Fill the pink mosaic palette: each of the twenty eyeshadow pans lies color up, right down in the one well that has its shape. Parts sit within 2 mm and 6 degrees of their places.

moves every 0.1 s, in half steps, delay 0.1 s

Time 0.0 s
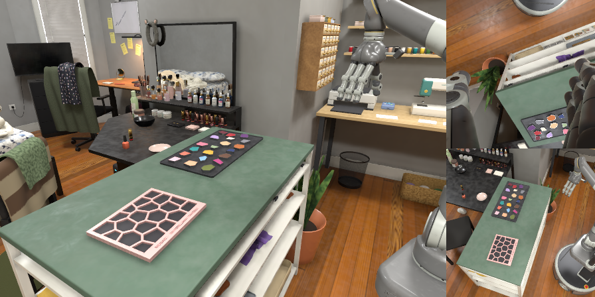C522 R621549503500600500418500443152t500408676i530590678m500590678r470590678e659528426

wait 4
Re504490494
hold
Re508482492
R500502500e508480492
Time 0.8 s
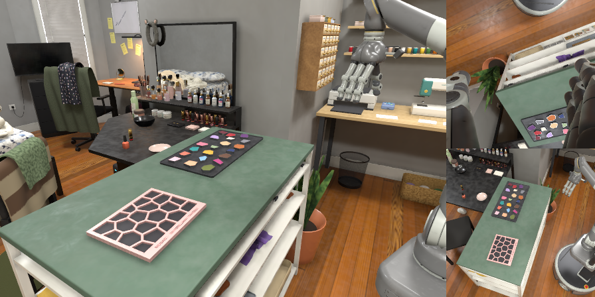C522 R621549503500600500418500443152t500408676i530590678m500590678r470590678e659527425

Re508478490
Re508480490
Re508476490
Re508474490
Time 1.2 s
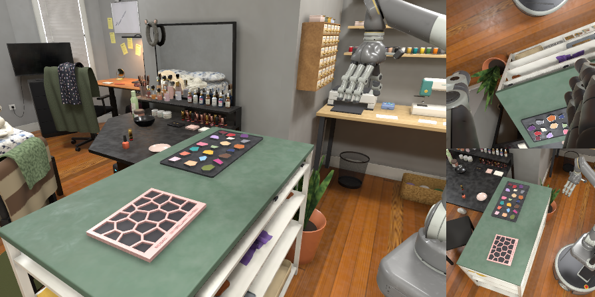C522 R621549503500600500418500443152t500408676i530590678m500590678r470590678e661522423

Re510472490
Re512470493
Re512468493
Re514468493
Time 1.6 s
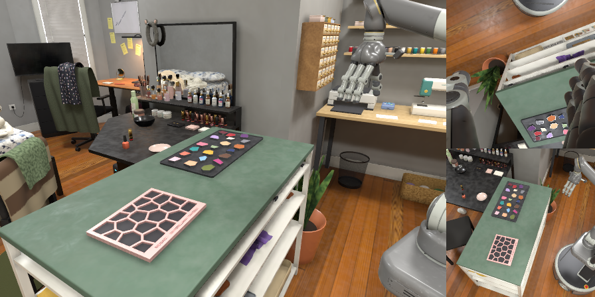C522 R621549503500600500418500443152t500408676i530590678m500590678r470590678e664514421

R500500500e516466495
Re516466495
Re518466497
R500500500e518466499
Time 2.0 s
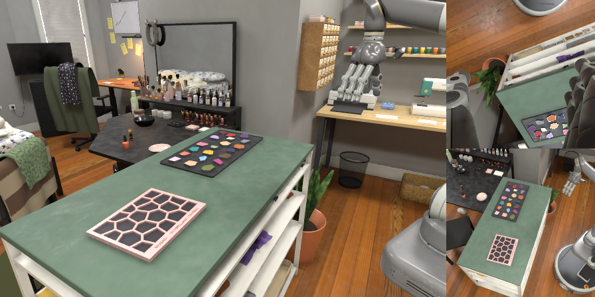C522 R621549503500600500418500443152t500408676i530590678m500590678r470590678e668507420

Re518464499
Re518464499
Re520464501
Re520464503
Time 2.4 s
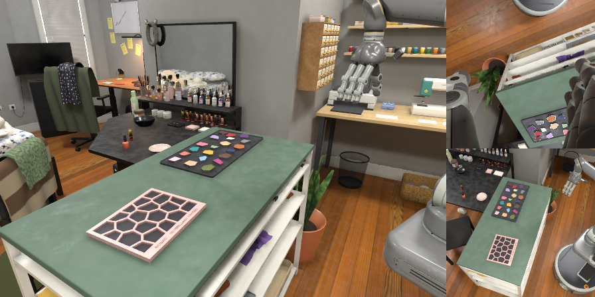C522 R621549503500600500418500443152t500408676i530590678m500590678r470590678e671499420

Re518464503
Re516464503
Re516464503
Re516464503
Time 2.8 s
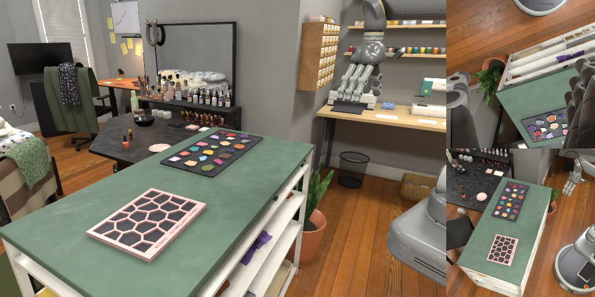C522 R621549503500600500418500443152t500408676i530590678m500590678r470590678e674492421

Re514464505
Re514464505
Re512464505
Re512464505
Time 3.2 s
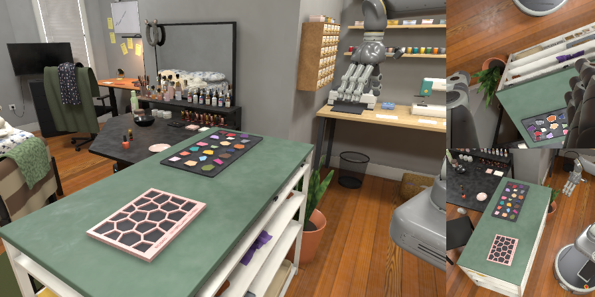C522 R621549503500600500418500443152t500408676i530590678m500590678r470590678e677482422

Re512464507
Re512464507
Re510464506
Re510464506
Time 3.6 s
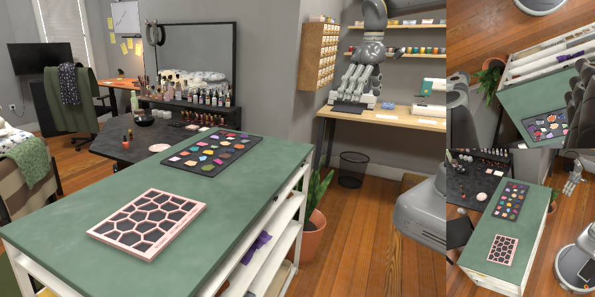C522 R621549503500600500418500443152t500408676i530590678m500590678r470590678e679476423

Re508464508
Re508464508
Re508466508
Re508466508
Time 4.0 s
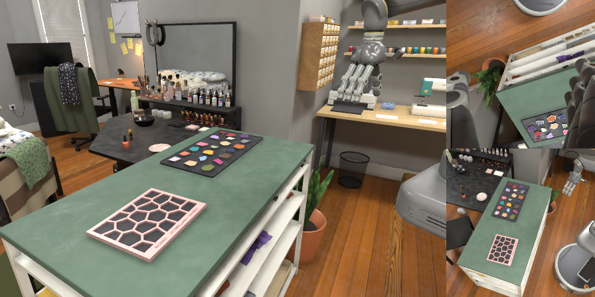C522 R621549503500600500418500443152t500408676i530590678m500590678r470590678e681466426

R500498500e508466510
Re508466510
Re506466510
Re505466512
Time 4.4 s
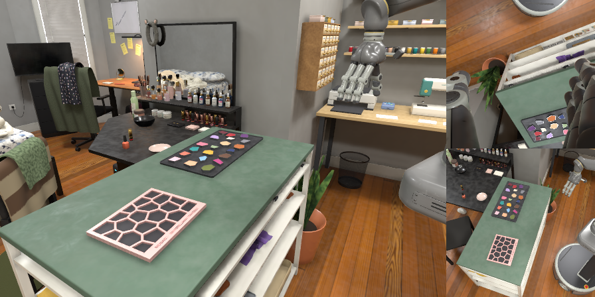C522 R621549503500600500418500443152t500408676i530590678m500590678r470590678e682458428

Re506470510
Re504476508
R500498500e504480506
Re504482506
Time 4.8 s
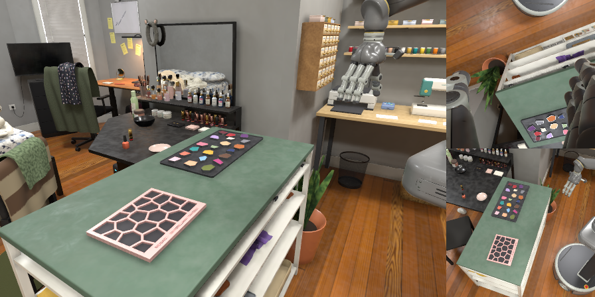C522 R621549503500600500418500443152t500408676i530590678m500590678r470590678e683453431

Re504482506
Re502484506
R500498500e502486506
Re502490504
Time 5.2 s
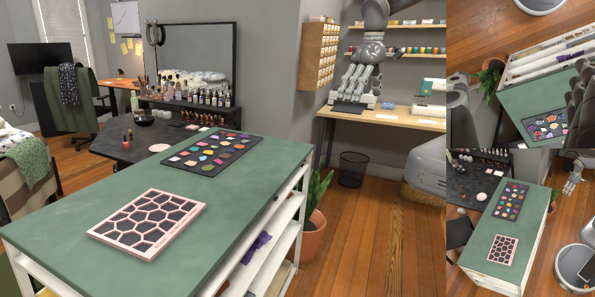C522 R621549503500600500418500443152t500408676i530590678m500590678r470590678e683449432

hold
Re502494502
hold
hold
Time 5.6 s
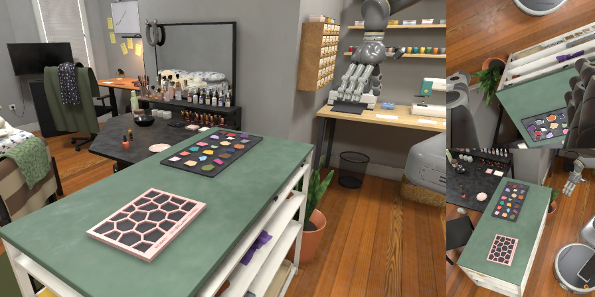C522 R621549503500600500418500443152t500408676i530590678m500590678r470590678e683448433

hold
hold
B503500501
B512500504
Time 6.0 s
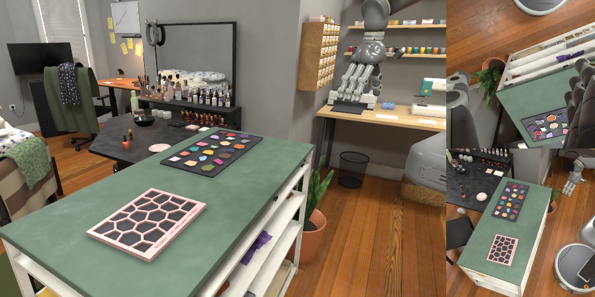C522 R621549503500600500418500443152t500408676i530590678m500590678r470590678e683448433

B525500507
B537500511
B547501514
B555501516
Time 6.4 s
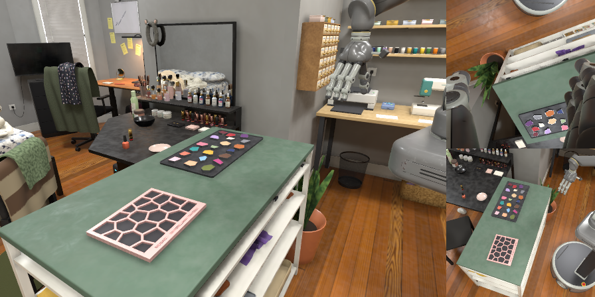C522 R608549514500600500420500441152t500408676i530590678m500590678r470590678e673448447

B559501516
B561501517
B560501517
B555501516
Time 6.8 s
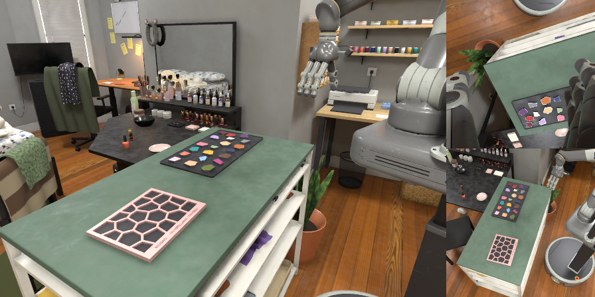C522 R588549531500600500422500437152t500408676i530590678m500590678r470590678e659448464

B547501514
B538500510
B527500506
B514500505
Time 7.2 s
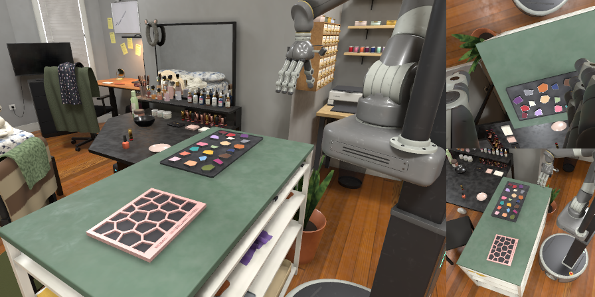C522 R571549545500600500425500434152t500408676i530590678m500590678r470590678e643448481

hold
hold
hold
hold
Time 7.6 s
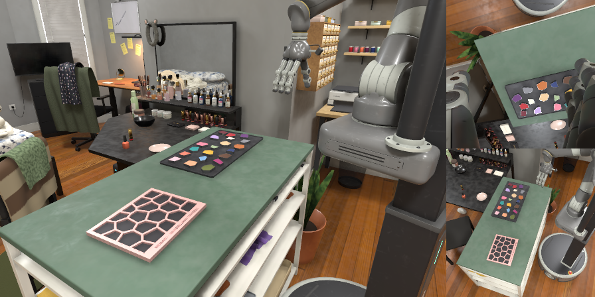C522 R570549545500600500425500434152t500408676i530590678m500590678r470590678e640448484

hold
hold
hold
Ri500507497r500507497
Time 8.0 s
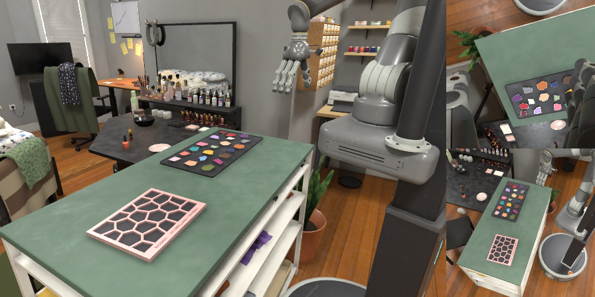C522 R570549545500600500425500434152t500408676i530590678m500590678r470590678e640448484

Ri500517491r500517491
Ri500523487r500523487
Ri500522486r500522486
Ri500516489r500516489
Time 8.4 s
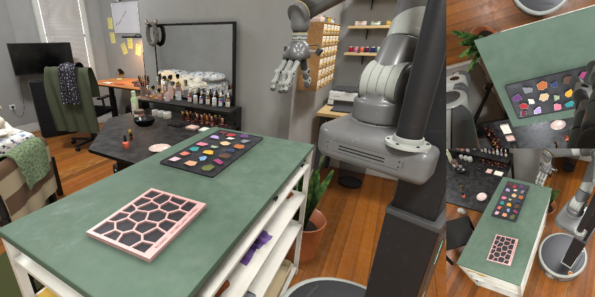C522 R570549545500600500425500434152t500407676i530611667m500590678r470611667e640448484

Ri500511492r500511492
Ri500507495r500507495
Ri500505496r500505496
Rt500505500i500503497m500495500r500503497
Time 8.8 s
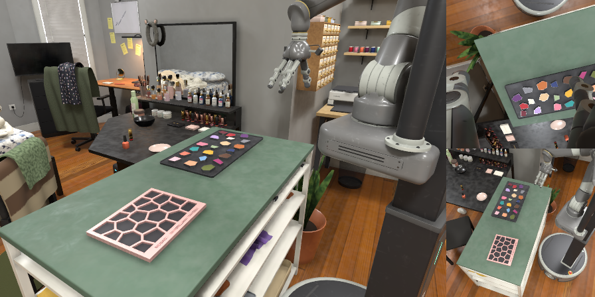C522 R570549545500600500425500434152t500407676i530623658m500590678r470623658e640448484

R498500500t500512500m500488500
R492502500500502500500
R480506501500504500500t500510499m500490499
R468510503502506502500t500508499m500490499
R456516504502510502500t500507500m500489500
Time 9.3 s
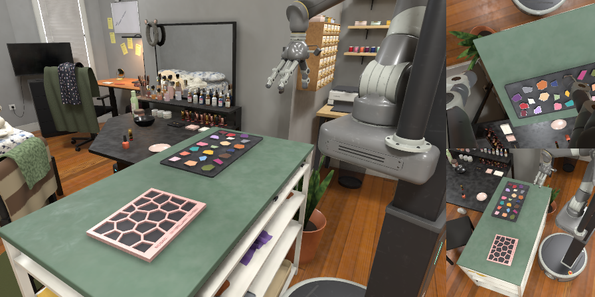C522 R567549545500600500424500435135t500419676i530624657m500577678r470624657e639448485

R450522504502512502500t500507500m500488500
R444528505502512502500t500507500m500487500
R442532503502512502500t500507500m500488500
R442536503504512502500t500508500m500488500
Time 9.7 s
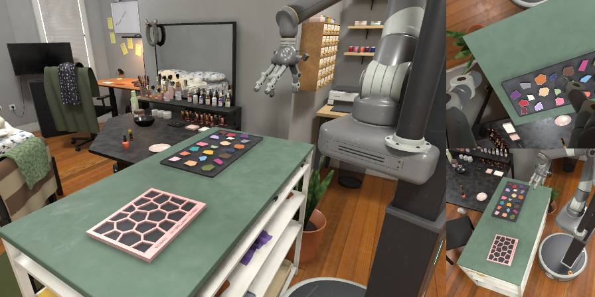C522 R555555547499600501418500443110t500428676i530624657m500561678r470624657e630450495

R444538503504512504500t500508499m500488500
R442538503504512504500t500509500m500488497
R442538505504512504500t500509500m500488492
R442540503502512502500t500510500m500487485
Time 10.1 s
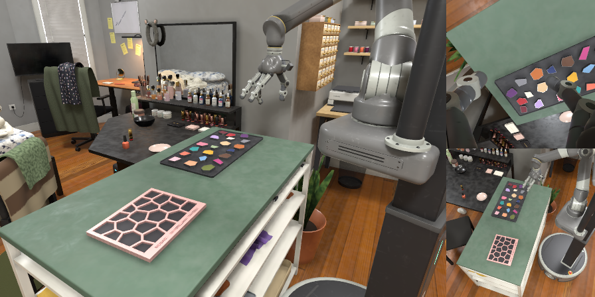C522 R542564547498600503413500451086t500437676i530624657m500547676r470624657e621454503

R444540503502512502500t500510500m500489485e462526540
R442540503504512504500t500510500m500496493e462528538
R444538503504512504500t500510497m500498496
R444538503504512502500t500512490
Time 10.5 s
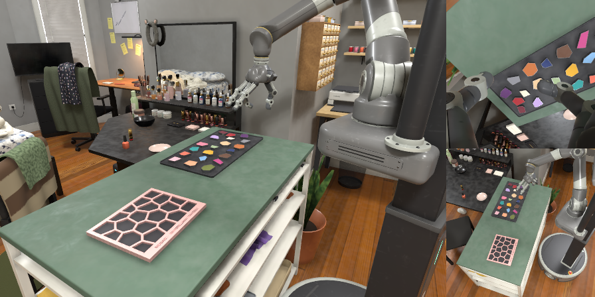C522 R530572548497600505409499459065t500446676i530624657m500534662r470624657e614459510

R442538503504512502500t500512486
R442538505504512502500t500511486m500501500
R442540505504512502500t500509496i500499502m500493497r500499502
R442540503504510504500t500498501i500500501m500500499r500500501
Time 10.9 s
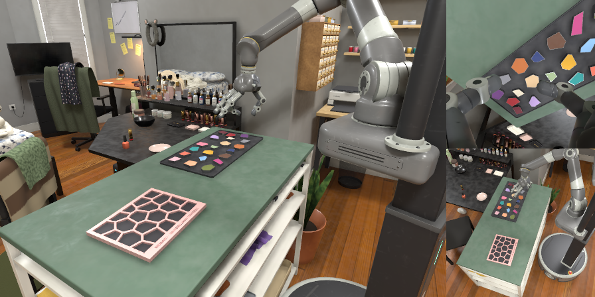C522 R518581549497600507405499468049t500461664i530624657m500534661r470624657e602465517

R442538503504510504500t500499498
R444538503504512502500t500500495m500503501
R444538503504512502500t500502500i500498502m500495499r500498502e449538518
R442538503504512502500t500499501i500500499m500501500r500500499
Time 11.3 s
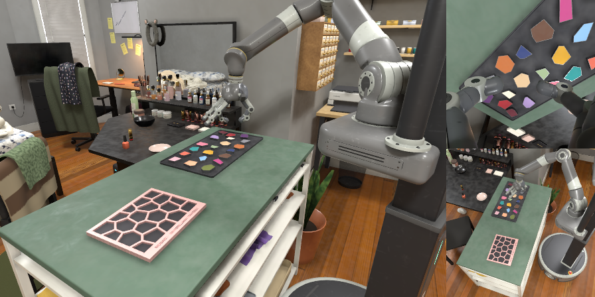C522 R503591550497599510402499478046t500464659i530624658m500533660r470624658e587474522

R442540503504512502500t500500499m500499500
R442540503504512502500i500502498m500503501r500502498
R442538503504512502500i500505496r500505496
R444538505504512502500i500505496r500505496
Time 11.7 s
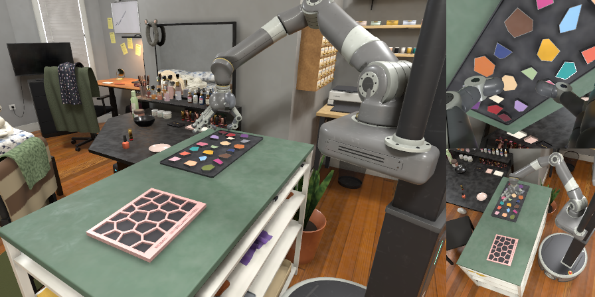C522 R490600551497599512401499488045t500464659i530621661m500532660r470621661e574483524

R444538505504512502500
R442538503504512502500
R442538503504512502500
R442538503504512502500
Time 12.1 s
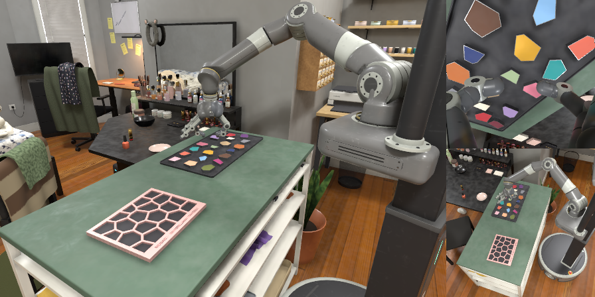C522 R479607552498599514400498496046t500464658i530624658m500533660r470624658e564490523

R444534505504512502500
R446528504504510502500e454548490
R450522504504510502500
R462516502502508502500
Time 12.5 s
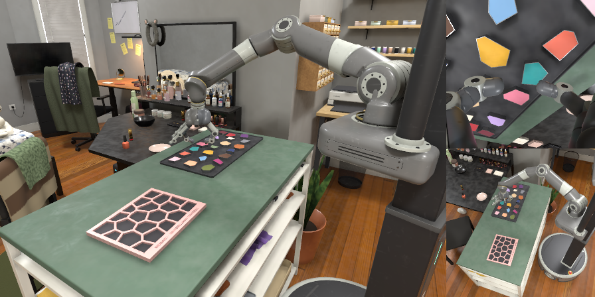C522 R466615553499599516400498505046t500464658i530624658m500533660r470624658e552502520

R474510503502506500500
R486506501
R494502500
hold
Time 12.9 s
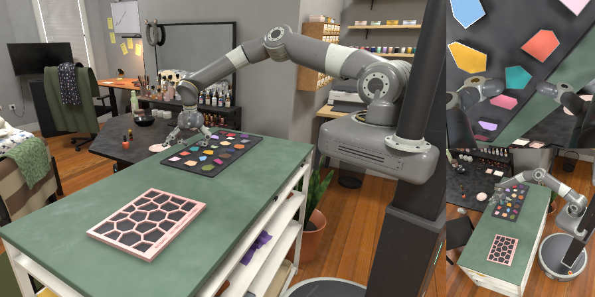C522 R459618553500598517401498511046t500464658i530624658m500533660r470624658e546508518

hold
R502508500
R504516500
R504520502
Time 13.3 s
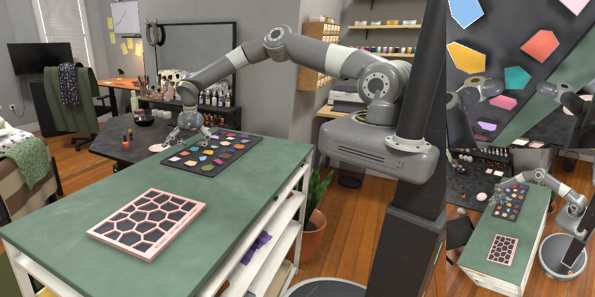C522 R459618553499598518401497510046t500464658i530624658m500533660r470624658e546508518

R502518502
R502514500
R500508500
hold
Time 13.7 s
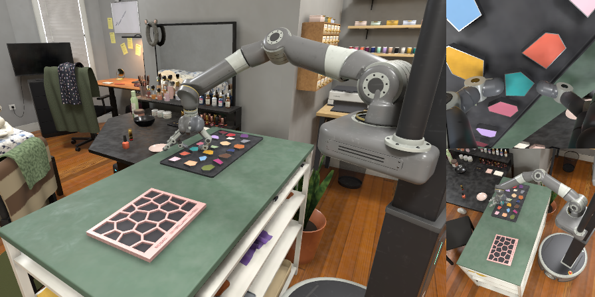C522 R460622553499598518401498510046t500464658i530624658m500533660r470624658e546510518

hold
hold
Rt500507500i500501499m500495500r500501499
Rt500510500
Rm500495500
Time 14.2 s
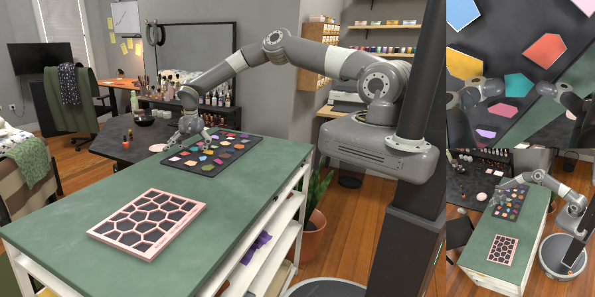C522 R460623553499598518401497510042t500466658i530623658m500531660r470623658e546510518

Rt500505500m500495500
Rt500499499m500497499
Rt500501498i500499501m500492497r500499501
Rt500504497i500495504m500489495r500495504
Ri500491507r500491507
R502498500t500507497i500491507m500489496r500491507
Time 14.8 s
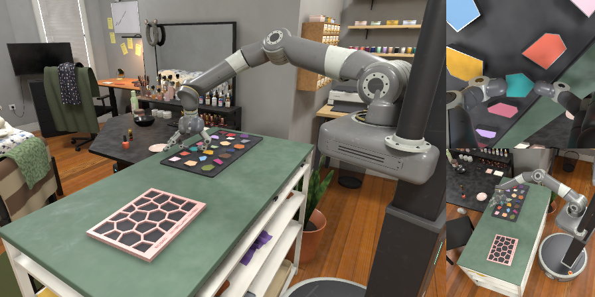C522 R460623553499598518401497510037t500469658i530620661m500529660r470620661e546510518

R502494500i500492506r500492506
R500484500i500492505r500492505
R500470500i500492505r500492505
R498464494500498500500i500493504r500493504
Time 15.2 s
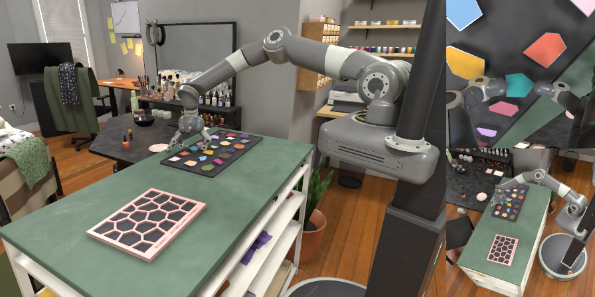C522 R460621553499598518401497510037t500469658i530609669m500529660r470609669e546508518

R495464484500492500500i500492504r500492504
R490472463500480500500
R481482435500464500500i500494503r500494503e504476494
R472492409500450500500i500494503r500493503e498482492
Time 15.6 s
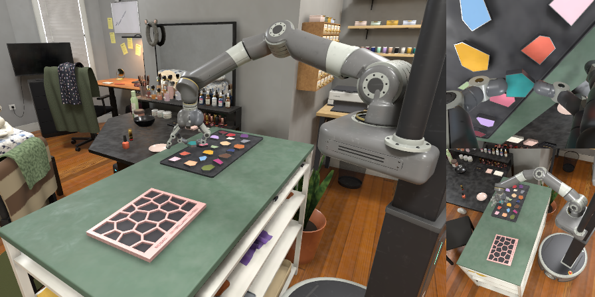C522 R458614547497598518400497499037t500469658i530601673m500529660r470601673e548502517

R465498392500438500500
R461500380500432500500
R462500376500432500500
R462500376500432500500e479500479
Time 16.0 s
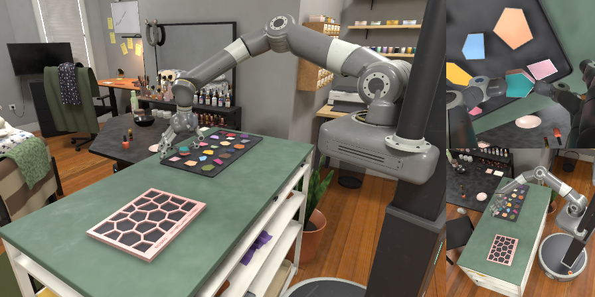C522 R450613522489598514412497452037t500469658i530596676m500529660r470595676e544498512

R462500378498432500500e477508481
R462500378498430500500e471510477
R462500378500430500500e467514472
R462500378500432500500e465518468
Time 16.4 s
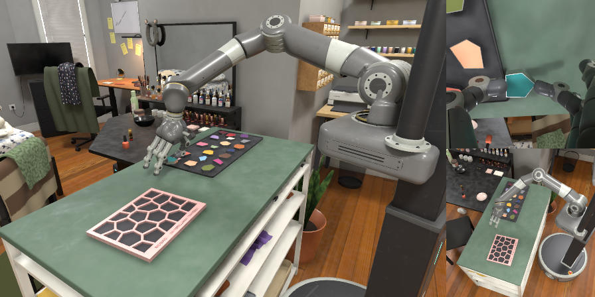C522 R442613495484598507450498414037t500469658i530596676m500529660r470595676e538500507

R462500378498432500500e464524466
R460498378498432500500e460524458
R461500380500432502500e458530456
R460500378500432502500
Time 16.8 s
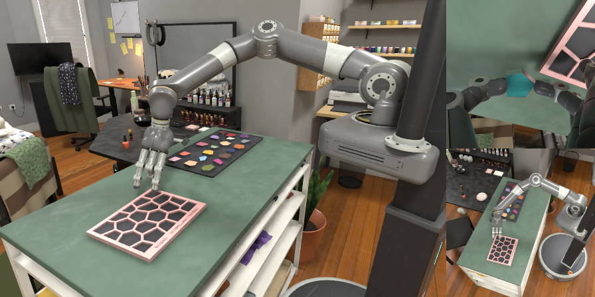C522 R434613471483599499494497400037t500469658i530596676m500529660r470595676e531504500

R460502378500432500500
R460502378500430502500
R460506378500430502500
R461506382500434502500
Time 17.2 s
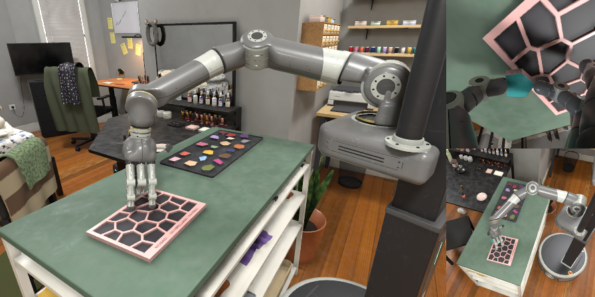C522 R424614440486598489552498415037t500469658i530596676m500529660r470595676e518515481

R461506386500436502500
R466506402500444500500
R475506427500458502500
R484504453500474502500
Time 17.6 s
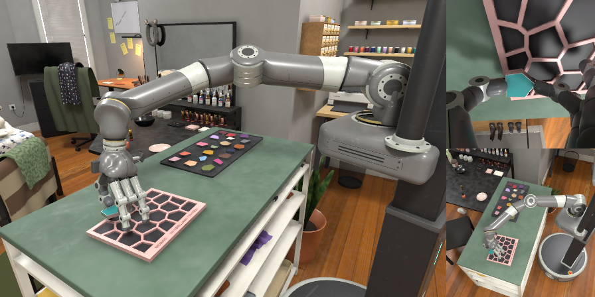C522 R416615416493599484585497447037t500469658i530596676m500529660r470595676e511525458

R493500480500488502500
R498500494
hold
hold
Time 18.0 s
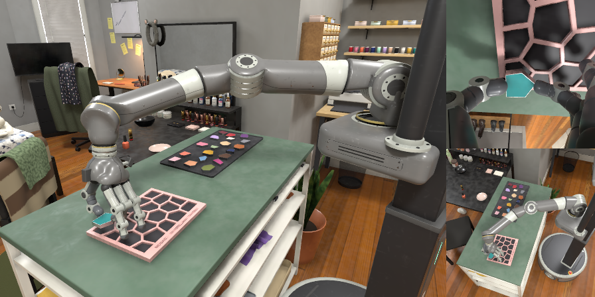C522 R415616411494598484589498454037t500469658i530596676m500529660r470595676e511527454

Ri500507497r500507497
hold
Ri500507497r500507497
Ri500507496r500507496
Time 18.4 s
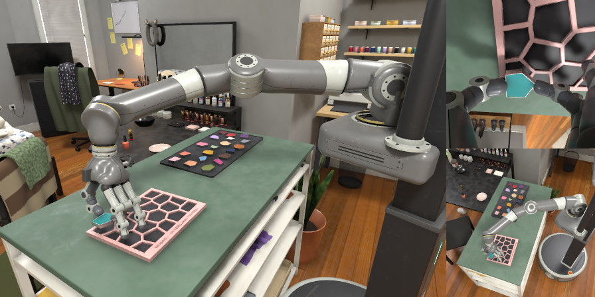C522 R415616411494598484589498454037t500469658i530601674m500529660r470600674e511527454

Ri500506496r500507496
Ri500506496r500506496
Ri500506496r500506496
Ri500506496r500506496
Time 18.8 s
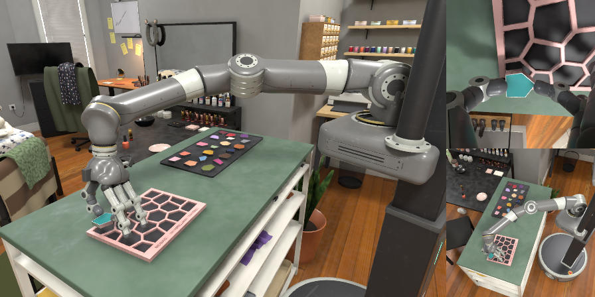C522 R415616411494598484589498454037t500469658i530607670m500529660r470607670e511527454

hold
hold
R500500500500498500500
R498504502
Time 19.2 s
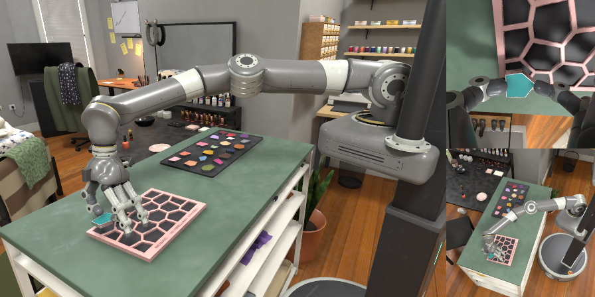C522 R415616411494598484589498454037t500469658i530613666m500529660r470612666e511527454

R498508502
R498512500
R500514500500498500500
R500514500
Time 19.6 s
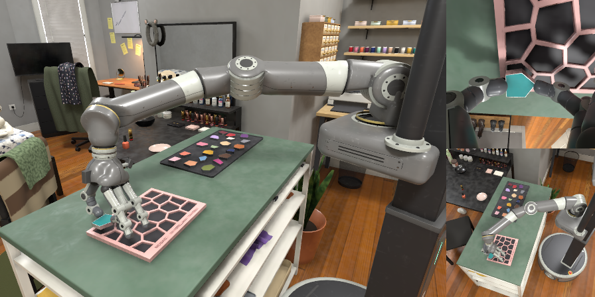C522 R414618412494598483589498455037t500469658i530613666m500529660r470612666e511529453

R500514502
R500512502
R500508502
R500504500
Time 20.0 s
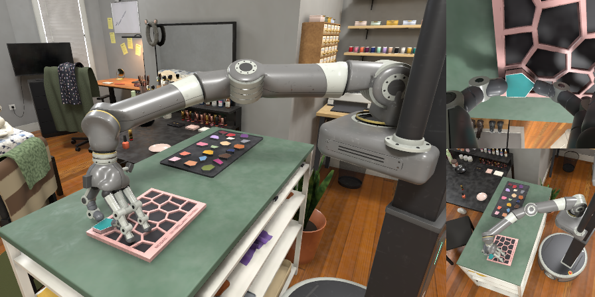C522 R414621412494598483590498456037t500469658i530614666m500529660r470612666e511531452

R500504500i500506495r500506496
hold
Ri500506495r500506495
Ri500506495r500506495
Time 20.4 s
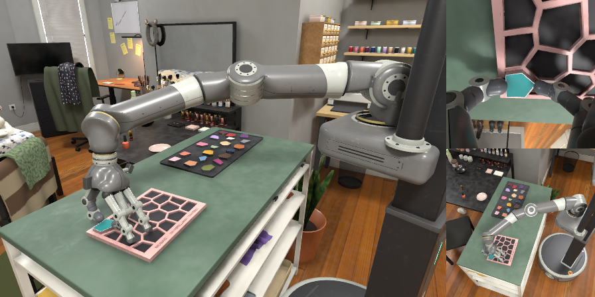C522 R414622412494598483590497456037t500469658i530618662m500529660r470617663e511532452

Ri500505496r500506495
hold
hold
R500498502
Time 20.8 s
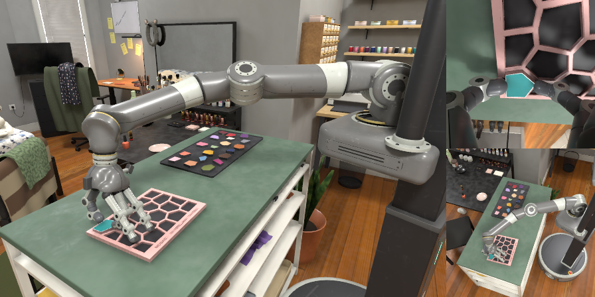C522 R414621412494598483590498456037t500469658i530624657m500529660r470623658e511532452

hold
R500498500
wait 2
Rt500504498i500501499m500494498r500501499
R500500500t500499500i500499500m500499500r500499500
Rt500498500i500499500m500502500r500499500
Rt500497500i500500501m500503500r500500501
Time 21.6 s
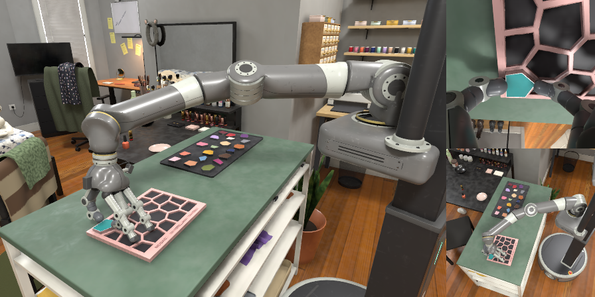C522 R414621412494598483590498456037t500469658i530623658m500529660r470622658e511532452

Rt500496500i500501500m500504500
Rt500497500i500501500r500501499
Rt500499500m500500499
R500496500m500499500r500501499
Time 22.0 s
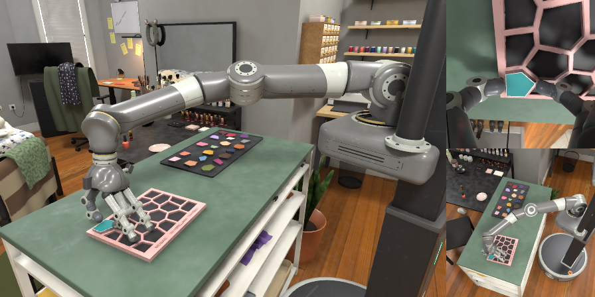C522 R414621412494598483590498456044t500466658i530625657m500533660r470623658e511532452

R500490502m500499500
R502478502
R502468504500502500500e501484516
R505468516500508500500
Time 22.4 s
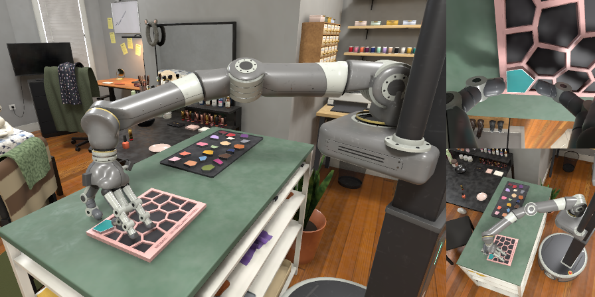C522 R414617412494598484589498455043t500466658i530624657m500532660r470625657e511529454

R512474535500514498500
R519482563502524498500
R528492589502534498500
R533498608502542496500
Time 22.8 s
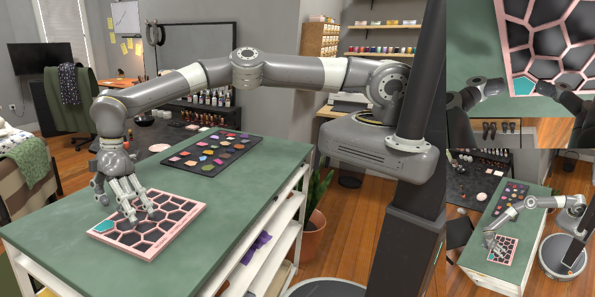C522 R418613425492599486579498439043t500466658i530624657m500532660r470625657e514520469

R535498618502546494500e532468588
R537498618502546494500e534472582
R537500620502546496500e536476578
R537498620502548496500
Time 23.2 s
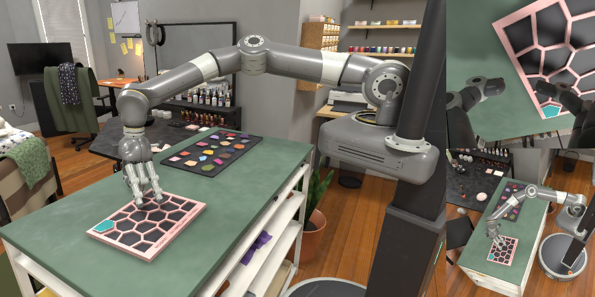C522 R426613452490599491553498415042t500466658i530624657m500532660r470624657e522513488

R537500620502548494500
R535500620502546494500
R535500620500546494500
R534498622500548494500e536492548
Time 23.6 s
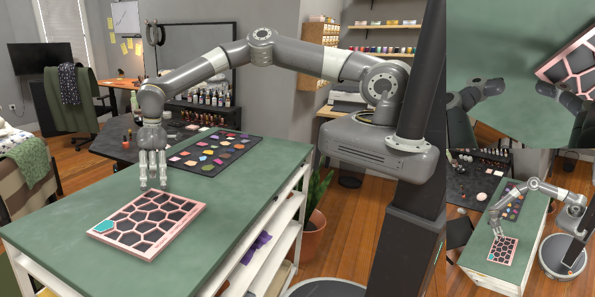C522 R434613479491600496518497402042t500466658i530624657m500532660r470624657e530509500

R537500620500548494500e534496544
R537502618500548494500e530498537
R535504618500546494500e528506535
R534506622500546494500
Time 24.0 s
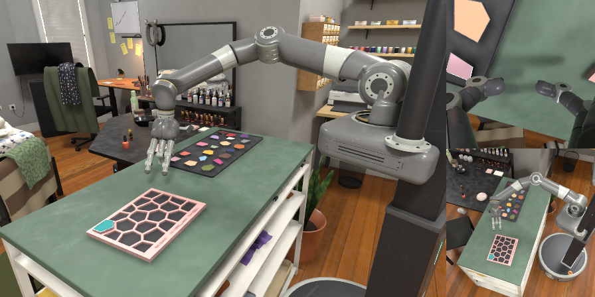C522 R441613502494600498485497401042t500466658i530624657m500532660r470624657e536508508

R534510622498548494500
R533512614498546496500
R531512606500540496500
R526510585500532496500
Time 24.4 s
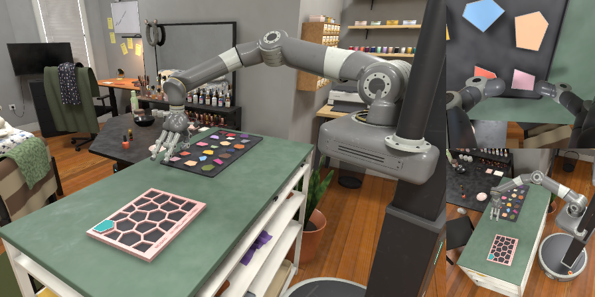C522 R449616532497600498448497415042t500466658i530624657m500532660r470624657e542512515

R515508557500522498500
R509506530500512500500
R503502512500506500500
R502500504
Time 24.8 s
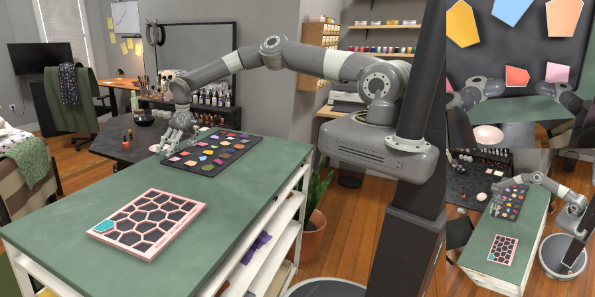C522 R451617540498600497439497421042t500466658i530624657m500532660r470624657e543515517

hold
hold
hold
R500508500e502510504
R500516500
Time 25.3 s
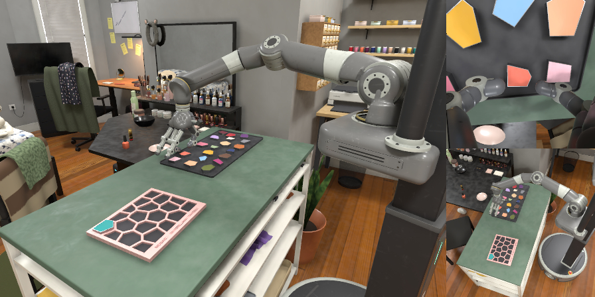C522 R451618540498600498438497421042t500466658i530624657m500532660r470624657e543516517

R500522500
R500522500
R500516500
R500508502
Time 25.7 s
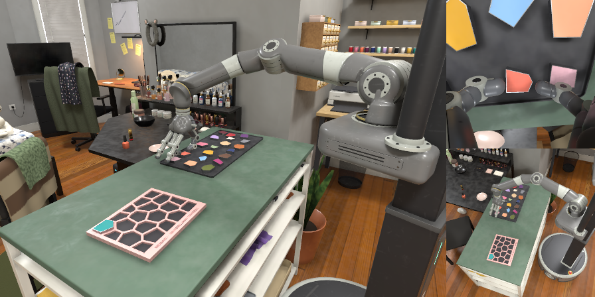C522 R451622540498600498438497421042t500466658i530624657m500532660r470624657e542519517

hold
R502502500
hold
hold
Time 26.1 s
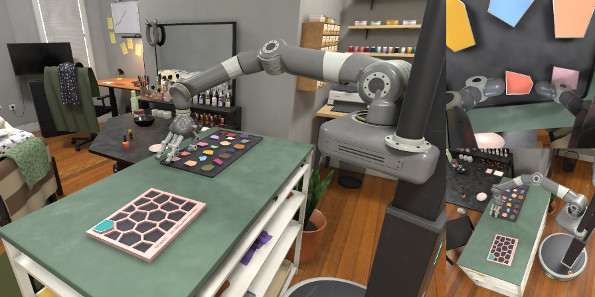C522 R452623540498600498438497421042t500466658i530624657m500532660r470624657e542519517

R500498500t500506500m500496500
Rm500495500
Rt500506500m500495500
Rt500504500m500495500
Rt500500499m500498500
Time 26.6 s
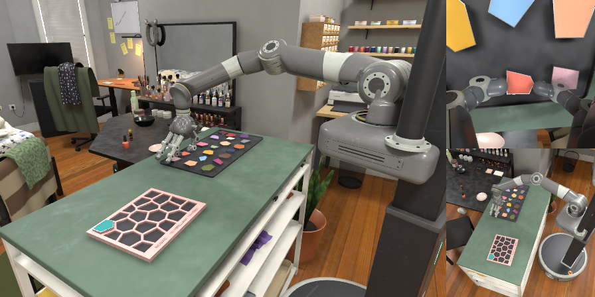C522 R452623540498600498438497421033t500471658i530624657m500528660r470624657e542519517

Rm500496498r500499501
Rt500502497i500496503m500492496r500494505
Rt500505497i500492507m500490495r500493506
Ri500492507m500491496r500492506
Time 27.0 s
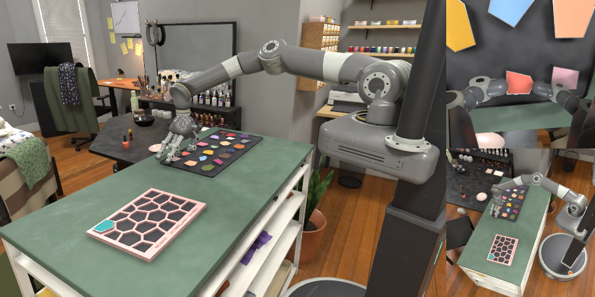C522 R452623540498600498438497421033t500470658i530622659m500526660r470622659e542519517

R500494500t500507498i500492506m500490497r500492506
R500488500i500492506r500492506
R500478500i500492505m500490496r500492505
R500472498i500492505r500492505
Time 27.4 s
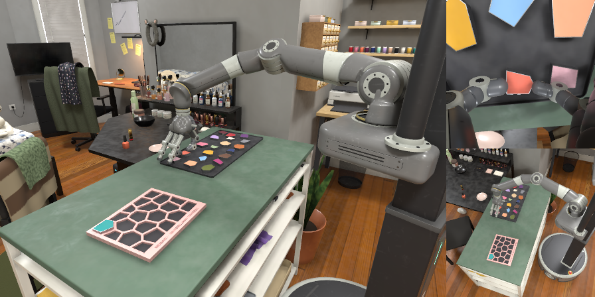C522 R452621540498600498438497421033t500470658i530612667m500526661r470612666e542517517

R500468490500502500500i500492505r500492505
R501472476500508500500i500492505r500492505
R500482450500516500500i500493504r500492505
R502492422500524498500i500496502r500492504
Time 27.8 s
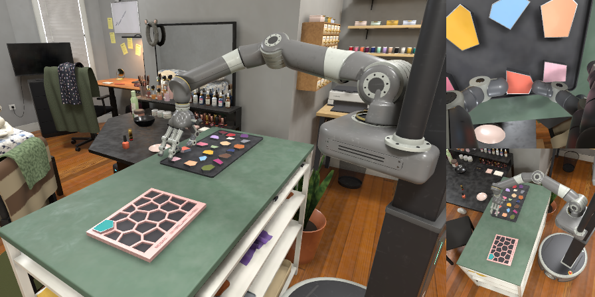C522 R452615538498600498436497423033t500470658i530604672m500526661r470604672e544513517

R503498398500530498500e501466488
R501500384500534500500i500498501r500496502e501466486
R501500380500538500500e493466478
R504498378498538500500
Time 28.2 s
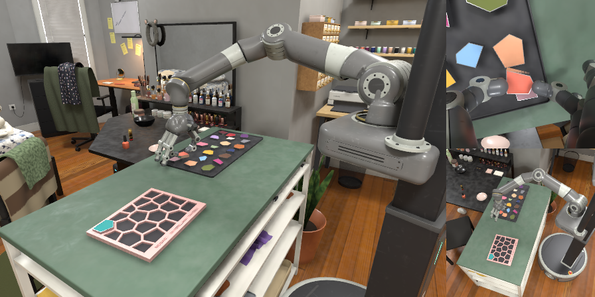C522 R452615513498600499418498442033t500470658i530600675m500526660r470596676e543503513

R504500376498538500500
R501498380498538500500
R502500378498538500500e474480459
R502500378500538500500e472484457
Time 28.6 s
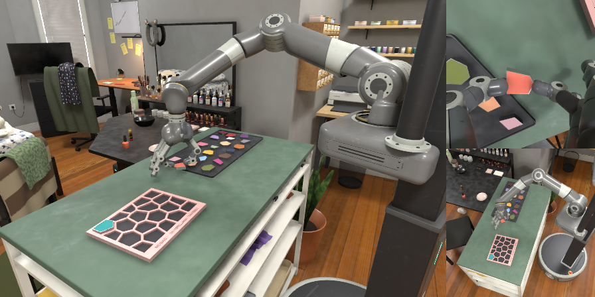C522 R453614486497600499405497469033t500470658i530598675m500526660r470596676e538497504

R504500378500538500500e470486453
R504498378498538500500e468486446
R504500378498538500500e467492442
R502500378498538500500e467494438
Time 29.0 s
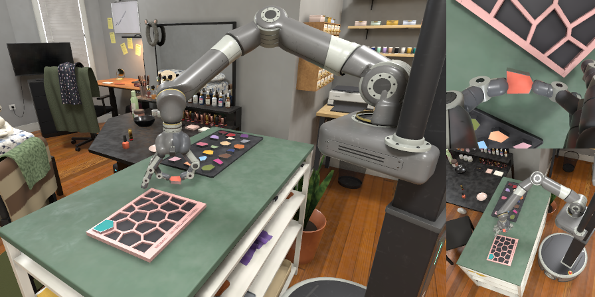C522 R453615462497600500400497495033t500470658i530598675m500526660r470595676e532494495

R502502378500538500500e467498434
R501502380500536500500e467502432
R503504384500536500500e471504433
R503504392500534502500e475506435
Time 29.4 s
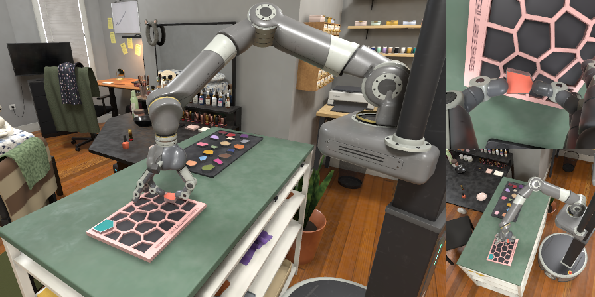C522 R454615431498600501404498528033t500470658i530598675m500526660r470595676e523494476

R502502414498526502500
R501500440498518502500
R501500470500510500500
R501500488
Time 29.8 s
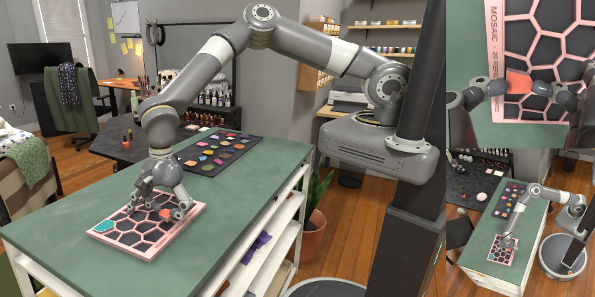C522 R454616414497600502411497545033t500470658i530598675m500526660r470595676e520495467

R500500496
hold
hold
hold
Ri500507496r500507497
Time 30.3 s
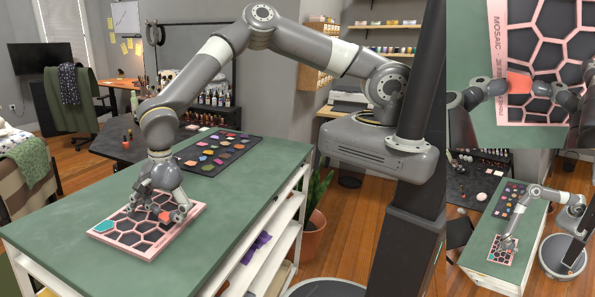C522 R454616413498600502411497545033t500470658i530598675m500526660r470595676e520495467

hold
R500500500500502500500r500507497
Ri500506496r500507496
Ri500506496r500506496
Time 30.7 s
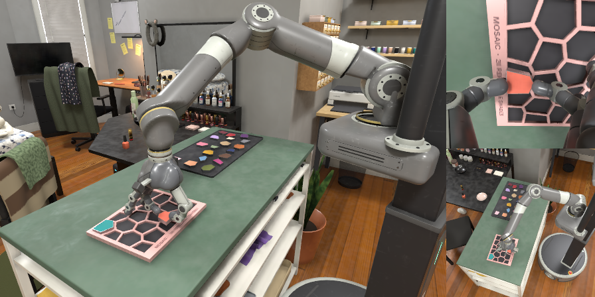C522 R454616413498600502411497546033t500470658i530605672m500526660r470603673e520495467

Ri500506496r500506496
Ri500506496r500506496
Ri500506496r500506496
hold
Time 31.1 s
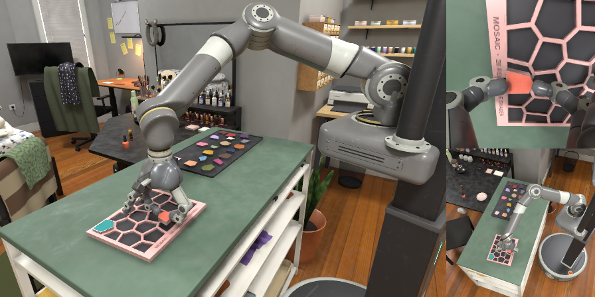C522 R454616413498600502411497546033t500470658i530612667m500526660r470610668e520495467

hold
R500506500
R500514500
R500516500
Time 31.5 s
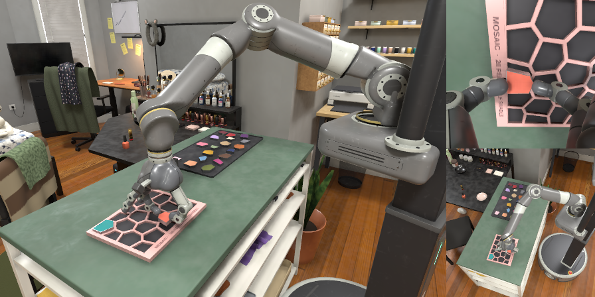C522 R454617413498600502411497546033t500470658i530615665m500526660r470613666e520495467

R500514500
R502512500
R502512500
R500510500
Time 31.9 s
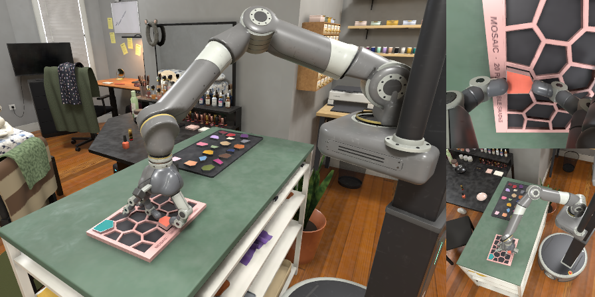C522 R454620413498600502411497546033t500470658i530615665m500526660r470613666e519497466

R500506500
hold
hold
R500500500
hold
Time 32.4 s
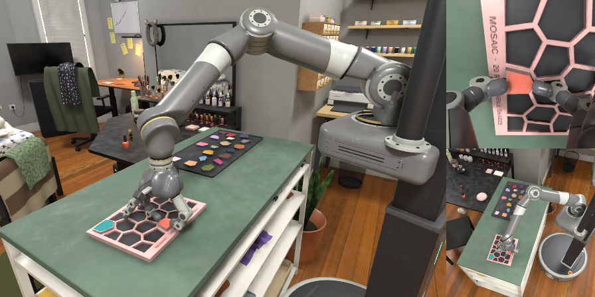C522 R454621413498600502411497546033t500470658i530615665m500526660r470613666e519498466

Rt500505498i500504497m500492497r500505497
Rt500502499i500502499m500497499r500502499
R502502500t500499500i500499500m500501500r500499500
Rt500498500i500497502m500502500r500497502
R500500500t500496500m500504500
hold
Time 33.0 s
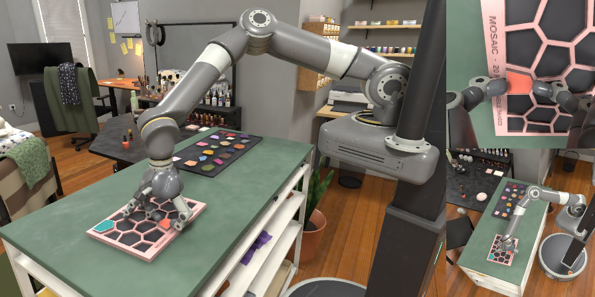C522 R454622413498600502411497546035t500469658i530615665m500527661r470613666e519498466

Rt500498500i500505497m500503500r500505496
Rt500499500i500507495r500508494
R500496500i500507494r500509493
R500488500i500505496r500507494
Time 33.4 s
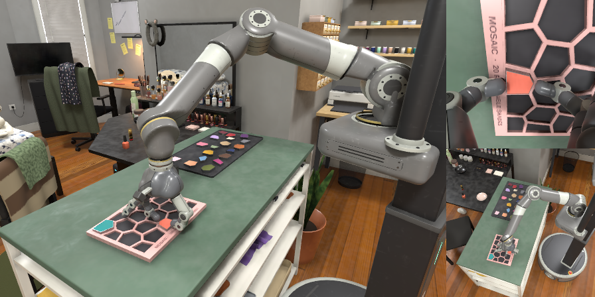C522 R454622413498600502411497546041t500467658i530620661m500531661r470619662e518498466

R502478502i500503497
R502470506i500505496r500503498
R497468520500508500500
R496472538500516500500e513484527
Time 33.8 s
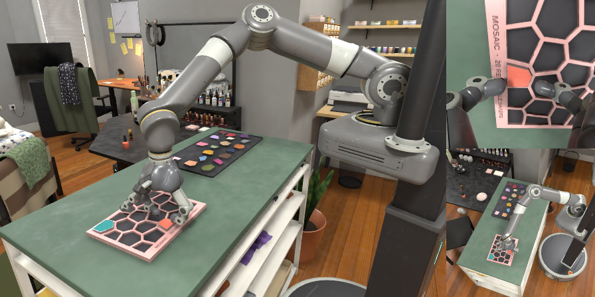C522 R454616414497600502412497547041t500466658i530623659m500531661r470625657e520495467

R495484570500528500500i500501499
R491492600500540500500r500501499
R491498620498548500500
R490500630498552500500
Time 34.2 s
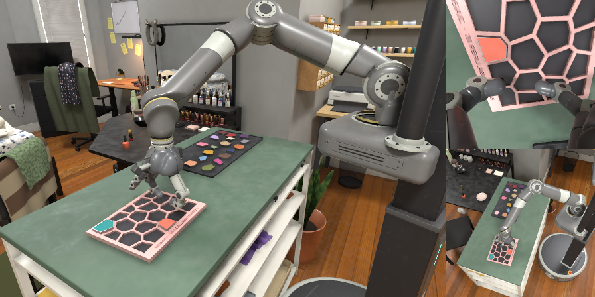C522 R452613435498600502429497571041t500466658i530625657m500531661r470623658e525491478

R490500634500554500500e523502557
R488498634500554500500e524506555
R490500634500554500500e522508549
R490500634500552500500e518510543
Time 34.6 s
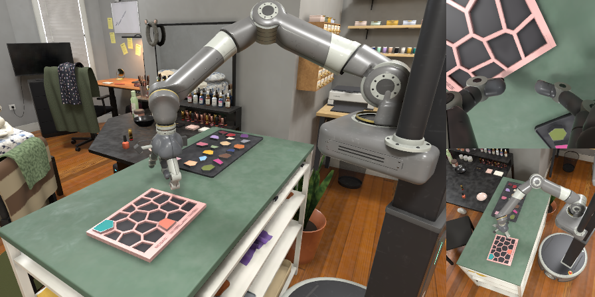C522 R450613465499600502465498594041t500466658i530625657m500531661r470623658e530492490

R488502632500552500500e514516539
R488504634502554500500e512522537
R490508634502554500500e508530534
R488508632500552500500
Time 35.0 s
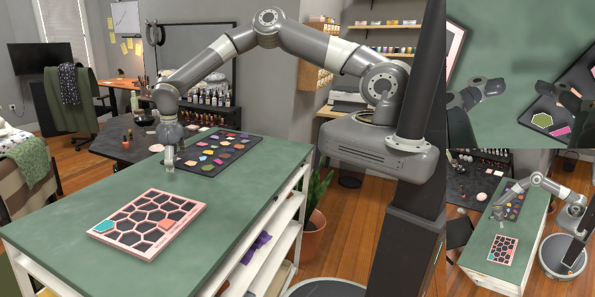C522 R447614492500600503501497600041t500466658i530625657m500531661r470623658e533495497

R490512628500550500500
R491512618502546500500
R492510592502538500500
R495508564502526502500
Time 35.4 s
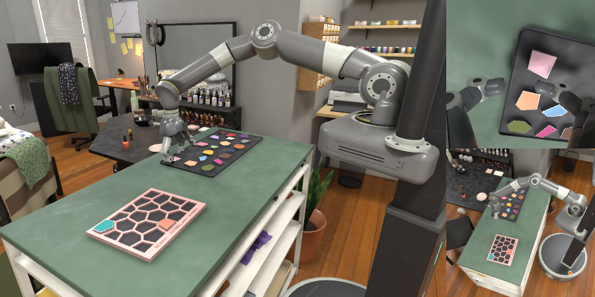C522 R445616519501600502538498593041t500466658i530625657m500531661r470623658e533505502

R496506534502514502500
R499502516
hold
R500498502502500500500
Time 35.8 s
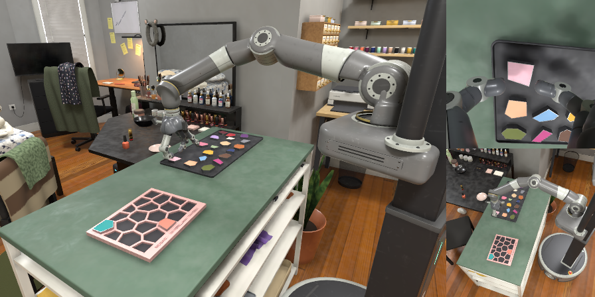C522 R444618525501600502546498589041t500466658i530625657m500531661r470623658e532509504

R500498500
hold
hold
hold
R500510500
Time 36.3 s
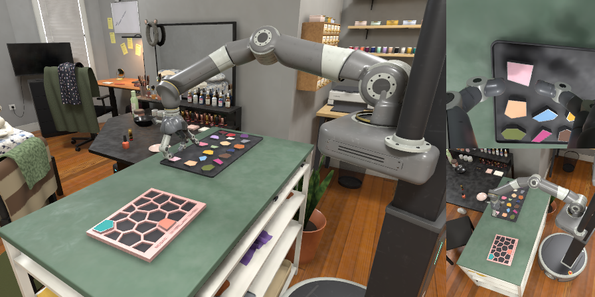C522 R444617525501600503546497588041t500466658i530625657m500531661r470623658e532509503

R500518500
R500524500
R500522500
R500516500
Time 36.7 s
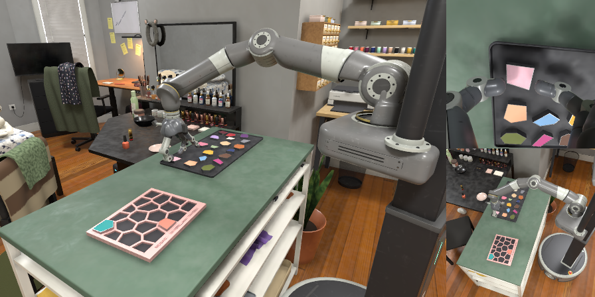C522 R444621525501600503546497589041t500466658i530625657m500531661r470623658e531512503

R500508500
hold
R500500498
hold
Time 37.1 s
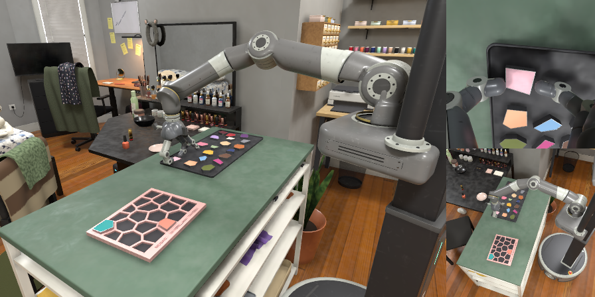C522 R444623525501600503546497589041t500466658i530625657m500531661r470623658e531513503

R500500500
Rt500505500m500495500
Rt500506500
Rm500494500
Rt500504500m500494500
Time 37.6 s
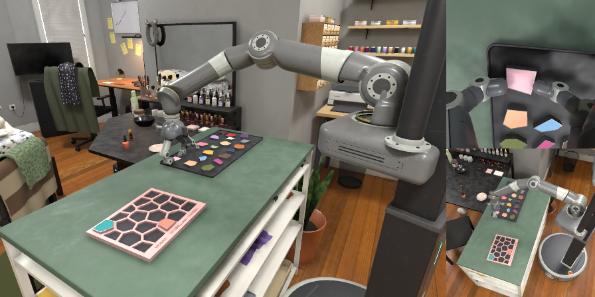C522 R444623525501600503546497589034t500470658i530625657m500527661r470623658e531513503

Rt500499499m500497498r500501499
Rt500501498i500497503m500494497r500499501
Ri500494505m500495497r500497503
R500496500t500504499i500494505m500494498r500496504
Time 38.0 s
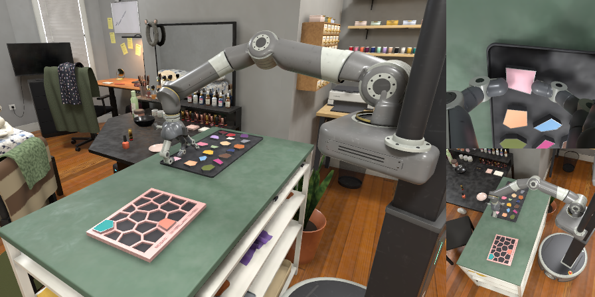C522 R444623525501600503546497589033t500470658i530622659m500526660r470622660e531513503

R500490500t500505499i500494505r500494504
R500478500i500492506m500493497r500494505e506492506
R500468498t500506498i500492506m500492497r500495504
R500466490i500493505m500490496r500498502
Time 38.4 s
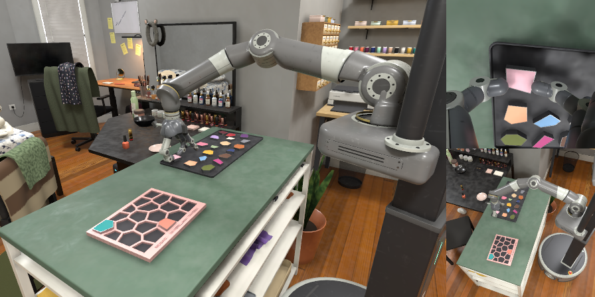C522 R444620525501600503546497589032t500470658i530615665m500526660r470614666e532511504

R499472476498498500500t500507497i500493505r500497502
R494482450i500493504m500489496r500497502
R491492426500496498500i500494504r500497502
R489496401i500496502r500496503
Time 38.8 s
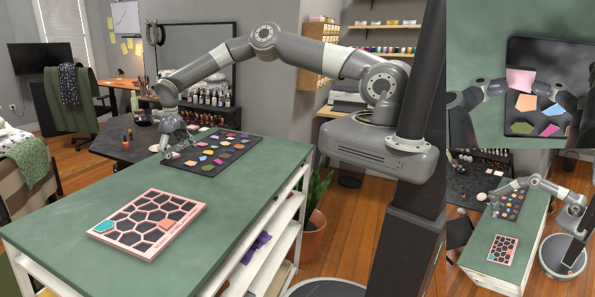C522 R443614515501600502545498589032t500470658i530605671m500526661r470610669e532505501

R487500385500494500500i500495503r500496503
R488500379500494500500i500497502m500489495r500497502
R488500379500494500500i500496502r500499500e482486459
R486500379500494500500e480494459
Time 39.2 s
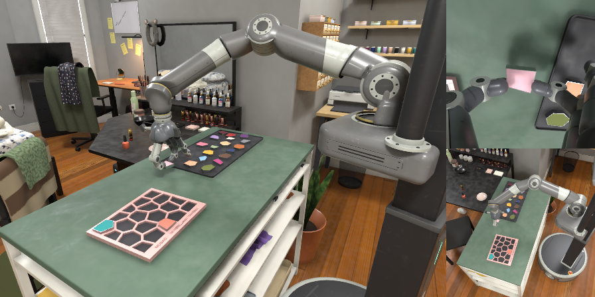C522 R440615488501600503541497591032t500470658i530602674m500526661r470605672e527500491

R487502381500494500500i500499500r500503498
R487504385498494500500i500499500
R489504393i500498501
R492504416500496502500
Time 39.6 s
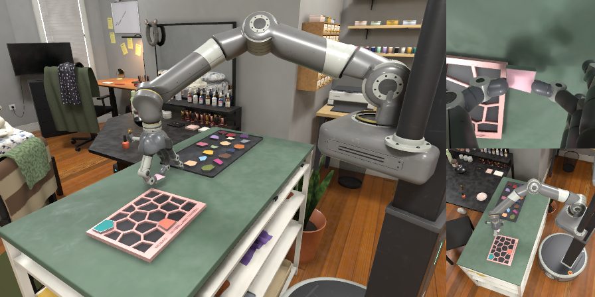C522 R438615466501600502538497593032t500470658i530599674m500526661r470604673e523500483

R493502442500496502500i500497501r500503498
R497500470
R499502488
Ri500498500
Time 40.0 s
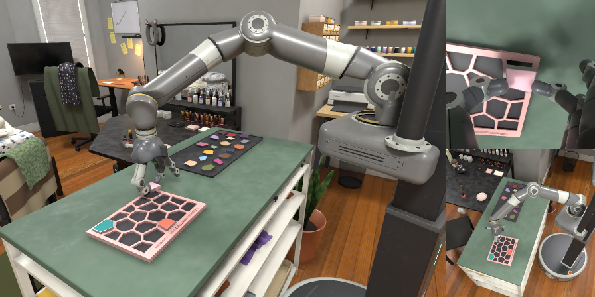C522 R437616454500600503536497593032t500470658i530596676m500526661r470605672e520500475

hold
hold
R500502500498502494500
R500506500496502490500
R498510500496502490500
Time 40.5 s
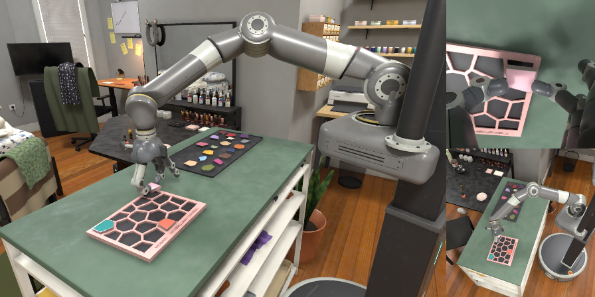C522 R437616454503600502537497593032t500470658i530594676m500526661r470605672e519503475

R500512500496502492500
R500512500
R500512500500500498500
R500510500
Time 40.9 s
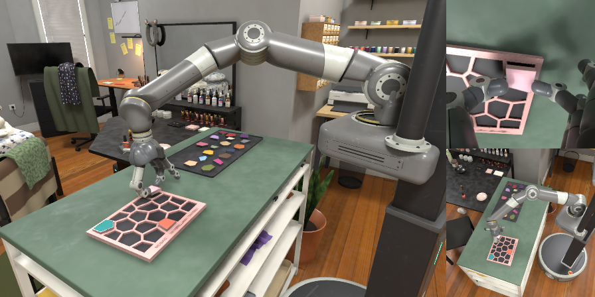C522 R436619454508600499538497593032t500470658i530594676m500526661r470605672e517507473

R500508500
R500508502
R500506500
R502504500
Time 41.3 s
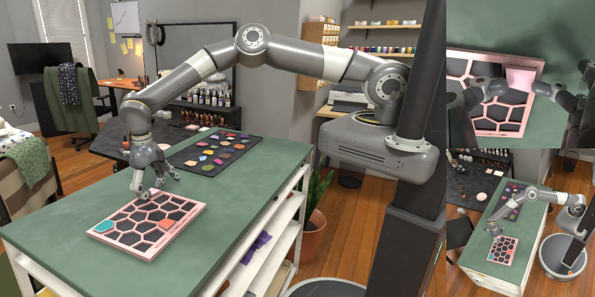C522 R436621454509600500537497593032t500470658i530594676m500526661r470605672e517508473

hold
hold
hold
R500500500t500505498m500492497r500502499
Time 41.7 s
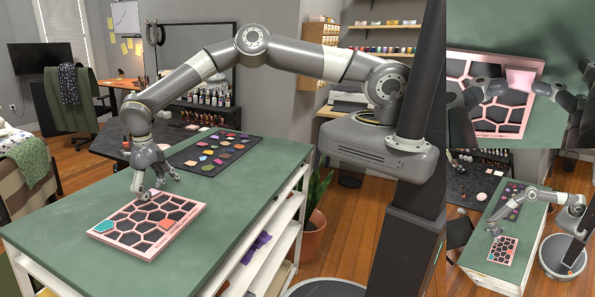C522 R437621454509600500537497593032t500470658i530594676m500526661r470605672e517508473

Rt500502499m500497499r500501500
Rt500499500m500501500
R500500500t500498500m500502500
Rt500496500m500504500
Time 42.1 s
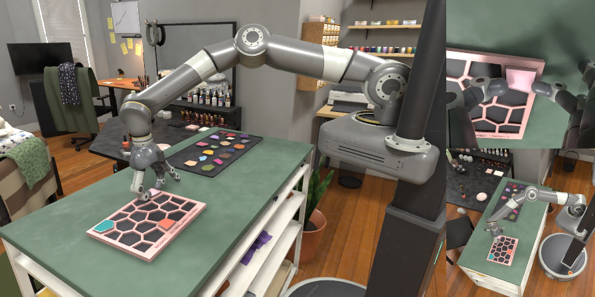C522 R437621454509600500537497593033t500470658i530594676m500526661r470606672e517508473

Rt500497500i500509496m500505500r500506496
Ri500519490r500512491
Rt500501500m500500499r500509494
R500496500t500502500i500519488r500512490
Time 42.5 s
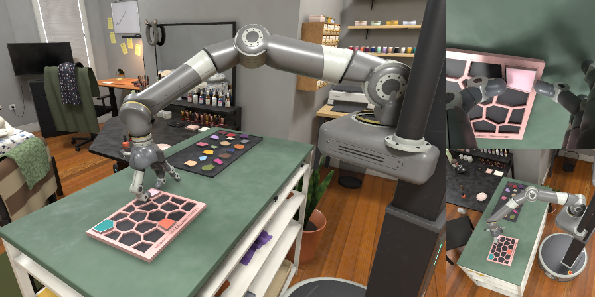C522 R437622454509600500537497593040t500467658i530602673m500530661r470609669e517509473

R500490500i500514490r500510492
R502478500i500511492r500510491
R502470504500498500500
R507468514500488500500e511480517
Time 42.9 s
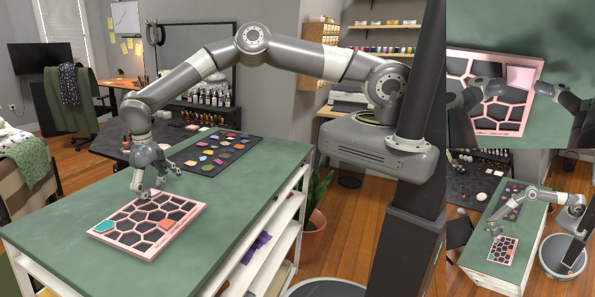C522 R437618454509600500537497593037t500469658i530623658m500529660r470622659e518506473

R515472529500474500500i500501499r500502498
R527484555500454502500i500502498
R539492576500436502500
R546498592500424502500
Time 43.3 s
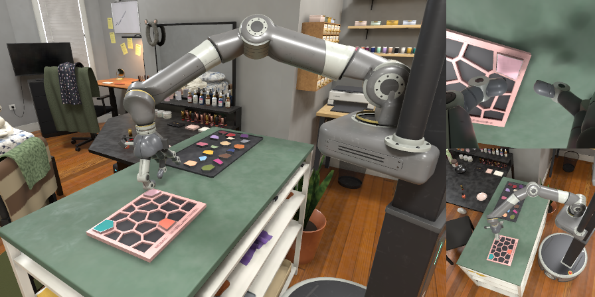C522 R440614461507600502517497598037t500469658i530623659m500529660r470624657e521501479

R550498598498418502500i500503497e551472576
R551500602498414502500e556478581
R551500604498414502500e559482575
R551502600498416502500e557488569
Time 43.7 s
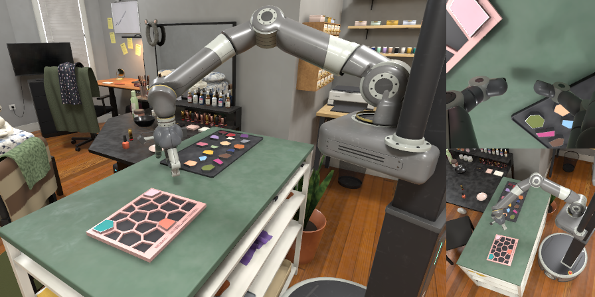C522 R450613483503600505456497590037t500469658i530622659m500529660r470624657e532494495

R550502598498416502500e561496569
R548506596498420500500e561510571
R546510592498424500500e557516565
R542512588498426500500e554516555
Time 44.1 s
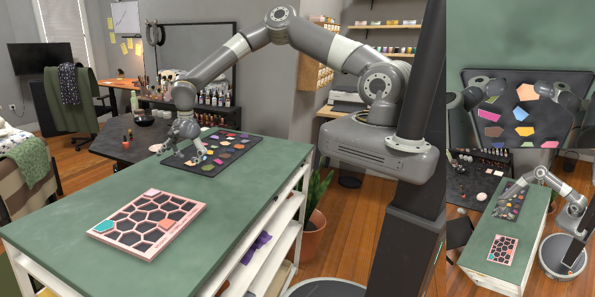C522 R462614507498600503407497538037t500469658i530622659m500529660r470624657e549494515

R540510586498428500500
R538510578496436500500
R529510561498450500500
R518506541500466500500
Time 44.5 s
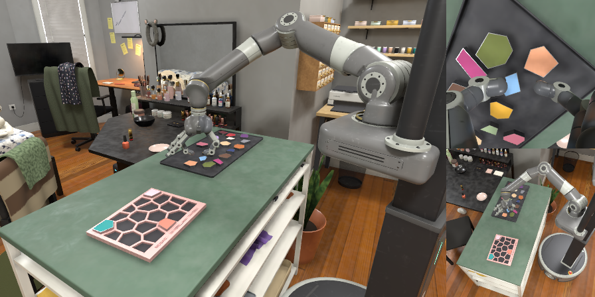C522 R471617525497600500401497487037t500469658i530622659m500529660r470624657e559498523

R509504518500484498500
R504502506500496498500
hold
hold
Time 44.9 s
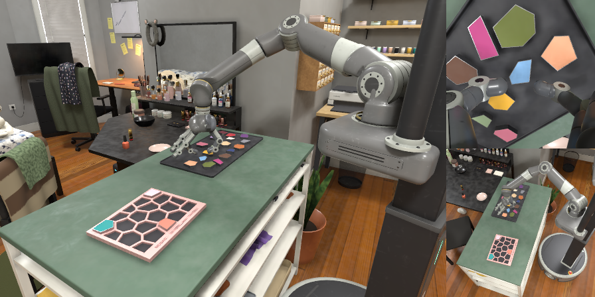C522 R473618529498600499403497475037t500469658i530622659m500529660r470624657e560499524

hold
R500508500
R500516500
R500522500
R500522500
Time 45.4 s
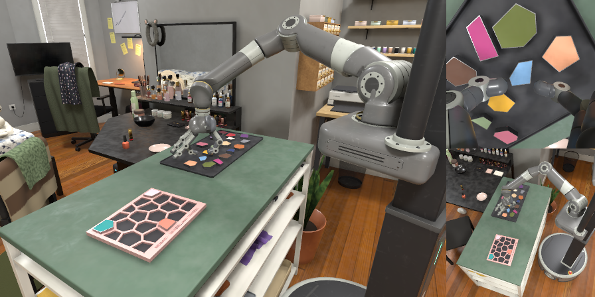C522 R473620529498600499403498475037t500469658i530622659m500529660r470624657e559500524

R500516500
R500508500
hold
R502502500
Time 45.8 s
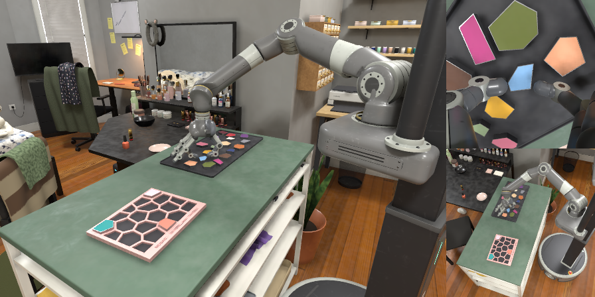C522 R473623529498600499403498475037t500469658i530622659m500529660r470624657e558502525

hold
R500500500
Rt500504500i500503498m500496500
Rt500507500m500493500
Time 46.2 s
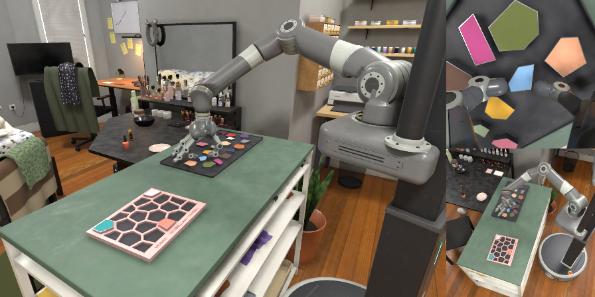C522 R473623529498600499403498475036t500469658i530623659m500529660r470624657e558502525

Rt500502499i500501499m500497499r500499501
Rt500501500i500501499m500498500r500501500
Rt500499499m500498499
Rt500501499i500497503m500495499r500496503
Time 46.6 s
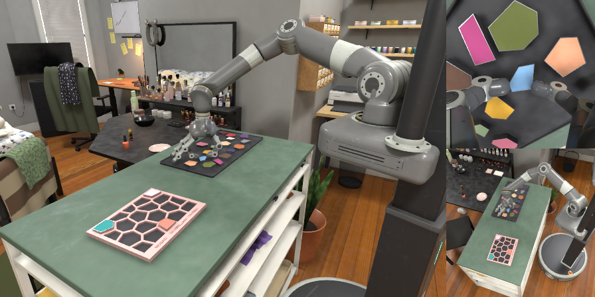C522 R473623529498600499403498475029t500473658i530624657m500525660r470625657e558502525

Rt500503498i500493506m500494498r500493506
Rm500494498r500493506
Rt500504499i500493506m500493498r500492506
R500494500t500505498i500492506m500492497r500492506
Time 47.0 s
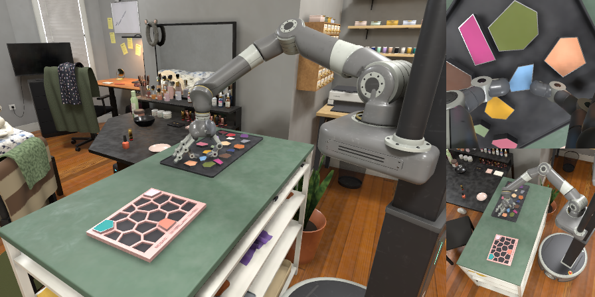C522 R473623529498600499403498475028t500472658i530618663m500523659r470619662e558502525

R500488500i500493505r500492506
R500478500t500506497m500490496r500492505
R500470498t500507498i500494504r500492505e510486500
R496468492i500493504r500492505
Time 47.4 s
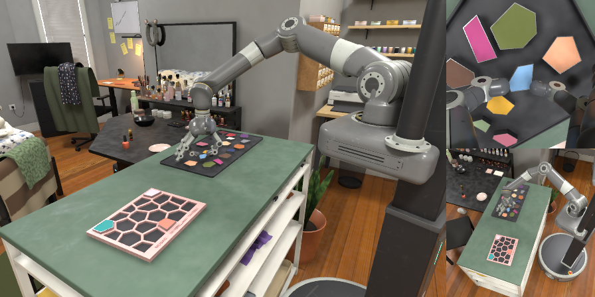C522 R473619529498600499403498475027t500472658i530610668m500523660r470607670e559499524

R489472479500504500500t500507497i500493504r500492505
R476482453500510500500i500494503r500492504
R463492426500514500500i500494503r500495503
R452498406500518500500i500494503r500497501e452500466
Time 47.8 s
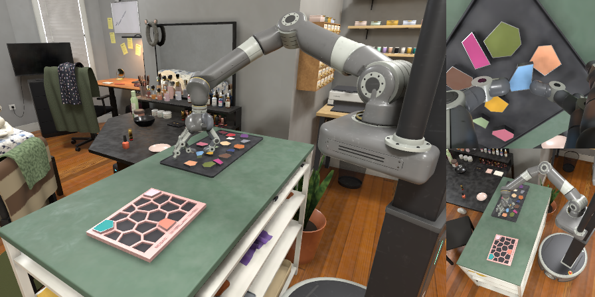C522 R469614522497600499402497481027t500473658i530603672m500523660r470599674e558496522

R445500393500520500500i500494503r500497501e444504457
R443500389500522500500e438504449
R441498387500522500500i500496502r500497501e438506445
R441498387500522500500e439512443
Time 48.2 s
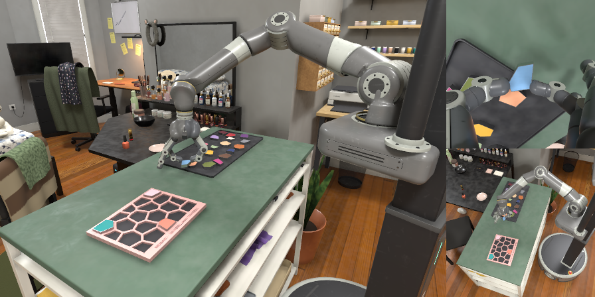C522 R455614495498600500400498499027t500473658i530596676m500523660r470595676e542497509

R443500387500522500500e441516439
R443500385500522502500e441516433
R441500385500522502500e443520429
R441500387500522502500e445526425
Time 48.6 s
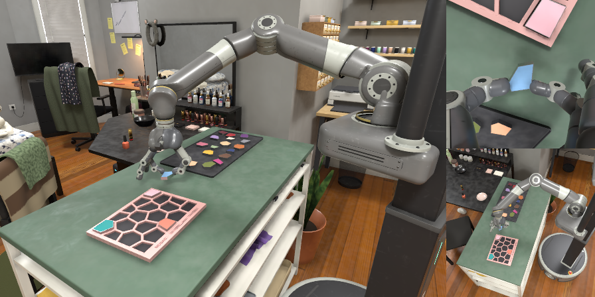C522 R442614469498600501401498517027t500473658i530595677m500523660r470595676e529501494

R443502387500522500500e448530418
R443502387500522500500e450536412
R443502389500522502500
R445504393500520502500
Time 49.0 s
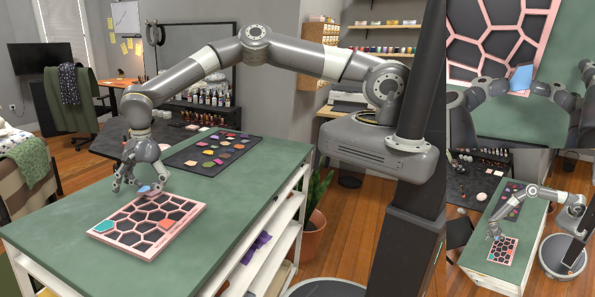C522 R429615444499600501406499534027t500473658i530595677m500523660r470595676e517510474

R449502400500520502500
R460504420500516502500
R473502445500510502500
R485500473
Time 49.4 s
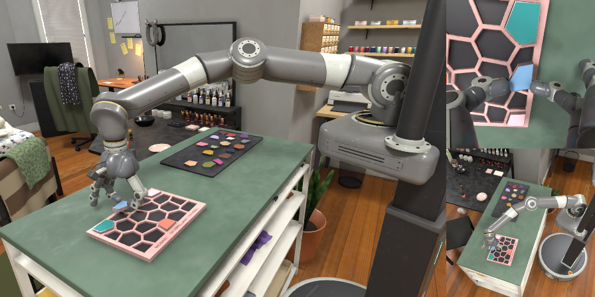C522 R421616427499600501411499545027t500473658i530595677m500523660r470595676e512517458

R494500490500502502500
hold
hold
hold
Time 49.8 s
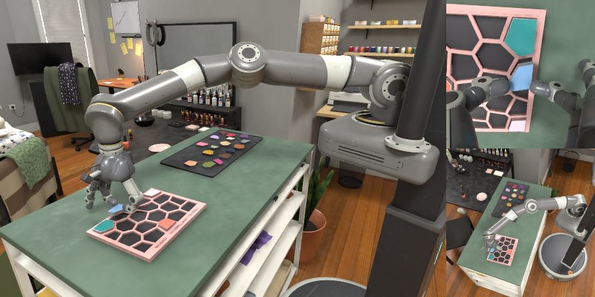C522 R420616424498600501411498546027t500473658i530595677m500523660r470595676e511520453

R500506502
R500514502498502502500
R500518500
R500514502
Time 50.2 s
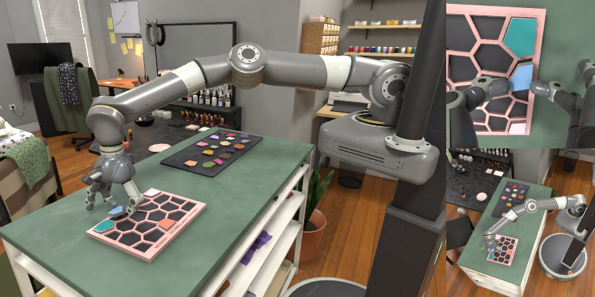C522 R419618425497600500412498547027t500473658i530595677m500523660r470595676e511521454

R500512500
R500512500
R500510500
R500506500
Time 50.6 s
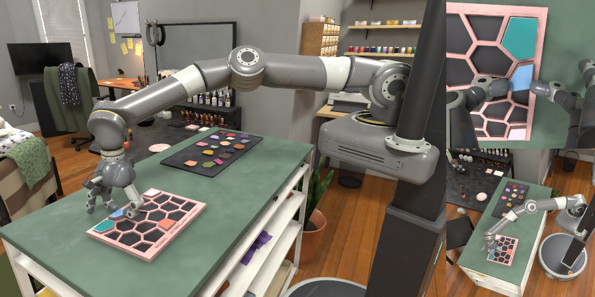C522 R419621425498600500412498547027t500473658i530595677m500523660r470595676e511522454

hold
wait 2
R500500502t500503499m500494498
R500502502t500501500m500499500
Rt500498500m500502500
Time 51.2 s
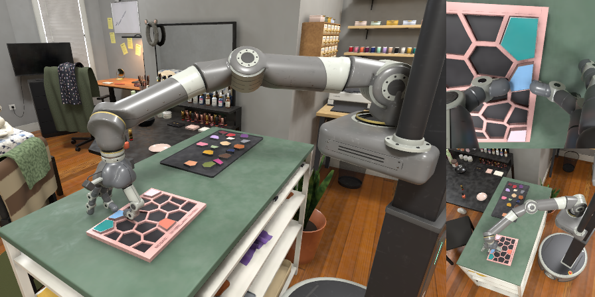C522 R419621425497600500412498547027t500473658i530595677m500523660r470595676e511523454

Rt500497500m500503500
Rt500496500m500504500
Rt500498500i500513493r500514493
R500498500t500498500i500517491m500504500r500517491
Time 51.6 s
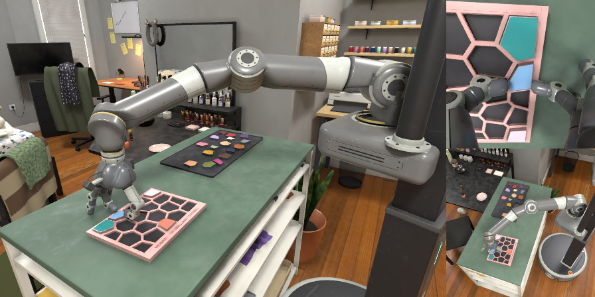C522 R419622425497600500412498547032t500471658i530595677m500526660r470595676e511523454

R502494500t500497500i500519489m500505500r500517490
R502488500i500515489r500516489
R500480500i500510492r500514489
R502472504i500510492
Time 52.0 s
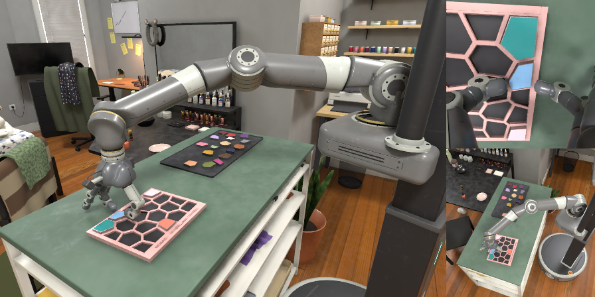C522 R419620425497600500412497547040t500468658i530616664m500531661r470616664e511521454

R507470516500496500500t500499500i500507494r500506495e503478524
R514472537500490500500
R525482565500480498500i500502498
R532492592500472498500
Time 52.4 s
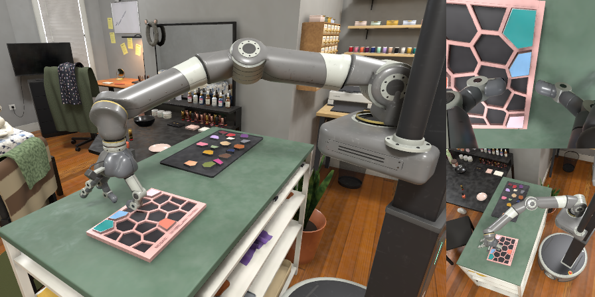C522 R422614431497600500409497542041t500467658i530623658m500532661r470624657e513514463

R539498610500466500500
R543498620500464500500e537470600
R544498622500464498500
R542500622500464498500
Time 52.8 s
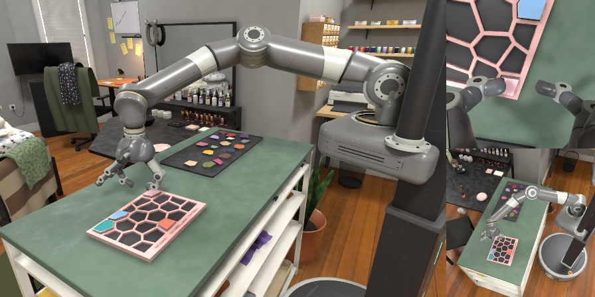C522 R430613455497600500401497516041t500467658i530625657m500532661r470624657e522507484

R542500622500462498500
R544500624500462498500e549492576
R544500626500464500500
R544500624500464500500
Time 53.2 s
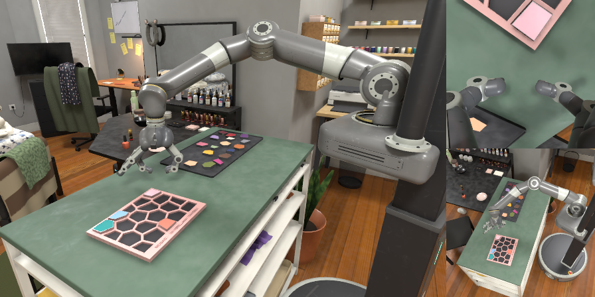C522 R440613483497600499401497486041t500467658i530625657m500532661r470624657e532504501

R542500622500464498500
R542500622500464498500e546508554
R544500624500462498500
R544500624500462500500
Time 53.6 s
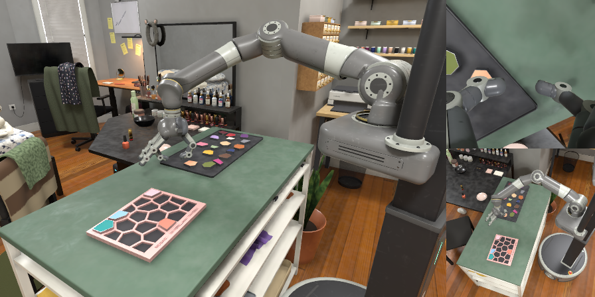C522 R449613511498600498409497459041t500467658i530625657m500532661r470624657e543505514

R542502622502464500500
R542504622502464500500
R542508624500462500500e532530536
R542510622500462500500e529536531
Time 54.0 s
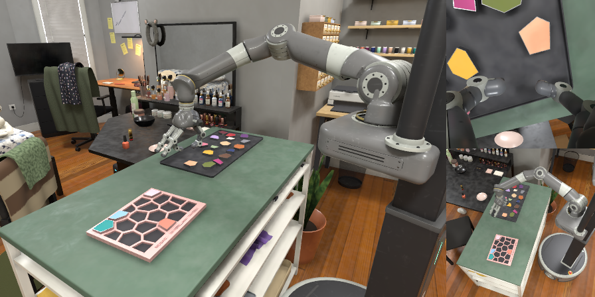C522 R458614535498600498423497437041t500467658i530625657m500532661r470624657e549507520

R543512618502464500500e521536525
R539512608502468500500e509538518
R530510585502474500500e505534512
R521508561502482500500
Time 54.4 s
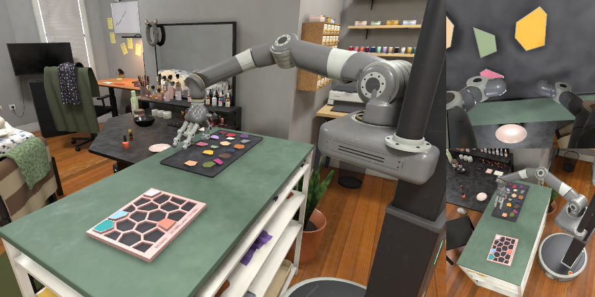C522 R467616561498600497443496418041t500467658i530625657m500532661r470624657e554515526

R511504533502490500500
R503502512
hold
hold
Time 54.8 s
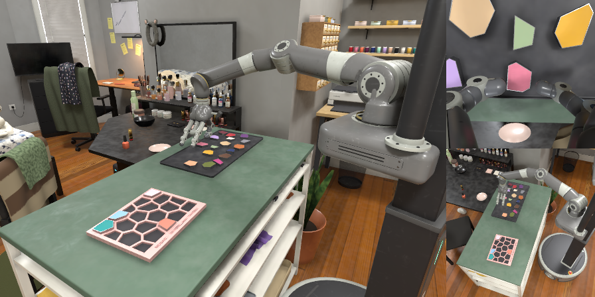C522 R470617570498600497451497413041t500467658i530625657m500532661r470624657e555519527

hold
R500508500
R500518500
R500522498500500498500
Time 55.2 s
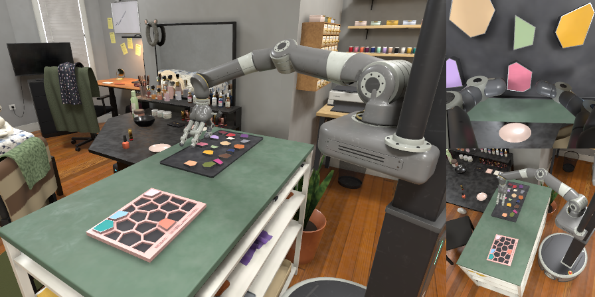C522 R470618570498600498451497413041t500467658i530625657m500532661r470624657e555519527

R500520498
R500516500
R500510502
hold
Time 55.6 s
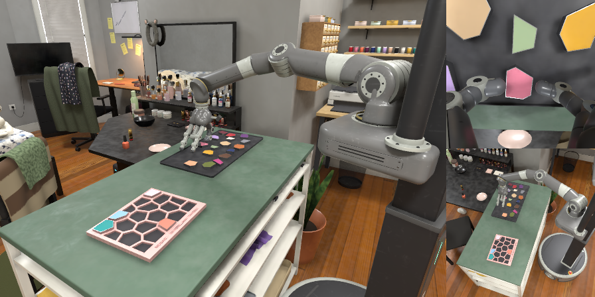C522 R470623569499600498451498413041t500467658i530625657m500532661r470624657e553523526

hold
hold
Rt500506500m500494500
hold
hold
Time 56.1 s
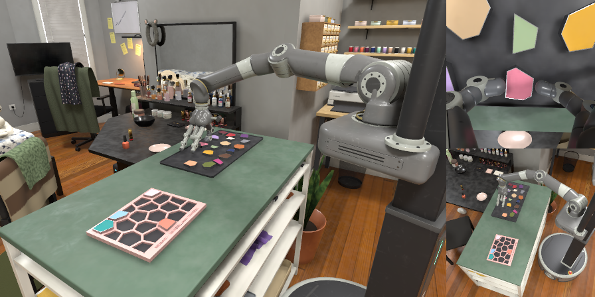C522 R470623569499600498451498413040t500467658i530625657m500531661r470624657e553523526

Rt500504500m500494500
Rt500500499i500499501m500497498
Rt500502498i500494505m500493497r500495504
Rt500504497i500493506m500490495r500493506
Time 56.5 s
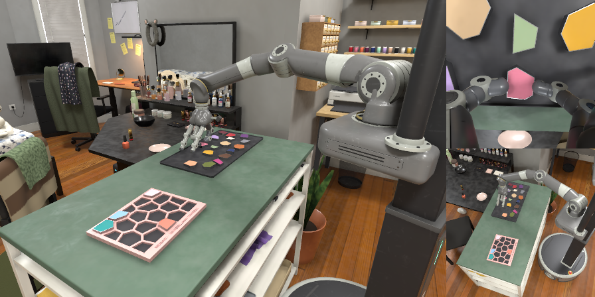C522 R470623569499600498451498413032t500471659i530625657m500527661r470624657e553523526

Rt500505497i500493506r500493506
R500498500t500507497i500492506m500489496r500492506
R500494500i500492506r500492506
R500484500i500492506r500492506
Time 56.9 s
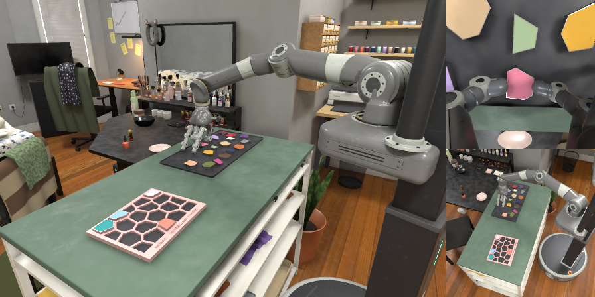C522 R470623569499600498451498413032t500470658i530615664m500526660r470615664e553522526

R502472500i500492505r500492505
R500466494i500492505r500492505
R499468484i500492505r500492505
R496478462i500492505r500492505
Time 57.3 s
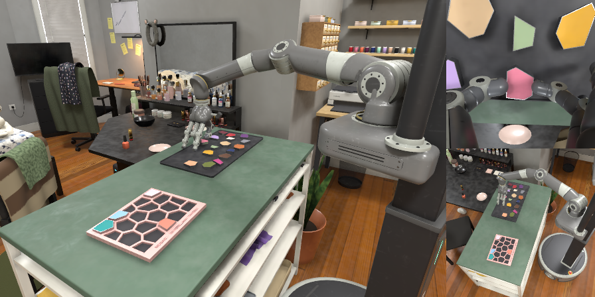C522 R470618569499600498451498413032t500470658i530607670m500526661r470607670e554519527

R491488432
R486496403e510462496
R485498383500502500500e506462494
R486498373e499462488
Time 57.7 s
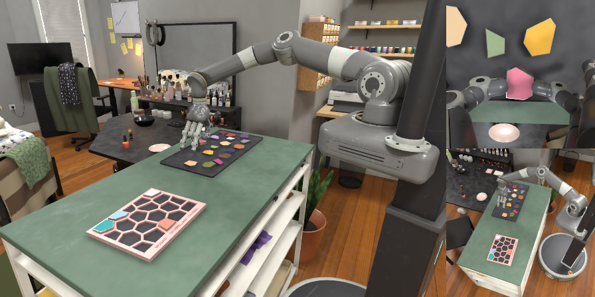C522 R468615555499600498450498413032t500470658i530599675m500526661r470599675e556510526

R484498371e491468484
R484500369498500500500
R484500369
R484500371498502500500
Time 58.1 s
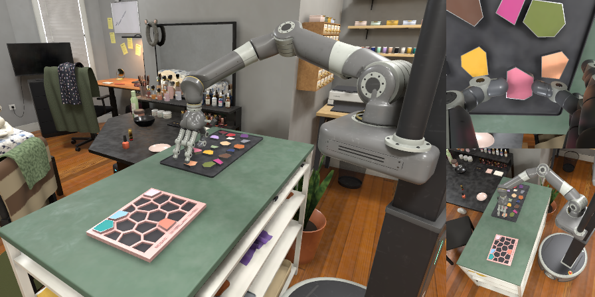C522 R465614526499600499450498414032t500470658i530599675m500526661r470599675e554503523

R484500371
R484500369e466490466
R484498369e462496464
R484498371498502500500e458496458
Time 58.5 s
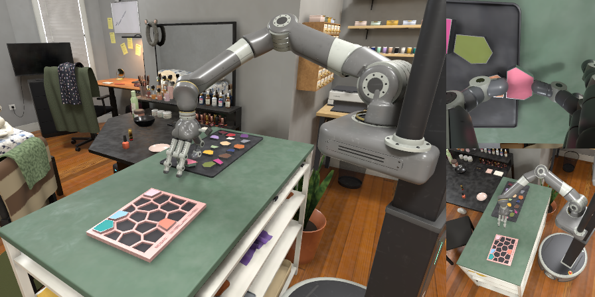C522 R461615493499600498449498414032t500470658i530599675m500526661r470599675e545498513

R484500371e454496452
R484502371e452500448
R484502371500500500500e451506444
R486504373e453510442
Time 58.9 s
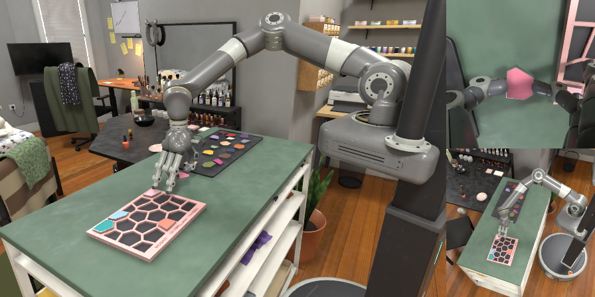C522 R457615464499600498448498415032t500470658i530599675m500526661r470599675e534498501

R486504377e455510440
R487502397e462510446
R489502423498502500500e474508459
R496502454e483508475
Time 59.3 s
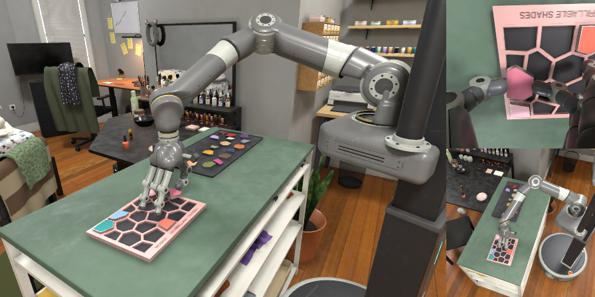C522 R454616439499600498447498415032t500470658i530599675m500526661r470599675e526500489

R499500480e492504490
R500500494e498502498
Re500500500
hold
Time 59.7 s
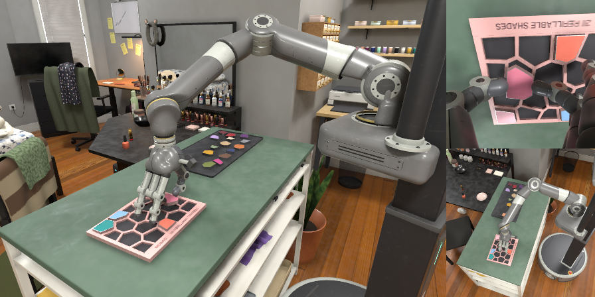C522 R454616435499600498447498415032t500470658i530599675m500526661r470599675e525500487

hold
Ri500505497r500505497
Ri500507496r500507496
hold
Ri500506496r500506496
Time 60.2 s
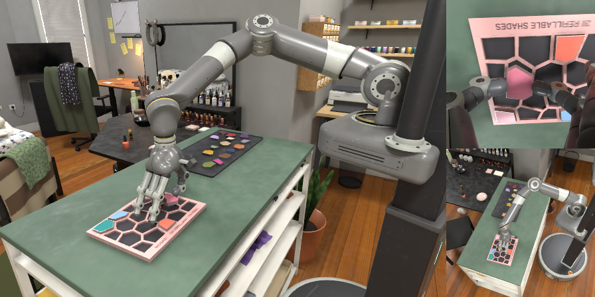C522 R454616435499600497447497415032t500470658i530604673m500526661r470604673e525500487

Ri500506496r500506496
R500500500502500500500i500506496r500506496
Ri500506496r500506496
Ri500506496r500506496
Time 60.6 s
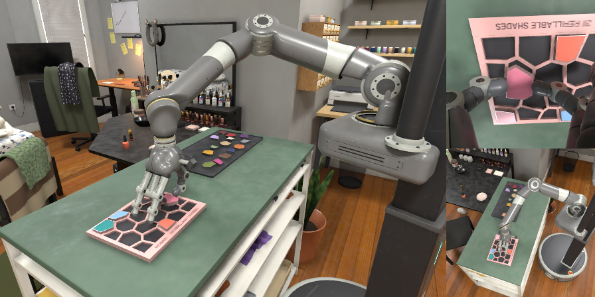C522 R454616435499600498447498415032t500470658i530610668m500526661r470610668e525500487

R500498500
hold
hold
hold
R500508500498502500500
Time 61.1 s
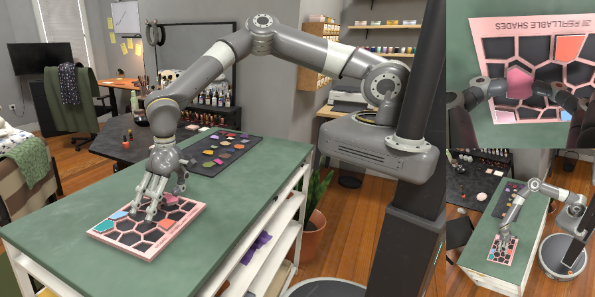C522 R453616435499600498447498415032t500470658i530615665m500526661r470615665e525500487

R500514500498504498500
R500516502498502498500
R500514500
R500512500
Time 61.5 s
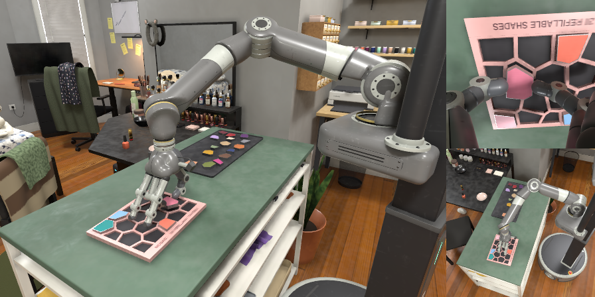C522 R453619435501600497445498416032t500470658i530615665m500526661r470615665e524502487

R500512500
R500510500
R500506500
hold
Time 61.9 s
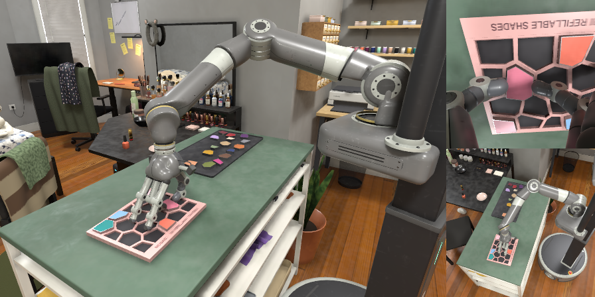C522 R453621435500600497445497416032t500470658i530615665m500526660r470615665e524504487

hold
R500504500t500504498i500503498m500495498r500502498
Rt500501500i500499500m500499500r500499500
Rt500498500i500499501m500502500r500499500
R500504500t500497500m500503500r500500501
Rt500496500m500504500
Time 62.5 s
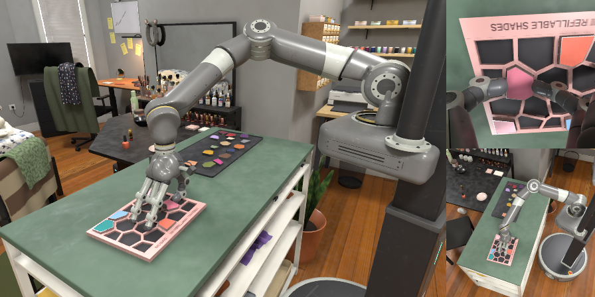C522 R453622435500600497445498416033t500470658i530615665m500526660r470614665e524504487

Rt500498500i500503498m500504500r500504497
R500498502t500498500i500505495m500504500r500506495
R500494502t500496500i500505496m500505500r500507494
R500490500i500505496r500506495e502500504
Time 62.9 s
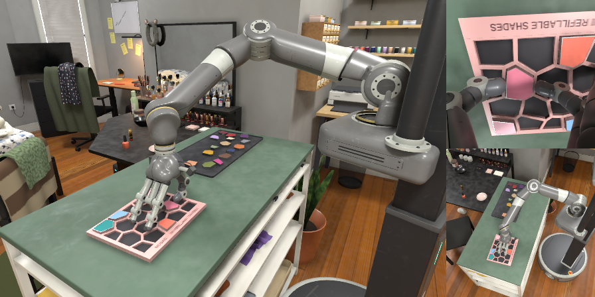C522 R453622435500600497445498416041t500467658i530617664m500531661r470619662e524504487

R500480500e504494504
R502470504i500505496r500502498e508484504
R503466518i500504496
R506472536500498500500r500501499
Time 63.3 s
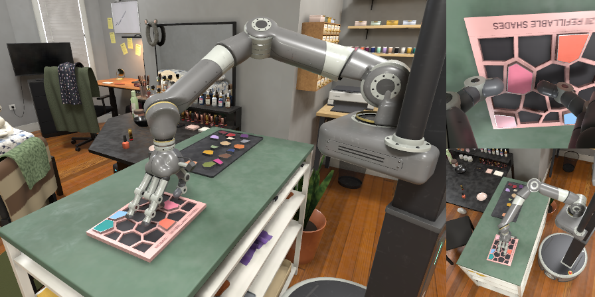C522 R454617436500600497446497416047t500464658i530621660m500534661r470623658e526501489

R509484568500496500500i500504496
R512494595500494500500
R515498613500492500500e541494560
R516498623500492500500e545498562
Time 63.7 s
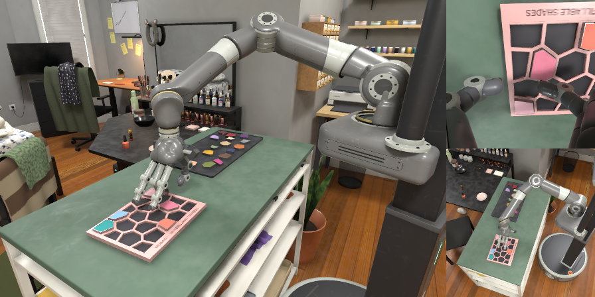C522 R456613453500600497449497414047t500463658i530621660m500534661r470624657e533498499

R516500627500492500500e545500558
R516502629502492500500i500505496e544502552
R518506629502490500500
R516510627500490500500i500503497
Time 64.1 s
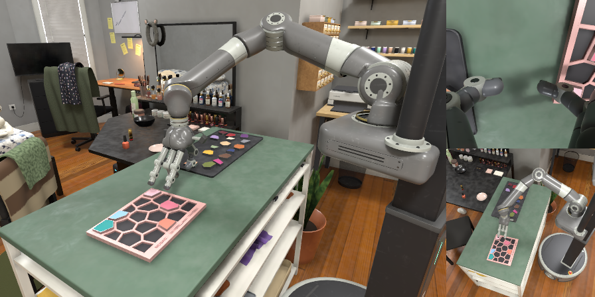C522 R459614481499600497455497411047t500463658i530623658m500534661r470624657e544498511

R514512621500492500500
R515512613502494502500
R512512589502496502500e525516527
R509510560502496500500e515516519
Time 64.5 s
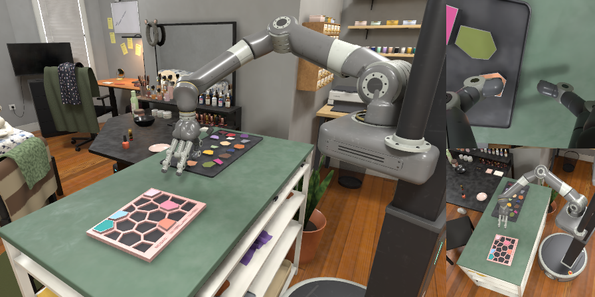C522 R462616507499600497461497408047t500463658i530625657m500534661r470624657e551501519

R505506532
R501502512
hold
hold
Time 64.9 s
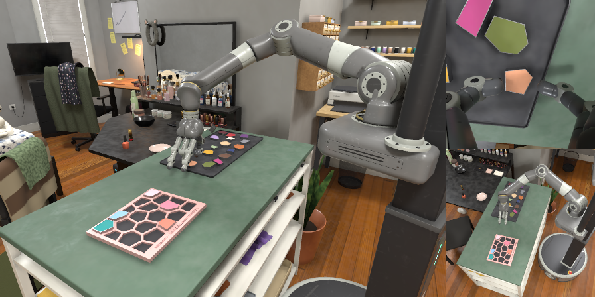C522 R463617513499600498462498407047t500463658i530625657m500534661r470624657e552503520

hold
hold
R500508500
R500516500
R500522500
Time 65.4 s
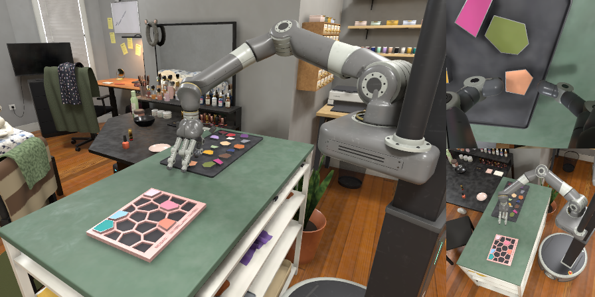C522 R463619513499600498462498407047t500463658i530625657m500534661r470624657e551503520

R500522500
R500514502
R500508502
hold
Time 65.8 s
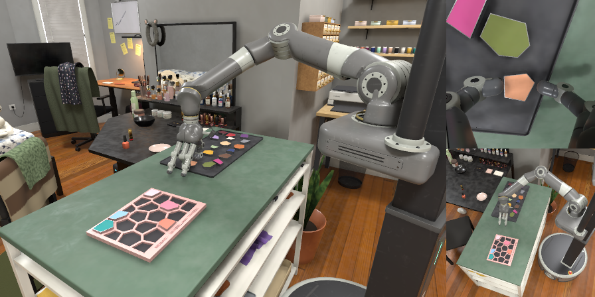C522 R463622514499600498462498408047t500463658i530625657m500534661r470624657e550505520

hold
hold
Rt500508500m500492500
Rt500501500i500499501m500499499
Rt500503499i500496504m500495498r500497503
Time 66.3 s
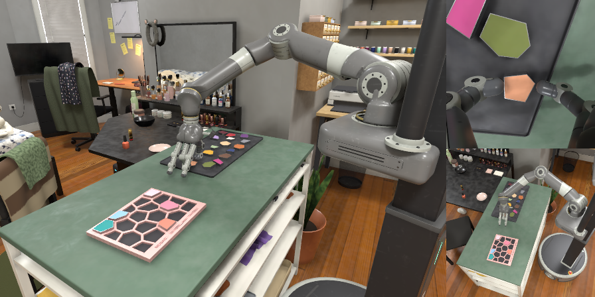C522 R463623513499600498462498408040t500467658i530625657m500530661r470624657e550506520

Rt500503499i500500501m500494499r500501500
Rt500506499m500495500
Rt500502500m500500501r500501499
Rt500503499m500497498r500499500
Rt500504498i500497503m500492496r500496503
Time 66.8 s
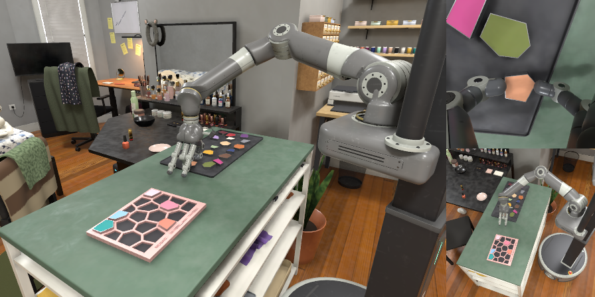C522 R463623514499600498462498408038t500468658i530624658m500530661r470624658e550506520

Rt500506497i500492506m500489495r500493506
Ri500490508r500493506
R500498500r500494504
R500492500i500492506r500494504
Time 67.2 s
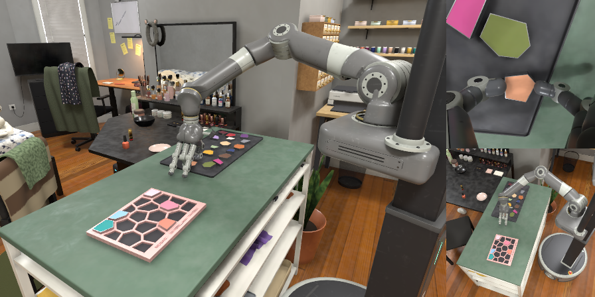C522 R463623513499600498462498408038t500468658i530617664m500529660r470615665e550506520

R502484500i500492505r500495503
R502474500i500492505r500493504
R498468494500502500500i500493505r500493504
R497468484500506500500i500492504r500493504
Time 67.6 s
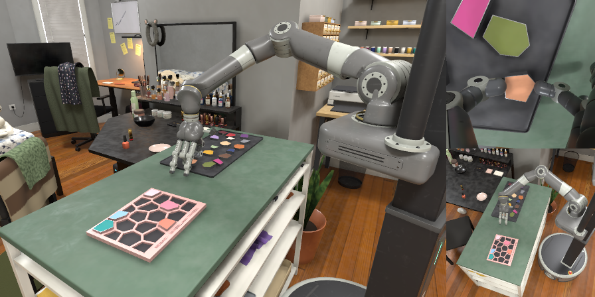C522 R463619514499600498462498407038t500468658i530607670m500529660r470608670e551503520

R494476464500514500500i500495503r500494503
R491486436500526500500i500500499r500495503e485488483
R486496409500538500500i500498501r500496502e475490475
R483500391500546500500r500496502e466488464
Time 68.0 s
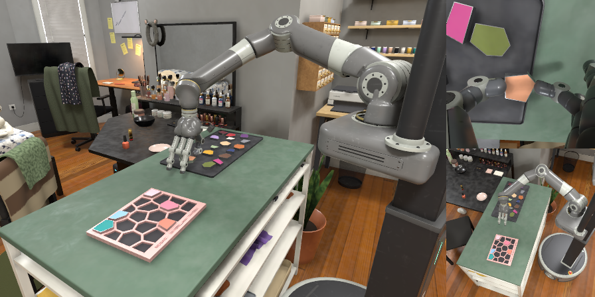C522 R462614503498600498448498415038t500468658i530602673m500529660r470600674e548498516

R483500381500550500500i500495502r500498501
R484500377498550500500
R484500377498550500500r500498500
R482498379500552500500i500497501r500499500e455498444
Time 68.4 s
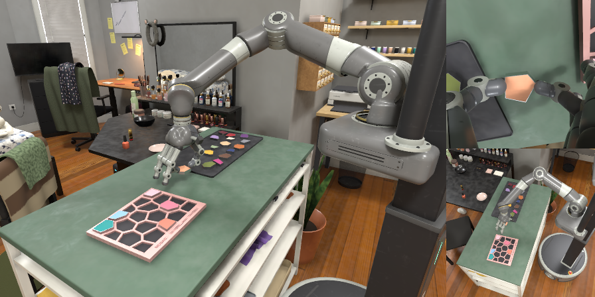C522 R458615476498600499420498440038t500468658i530597675m500529660r470597676e538496505

R482498379500552500500
R482500379498550500500r500499500
R482500379500550500500
R482500377500552502500e455508426
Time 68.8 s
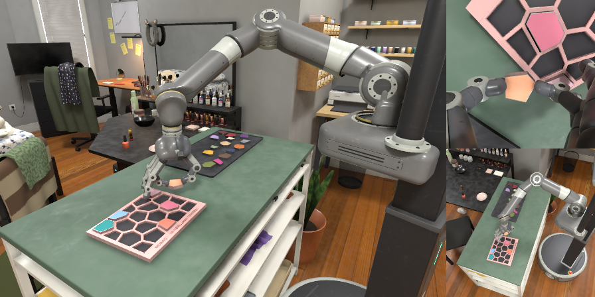C522 R454614452498600500404498472038t500468658i530595676m500529660r470596676e531496494

R482500377500552502500e459512426
R482502379498550500500e462516420
R483504381498548500500e466518418
R483504387500548502500e470520419
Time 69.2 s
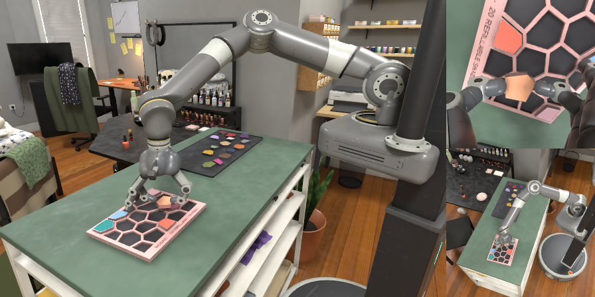C522 R450615422499600501401499516038t500468658i530595676m500529660r470594676e519500471

R486502403500542502500e477518429
R491504428500530502500e482518445
R492502456500518502500
R495500480500508502500
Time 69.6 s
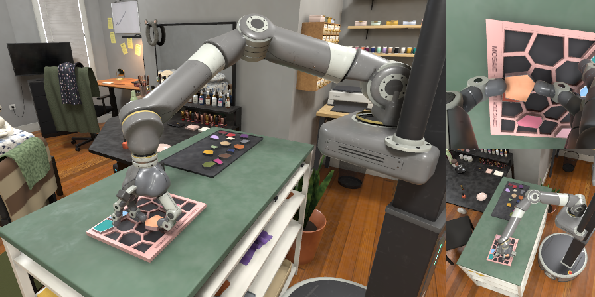C522 R447616402498600502410498544038t500468658i530595676m500529660r470594676e515503458

hold
R502500500498500500500
hold
hold
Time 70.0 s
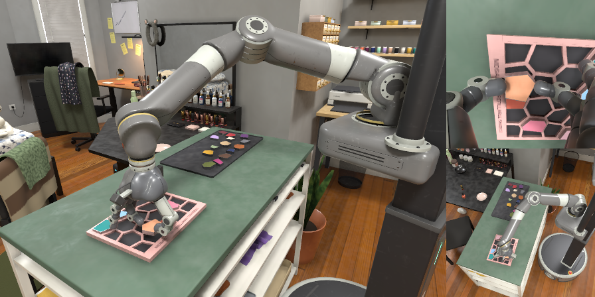C522 R447616401498600501411498546038t500468658i530595676m500529660r470594676e515504458

R500498500
Rt500506498i500507497r500507497
hold
Ri500507497r500507497
Ri500507496m500489495r500507496
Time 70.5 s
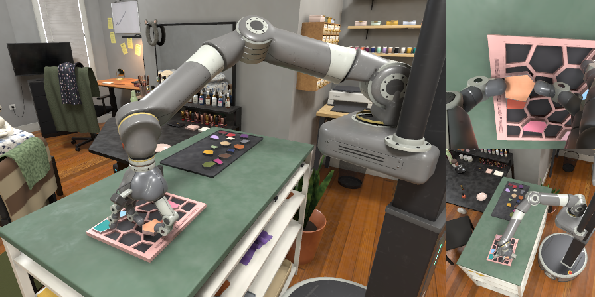C522 R447616401498600501411498546038t500468658i530599674m500529660r470599674e515504458

Ri500507496r500507496
Ri500506496r500506496
Ri500506496r500506496
Rt500507497i500506496m500489496r500506496
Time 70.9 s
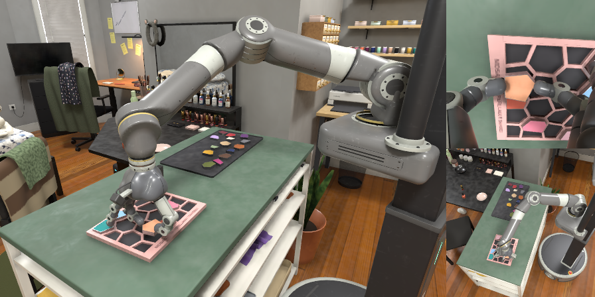C522 R447616401498600501411498546038t500467658i530607670m500529660r470607670e515504458

hold
hold
R500502500
R500504500
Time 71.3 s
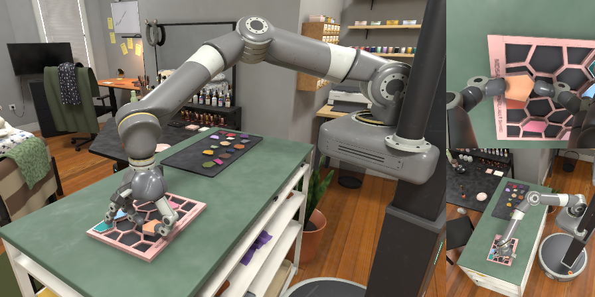C522 R447616401498600501411498546038t500467658i530612666m500529660r470612666e515504458

R500508500500500498500
R502512500
R502514500
R500514500
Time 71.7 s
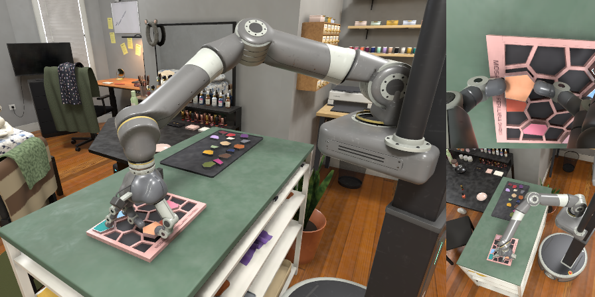C522 R447619401499600501411499546038t500467658i530612666m500529660r470612666e515505457

R500512500
R500510500
R500508500
R502508500i500506496r500506496
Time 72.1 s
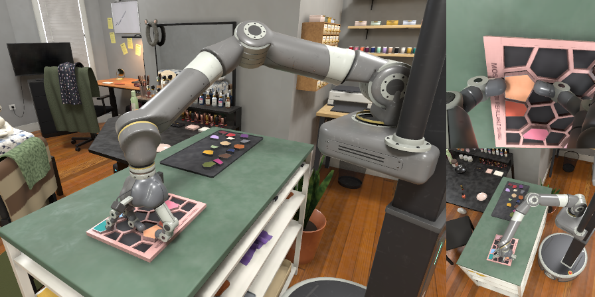C522 R447621401499600501411498546038t500467658i530613666m500529660r470612666e514507457

hold
R500504502i500506495r500506496
Ri500506495r500506495
R500500502500502498500i500506495r500506495
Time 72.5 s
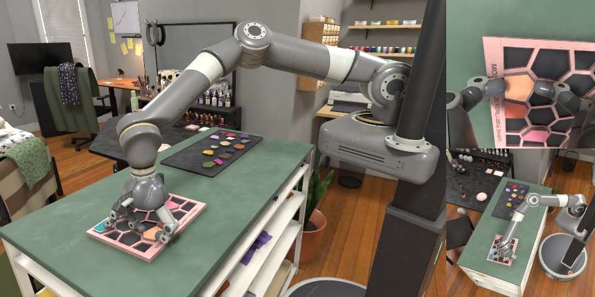C522 R447622401498600501411498546038t500467658i530619661m500529660r470618662e514507457

R500500500i500506495r500506495
R500500500
Rt500505498m500492497
Rt500502499i500499501m500497499r500498501
R500502500t500499500m500501500r500497502
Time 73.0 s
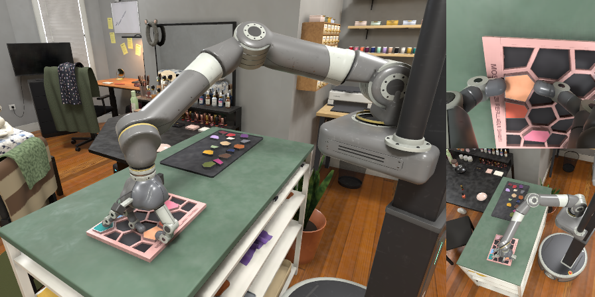C522 R447622401499600501411499546038t500467658i530626656m500529660r470625657e514507457

Rt500497500m500502500
Rt500496500i500499501m500504500
hold
Rt500498500r500501499
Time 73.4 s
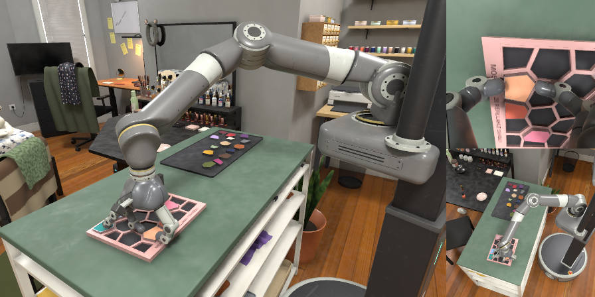C522 R447622401499600501411499546043t500465658i530624657m500531660r470622659e514507457

Rr500502499
R500494500i500500499
R500488500r500501499
R502478502i500501499
R502470504t500501500
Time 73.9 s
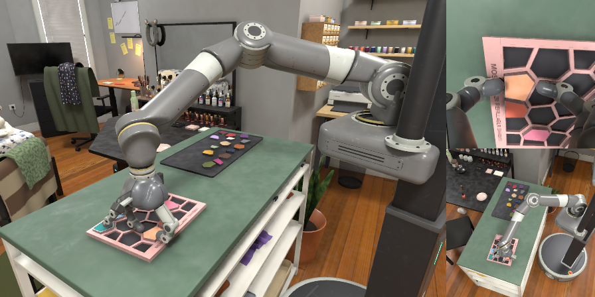C522 R447620401499600501411499546046t500464658i530623658m500533660r470624658e515506457

R505468516r500501499
R511472533
R517482561e518474551
R526492585e525472569
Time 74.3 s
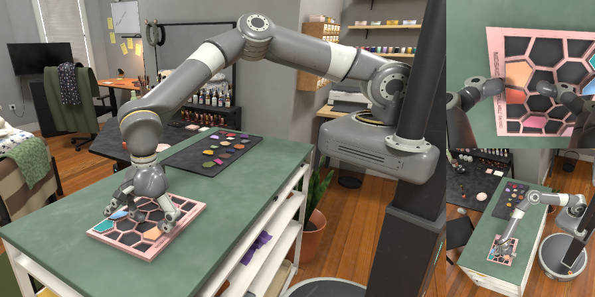C522 R448614404499600501411498546045t500464658i530625657m500533660r470624657e516501460

R531498606e530472579
R533498614e536472582
R535500616500500500500e542474580
R535500616e545476576
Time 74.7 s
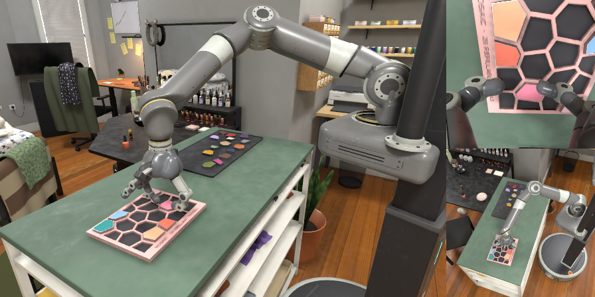C522 R455613430498600501411498546045t500465658i530625657m500533660r470625657e526493482

R535498616e547478570
R535498616e549480566
R535500618e551484562
R535500618e551486560
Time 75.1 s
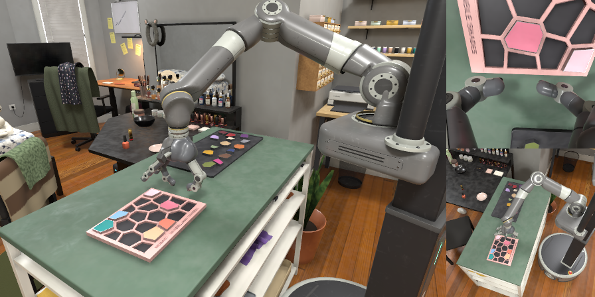C522 R462613452498600501411498546045t500465658i530625657m500533660r470625657e534489494

R535502616e551490556
R535504616500500500500e552494552
R535508616e552498550
R535510616e550502548
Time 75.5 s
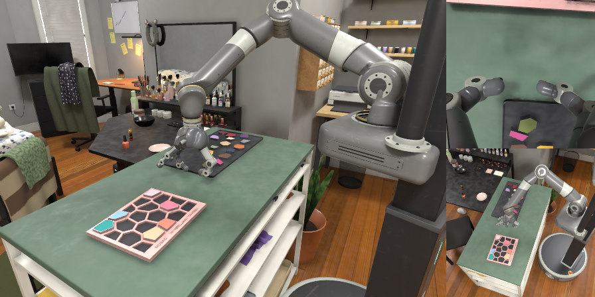C522 R470614482498600501411498546045t500465658i530625657m500533660r470625657e549487509

R533512612e546506544
R529512603e542508538
R524510579e533508528
R518508555e523506519
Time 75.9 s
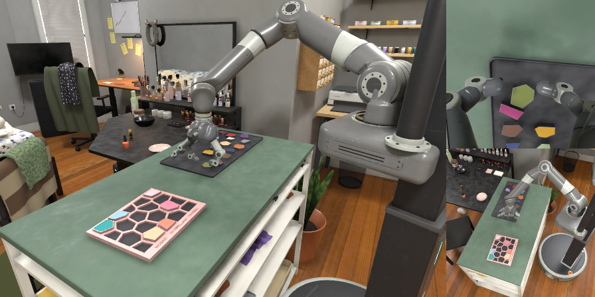C522 R477616505498600501411498546045t500465658i530625657m500533660r470625657e558489518

R509504530502500500500
R503502512
hold
R500500500
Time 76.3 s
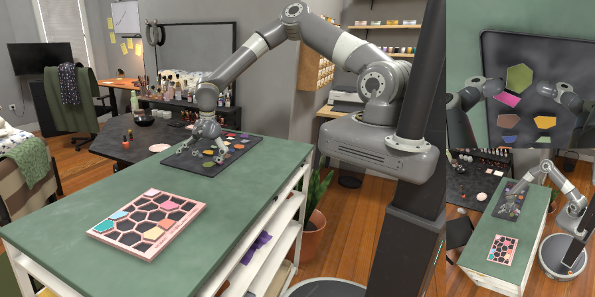C522 R479617511498600501411497546045t500465658i530625657m500533660r470625657e559489519

hold
hold
R500508500
R500518500
R500524500
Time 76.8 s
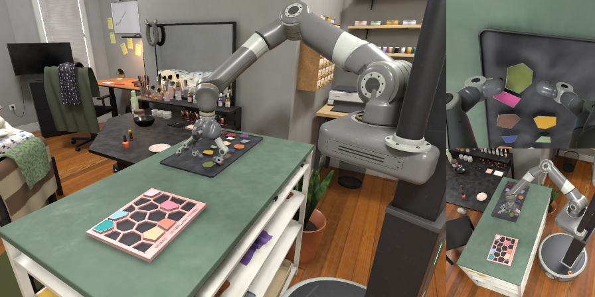C522 R479618511498600502411497546045t500465658i530625657m500533660r470625657e559490519

R500522500
R500516500
R500508502
hold
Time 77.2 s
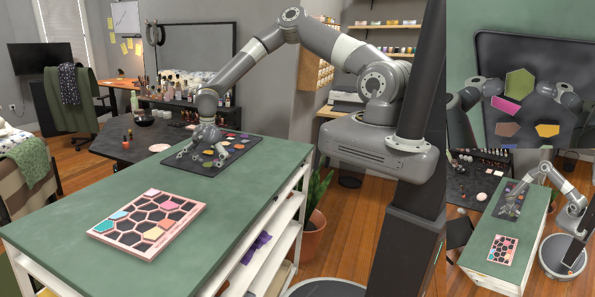C522 R479623511498600501411498546045t500465658i530625657m500533660r470625657e557493520

R502500500
hold
R500500500
Rt500502500m500496500
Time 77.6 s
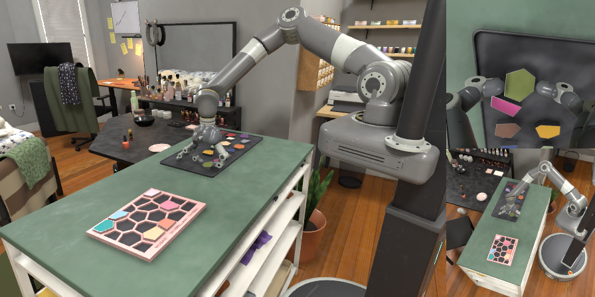C522 R479623511498600502411497546045t500465658i530625657m500533660r470625657e557492520

Rt500510500m500495500
Rm500495500
Rt500506500m500495500
Rt500499499m500498499
Rt500501498i500497503m500493498r500497503
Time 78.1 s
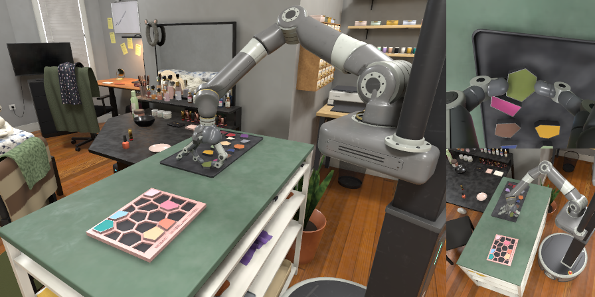C522 R479623511498600502411497546036t500470659i530625657m500530661r470625657e557492520

Rt500504497i500493506m500490496r500494505
Ri500493506m500490496r500493506
Rt500507497i500492506m500490496r500492506
R500496500i500492506r500492506
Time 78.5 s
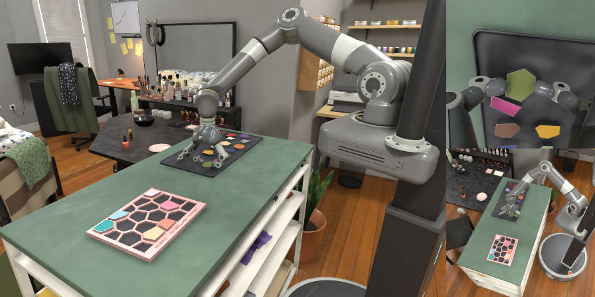C522 R479623511498600502411497546036t500469658i530618663m500529660r470618662e557492520

R500490500i500492506r500492506
R500478500i500492505r500492505
R500468498500498502500i500492505r500492505
R496466492500496500500i500492505r500492505
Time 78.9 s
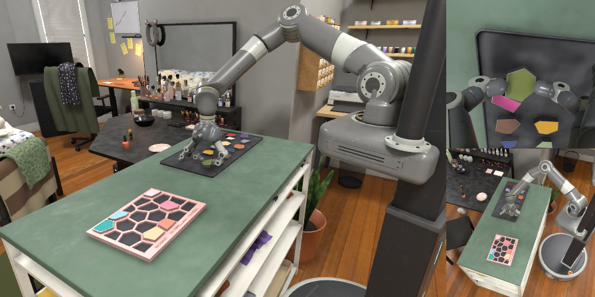C522 R479619511497600502411497545036t500469658i530608670m500529660r470608669e559489519

R489470479500490500500i500492505r500492505
R474482455500480500500i500493504r500492505e484498489
R465492432500470498500r500492504e467510482
R454498412500462498500
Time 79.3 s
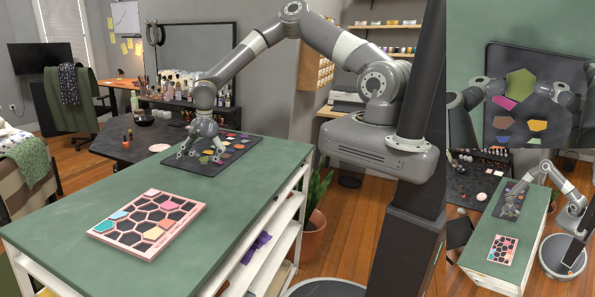C522 R474614502498600501405497532036t500469658i530600675m500529660r470599675e555489516

R447500399500456500500
R443500393500452500500i500498501r500498501
R443498393500452500500e440526457
R443498393500452500500
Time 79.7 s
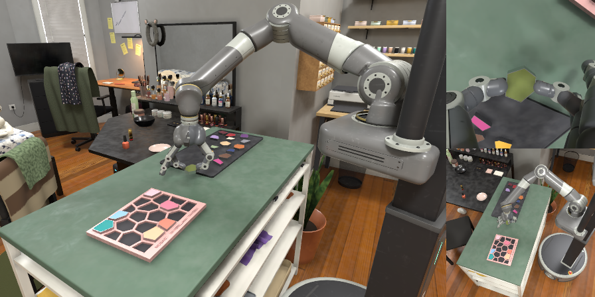C522 R462614479498600500400498496036t500469658i530598675m500529660r470595676e542493507

R445500393500452500500
R443500393500454502500
R443500393500454502500
R445500393500452500500e447536434
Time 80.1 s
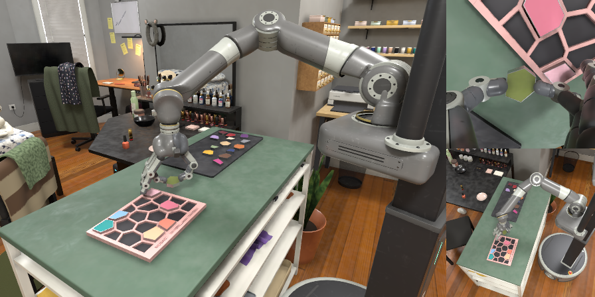C522 R450614458498600500406498465036t500469658i530598675m500529660r470595676e532497497

R443500393500452500500e449542430
R443502393500452502500e452540422
R445504393500452502500e456540414
R447504397500454502500e460544410
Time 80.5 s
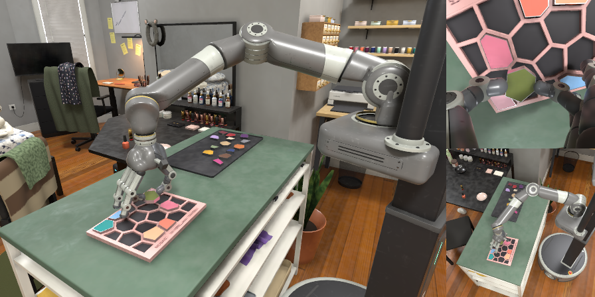C522 R438615434499600499426499433036t500469658i530598676m500529660r470595676e520506480

R450504406500458502500e468542410
R461502426500468502500e477536425
R472502449500478502500
R485500473500488502500
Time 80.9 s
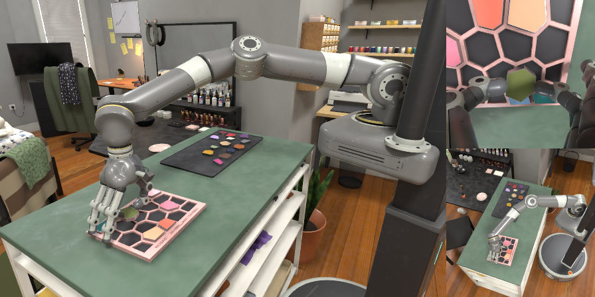C522 R428616415500600499448499414036t500469658i530598676m500529660r470595676e513515460

R492498490500496502500
R498500498500498502500
hold
hold
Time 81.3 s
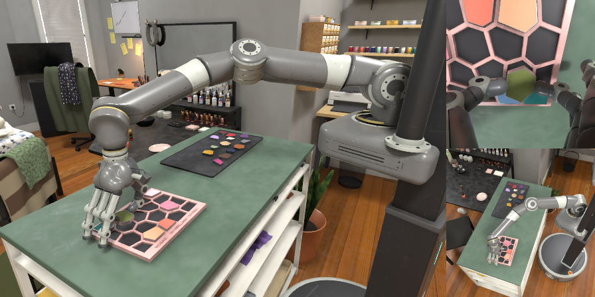C522 R427616412499600499452498412036t500469658i530598676m500529660r470595676e512518456

hold
Ri500504497r500507497
Ri500507496
Rr500507497
Ri500507496r500507496
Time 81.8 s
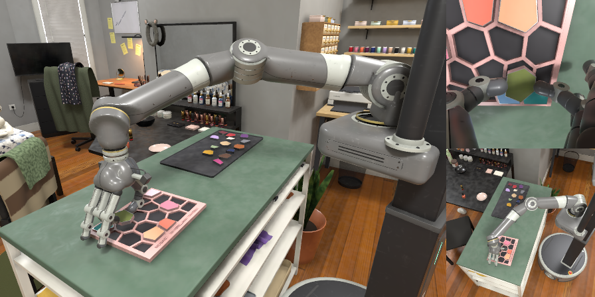C522 R427616412499600499452498412036t500469658i530603672m500529660r470602674e512518456

Ri500506496r500506496
Ri500506496r500506496
Ri500506496r500506496
Ri500506496r500506496
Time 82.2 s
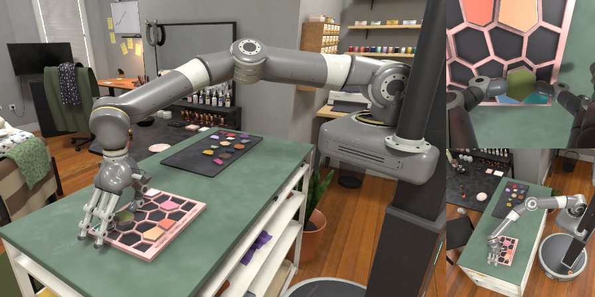C522 R427616412499600499452498412036t500469658i530610668m500529660r470608669e512518456

hold
hold
R502506502498502498500
R502514502498504496500
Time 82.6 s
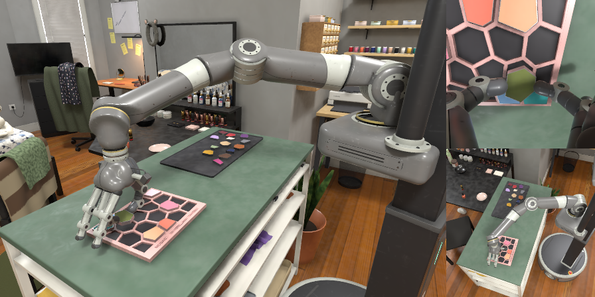C522 R427616412499600498452498413036t500469658i530614665m500529660r470612667e512518456

R500518502
R500516502500500498500
R502512502
R500510502
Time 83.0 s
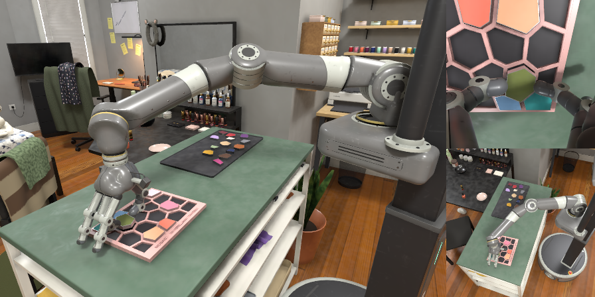C522 R427620413501600498451499413036t500469658i530614665m500529660r470612667e511521455

R500510500
R500508500
hold
hold
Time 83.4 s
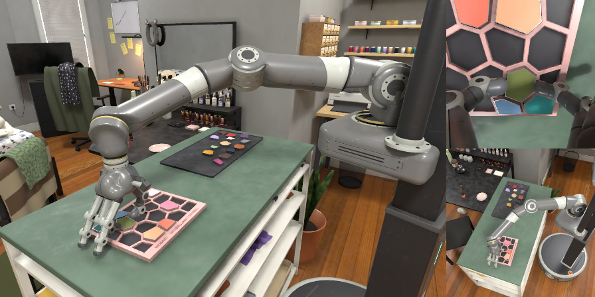C522 R427622413501600498451499413036t500469658i530614665m500529660r470612667e511522454

hold
R500500500t500503498i500503498m500495498r500503498
Rt500499500i500499500m500499500r500499500
Rt500498500i500499500m500502500r500499500
R502500500t500497500i500499501m500503500r500499501
Rt500497500i500501500r500501500
Ri500506496m500502500r500507496
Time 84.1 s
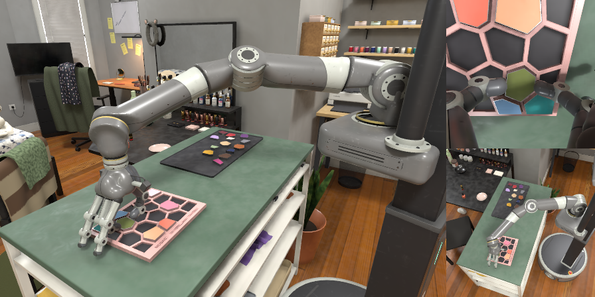C522 R427622413501600498451499413040t500468658i530614665m500530660r470613666e511522455

Ri500507494r500508494
R500494500i500508494r500509493
R500488500i500506495r500506495
R500478502i500504497r500504496
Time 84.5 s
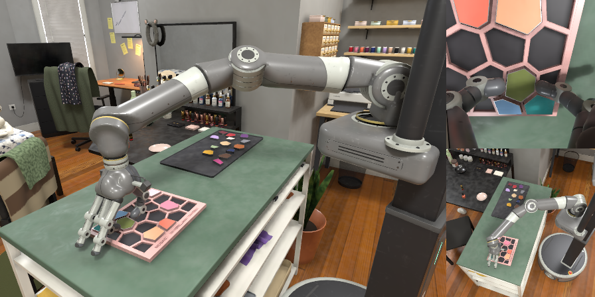C522 R427621413501600498451499413042t500466658i530621660m500532660r470620661e511522455

R502470504r500502498
R511468517500502500500i500503497r500502498
R521472533500504500500i500502498r500505496
R535484558498508500500i500502498e519462575
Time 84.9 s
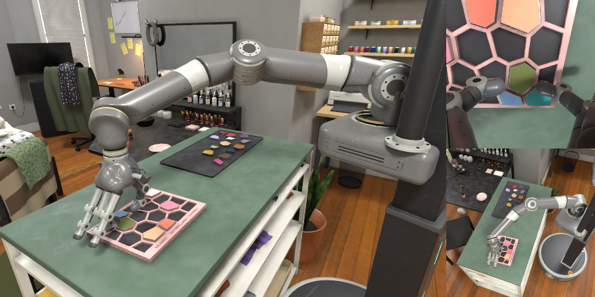C522 R428615415501600498450499413042t500466658i530623658m500532660r470622660e513515460

R550494580498510500500i500503497r500502498e530458597
R560496599500510500500e539456604
R565498609500512500500e547458602
R567500611500514498500e554460595
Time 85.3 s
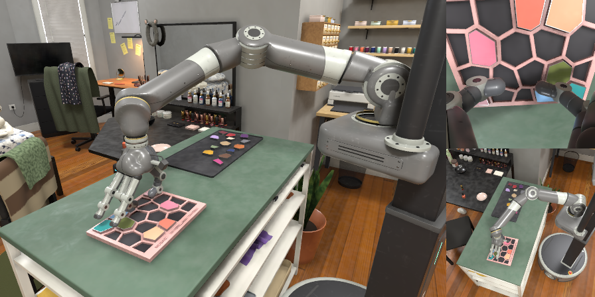C522 R438613431500600498445498417042t500466658i530622659m500532660r470625657e518507477

R569500611500514498500e558464589
R567498609500512500500e562466583
R567500611500512500500e565470577
R569500611500512498500
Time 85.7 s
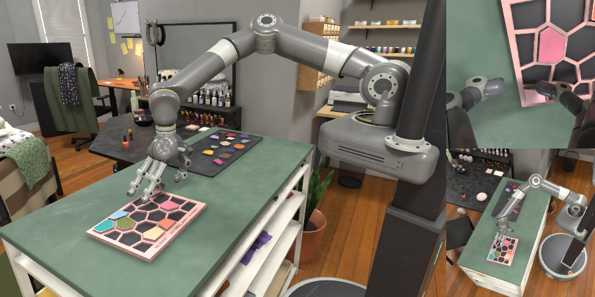C522 R455613459498600498436497423042t500466658i530622659m500532660r470625657e536497502

R567500611500512498500
R567502609500512498500
R567504609500512498500e574484555
R567506611500514500500e574492553
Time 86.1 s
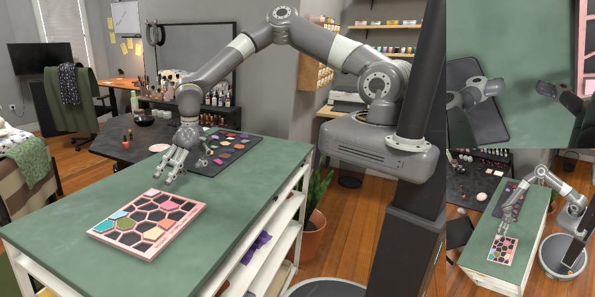C522 R468613481498600498430498429042t500466658i530622659m500532660r470625657e547492512

R567510611500514500500e572494547
R563512605500512500500e566494539
R560512597500510500500e561498533
R546510578500508500500e547500524
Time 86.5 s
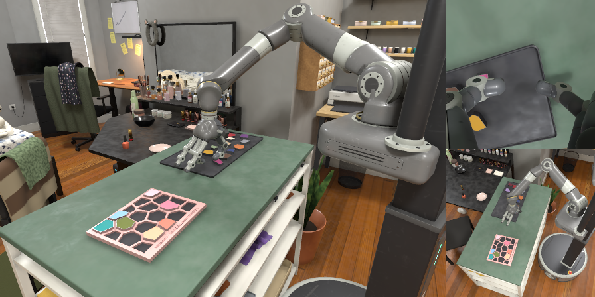C522 R484616508497600498422497437042t500466658i530622659m500532660r470625657e567490525

R534508554500506498500e529502515
R517506529502504498500e514502509
R506502510502502500500e504500502
hold
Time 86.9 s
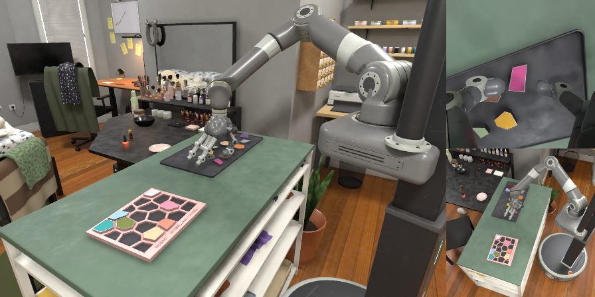C522 R490617518498600498420497440042t500466658i530622659m500532660r470625657e572491527

R500500500
hold
hold
R500508500t500505500i500502498m500496500
R500518502t500506500m500495500
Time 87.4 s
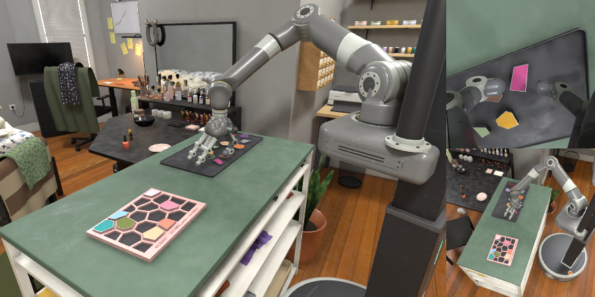C522 R490618518498600499420497440042t500466658i530622659m500532660r470625657e572491527

R500524502m500495500
R500524500t500504500m500495500
R500516500t500500499m500499500
R498508500500500500500t500500499i500502498m500497499r500498501
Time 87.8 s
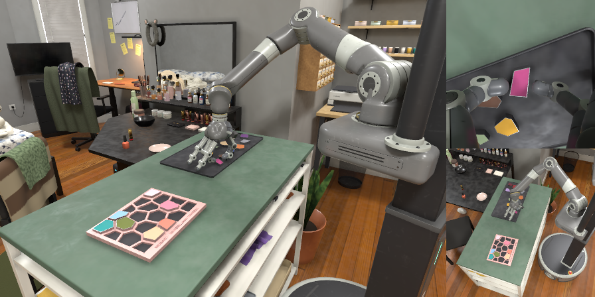C522 R490623518498600498420497441031t500472658i530621660m500526660r470625657e570494528

Rt500501500i500503497m500499500r500499500
Rt500500499i500503497m500497499r500500501
Rt500503499i500501499m500494498r500497503
Rt500501500i500504496m500499500r500501500
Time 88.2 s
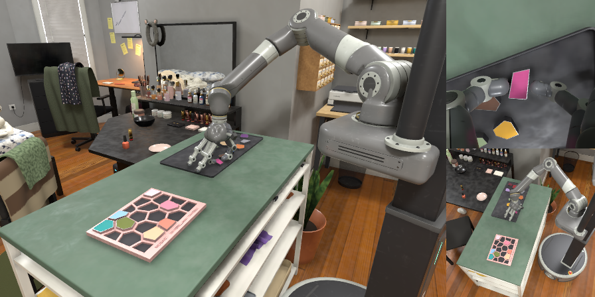C522 R490623518498600498420497441029t500472658i530620661m500524659r470624657e570494528

Rt500503501m500498501r500501499
Rt500510501m500497502
Rt500511500m500496501
Rt500504500m500495500
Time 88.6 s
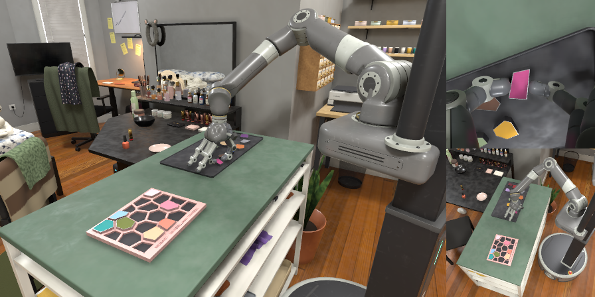C522 R490623518498600498420497441020t500477658i530620661m500521660r470621660e570494528

Rt500499498m500497498
Rt500500497i500502498m500493496r500503497
Ri500500499m500494497r500501499
R502496500t500503498i500499501r500499500
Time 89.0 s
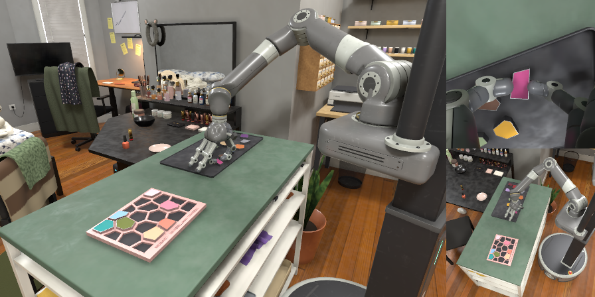C522 R490623518498600498420497441019t500477658i530620661m500520660r470619662e570494528

R500488500i500499501m500494498r500499501
R500478500t500505498i500499501r500499501
R500470498i500497502m500493497r500499501
R496468494500508500500t500506498i500496503m500492497r500497502
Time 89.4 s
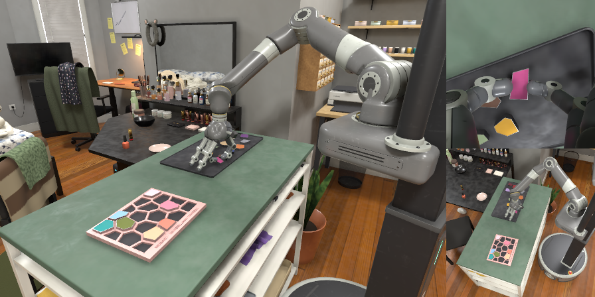C522 R490620518498600499420497440019t500477658i530616664m500519660r470615665e571491527

R493470486500516500500i500496503m500491496r500496503
R485480467500534498500t500507497i500494504m500490495r500496503e487488487
R478492449500552498500r500496503e469488479
R471500435500566500500e444466449
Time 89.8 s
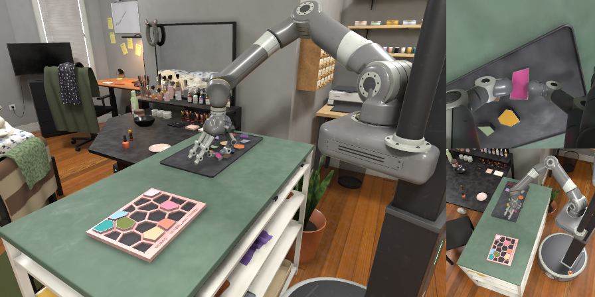C522 R488615513498600499409498458018t500477658i530610669m500519660r470611668e568487523

R465500426500576500500i500496502e426446417
R464498422500580500500i500495503e428452415
R463496424500580502500
R467498428500580502500i500495503
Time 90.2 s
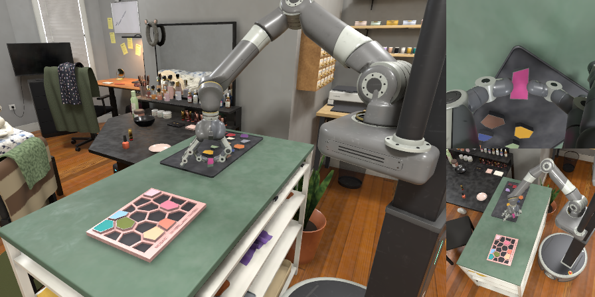C522 R481615499498600500400498507018t500477658i530605671m500519660r470608670e555479510

R467500426500580500500
R466500422500582500500
R464500420500582500500
R464500422500582502500e459502442
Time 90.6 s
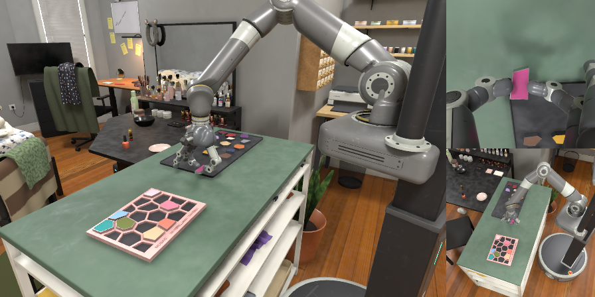C522 R473615480499600502430497571018t500477658i530601674m500519660r470608670e542477492

R464500422500582502500
R466502422500582500500
R466502420500582500500
R466504422500580502500
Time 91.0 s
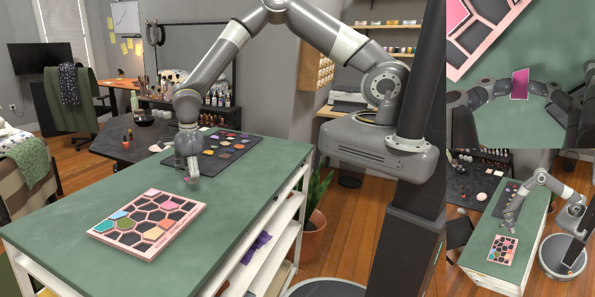C522 R465615462500600503486497599018t500477658i530601674m500519660r470608670e533478478

R467502428500576502500e469514441
R473502443500560502500e478512455
R480502459500544502500e484510465
R489502477500526502500e491506480
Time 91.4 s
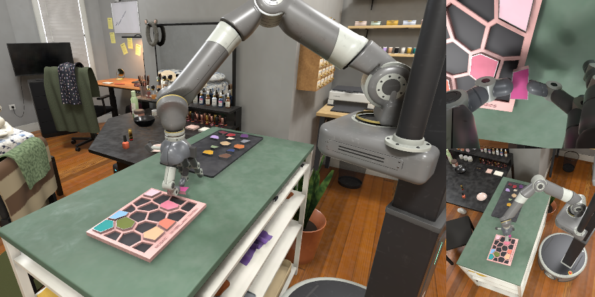C522 R458616449501600503534497594018t500477658i530601674m500519660r470608670e528480469

R496500490500510500500e496502492
R500500498500502500500e498502498
hold
hold
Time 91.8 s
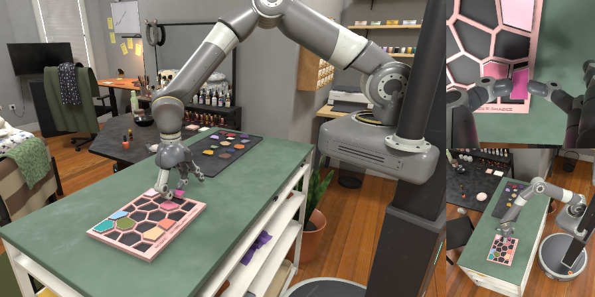C522 R457616446501600503546497589018t500477658i530601674m500519660r470608670e527481466

R502498500500500500500
hold
R500502500502504502500
R500504498502506506500
R502508498502506508500
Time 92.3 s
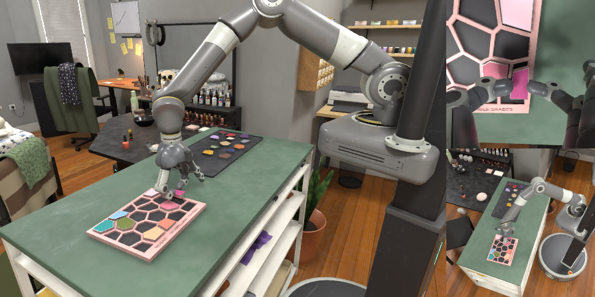C522 R457616446500600503547497588018t500477658i530601674m500519660r470608670e527481465

R502510500504506506500
R500514500502504504500
R500516500
R502512500
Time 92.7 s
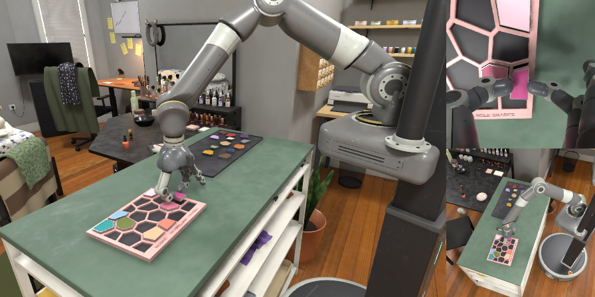C522 R457619445496600505550498586018t500477658i530601674m500519660r470608670e527480463

R500508500
hold
R500502500
hold
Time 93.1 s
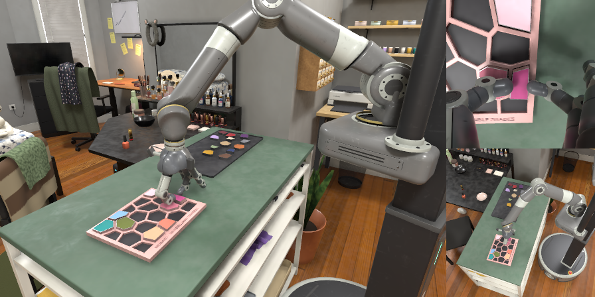C522 R457621445496600505550498586018t500477658i530601674m500519660r470608670e526481463

hold
Rt500506497m500491496
R500502500t500502499m500496498
Rt500499500m500501500
Rt500498500m500502500
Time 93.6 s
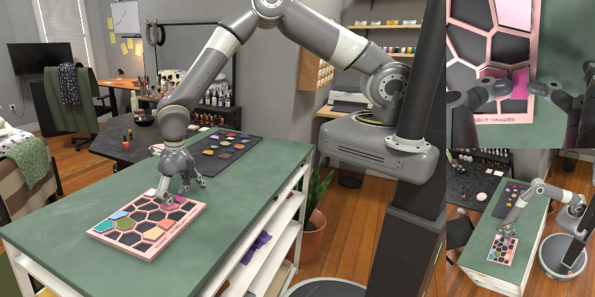C522 R457621445496600505550498586019t500477658i530601674m500519660r470608670e526481463

Rt500496500m500504500
Rm500503500
hold
hold
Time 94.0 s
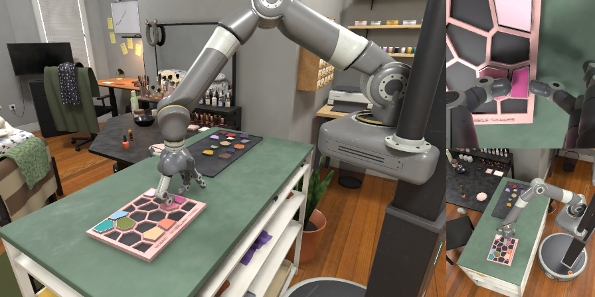C522 R457621445496600505550498586025t500474658i530601674m500522660r470608670e526482463

R500496500t500490502i500508495m500508500r500505496
R500488500t500488500i500514491m500509500r500511492
R502478502t500492500i500514491
R502472504t500498499i500514490r500509493
R503470516500496500500i500511491
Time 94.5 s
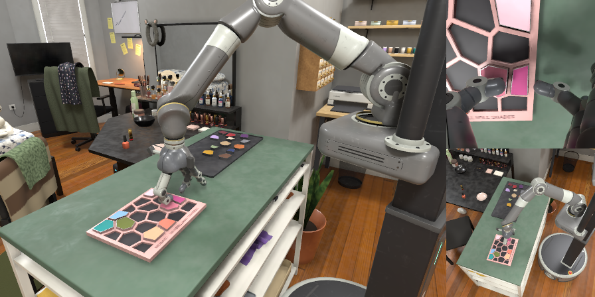C522 R457618446496600505551498586042t500465658i530614666m500531660r470616665e528479463

R508476534500490498500i500509493r500505496
R517486567500482498500
R522494593500474498500i500503497e525492567
R525498611498470498500r500505495
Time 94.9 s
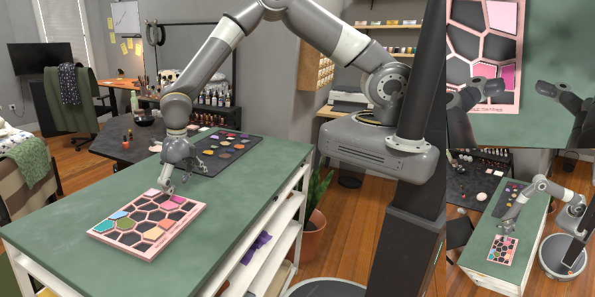C522 R460613456496600505541497591042t500466658i530623658m500531660r470620662e533476473

R529502619498468498500i500503497r500504496
R528502623498466498500r500504496
R528500623500466496500
R530500626500466496500
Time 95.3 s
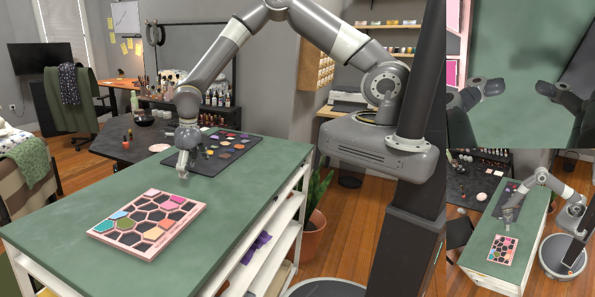C522 R465613479496600503520498598042t500466658i530622660m500531660r470620661e538476486

R528498623500466498500e541516572
R528498621500466498500e543520570
R530500622500466498500
R528502623500466498500
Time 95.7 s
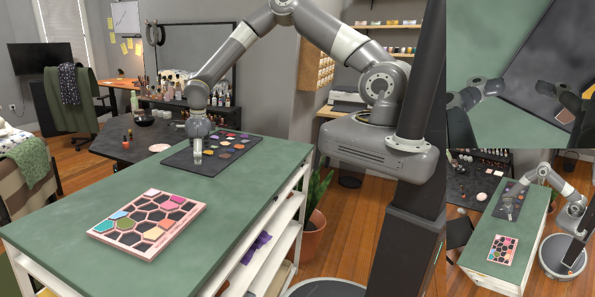C522 R472613510498600502489498599042t500466658i530622659m500531660r470620661e550480505

R528504623502466498500
R528508623502464496500
R528510621502466496500
R527512617502468498500e530544549
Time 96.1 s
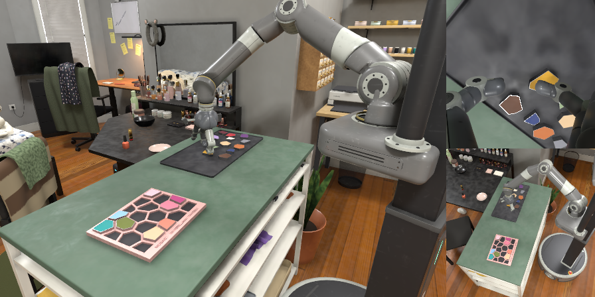C522 R478614538499600502463498593042t500466658i530622659m500531660r470620661e556488516

R525512609502470498500e526544543
R522512587502476500500e517536531
R513508559502482500500e509524516
R507504530
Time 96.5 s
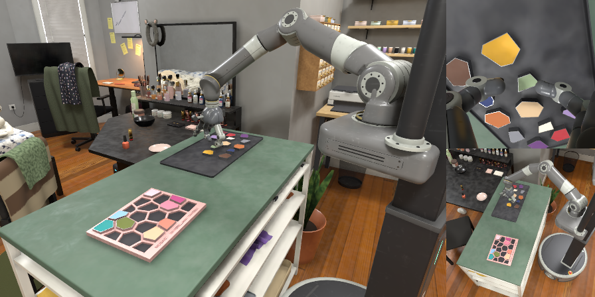C522 R483617558500600502446498584042t500466658i530622659m500531660r470620661e560495523

R503500512502498500500
R502500504
R500500500500500500500
hold
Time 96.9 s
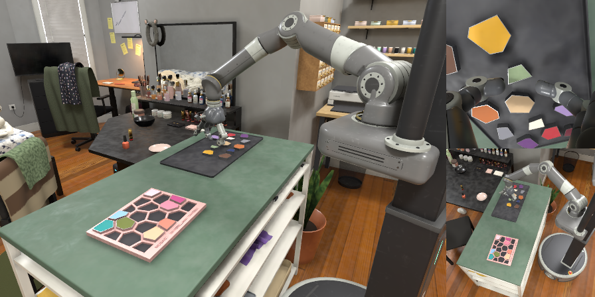C522 R484617563500600503442497581042t500466658i530622659m500531660r470620661e560497524

hold
hold
hold
R500508500
R500518500
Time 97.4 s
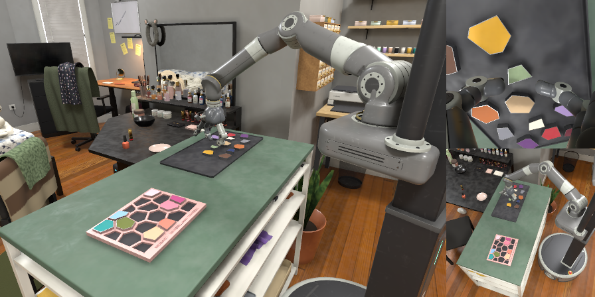C522 R484618563500600503442497581042t500466658i530622659m500531660r470620661e560497524

R500522500
R500520500
R500514500
R500510500
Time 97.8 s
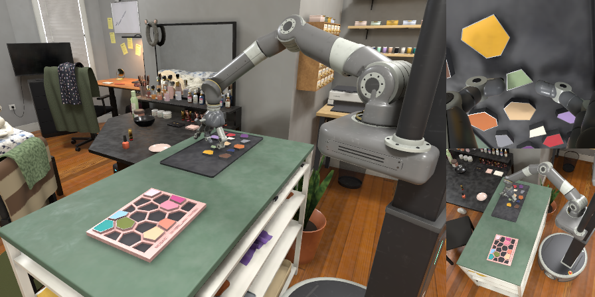C522 R484622563500600503442498581042t500466658i530622659m500531660r470620661e559499524

hold
hold
hold
Rt500506500i500502498m500495500
hold
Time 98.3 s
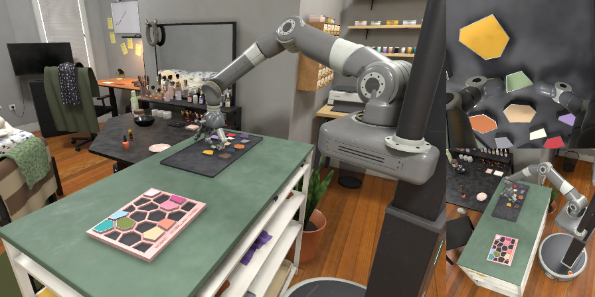C522 R484623563500600503442497581041t500467658i530622659m500531660r470620661e559500525

Rm500495500
Rt500504500i500503497m500495500
Rt500500499i500503497m500497499r500504496
Rt500501499i500501499m500495498r500502499
R500498500i500499501r500499501
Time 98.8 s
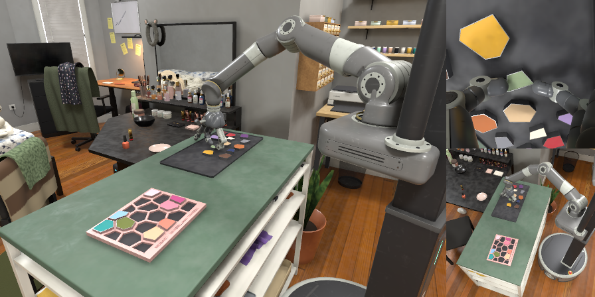C522 R484623563500600503442497581033t500470658i530621661m500527661r470620661e559500525

R500494500t500504498i500497502m500493497r500497502
R500484500t500505498i500496503r500495504
R500474500i500495504m500492497r500494505
R498468494500496500500t500506498i500492506m500491497r500492506
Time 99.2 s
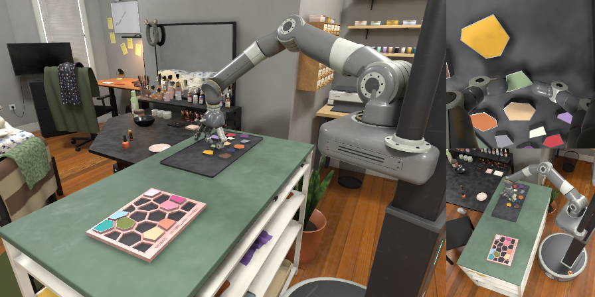C522 R484621563500600503442497581033t500470658i530617663m500526660r470618663e559499524

R495468486500490500500t500507497i500492506m500490496r500492505
R486474465500480500500i500495503r500495503
R475486439500466498500i500496502m500489496r500494503
R466496412500452498500i500497502r500492505
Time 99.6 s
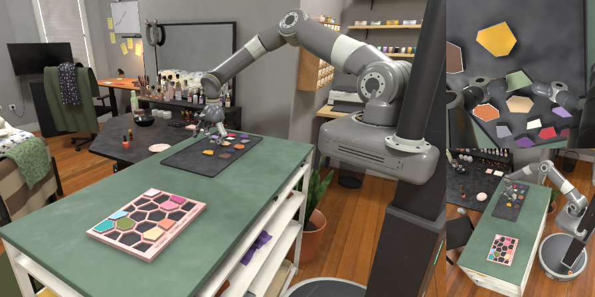C522 R483615559499600503435497576033t500470658i530609669m500526660r470609669e560494522

R459500394500440500500i500494504r500492505e483486481
R455498386500436500500i500493504r500492504e479490481
R455500384500434500500i500497502
R455500384498434500500
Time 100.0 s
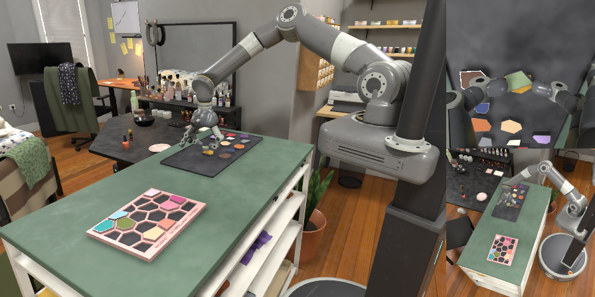C522 R474614537498600503409497542033t500470658i530604673m500526661r470601674e556491518

R455500382498434500500i500499500r500496502
R455500384500434500500i500499500
R453500384500434500500e459510468
R453500382498434500500i500497501e459516468
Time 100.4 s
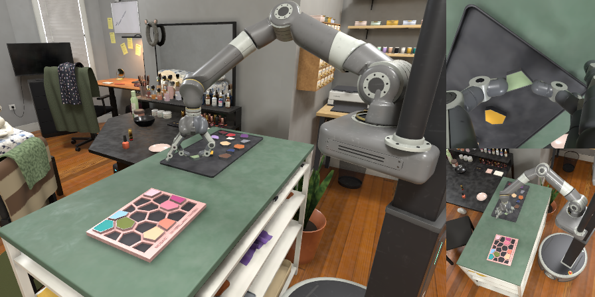C522 R463614507497600502401498484033t500470658i530602673m500526661r470595676e545491509

R455500382500434500500e456518464
R453498382500434500500i500496502
R453500384500434500500i500496502
R453500384500434502500
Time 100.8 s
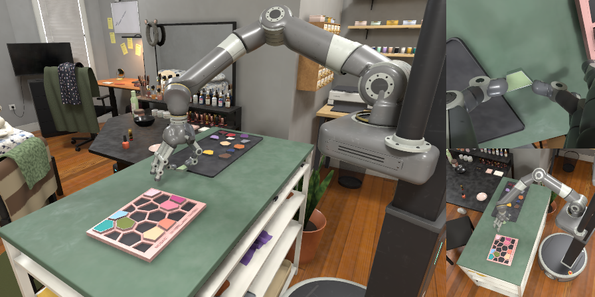C522 R452614480498600500422498437033t500470658i530598675m500526661r470595677e535495499

R453500384500434502500
R455500382500434500500
R453500382500432500500e453536438
R453500384500432502500e455540436
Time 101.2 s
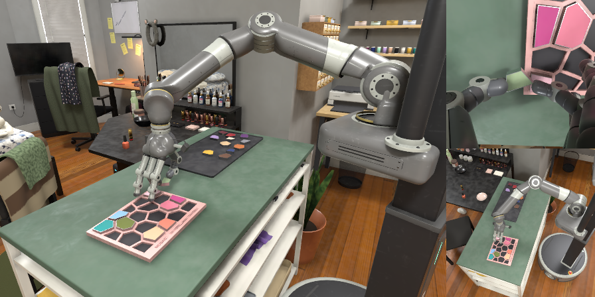C522 R442614454498600499464498407033t500470658i530596676m500526661r470595677e524501486

R455500384498434502500
R455502384500434502500
R453504382500434502500
R453504384500434500500
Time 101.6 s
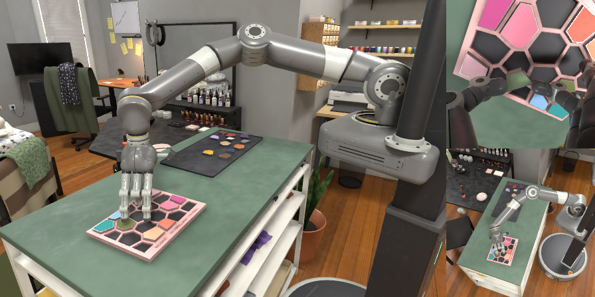C522 R433615431499600497509498400033t500470658i530596676m500526661r470595677e517508472

R457504392500438502500
R464504408500446502500
R473504431500460502500
R482502455500476502500
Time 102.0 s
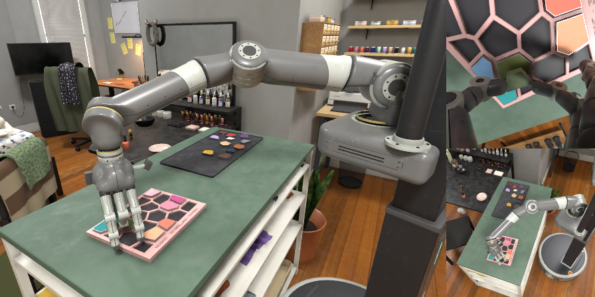C522 R423616406501600497556497418033t500470658i530596676m500526661r470595677e511523443

R491500480500488502500
R496500496
hold
R500498500500500502500
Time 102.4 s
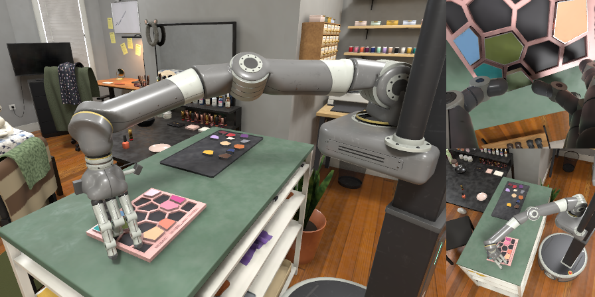C522 R422616401500600497563497423033t500470658i530596676m500526661r470595677e511526440

hold
hold
Ri500507497r500507497
hold
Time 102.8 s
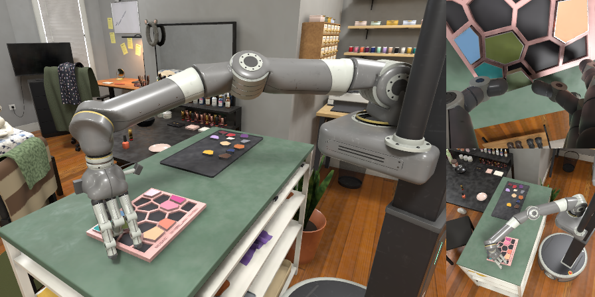C522 R422616401500600497563498423033t500470658i530596676m500526661r470595677e511525440

R500500500i500507497r500507497
Ri500507496r500507496
Ri500506496r500506496
Ri500506496r500506496
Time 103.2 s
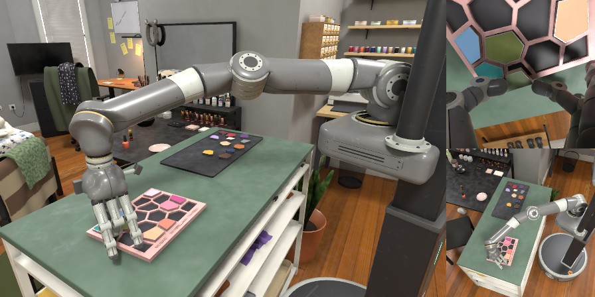C522 R421616401500600497563498423033t500470658i530605672m500526661r470604672e511525440

Ri500506496r500506496
Ri500506496r500506496
hold
hold
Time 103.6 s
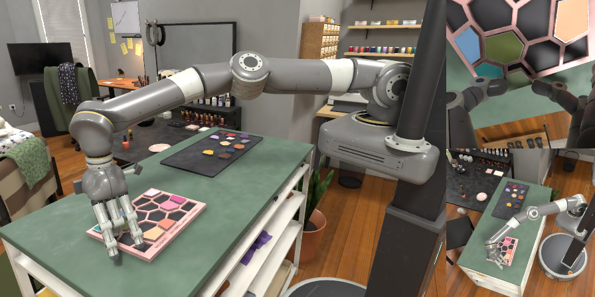C522 R421616401500600497563498423033t500470658i530611668m500526661r470610668e511525440

R500506502500498498500
R502512502
R502516500498498498500
R500514500
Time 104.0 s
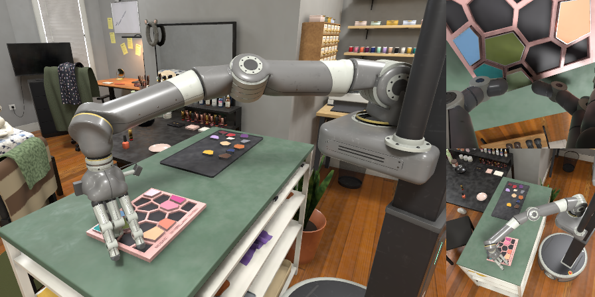C522 R422618401501600497564497423033t500470658i530613666m500526661r470612667e511528439

R500514500
R500510500
R500506500
hold
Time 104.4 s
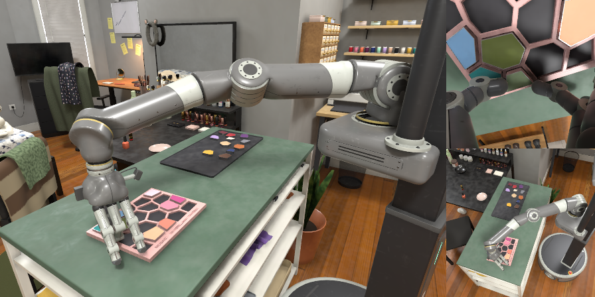C522 R421621401501600496564496424033t500470658i530613666m500526661r470612667e511530438

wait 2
Rt500504499i500503498m500494498r500503498
Rt500500499i500499500m500499500r500499500
Rt500498500i500499501m500502500r500499500
Rt500497500m500503500r500499501
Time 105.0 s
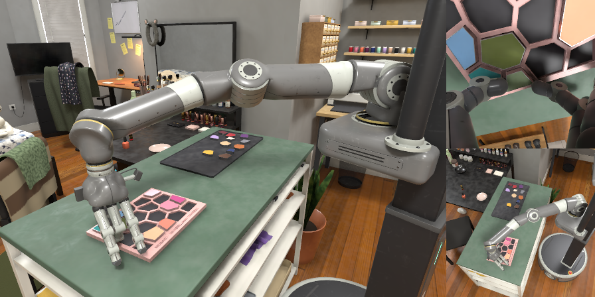C522 R421621401501600496564496424033t500470658i530615665m500526661r470613666e511530438

Rt500496500m500504500
Rt500498500i500504496m500504500r500506496
R502502500i500506495m500502499r500508494
R502500500t500498500i500505496m500504499r500510492
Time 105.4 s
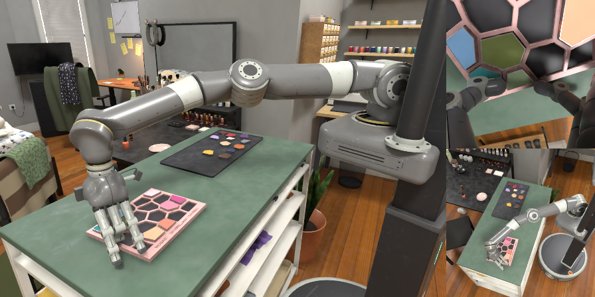C522 R421621401501600496564496424040t500467658i530614666m500530661r470614665e511530438

R500494500t500497500
R500490500i500505496r500505496
R500478502i500505496
R502470506500502500500i500505496
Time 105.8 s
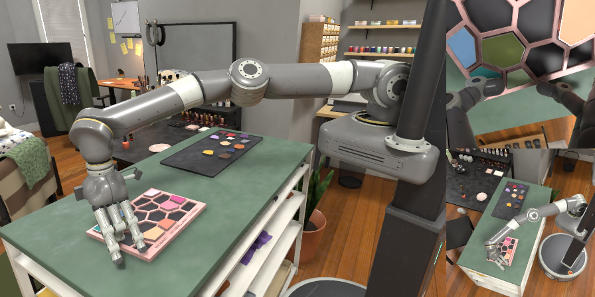C522 R422620401501600496564496424045t500465658i530618663m500533660r470623658e511529438

R507470518500504500500i500505495e500470536
R516478539500510500500i500504496
R527486569500516500500i500504496
R538494594500522498500
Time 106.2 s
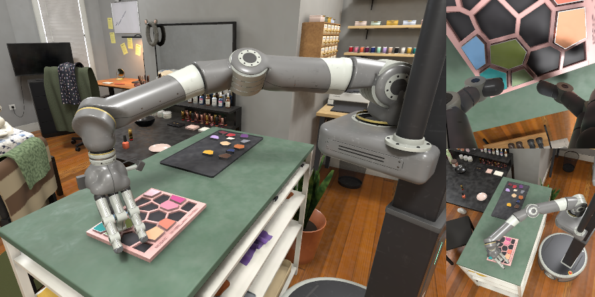C522 R424614408501600496560497420046t500464658i530620661m500534660r470624657e511519452

R543496610500528498500
R547498620500530498500e535454614
R548498624500530498500e539462608
R548498624500530498500
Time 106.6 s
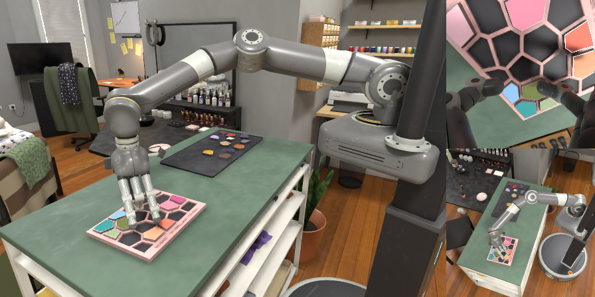C522 R433613433500600497541497409046t500464658i530621660m500534660r470624657e518508477

R548500622500530498500
R548500622500530498500
R548498622500530498500e552478578
R548500622500528500500e555482575
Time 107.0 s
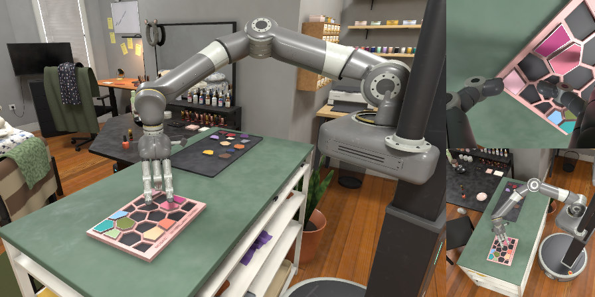C522 R443613457500600497522497402046t500464658i530621660m500534660r470624657e526502491

R546500622500528498500
R546500622500530498500
R546500622500530498500
R548500624500530498500e554492553
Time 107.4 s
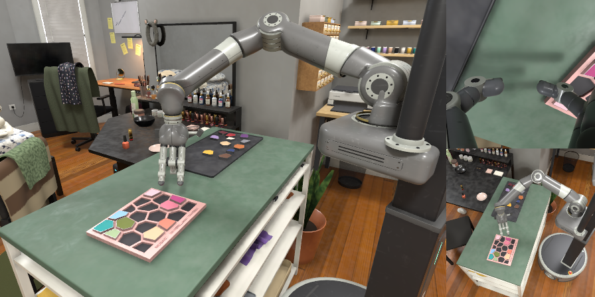C522 R455613488499600497496497400046t500464658i530621660m500534660r470624657e542496508

R548500624500530500500e554496551
R548504622500530500500e552498544
R546508622500530498500e546504538
R547510620502530498500e542510536
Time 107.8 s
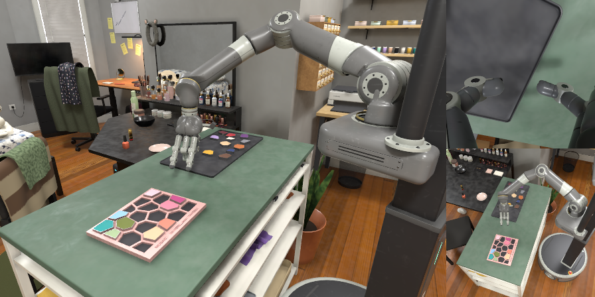C522 R464614512499600497476497403046t500464658i530621660m500534660r470624657e551496517

R545512616502528498500
R541512606500526500500
R532510582500520500500
R523508557502514500500
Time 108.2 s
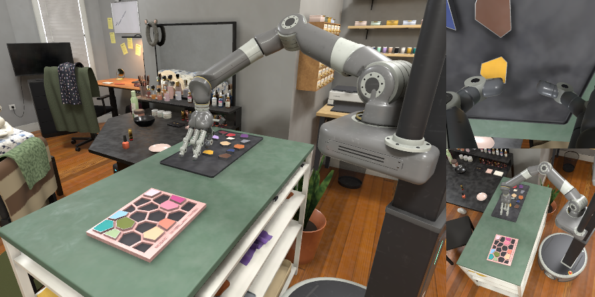C522 R475616540499600497453497412046t500464658i530621660m500534660r470624657e561500525

R511504531502508500500r500500499
R503502512
Rr500501499
Rr500505496
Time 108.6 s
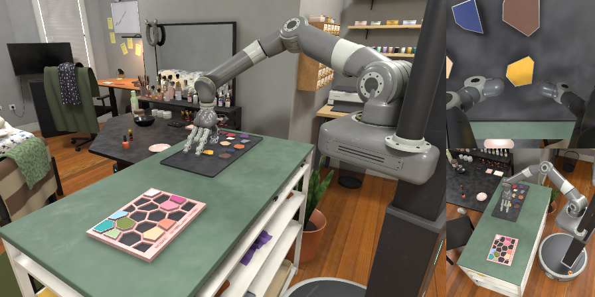C522 R477617546498600498449497414046t500464658i530621660m500534660r470621660e562500526

Rr500505496
Rr500503497
R500502500
R502508500
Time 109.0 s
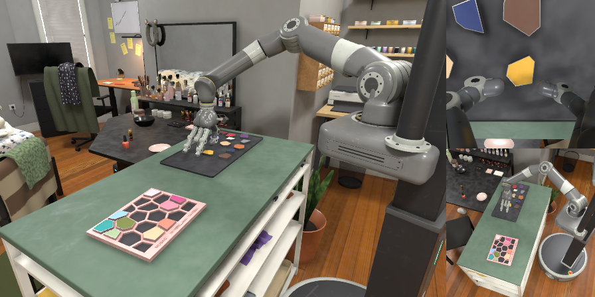C522 R477617546499600498449497414046t500464658i530621660m500534660r470624658e562500526

R502516500r500503497
R500522498
R500522498
R500516500
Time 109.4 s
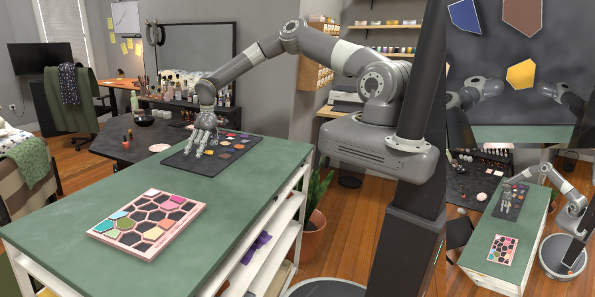C522 R477621546499600498449497414046t500464658i530621660m500534660r470622659e561503527

R500508502
Rr500503497
hold
hold
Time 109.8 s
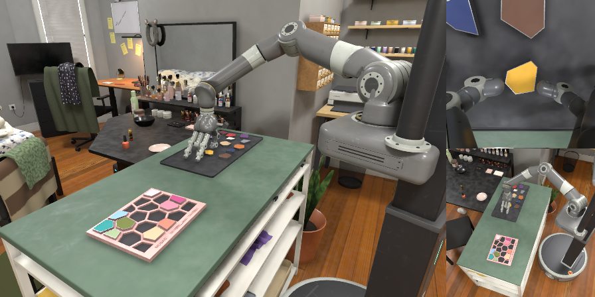C522 R477623546499600498449497414046t500464658i530621660m500534660r470622659e560503527

Rt500504500i500504496m500495500r500502498
Rt500506500m500493500
Rt500501500i500503497m500497499r500502498
Rt500505500i500504496m500497500r500503497
Rt500505500m500495500
Rt500505500m500496501
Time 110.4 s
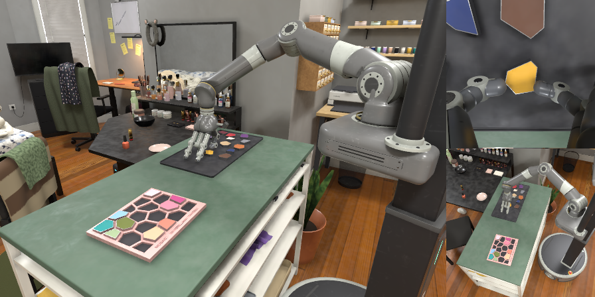C522 R477623546499600498449497414037t500469658i530620661m500529660r470621660e560503527

Rt500501499m500497499
Rt500503498i500502498m500493497r500501499
Rt500505497i500497502m500490495r500496503
Ri500494505m500490495r500493506
Rt500507497i500494505m500489495r500493506
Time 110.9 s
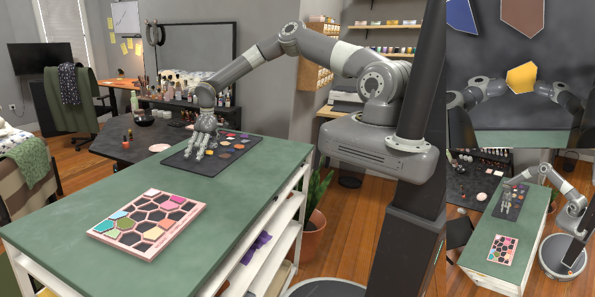C522 R477623546498600498449497414037t500469658i530616665m500529660r470617664e560503527

R500496500i500496503r500495504
R500488500i500496502r500495503
R500476500i500497502r500497502
R500468498
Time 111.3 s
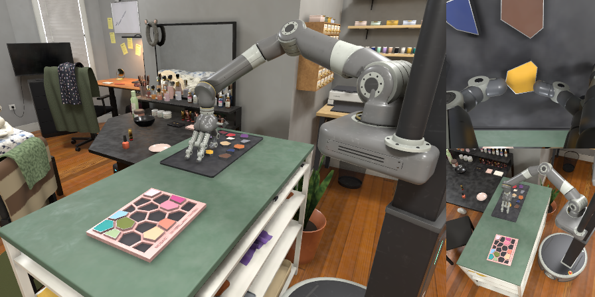C522 R477621546499600498449497414037t500468658i530609669m500528660r470609670e561502526

R496468490500498500500i500495503r500496503
R493474476500492498500i500496502r500496502
R486484449500486498500r500498501e492486490
R478494423500480500500i500497502r500501499e487490487
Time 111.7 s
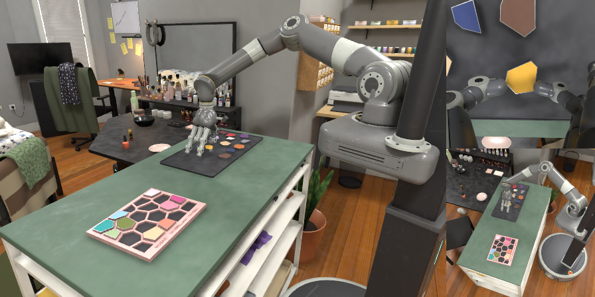C522 R476615542499600498453498412037t500468658i530605672m500528660r470605672e561497524

R471498401500472500500i500495502
R467498386500468500500
R465498382500468500500
R467500384498468500500i500496502
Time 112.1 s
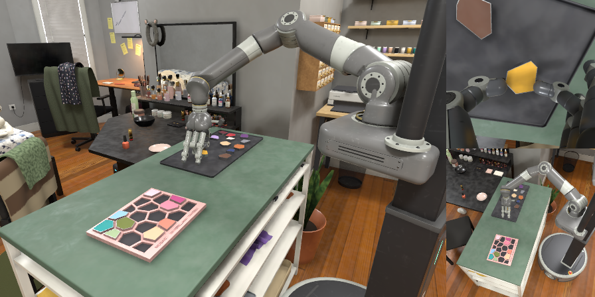C522 R470614522499600498470498405037t500468658i530600674m500528660r470603674e556495520

R467500384498468500500i500495502e459504470
R467500382500468500500
R467500380500466500500
R465500382498466500500
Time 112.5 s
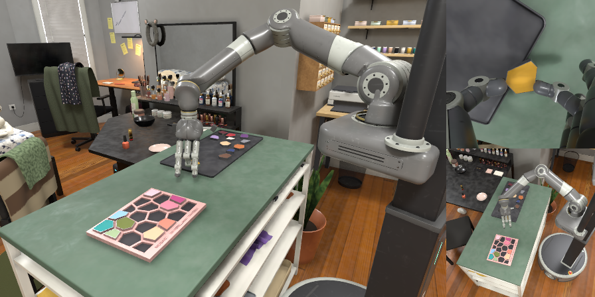C522 R463614496500600498494498400037t500468658i530595676m500528660r470603673e546495512

R465500384498468500500
R467500384500468502500e452514452
R467498382500468502500e454516450
R467498382500468500500e453518442
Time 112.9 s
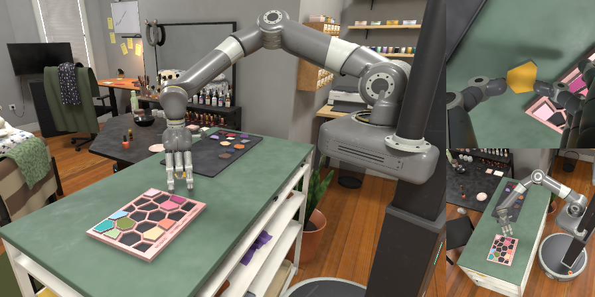C522 R455615466501600498523497403037t500468658i530594676m500528660r470603673e533497498

R465500382500468500500
R465502382498468502500
R467502382500468502500
R469502384500468502500
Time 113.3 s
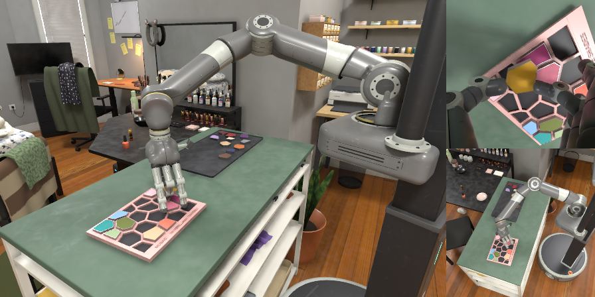C522 R448615443501600497544497410037t500468658i530594676m500528660r470603673e525501487

R469502388500468502500
R471504399500472500500e467536426
R478502421500478500500
R484502445500484502500
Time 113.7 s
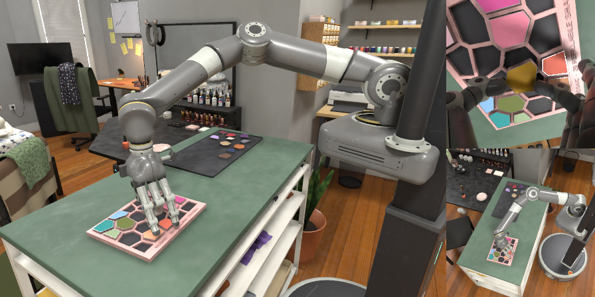C522 R440616416502600498566497425037t500468658i530594676m500528660r470603673e515509466

R493500472498492502500
R498500490
hold
hold
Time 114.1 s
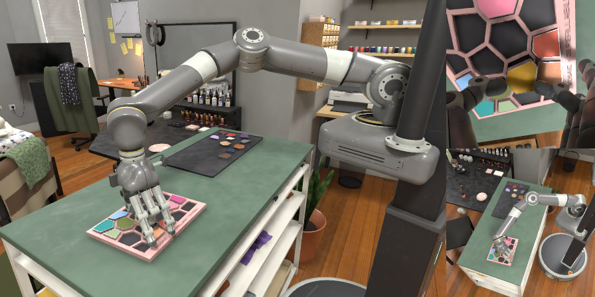C522 R439616411502600498570497428037t500468658i530594676m500528660r470603673e514510463

Ri500501500r500504498
Ri500507497r500503498
hold
Ri500507497r500502498
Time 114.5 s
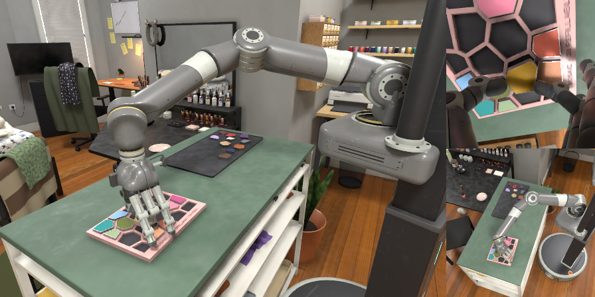C522 R439616411502600498570497428037t500468658i530599674m500528660r470605672e514510463

Ri500507496r500504497
Ri500507496r500506496
Ri500506496r500506496
Ri500506496r500506496
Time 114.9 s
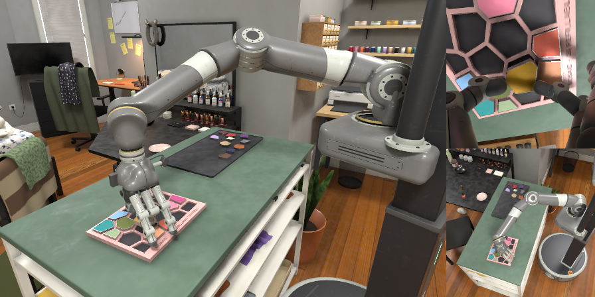C522 R439616411502600498570497428037t500468658i530607670m500528660r470610668e514510463

Ri500506496r500506496
hold
hold
R500506500502500500500
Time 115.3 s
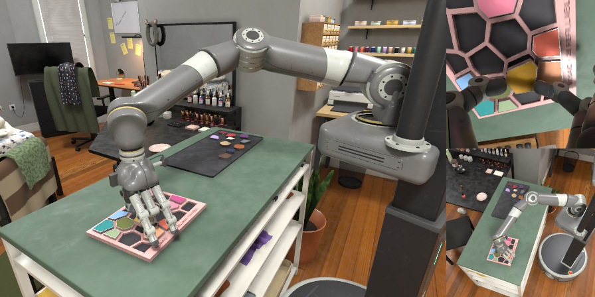C522 R439616411502600498570497428037t500468658i530612667m500528660r470616664e514510463

R500514500
R500518500
R500516502
R500514500500500502500
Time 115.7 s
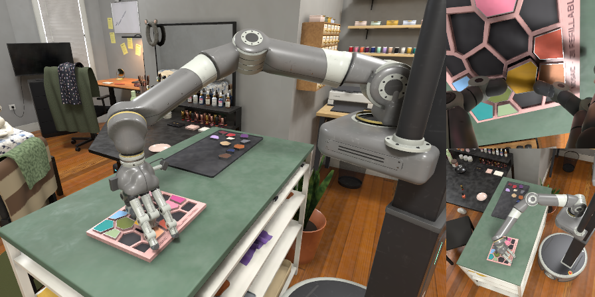C522 R439619411502600498570498428037t500468658i530612666m500528660r470617664e514512462

R500510500
R502506500
hold
hold
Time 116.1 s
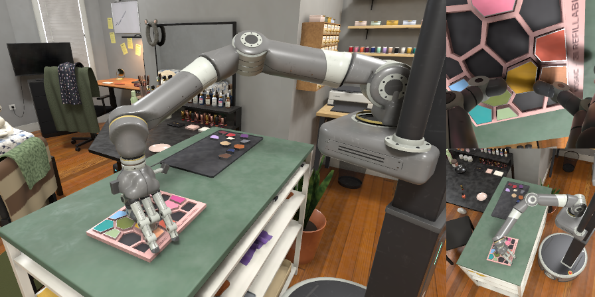C522 R439621411501600498570498428037t500468658i530612666m500528660r470617664e514513462

hold
R500500502t500504499i500503498m500494498r500501499
Rt500499500i500499500m500499500r500499500
R500500500t500498500i500499500m500502500r500500501
Rt500497500i500499501m500503500r500501499
Rt500496500i500501500m500504500r500504497
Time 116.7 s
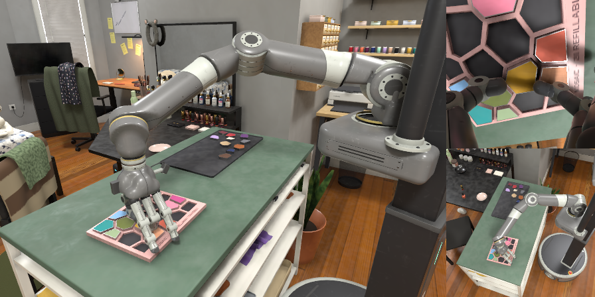C522 R439621411501600498570498428038t500468658i530612666m500529660r470614666e514513462

Rt500498500i500507496r500506495
Rt500498500i500509494m500503500r500507494
R500496500t500498500i500509493m500503500r500506495
R500490500i500505495r500505496
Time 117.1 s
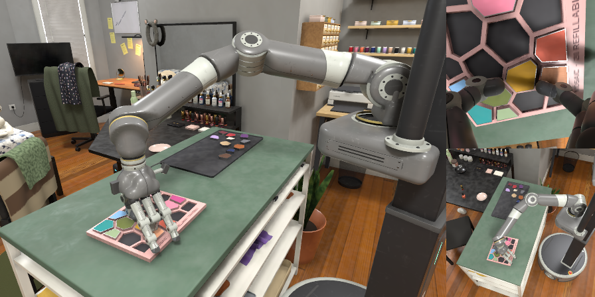C522 R439621411501600498570498428044t500465658i530619662m500532661r470618663e514513462

R502480502i500504496r500505496
R504472504500502500500i500504497r500504497
R507470516500506500500i500503497
R513474533500510500500i500505496
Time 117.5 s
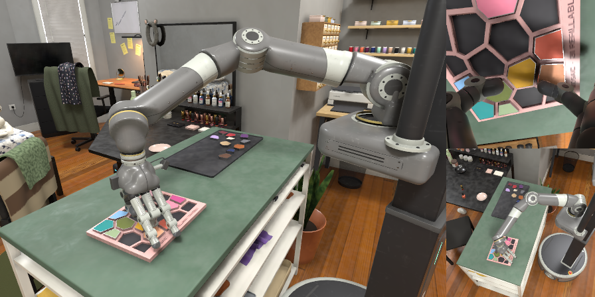C522 R439617411501600498569498428047t500464658i530621661m500535661r470623659e514510463

R521486561500518498500i500502498
R530494587500526498500e527476571
R537498606500530500500e536474586
R541498614500534500500
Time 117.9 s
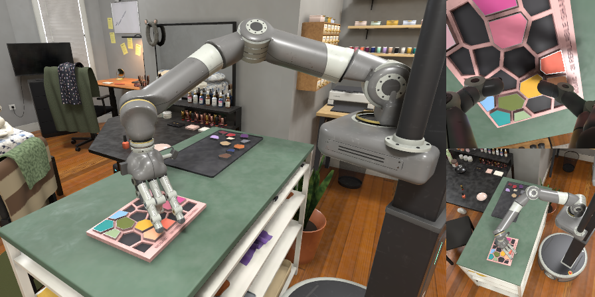C522 R443614424501600499559499419048t500464658i530625657m500535661r470624657e519504474

R543500616498536498500
R541500616498534498500
R541500616500534498500e551478570
R543500616500534498500e551482566
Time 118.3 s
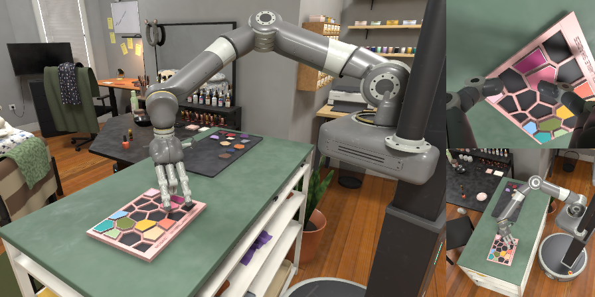C522 R453613453500600498532498405048t500464658i530625657m500535661r470624657e532496496

R541498616500536500500e553482561
R541500616500536500500e554484555
R543500616500534498500e554486551
R543500616500534498500e554488547
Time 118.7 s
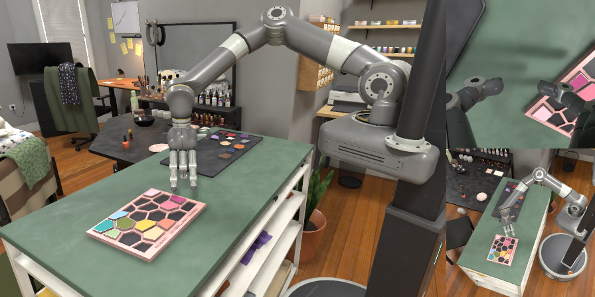C522 R463613479499600498505498400048t500464658i530625657m500535661r470624657e544492509

R541500616500536500500e552492542
R541500616500536500500e552494540
R543498616500534498500e550496536
R543500616500534498500e549498532
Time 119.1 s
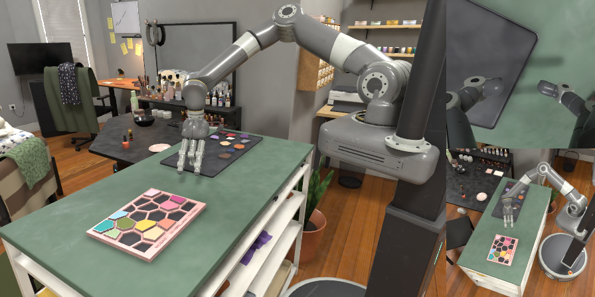C522 R471613502499600497481497402048t500464658i530625657m500535661r470624657e554491516

R541500618502536500500e547502532
R541500616502534500500
R543502616500534500500
R541504616500536500500
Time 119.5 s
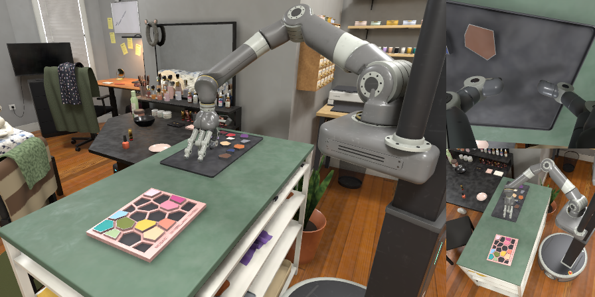C522 R480613528499600498455498411048t500464658i530625657m500535661r470624657e564491523

R541506616500536500500
R543510614500534500500
R539512610500532500500e525532523
R535512604502530500500e519534521
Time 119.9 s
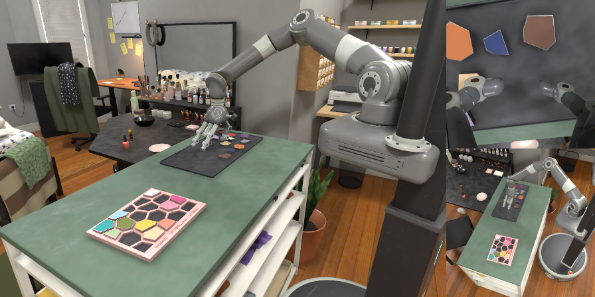C522 R490615557498600498430497428048t500464658i530625657m500535661r470624657e573497530

R530510581502524500500e513528517
R520508555502518500500
R511504529502510500500
R503502512
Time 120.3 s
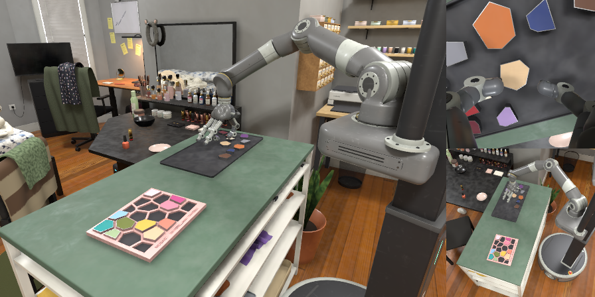C522 R496617572498600498420497441048t500464658i530625657m500535661r470624657e574501533

hold
hold
hold
R500508500
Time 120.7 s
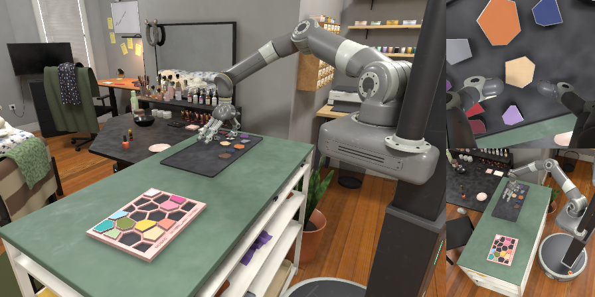C522 R496617574498600499419497441048t500464658i530625657m500535661r470624657e575502533

R502518500
R500522500
R500520500
R500514498
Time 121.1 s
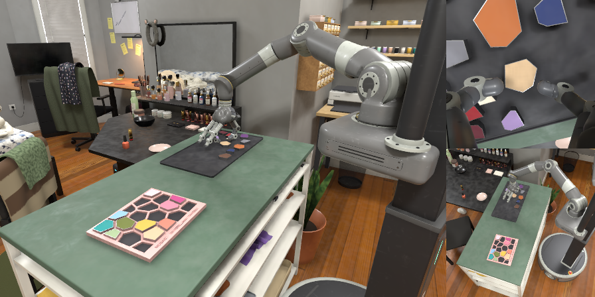C522 R496622574498600499419497441048t500464658i530625657m500535661r470624657e574504533

R500508498
R500504500
hold
hold
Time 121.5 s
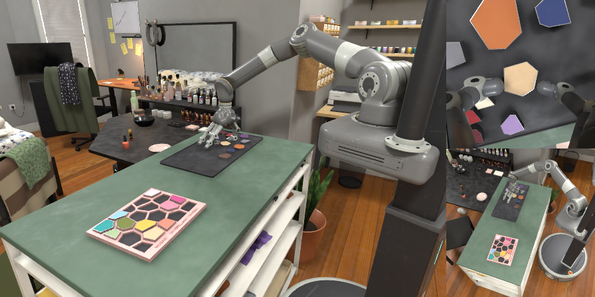C522 R496623574498600499419497441048t500464658i530625657m500535661r470624657e574505534

hold
Rt500507500m500492500
Rt500501500m500498499
Rt500502499i500496503m500495498r500497503
Rt500504499i500501500m500494499r500501500
Rt500506499i500501499m500495500
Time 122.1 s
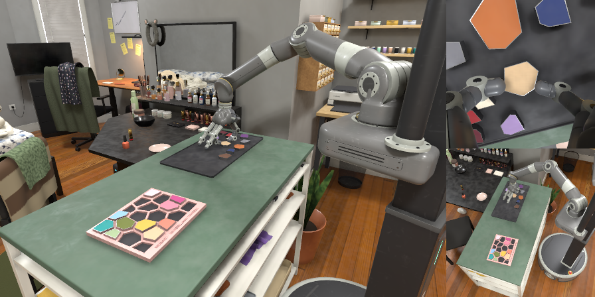C522 R496623574498600499419497441041t500466658i530624658m500531660r470624657e574505534

Rt500506500m500496501r500501499
Rt500502499i500500501m500497498
Rt500504498i500495505m500492496r500497503
Rt500505497i500493506m500489494r500493506
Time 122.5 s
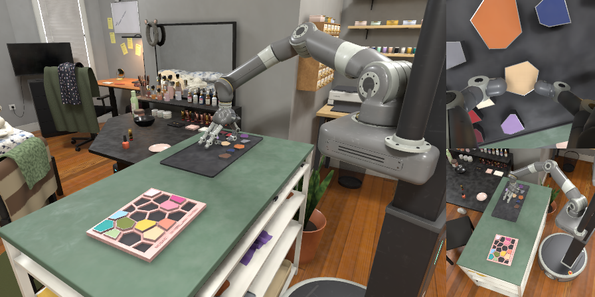C522 R496623574498600499419497441038t500468658i530625657m500530661r470623658e574505534

Ri500491508m500489495r500490508
R500498500t500507497i500491507r500490507
R500494500i500492506m500489496r500493505
R500484500i500492506r500497502
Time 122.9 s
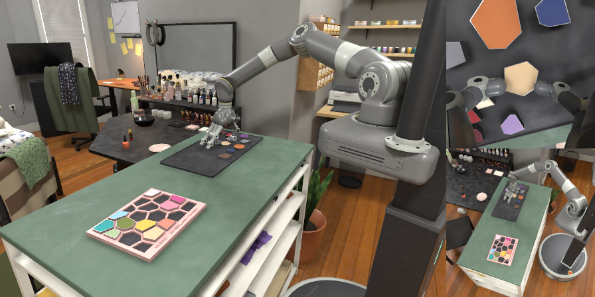C522 R496623574498600499419497441038t500468658i530615665m500529660r470610669e574505533

R500472500i500493505r500501500
R498466494500502500500
R495468486500506498500i500499501
R488478465498516498500r500499500
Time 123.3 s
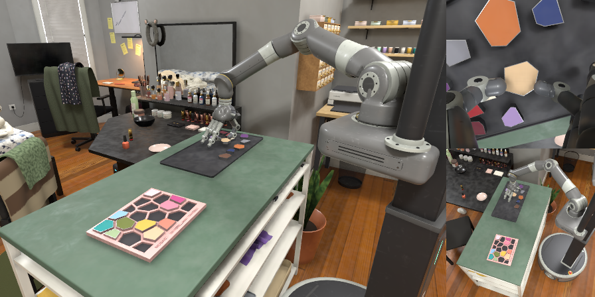C522 R496616573498600499418497442038t500468658i530607671m500529660r470607670e574500532

R479488439498528500500r500497502
R470496413500538500500r500495503e485468481
R463498394500544500500
R459500384500548500500
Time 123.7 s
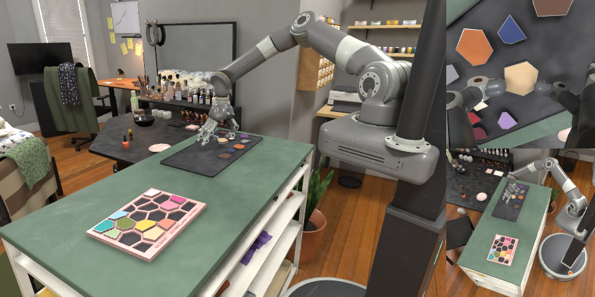C522 R491614557498600499407498464038t500468658i530607671m500529660r470605672e570493527

R459500382500550500500
R459498382500552500500
R459498382500552500500e454474456
R457500382500552500500
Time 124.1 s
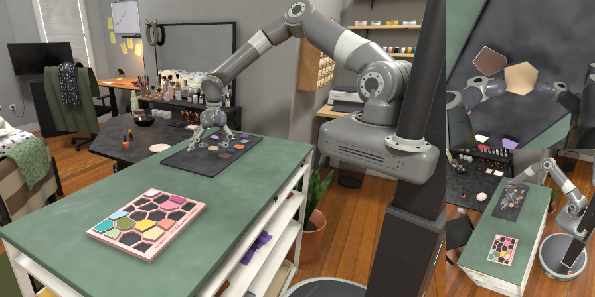C522 R481614531498600501400498502038t500468658i530607671m500529660r470603673e560485517

R457500382498552500500
R459500382498550500500
R459498382500550500500
R459498382500552500500e447492438
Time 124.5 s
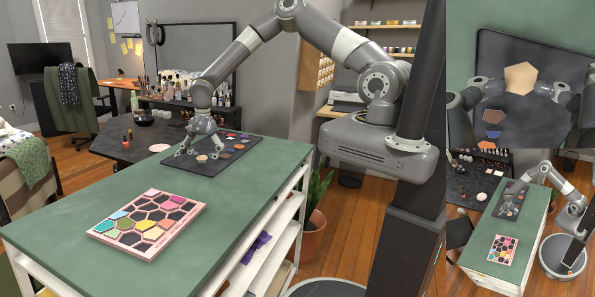C522 R473614508498600501407498537038t500468658i530607671m500529660r470603673e551482508

R457498382500552500500e449496438
R459500384500550500500e449500434
R457500382500550502500e451502430
R457500382500552502500e453506428
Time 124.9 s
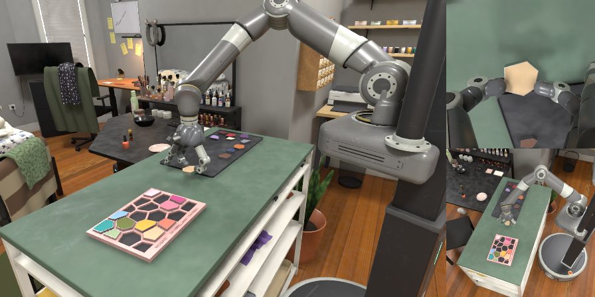C522 R464614482499600502429498570038t500468658i530607671m500529660r470603673e539481493

R459498384500552500500e455510424
R459500382500550500500e458514422
R459500382500550502500e460518422
R457500382500552502500e462522420
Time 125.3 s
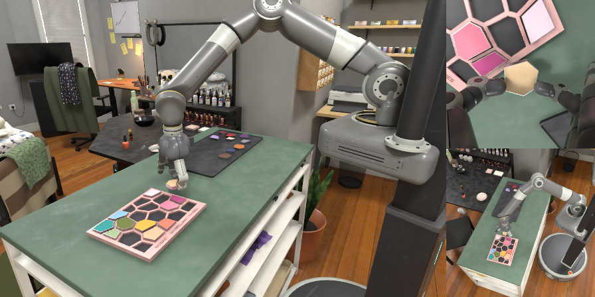C522 R454615452500600503467498594038t500468658i530607671m500529660r470603673e526485472

R459500384500552502500e464528420
R459502382500550502500
R457502382500550502500
R459502384500550502500
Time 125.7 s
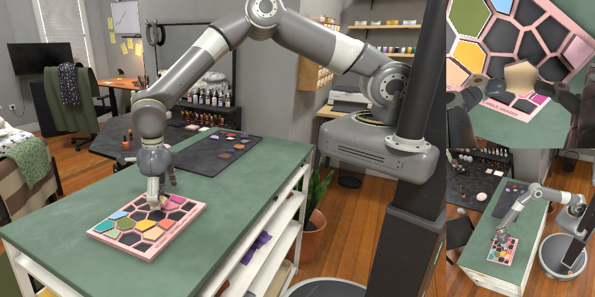C522 R444615426501600503506497600038t500468658i530607671m500529660r470603673e519492453

R461504392500548502500
R468502408500540502500
R477502431500528500500
R484502457498518502500
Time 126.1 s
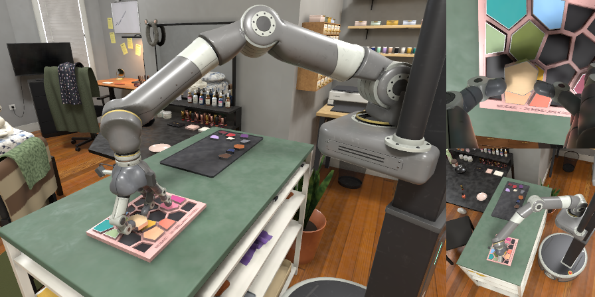C522 R437615405502600503537497593038t500468658i530607671m500529660r470603673e516500439

R491500480498508502500
R498498496500502502500
hold
R500500500500500500500
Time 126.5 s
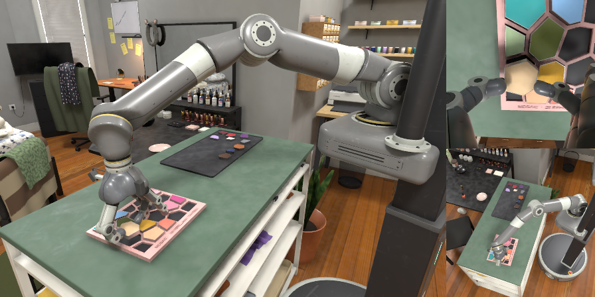C522 R435616399501600502545497589038t500468658i530607671m500529660r470603673e515503434

hold
R500500500
Ri500502498m500489495r500505497
Rr500506496
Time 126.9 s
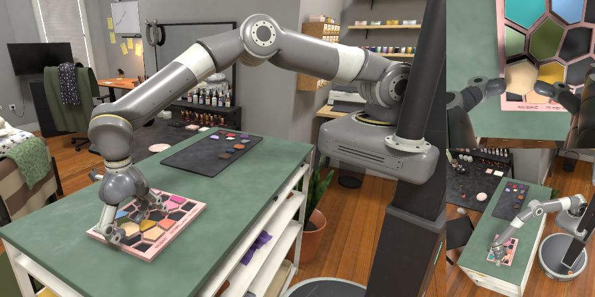C522 R435616399502600502545497589038t500468658i530607671m500529660r470603673e515504434

Rr500506496
Ri500503498r500506496
Ri500503498r500506496
Rr500506496
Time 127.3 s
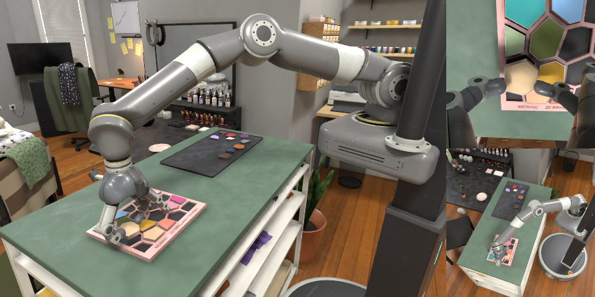C522 R435616399502600502545497589038t500468658i530603673m500529660r470610668e515504434

Ri500503498r500506496
hold
hold
hold
R500500500500502500500
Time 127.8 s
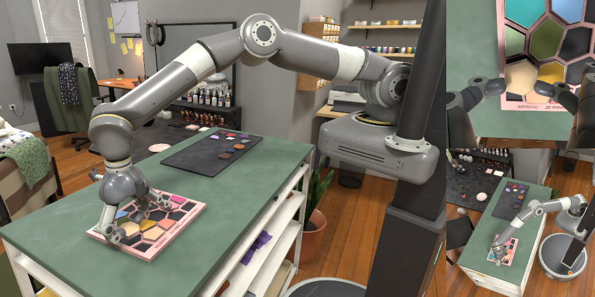C522 R435616399502600502545497589038t500468658i530603674m500529660r470617664e515504434

R500502500498502500500
hold
R502502500
R502506500
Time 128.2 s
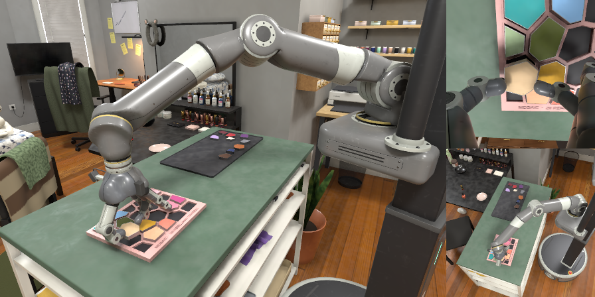C522 R435616399502600501546498589038t500468658i530603674m500529660r470617664e515504434

R500510500498500500500
R500514500
R500516500
R502514500
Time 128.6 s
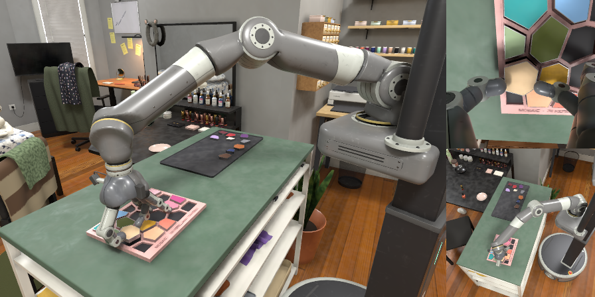C522 R435619399502600500546499589038t500468658i530603674m500529660r470617664e515505435

R502512500500502502500
Ri500503498r500502498
R500504500
Ri500503498
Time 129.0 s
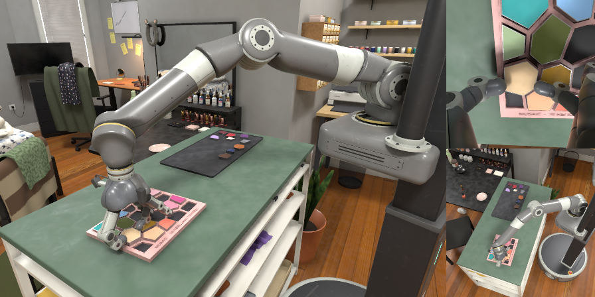C522 R435621399501600501547499588038t500468658i530604673m500529660r470617663e515506434

Rr500504496
Rt500505498i500502499m500492497
R500502500t500502499i500501500m500497499r500501500
Rt500499500i500499500m500501500r500498502
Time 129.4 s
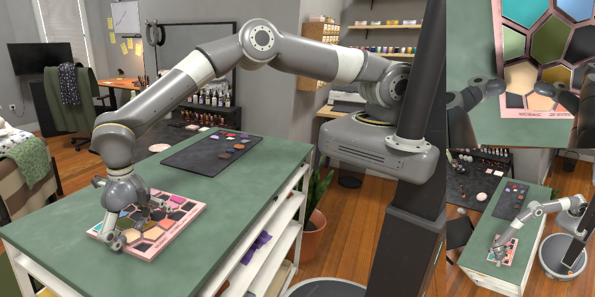C522 R435621399501600501547499588038t500468658i530605672m500529660r470621660e515506434

R500502502t500498500i500499501m500502500
Rt500496500m500504500
hold
Ri500503498
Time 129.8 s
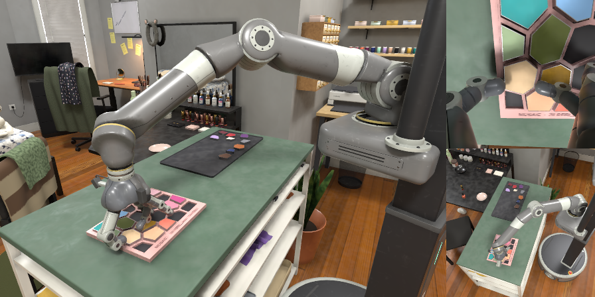C522 R435621399501600501547498588044t500465658i530604673m500532660r470619662e515507434

R500502500498498500500t500497501i500503498m500503501
R500498500i500512491r500503498
R498490500i500519486r500504496
R498480500i500519485m500501501r500505496
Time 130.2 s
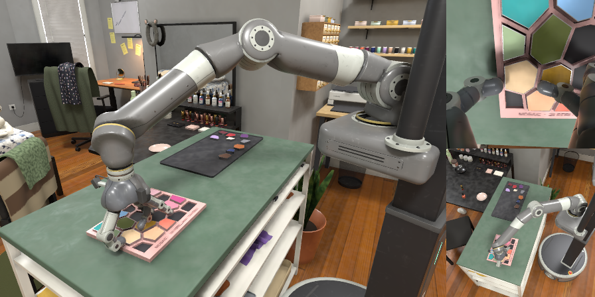C522 R435621399501600501547498588049t500463659i530607671m500535661r470620661e515507434

R502470504i500510492e503482514
R509470516498504500500i500505495
R516474535500508500500i500505496
R531484561500512500500i500503497
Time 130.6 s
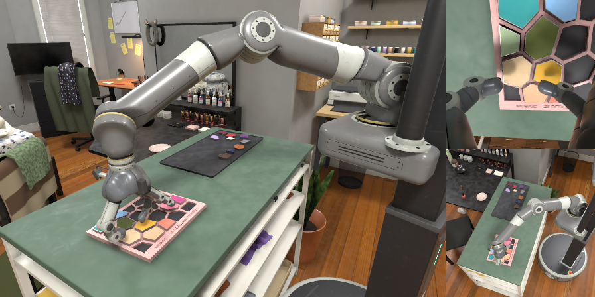C522 R437614403501600500549499587050t500462659i530617663m500535662r470624657e516500439

R542492588500518498500
R551498606500522498500i500505496r500500499
R555500615500522500500i500508493
R559498617500524498500i500508493r500501499e533448572
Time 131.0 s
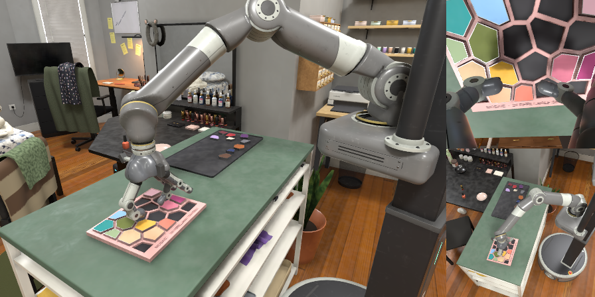C522 R447614425501600500562500578050t500462659i530619662m500535662r470622660e522486452

R559498619500524498500r500505496e533456570
R557500619500524498500i500504496r500505496e535460562
R557500617502524498500i500504496r500503497e535466556
R557498617502524498500
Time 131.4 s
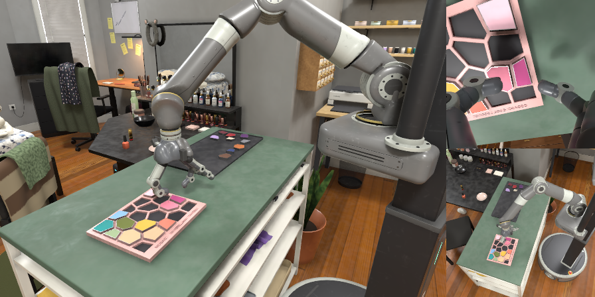C522 R460613451501600500576499565050t500462659i530622660m500535662r470625657e530477467

R559500619500524498500i500505496
R559500619500524498500r500503497
R557500619500524498500i500503497
R557500617500524498500e538486554
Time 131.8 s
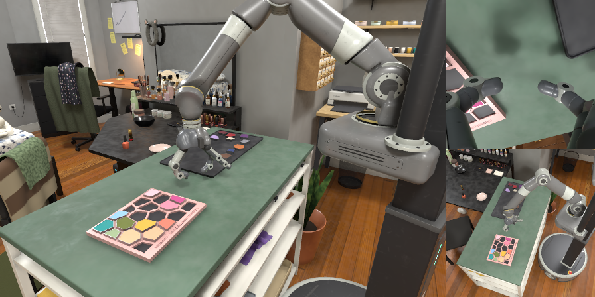C522 R471613474502600500585499552050t500462659i530625657m500535662r470622659e536472475

R557500617502524500500e540488554
R557500619502524500500
R557498619500524498500
R557500617500524498500
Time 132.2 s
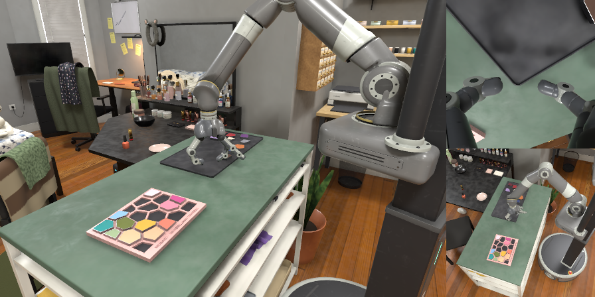C522 R486613504502600500594498533050t500462659i530625657m500535662r470623659e547469490

R557500617500524500500e538502550
R559502617502524500500e538506552
R559504619502524498500
R557506619500524498500
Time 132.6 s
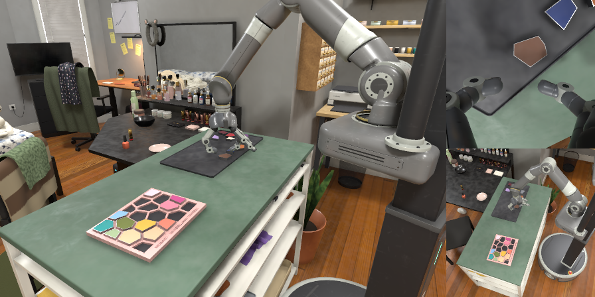C522 R497614527502600500599498517050t500462659i530625656m500535662r470623659e553470498

R555510615500524500500
R555512613502524500500
R551510604502522500500e528528545
R540510580500516500500e526526539
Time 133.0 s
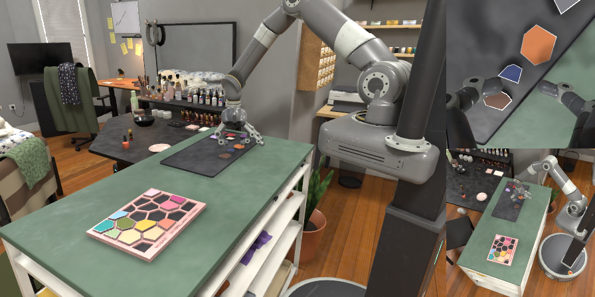C522 R509616553503600500600497498050t500462659i530625656m500535662r470623659e560474509

R529508557500512500500e515520527
R515504531e505510512
R504502510502502500500e500504504
R502502502
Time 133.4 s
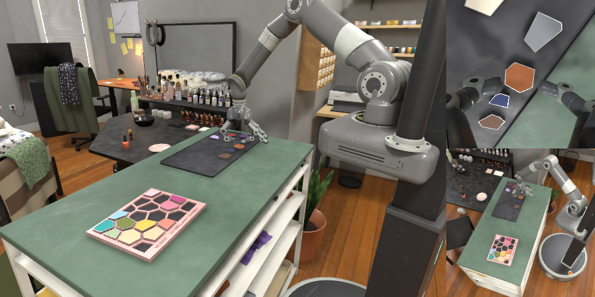C522 R514617563503600499600497491050t500462659i530625656m500535662r470623659e564479515

hold
hold
hold
R500508500
R500516500
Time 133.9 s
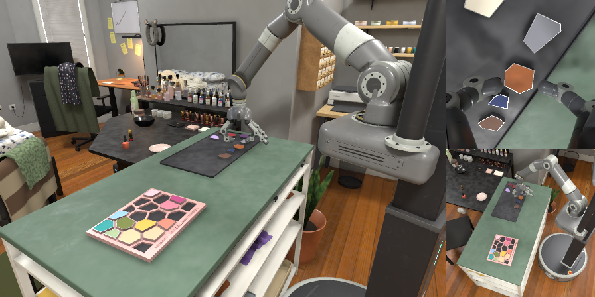C522 R514618564503600500600497491050t500462659i530625656m500535662r470623659e563479516

R498522500
R498520500
R500514500
R502508500
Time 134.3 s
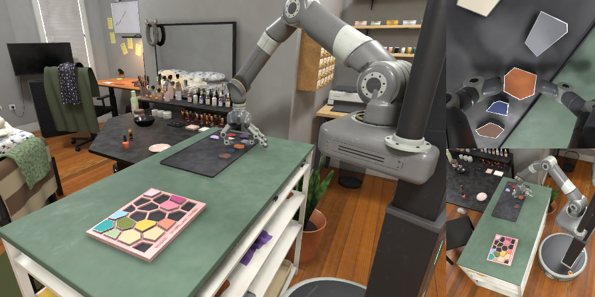C522 R514622564503600500600497491050t500462659i530625656m500535662r470623659e562482517

hold
R500500500
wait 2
Rt500504498m500496498r500502498
R500500500t500505498m500490498
Rt500505499m500496499
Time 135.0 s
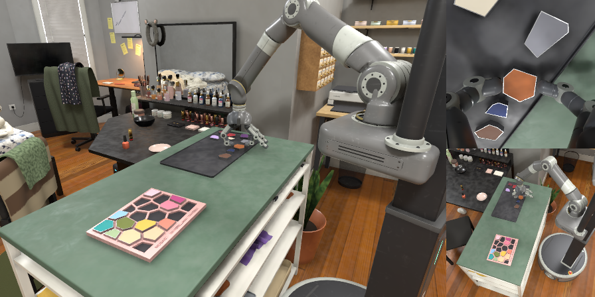C522 R514623564503600500600497491047t500463659i530625656m500534661r470622659e562482517

Rm500495500
Rt500498501m500499499
Rt500499500i500497503m500495498r500502498
Rt500502499i500493506m500491496r500498502
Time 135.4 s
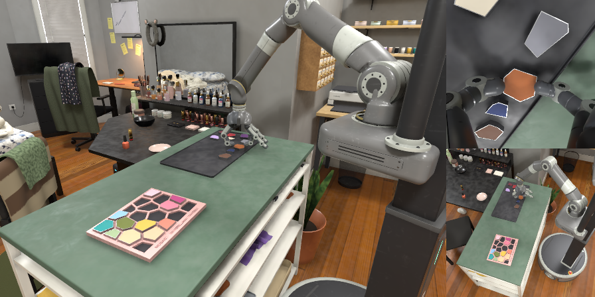C522 R514623564503600500600497491041t500465658i530625657m500529660r470621660e562482517

Rt500505499m500490497r500494505
Ri500492506m500491497r500492506
R500496500t500506498i500492506r500491507
R500490500i500492506r500493505
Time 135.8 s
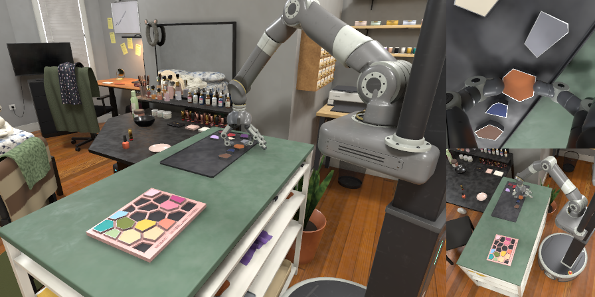C522 R514623564502600500600498491040t500464659i530617663m500528660r470615665e562482517

R500478500t500506497i500492505r500493505
R500470498i500492505r500496502
R496468490500494500500i500492505r500497502
R489472477500486500500i500492505
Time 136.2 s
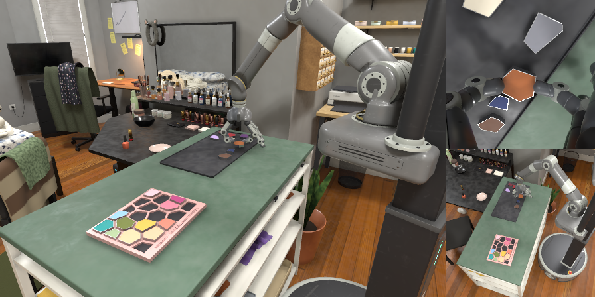C522 R514618563502600500600498491040t500465659i530607670m500528660r470607671e563479515

R476484455500470498500i500492505r500496502
R463492430500452498500i500494503r500497501e491484480
R454498406498440500500
R451498396498432500500i500498501r500496502
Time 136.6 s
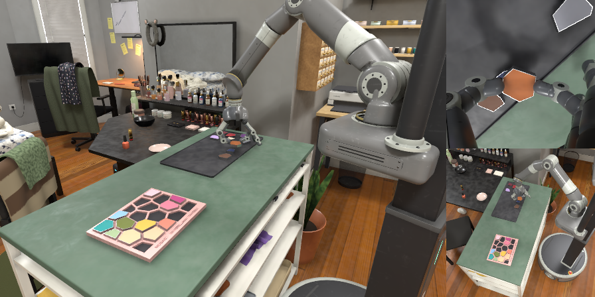C522 R507614548503600501597497526040t500465659i530598675m500528660r470604672e562474510

R447500389500426500500i500497501r500494503
R445502387500426500500
R443500387498428500500e473494473
R445498389498428500500i500499500r500496502e473500475
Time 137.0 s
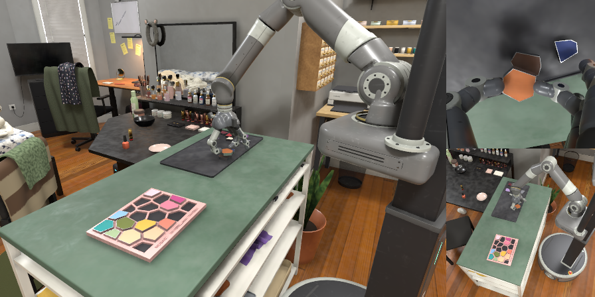C522 R496615526502600502572497570040t500465658i530595676m500528660r470599675e557471504

R447500389500428500500e471502473
R447500387500428500500
R445500387498426500500
R445500389498426500500
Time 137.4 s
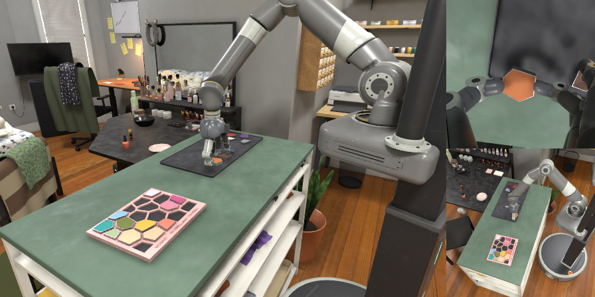C522 R482615498501600503515497599040t500465658i530594676m500528660r470596676e548472496

R445500391500428500500
R445500389500428502500e461520472
R445500387498426502500e461524474
R447500389498428500500e459528470
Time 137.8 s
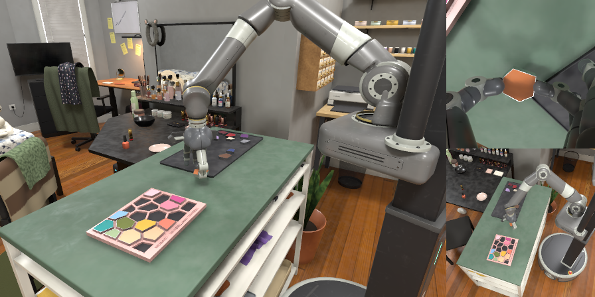C522 R470615473499600502459497591040t500465658i530595676m500528660r470595676e539476489

R445500387500428500500e458532464
R445500389500426500500e456536462
R445500389500426502500e456538458
R447502389500428502500e456540454
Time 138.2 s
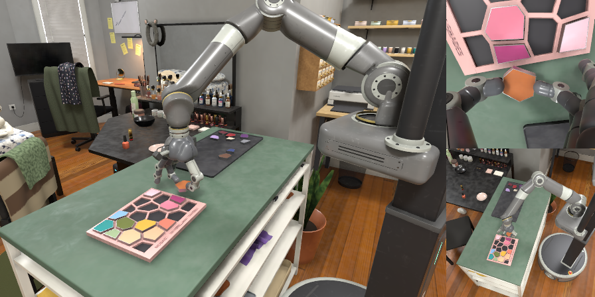C522 R458615448498600502416498554040t500465658i530595676m500528660r470595676e530484480

R449504394500430500500
R452504402500434500500
R462502422498448502500
R474500449498464502500
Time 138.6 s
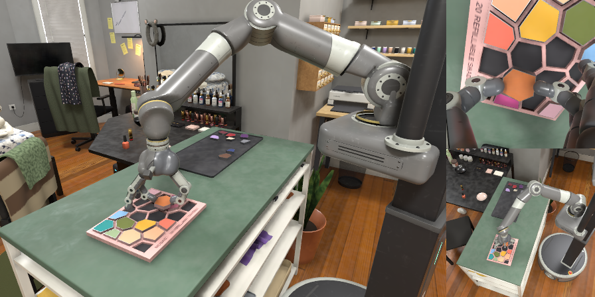C522 R447616427498600501400498508040t500465658i530595676m500528660r470595676e521494469

R485500473500482502500
R495500488500494502500
hold
hold
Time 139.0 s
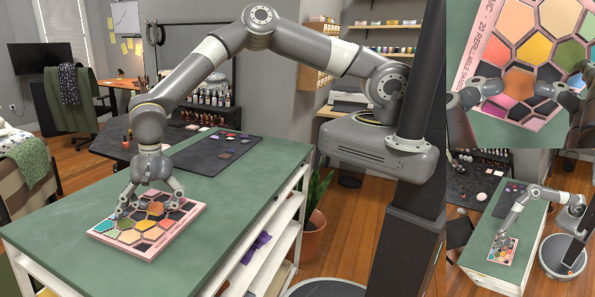C522 R445616423497600500400497499040t500465658i530595676m500528660r470595676e520495467

R500498502500500500500
hold
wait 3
Rt500506497i500507497m500491497r500507497
hold
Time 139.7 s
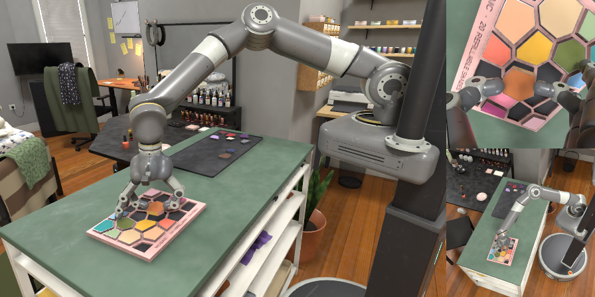C522 R445616423497600500400497499040t500465658i530595676m500528660r470595676e520495467

Ri500507497r500507497
Ri500507496r500507496
Ri500507496r500506496
Ri500506496r500506496
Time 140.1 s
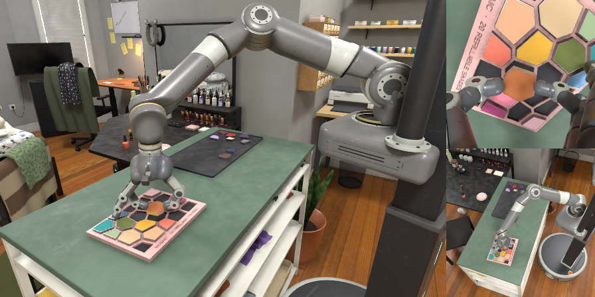C522 R445616423497600500400497499040t500465658i530604672m500529661r470605672e520495467

Ri500506496r500506496
Ri500506496r500506496
hold
hold
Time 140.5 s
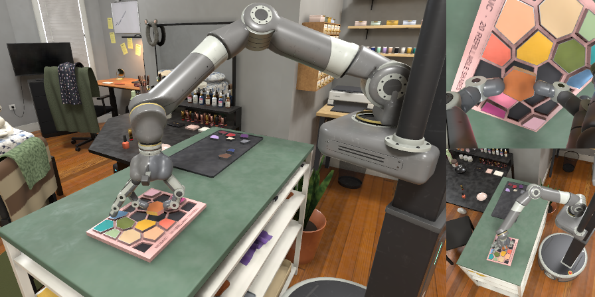C522 R445616423497600500400497499040t500465658i530611667m500529661r470612667e520495467

R500502500
R500504500
R500508500
R500512500500500502500
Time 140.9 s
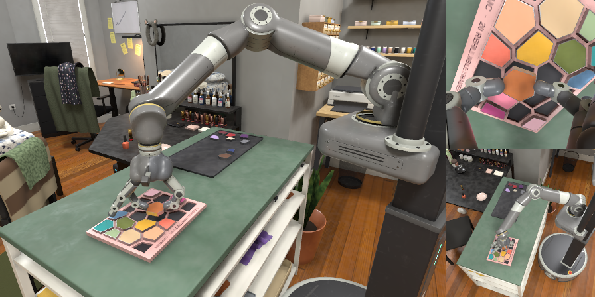C522 R445616423497600500400497499040t500465658i530612666m500529661r470613666e520496467

R502514500
R502514500
R500514500
R500512502
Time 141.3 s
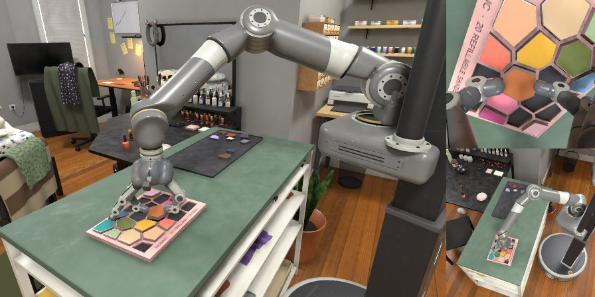C522 R446620423497600500400497499040t500465658i530612666m500529661r470613666e519497466

R500508502
R500506500
Ri500506496r500506495
hold
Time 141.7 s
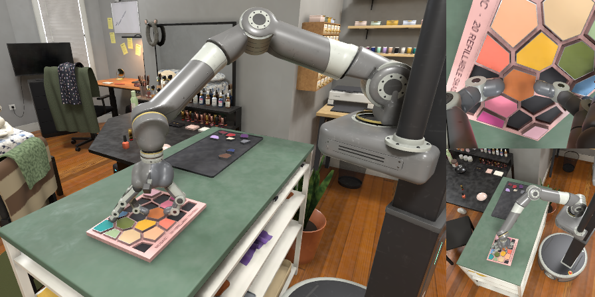C522 R445621423496600500400496499040t500465658i530613666m500529661r470613666e519498466

Ri500506495r500506495
Ri500506495r500506495
Ri500506495r500506495
hold
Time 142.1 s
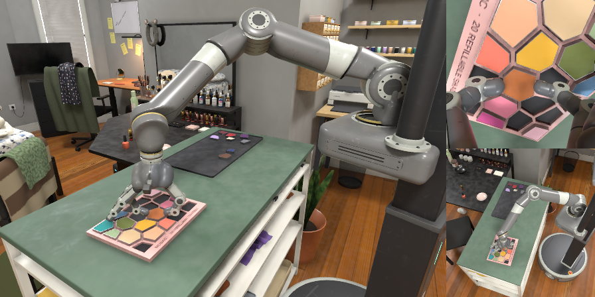C522 R445622423496600500400496499040t500465658i530622659m500529661r470622659e518498466

Rt500503499i500500499m500495499r500501500
R500500500t500500501i500496503m500499500r500497503
R500502500t500499502m500502500
Rt500498504m500503500
hold
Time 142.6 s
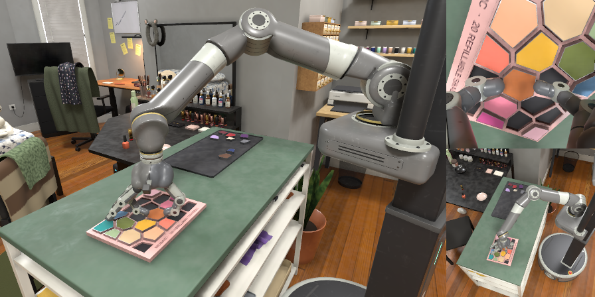C522 R445622423496600500400496499041t500465659i530621660m500529661r470621660e518499466

hold
hold
R502498500t500498501
R502492500
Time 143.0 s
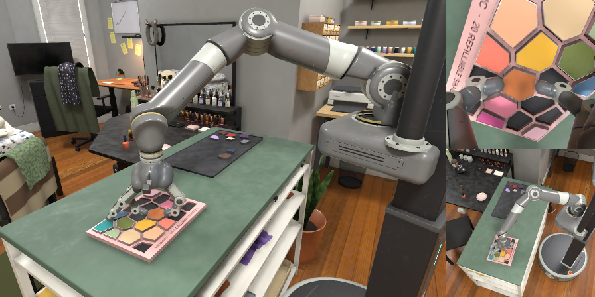C522 R445621423497600500400497499044t500464661i530620661m500531661r470620661e518499466

R500480502t500498500
R502468504t500500498i500502499m500503500r500502498
R509466516498496500500t500502496i500503498r500503497e515478523
R516472535498492500500t500501496i500503497m500503499r500504497e520476537
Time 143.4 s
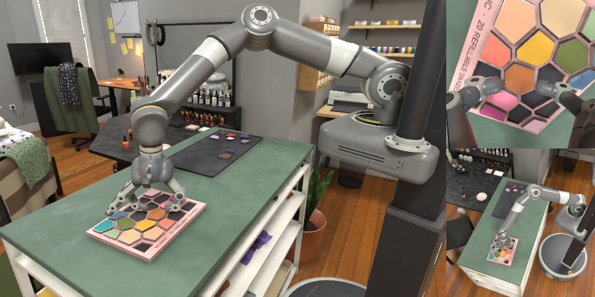C522 R446616424496600500400496497047t500463660i530622659m500533661r470621660e521494468

R527482565500484500500i500502498e528474551
R540492590500476500500r500502498e535474568
R549498608500472498500e544474578
R553498617500470498500e550476578
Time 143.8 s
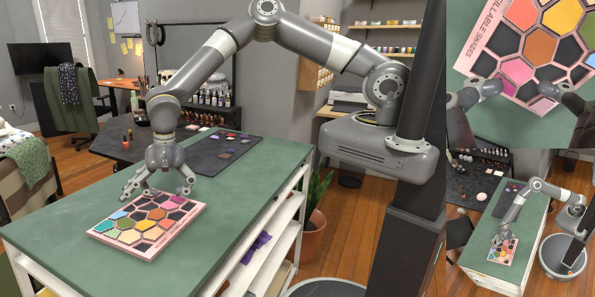C522 R453613440496600499401496484048t500464658i530624657m500535660r470624658e526490478

R555500621500470498500e555478577
R555500621500470498500e557484575
R555500621500468498500e561486573
R555500619500468498500e561490567
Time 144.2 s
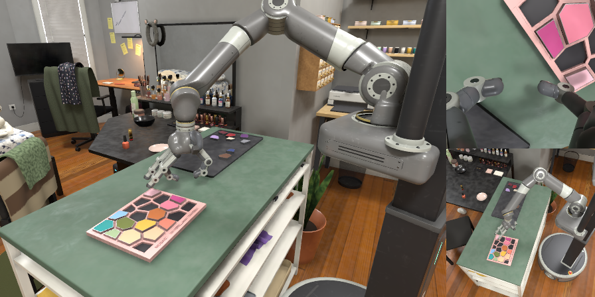C522 R466613470497600498410496457048t500463657i530624657m500535660r470624657e542484500

R555500621500470498500e563494563
R555500621500470498500e565496559
R555500621502470498500e566500555
R555500619502468500500e564502549
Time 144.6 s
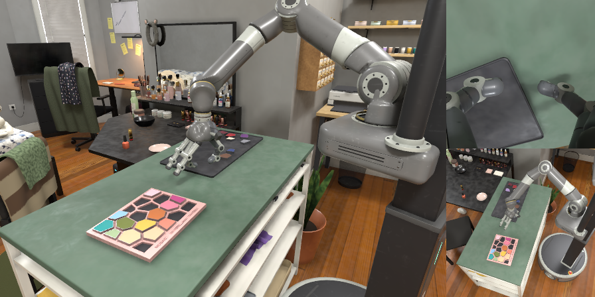C522 R477613493497600498421497439048t500463657i530624657m500535660r470624657e553483510

R553502619500468500500e562506545
R553504621500470498500e560512543
R555508621500470498500e558516541
R555512619502470500500e554520539
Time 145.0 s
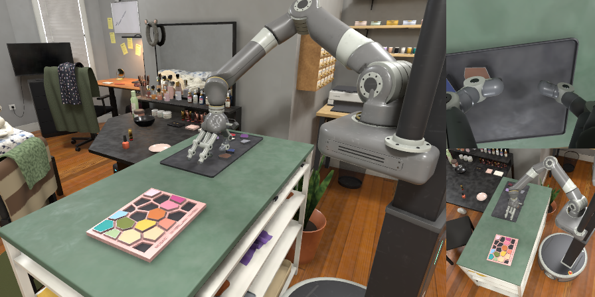C522 R489614520498600497438497421048t500463657i530624657m500535660r470624657e567484521

R551512614502470500500e548522534
R549512604500472498500e543524530
R538510582502478498500e531520521
R525508557502486500500
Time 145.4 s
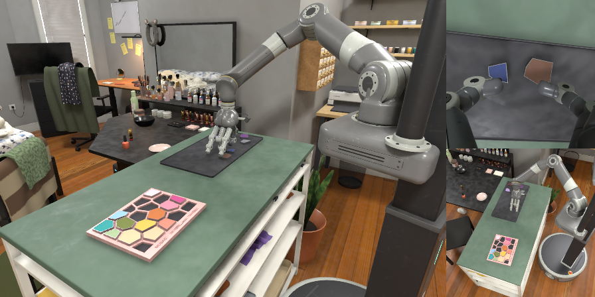C522 R501617546499600497459497409048t500463657i530624657m500535660r470624657e581491530

R513504533502492500500
R505502514
hold
hold
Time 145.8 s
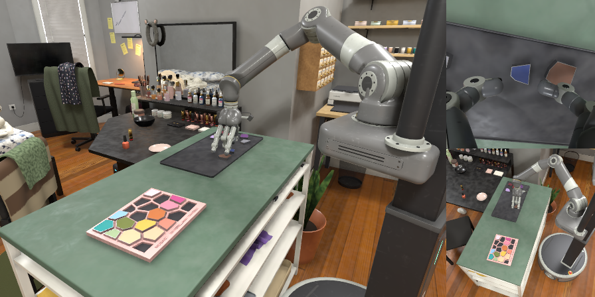C522 R503617551499600497462497407048t500463657i530624657m500535660r470624657e582492532

hold
hold
hold
R500500498
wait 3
R500504500t500504500m500495500
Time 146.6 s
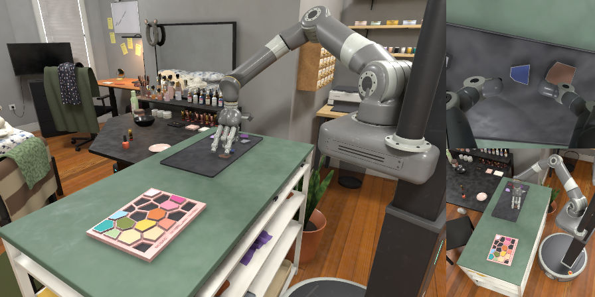C522 R503617551499600498462498408048t500463657i530624657m500535660r470624657e582492531

R500506500
R500512500m500495500
R500516500t500506500m500495500
R500520500t500503500i500499501m500498499r500499501
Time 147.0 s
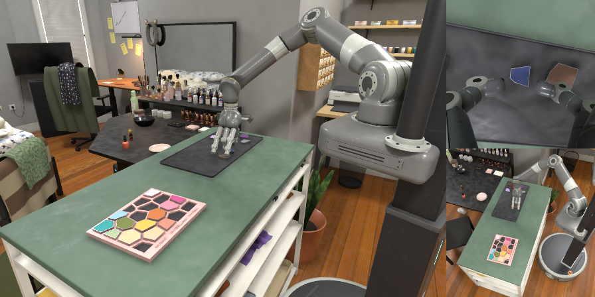C522 R503619551499600498462498408040t500467657i530624657m500530660r470624657e582493532

R500518500t500503500i500501500m500497500r500501500
R500512500t500501500i500500501m500498499r500499501
R500506500t500503499i500495504m500494498r500494505
Rt500499500i500499500m500499500r500499501
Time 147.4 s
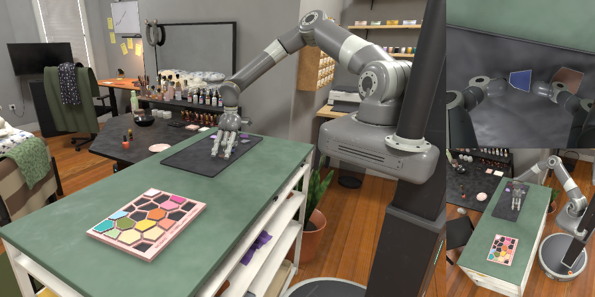C522 R503623551499600498462498408032t500470657i530623658m500526659r470621660e580495532

R500502500t500502499i500498501m500496499r500502499
Rt500500501i500504497m500502502r500507494
hold
Rt500504501m500498502
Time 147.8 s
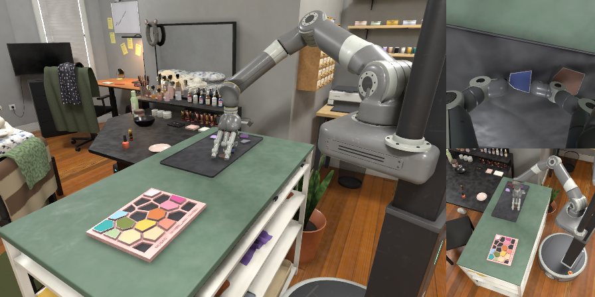C522 R503623551499600498462498408030t500471657i530624658m500524659r470623658e580495532

Rt500506500m500495500
Rm500495500
Rt500504500m500495500
Rt500501499i500499501m500497498r500499501
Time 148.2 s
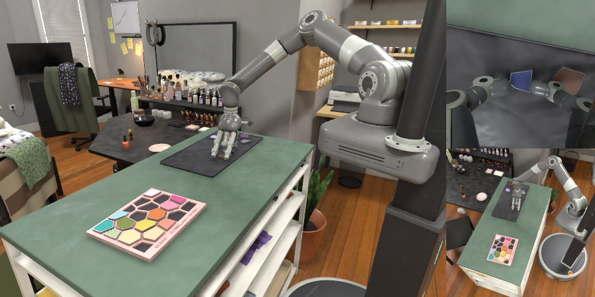C522 R503623551499600498462498408024t500475658i530625657m500522660r470625657e580495532

Rt500501498i500496503m500495497r500496503
R500500500i500494505r500495505
R500496500t500504498i500494505m500494498r500494505
R500490500i500492506m500494498r500492506
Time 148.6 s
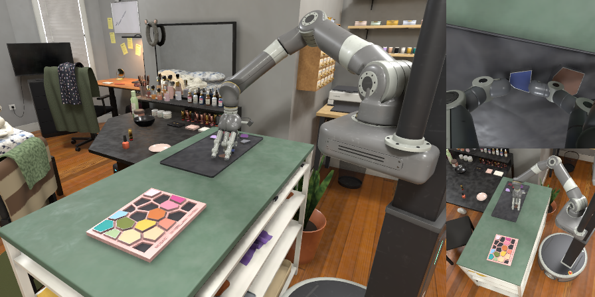C522 R503623551499600498462498408024t500474658i530620661m500521659r470620661e580495532

R500478500t500505498i500492506m500493498r500492506
R500468498t500505498i500492506m500492497r500492506
R494466490500502500500t500506498i500492505m500491497r500492505
R487472479500508500500i500492505m500490496r500492505
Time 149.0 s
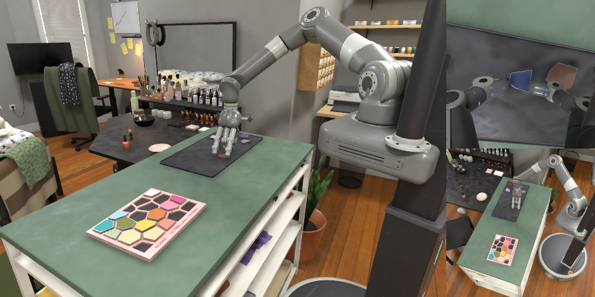C522 R502617550499600498461498408024t500474658i530611668m500521660r470611668e581491531

R470482459500516500500t500507497i500492505r500493505
R455492436500526500500i500492505m500489495r500492505
R444498417500534498500i500493504e451494478
R436500405500538498500r500498501
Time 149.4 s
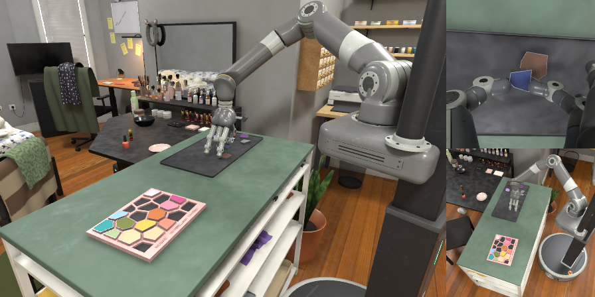C522 R495614539499600498448498415023t500474658i530602673m500521661r470603673e577488528

R433500399500540500500r500499500
R431498399500542502500i500497501r500499500
R431500399500542500500
R431500399498540500500i500497501r500497501e434506457
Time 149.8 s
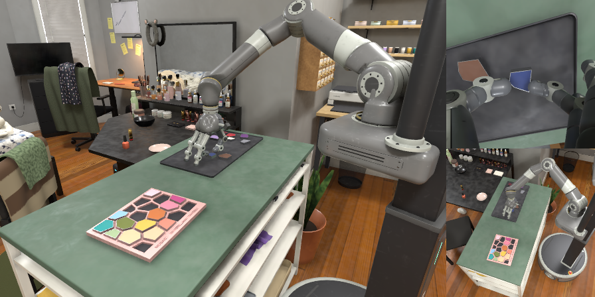C522 R478614514499600499421498439023t500474658i530597675m500521661r470600674e558487517

R431500397498540500500i500497501r500496502e440508457
R433500399500542500500e438508451
R431498399500542502500e433510443
R431500399500540502500e437512439
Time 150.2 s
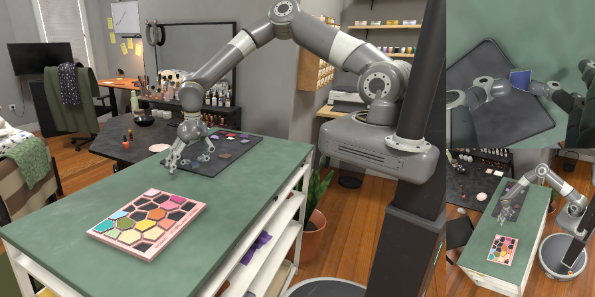C522 R462614491498600499406498467023t500474658i530594676m500521660r470596676e544489506

R431500397500540500500e437520437
R433500399500540500500e439522433
R431500399500540502500e443522429
R431500399500542502500e443530425
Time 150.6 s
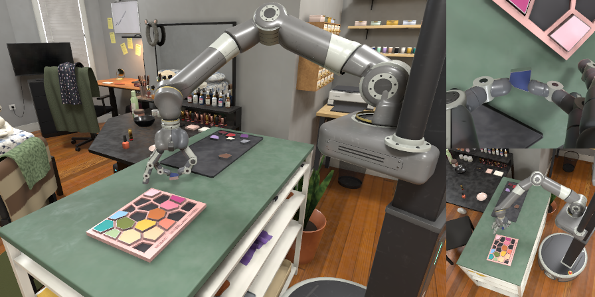C522 R449615471499600500400499494023t500475658i530594676m500521660r470596676e533492494

R433502399500542500500e448536422
R433504399500540502500e448542418
R434504403502538502500e456546418
R440504411502536502500
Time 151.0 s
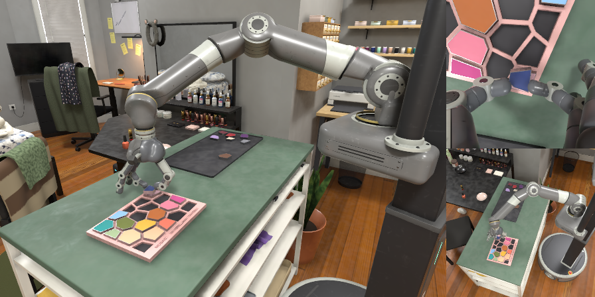C522 R434615448499600500404499527023t500475658i530594676m500521660r470596676e521501477

R451504430500528502500
R466502450500518502500
R481500475500510502500
R492500492500504502500
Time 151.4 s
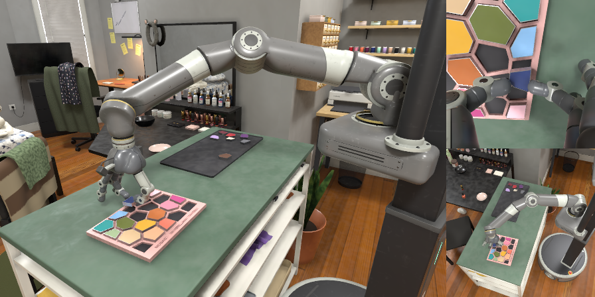C522 R424616434499600501411499545023t500475658i530594676m500521660r470596676e514511461

R498500498
hold
hold
hold
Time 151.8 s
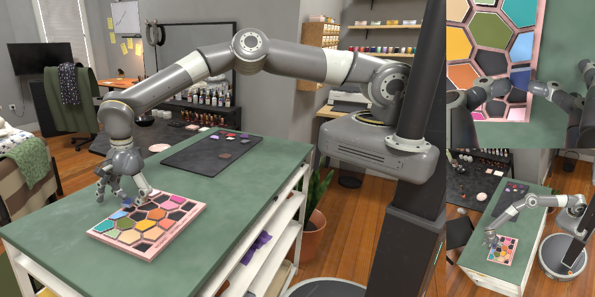C522 R424616434498600501411498546023t500475658i530594676m500521661r470596676e513512459

hold
hold
R500506502498500498500
R500514502
R500518502498498498500
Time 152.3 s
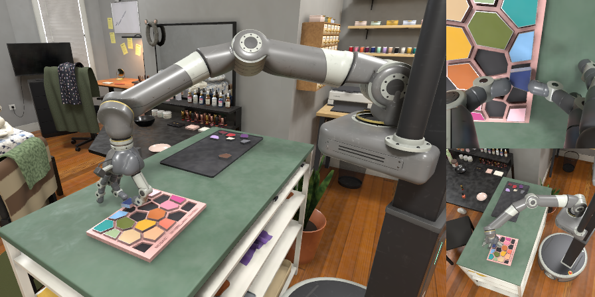C522 R424617434499600500411499546023t500474658i530594676m500521661r470596676e513512459

R502514500
R500512500
R500510500
R500508500
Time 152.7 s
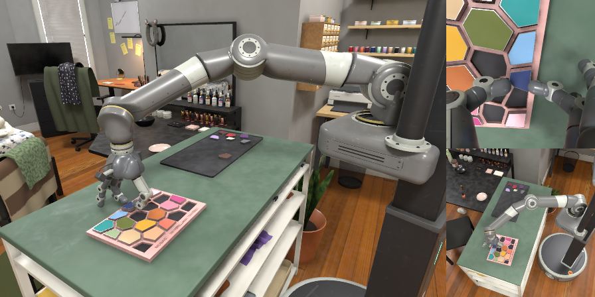C522 R424621434500600500411500545023t500474658i530594676m500521661r470596676e513516459

R500506500
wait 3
R502502500t500504498m500495497r500499500
Rt500500499m500499500r500501500
Rt500498500m500501500r500501500
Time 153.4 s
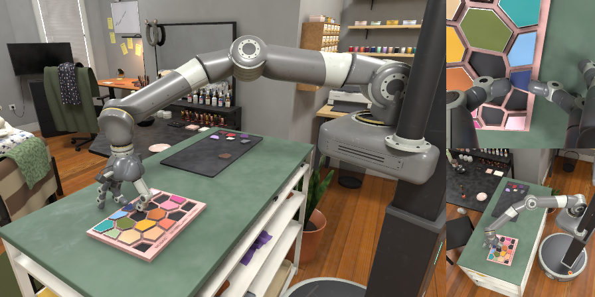C522 R424622434500600500411500545023t500474658i530594676m500521661r470595676e512516459

Rt500497500m500503500
Rt500496500m500504500r500499500
Rt500498500i500502499m500505500r500501499
Ri500515492m500503500r500514492
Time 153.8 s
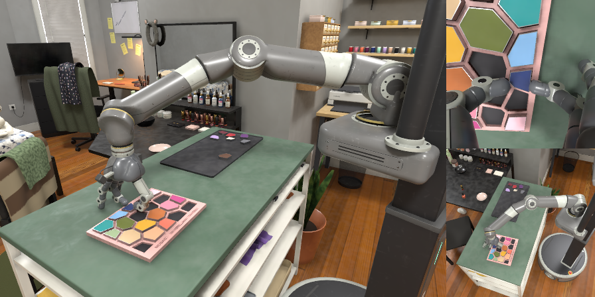C522 R424622434500600500411500545029t500472658i530594676m500524661r470596676e512516459

Rt500498500i500517491m500503500r500517490
R500494500t500492500i500517490m500509499r500518489
R500488500i500515489r500515489
R500478502i500513490r500512490
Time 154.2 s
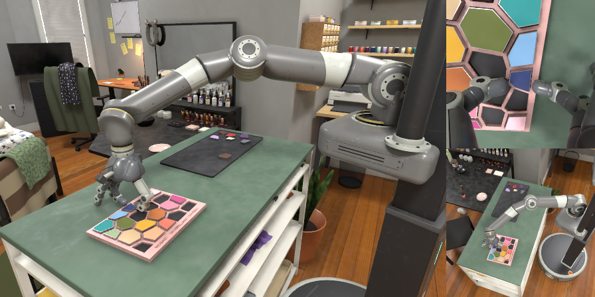C522 R424621434500600500411500545039t500468658i530611667m500530660r470614666e513515459

R502470506i500510492m500502500r500508493
R507468518r500505496
R514474537500496500500i500503498r500503498
R523482567500492500500
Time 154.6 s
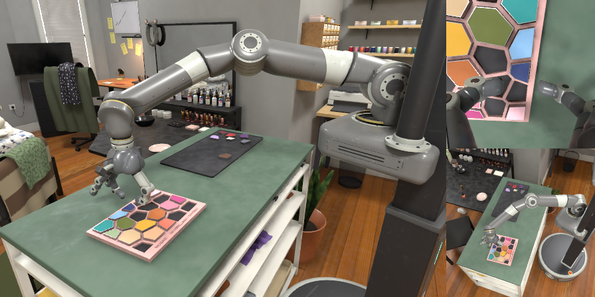C522 R424616436500600500411500545047t500464658i530623658m500534660r470624658e514511461

R534492592500492498500i500501499
R541498612500490498500e532470582
R547500620500488500500e538472588
R548500626500488500500e542472582
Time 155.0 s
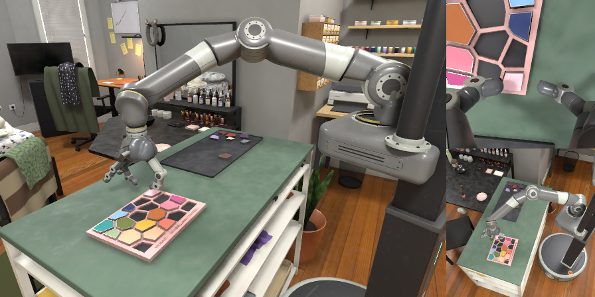C522 R431613455500600500408500539047t500463658i530624657m500534660r470625657e519503475

R546498624500488500500e539478572
R546498624502488500500e543480568
R548500624502488498500e543488564
R546500624502488498500e543494560
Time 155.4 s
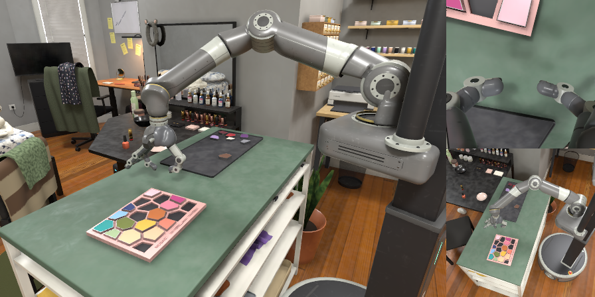C522 R443613486499600501404499528047t500463658i530624657m500534660r470625657e531497496

R546500624502488500500
R546500624500488500500
R546500624500488500500
R546502624502488500500
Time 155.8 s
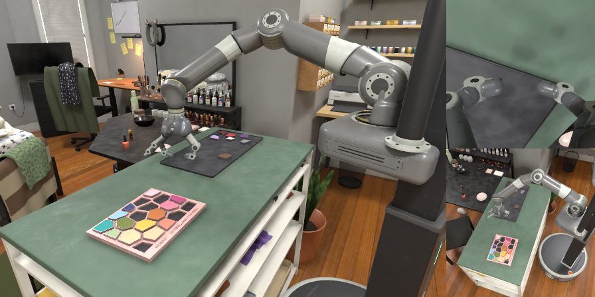C522 R453613514499600501402498518047t500463658i530625657m500534660r470625657e541496508

R546500626502488500500
R546500624502488500500e540520548
R546500624502488500500
R546502624502488500500
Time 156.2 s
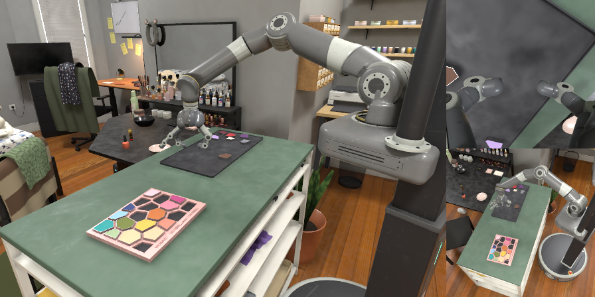C522 R462614539498600502400498510047t500463658i530625657m500534660r470625657e548499516

R546504624502488500500
R546508624502488500500
R546510624502488500500
R545512620502488500500
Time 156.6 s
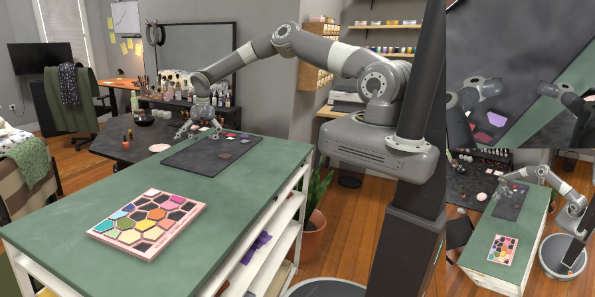C522 R472614566498600502400498500047t500463658i530625657m500534660r470625657e555506524

R541512610502490502500
R532510586502492502500
R521508559502494500500
R511506533
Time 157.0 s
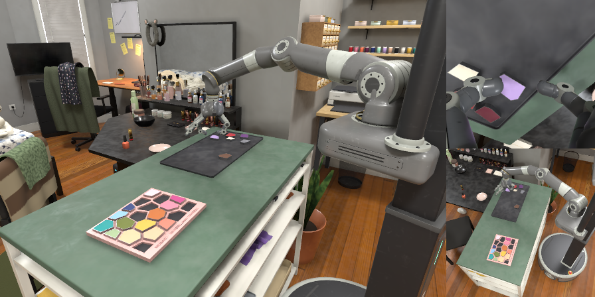C522 R482617592497600502400497491047t500463658i530625657m500534660r470625657e556521528

R503504514
hold
hold
hold
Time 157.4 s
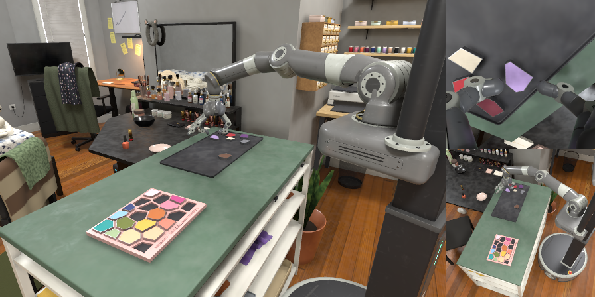C522 R483618595497600503400497491047t500463658i530625657m500534660r470625657e555523528

R500508500
R500516500
R500522500
R500520500
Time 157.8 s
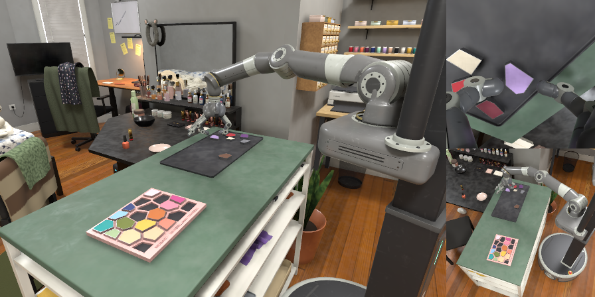C522 R483620595497600503400497491047t500463658i530625657m500534660r470625657e555525528

R500514500
R500508500
hold
hold
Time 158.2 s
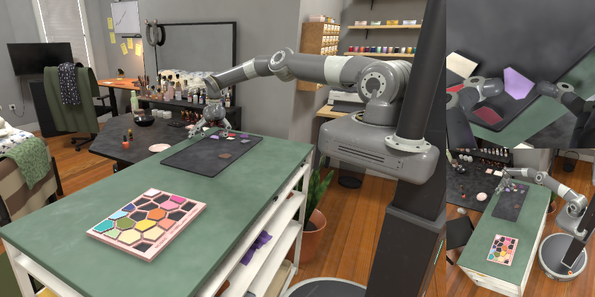C522 R483623595497600503400497491047t500463658i530625657m500534660r470625657e554527528

hold
Rt500508500m500495500
Rt500510500
Rm500495500
Rt500502500m500499500
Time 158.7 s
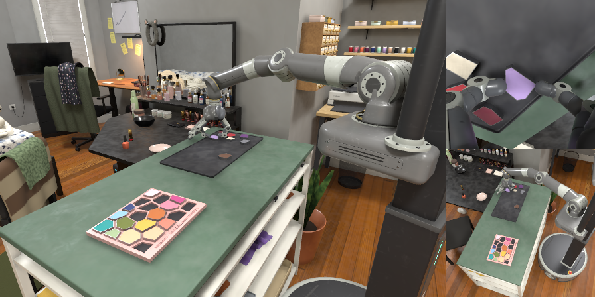C522 R483623595497600503400497491038t500470659i530625657m500531660r470625657e554527528

Rt500501498i500499501m500495498r500499501
Rt500501498i500496504m500494497r500496503
R500500500t500502498i500494505m500494498r500495504
R500494500i500493506r500495504
R500484500t500504498i500492506m500494498r500492506
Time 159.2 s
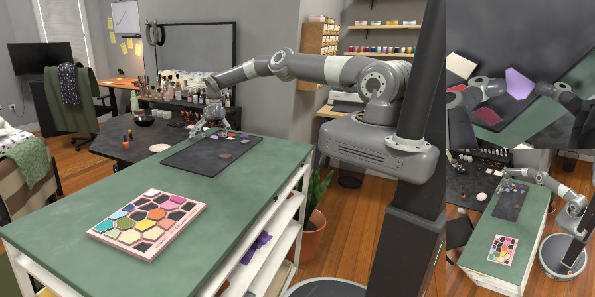C522 R483623595497600503400497491039t500469658i530620661m500530660r470620661e554526528

R500472500i500492506m500493498r500492506
R500466494500502500500t500505498i500492506m500492497r500492506e514472505
R497466484500504500500i500492505m500491497r500492505
R490476463500512500500t500506498i500492505m500490497r500492505
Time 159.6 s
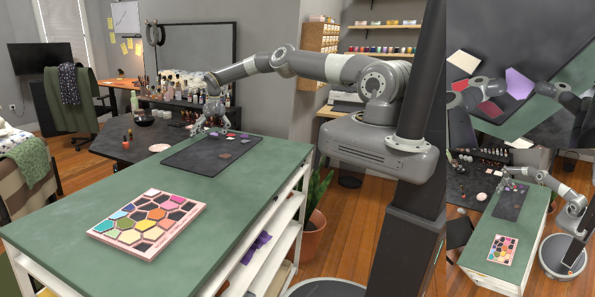C522 R483617594497600503400497492038t500469658i530611667m500530660r470612667e557520528

R479488435500522500500i500492505m500489496r500492505
R472496407500532500500i500492505r500492505
R467498388500538500500i500492504r500492504
R464498378498542500500e487446475
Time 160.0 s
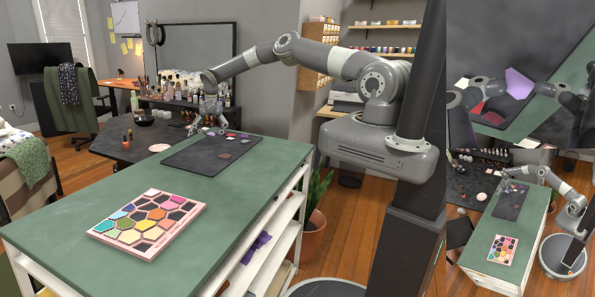C522 R478615578498600504401497511038t500469658i530602673m500530660r470602673e557506525

R462498374498542500500i500496502r500496502e481454471
R464500374498542500500i500496501r500496502e474458465
R464500374498544500500e468464458
R462498374500544500500e464470456
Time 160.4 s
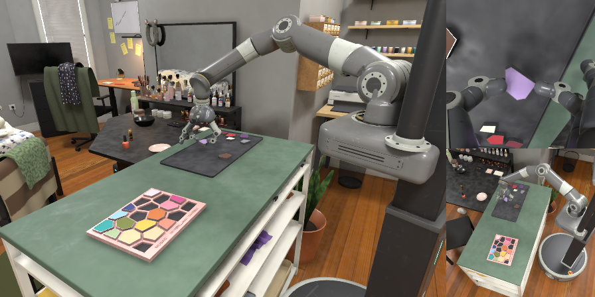C522 R470615550499600504410497543038t500468658i530595676m500530660r470597676e551497518

R464498376500544500500
R464500376498542500500
R464500374498542500500
R462500374498542500500
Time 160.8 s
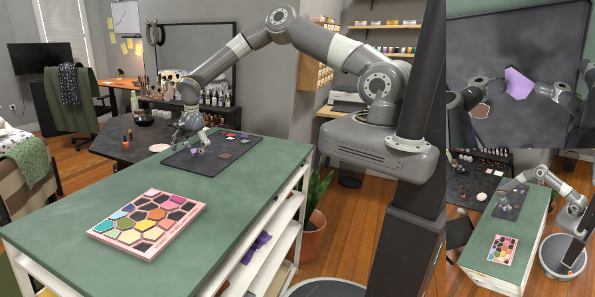C522 R462614525500600505426497568038t500469658i530594676m500530660r470595676e545492509

R462498376498542500500
R464500376500544500500e457496440
R464500374500544500500e459500438
R464500374500542500500e459504434
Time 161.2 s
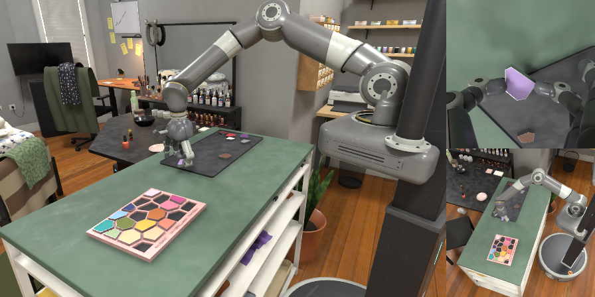C522 R454614497502600504453497588038t500469658i530594676m500530660r470595676e535490496

R462500376500542500500e459508432
R462502376500542500500e461512430
R464504374500542502500e463516428
R464504378500542502500
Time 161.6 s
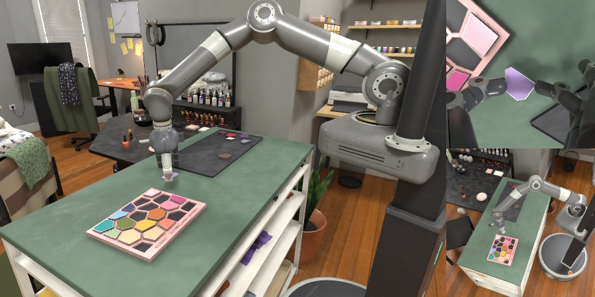C522 R446615469503600503485497599038t500469658i530594676m500530660r470595676e525492480

R465502384500540502500
R471504401500534502500
R479504427500524500500
R488502455498516500500
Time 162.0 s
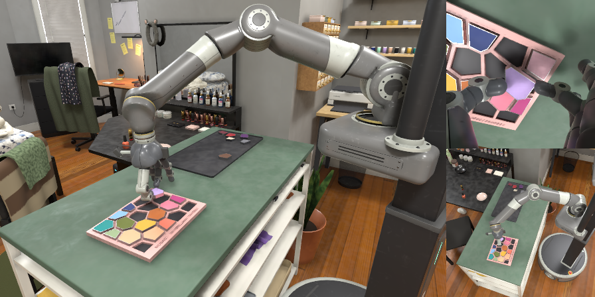C522 R438616444504600503515497599038t500468658i530594676m500530660r470595676e519497464

R493500480
R496498494
R500500498500500502500
hold
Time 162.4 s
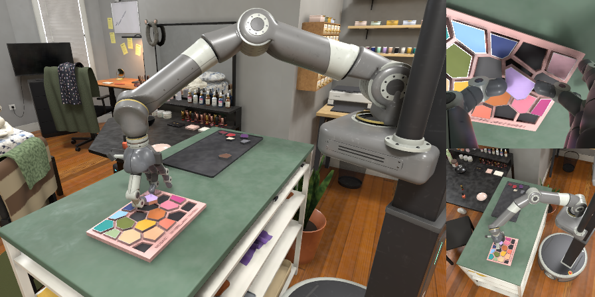C522 R436616437504600502523497597038t500468658i530594676m500530660r470595676e517499459

hold
hold
hold
Ri500504499r500507497
Ri500507497
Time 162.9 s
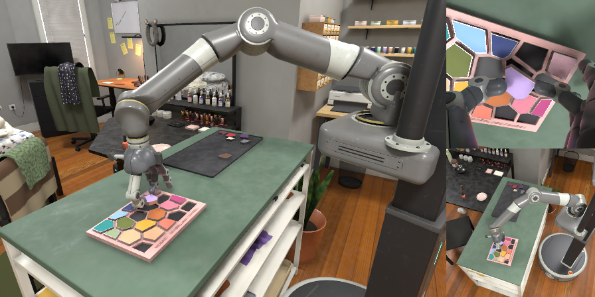C522 R436616437503600502523497597038t500468658i530594676m500530660r470595676e517499460

Ri500507497r500507497
R500498500500502498500i500507497r500507496
Ri500507496r500506496
R502500500500500500500i500506496r500506496
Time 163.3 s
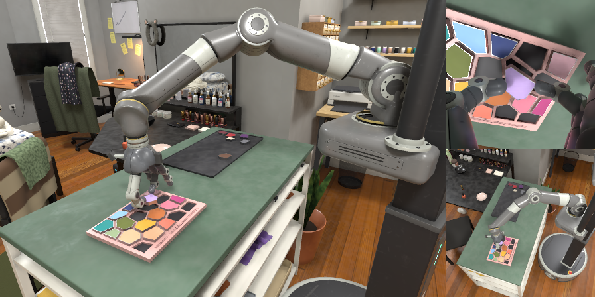C522 R436616437504600502524497597038t500468658i530604672m500530660r470605671e517499459

Ri500506496r500506496
Ri500506496r500506496
hold
hold
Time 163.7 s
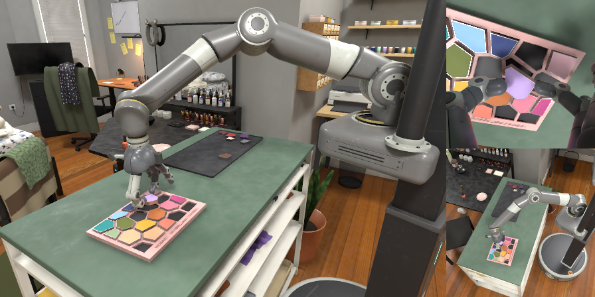C522 R437616437504600502523497597038t500468658i530611667m500530660r470612667e517499459

R500502500
R500504498
R500508498500498498500
R500512498
R500514500
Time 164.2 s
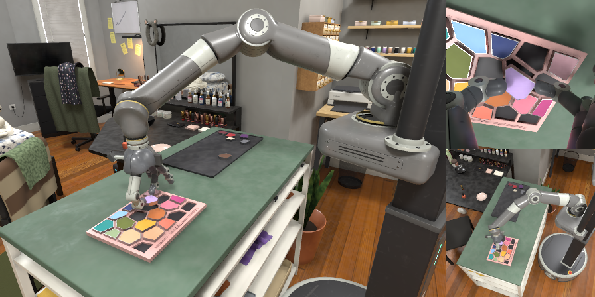C522 R437617437505600502523497597038t500468658i530611667m500530660r470612667e516501459

R498514500
R500512500
R500510500
R500508500
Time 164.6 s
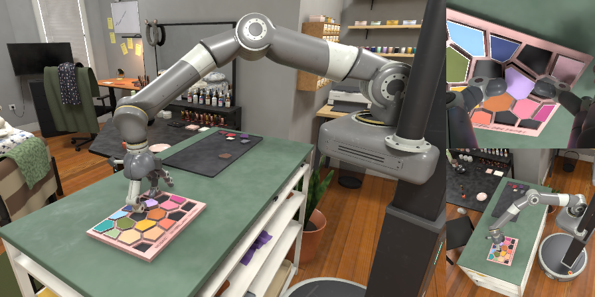C522 R436621437505600502522497597038t500468658i530611667m500530660r470612667e516503459

R500508500
R502506500
hold
hold
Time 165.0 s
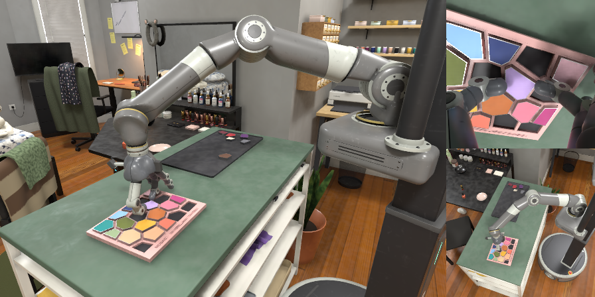C522 R436622437505600502522497597038t500468658i530611667m500530660r470612667e515503458

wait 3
R502498500
hold
hold
R502500500
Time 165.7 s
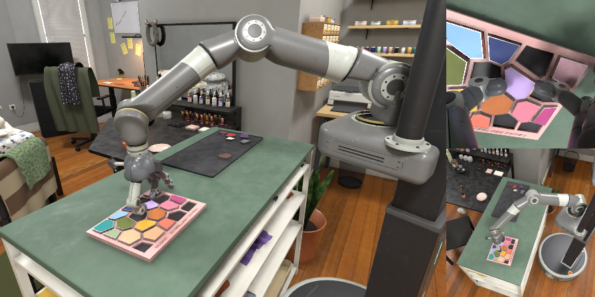C522 R436622437505600502522497597038t500468658i530611667m500530660r470612667e516503459

hold
Rt500503499i500503498m500495498r500503498
R502502500t500500501i500501500m500499500r500501500
Rt500498500i500499500m500502500r500499500
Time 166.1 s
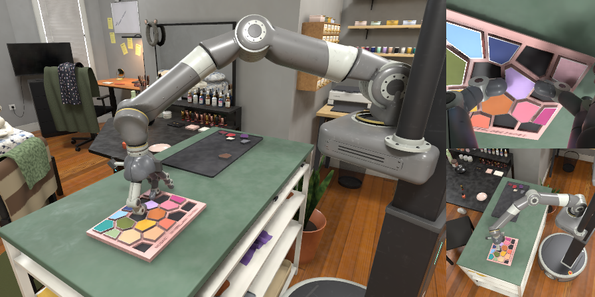C522 R436622437505600502522497597038t500468658i530612667m500530660r470613666e516503459

Rt500497500i500498501m500503500r500498501
Rt500496500m500504500
Ri500501499r500501499
Ri500507495m500501500r500507495
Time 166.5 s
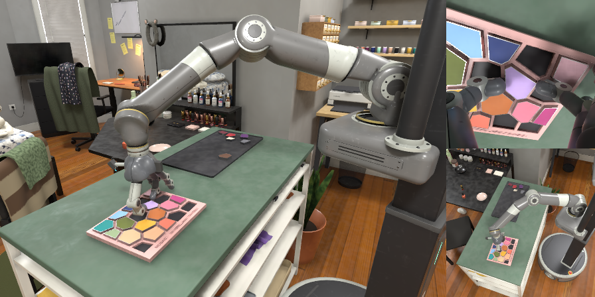C522 R437622437505600502522497597044t500466658i530611667m500533660r470612667e515503459

Ri500508494r500509493
R500498500t500498500i500508495m500501500r500509493
R500494500i500506496r500507495
R500488500i500505497
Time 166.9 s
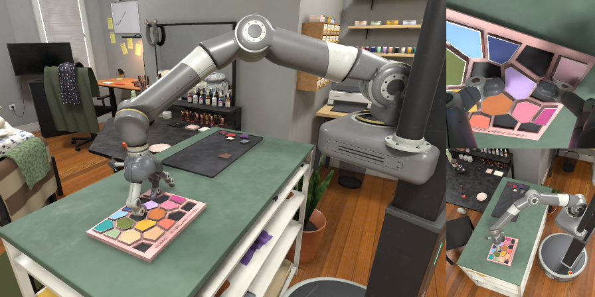C522 R436622437505600502522497597047t500464658i530620661m500534660r470621660e516503458

R502478500i500504497
R504470504r500501499
R509468516e511476519
R519472531
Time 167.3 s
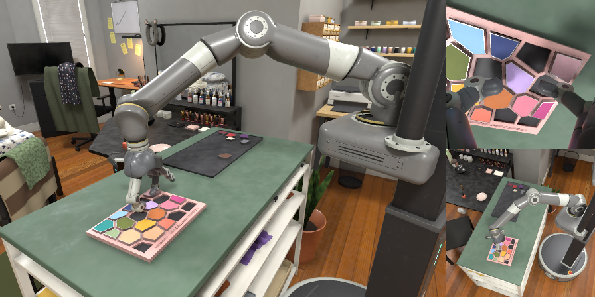C522 R437617437504600502522497597048t500463658i530624657m500535660r470624657e517498460

R532482554500502500500
R547490574500504500500
R558496593500506500500
R561498601500506500500e541458566
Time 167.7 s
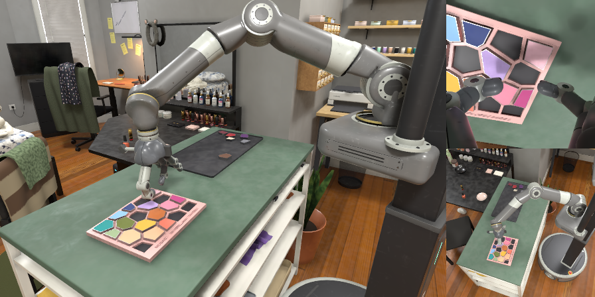C522 R445613451504600502524497597048t500463658i530625657m500535660r470625657e524489471

R563500605500504500500
R563500605500504500500
R563500603500506500500
R563500603500506500500
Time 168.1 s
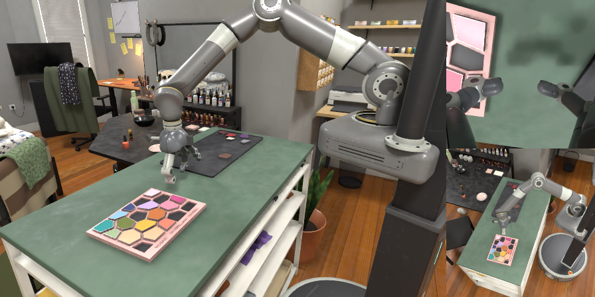C522 R459613474503600502528497596048t500463658i530625657m500535660r470625657e534480484

R563500603500506500500e549478556
R563500605500506500500e552482554
R563500605500506500500e550484550
R563502603e548488546
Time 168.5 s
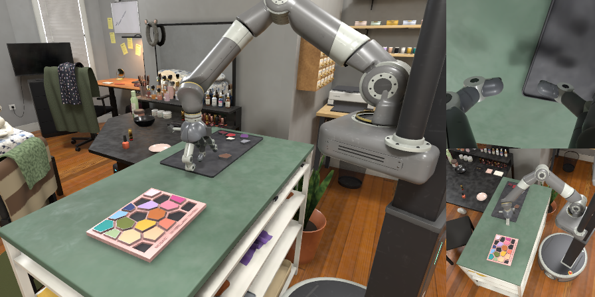C522 R473614498502600502532498595048t500463658i530625657m500535660r470625657e545476496

R563506603502504500500e546494546
R563510603502506502500
R562512599500506502500
R556512591500504500500
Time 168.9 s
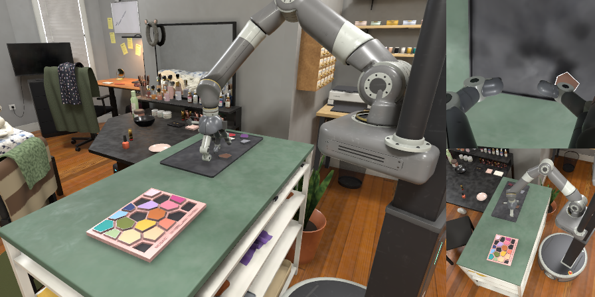C522 R487615521501600502536497593048t500463658i530625657m500535660r470625657e555475506

R545512570500504500500
R530508549
R517504529
R505502512
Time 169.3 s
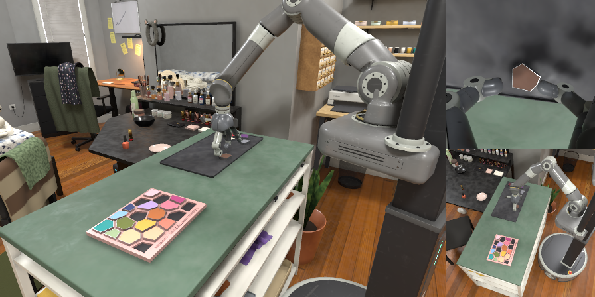C522 R496617535501600502538498593048t500463658i530625657m500535660r470625657e560477511

hold
hold
R502498500
hold
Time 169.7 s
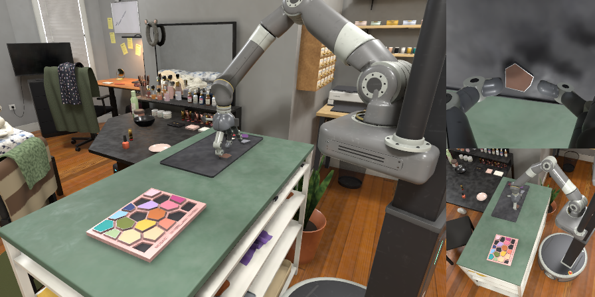C522 R496617535501600502538498593048t500463658i530625657m500535660r470625657e560477511

R500502500
R500510500
R500516500
R500520500
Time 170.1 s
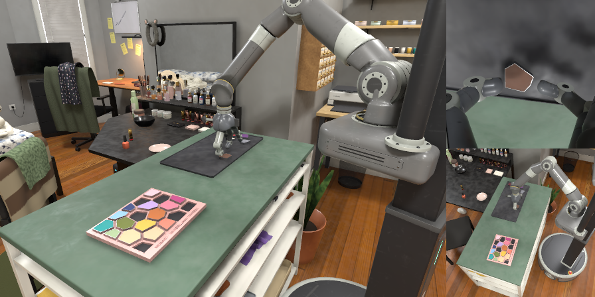C522 R496619536501600502538498593048t500463658i530625657m500535660r470625657e559478512

R500522498
R500516498
R500508500
hold
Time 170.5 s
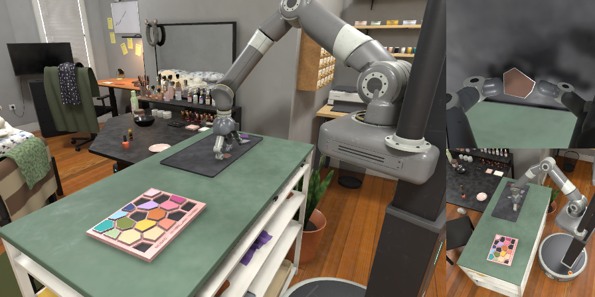C522 R496623535501600502538498592048t500463658i530625657m500535660r470625657e558480512

hold
R500500500
hold
Rt500504500m500496500
Rt500510500m500495500
Rm500495500
Rm500495500
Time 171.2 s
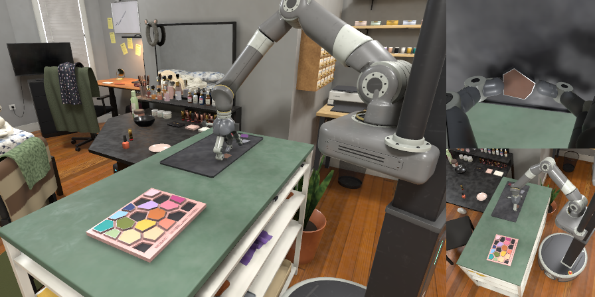C522 R496623536501600502538498593041t500468659i530625657m500531660r470625657e558480512

Rt500501499m500497499r500499501
R500502500t500502498i500497502m500493497r500495504
Ri500495504r500493506
R500496500i500495504r500493506
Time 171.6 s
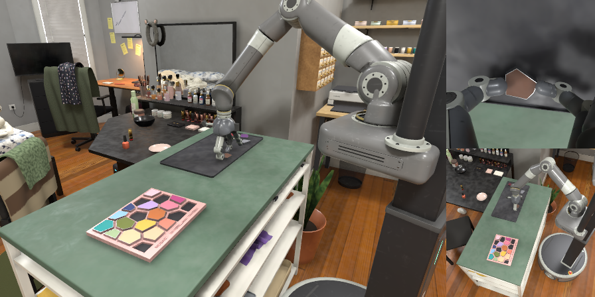C522 R496623536501600502538498592040t500468659i530621660m500531660r470621660e558480512

R500490500i500492506r500492506
R500478500t500504498i500492506m500493498r500493505e510488498
R498470498t500505498i500492506m500492497r500493505e512482495
R494468492500496500500i500492505m500491497r500492505e508480490
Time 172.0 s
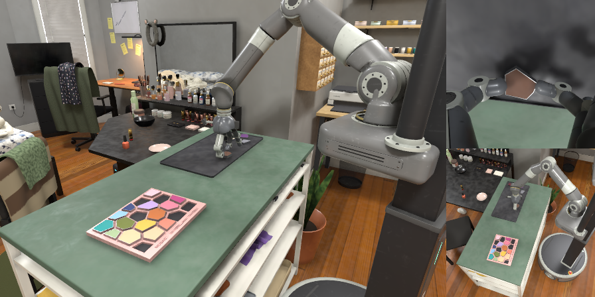C522 R496619535501600502538498593040t500468659i530614665m500531660r470613666e559479512

R489472479500490500500t500506497i500492505m500490496r500492505e505484488
R474480457500478500500i500492505r500492505e493488484
R461492432500466498500t500507497i500492505m500489496r500492505e477496479
R448498410500456498500i500492505r500492504e465502474
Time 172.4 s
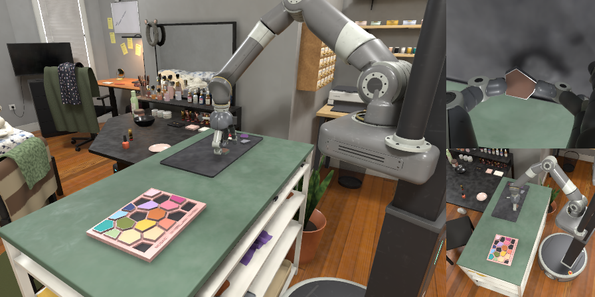C522 R492614528500600502526498597040t500468658i530605671m500531660r470605671e560475509

R441500395500448500500e461506470
R439500393500446500500i500495502r500496502e457508468
R437500391500446500500r500497501e455514468
R435500393500446500500
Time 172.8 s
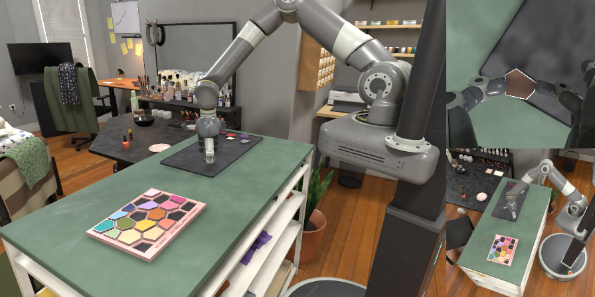C522 R477614502500600503481497598039t500468658i530597675m500531660r470597675e549477501

R437500391500446500500i500498501r500497501
R437500391498446500500
R439500393498444500500
R439500393500446502500e454530464
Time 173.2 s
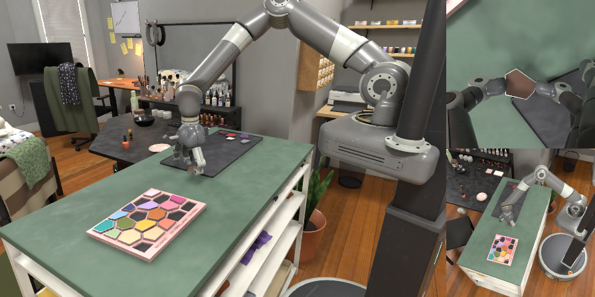C522 R465614481500600502446498584039t500468658i530595676m500531660r470595676e540480494

R437500393500446502500
R437500391500446500500
R437502391500446500500
R437502391500446502500
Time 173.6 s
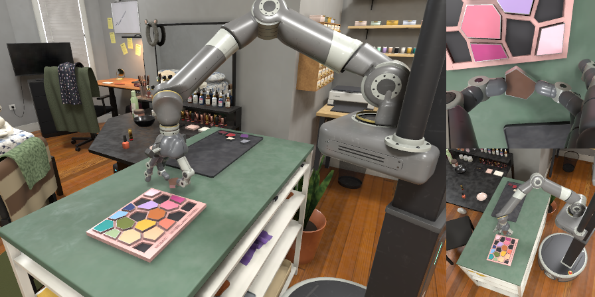C522 R449615454499600502413498550039t500468658i530595676m500531660r470595676e527490481

R437502393500446502500
R439502397500448502500e459554440
R444504405498452502500
R457504426500462500500
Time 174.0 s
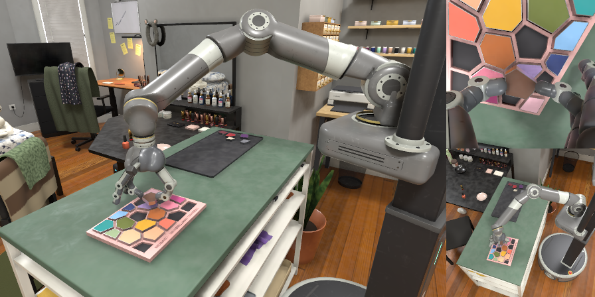C522 R436616431498600500401498512039t500468658i530595676m500531660r470595676e517502467

R470502449500474502500
R483500471500486502500
R494498490500494502500
R498498498
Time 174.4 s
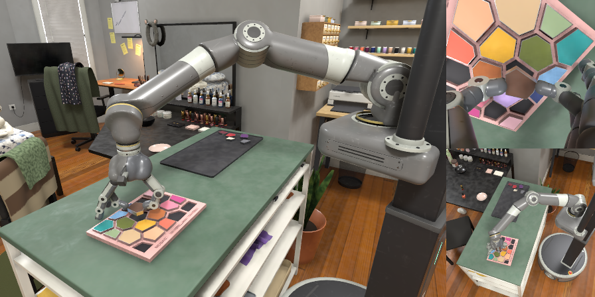C522 R431616423498600501400498498039t500468658i530595676m500531660r470595676e515506460

hold
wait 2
Ri500507497r500507497
hold
Ri500507497r500507497
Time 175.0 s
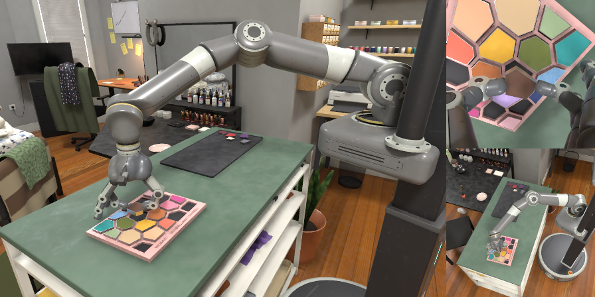C522 R431616423498600500400498499039t500468658i530600674m500531660r470599674e515506461

Ri500507496r500507496
Ri500506496r500507496
Ri500506496r500506496
Ri500506496r500506496
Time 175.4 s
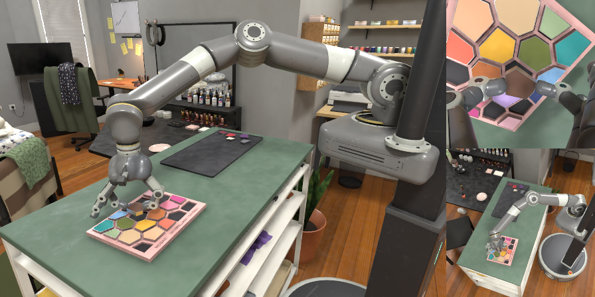C522 R431616423498600500400498499039t500468658i530607670m500531660r470607670e515506461

Ri500506496r500506496
hold
hold
R502502500
hold
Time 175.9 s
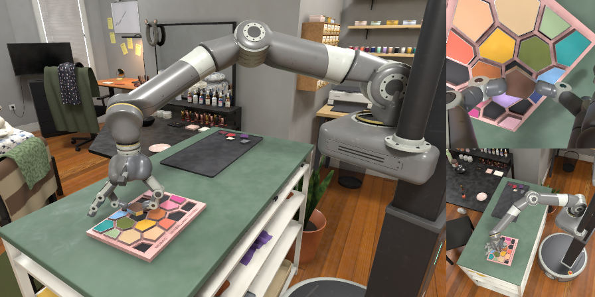C522 R431616423498600500400498499039t500468658i530612667m500531660r470612667e515506461

R502502500
R502504500500500498500
R504508500
R502512500
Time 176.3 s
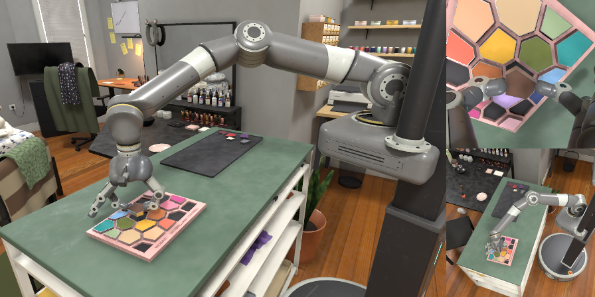C522 R432617423498600500400498499039t500468658i530612667m500531660r470612666e515507460

R502514500
R502514500
R500512500
R500510500
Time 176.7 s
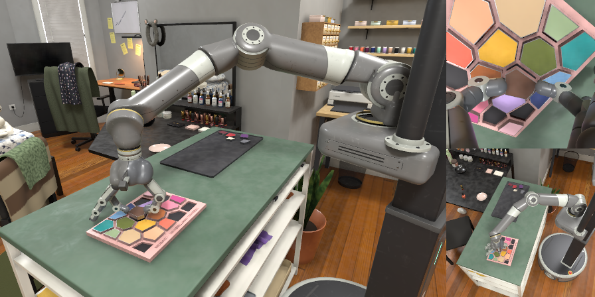C522 R432620423499600500400499499039t500468658i530612667m500531660r470612666e514509460

hold
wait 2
R500500500t500505498i500505497m500492497r500505497
R500502500t500502499i500502499m500497499r500502499
Rt500499500i500499501m500501500r500499501
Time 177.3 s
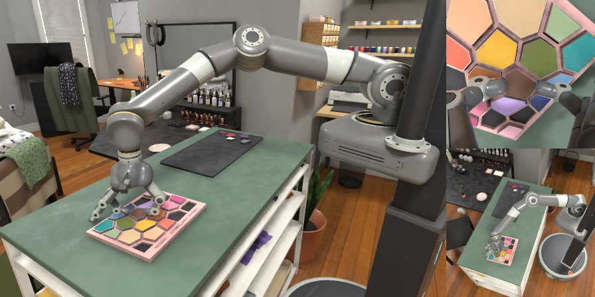C522 R432621423499600500400499499040t500468658i530616664m500531660r470616664e514509460

Rt500497500i500497502m500502500
Rt500496500i500497501m500504500
Rm500502500
hold
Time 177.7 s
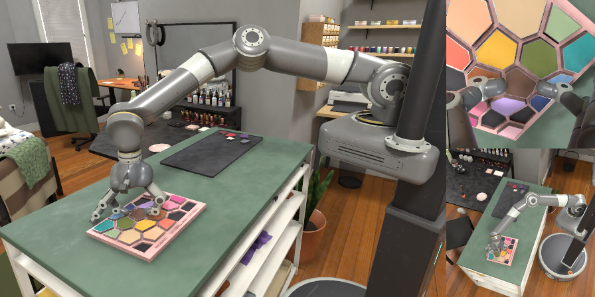C522 R432621423499600500400499499044t500466658i530612667m500534660r470613666e514509460

Rt500498501i500501500
R500496502t500498501i500501500
R500490502
R500478502t500498500i500502498r500502498
R502470504t500499500i500507495r500507495
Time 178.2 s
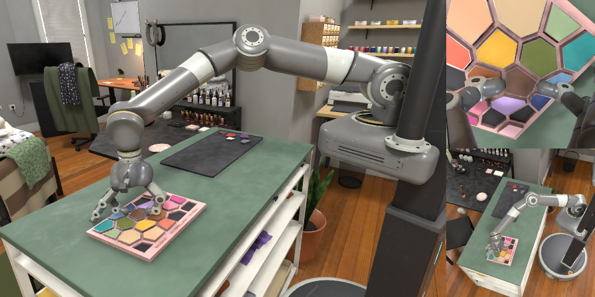C522 R432620423499600500400499499046t500464659i530613666m500534660r470613666e514509460

R507470516500498500500i500509493r500509493
R512476537500496500500i500509493r500508493
R521484567502492500500t500500499r500504496
R532494594502490500500i500504497r500503497e525472567
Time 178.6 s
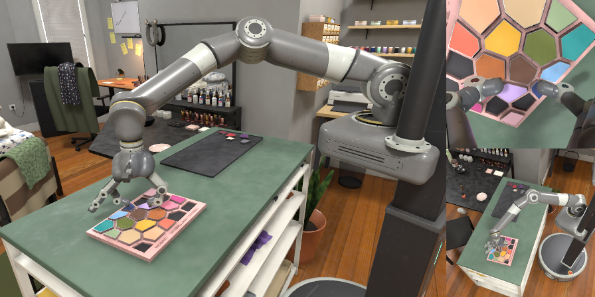C522 R434614429498600501400498496047t500463659i530622659m500534660r470619662e518501467

R539498614502488500500r500503497e532472580
R540498624504486500500e536472578
R542500626504486498500r500503497
R542500626504486498500i500501499r500504497
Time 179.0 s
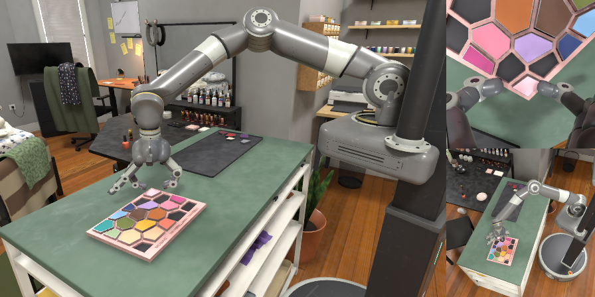C522 R442613455497600503401498486047t500464658i530624658m500534660r470617664e526495484

R542500628504488500500
R540498628504488500500
R542500628504486500500i500502498r500505496e547490564
R542500628504486500500r500505496e549494564
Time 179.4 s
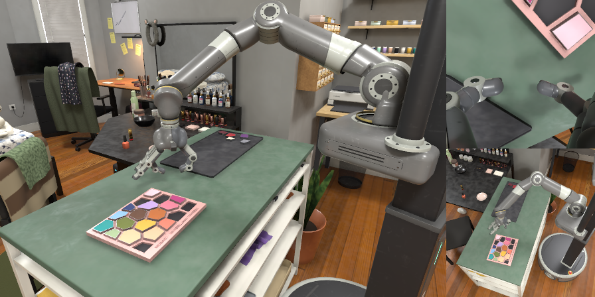C522 R451613483496600506403498475047t500464658i530623659m500534660r470620661e537490499

R542500628502488500500r500504496
R540500626502488500500
R542500626504486500500i500503497r500503497
R542500626504486502500r500503497
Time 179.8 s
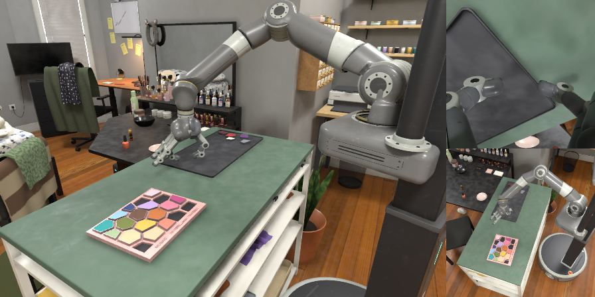C522 R461613512495600507406498465047t500464658i530623659m500534660r470621660e548490511

R542500628504488502500e550510548
R542500628504488500500e548518546
R542500626504486500500
R540498626504486502500r500503497
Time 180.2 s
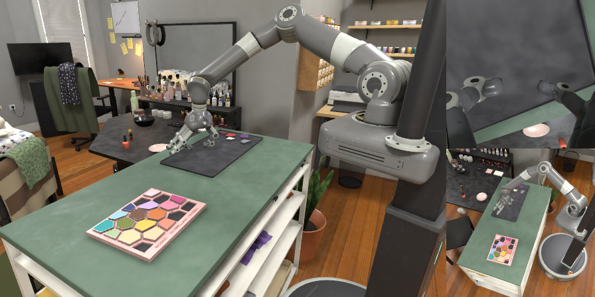C522 R470613540493599509411498455047t500464658i530622659m500534660r470621661e559493521

R540500628504488502500
R542500628504488502500
R542502626504486502500r500503497e538538536
R542504626504486502500e534546534
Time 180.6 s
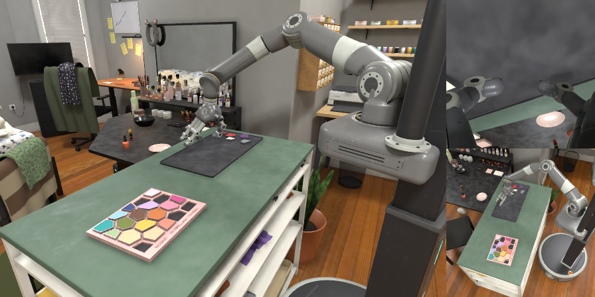C522 R479613569491599510416498446047t500464658i530622659m500534660r470620662e567500529

R540508628504486504500r500503497e527552529
R540510628504486504500r500503497e517560525
R541512620504488502500r500503497e507566518
R537512612506488502500r500503497e495570514
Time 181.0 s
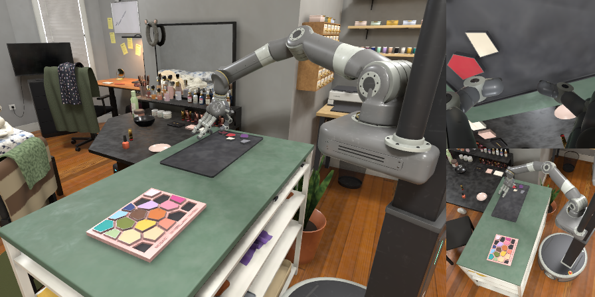C522 R487615594487599511422497438047t500464658i530622659m500534660r470618663e571510534

R528510589504490502500e486564503
R519508561504494502500r500505496e484552501
R509504532
R501502514
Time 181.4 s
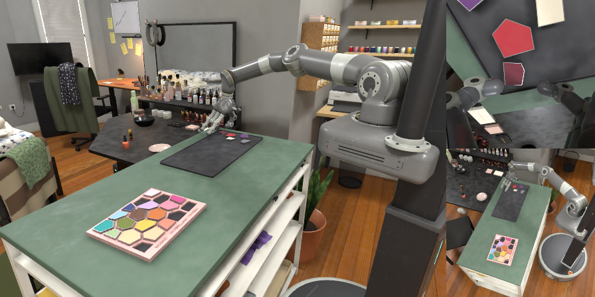C522 R494618615485598511427497432047t500464658i530622659m500534660r470617664e568526535

Rr500505496
R500502500r500504496
hold
Rr500504496
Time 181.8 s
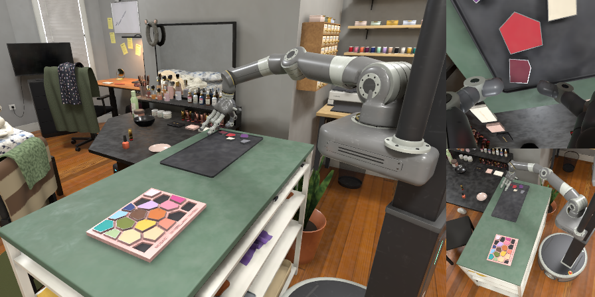C522 R494618616485598512427497432047t500464658i530622659m500534660r470621660e568526535

Rt500503500i500502498m500495500r500504496
R500508500t500504500r500504496
R500516500m500495500
R500522500t500504500m500497500
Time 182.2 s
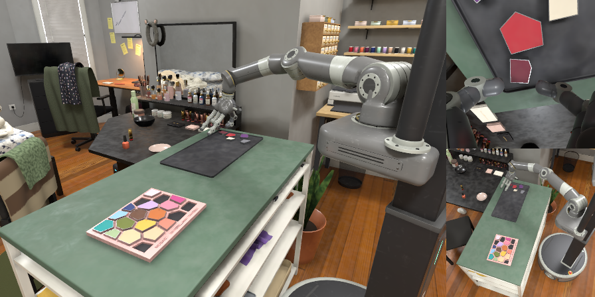C522 R494618616485598512427497432042t500465658i530622660m500531660r470621661e568526535

R500522500m500498499r500504496
R500516500t500504499i500500499m500495498r500502498
R500508500t500501500i500503497m500498500r500505496
Rt500502499i500502498m500495499r500504497
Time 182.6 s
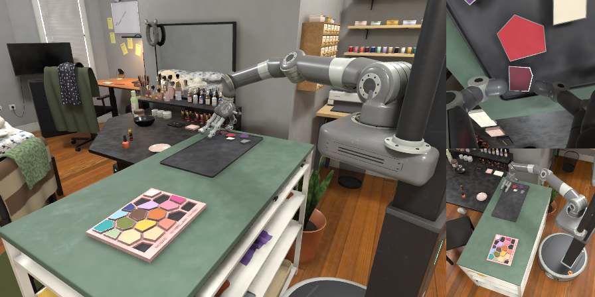C522 R494623616485598512427497432034t500469657i530620661m500526659r470619662e567530535

Rt500501500i500503497m500502501
Ri500503497r500504496
Ri500503497
Rt500504500i500507494m500496500r500502498
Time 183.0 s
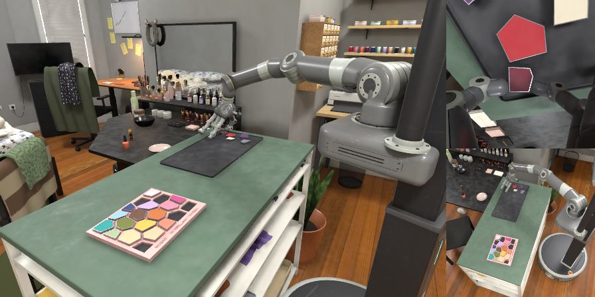C522 R494623616485598512427497432033t500470657i530618663m500527660r470623658e567530535

Rt500505500m500495500
Rt500505500
Rt500504500m500495500
Rt500498500m500499500
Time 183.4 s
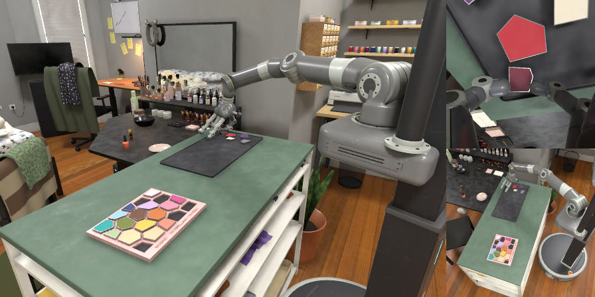C522 R494623616485598512427497432026t500474658i530624658m500523660r470625657e567530535

Rt500500499i500499501m500495498r500497502
Rt500503498i500495504m500492496r500493506
Rt500505498i500491508m500491496r500493506
Ri500492507r500492506
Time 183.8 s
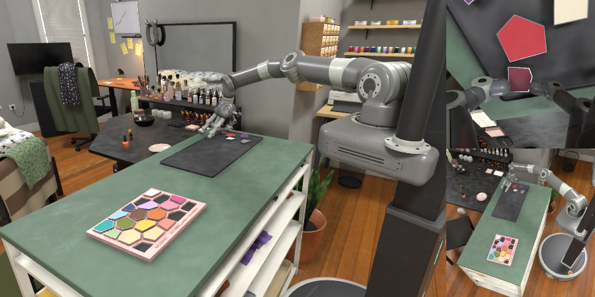C522 R494623616485598512427497432026t500473658i530620661m500522660r470620661e567530535

R500496500t500507498i500492506m500490496r500492506
R500490500t500507497i500492506r500492506
R500478500i500493505r500492505
R500468498r500492505
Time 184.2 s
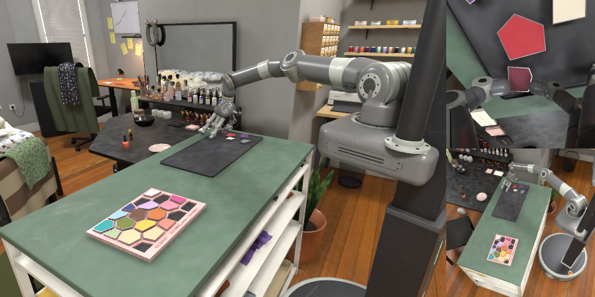C522 R494620616485598512427497432025t500473658i530608670m500522660r470610668e567528535

R498462490r500492505
R497466476500504498500i500501499r500492505
R492476450500510498500r500492504
R489488425498514500500e532430501
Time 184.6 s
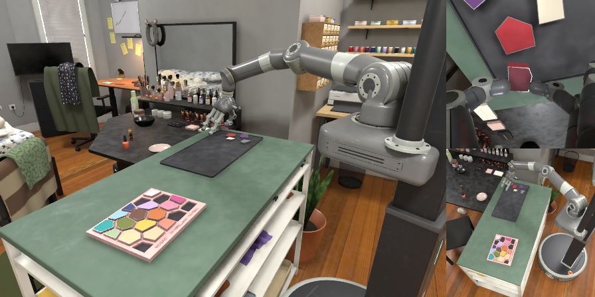C522 R493614610486598513424498435025t500473658i530605672m500522660r470601674e571516535

R488494405498518500500r500495502e530430497
R483498391500522500500r500496502e517428487
R480500379500524500500e499426476
R480500371498524500500
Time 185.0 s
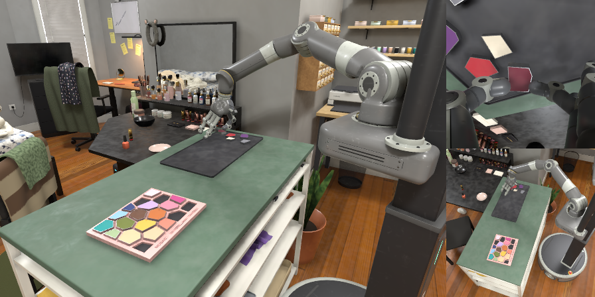C522 R490613590488598516416498446025t500473658i530603673m500522660r470596676e575504534

R482500369498526500500
R482500369498526500500
R480500371498526500500
R480500371498526500500
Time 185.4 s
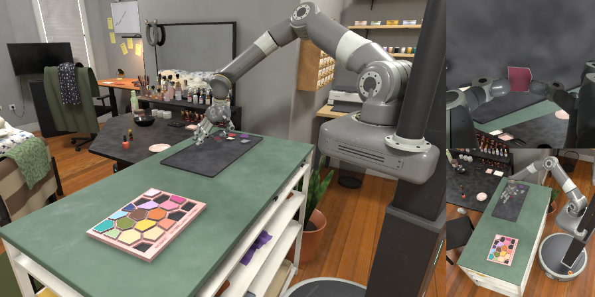C522 R485613557491598518406497466025t500473658i530603673m500522660r470594677e568486523

R482500369498526498500e458466452
R482500369498526498500e456472452
R480500371498526500500e454476450
R480498371500526500500e452478448
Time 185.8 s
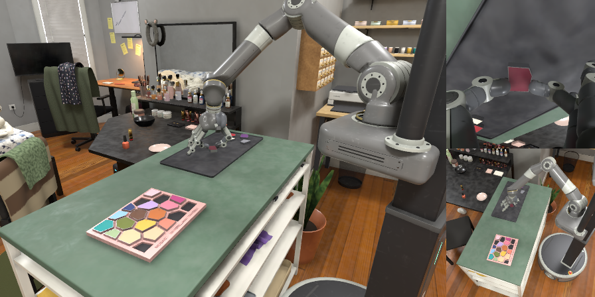C522 R481613528494598519401497486025t500473658i530603673m500522660r470594677e558479511

R480500371500526498500
R480500371498526500500
R480500369498526500500
R480498369498524498500
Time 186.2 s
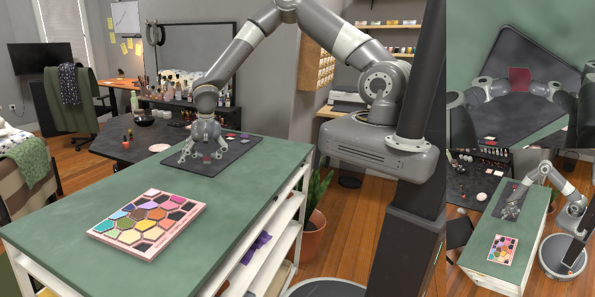C522 R477613499499598519400497506025t500473658i530603673m500522660r470594677e547476498

R480500371500524498500e453506444
R480502373500524500500e455510444
R480504371498524500500e455512440
R482504371498526500500e455516438
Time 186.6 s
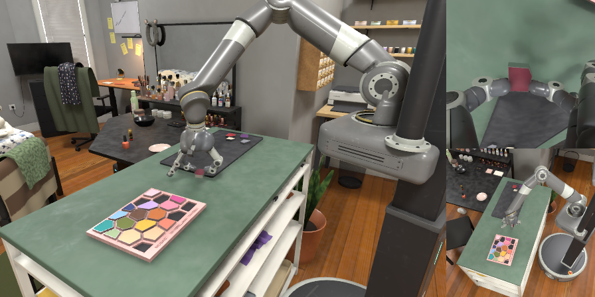C522 R473614470503598519403498525025t500473658i530603673m500522660r470594677e537477485

R482506373500526500500e455522438
R482508379500522500500e459524438
R485508401500518500500e466522446
R489504427500514502500e476518461
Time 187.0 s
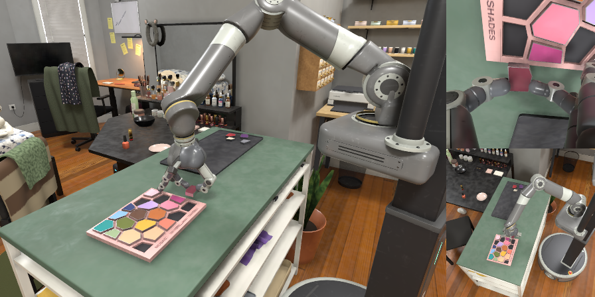C522 R469615444507598519409498542025t500473658i530603673m500522660r470594677e527482471

R494502456498508502500
R499502480498504500500
hold
R498500500
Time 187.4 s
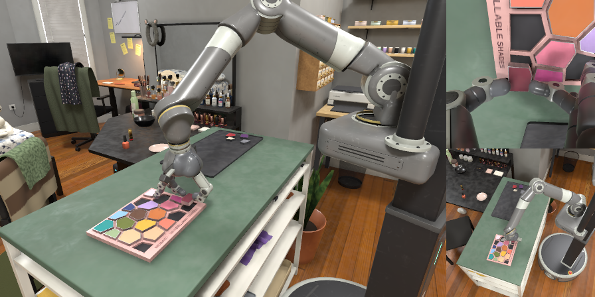C522 R468616438507598518411498546025t500473658i530603673m500522660r470594677e526484468

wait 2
Ri500503498r500503499
Rr500507497
hold
Ri500503498r500507496
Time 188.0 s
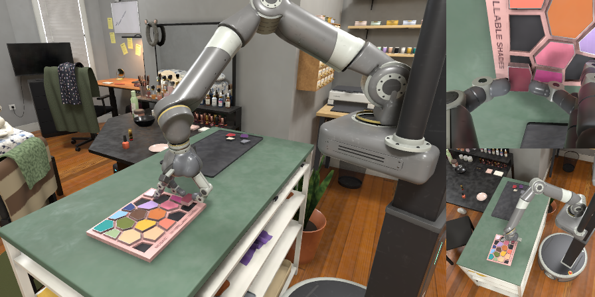C522 R468616438507598518411498546025t500473658i530603674m500522660r470599675e526484468

Rr500507496
Rr500507496
Ri500503498r500506496
Rr500506496
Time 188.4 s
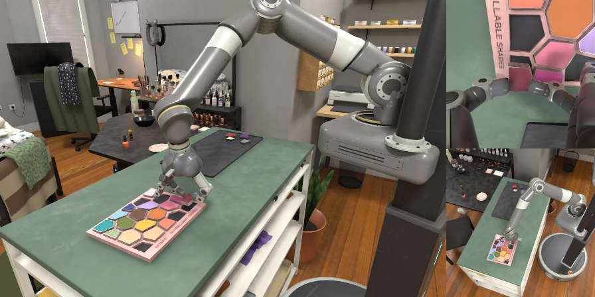C522 R468616438507598518411498546025t500473658i530602674m500522660r470607670e526484468

Rr500506496
hold
hold
hold
R500502500500502500500
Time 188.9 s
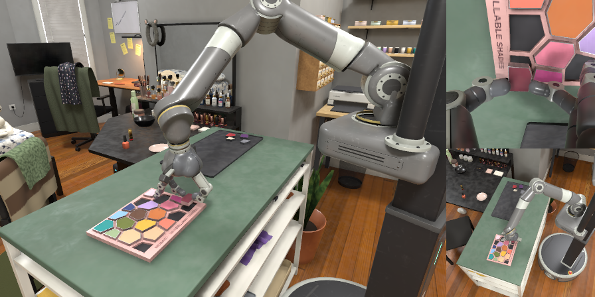C522 R468616438507598518411498546025t500473658i530602674m500522660r470613666e526484468

hold
R500502500500500498500
R500506500
R500510500
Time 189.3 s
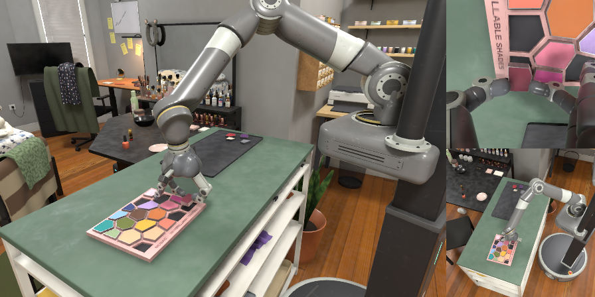C522 R468616438508598518412499547025t500473658i530602674m500522660r470613666e525485468

R500514502
R500516502498502498500
R500514500
R500510500500500500500
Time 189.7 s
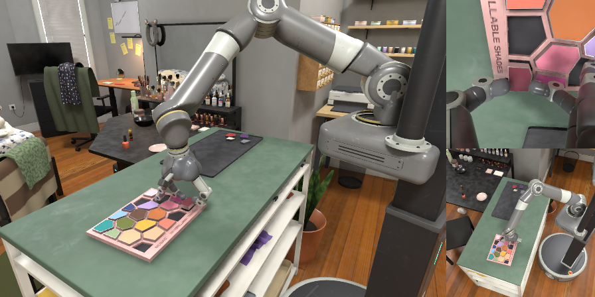C522 R468620438509598517412500547025t500473658i530602674m500522660r470613666e524487468

R500508500i500503498r500506495
hold
Rr500506495
Rr500506495
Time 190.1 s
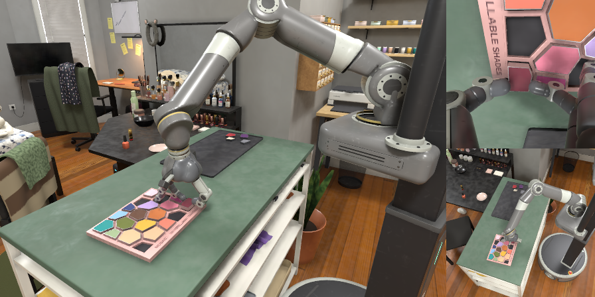C522 R468620438507598518412498547025t500473658i530601674m500522660r470618662e524487468

Rt500505498i500502499m500492497r500503497
R500506498t500502499i500501500m500497499r500499500
Rt500499500m500501500r500497503
Rt500498500i500499501m500502500
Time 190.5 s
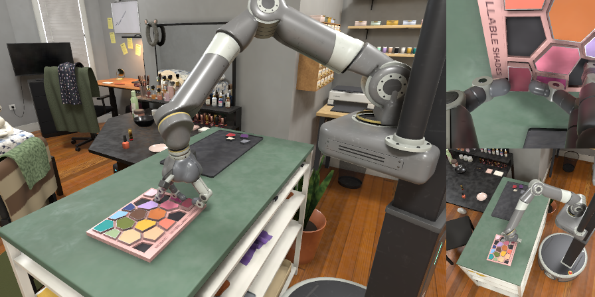C522 R468620438507598518412498548025t500473658i530602674m500522660r470619661e524487468

Rt500496500i500502499m500504500
Rt500497500
Ri500504498m500503500r500500499
Rt500498500i500505497m500504500r500501499
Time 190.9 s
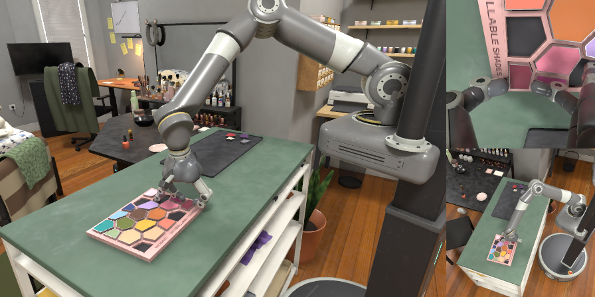C522 R468620438507598518412498548032t500470658i530603673m500526661r470618662e524487468

R500500500t500495500i500513491m500506500r500504497
R498494500i500522483r500505496
R498482500i500521483r500504497
R502470504i500509493r500503498
R507468518i500506495
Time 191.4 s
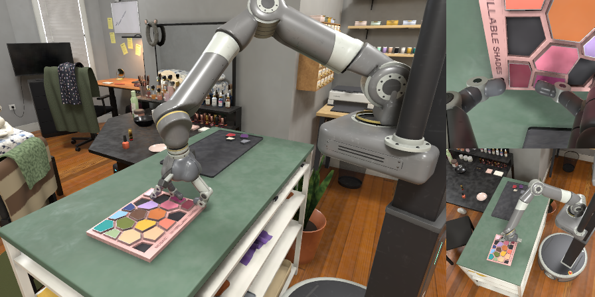C522 R468618438509598517412499547042t500466658i530621661m500531661r470623658e525485468

R514474537498498500500i500504496
R525484565498496502500i500503497r500501499
R532494594498496502500i500503497e539474562
R539498614496496502500i500504496
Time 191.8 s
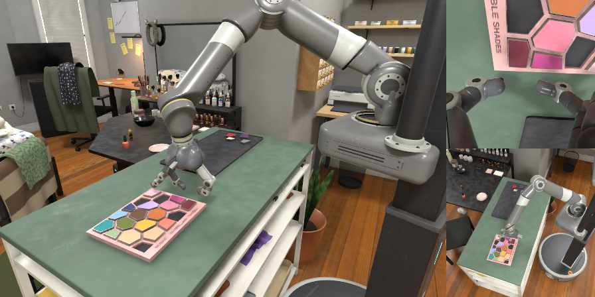C522 R471613446507598517411499546043t500465658i530622659m500532661r470623659e530480473

R542500622496496502500
R544498624496496502500
R544500624496494502500
R544500626496494502500e561490567
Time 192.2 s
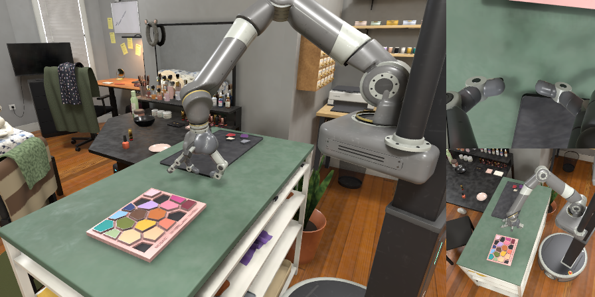C522 R480613473505599514409498542043t500465658i530622660m500532661r470623658e541475489

R544500628496496500500e561496567
R544498628496496500500e561498561
R544500626498496502500e561500557
R544500624498496502500
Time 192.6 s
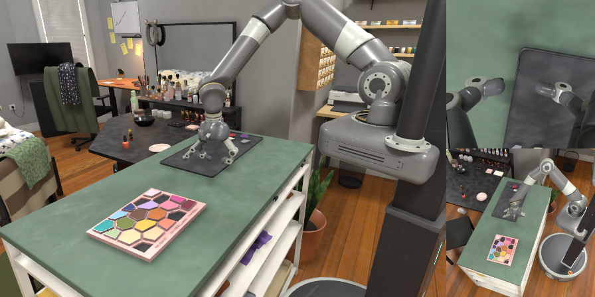C522 R489613501504599511408499538043t500465658i530622660m500532661r470623658e555473503

R544500624496496502500
R542500626496494502500
R542500626498494502500
R542500626498496502500e558526549
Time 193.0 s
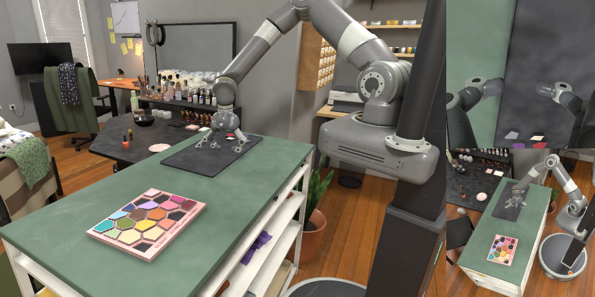C522 R500613532501600508406498534043t500465658i530622660m500532661r470623658e571476517

R544500626496496502500
R544502628496496502500
R542504626498496502500
R542508624498494502500
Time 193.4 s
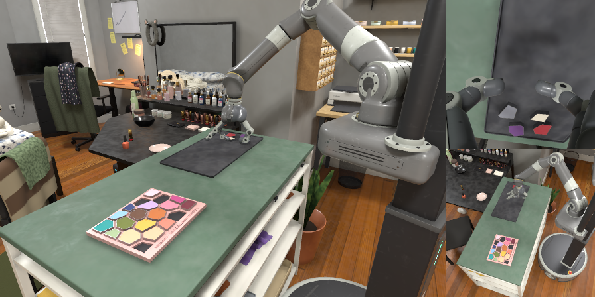C522 R509613557500600505405498531043t500465658i530622660m500532661r470623658e580482525

R542510624496494502500e536558540
R543514620498496502500
R539514612498496502500
R530512587498496502500
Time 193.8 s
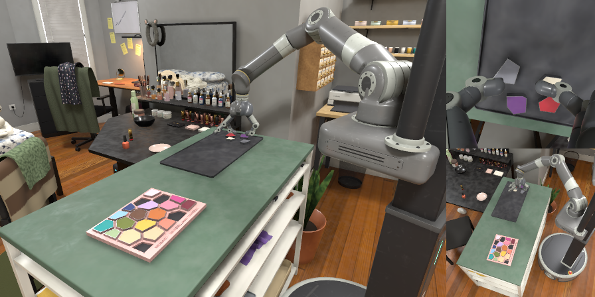C522 R518615585499600502404498527043t500465658i530622660m500532661r470623658e587494534

R521510561
R511506533
R501500512
R500498504
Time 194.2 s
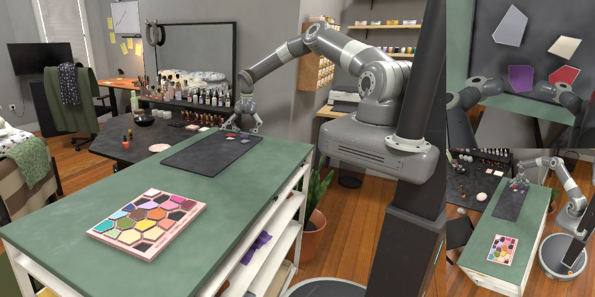C522 R523617599498600500403498525043t500465658i530622660m500532661r470623658e588503537

hold
R500500500
hold
hold
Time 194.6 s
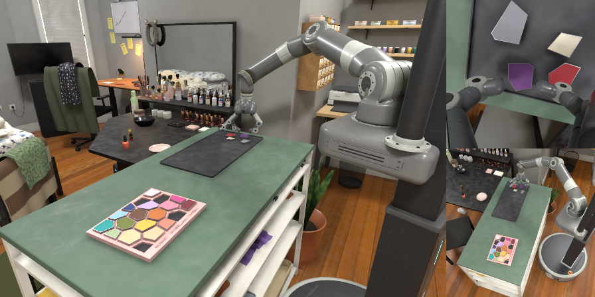C522 R523617600498600501403498526043t500465658i530622660m500532661r470623658e588503537

hold
hold
R498500500
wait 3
R500508500
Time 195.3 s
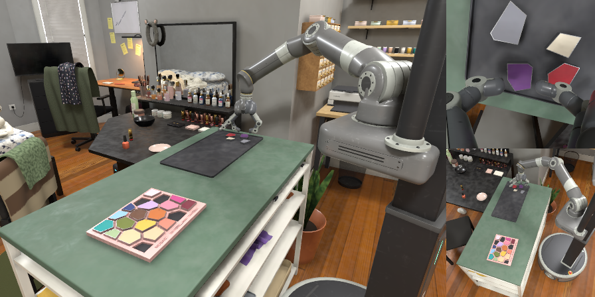C522 R523617600498600501403498526043t500465658i530622660m500532661r470623658e587504537

R500518500
R500522500
R500522498
R500516498
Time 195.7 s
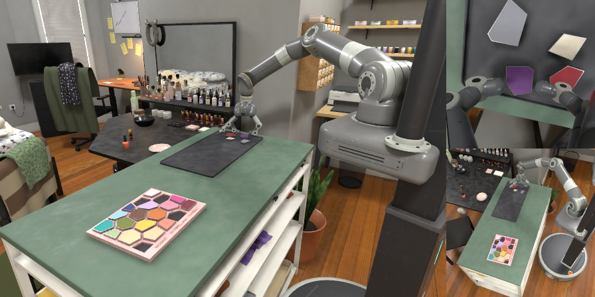C522 R523622600498600501403498525043t500465658i530622660m500532661r470623658e587506538

R500508500
hold
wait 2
Rt500507500i500503497m500494500
hold
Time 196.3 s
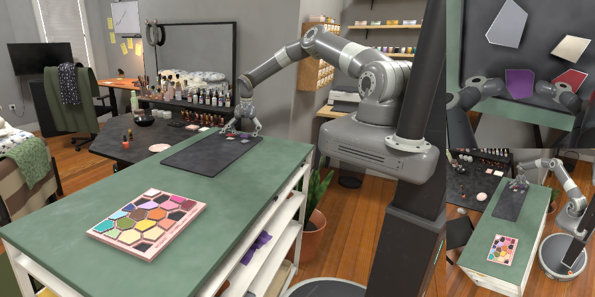C522 R523623600498600501403498526043t500465658i530622660m500532661r470623658e586507538

hold
Rt500504500m500494500
Rt500500499i500503497m500497498r500501499
R500502500t500502498i500501499m500493496r500498501
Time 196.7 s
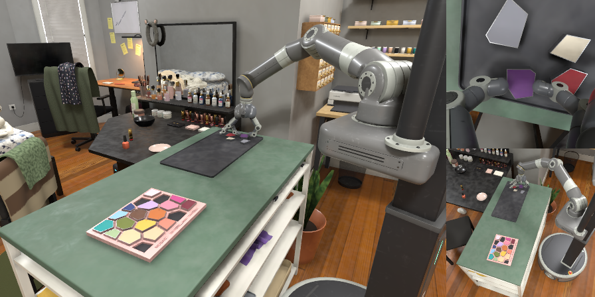C522 R523623600498600501403497526033t500470659i530621660m500527661r470623658e586507538

Rt500504497i500497503m500489495r500494505
Rt500505497i500493505r500492507
R500498500t500507497i500492506r500493505
R500494500i500492506r500494504
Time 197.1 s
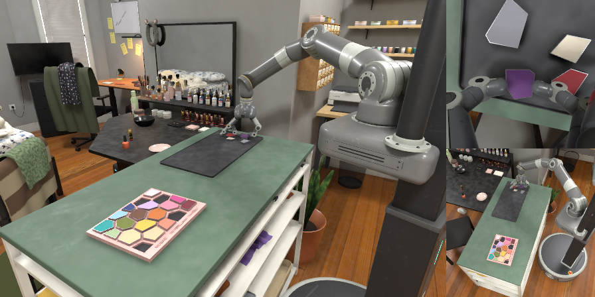C522 R523623600498600501403498526033t500469658i530614666m500526660r470614666e586507538

R500484500i500492505r500495503
R500472500i500493504r500493505
R498466494i500497502r500492505
R495468486i500494503r500494504e510478494
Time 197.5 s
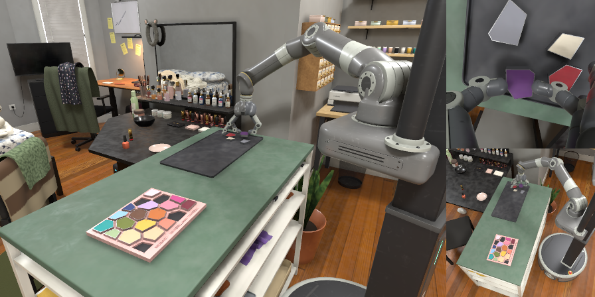C522 R523618600498600501403497525033t500469658i530606671m500526660r470608670e587505537

R483476467500502500500i500494503r500499500
R469488443500504500500i500496502r500499500
R456496418500506500500i500496502
R449498400498508500500i500496502r500497502
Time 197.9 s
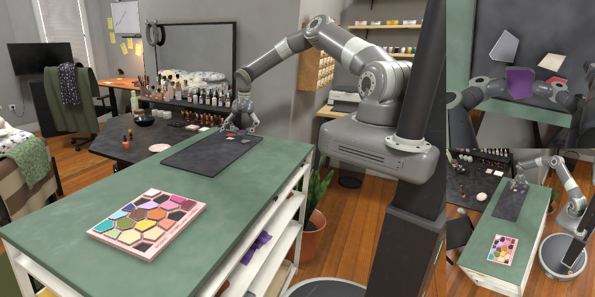C522 R516614587497600501404497528033t500469658i530601674m500526660r470603673e586496534

R445498393498510500500r500496502
R443500389500510500500e469468477
R443500389500508500500i500498501r500499500
R443500389498508500500i500498501r500498501
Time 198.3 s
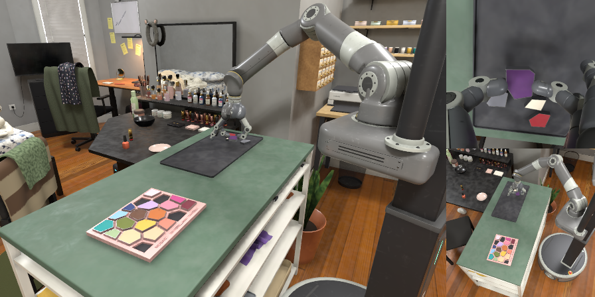C522 R505614566498600501406497535033t500469658i530597675m500526660r470599675e581490530

R443498389498510500500
R443500389498510500500
R443500389498508500500e451486468
R443500387500508500500e450490466
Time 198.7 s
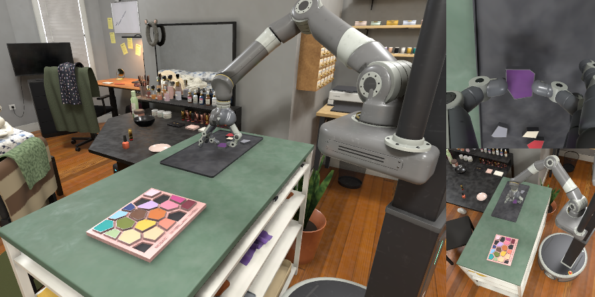C522 R493614541498600501409498542033t500469658i530596676m500526660r470598676e571484523

R443498389500508500500e448490464
R441498389500510500500e446494459
R443500389500510500500e444498457
R443500389498508500500
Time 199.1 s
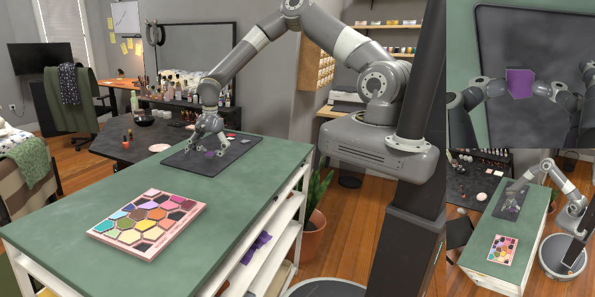C522 R480614516498600502413498548033t500470658i530596676m500526660r470598676e559482514

R443500389498508502500
R443500389500510502500
R443500389500508500500e444510447
R441500387500508500500e444518447
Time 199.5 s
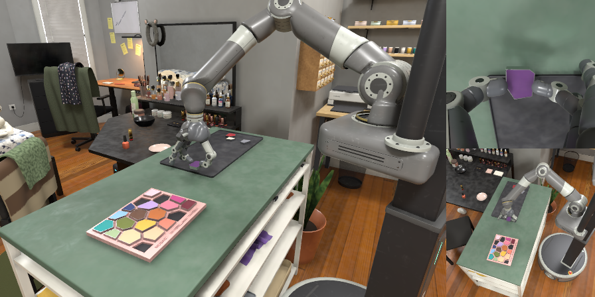C522 R465614488498600501417498555033t500470658i530596676m500526660r470597676e543483500

R443502389500510500500e447518443
R443502389500510502500e447520438
R445502393500508502500e449524438
R447502397500508502500e451528438
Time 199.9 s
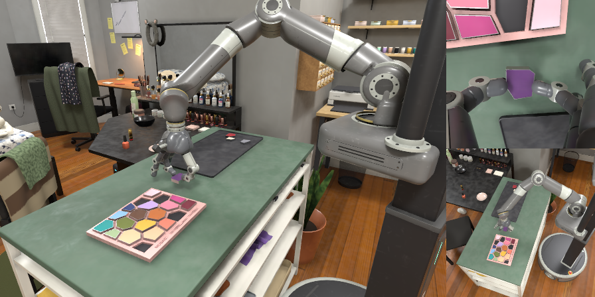C522 R454615466498600502421498561033t500470658i530596676m500526660r470597676e533487490

R454502412500506502500e460526446
R467502434500504502500
R480502459
R491500482498502500500
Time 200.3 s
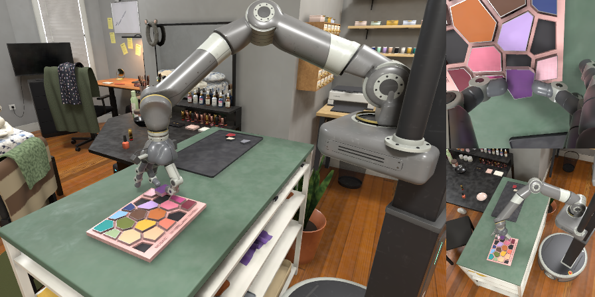C522 R445616449498600502423497564033t500470658i530596676m500526660r470597676e525492478

R496498496
hold
hold
Ri500506497r500504498
Ri500507497r500507496
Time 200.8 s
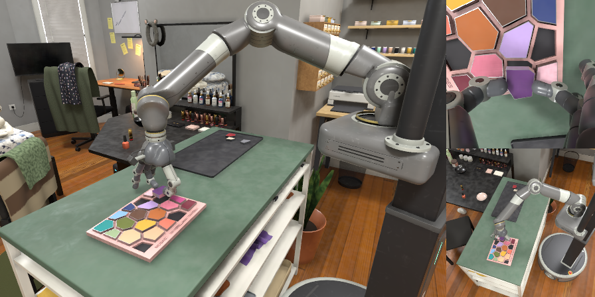C522 R444615447498600501424498565033t500470658i530596676m500526660r470598676e523493476

Ri500507497
Ri500507496r500507496
Ri500506496r500506496
Ri500506496r500506496
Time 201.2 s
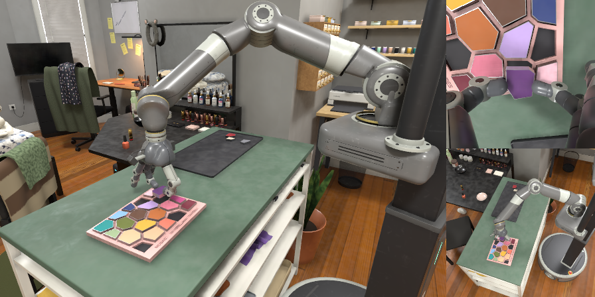C522 R444615447498600501424498565033t500470658i530604673m500526660r470604672e523493476

Ri500506496r500506496
Ri500506496r500506496
hold
hold
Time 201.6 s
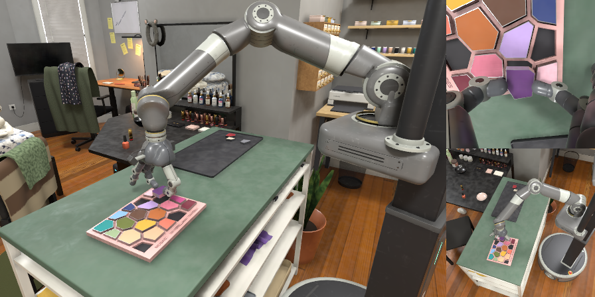C522 R444615447498600501424498565033t500470658i530612667m500526660r470612667e524493476

R502508498502500500500
R502514498
R500518500
R500518502
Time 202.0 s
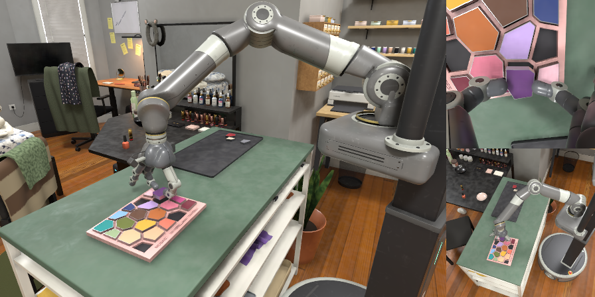C522 R444618447498600502424497565033t500470658i530613666m500526660r470613666e523495476

R500514500
R500510500
hold
hold
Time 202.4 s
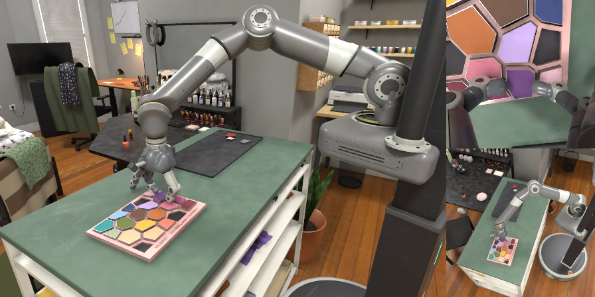C522 R444621447499600502424498565033t500470658i530613666m500526660r470613666e522496475

hold
R500500500t500504498i500503498m500495498r500503498
R500502500t500500501i500499500m500499500r500499500
Rt500498500i500499500m500502500r500499500
Rt500497500m500503500r500499501
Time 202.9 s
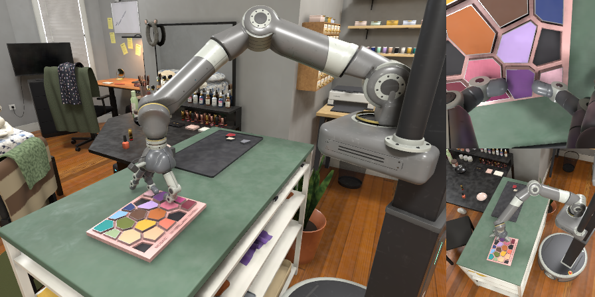C522 R444621447498600502424497565033t500469658i530614665m500526661r470615665e522496476

Rt500496500m500504500
hold
Rt500496500m500503500
R500496500t500493503i500506496m500506501r500505496
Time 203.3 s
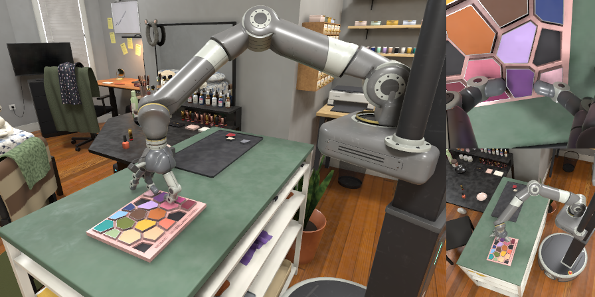C522 R444621447498600502424497565040t500466658i530613666m500530661r470614666e522496476

R500490500t500492504i500508494r500508494
R502478500t500497501i500509493r500509493
R504470504t500500499i500507494r500506495
R509470516500504500500t500502499i500505496r500503497
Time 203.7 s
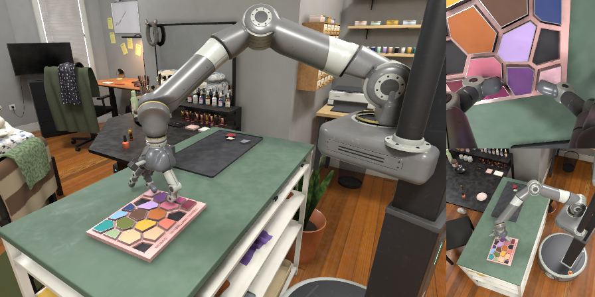C522 R444619447498600502424497565051t500460661i530619661m500535662r470621660e523495476

R521476533500508500500t500502499
R535486560500516500500r500503497
R550494582500524500500e540468552
R560498599500528500500e547468560
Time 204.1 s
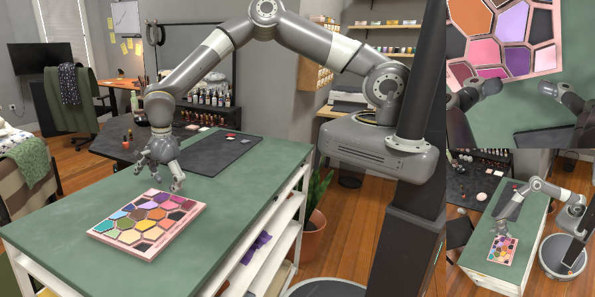C522 R450613457498600503430497572049t500463659i530625657m500535662r470621660e530486483

R565500609500530500500
R567500611500530498500r500504496
R567498613498532498500
R569500613498532500500
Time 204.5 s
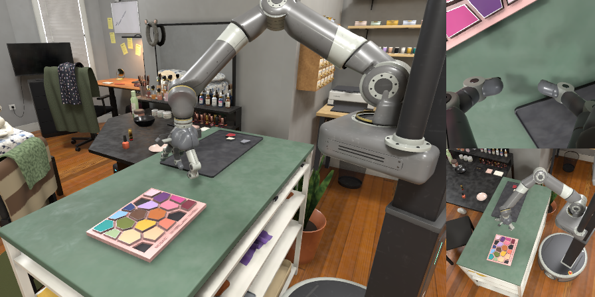C522 R463613478498600503446497584049t500463659i530624657m500535662r470622659e538481492

R569500613500530500500e556482549
R567498611500530498500e554486547
R567500611500532498500e552490540
R567500611500532500500e550492538
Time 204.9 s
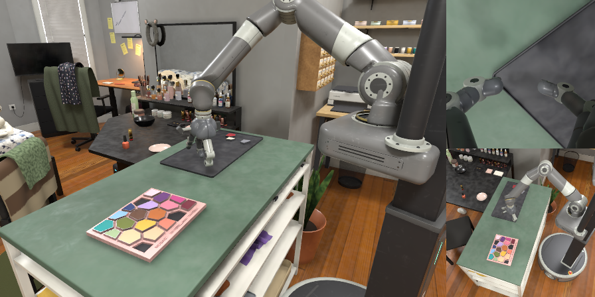C522 R478613503499600502468497595049t500463659i530624657m500535662r470622659e551476503

R567500613500530500500e550494536
R567500613500530500500e548498536
R567502613500532500500e548504536
R567502611502532500500e546508534
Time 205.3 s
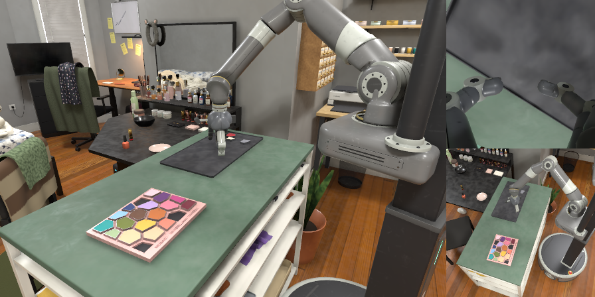C522 R495613532499600502495498600049t500463659i530624657m500535662r470622659e565475513

R569504611502532498500
R567506611500530500500
R565508611500530500500
R565512607500530500500
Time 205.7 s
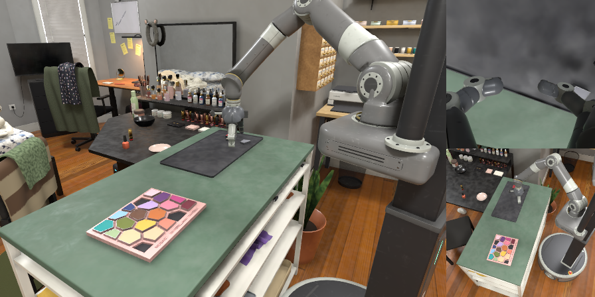C522 R510614557500600502519498598049t500463659i530624657m500535662r470622659e574479521

R560512599500528500500e533530534
R546510578502522500500e525526527
R531508555502514500500e515518517
R517504529502508500500e506510508
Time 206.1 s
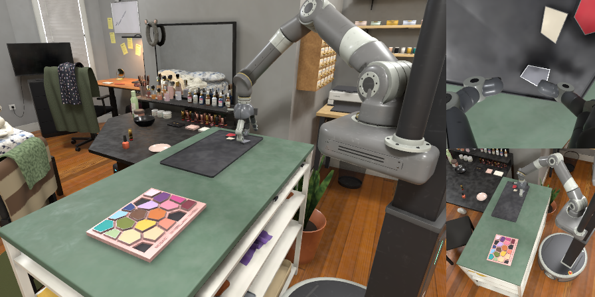C522 R521617577500600502538498593049t500463659i530624657m500535662r470622659e580485527

R506502510e502502502
R502500502
hold
hold
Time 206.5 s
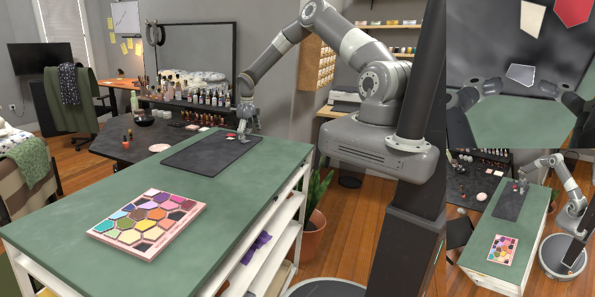C522 R523617579500600503540497592049t500463659i530624657m500535662r470622659e580485527

hold
R500508500
R500518500
R500524500
R500522498
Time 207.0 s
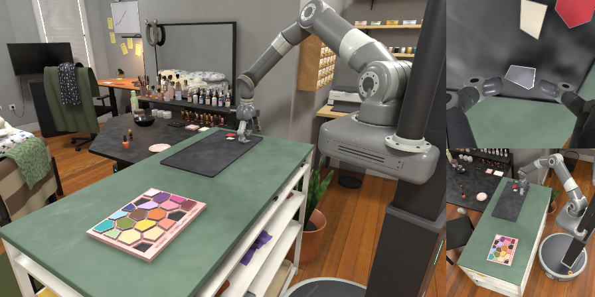C522 R523620579501600503540497592049t500463659i530624657m500535662r470622659e580486528

R500514500
R500508500
hold
hold
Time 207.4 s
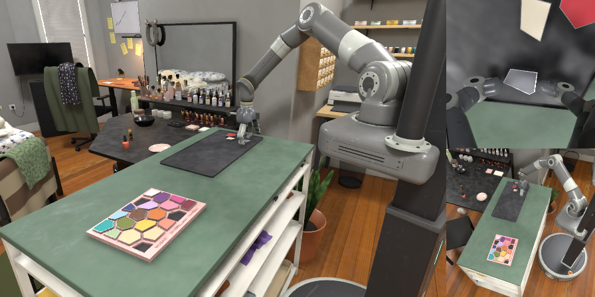C522 R523623579501600503540497592049t500463659i530624657m500535662r470622659e579488529

hold
Rt500508499m500492499r500503497
Rt500501500m500498500r500502498
Rt500502499i500496504m500495498r500500499
Rt500503499i500501500r500503497
Rt500506498i500498501m500494497r500503497
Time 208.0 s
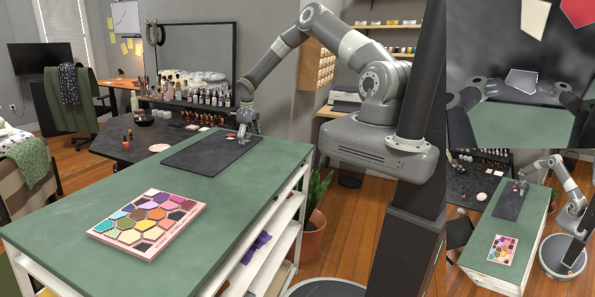C522 R523623579501600503540497592043t500466659i530624657m500532661r470620661e579488529

Rt500507498i500497503m500493497r500501499
Ri500494505r500498502
Rt500506498i500495504m500491497r500496503
R500498500t500507498i500494504m500490497r500496503
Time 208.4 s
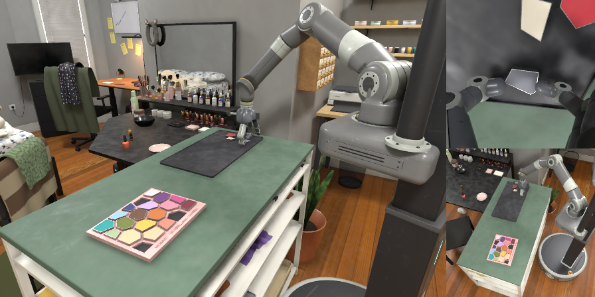C522 R523623579501600503540497592040t500467658i530618663m500531660r470617664e579488529

R500494500i500493505m500489496r500496503
R500484500t500508498i500492505m500488496r500494504
R500472500t500508497i500492505r500494504
R496468496i500492505r500494504
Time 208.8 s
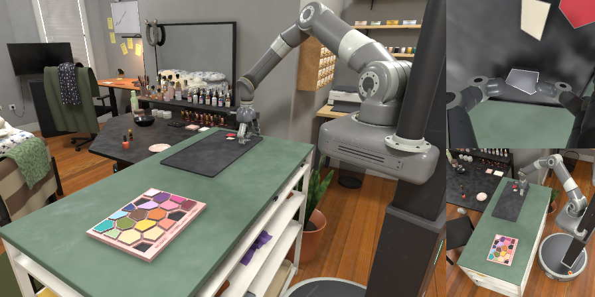C522 R523620579501600503540497592040t500468659i530610668m500531660r470611668e579486528

R491470486i500492505r500494504
R477478467i500492504r500495503
R461486444500500498500e479482481
R446496421
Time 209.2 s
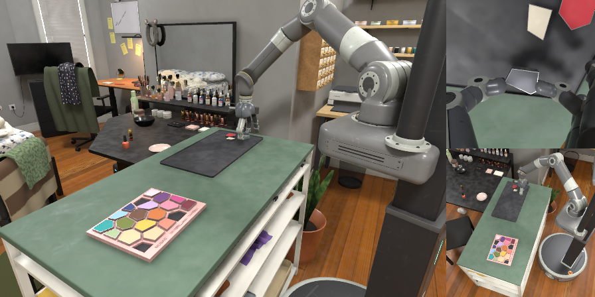C522 R521615576500600503540497592040t500468659i530602673m500531661r470605672e579482525

R432498403i500495502r500498501
R427500393500498500500
R427500393r500497501
R427500393498498500500e450492464
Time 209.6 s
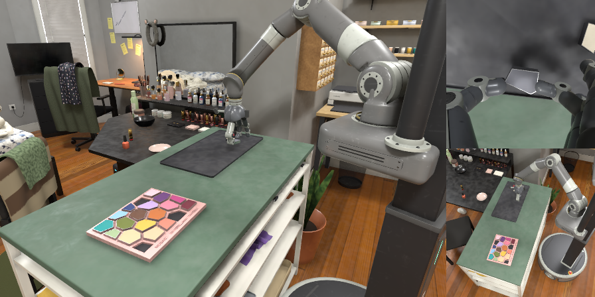C522 R504614552501600503539497592040t500468659i530595676m500531661r470602673e566477515

R427500393r500497501e452496464
R427500393r500496502e448496460
R427500391500498500500e446500455
R425500390r500496502e446504453
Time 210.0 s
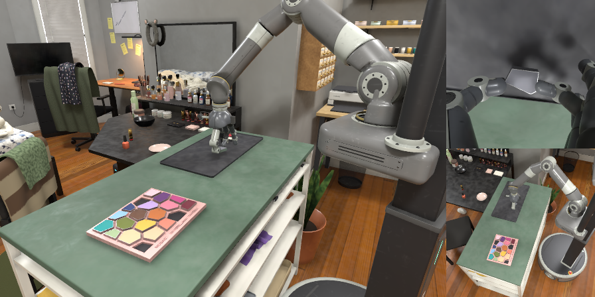C522 R490615531501600502539497592040t500468659i530595676m500531661r470599674e557476509

R427500393e446508453
R427498393e446510451
R425500392500498502500e446514449
R427500391e446518447
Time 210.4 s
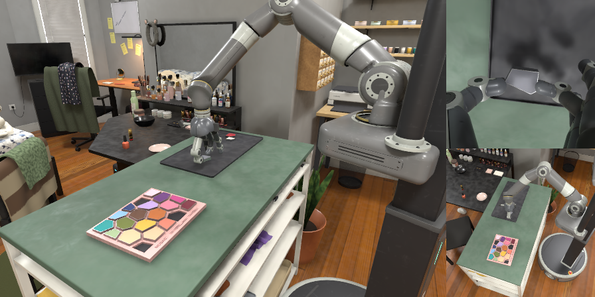C522 R472614504501600503538497593040t500468659i530595676m500531661r470595676e542479495

R427500393e448522446
R425500392500498500500e449528444
R427500391e449534444
R427500391500498502500
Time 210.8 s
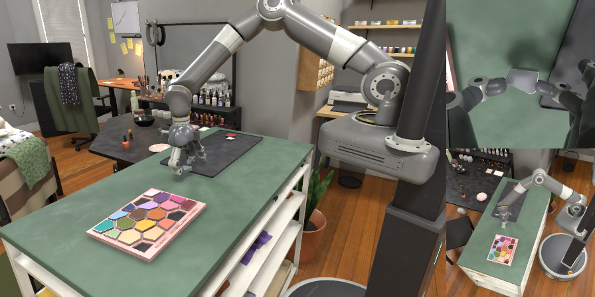C522 R455615479502600503537497593040t500468659i530595676m500531661r470595676e530485482

R427502393
R427504395
R430504401
R442504415
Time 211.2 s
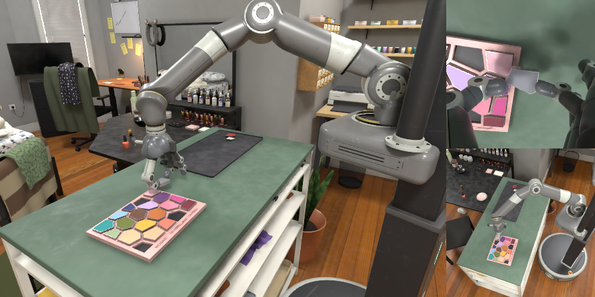C522 R439615455501600503536497593040t500468659i530595676m500531661r470595676e520496467

R457502436500498502500
R474502461
R487500481
hold
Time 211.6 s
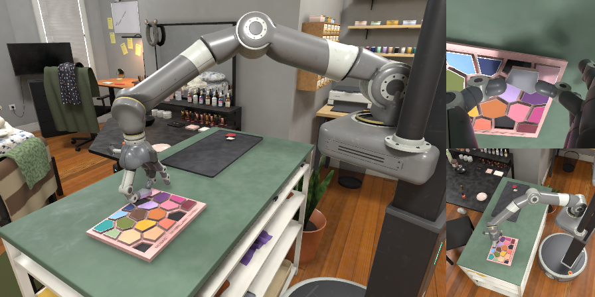C522 R431616443501600503535497594040t500468659i530595676m500531661r470595676e516502459

hold
hold
hold
R500500500i500506497r500506497
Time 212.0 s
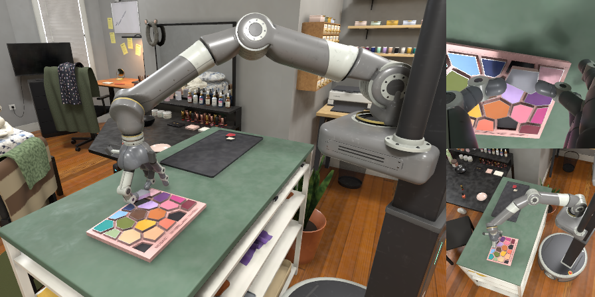C522 R430616442501600503535497594040t500468659i530595676m500531661r470595676e516502459

Ri500507497r500507497
Ri500507497r500507497
Ri500507496r500507496
Ri500507496r500506496
Ri500506496r500506496
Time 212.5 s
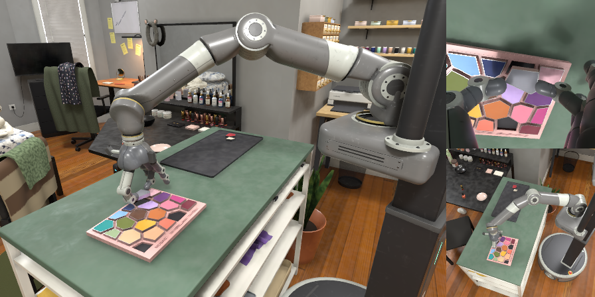C522 R430616442501600503535497594040t500468659i530602673m500531661r470603673e516502459

Ri500506496r500506496
Ri500506496r500506496
hold
hold
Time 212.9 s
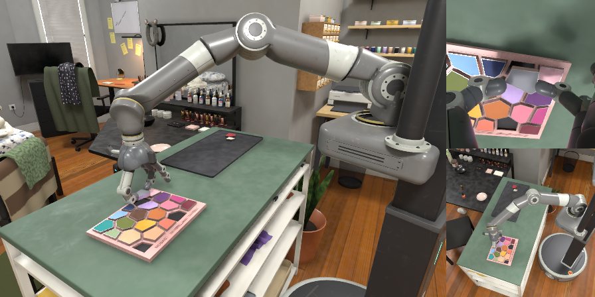C522 R430616442501600503535497594040t500468659i530611667m500531661r470611667e516502459

R500500500
R500502498
R500506498
R500512498
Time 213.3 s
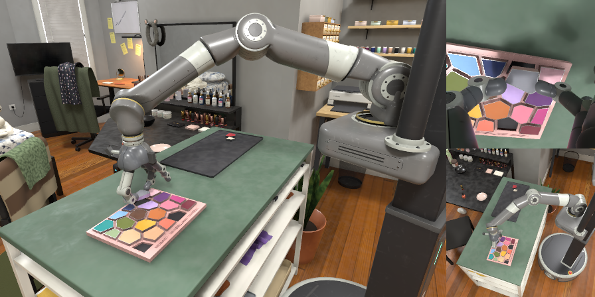C522 R430616442501600503535497594040t500468659i530612666m500531661r470613666e516502459

R500516500500502500500e496514506
R500516500
R500514500
R500510498
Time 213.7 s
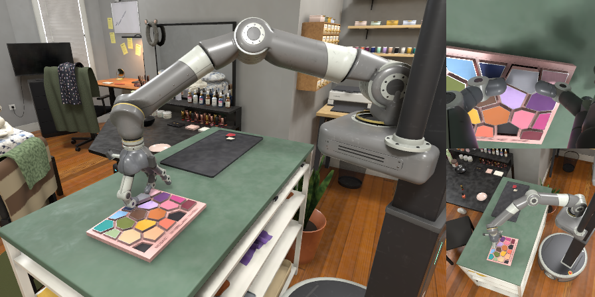C522 R430620442501600503536497593040t500468659i530612666m500531661r470613666e515505459

hold
hold
R502500500
hold
Rt500506498i500505497m500491497r500505497
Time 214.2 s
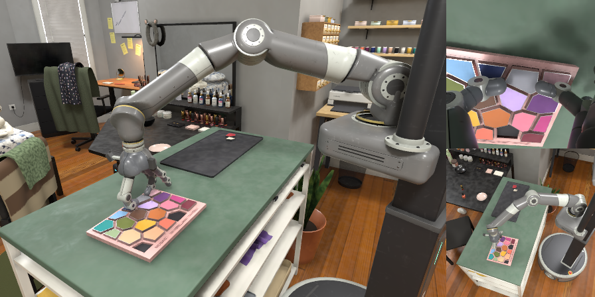C522 R430621442501600503536497593040t500468659i530612666m500531661r470613666e515505459

Rt500502499i500502499m500497499r500502499
R500502500t500499500i500499501m500501500r500499501
Rt500497500m500502500r500497502
Rt500496500m500504500r500497501
Rt500496500
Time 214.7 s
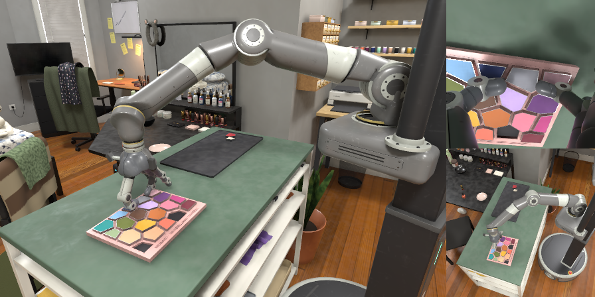C522 R430621442501600503536497593042t500467658i530613666m500532661r470613666e515506459

Rt500496501
R500500500r500501500
R500496500t500497501
R500490500
R502480500t500498500i500502498r500502498
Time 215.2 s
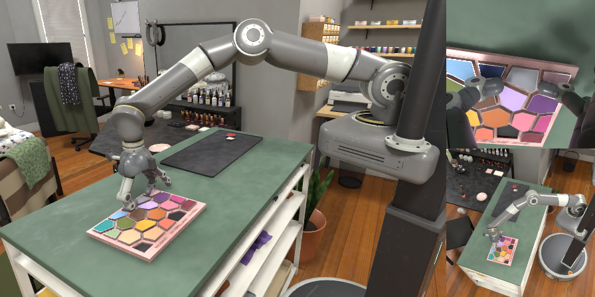C522 R430620442501600503536497593049t500463659i530613666m500535661r470613666e515505459

R504470504t500500499i500507495m500499499r500507495
R509470516t500501499i500509493r500509493
R517476533i500509493r500508493
R529486561498502500500i500506495r500504496
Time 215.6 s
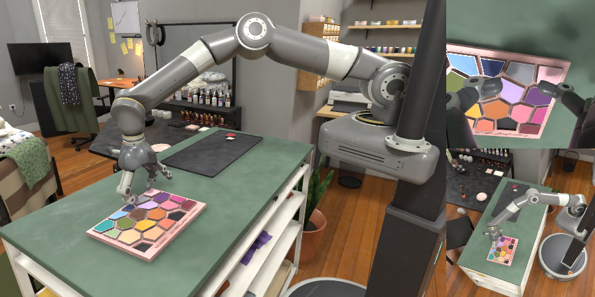C522 R431615443500600503536497593049t500463658i530618662m500535660r470620661e516501460

R544494586498504500500r500505496
R553498603500504500500i500502498r500503497e535462568
R557498611500504498500r500503497e539466570
R559498615500506498500r500505496e541468566
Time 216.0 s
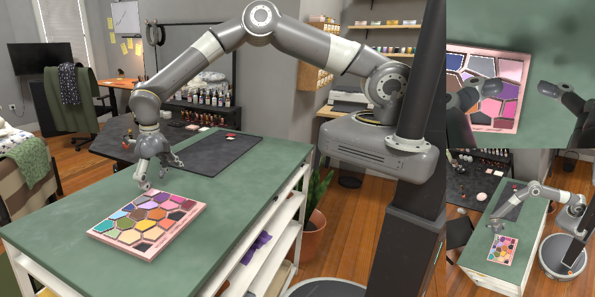C522 R441614464500600502538498592048t500463658i530624658m500534660r470620661e525490476

R561500617r500503497e541472564
R561500615500504498500
R559498615500506498500r500505496
R559500615500506500500r500503497
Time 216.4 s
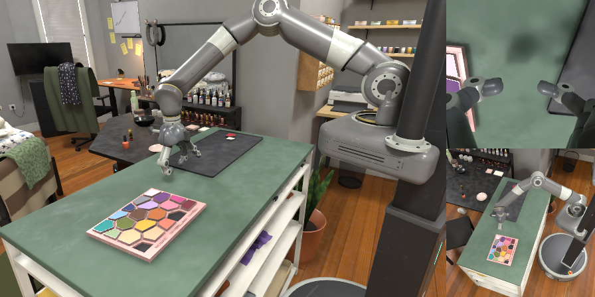C522 R453613487501600502541498591048t500463658i530624657m500534660r470619662e532486487

R559500615500504500500r500503497
R561500615500504498500r500505496e545494556
R559500613500504498500r500505496e545500556
R559500615500506500500r500508493e546502552
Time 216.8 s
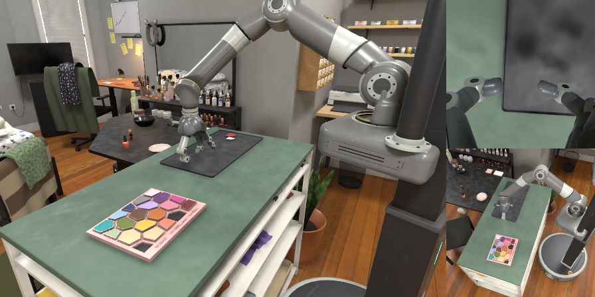C522 R466613512501600502544497590048t500463658i530624657m500534660r470618663e542483499

R559500615500506500500r500505496e544504548
R559500615500504500500r500502498e542506544
R559500613500504500500e542512546
R561502613500506500500
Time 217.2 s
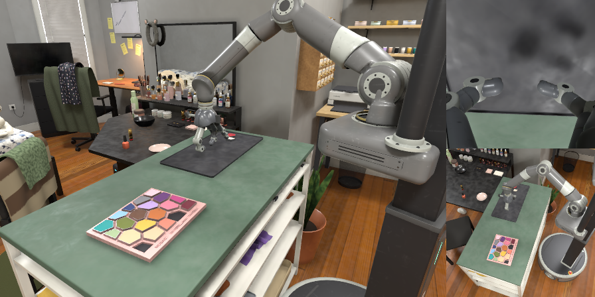C522 R479613538501600502548498588048t500463658i530624657m500534660r470625657e552483510

R561504617
R559506615502504498500
R559510613502506498500
R555510609e532540542
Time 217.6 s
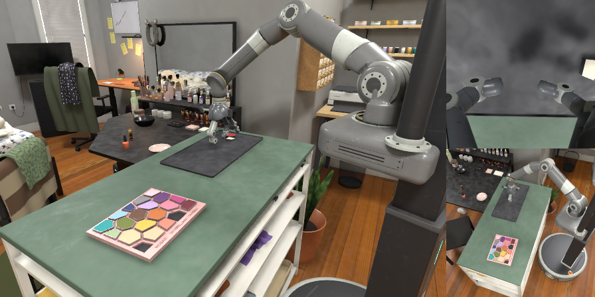C522 R494614567502600502551497586048t500463658i530624657m500534660r470625657e562490522

R553512603500504500500
R542512582500504500500
R528508553
R515504527502502500500
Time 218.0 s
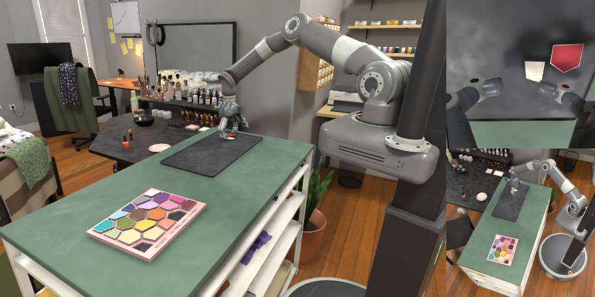C522 R504617586502600501553498585048t500463658i530624657m500534660r470625657e566498528

R507500512
R502500504
hold
hold
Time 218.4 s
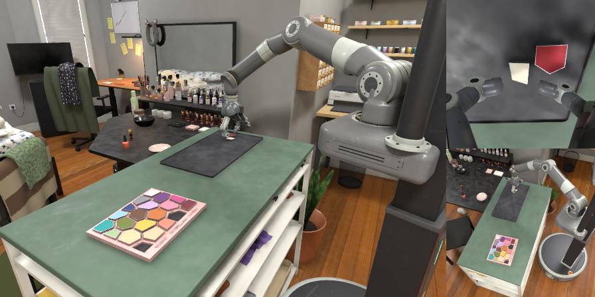C522 R506617590502600502554498584048t500463658i530624657m500534660r470625657e567499529

hold
R500502500t500504500m500496500
R500506500m500495500
R500512500t500504500
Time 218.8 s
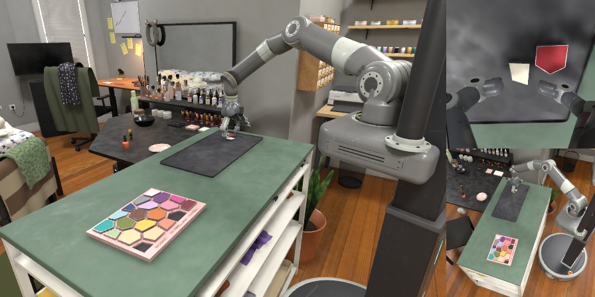C522 R506618590502600502554497584045t500465658i530624657m500533660r470625657e567500529

R500516500t500505500m500495500
R500518500t500501500m500499500
R498518500t500503499i500498502m500497499r500498502
R498512500t500503500i500501500m500497500r500499500
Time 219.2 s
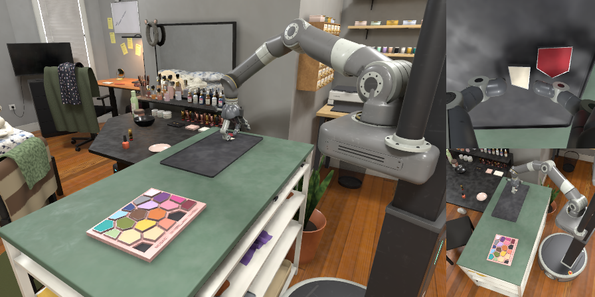C522 R506622590502600502554497584036t500468658i530624657m500528660r470625657e566502529

R500508500t500501499i500500501m500497499r500499501
Rt500503499i500495504m500494498r500496503
Rt500500499i500499500m500499500r500501499
Rt500502499i500498501m500496499r500498502
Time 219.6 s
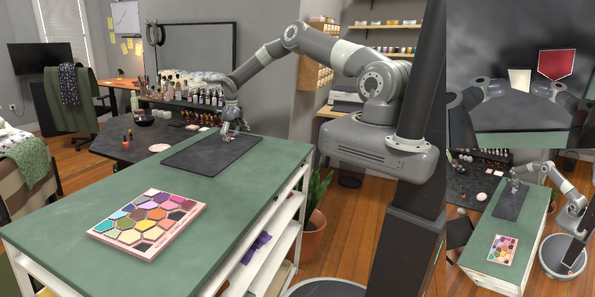C522 R506623590502600502554497584030t500471657i530621660m500524658r470622659e566503529

Rt500500501i500504497m500501501r500503498
Rt500503501m500498501
Rt500511501m500497502
Rm500496501
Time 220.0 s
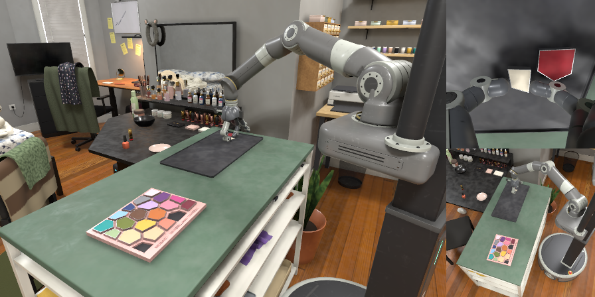C522 R506623590502600502554497584025t500474658i530625657m500522660r470624658e566503529

Rt500504500m500496500r500501499
Rt500498499m500497499
Rt500500497i500498502m500493496r500499501
Rt500503497i500493506m500490495r500495504
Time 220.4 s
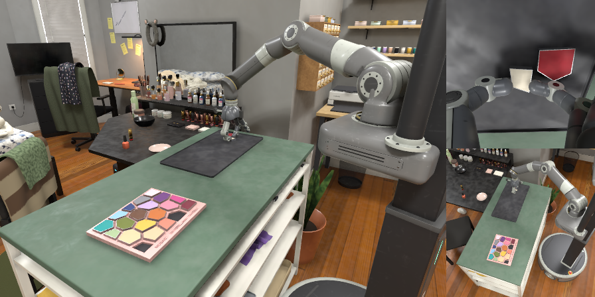C522 R506623590502600502554497584022t500476658i530625657m500521660r470623659e566503529

Rt500505497i500491508r500491507
R500498500t500507497i500491507m500490496r500491507
R500494500i500492506r500492506
R500490500i500492506r500492505
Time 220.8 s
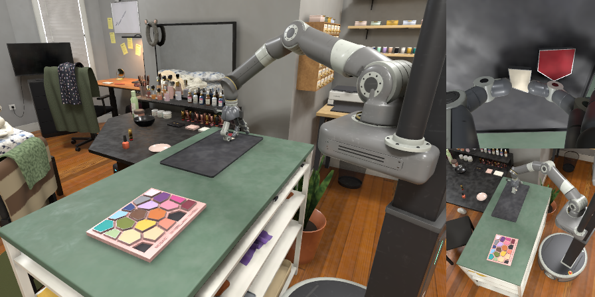C522 R506622590502600502554497584022t500475658i530614666m500520660r470613666e566503529

R500478500i500492505r500492505
R500470498500498500500i500493505r500492505
R496466490500494500500i500496502r500492505
R493472476500488500500i500496502r500493504
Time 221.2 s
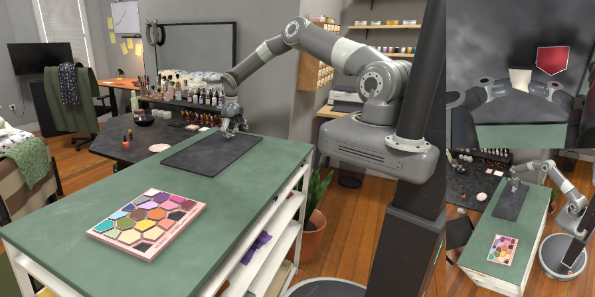C522 R506618589501600502553497585022t500476658i530607671m500521660r470605671e566500529

R484482449500476500500i500499500
R476494423500464500500i500496502e503464484
R467498398500454500500i500495503r500498501e499460480
R461498384498446498500e491460474
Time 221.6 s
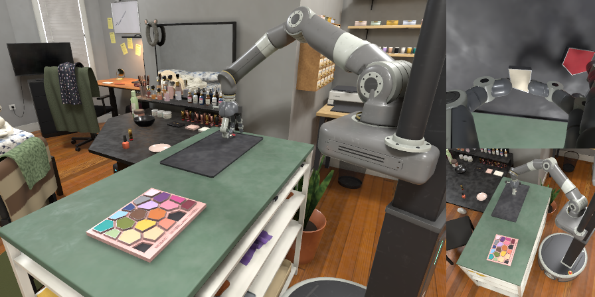C522 R500615573500600503528497596022t500476658i530602673m500521660r470599675e567490524

R460498376498442498500e485464471
R460500374498442500500
R462500378498444500500
R460500376498444500500
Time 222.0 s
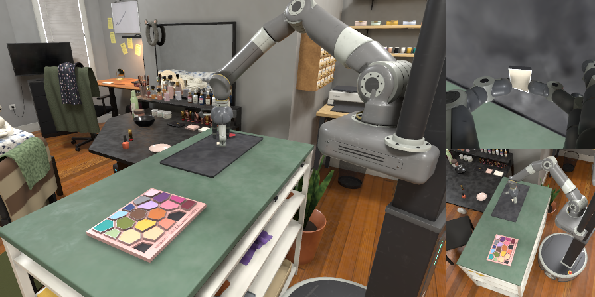C522 R491614545500600503484497599022t500476658i530599675m500521660r470599675e563482517

R460500376500442500500
R460498376500442500500e473488471
R462500378498442500500e471496475
R462500378498442500500e467498470
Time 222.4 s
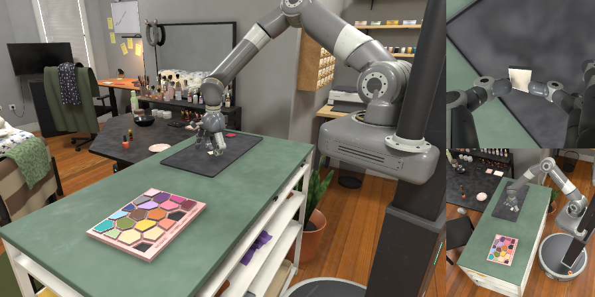C522 R483614520499600503447497584022t500476658i530599675m500521660r470599675e558479512

R460500376498444500500e463500468
R460500376500444500500e460504466
R462500376500442500500e458508466
R462500376498442500500e456512464
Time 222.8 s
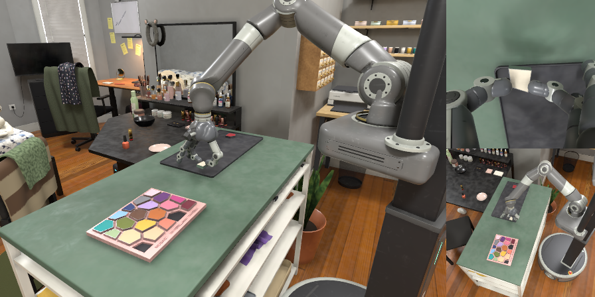C522 R474614489498600502412497548022t500476658i530599675m500521660r470599675e548480502

R462500376498444500500e454514460
R460500376500444500500e452518456
R460500378500442500500e452522454
R460500376500442500500e452526452
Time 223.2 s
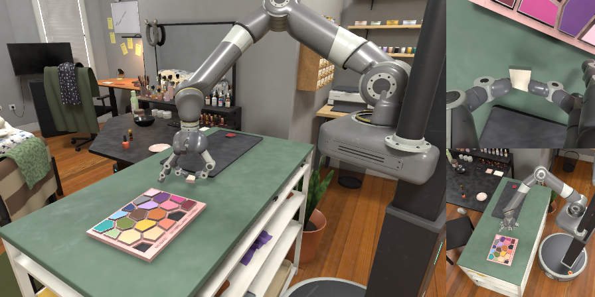C522 R465615462498600500400498505022t500476658i530599675m500521660r470599675e537484493

R460498378500442502500e452528448
R462500376500442502500e453530444
R462500376500444502500
R460500376500444500500
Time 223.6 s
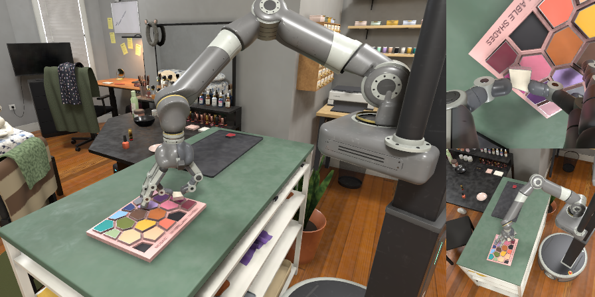C522 R456615434498600499408498461022t500476658i530599675m500521660r470599675e526490480

R460502378500442500500
R460504378498442502500
R461504382498444502500
R465502390500450502500e470548423
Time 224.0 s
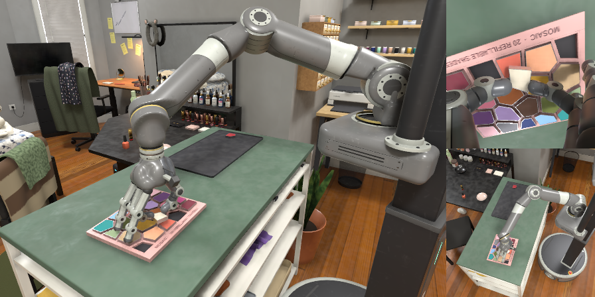C522 R448615410499600498430498428022t500476658i530599675m500521660r470599675e519498467

R472502413500460502500e479540437
R481502441500472502500e488526453
R489502469500484502500e495514476
R496502490
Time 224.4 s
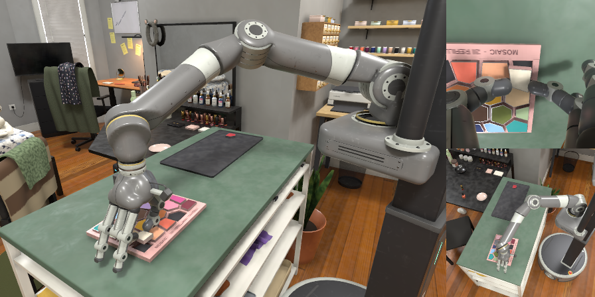C522 R443616393499600498452498412022t500476658i530599675m500521660r470599675e514506452

R498500498
R500498500
hold
hold
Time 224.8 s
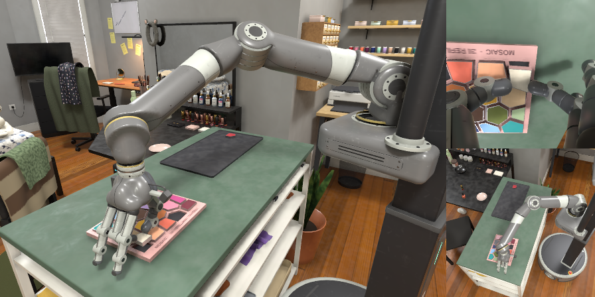C522 R442616392499600498453498412022t500476658i530599675m500521660r470599675e514507451

R500502502500496502500
R500506500502492502500
R500508500502494502500
R502512500500496502500
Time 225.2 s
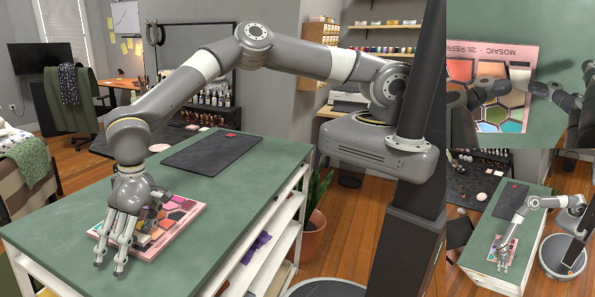C522 R442617392497600499457498410022t500476658i530599675m500521660r470599675e514507450

R502514502500496502500
R500514502
R500512500
R500508500
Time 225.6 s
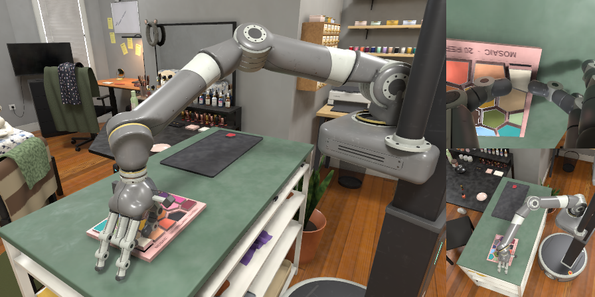C522 R442620392497600499459498409022t500476658i530599675m500521660r470599675e513509450

R500504500
hold
hold
hold
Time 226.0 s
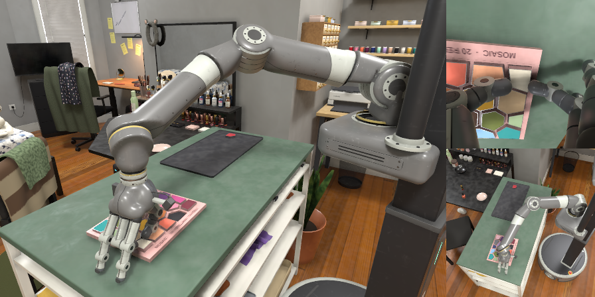C522 R442621392497600499459498409022t500476658i530599675m500521660r470599675e513509450

Rt500503499m500495498
R500502500t500499500m500499500
Rt500498500m500502500
Rt500497500m500503500
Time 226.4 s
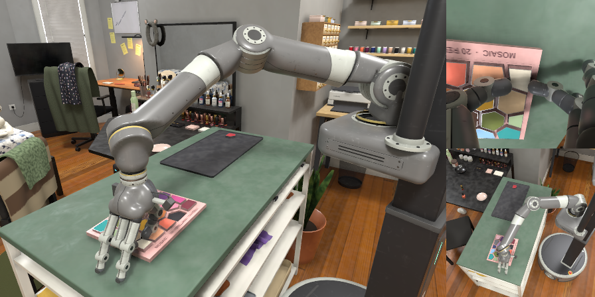C522 R442621392496600499459498409022t500475658i530599675m500521660r470599675e513509450

Rt500497500m500504500
R502500502
Rt500497501m500501500
Rt500495501i500502499m500504500r500502499
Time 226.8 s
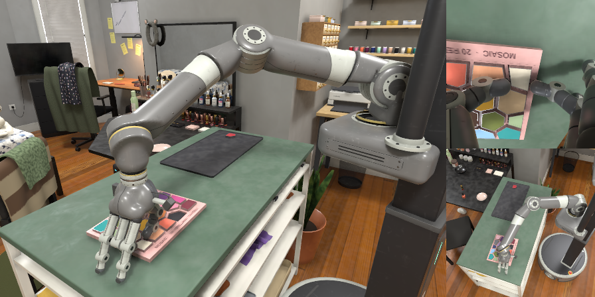C522 R442621392497600499459498409028t500473658i530599675m500524660r470599675e513509450

R500496500t500487501i500513492m500511500r500514492
R500490500t500485502i500514491m500510500r500516490
R500480500t500491500i500514491r500515490
R502470504500502500500t500498500i500513490r500511492
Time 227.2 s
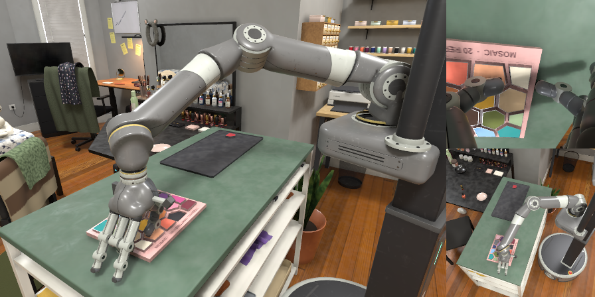C522 R442619392496600499459497409050t500461659i530612667m500534661r470613667e513508451

R507468516500504500500t500502499i500511491r500511491
R512474535500508500500i500506495r500508493
R519486565500514498500
R526494591500520498500i500505496r500505496e521472573
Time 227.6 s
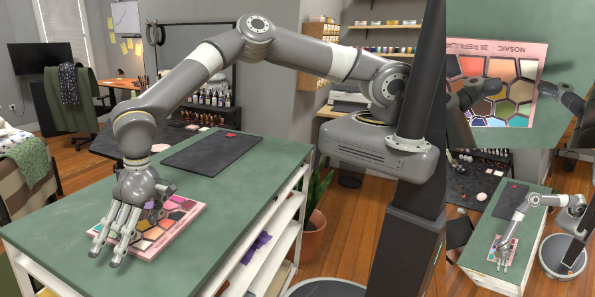C522 R445614400497600499453498412049t500462658i530621661m500534661r470620661e516501457

R531498610500524500500t500501500i500504496r500503497
R537500620500526500500r500505496
R538498622498526498500i500503497r500502498
R536500622498526498500i500505496
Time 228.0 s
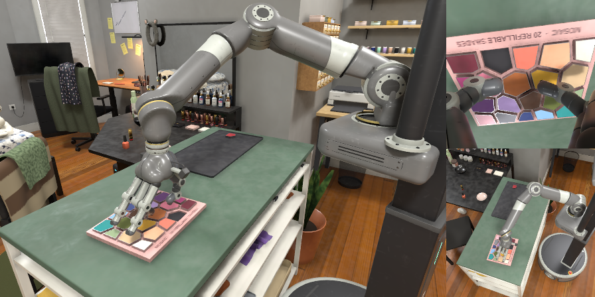C522 R452613426496600499437497423048t500463658i530621660m500534661r470624657e524493476

R536500624500526498500e543476574
R538500622500526498500i500503497e545478570
R536500622500528498500e547480564
R536500622500528498500e547482558
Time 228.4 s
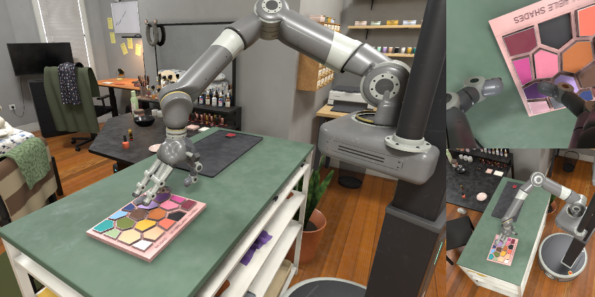C522 R460613450496600499424497436048t500463658i530625657m500534661r470625657e531488488

R536500622500526498500e549484556
R536500622500526498500e550488554
R536500622500526498500e550490550
R536500622500526500500e550492546
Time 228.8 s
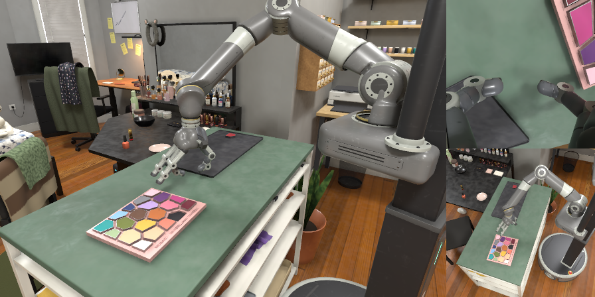C522 R469613481497600500411497455048t500463658i530625657m500534661r470625657e546484504

R539500620500526500500e550496544
R536500622500528498500e548500542
R536500622500528498500e546502538
R536500622500526500500e544504536
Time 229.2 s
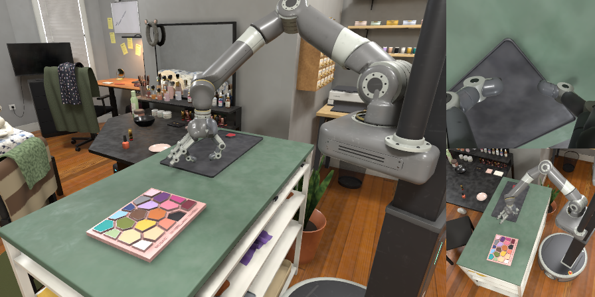C522 R476613505497600500404497472048t500463658i530625657m500534661r470625657e554484512

R536500622500526500500e542508536
R536500622500526500500e540512534
R536502622500526500500e537516532
R536500622500526500500e533520530
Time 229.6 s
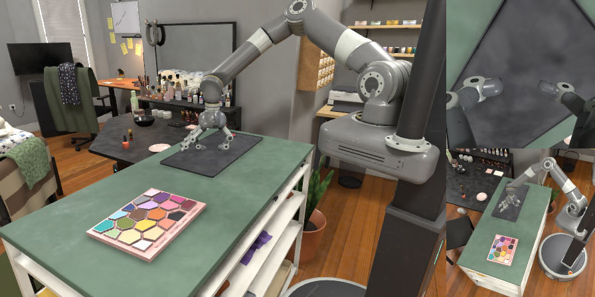C522 R485614535497600500400497495048t500463658i530625657m500534661r470625657e566487522

R536500622500528500500e531522527
R536500622502528500500e527528527
R536502622502526500500
R536504622500526500500
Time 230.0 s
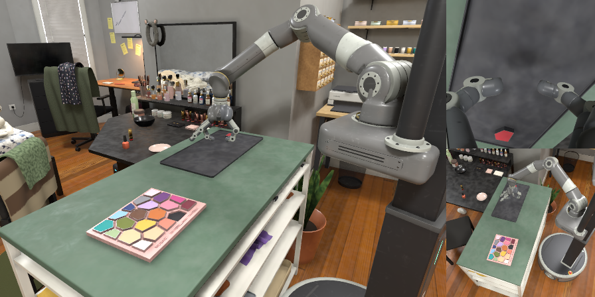C522 R493614563497600501401497516048t500463658i530625657m500534661r470625657e572493528

R536506622500526500500
R536510622502526500500
R535512616502526500500
R533512608502524500500
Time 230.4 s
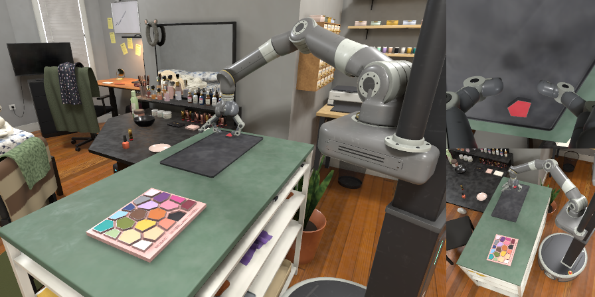C522 R500615586498600500406498534048t500463658i530625657m500534661r470625657e573501532

R524512583502518500500
R517508559502512500500
R509504532502508500500
R503502512
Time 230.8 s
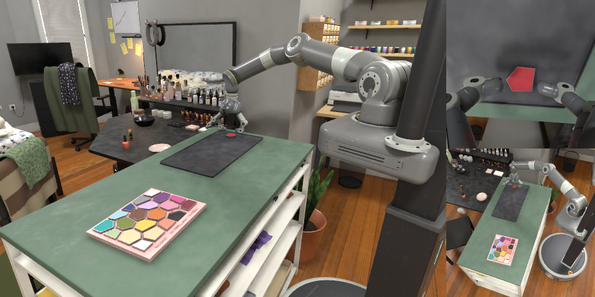C522 R505617604498600501411498546048t500463658i530625657m500534661r470625657e570515535

R500502502
hold
hold
hold
R500508500
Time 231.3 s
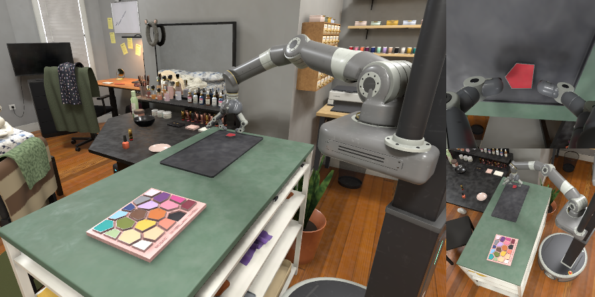C522 R505618604498600501411497546048t500463658i530625657m500534661r470625657e570515535

R500516500
R500522500
R500522500
R500516500
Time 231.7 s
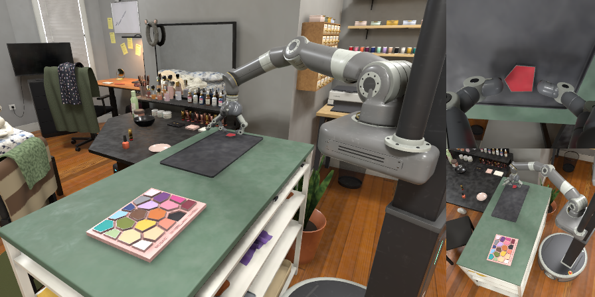C522 R505621604498600501411497546048t500463658i530625657m500534661r470625657e570517535

R500508500
hold
hold
hold
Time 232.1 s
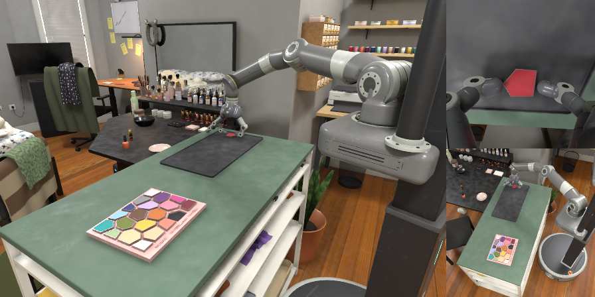C522 R505623604498600501411497546048t500463658i530625657m500534661r470625657e569519535

Rt500508500m500492500
Rt500501500i500499501m500498499
Rt500503499i500496503m500495498r500496503
Rt500504499i500493506m500494498r500493506
R500498500i500493506r500493506
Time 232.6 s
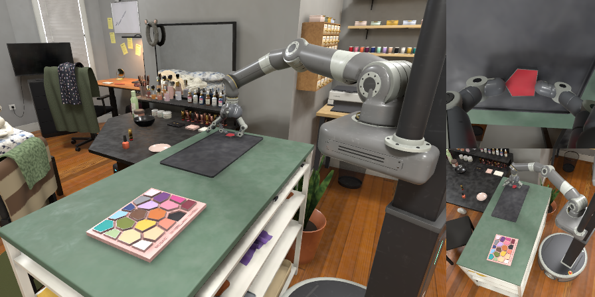C522 R505623604498600501411497546041t500466658i530624658m500531660r470624658e569519535

R500494500t500505499i500492506m500494499r500492506
R500484500t500505498i500492506m500493497r500492506
R500472500t500506498i500492506m500491497r500492506e510488502
R500468494500498500500i500492505m500490496r500492505e512480503
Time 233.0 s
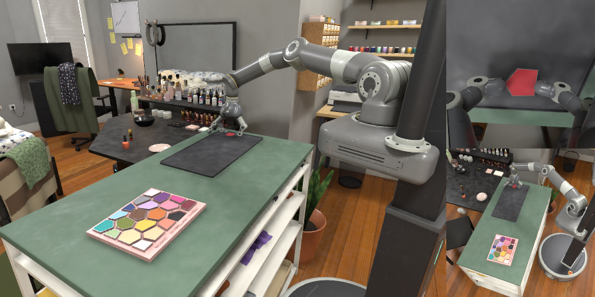C522 R505621604498600501411497546039t500467658i530614665m500530660r470614665e569517535

R497470484498492500500t500507498i500492505m500489496r500492505
R490476463500482500500t500507497i500492505r500492505
R485488437500470500500i500492505r500492505
R478496413500456500500i500492504r500493504
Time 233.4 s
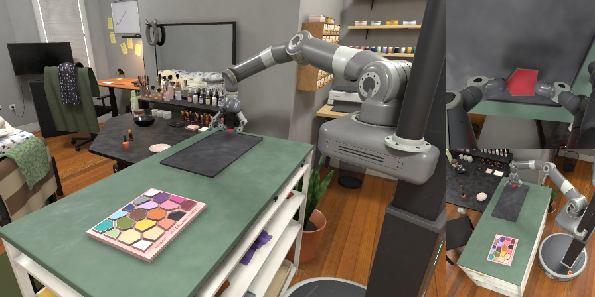C522 R504615600498600501408497539039t500467658i530605671m500530660r470605671e572511535

R471498393498446500500
R469498382498442500500
R469498380500440500500i500497501r500498501e505458486
R471500381500438500500e499466486
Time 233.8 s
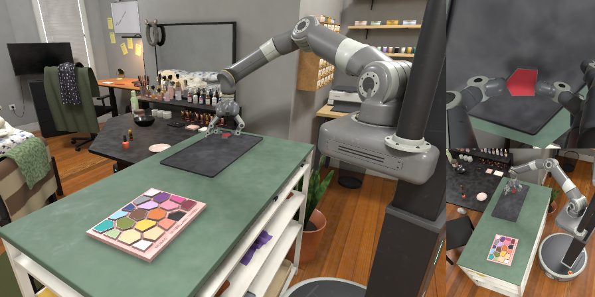C522 R498614574497600500400497495039t500467658i530597675m500530660r470599675e575496531

R470500378498440500500e491472484
R468500378498440498500e487478483
R468498378498440498500e479480481
R469500380498440500500e475482481
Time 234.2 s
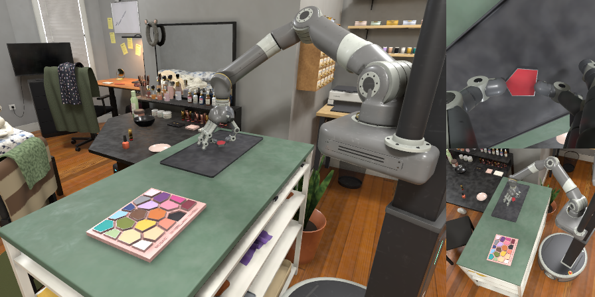C522 R491615547498600499414498449039t500467658i530595676m500530660r470598675e572490527

R469500380498440500500e473488481
R470500378498440500500e467492478
R470500378500440500500e463494476
R467498380500440500500
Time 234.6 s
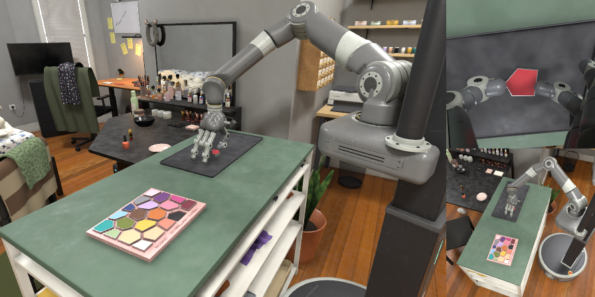C522 R484615520499600498446498416039t500467658i530595676m500530660r470598675e564488522

R469498380498440500500
R469500380498440500500
R469500380500440500500
R467498380500440500500e448510464
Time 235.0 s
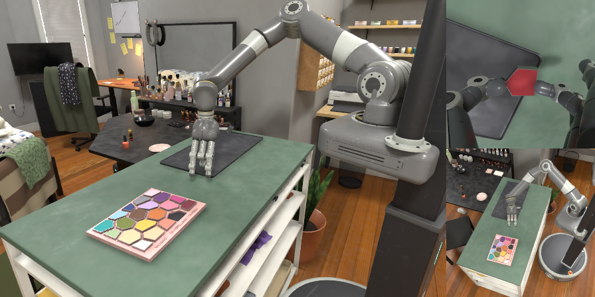C522 R477615493500600498491497400039t500467658i530595676m500530660r470598675e553488514

R470500378498440500500e446514461
R469502380498442500500e444516457
R470500378500440502500e442518451
R469500380500440502500e442518445
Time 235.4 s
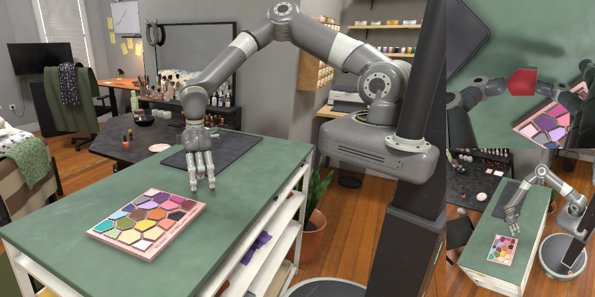C522 R470615466501600497537497407039t500467658i530595676m500530660r470598675e541491504

R470502378500440500500e441522439
R469504382500442502500e443526437
R471504389500444502500e449524436
R476502405500452500500e459522442
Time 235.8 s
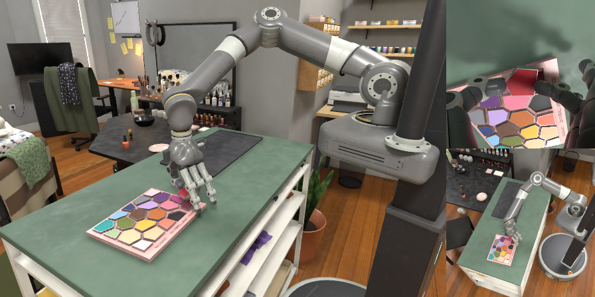C522 R464615442502600498571498430039t500467658i530595676m500530660r470598675e531495494

R481502427500464502500
R488502455498478502500
R495500480498490500500
hold
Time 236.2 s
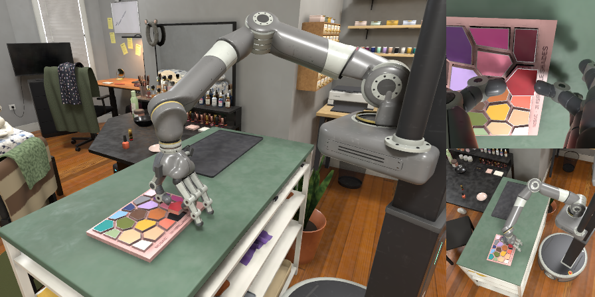C522 R460616426502600499588498453039t500467658i530595676m500530660r470598675e524499483

hold
hold
hold
R500506500
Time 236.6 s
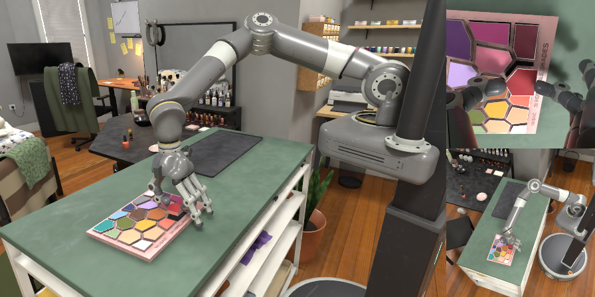C522 R460616425502600499589497454039t500467658i530595676m500530660r470598675e524499483

R498512500
R498516502
R498516502
R500514500
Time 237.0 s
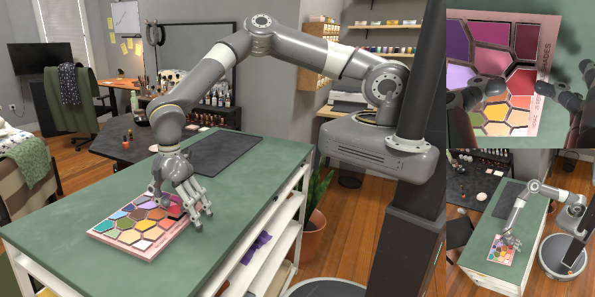C522 R460619425502600499589497454039t500467658i530595676m500530660r470598675e523501483

R500510500
hold
hold
hold
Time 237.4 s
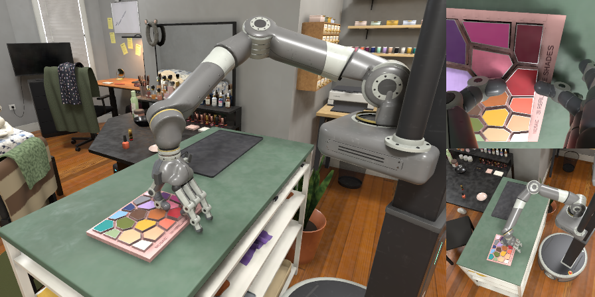C522 R459621425502600499589497454039t500467658i530595676m500530660r470598675e522502483

R500500500t500503499m500494498
R500502500t500499500m500499500
Rt500498500m500502500
Rt500497500m500503500
Rt500496500m500504500
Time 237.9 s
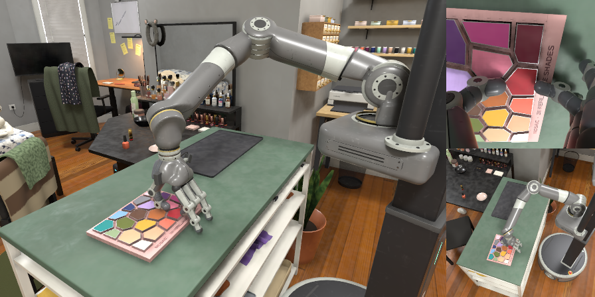C522 R459621425502600499589497454040t500467658i530595676m500530660r470598675e522502483

hold
Rt500497501m500503501
R500494500t500493508i500514493m500510513r500513492
R502486500t500480517i500520489m500517517r500520488
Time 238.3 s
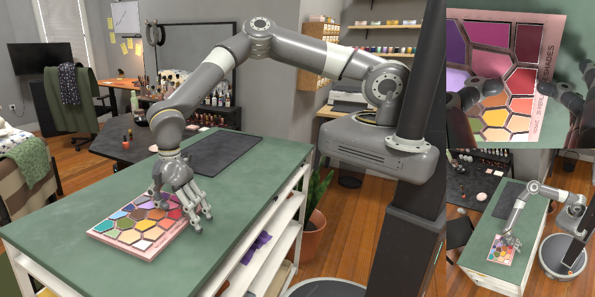C522 R459621425502600499589497454047t500463659i530595676m500534661r470598675e522502483

R506468502t500479517i500520488m500515514r500520487
R514452505i500515489m500510506r500514490
R534440506t500493504i500511491m500504502e527454519
R556430507t500499500r500505496e541440526
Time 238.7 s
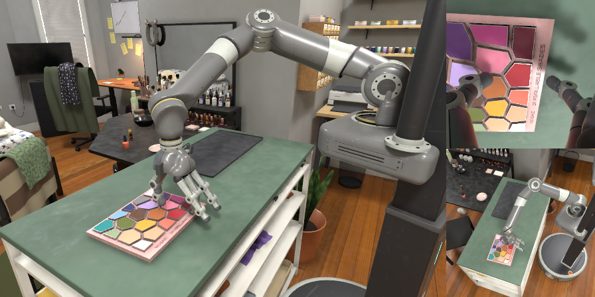C522 R463610426502600499589498454088t500441677i530619661m500552677r470619662e527494485

R582426512502500500500t500505498i500505496r500505496e557428533
R597428514502500500500t500503499r500504496
R603428515
R603430515500500500500
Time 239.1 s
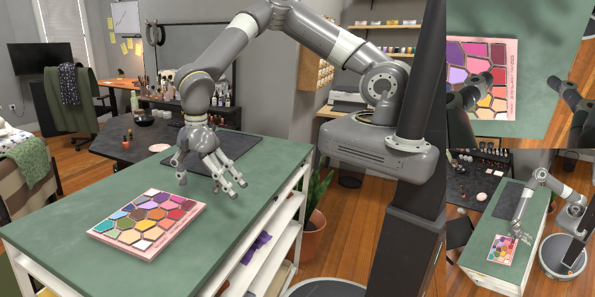C522 R480596428500600499589499454085t500445676i530625657m500553678r470623658e537481491

R590436512
R568444509
R540462506502500498500e540472510
R520480503e518490507
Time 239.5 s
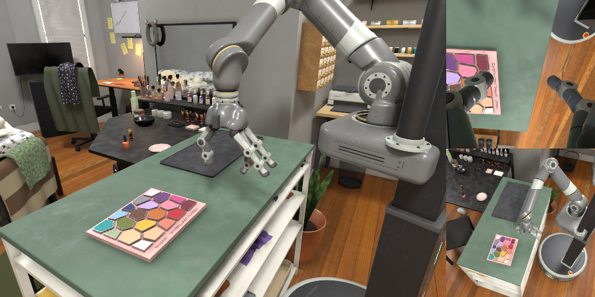C522 R498582431499600500589501454085t500445676i530625657m500553678r470625657e556465495

Re506498502
hold
R500500500
hold
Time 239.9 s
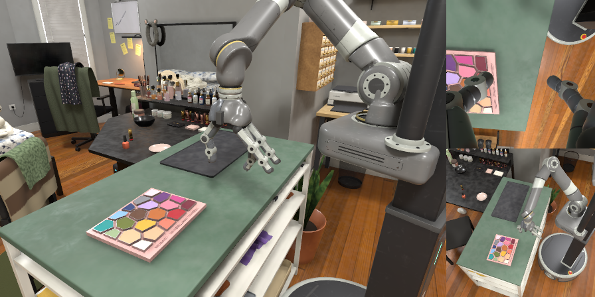C522 R499581431500600500589501454085t500445676i530625657m500553678r470625657e557465495

hold
hold
hold
hold
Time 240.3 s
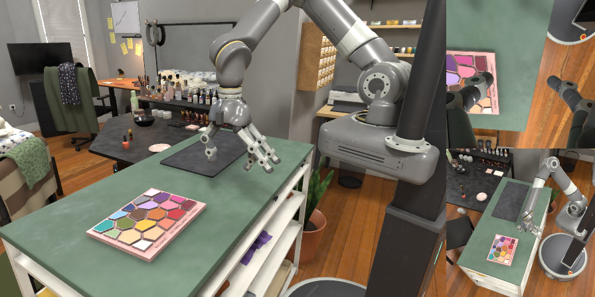C522 R499581431500600500589500454085t500445676i530625657m500553678r470625657e557465495

hold
hold
hold
hold
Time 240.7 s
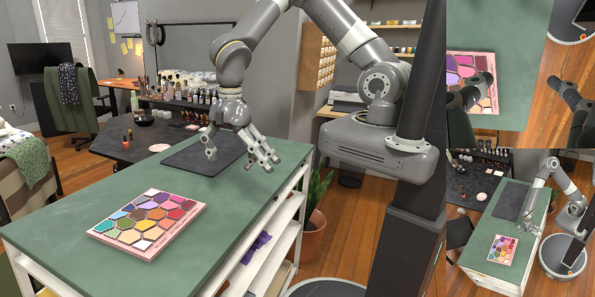C522 R499581431500600500589500454085t500445676i530625657m500553678r470625657e557465495

done
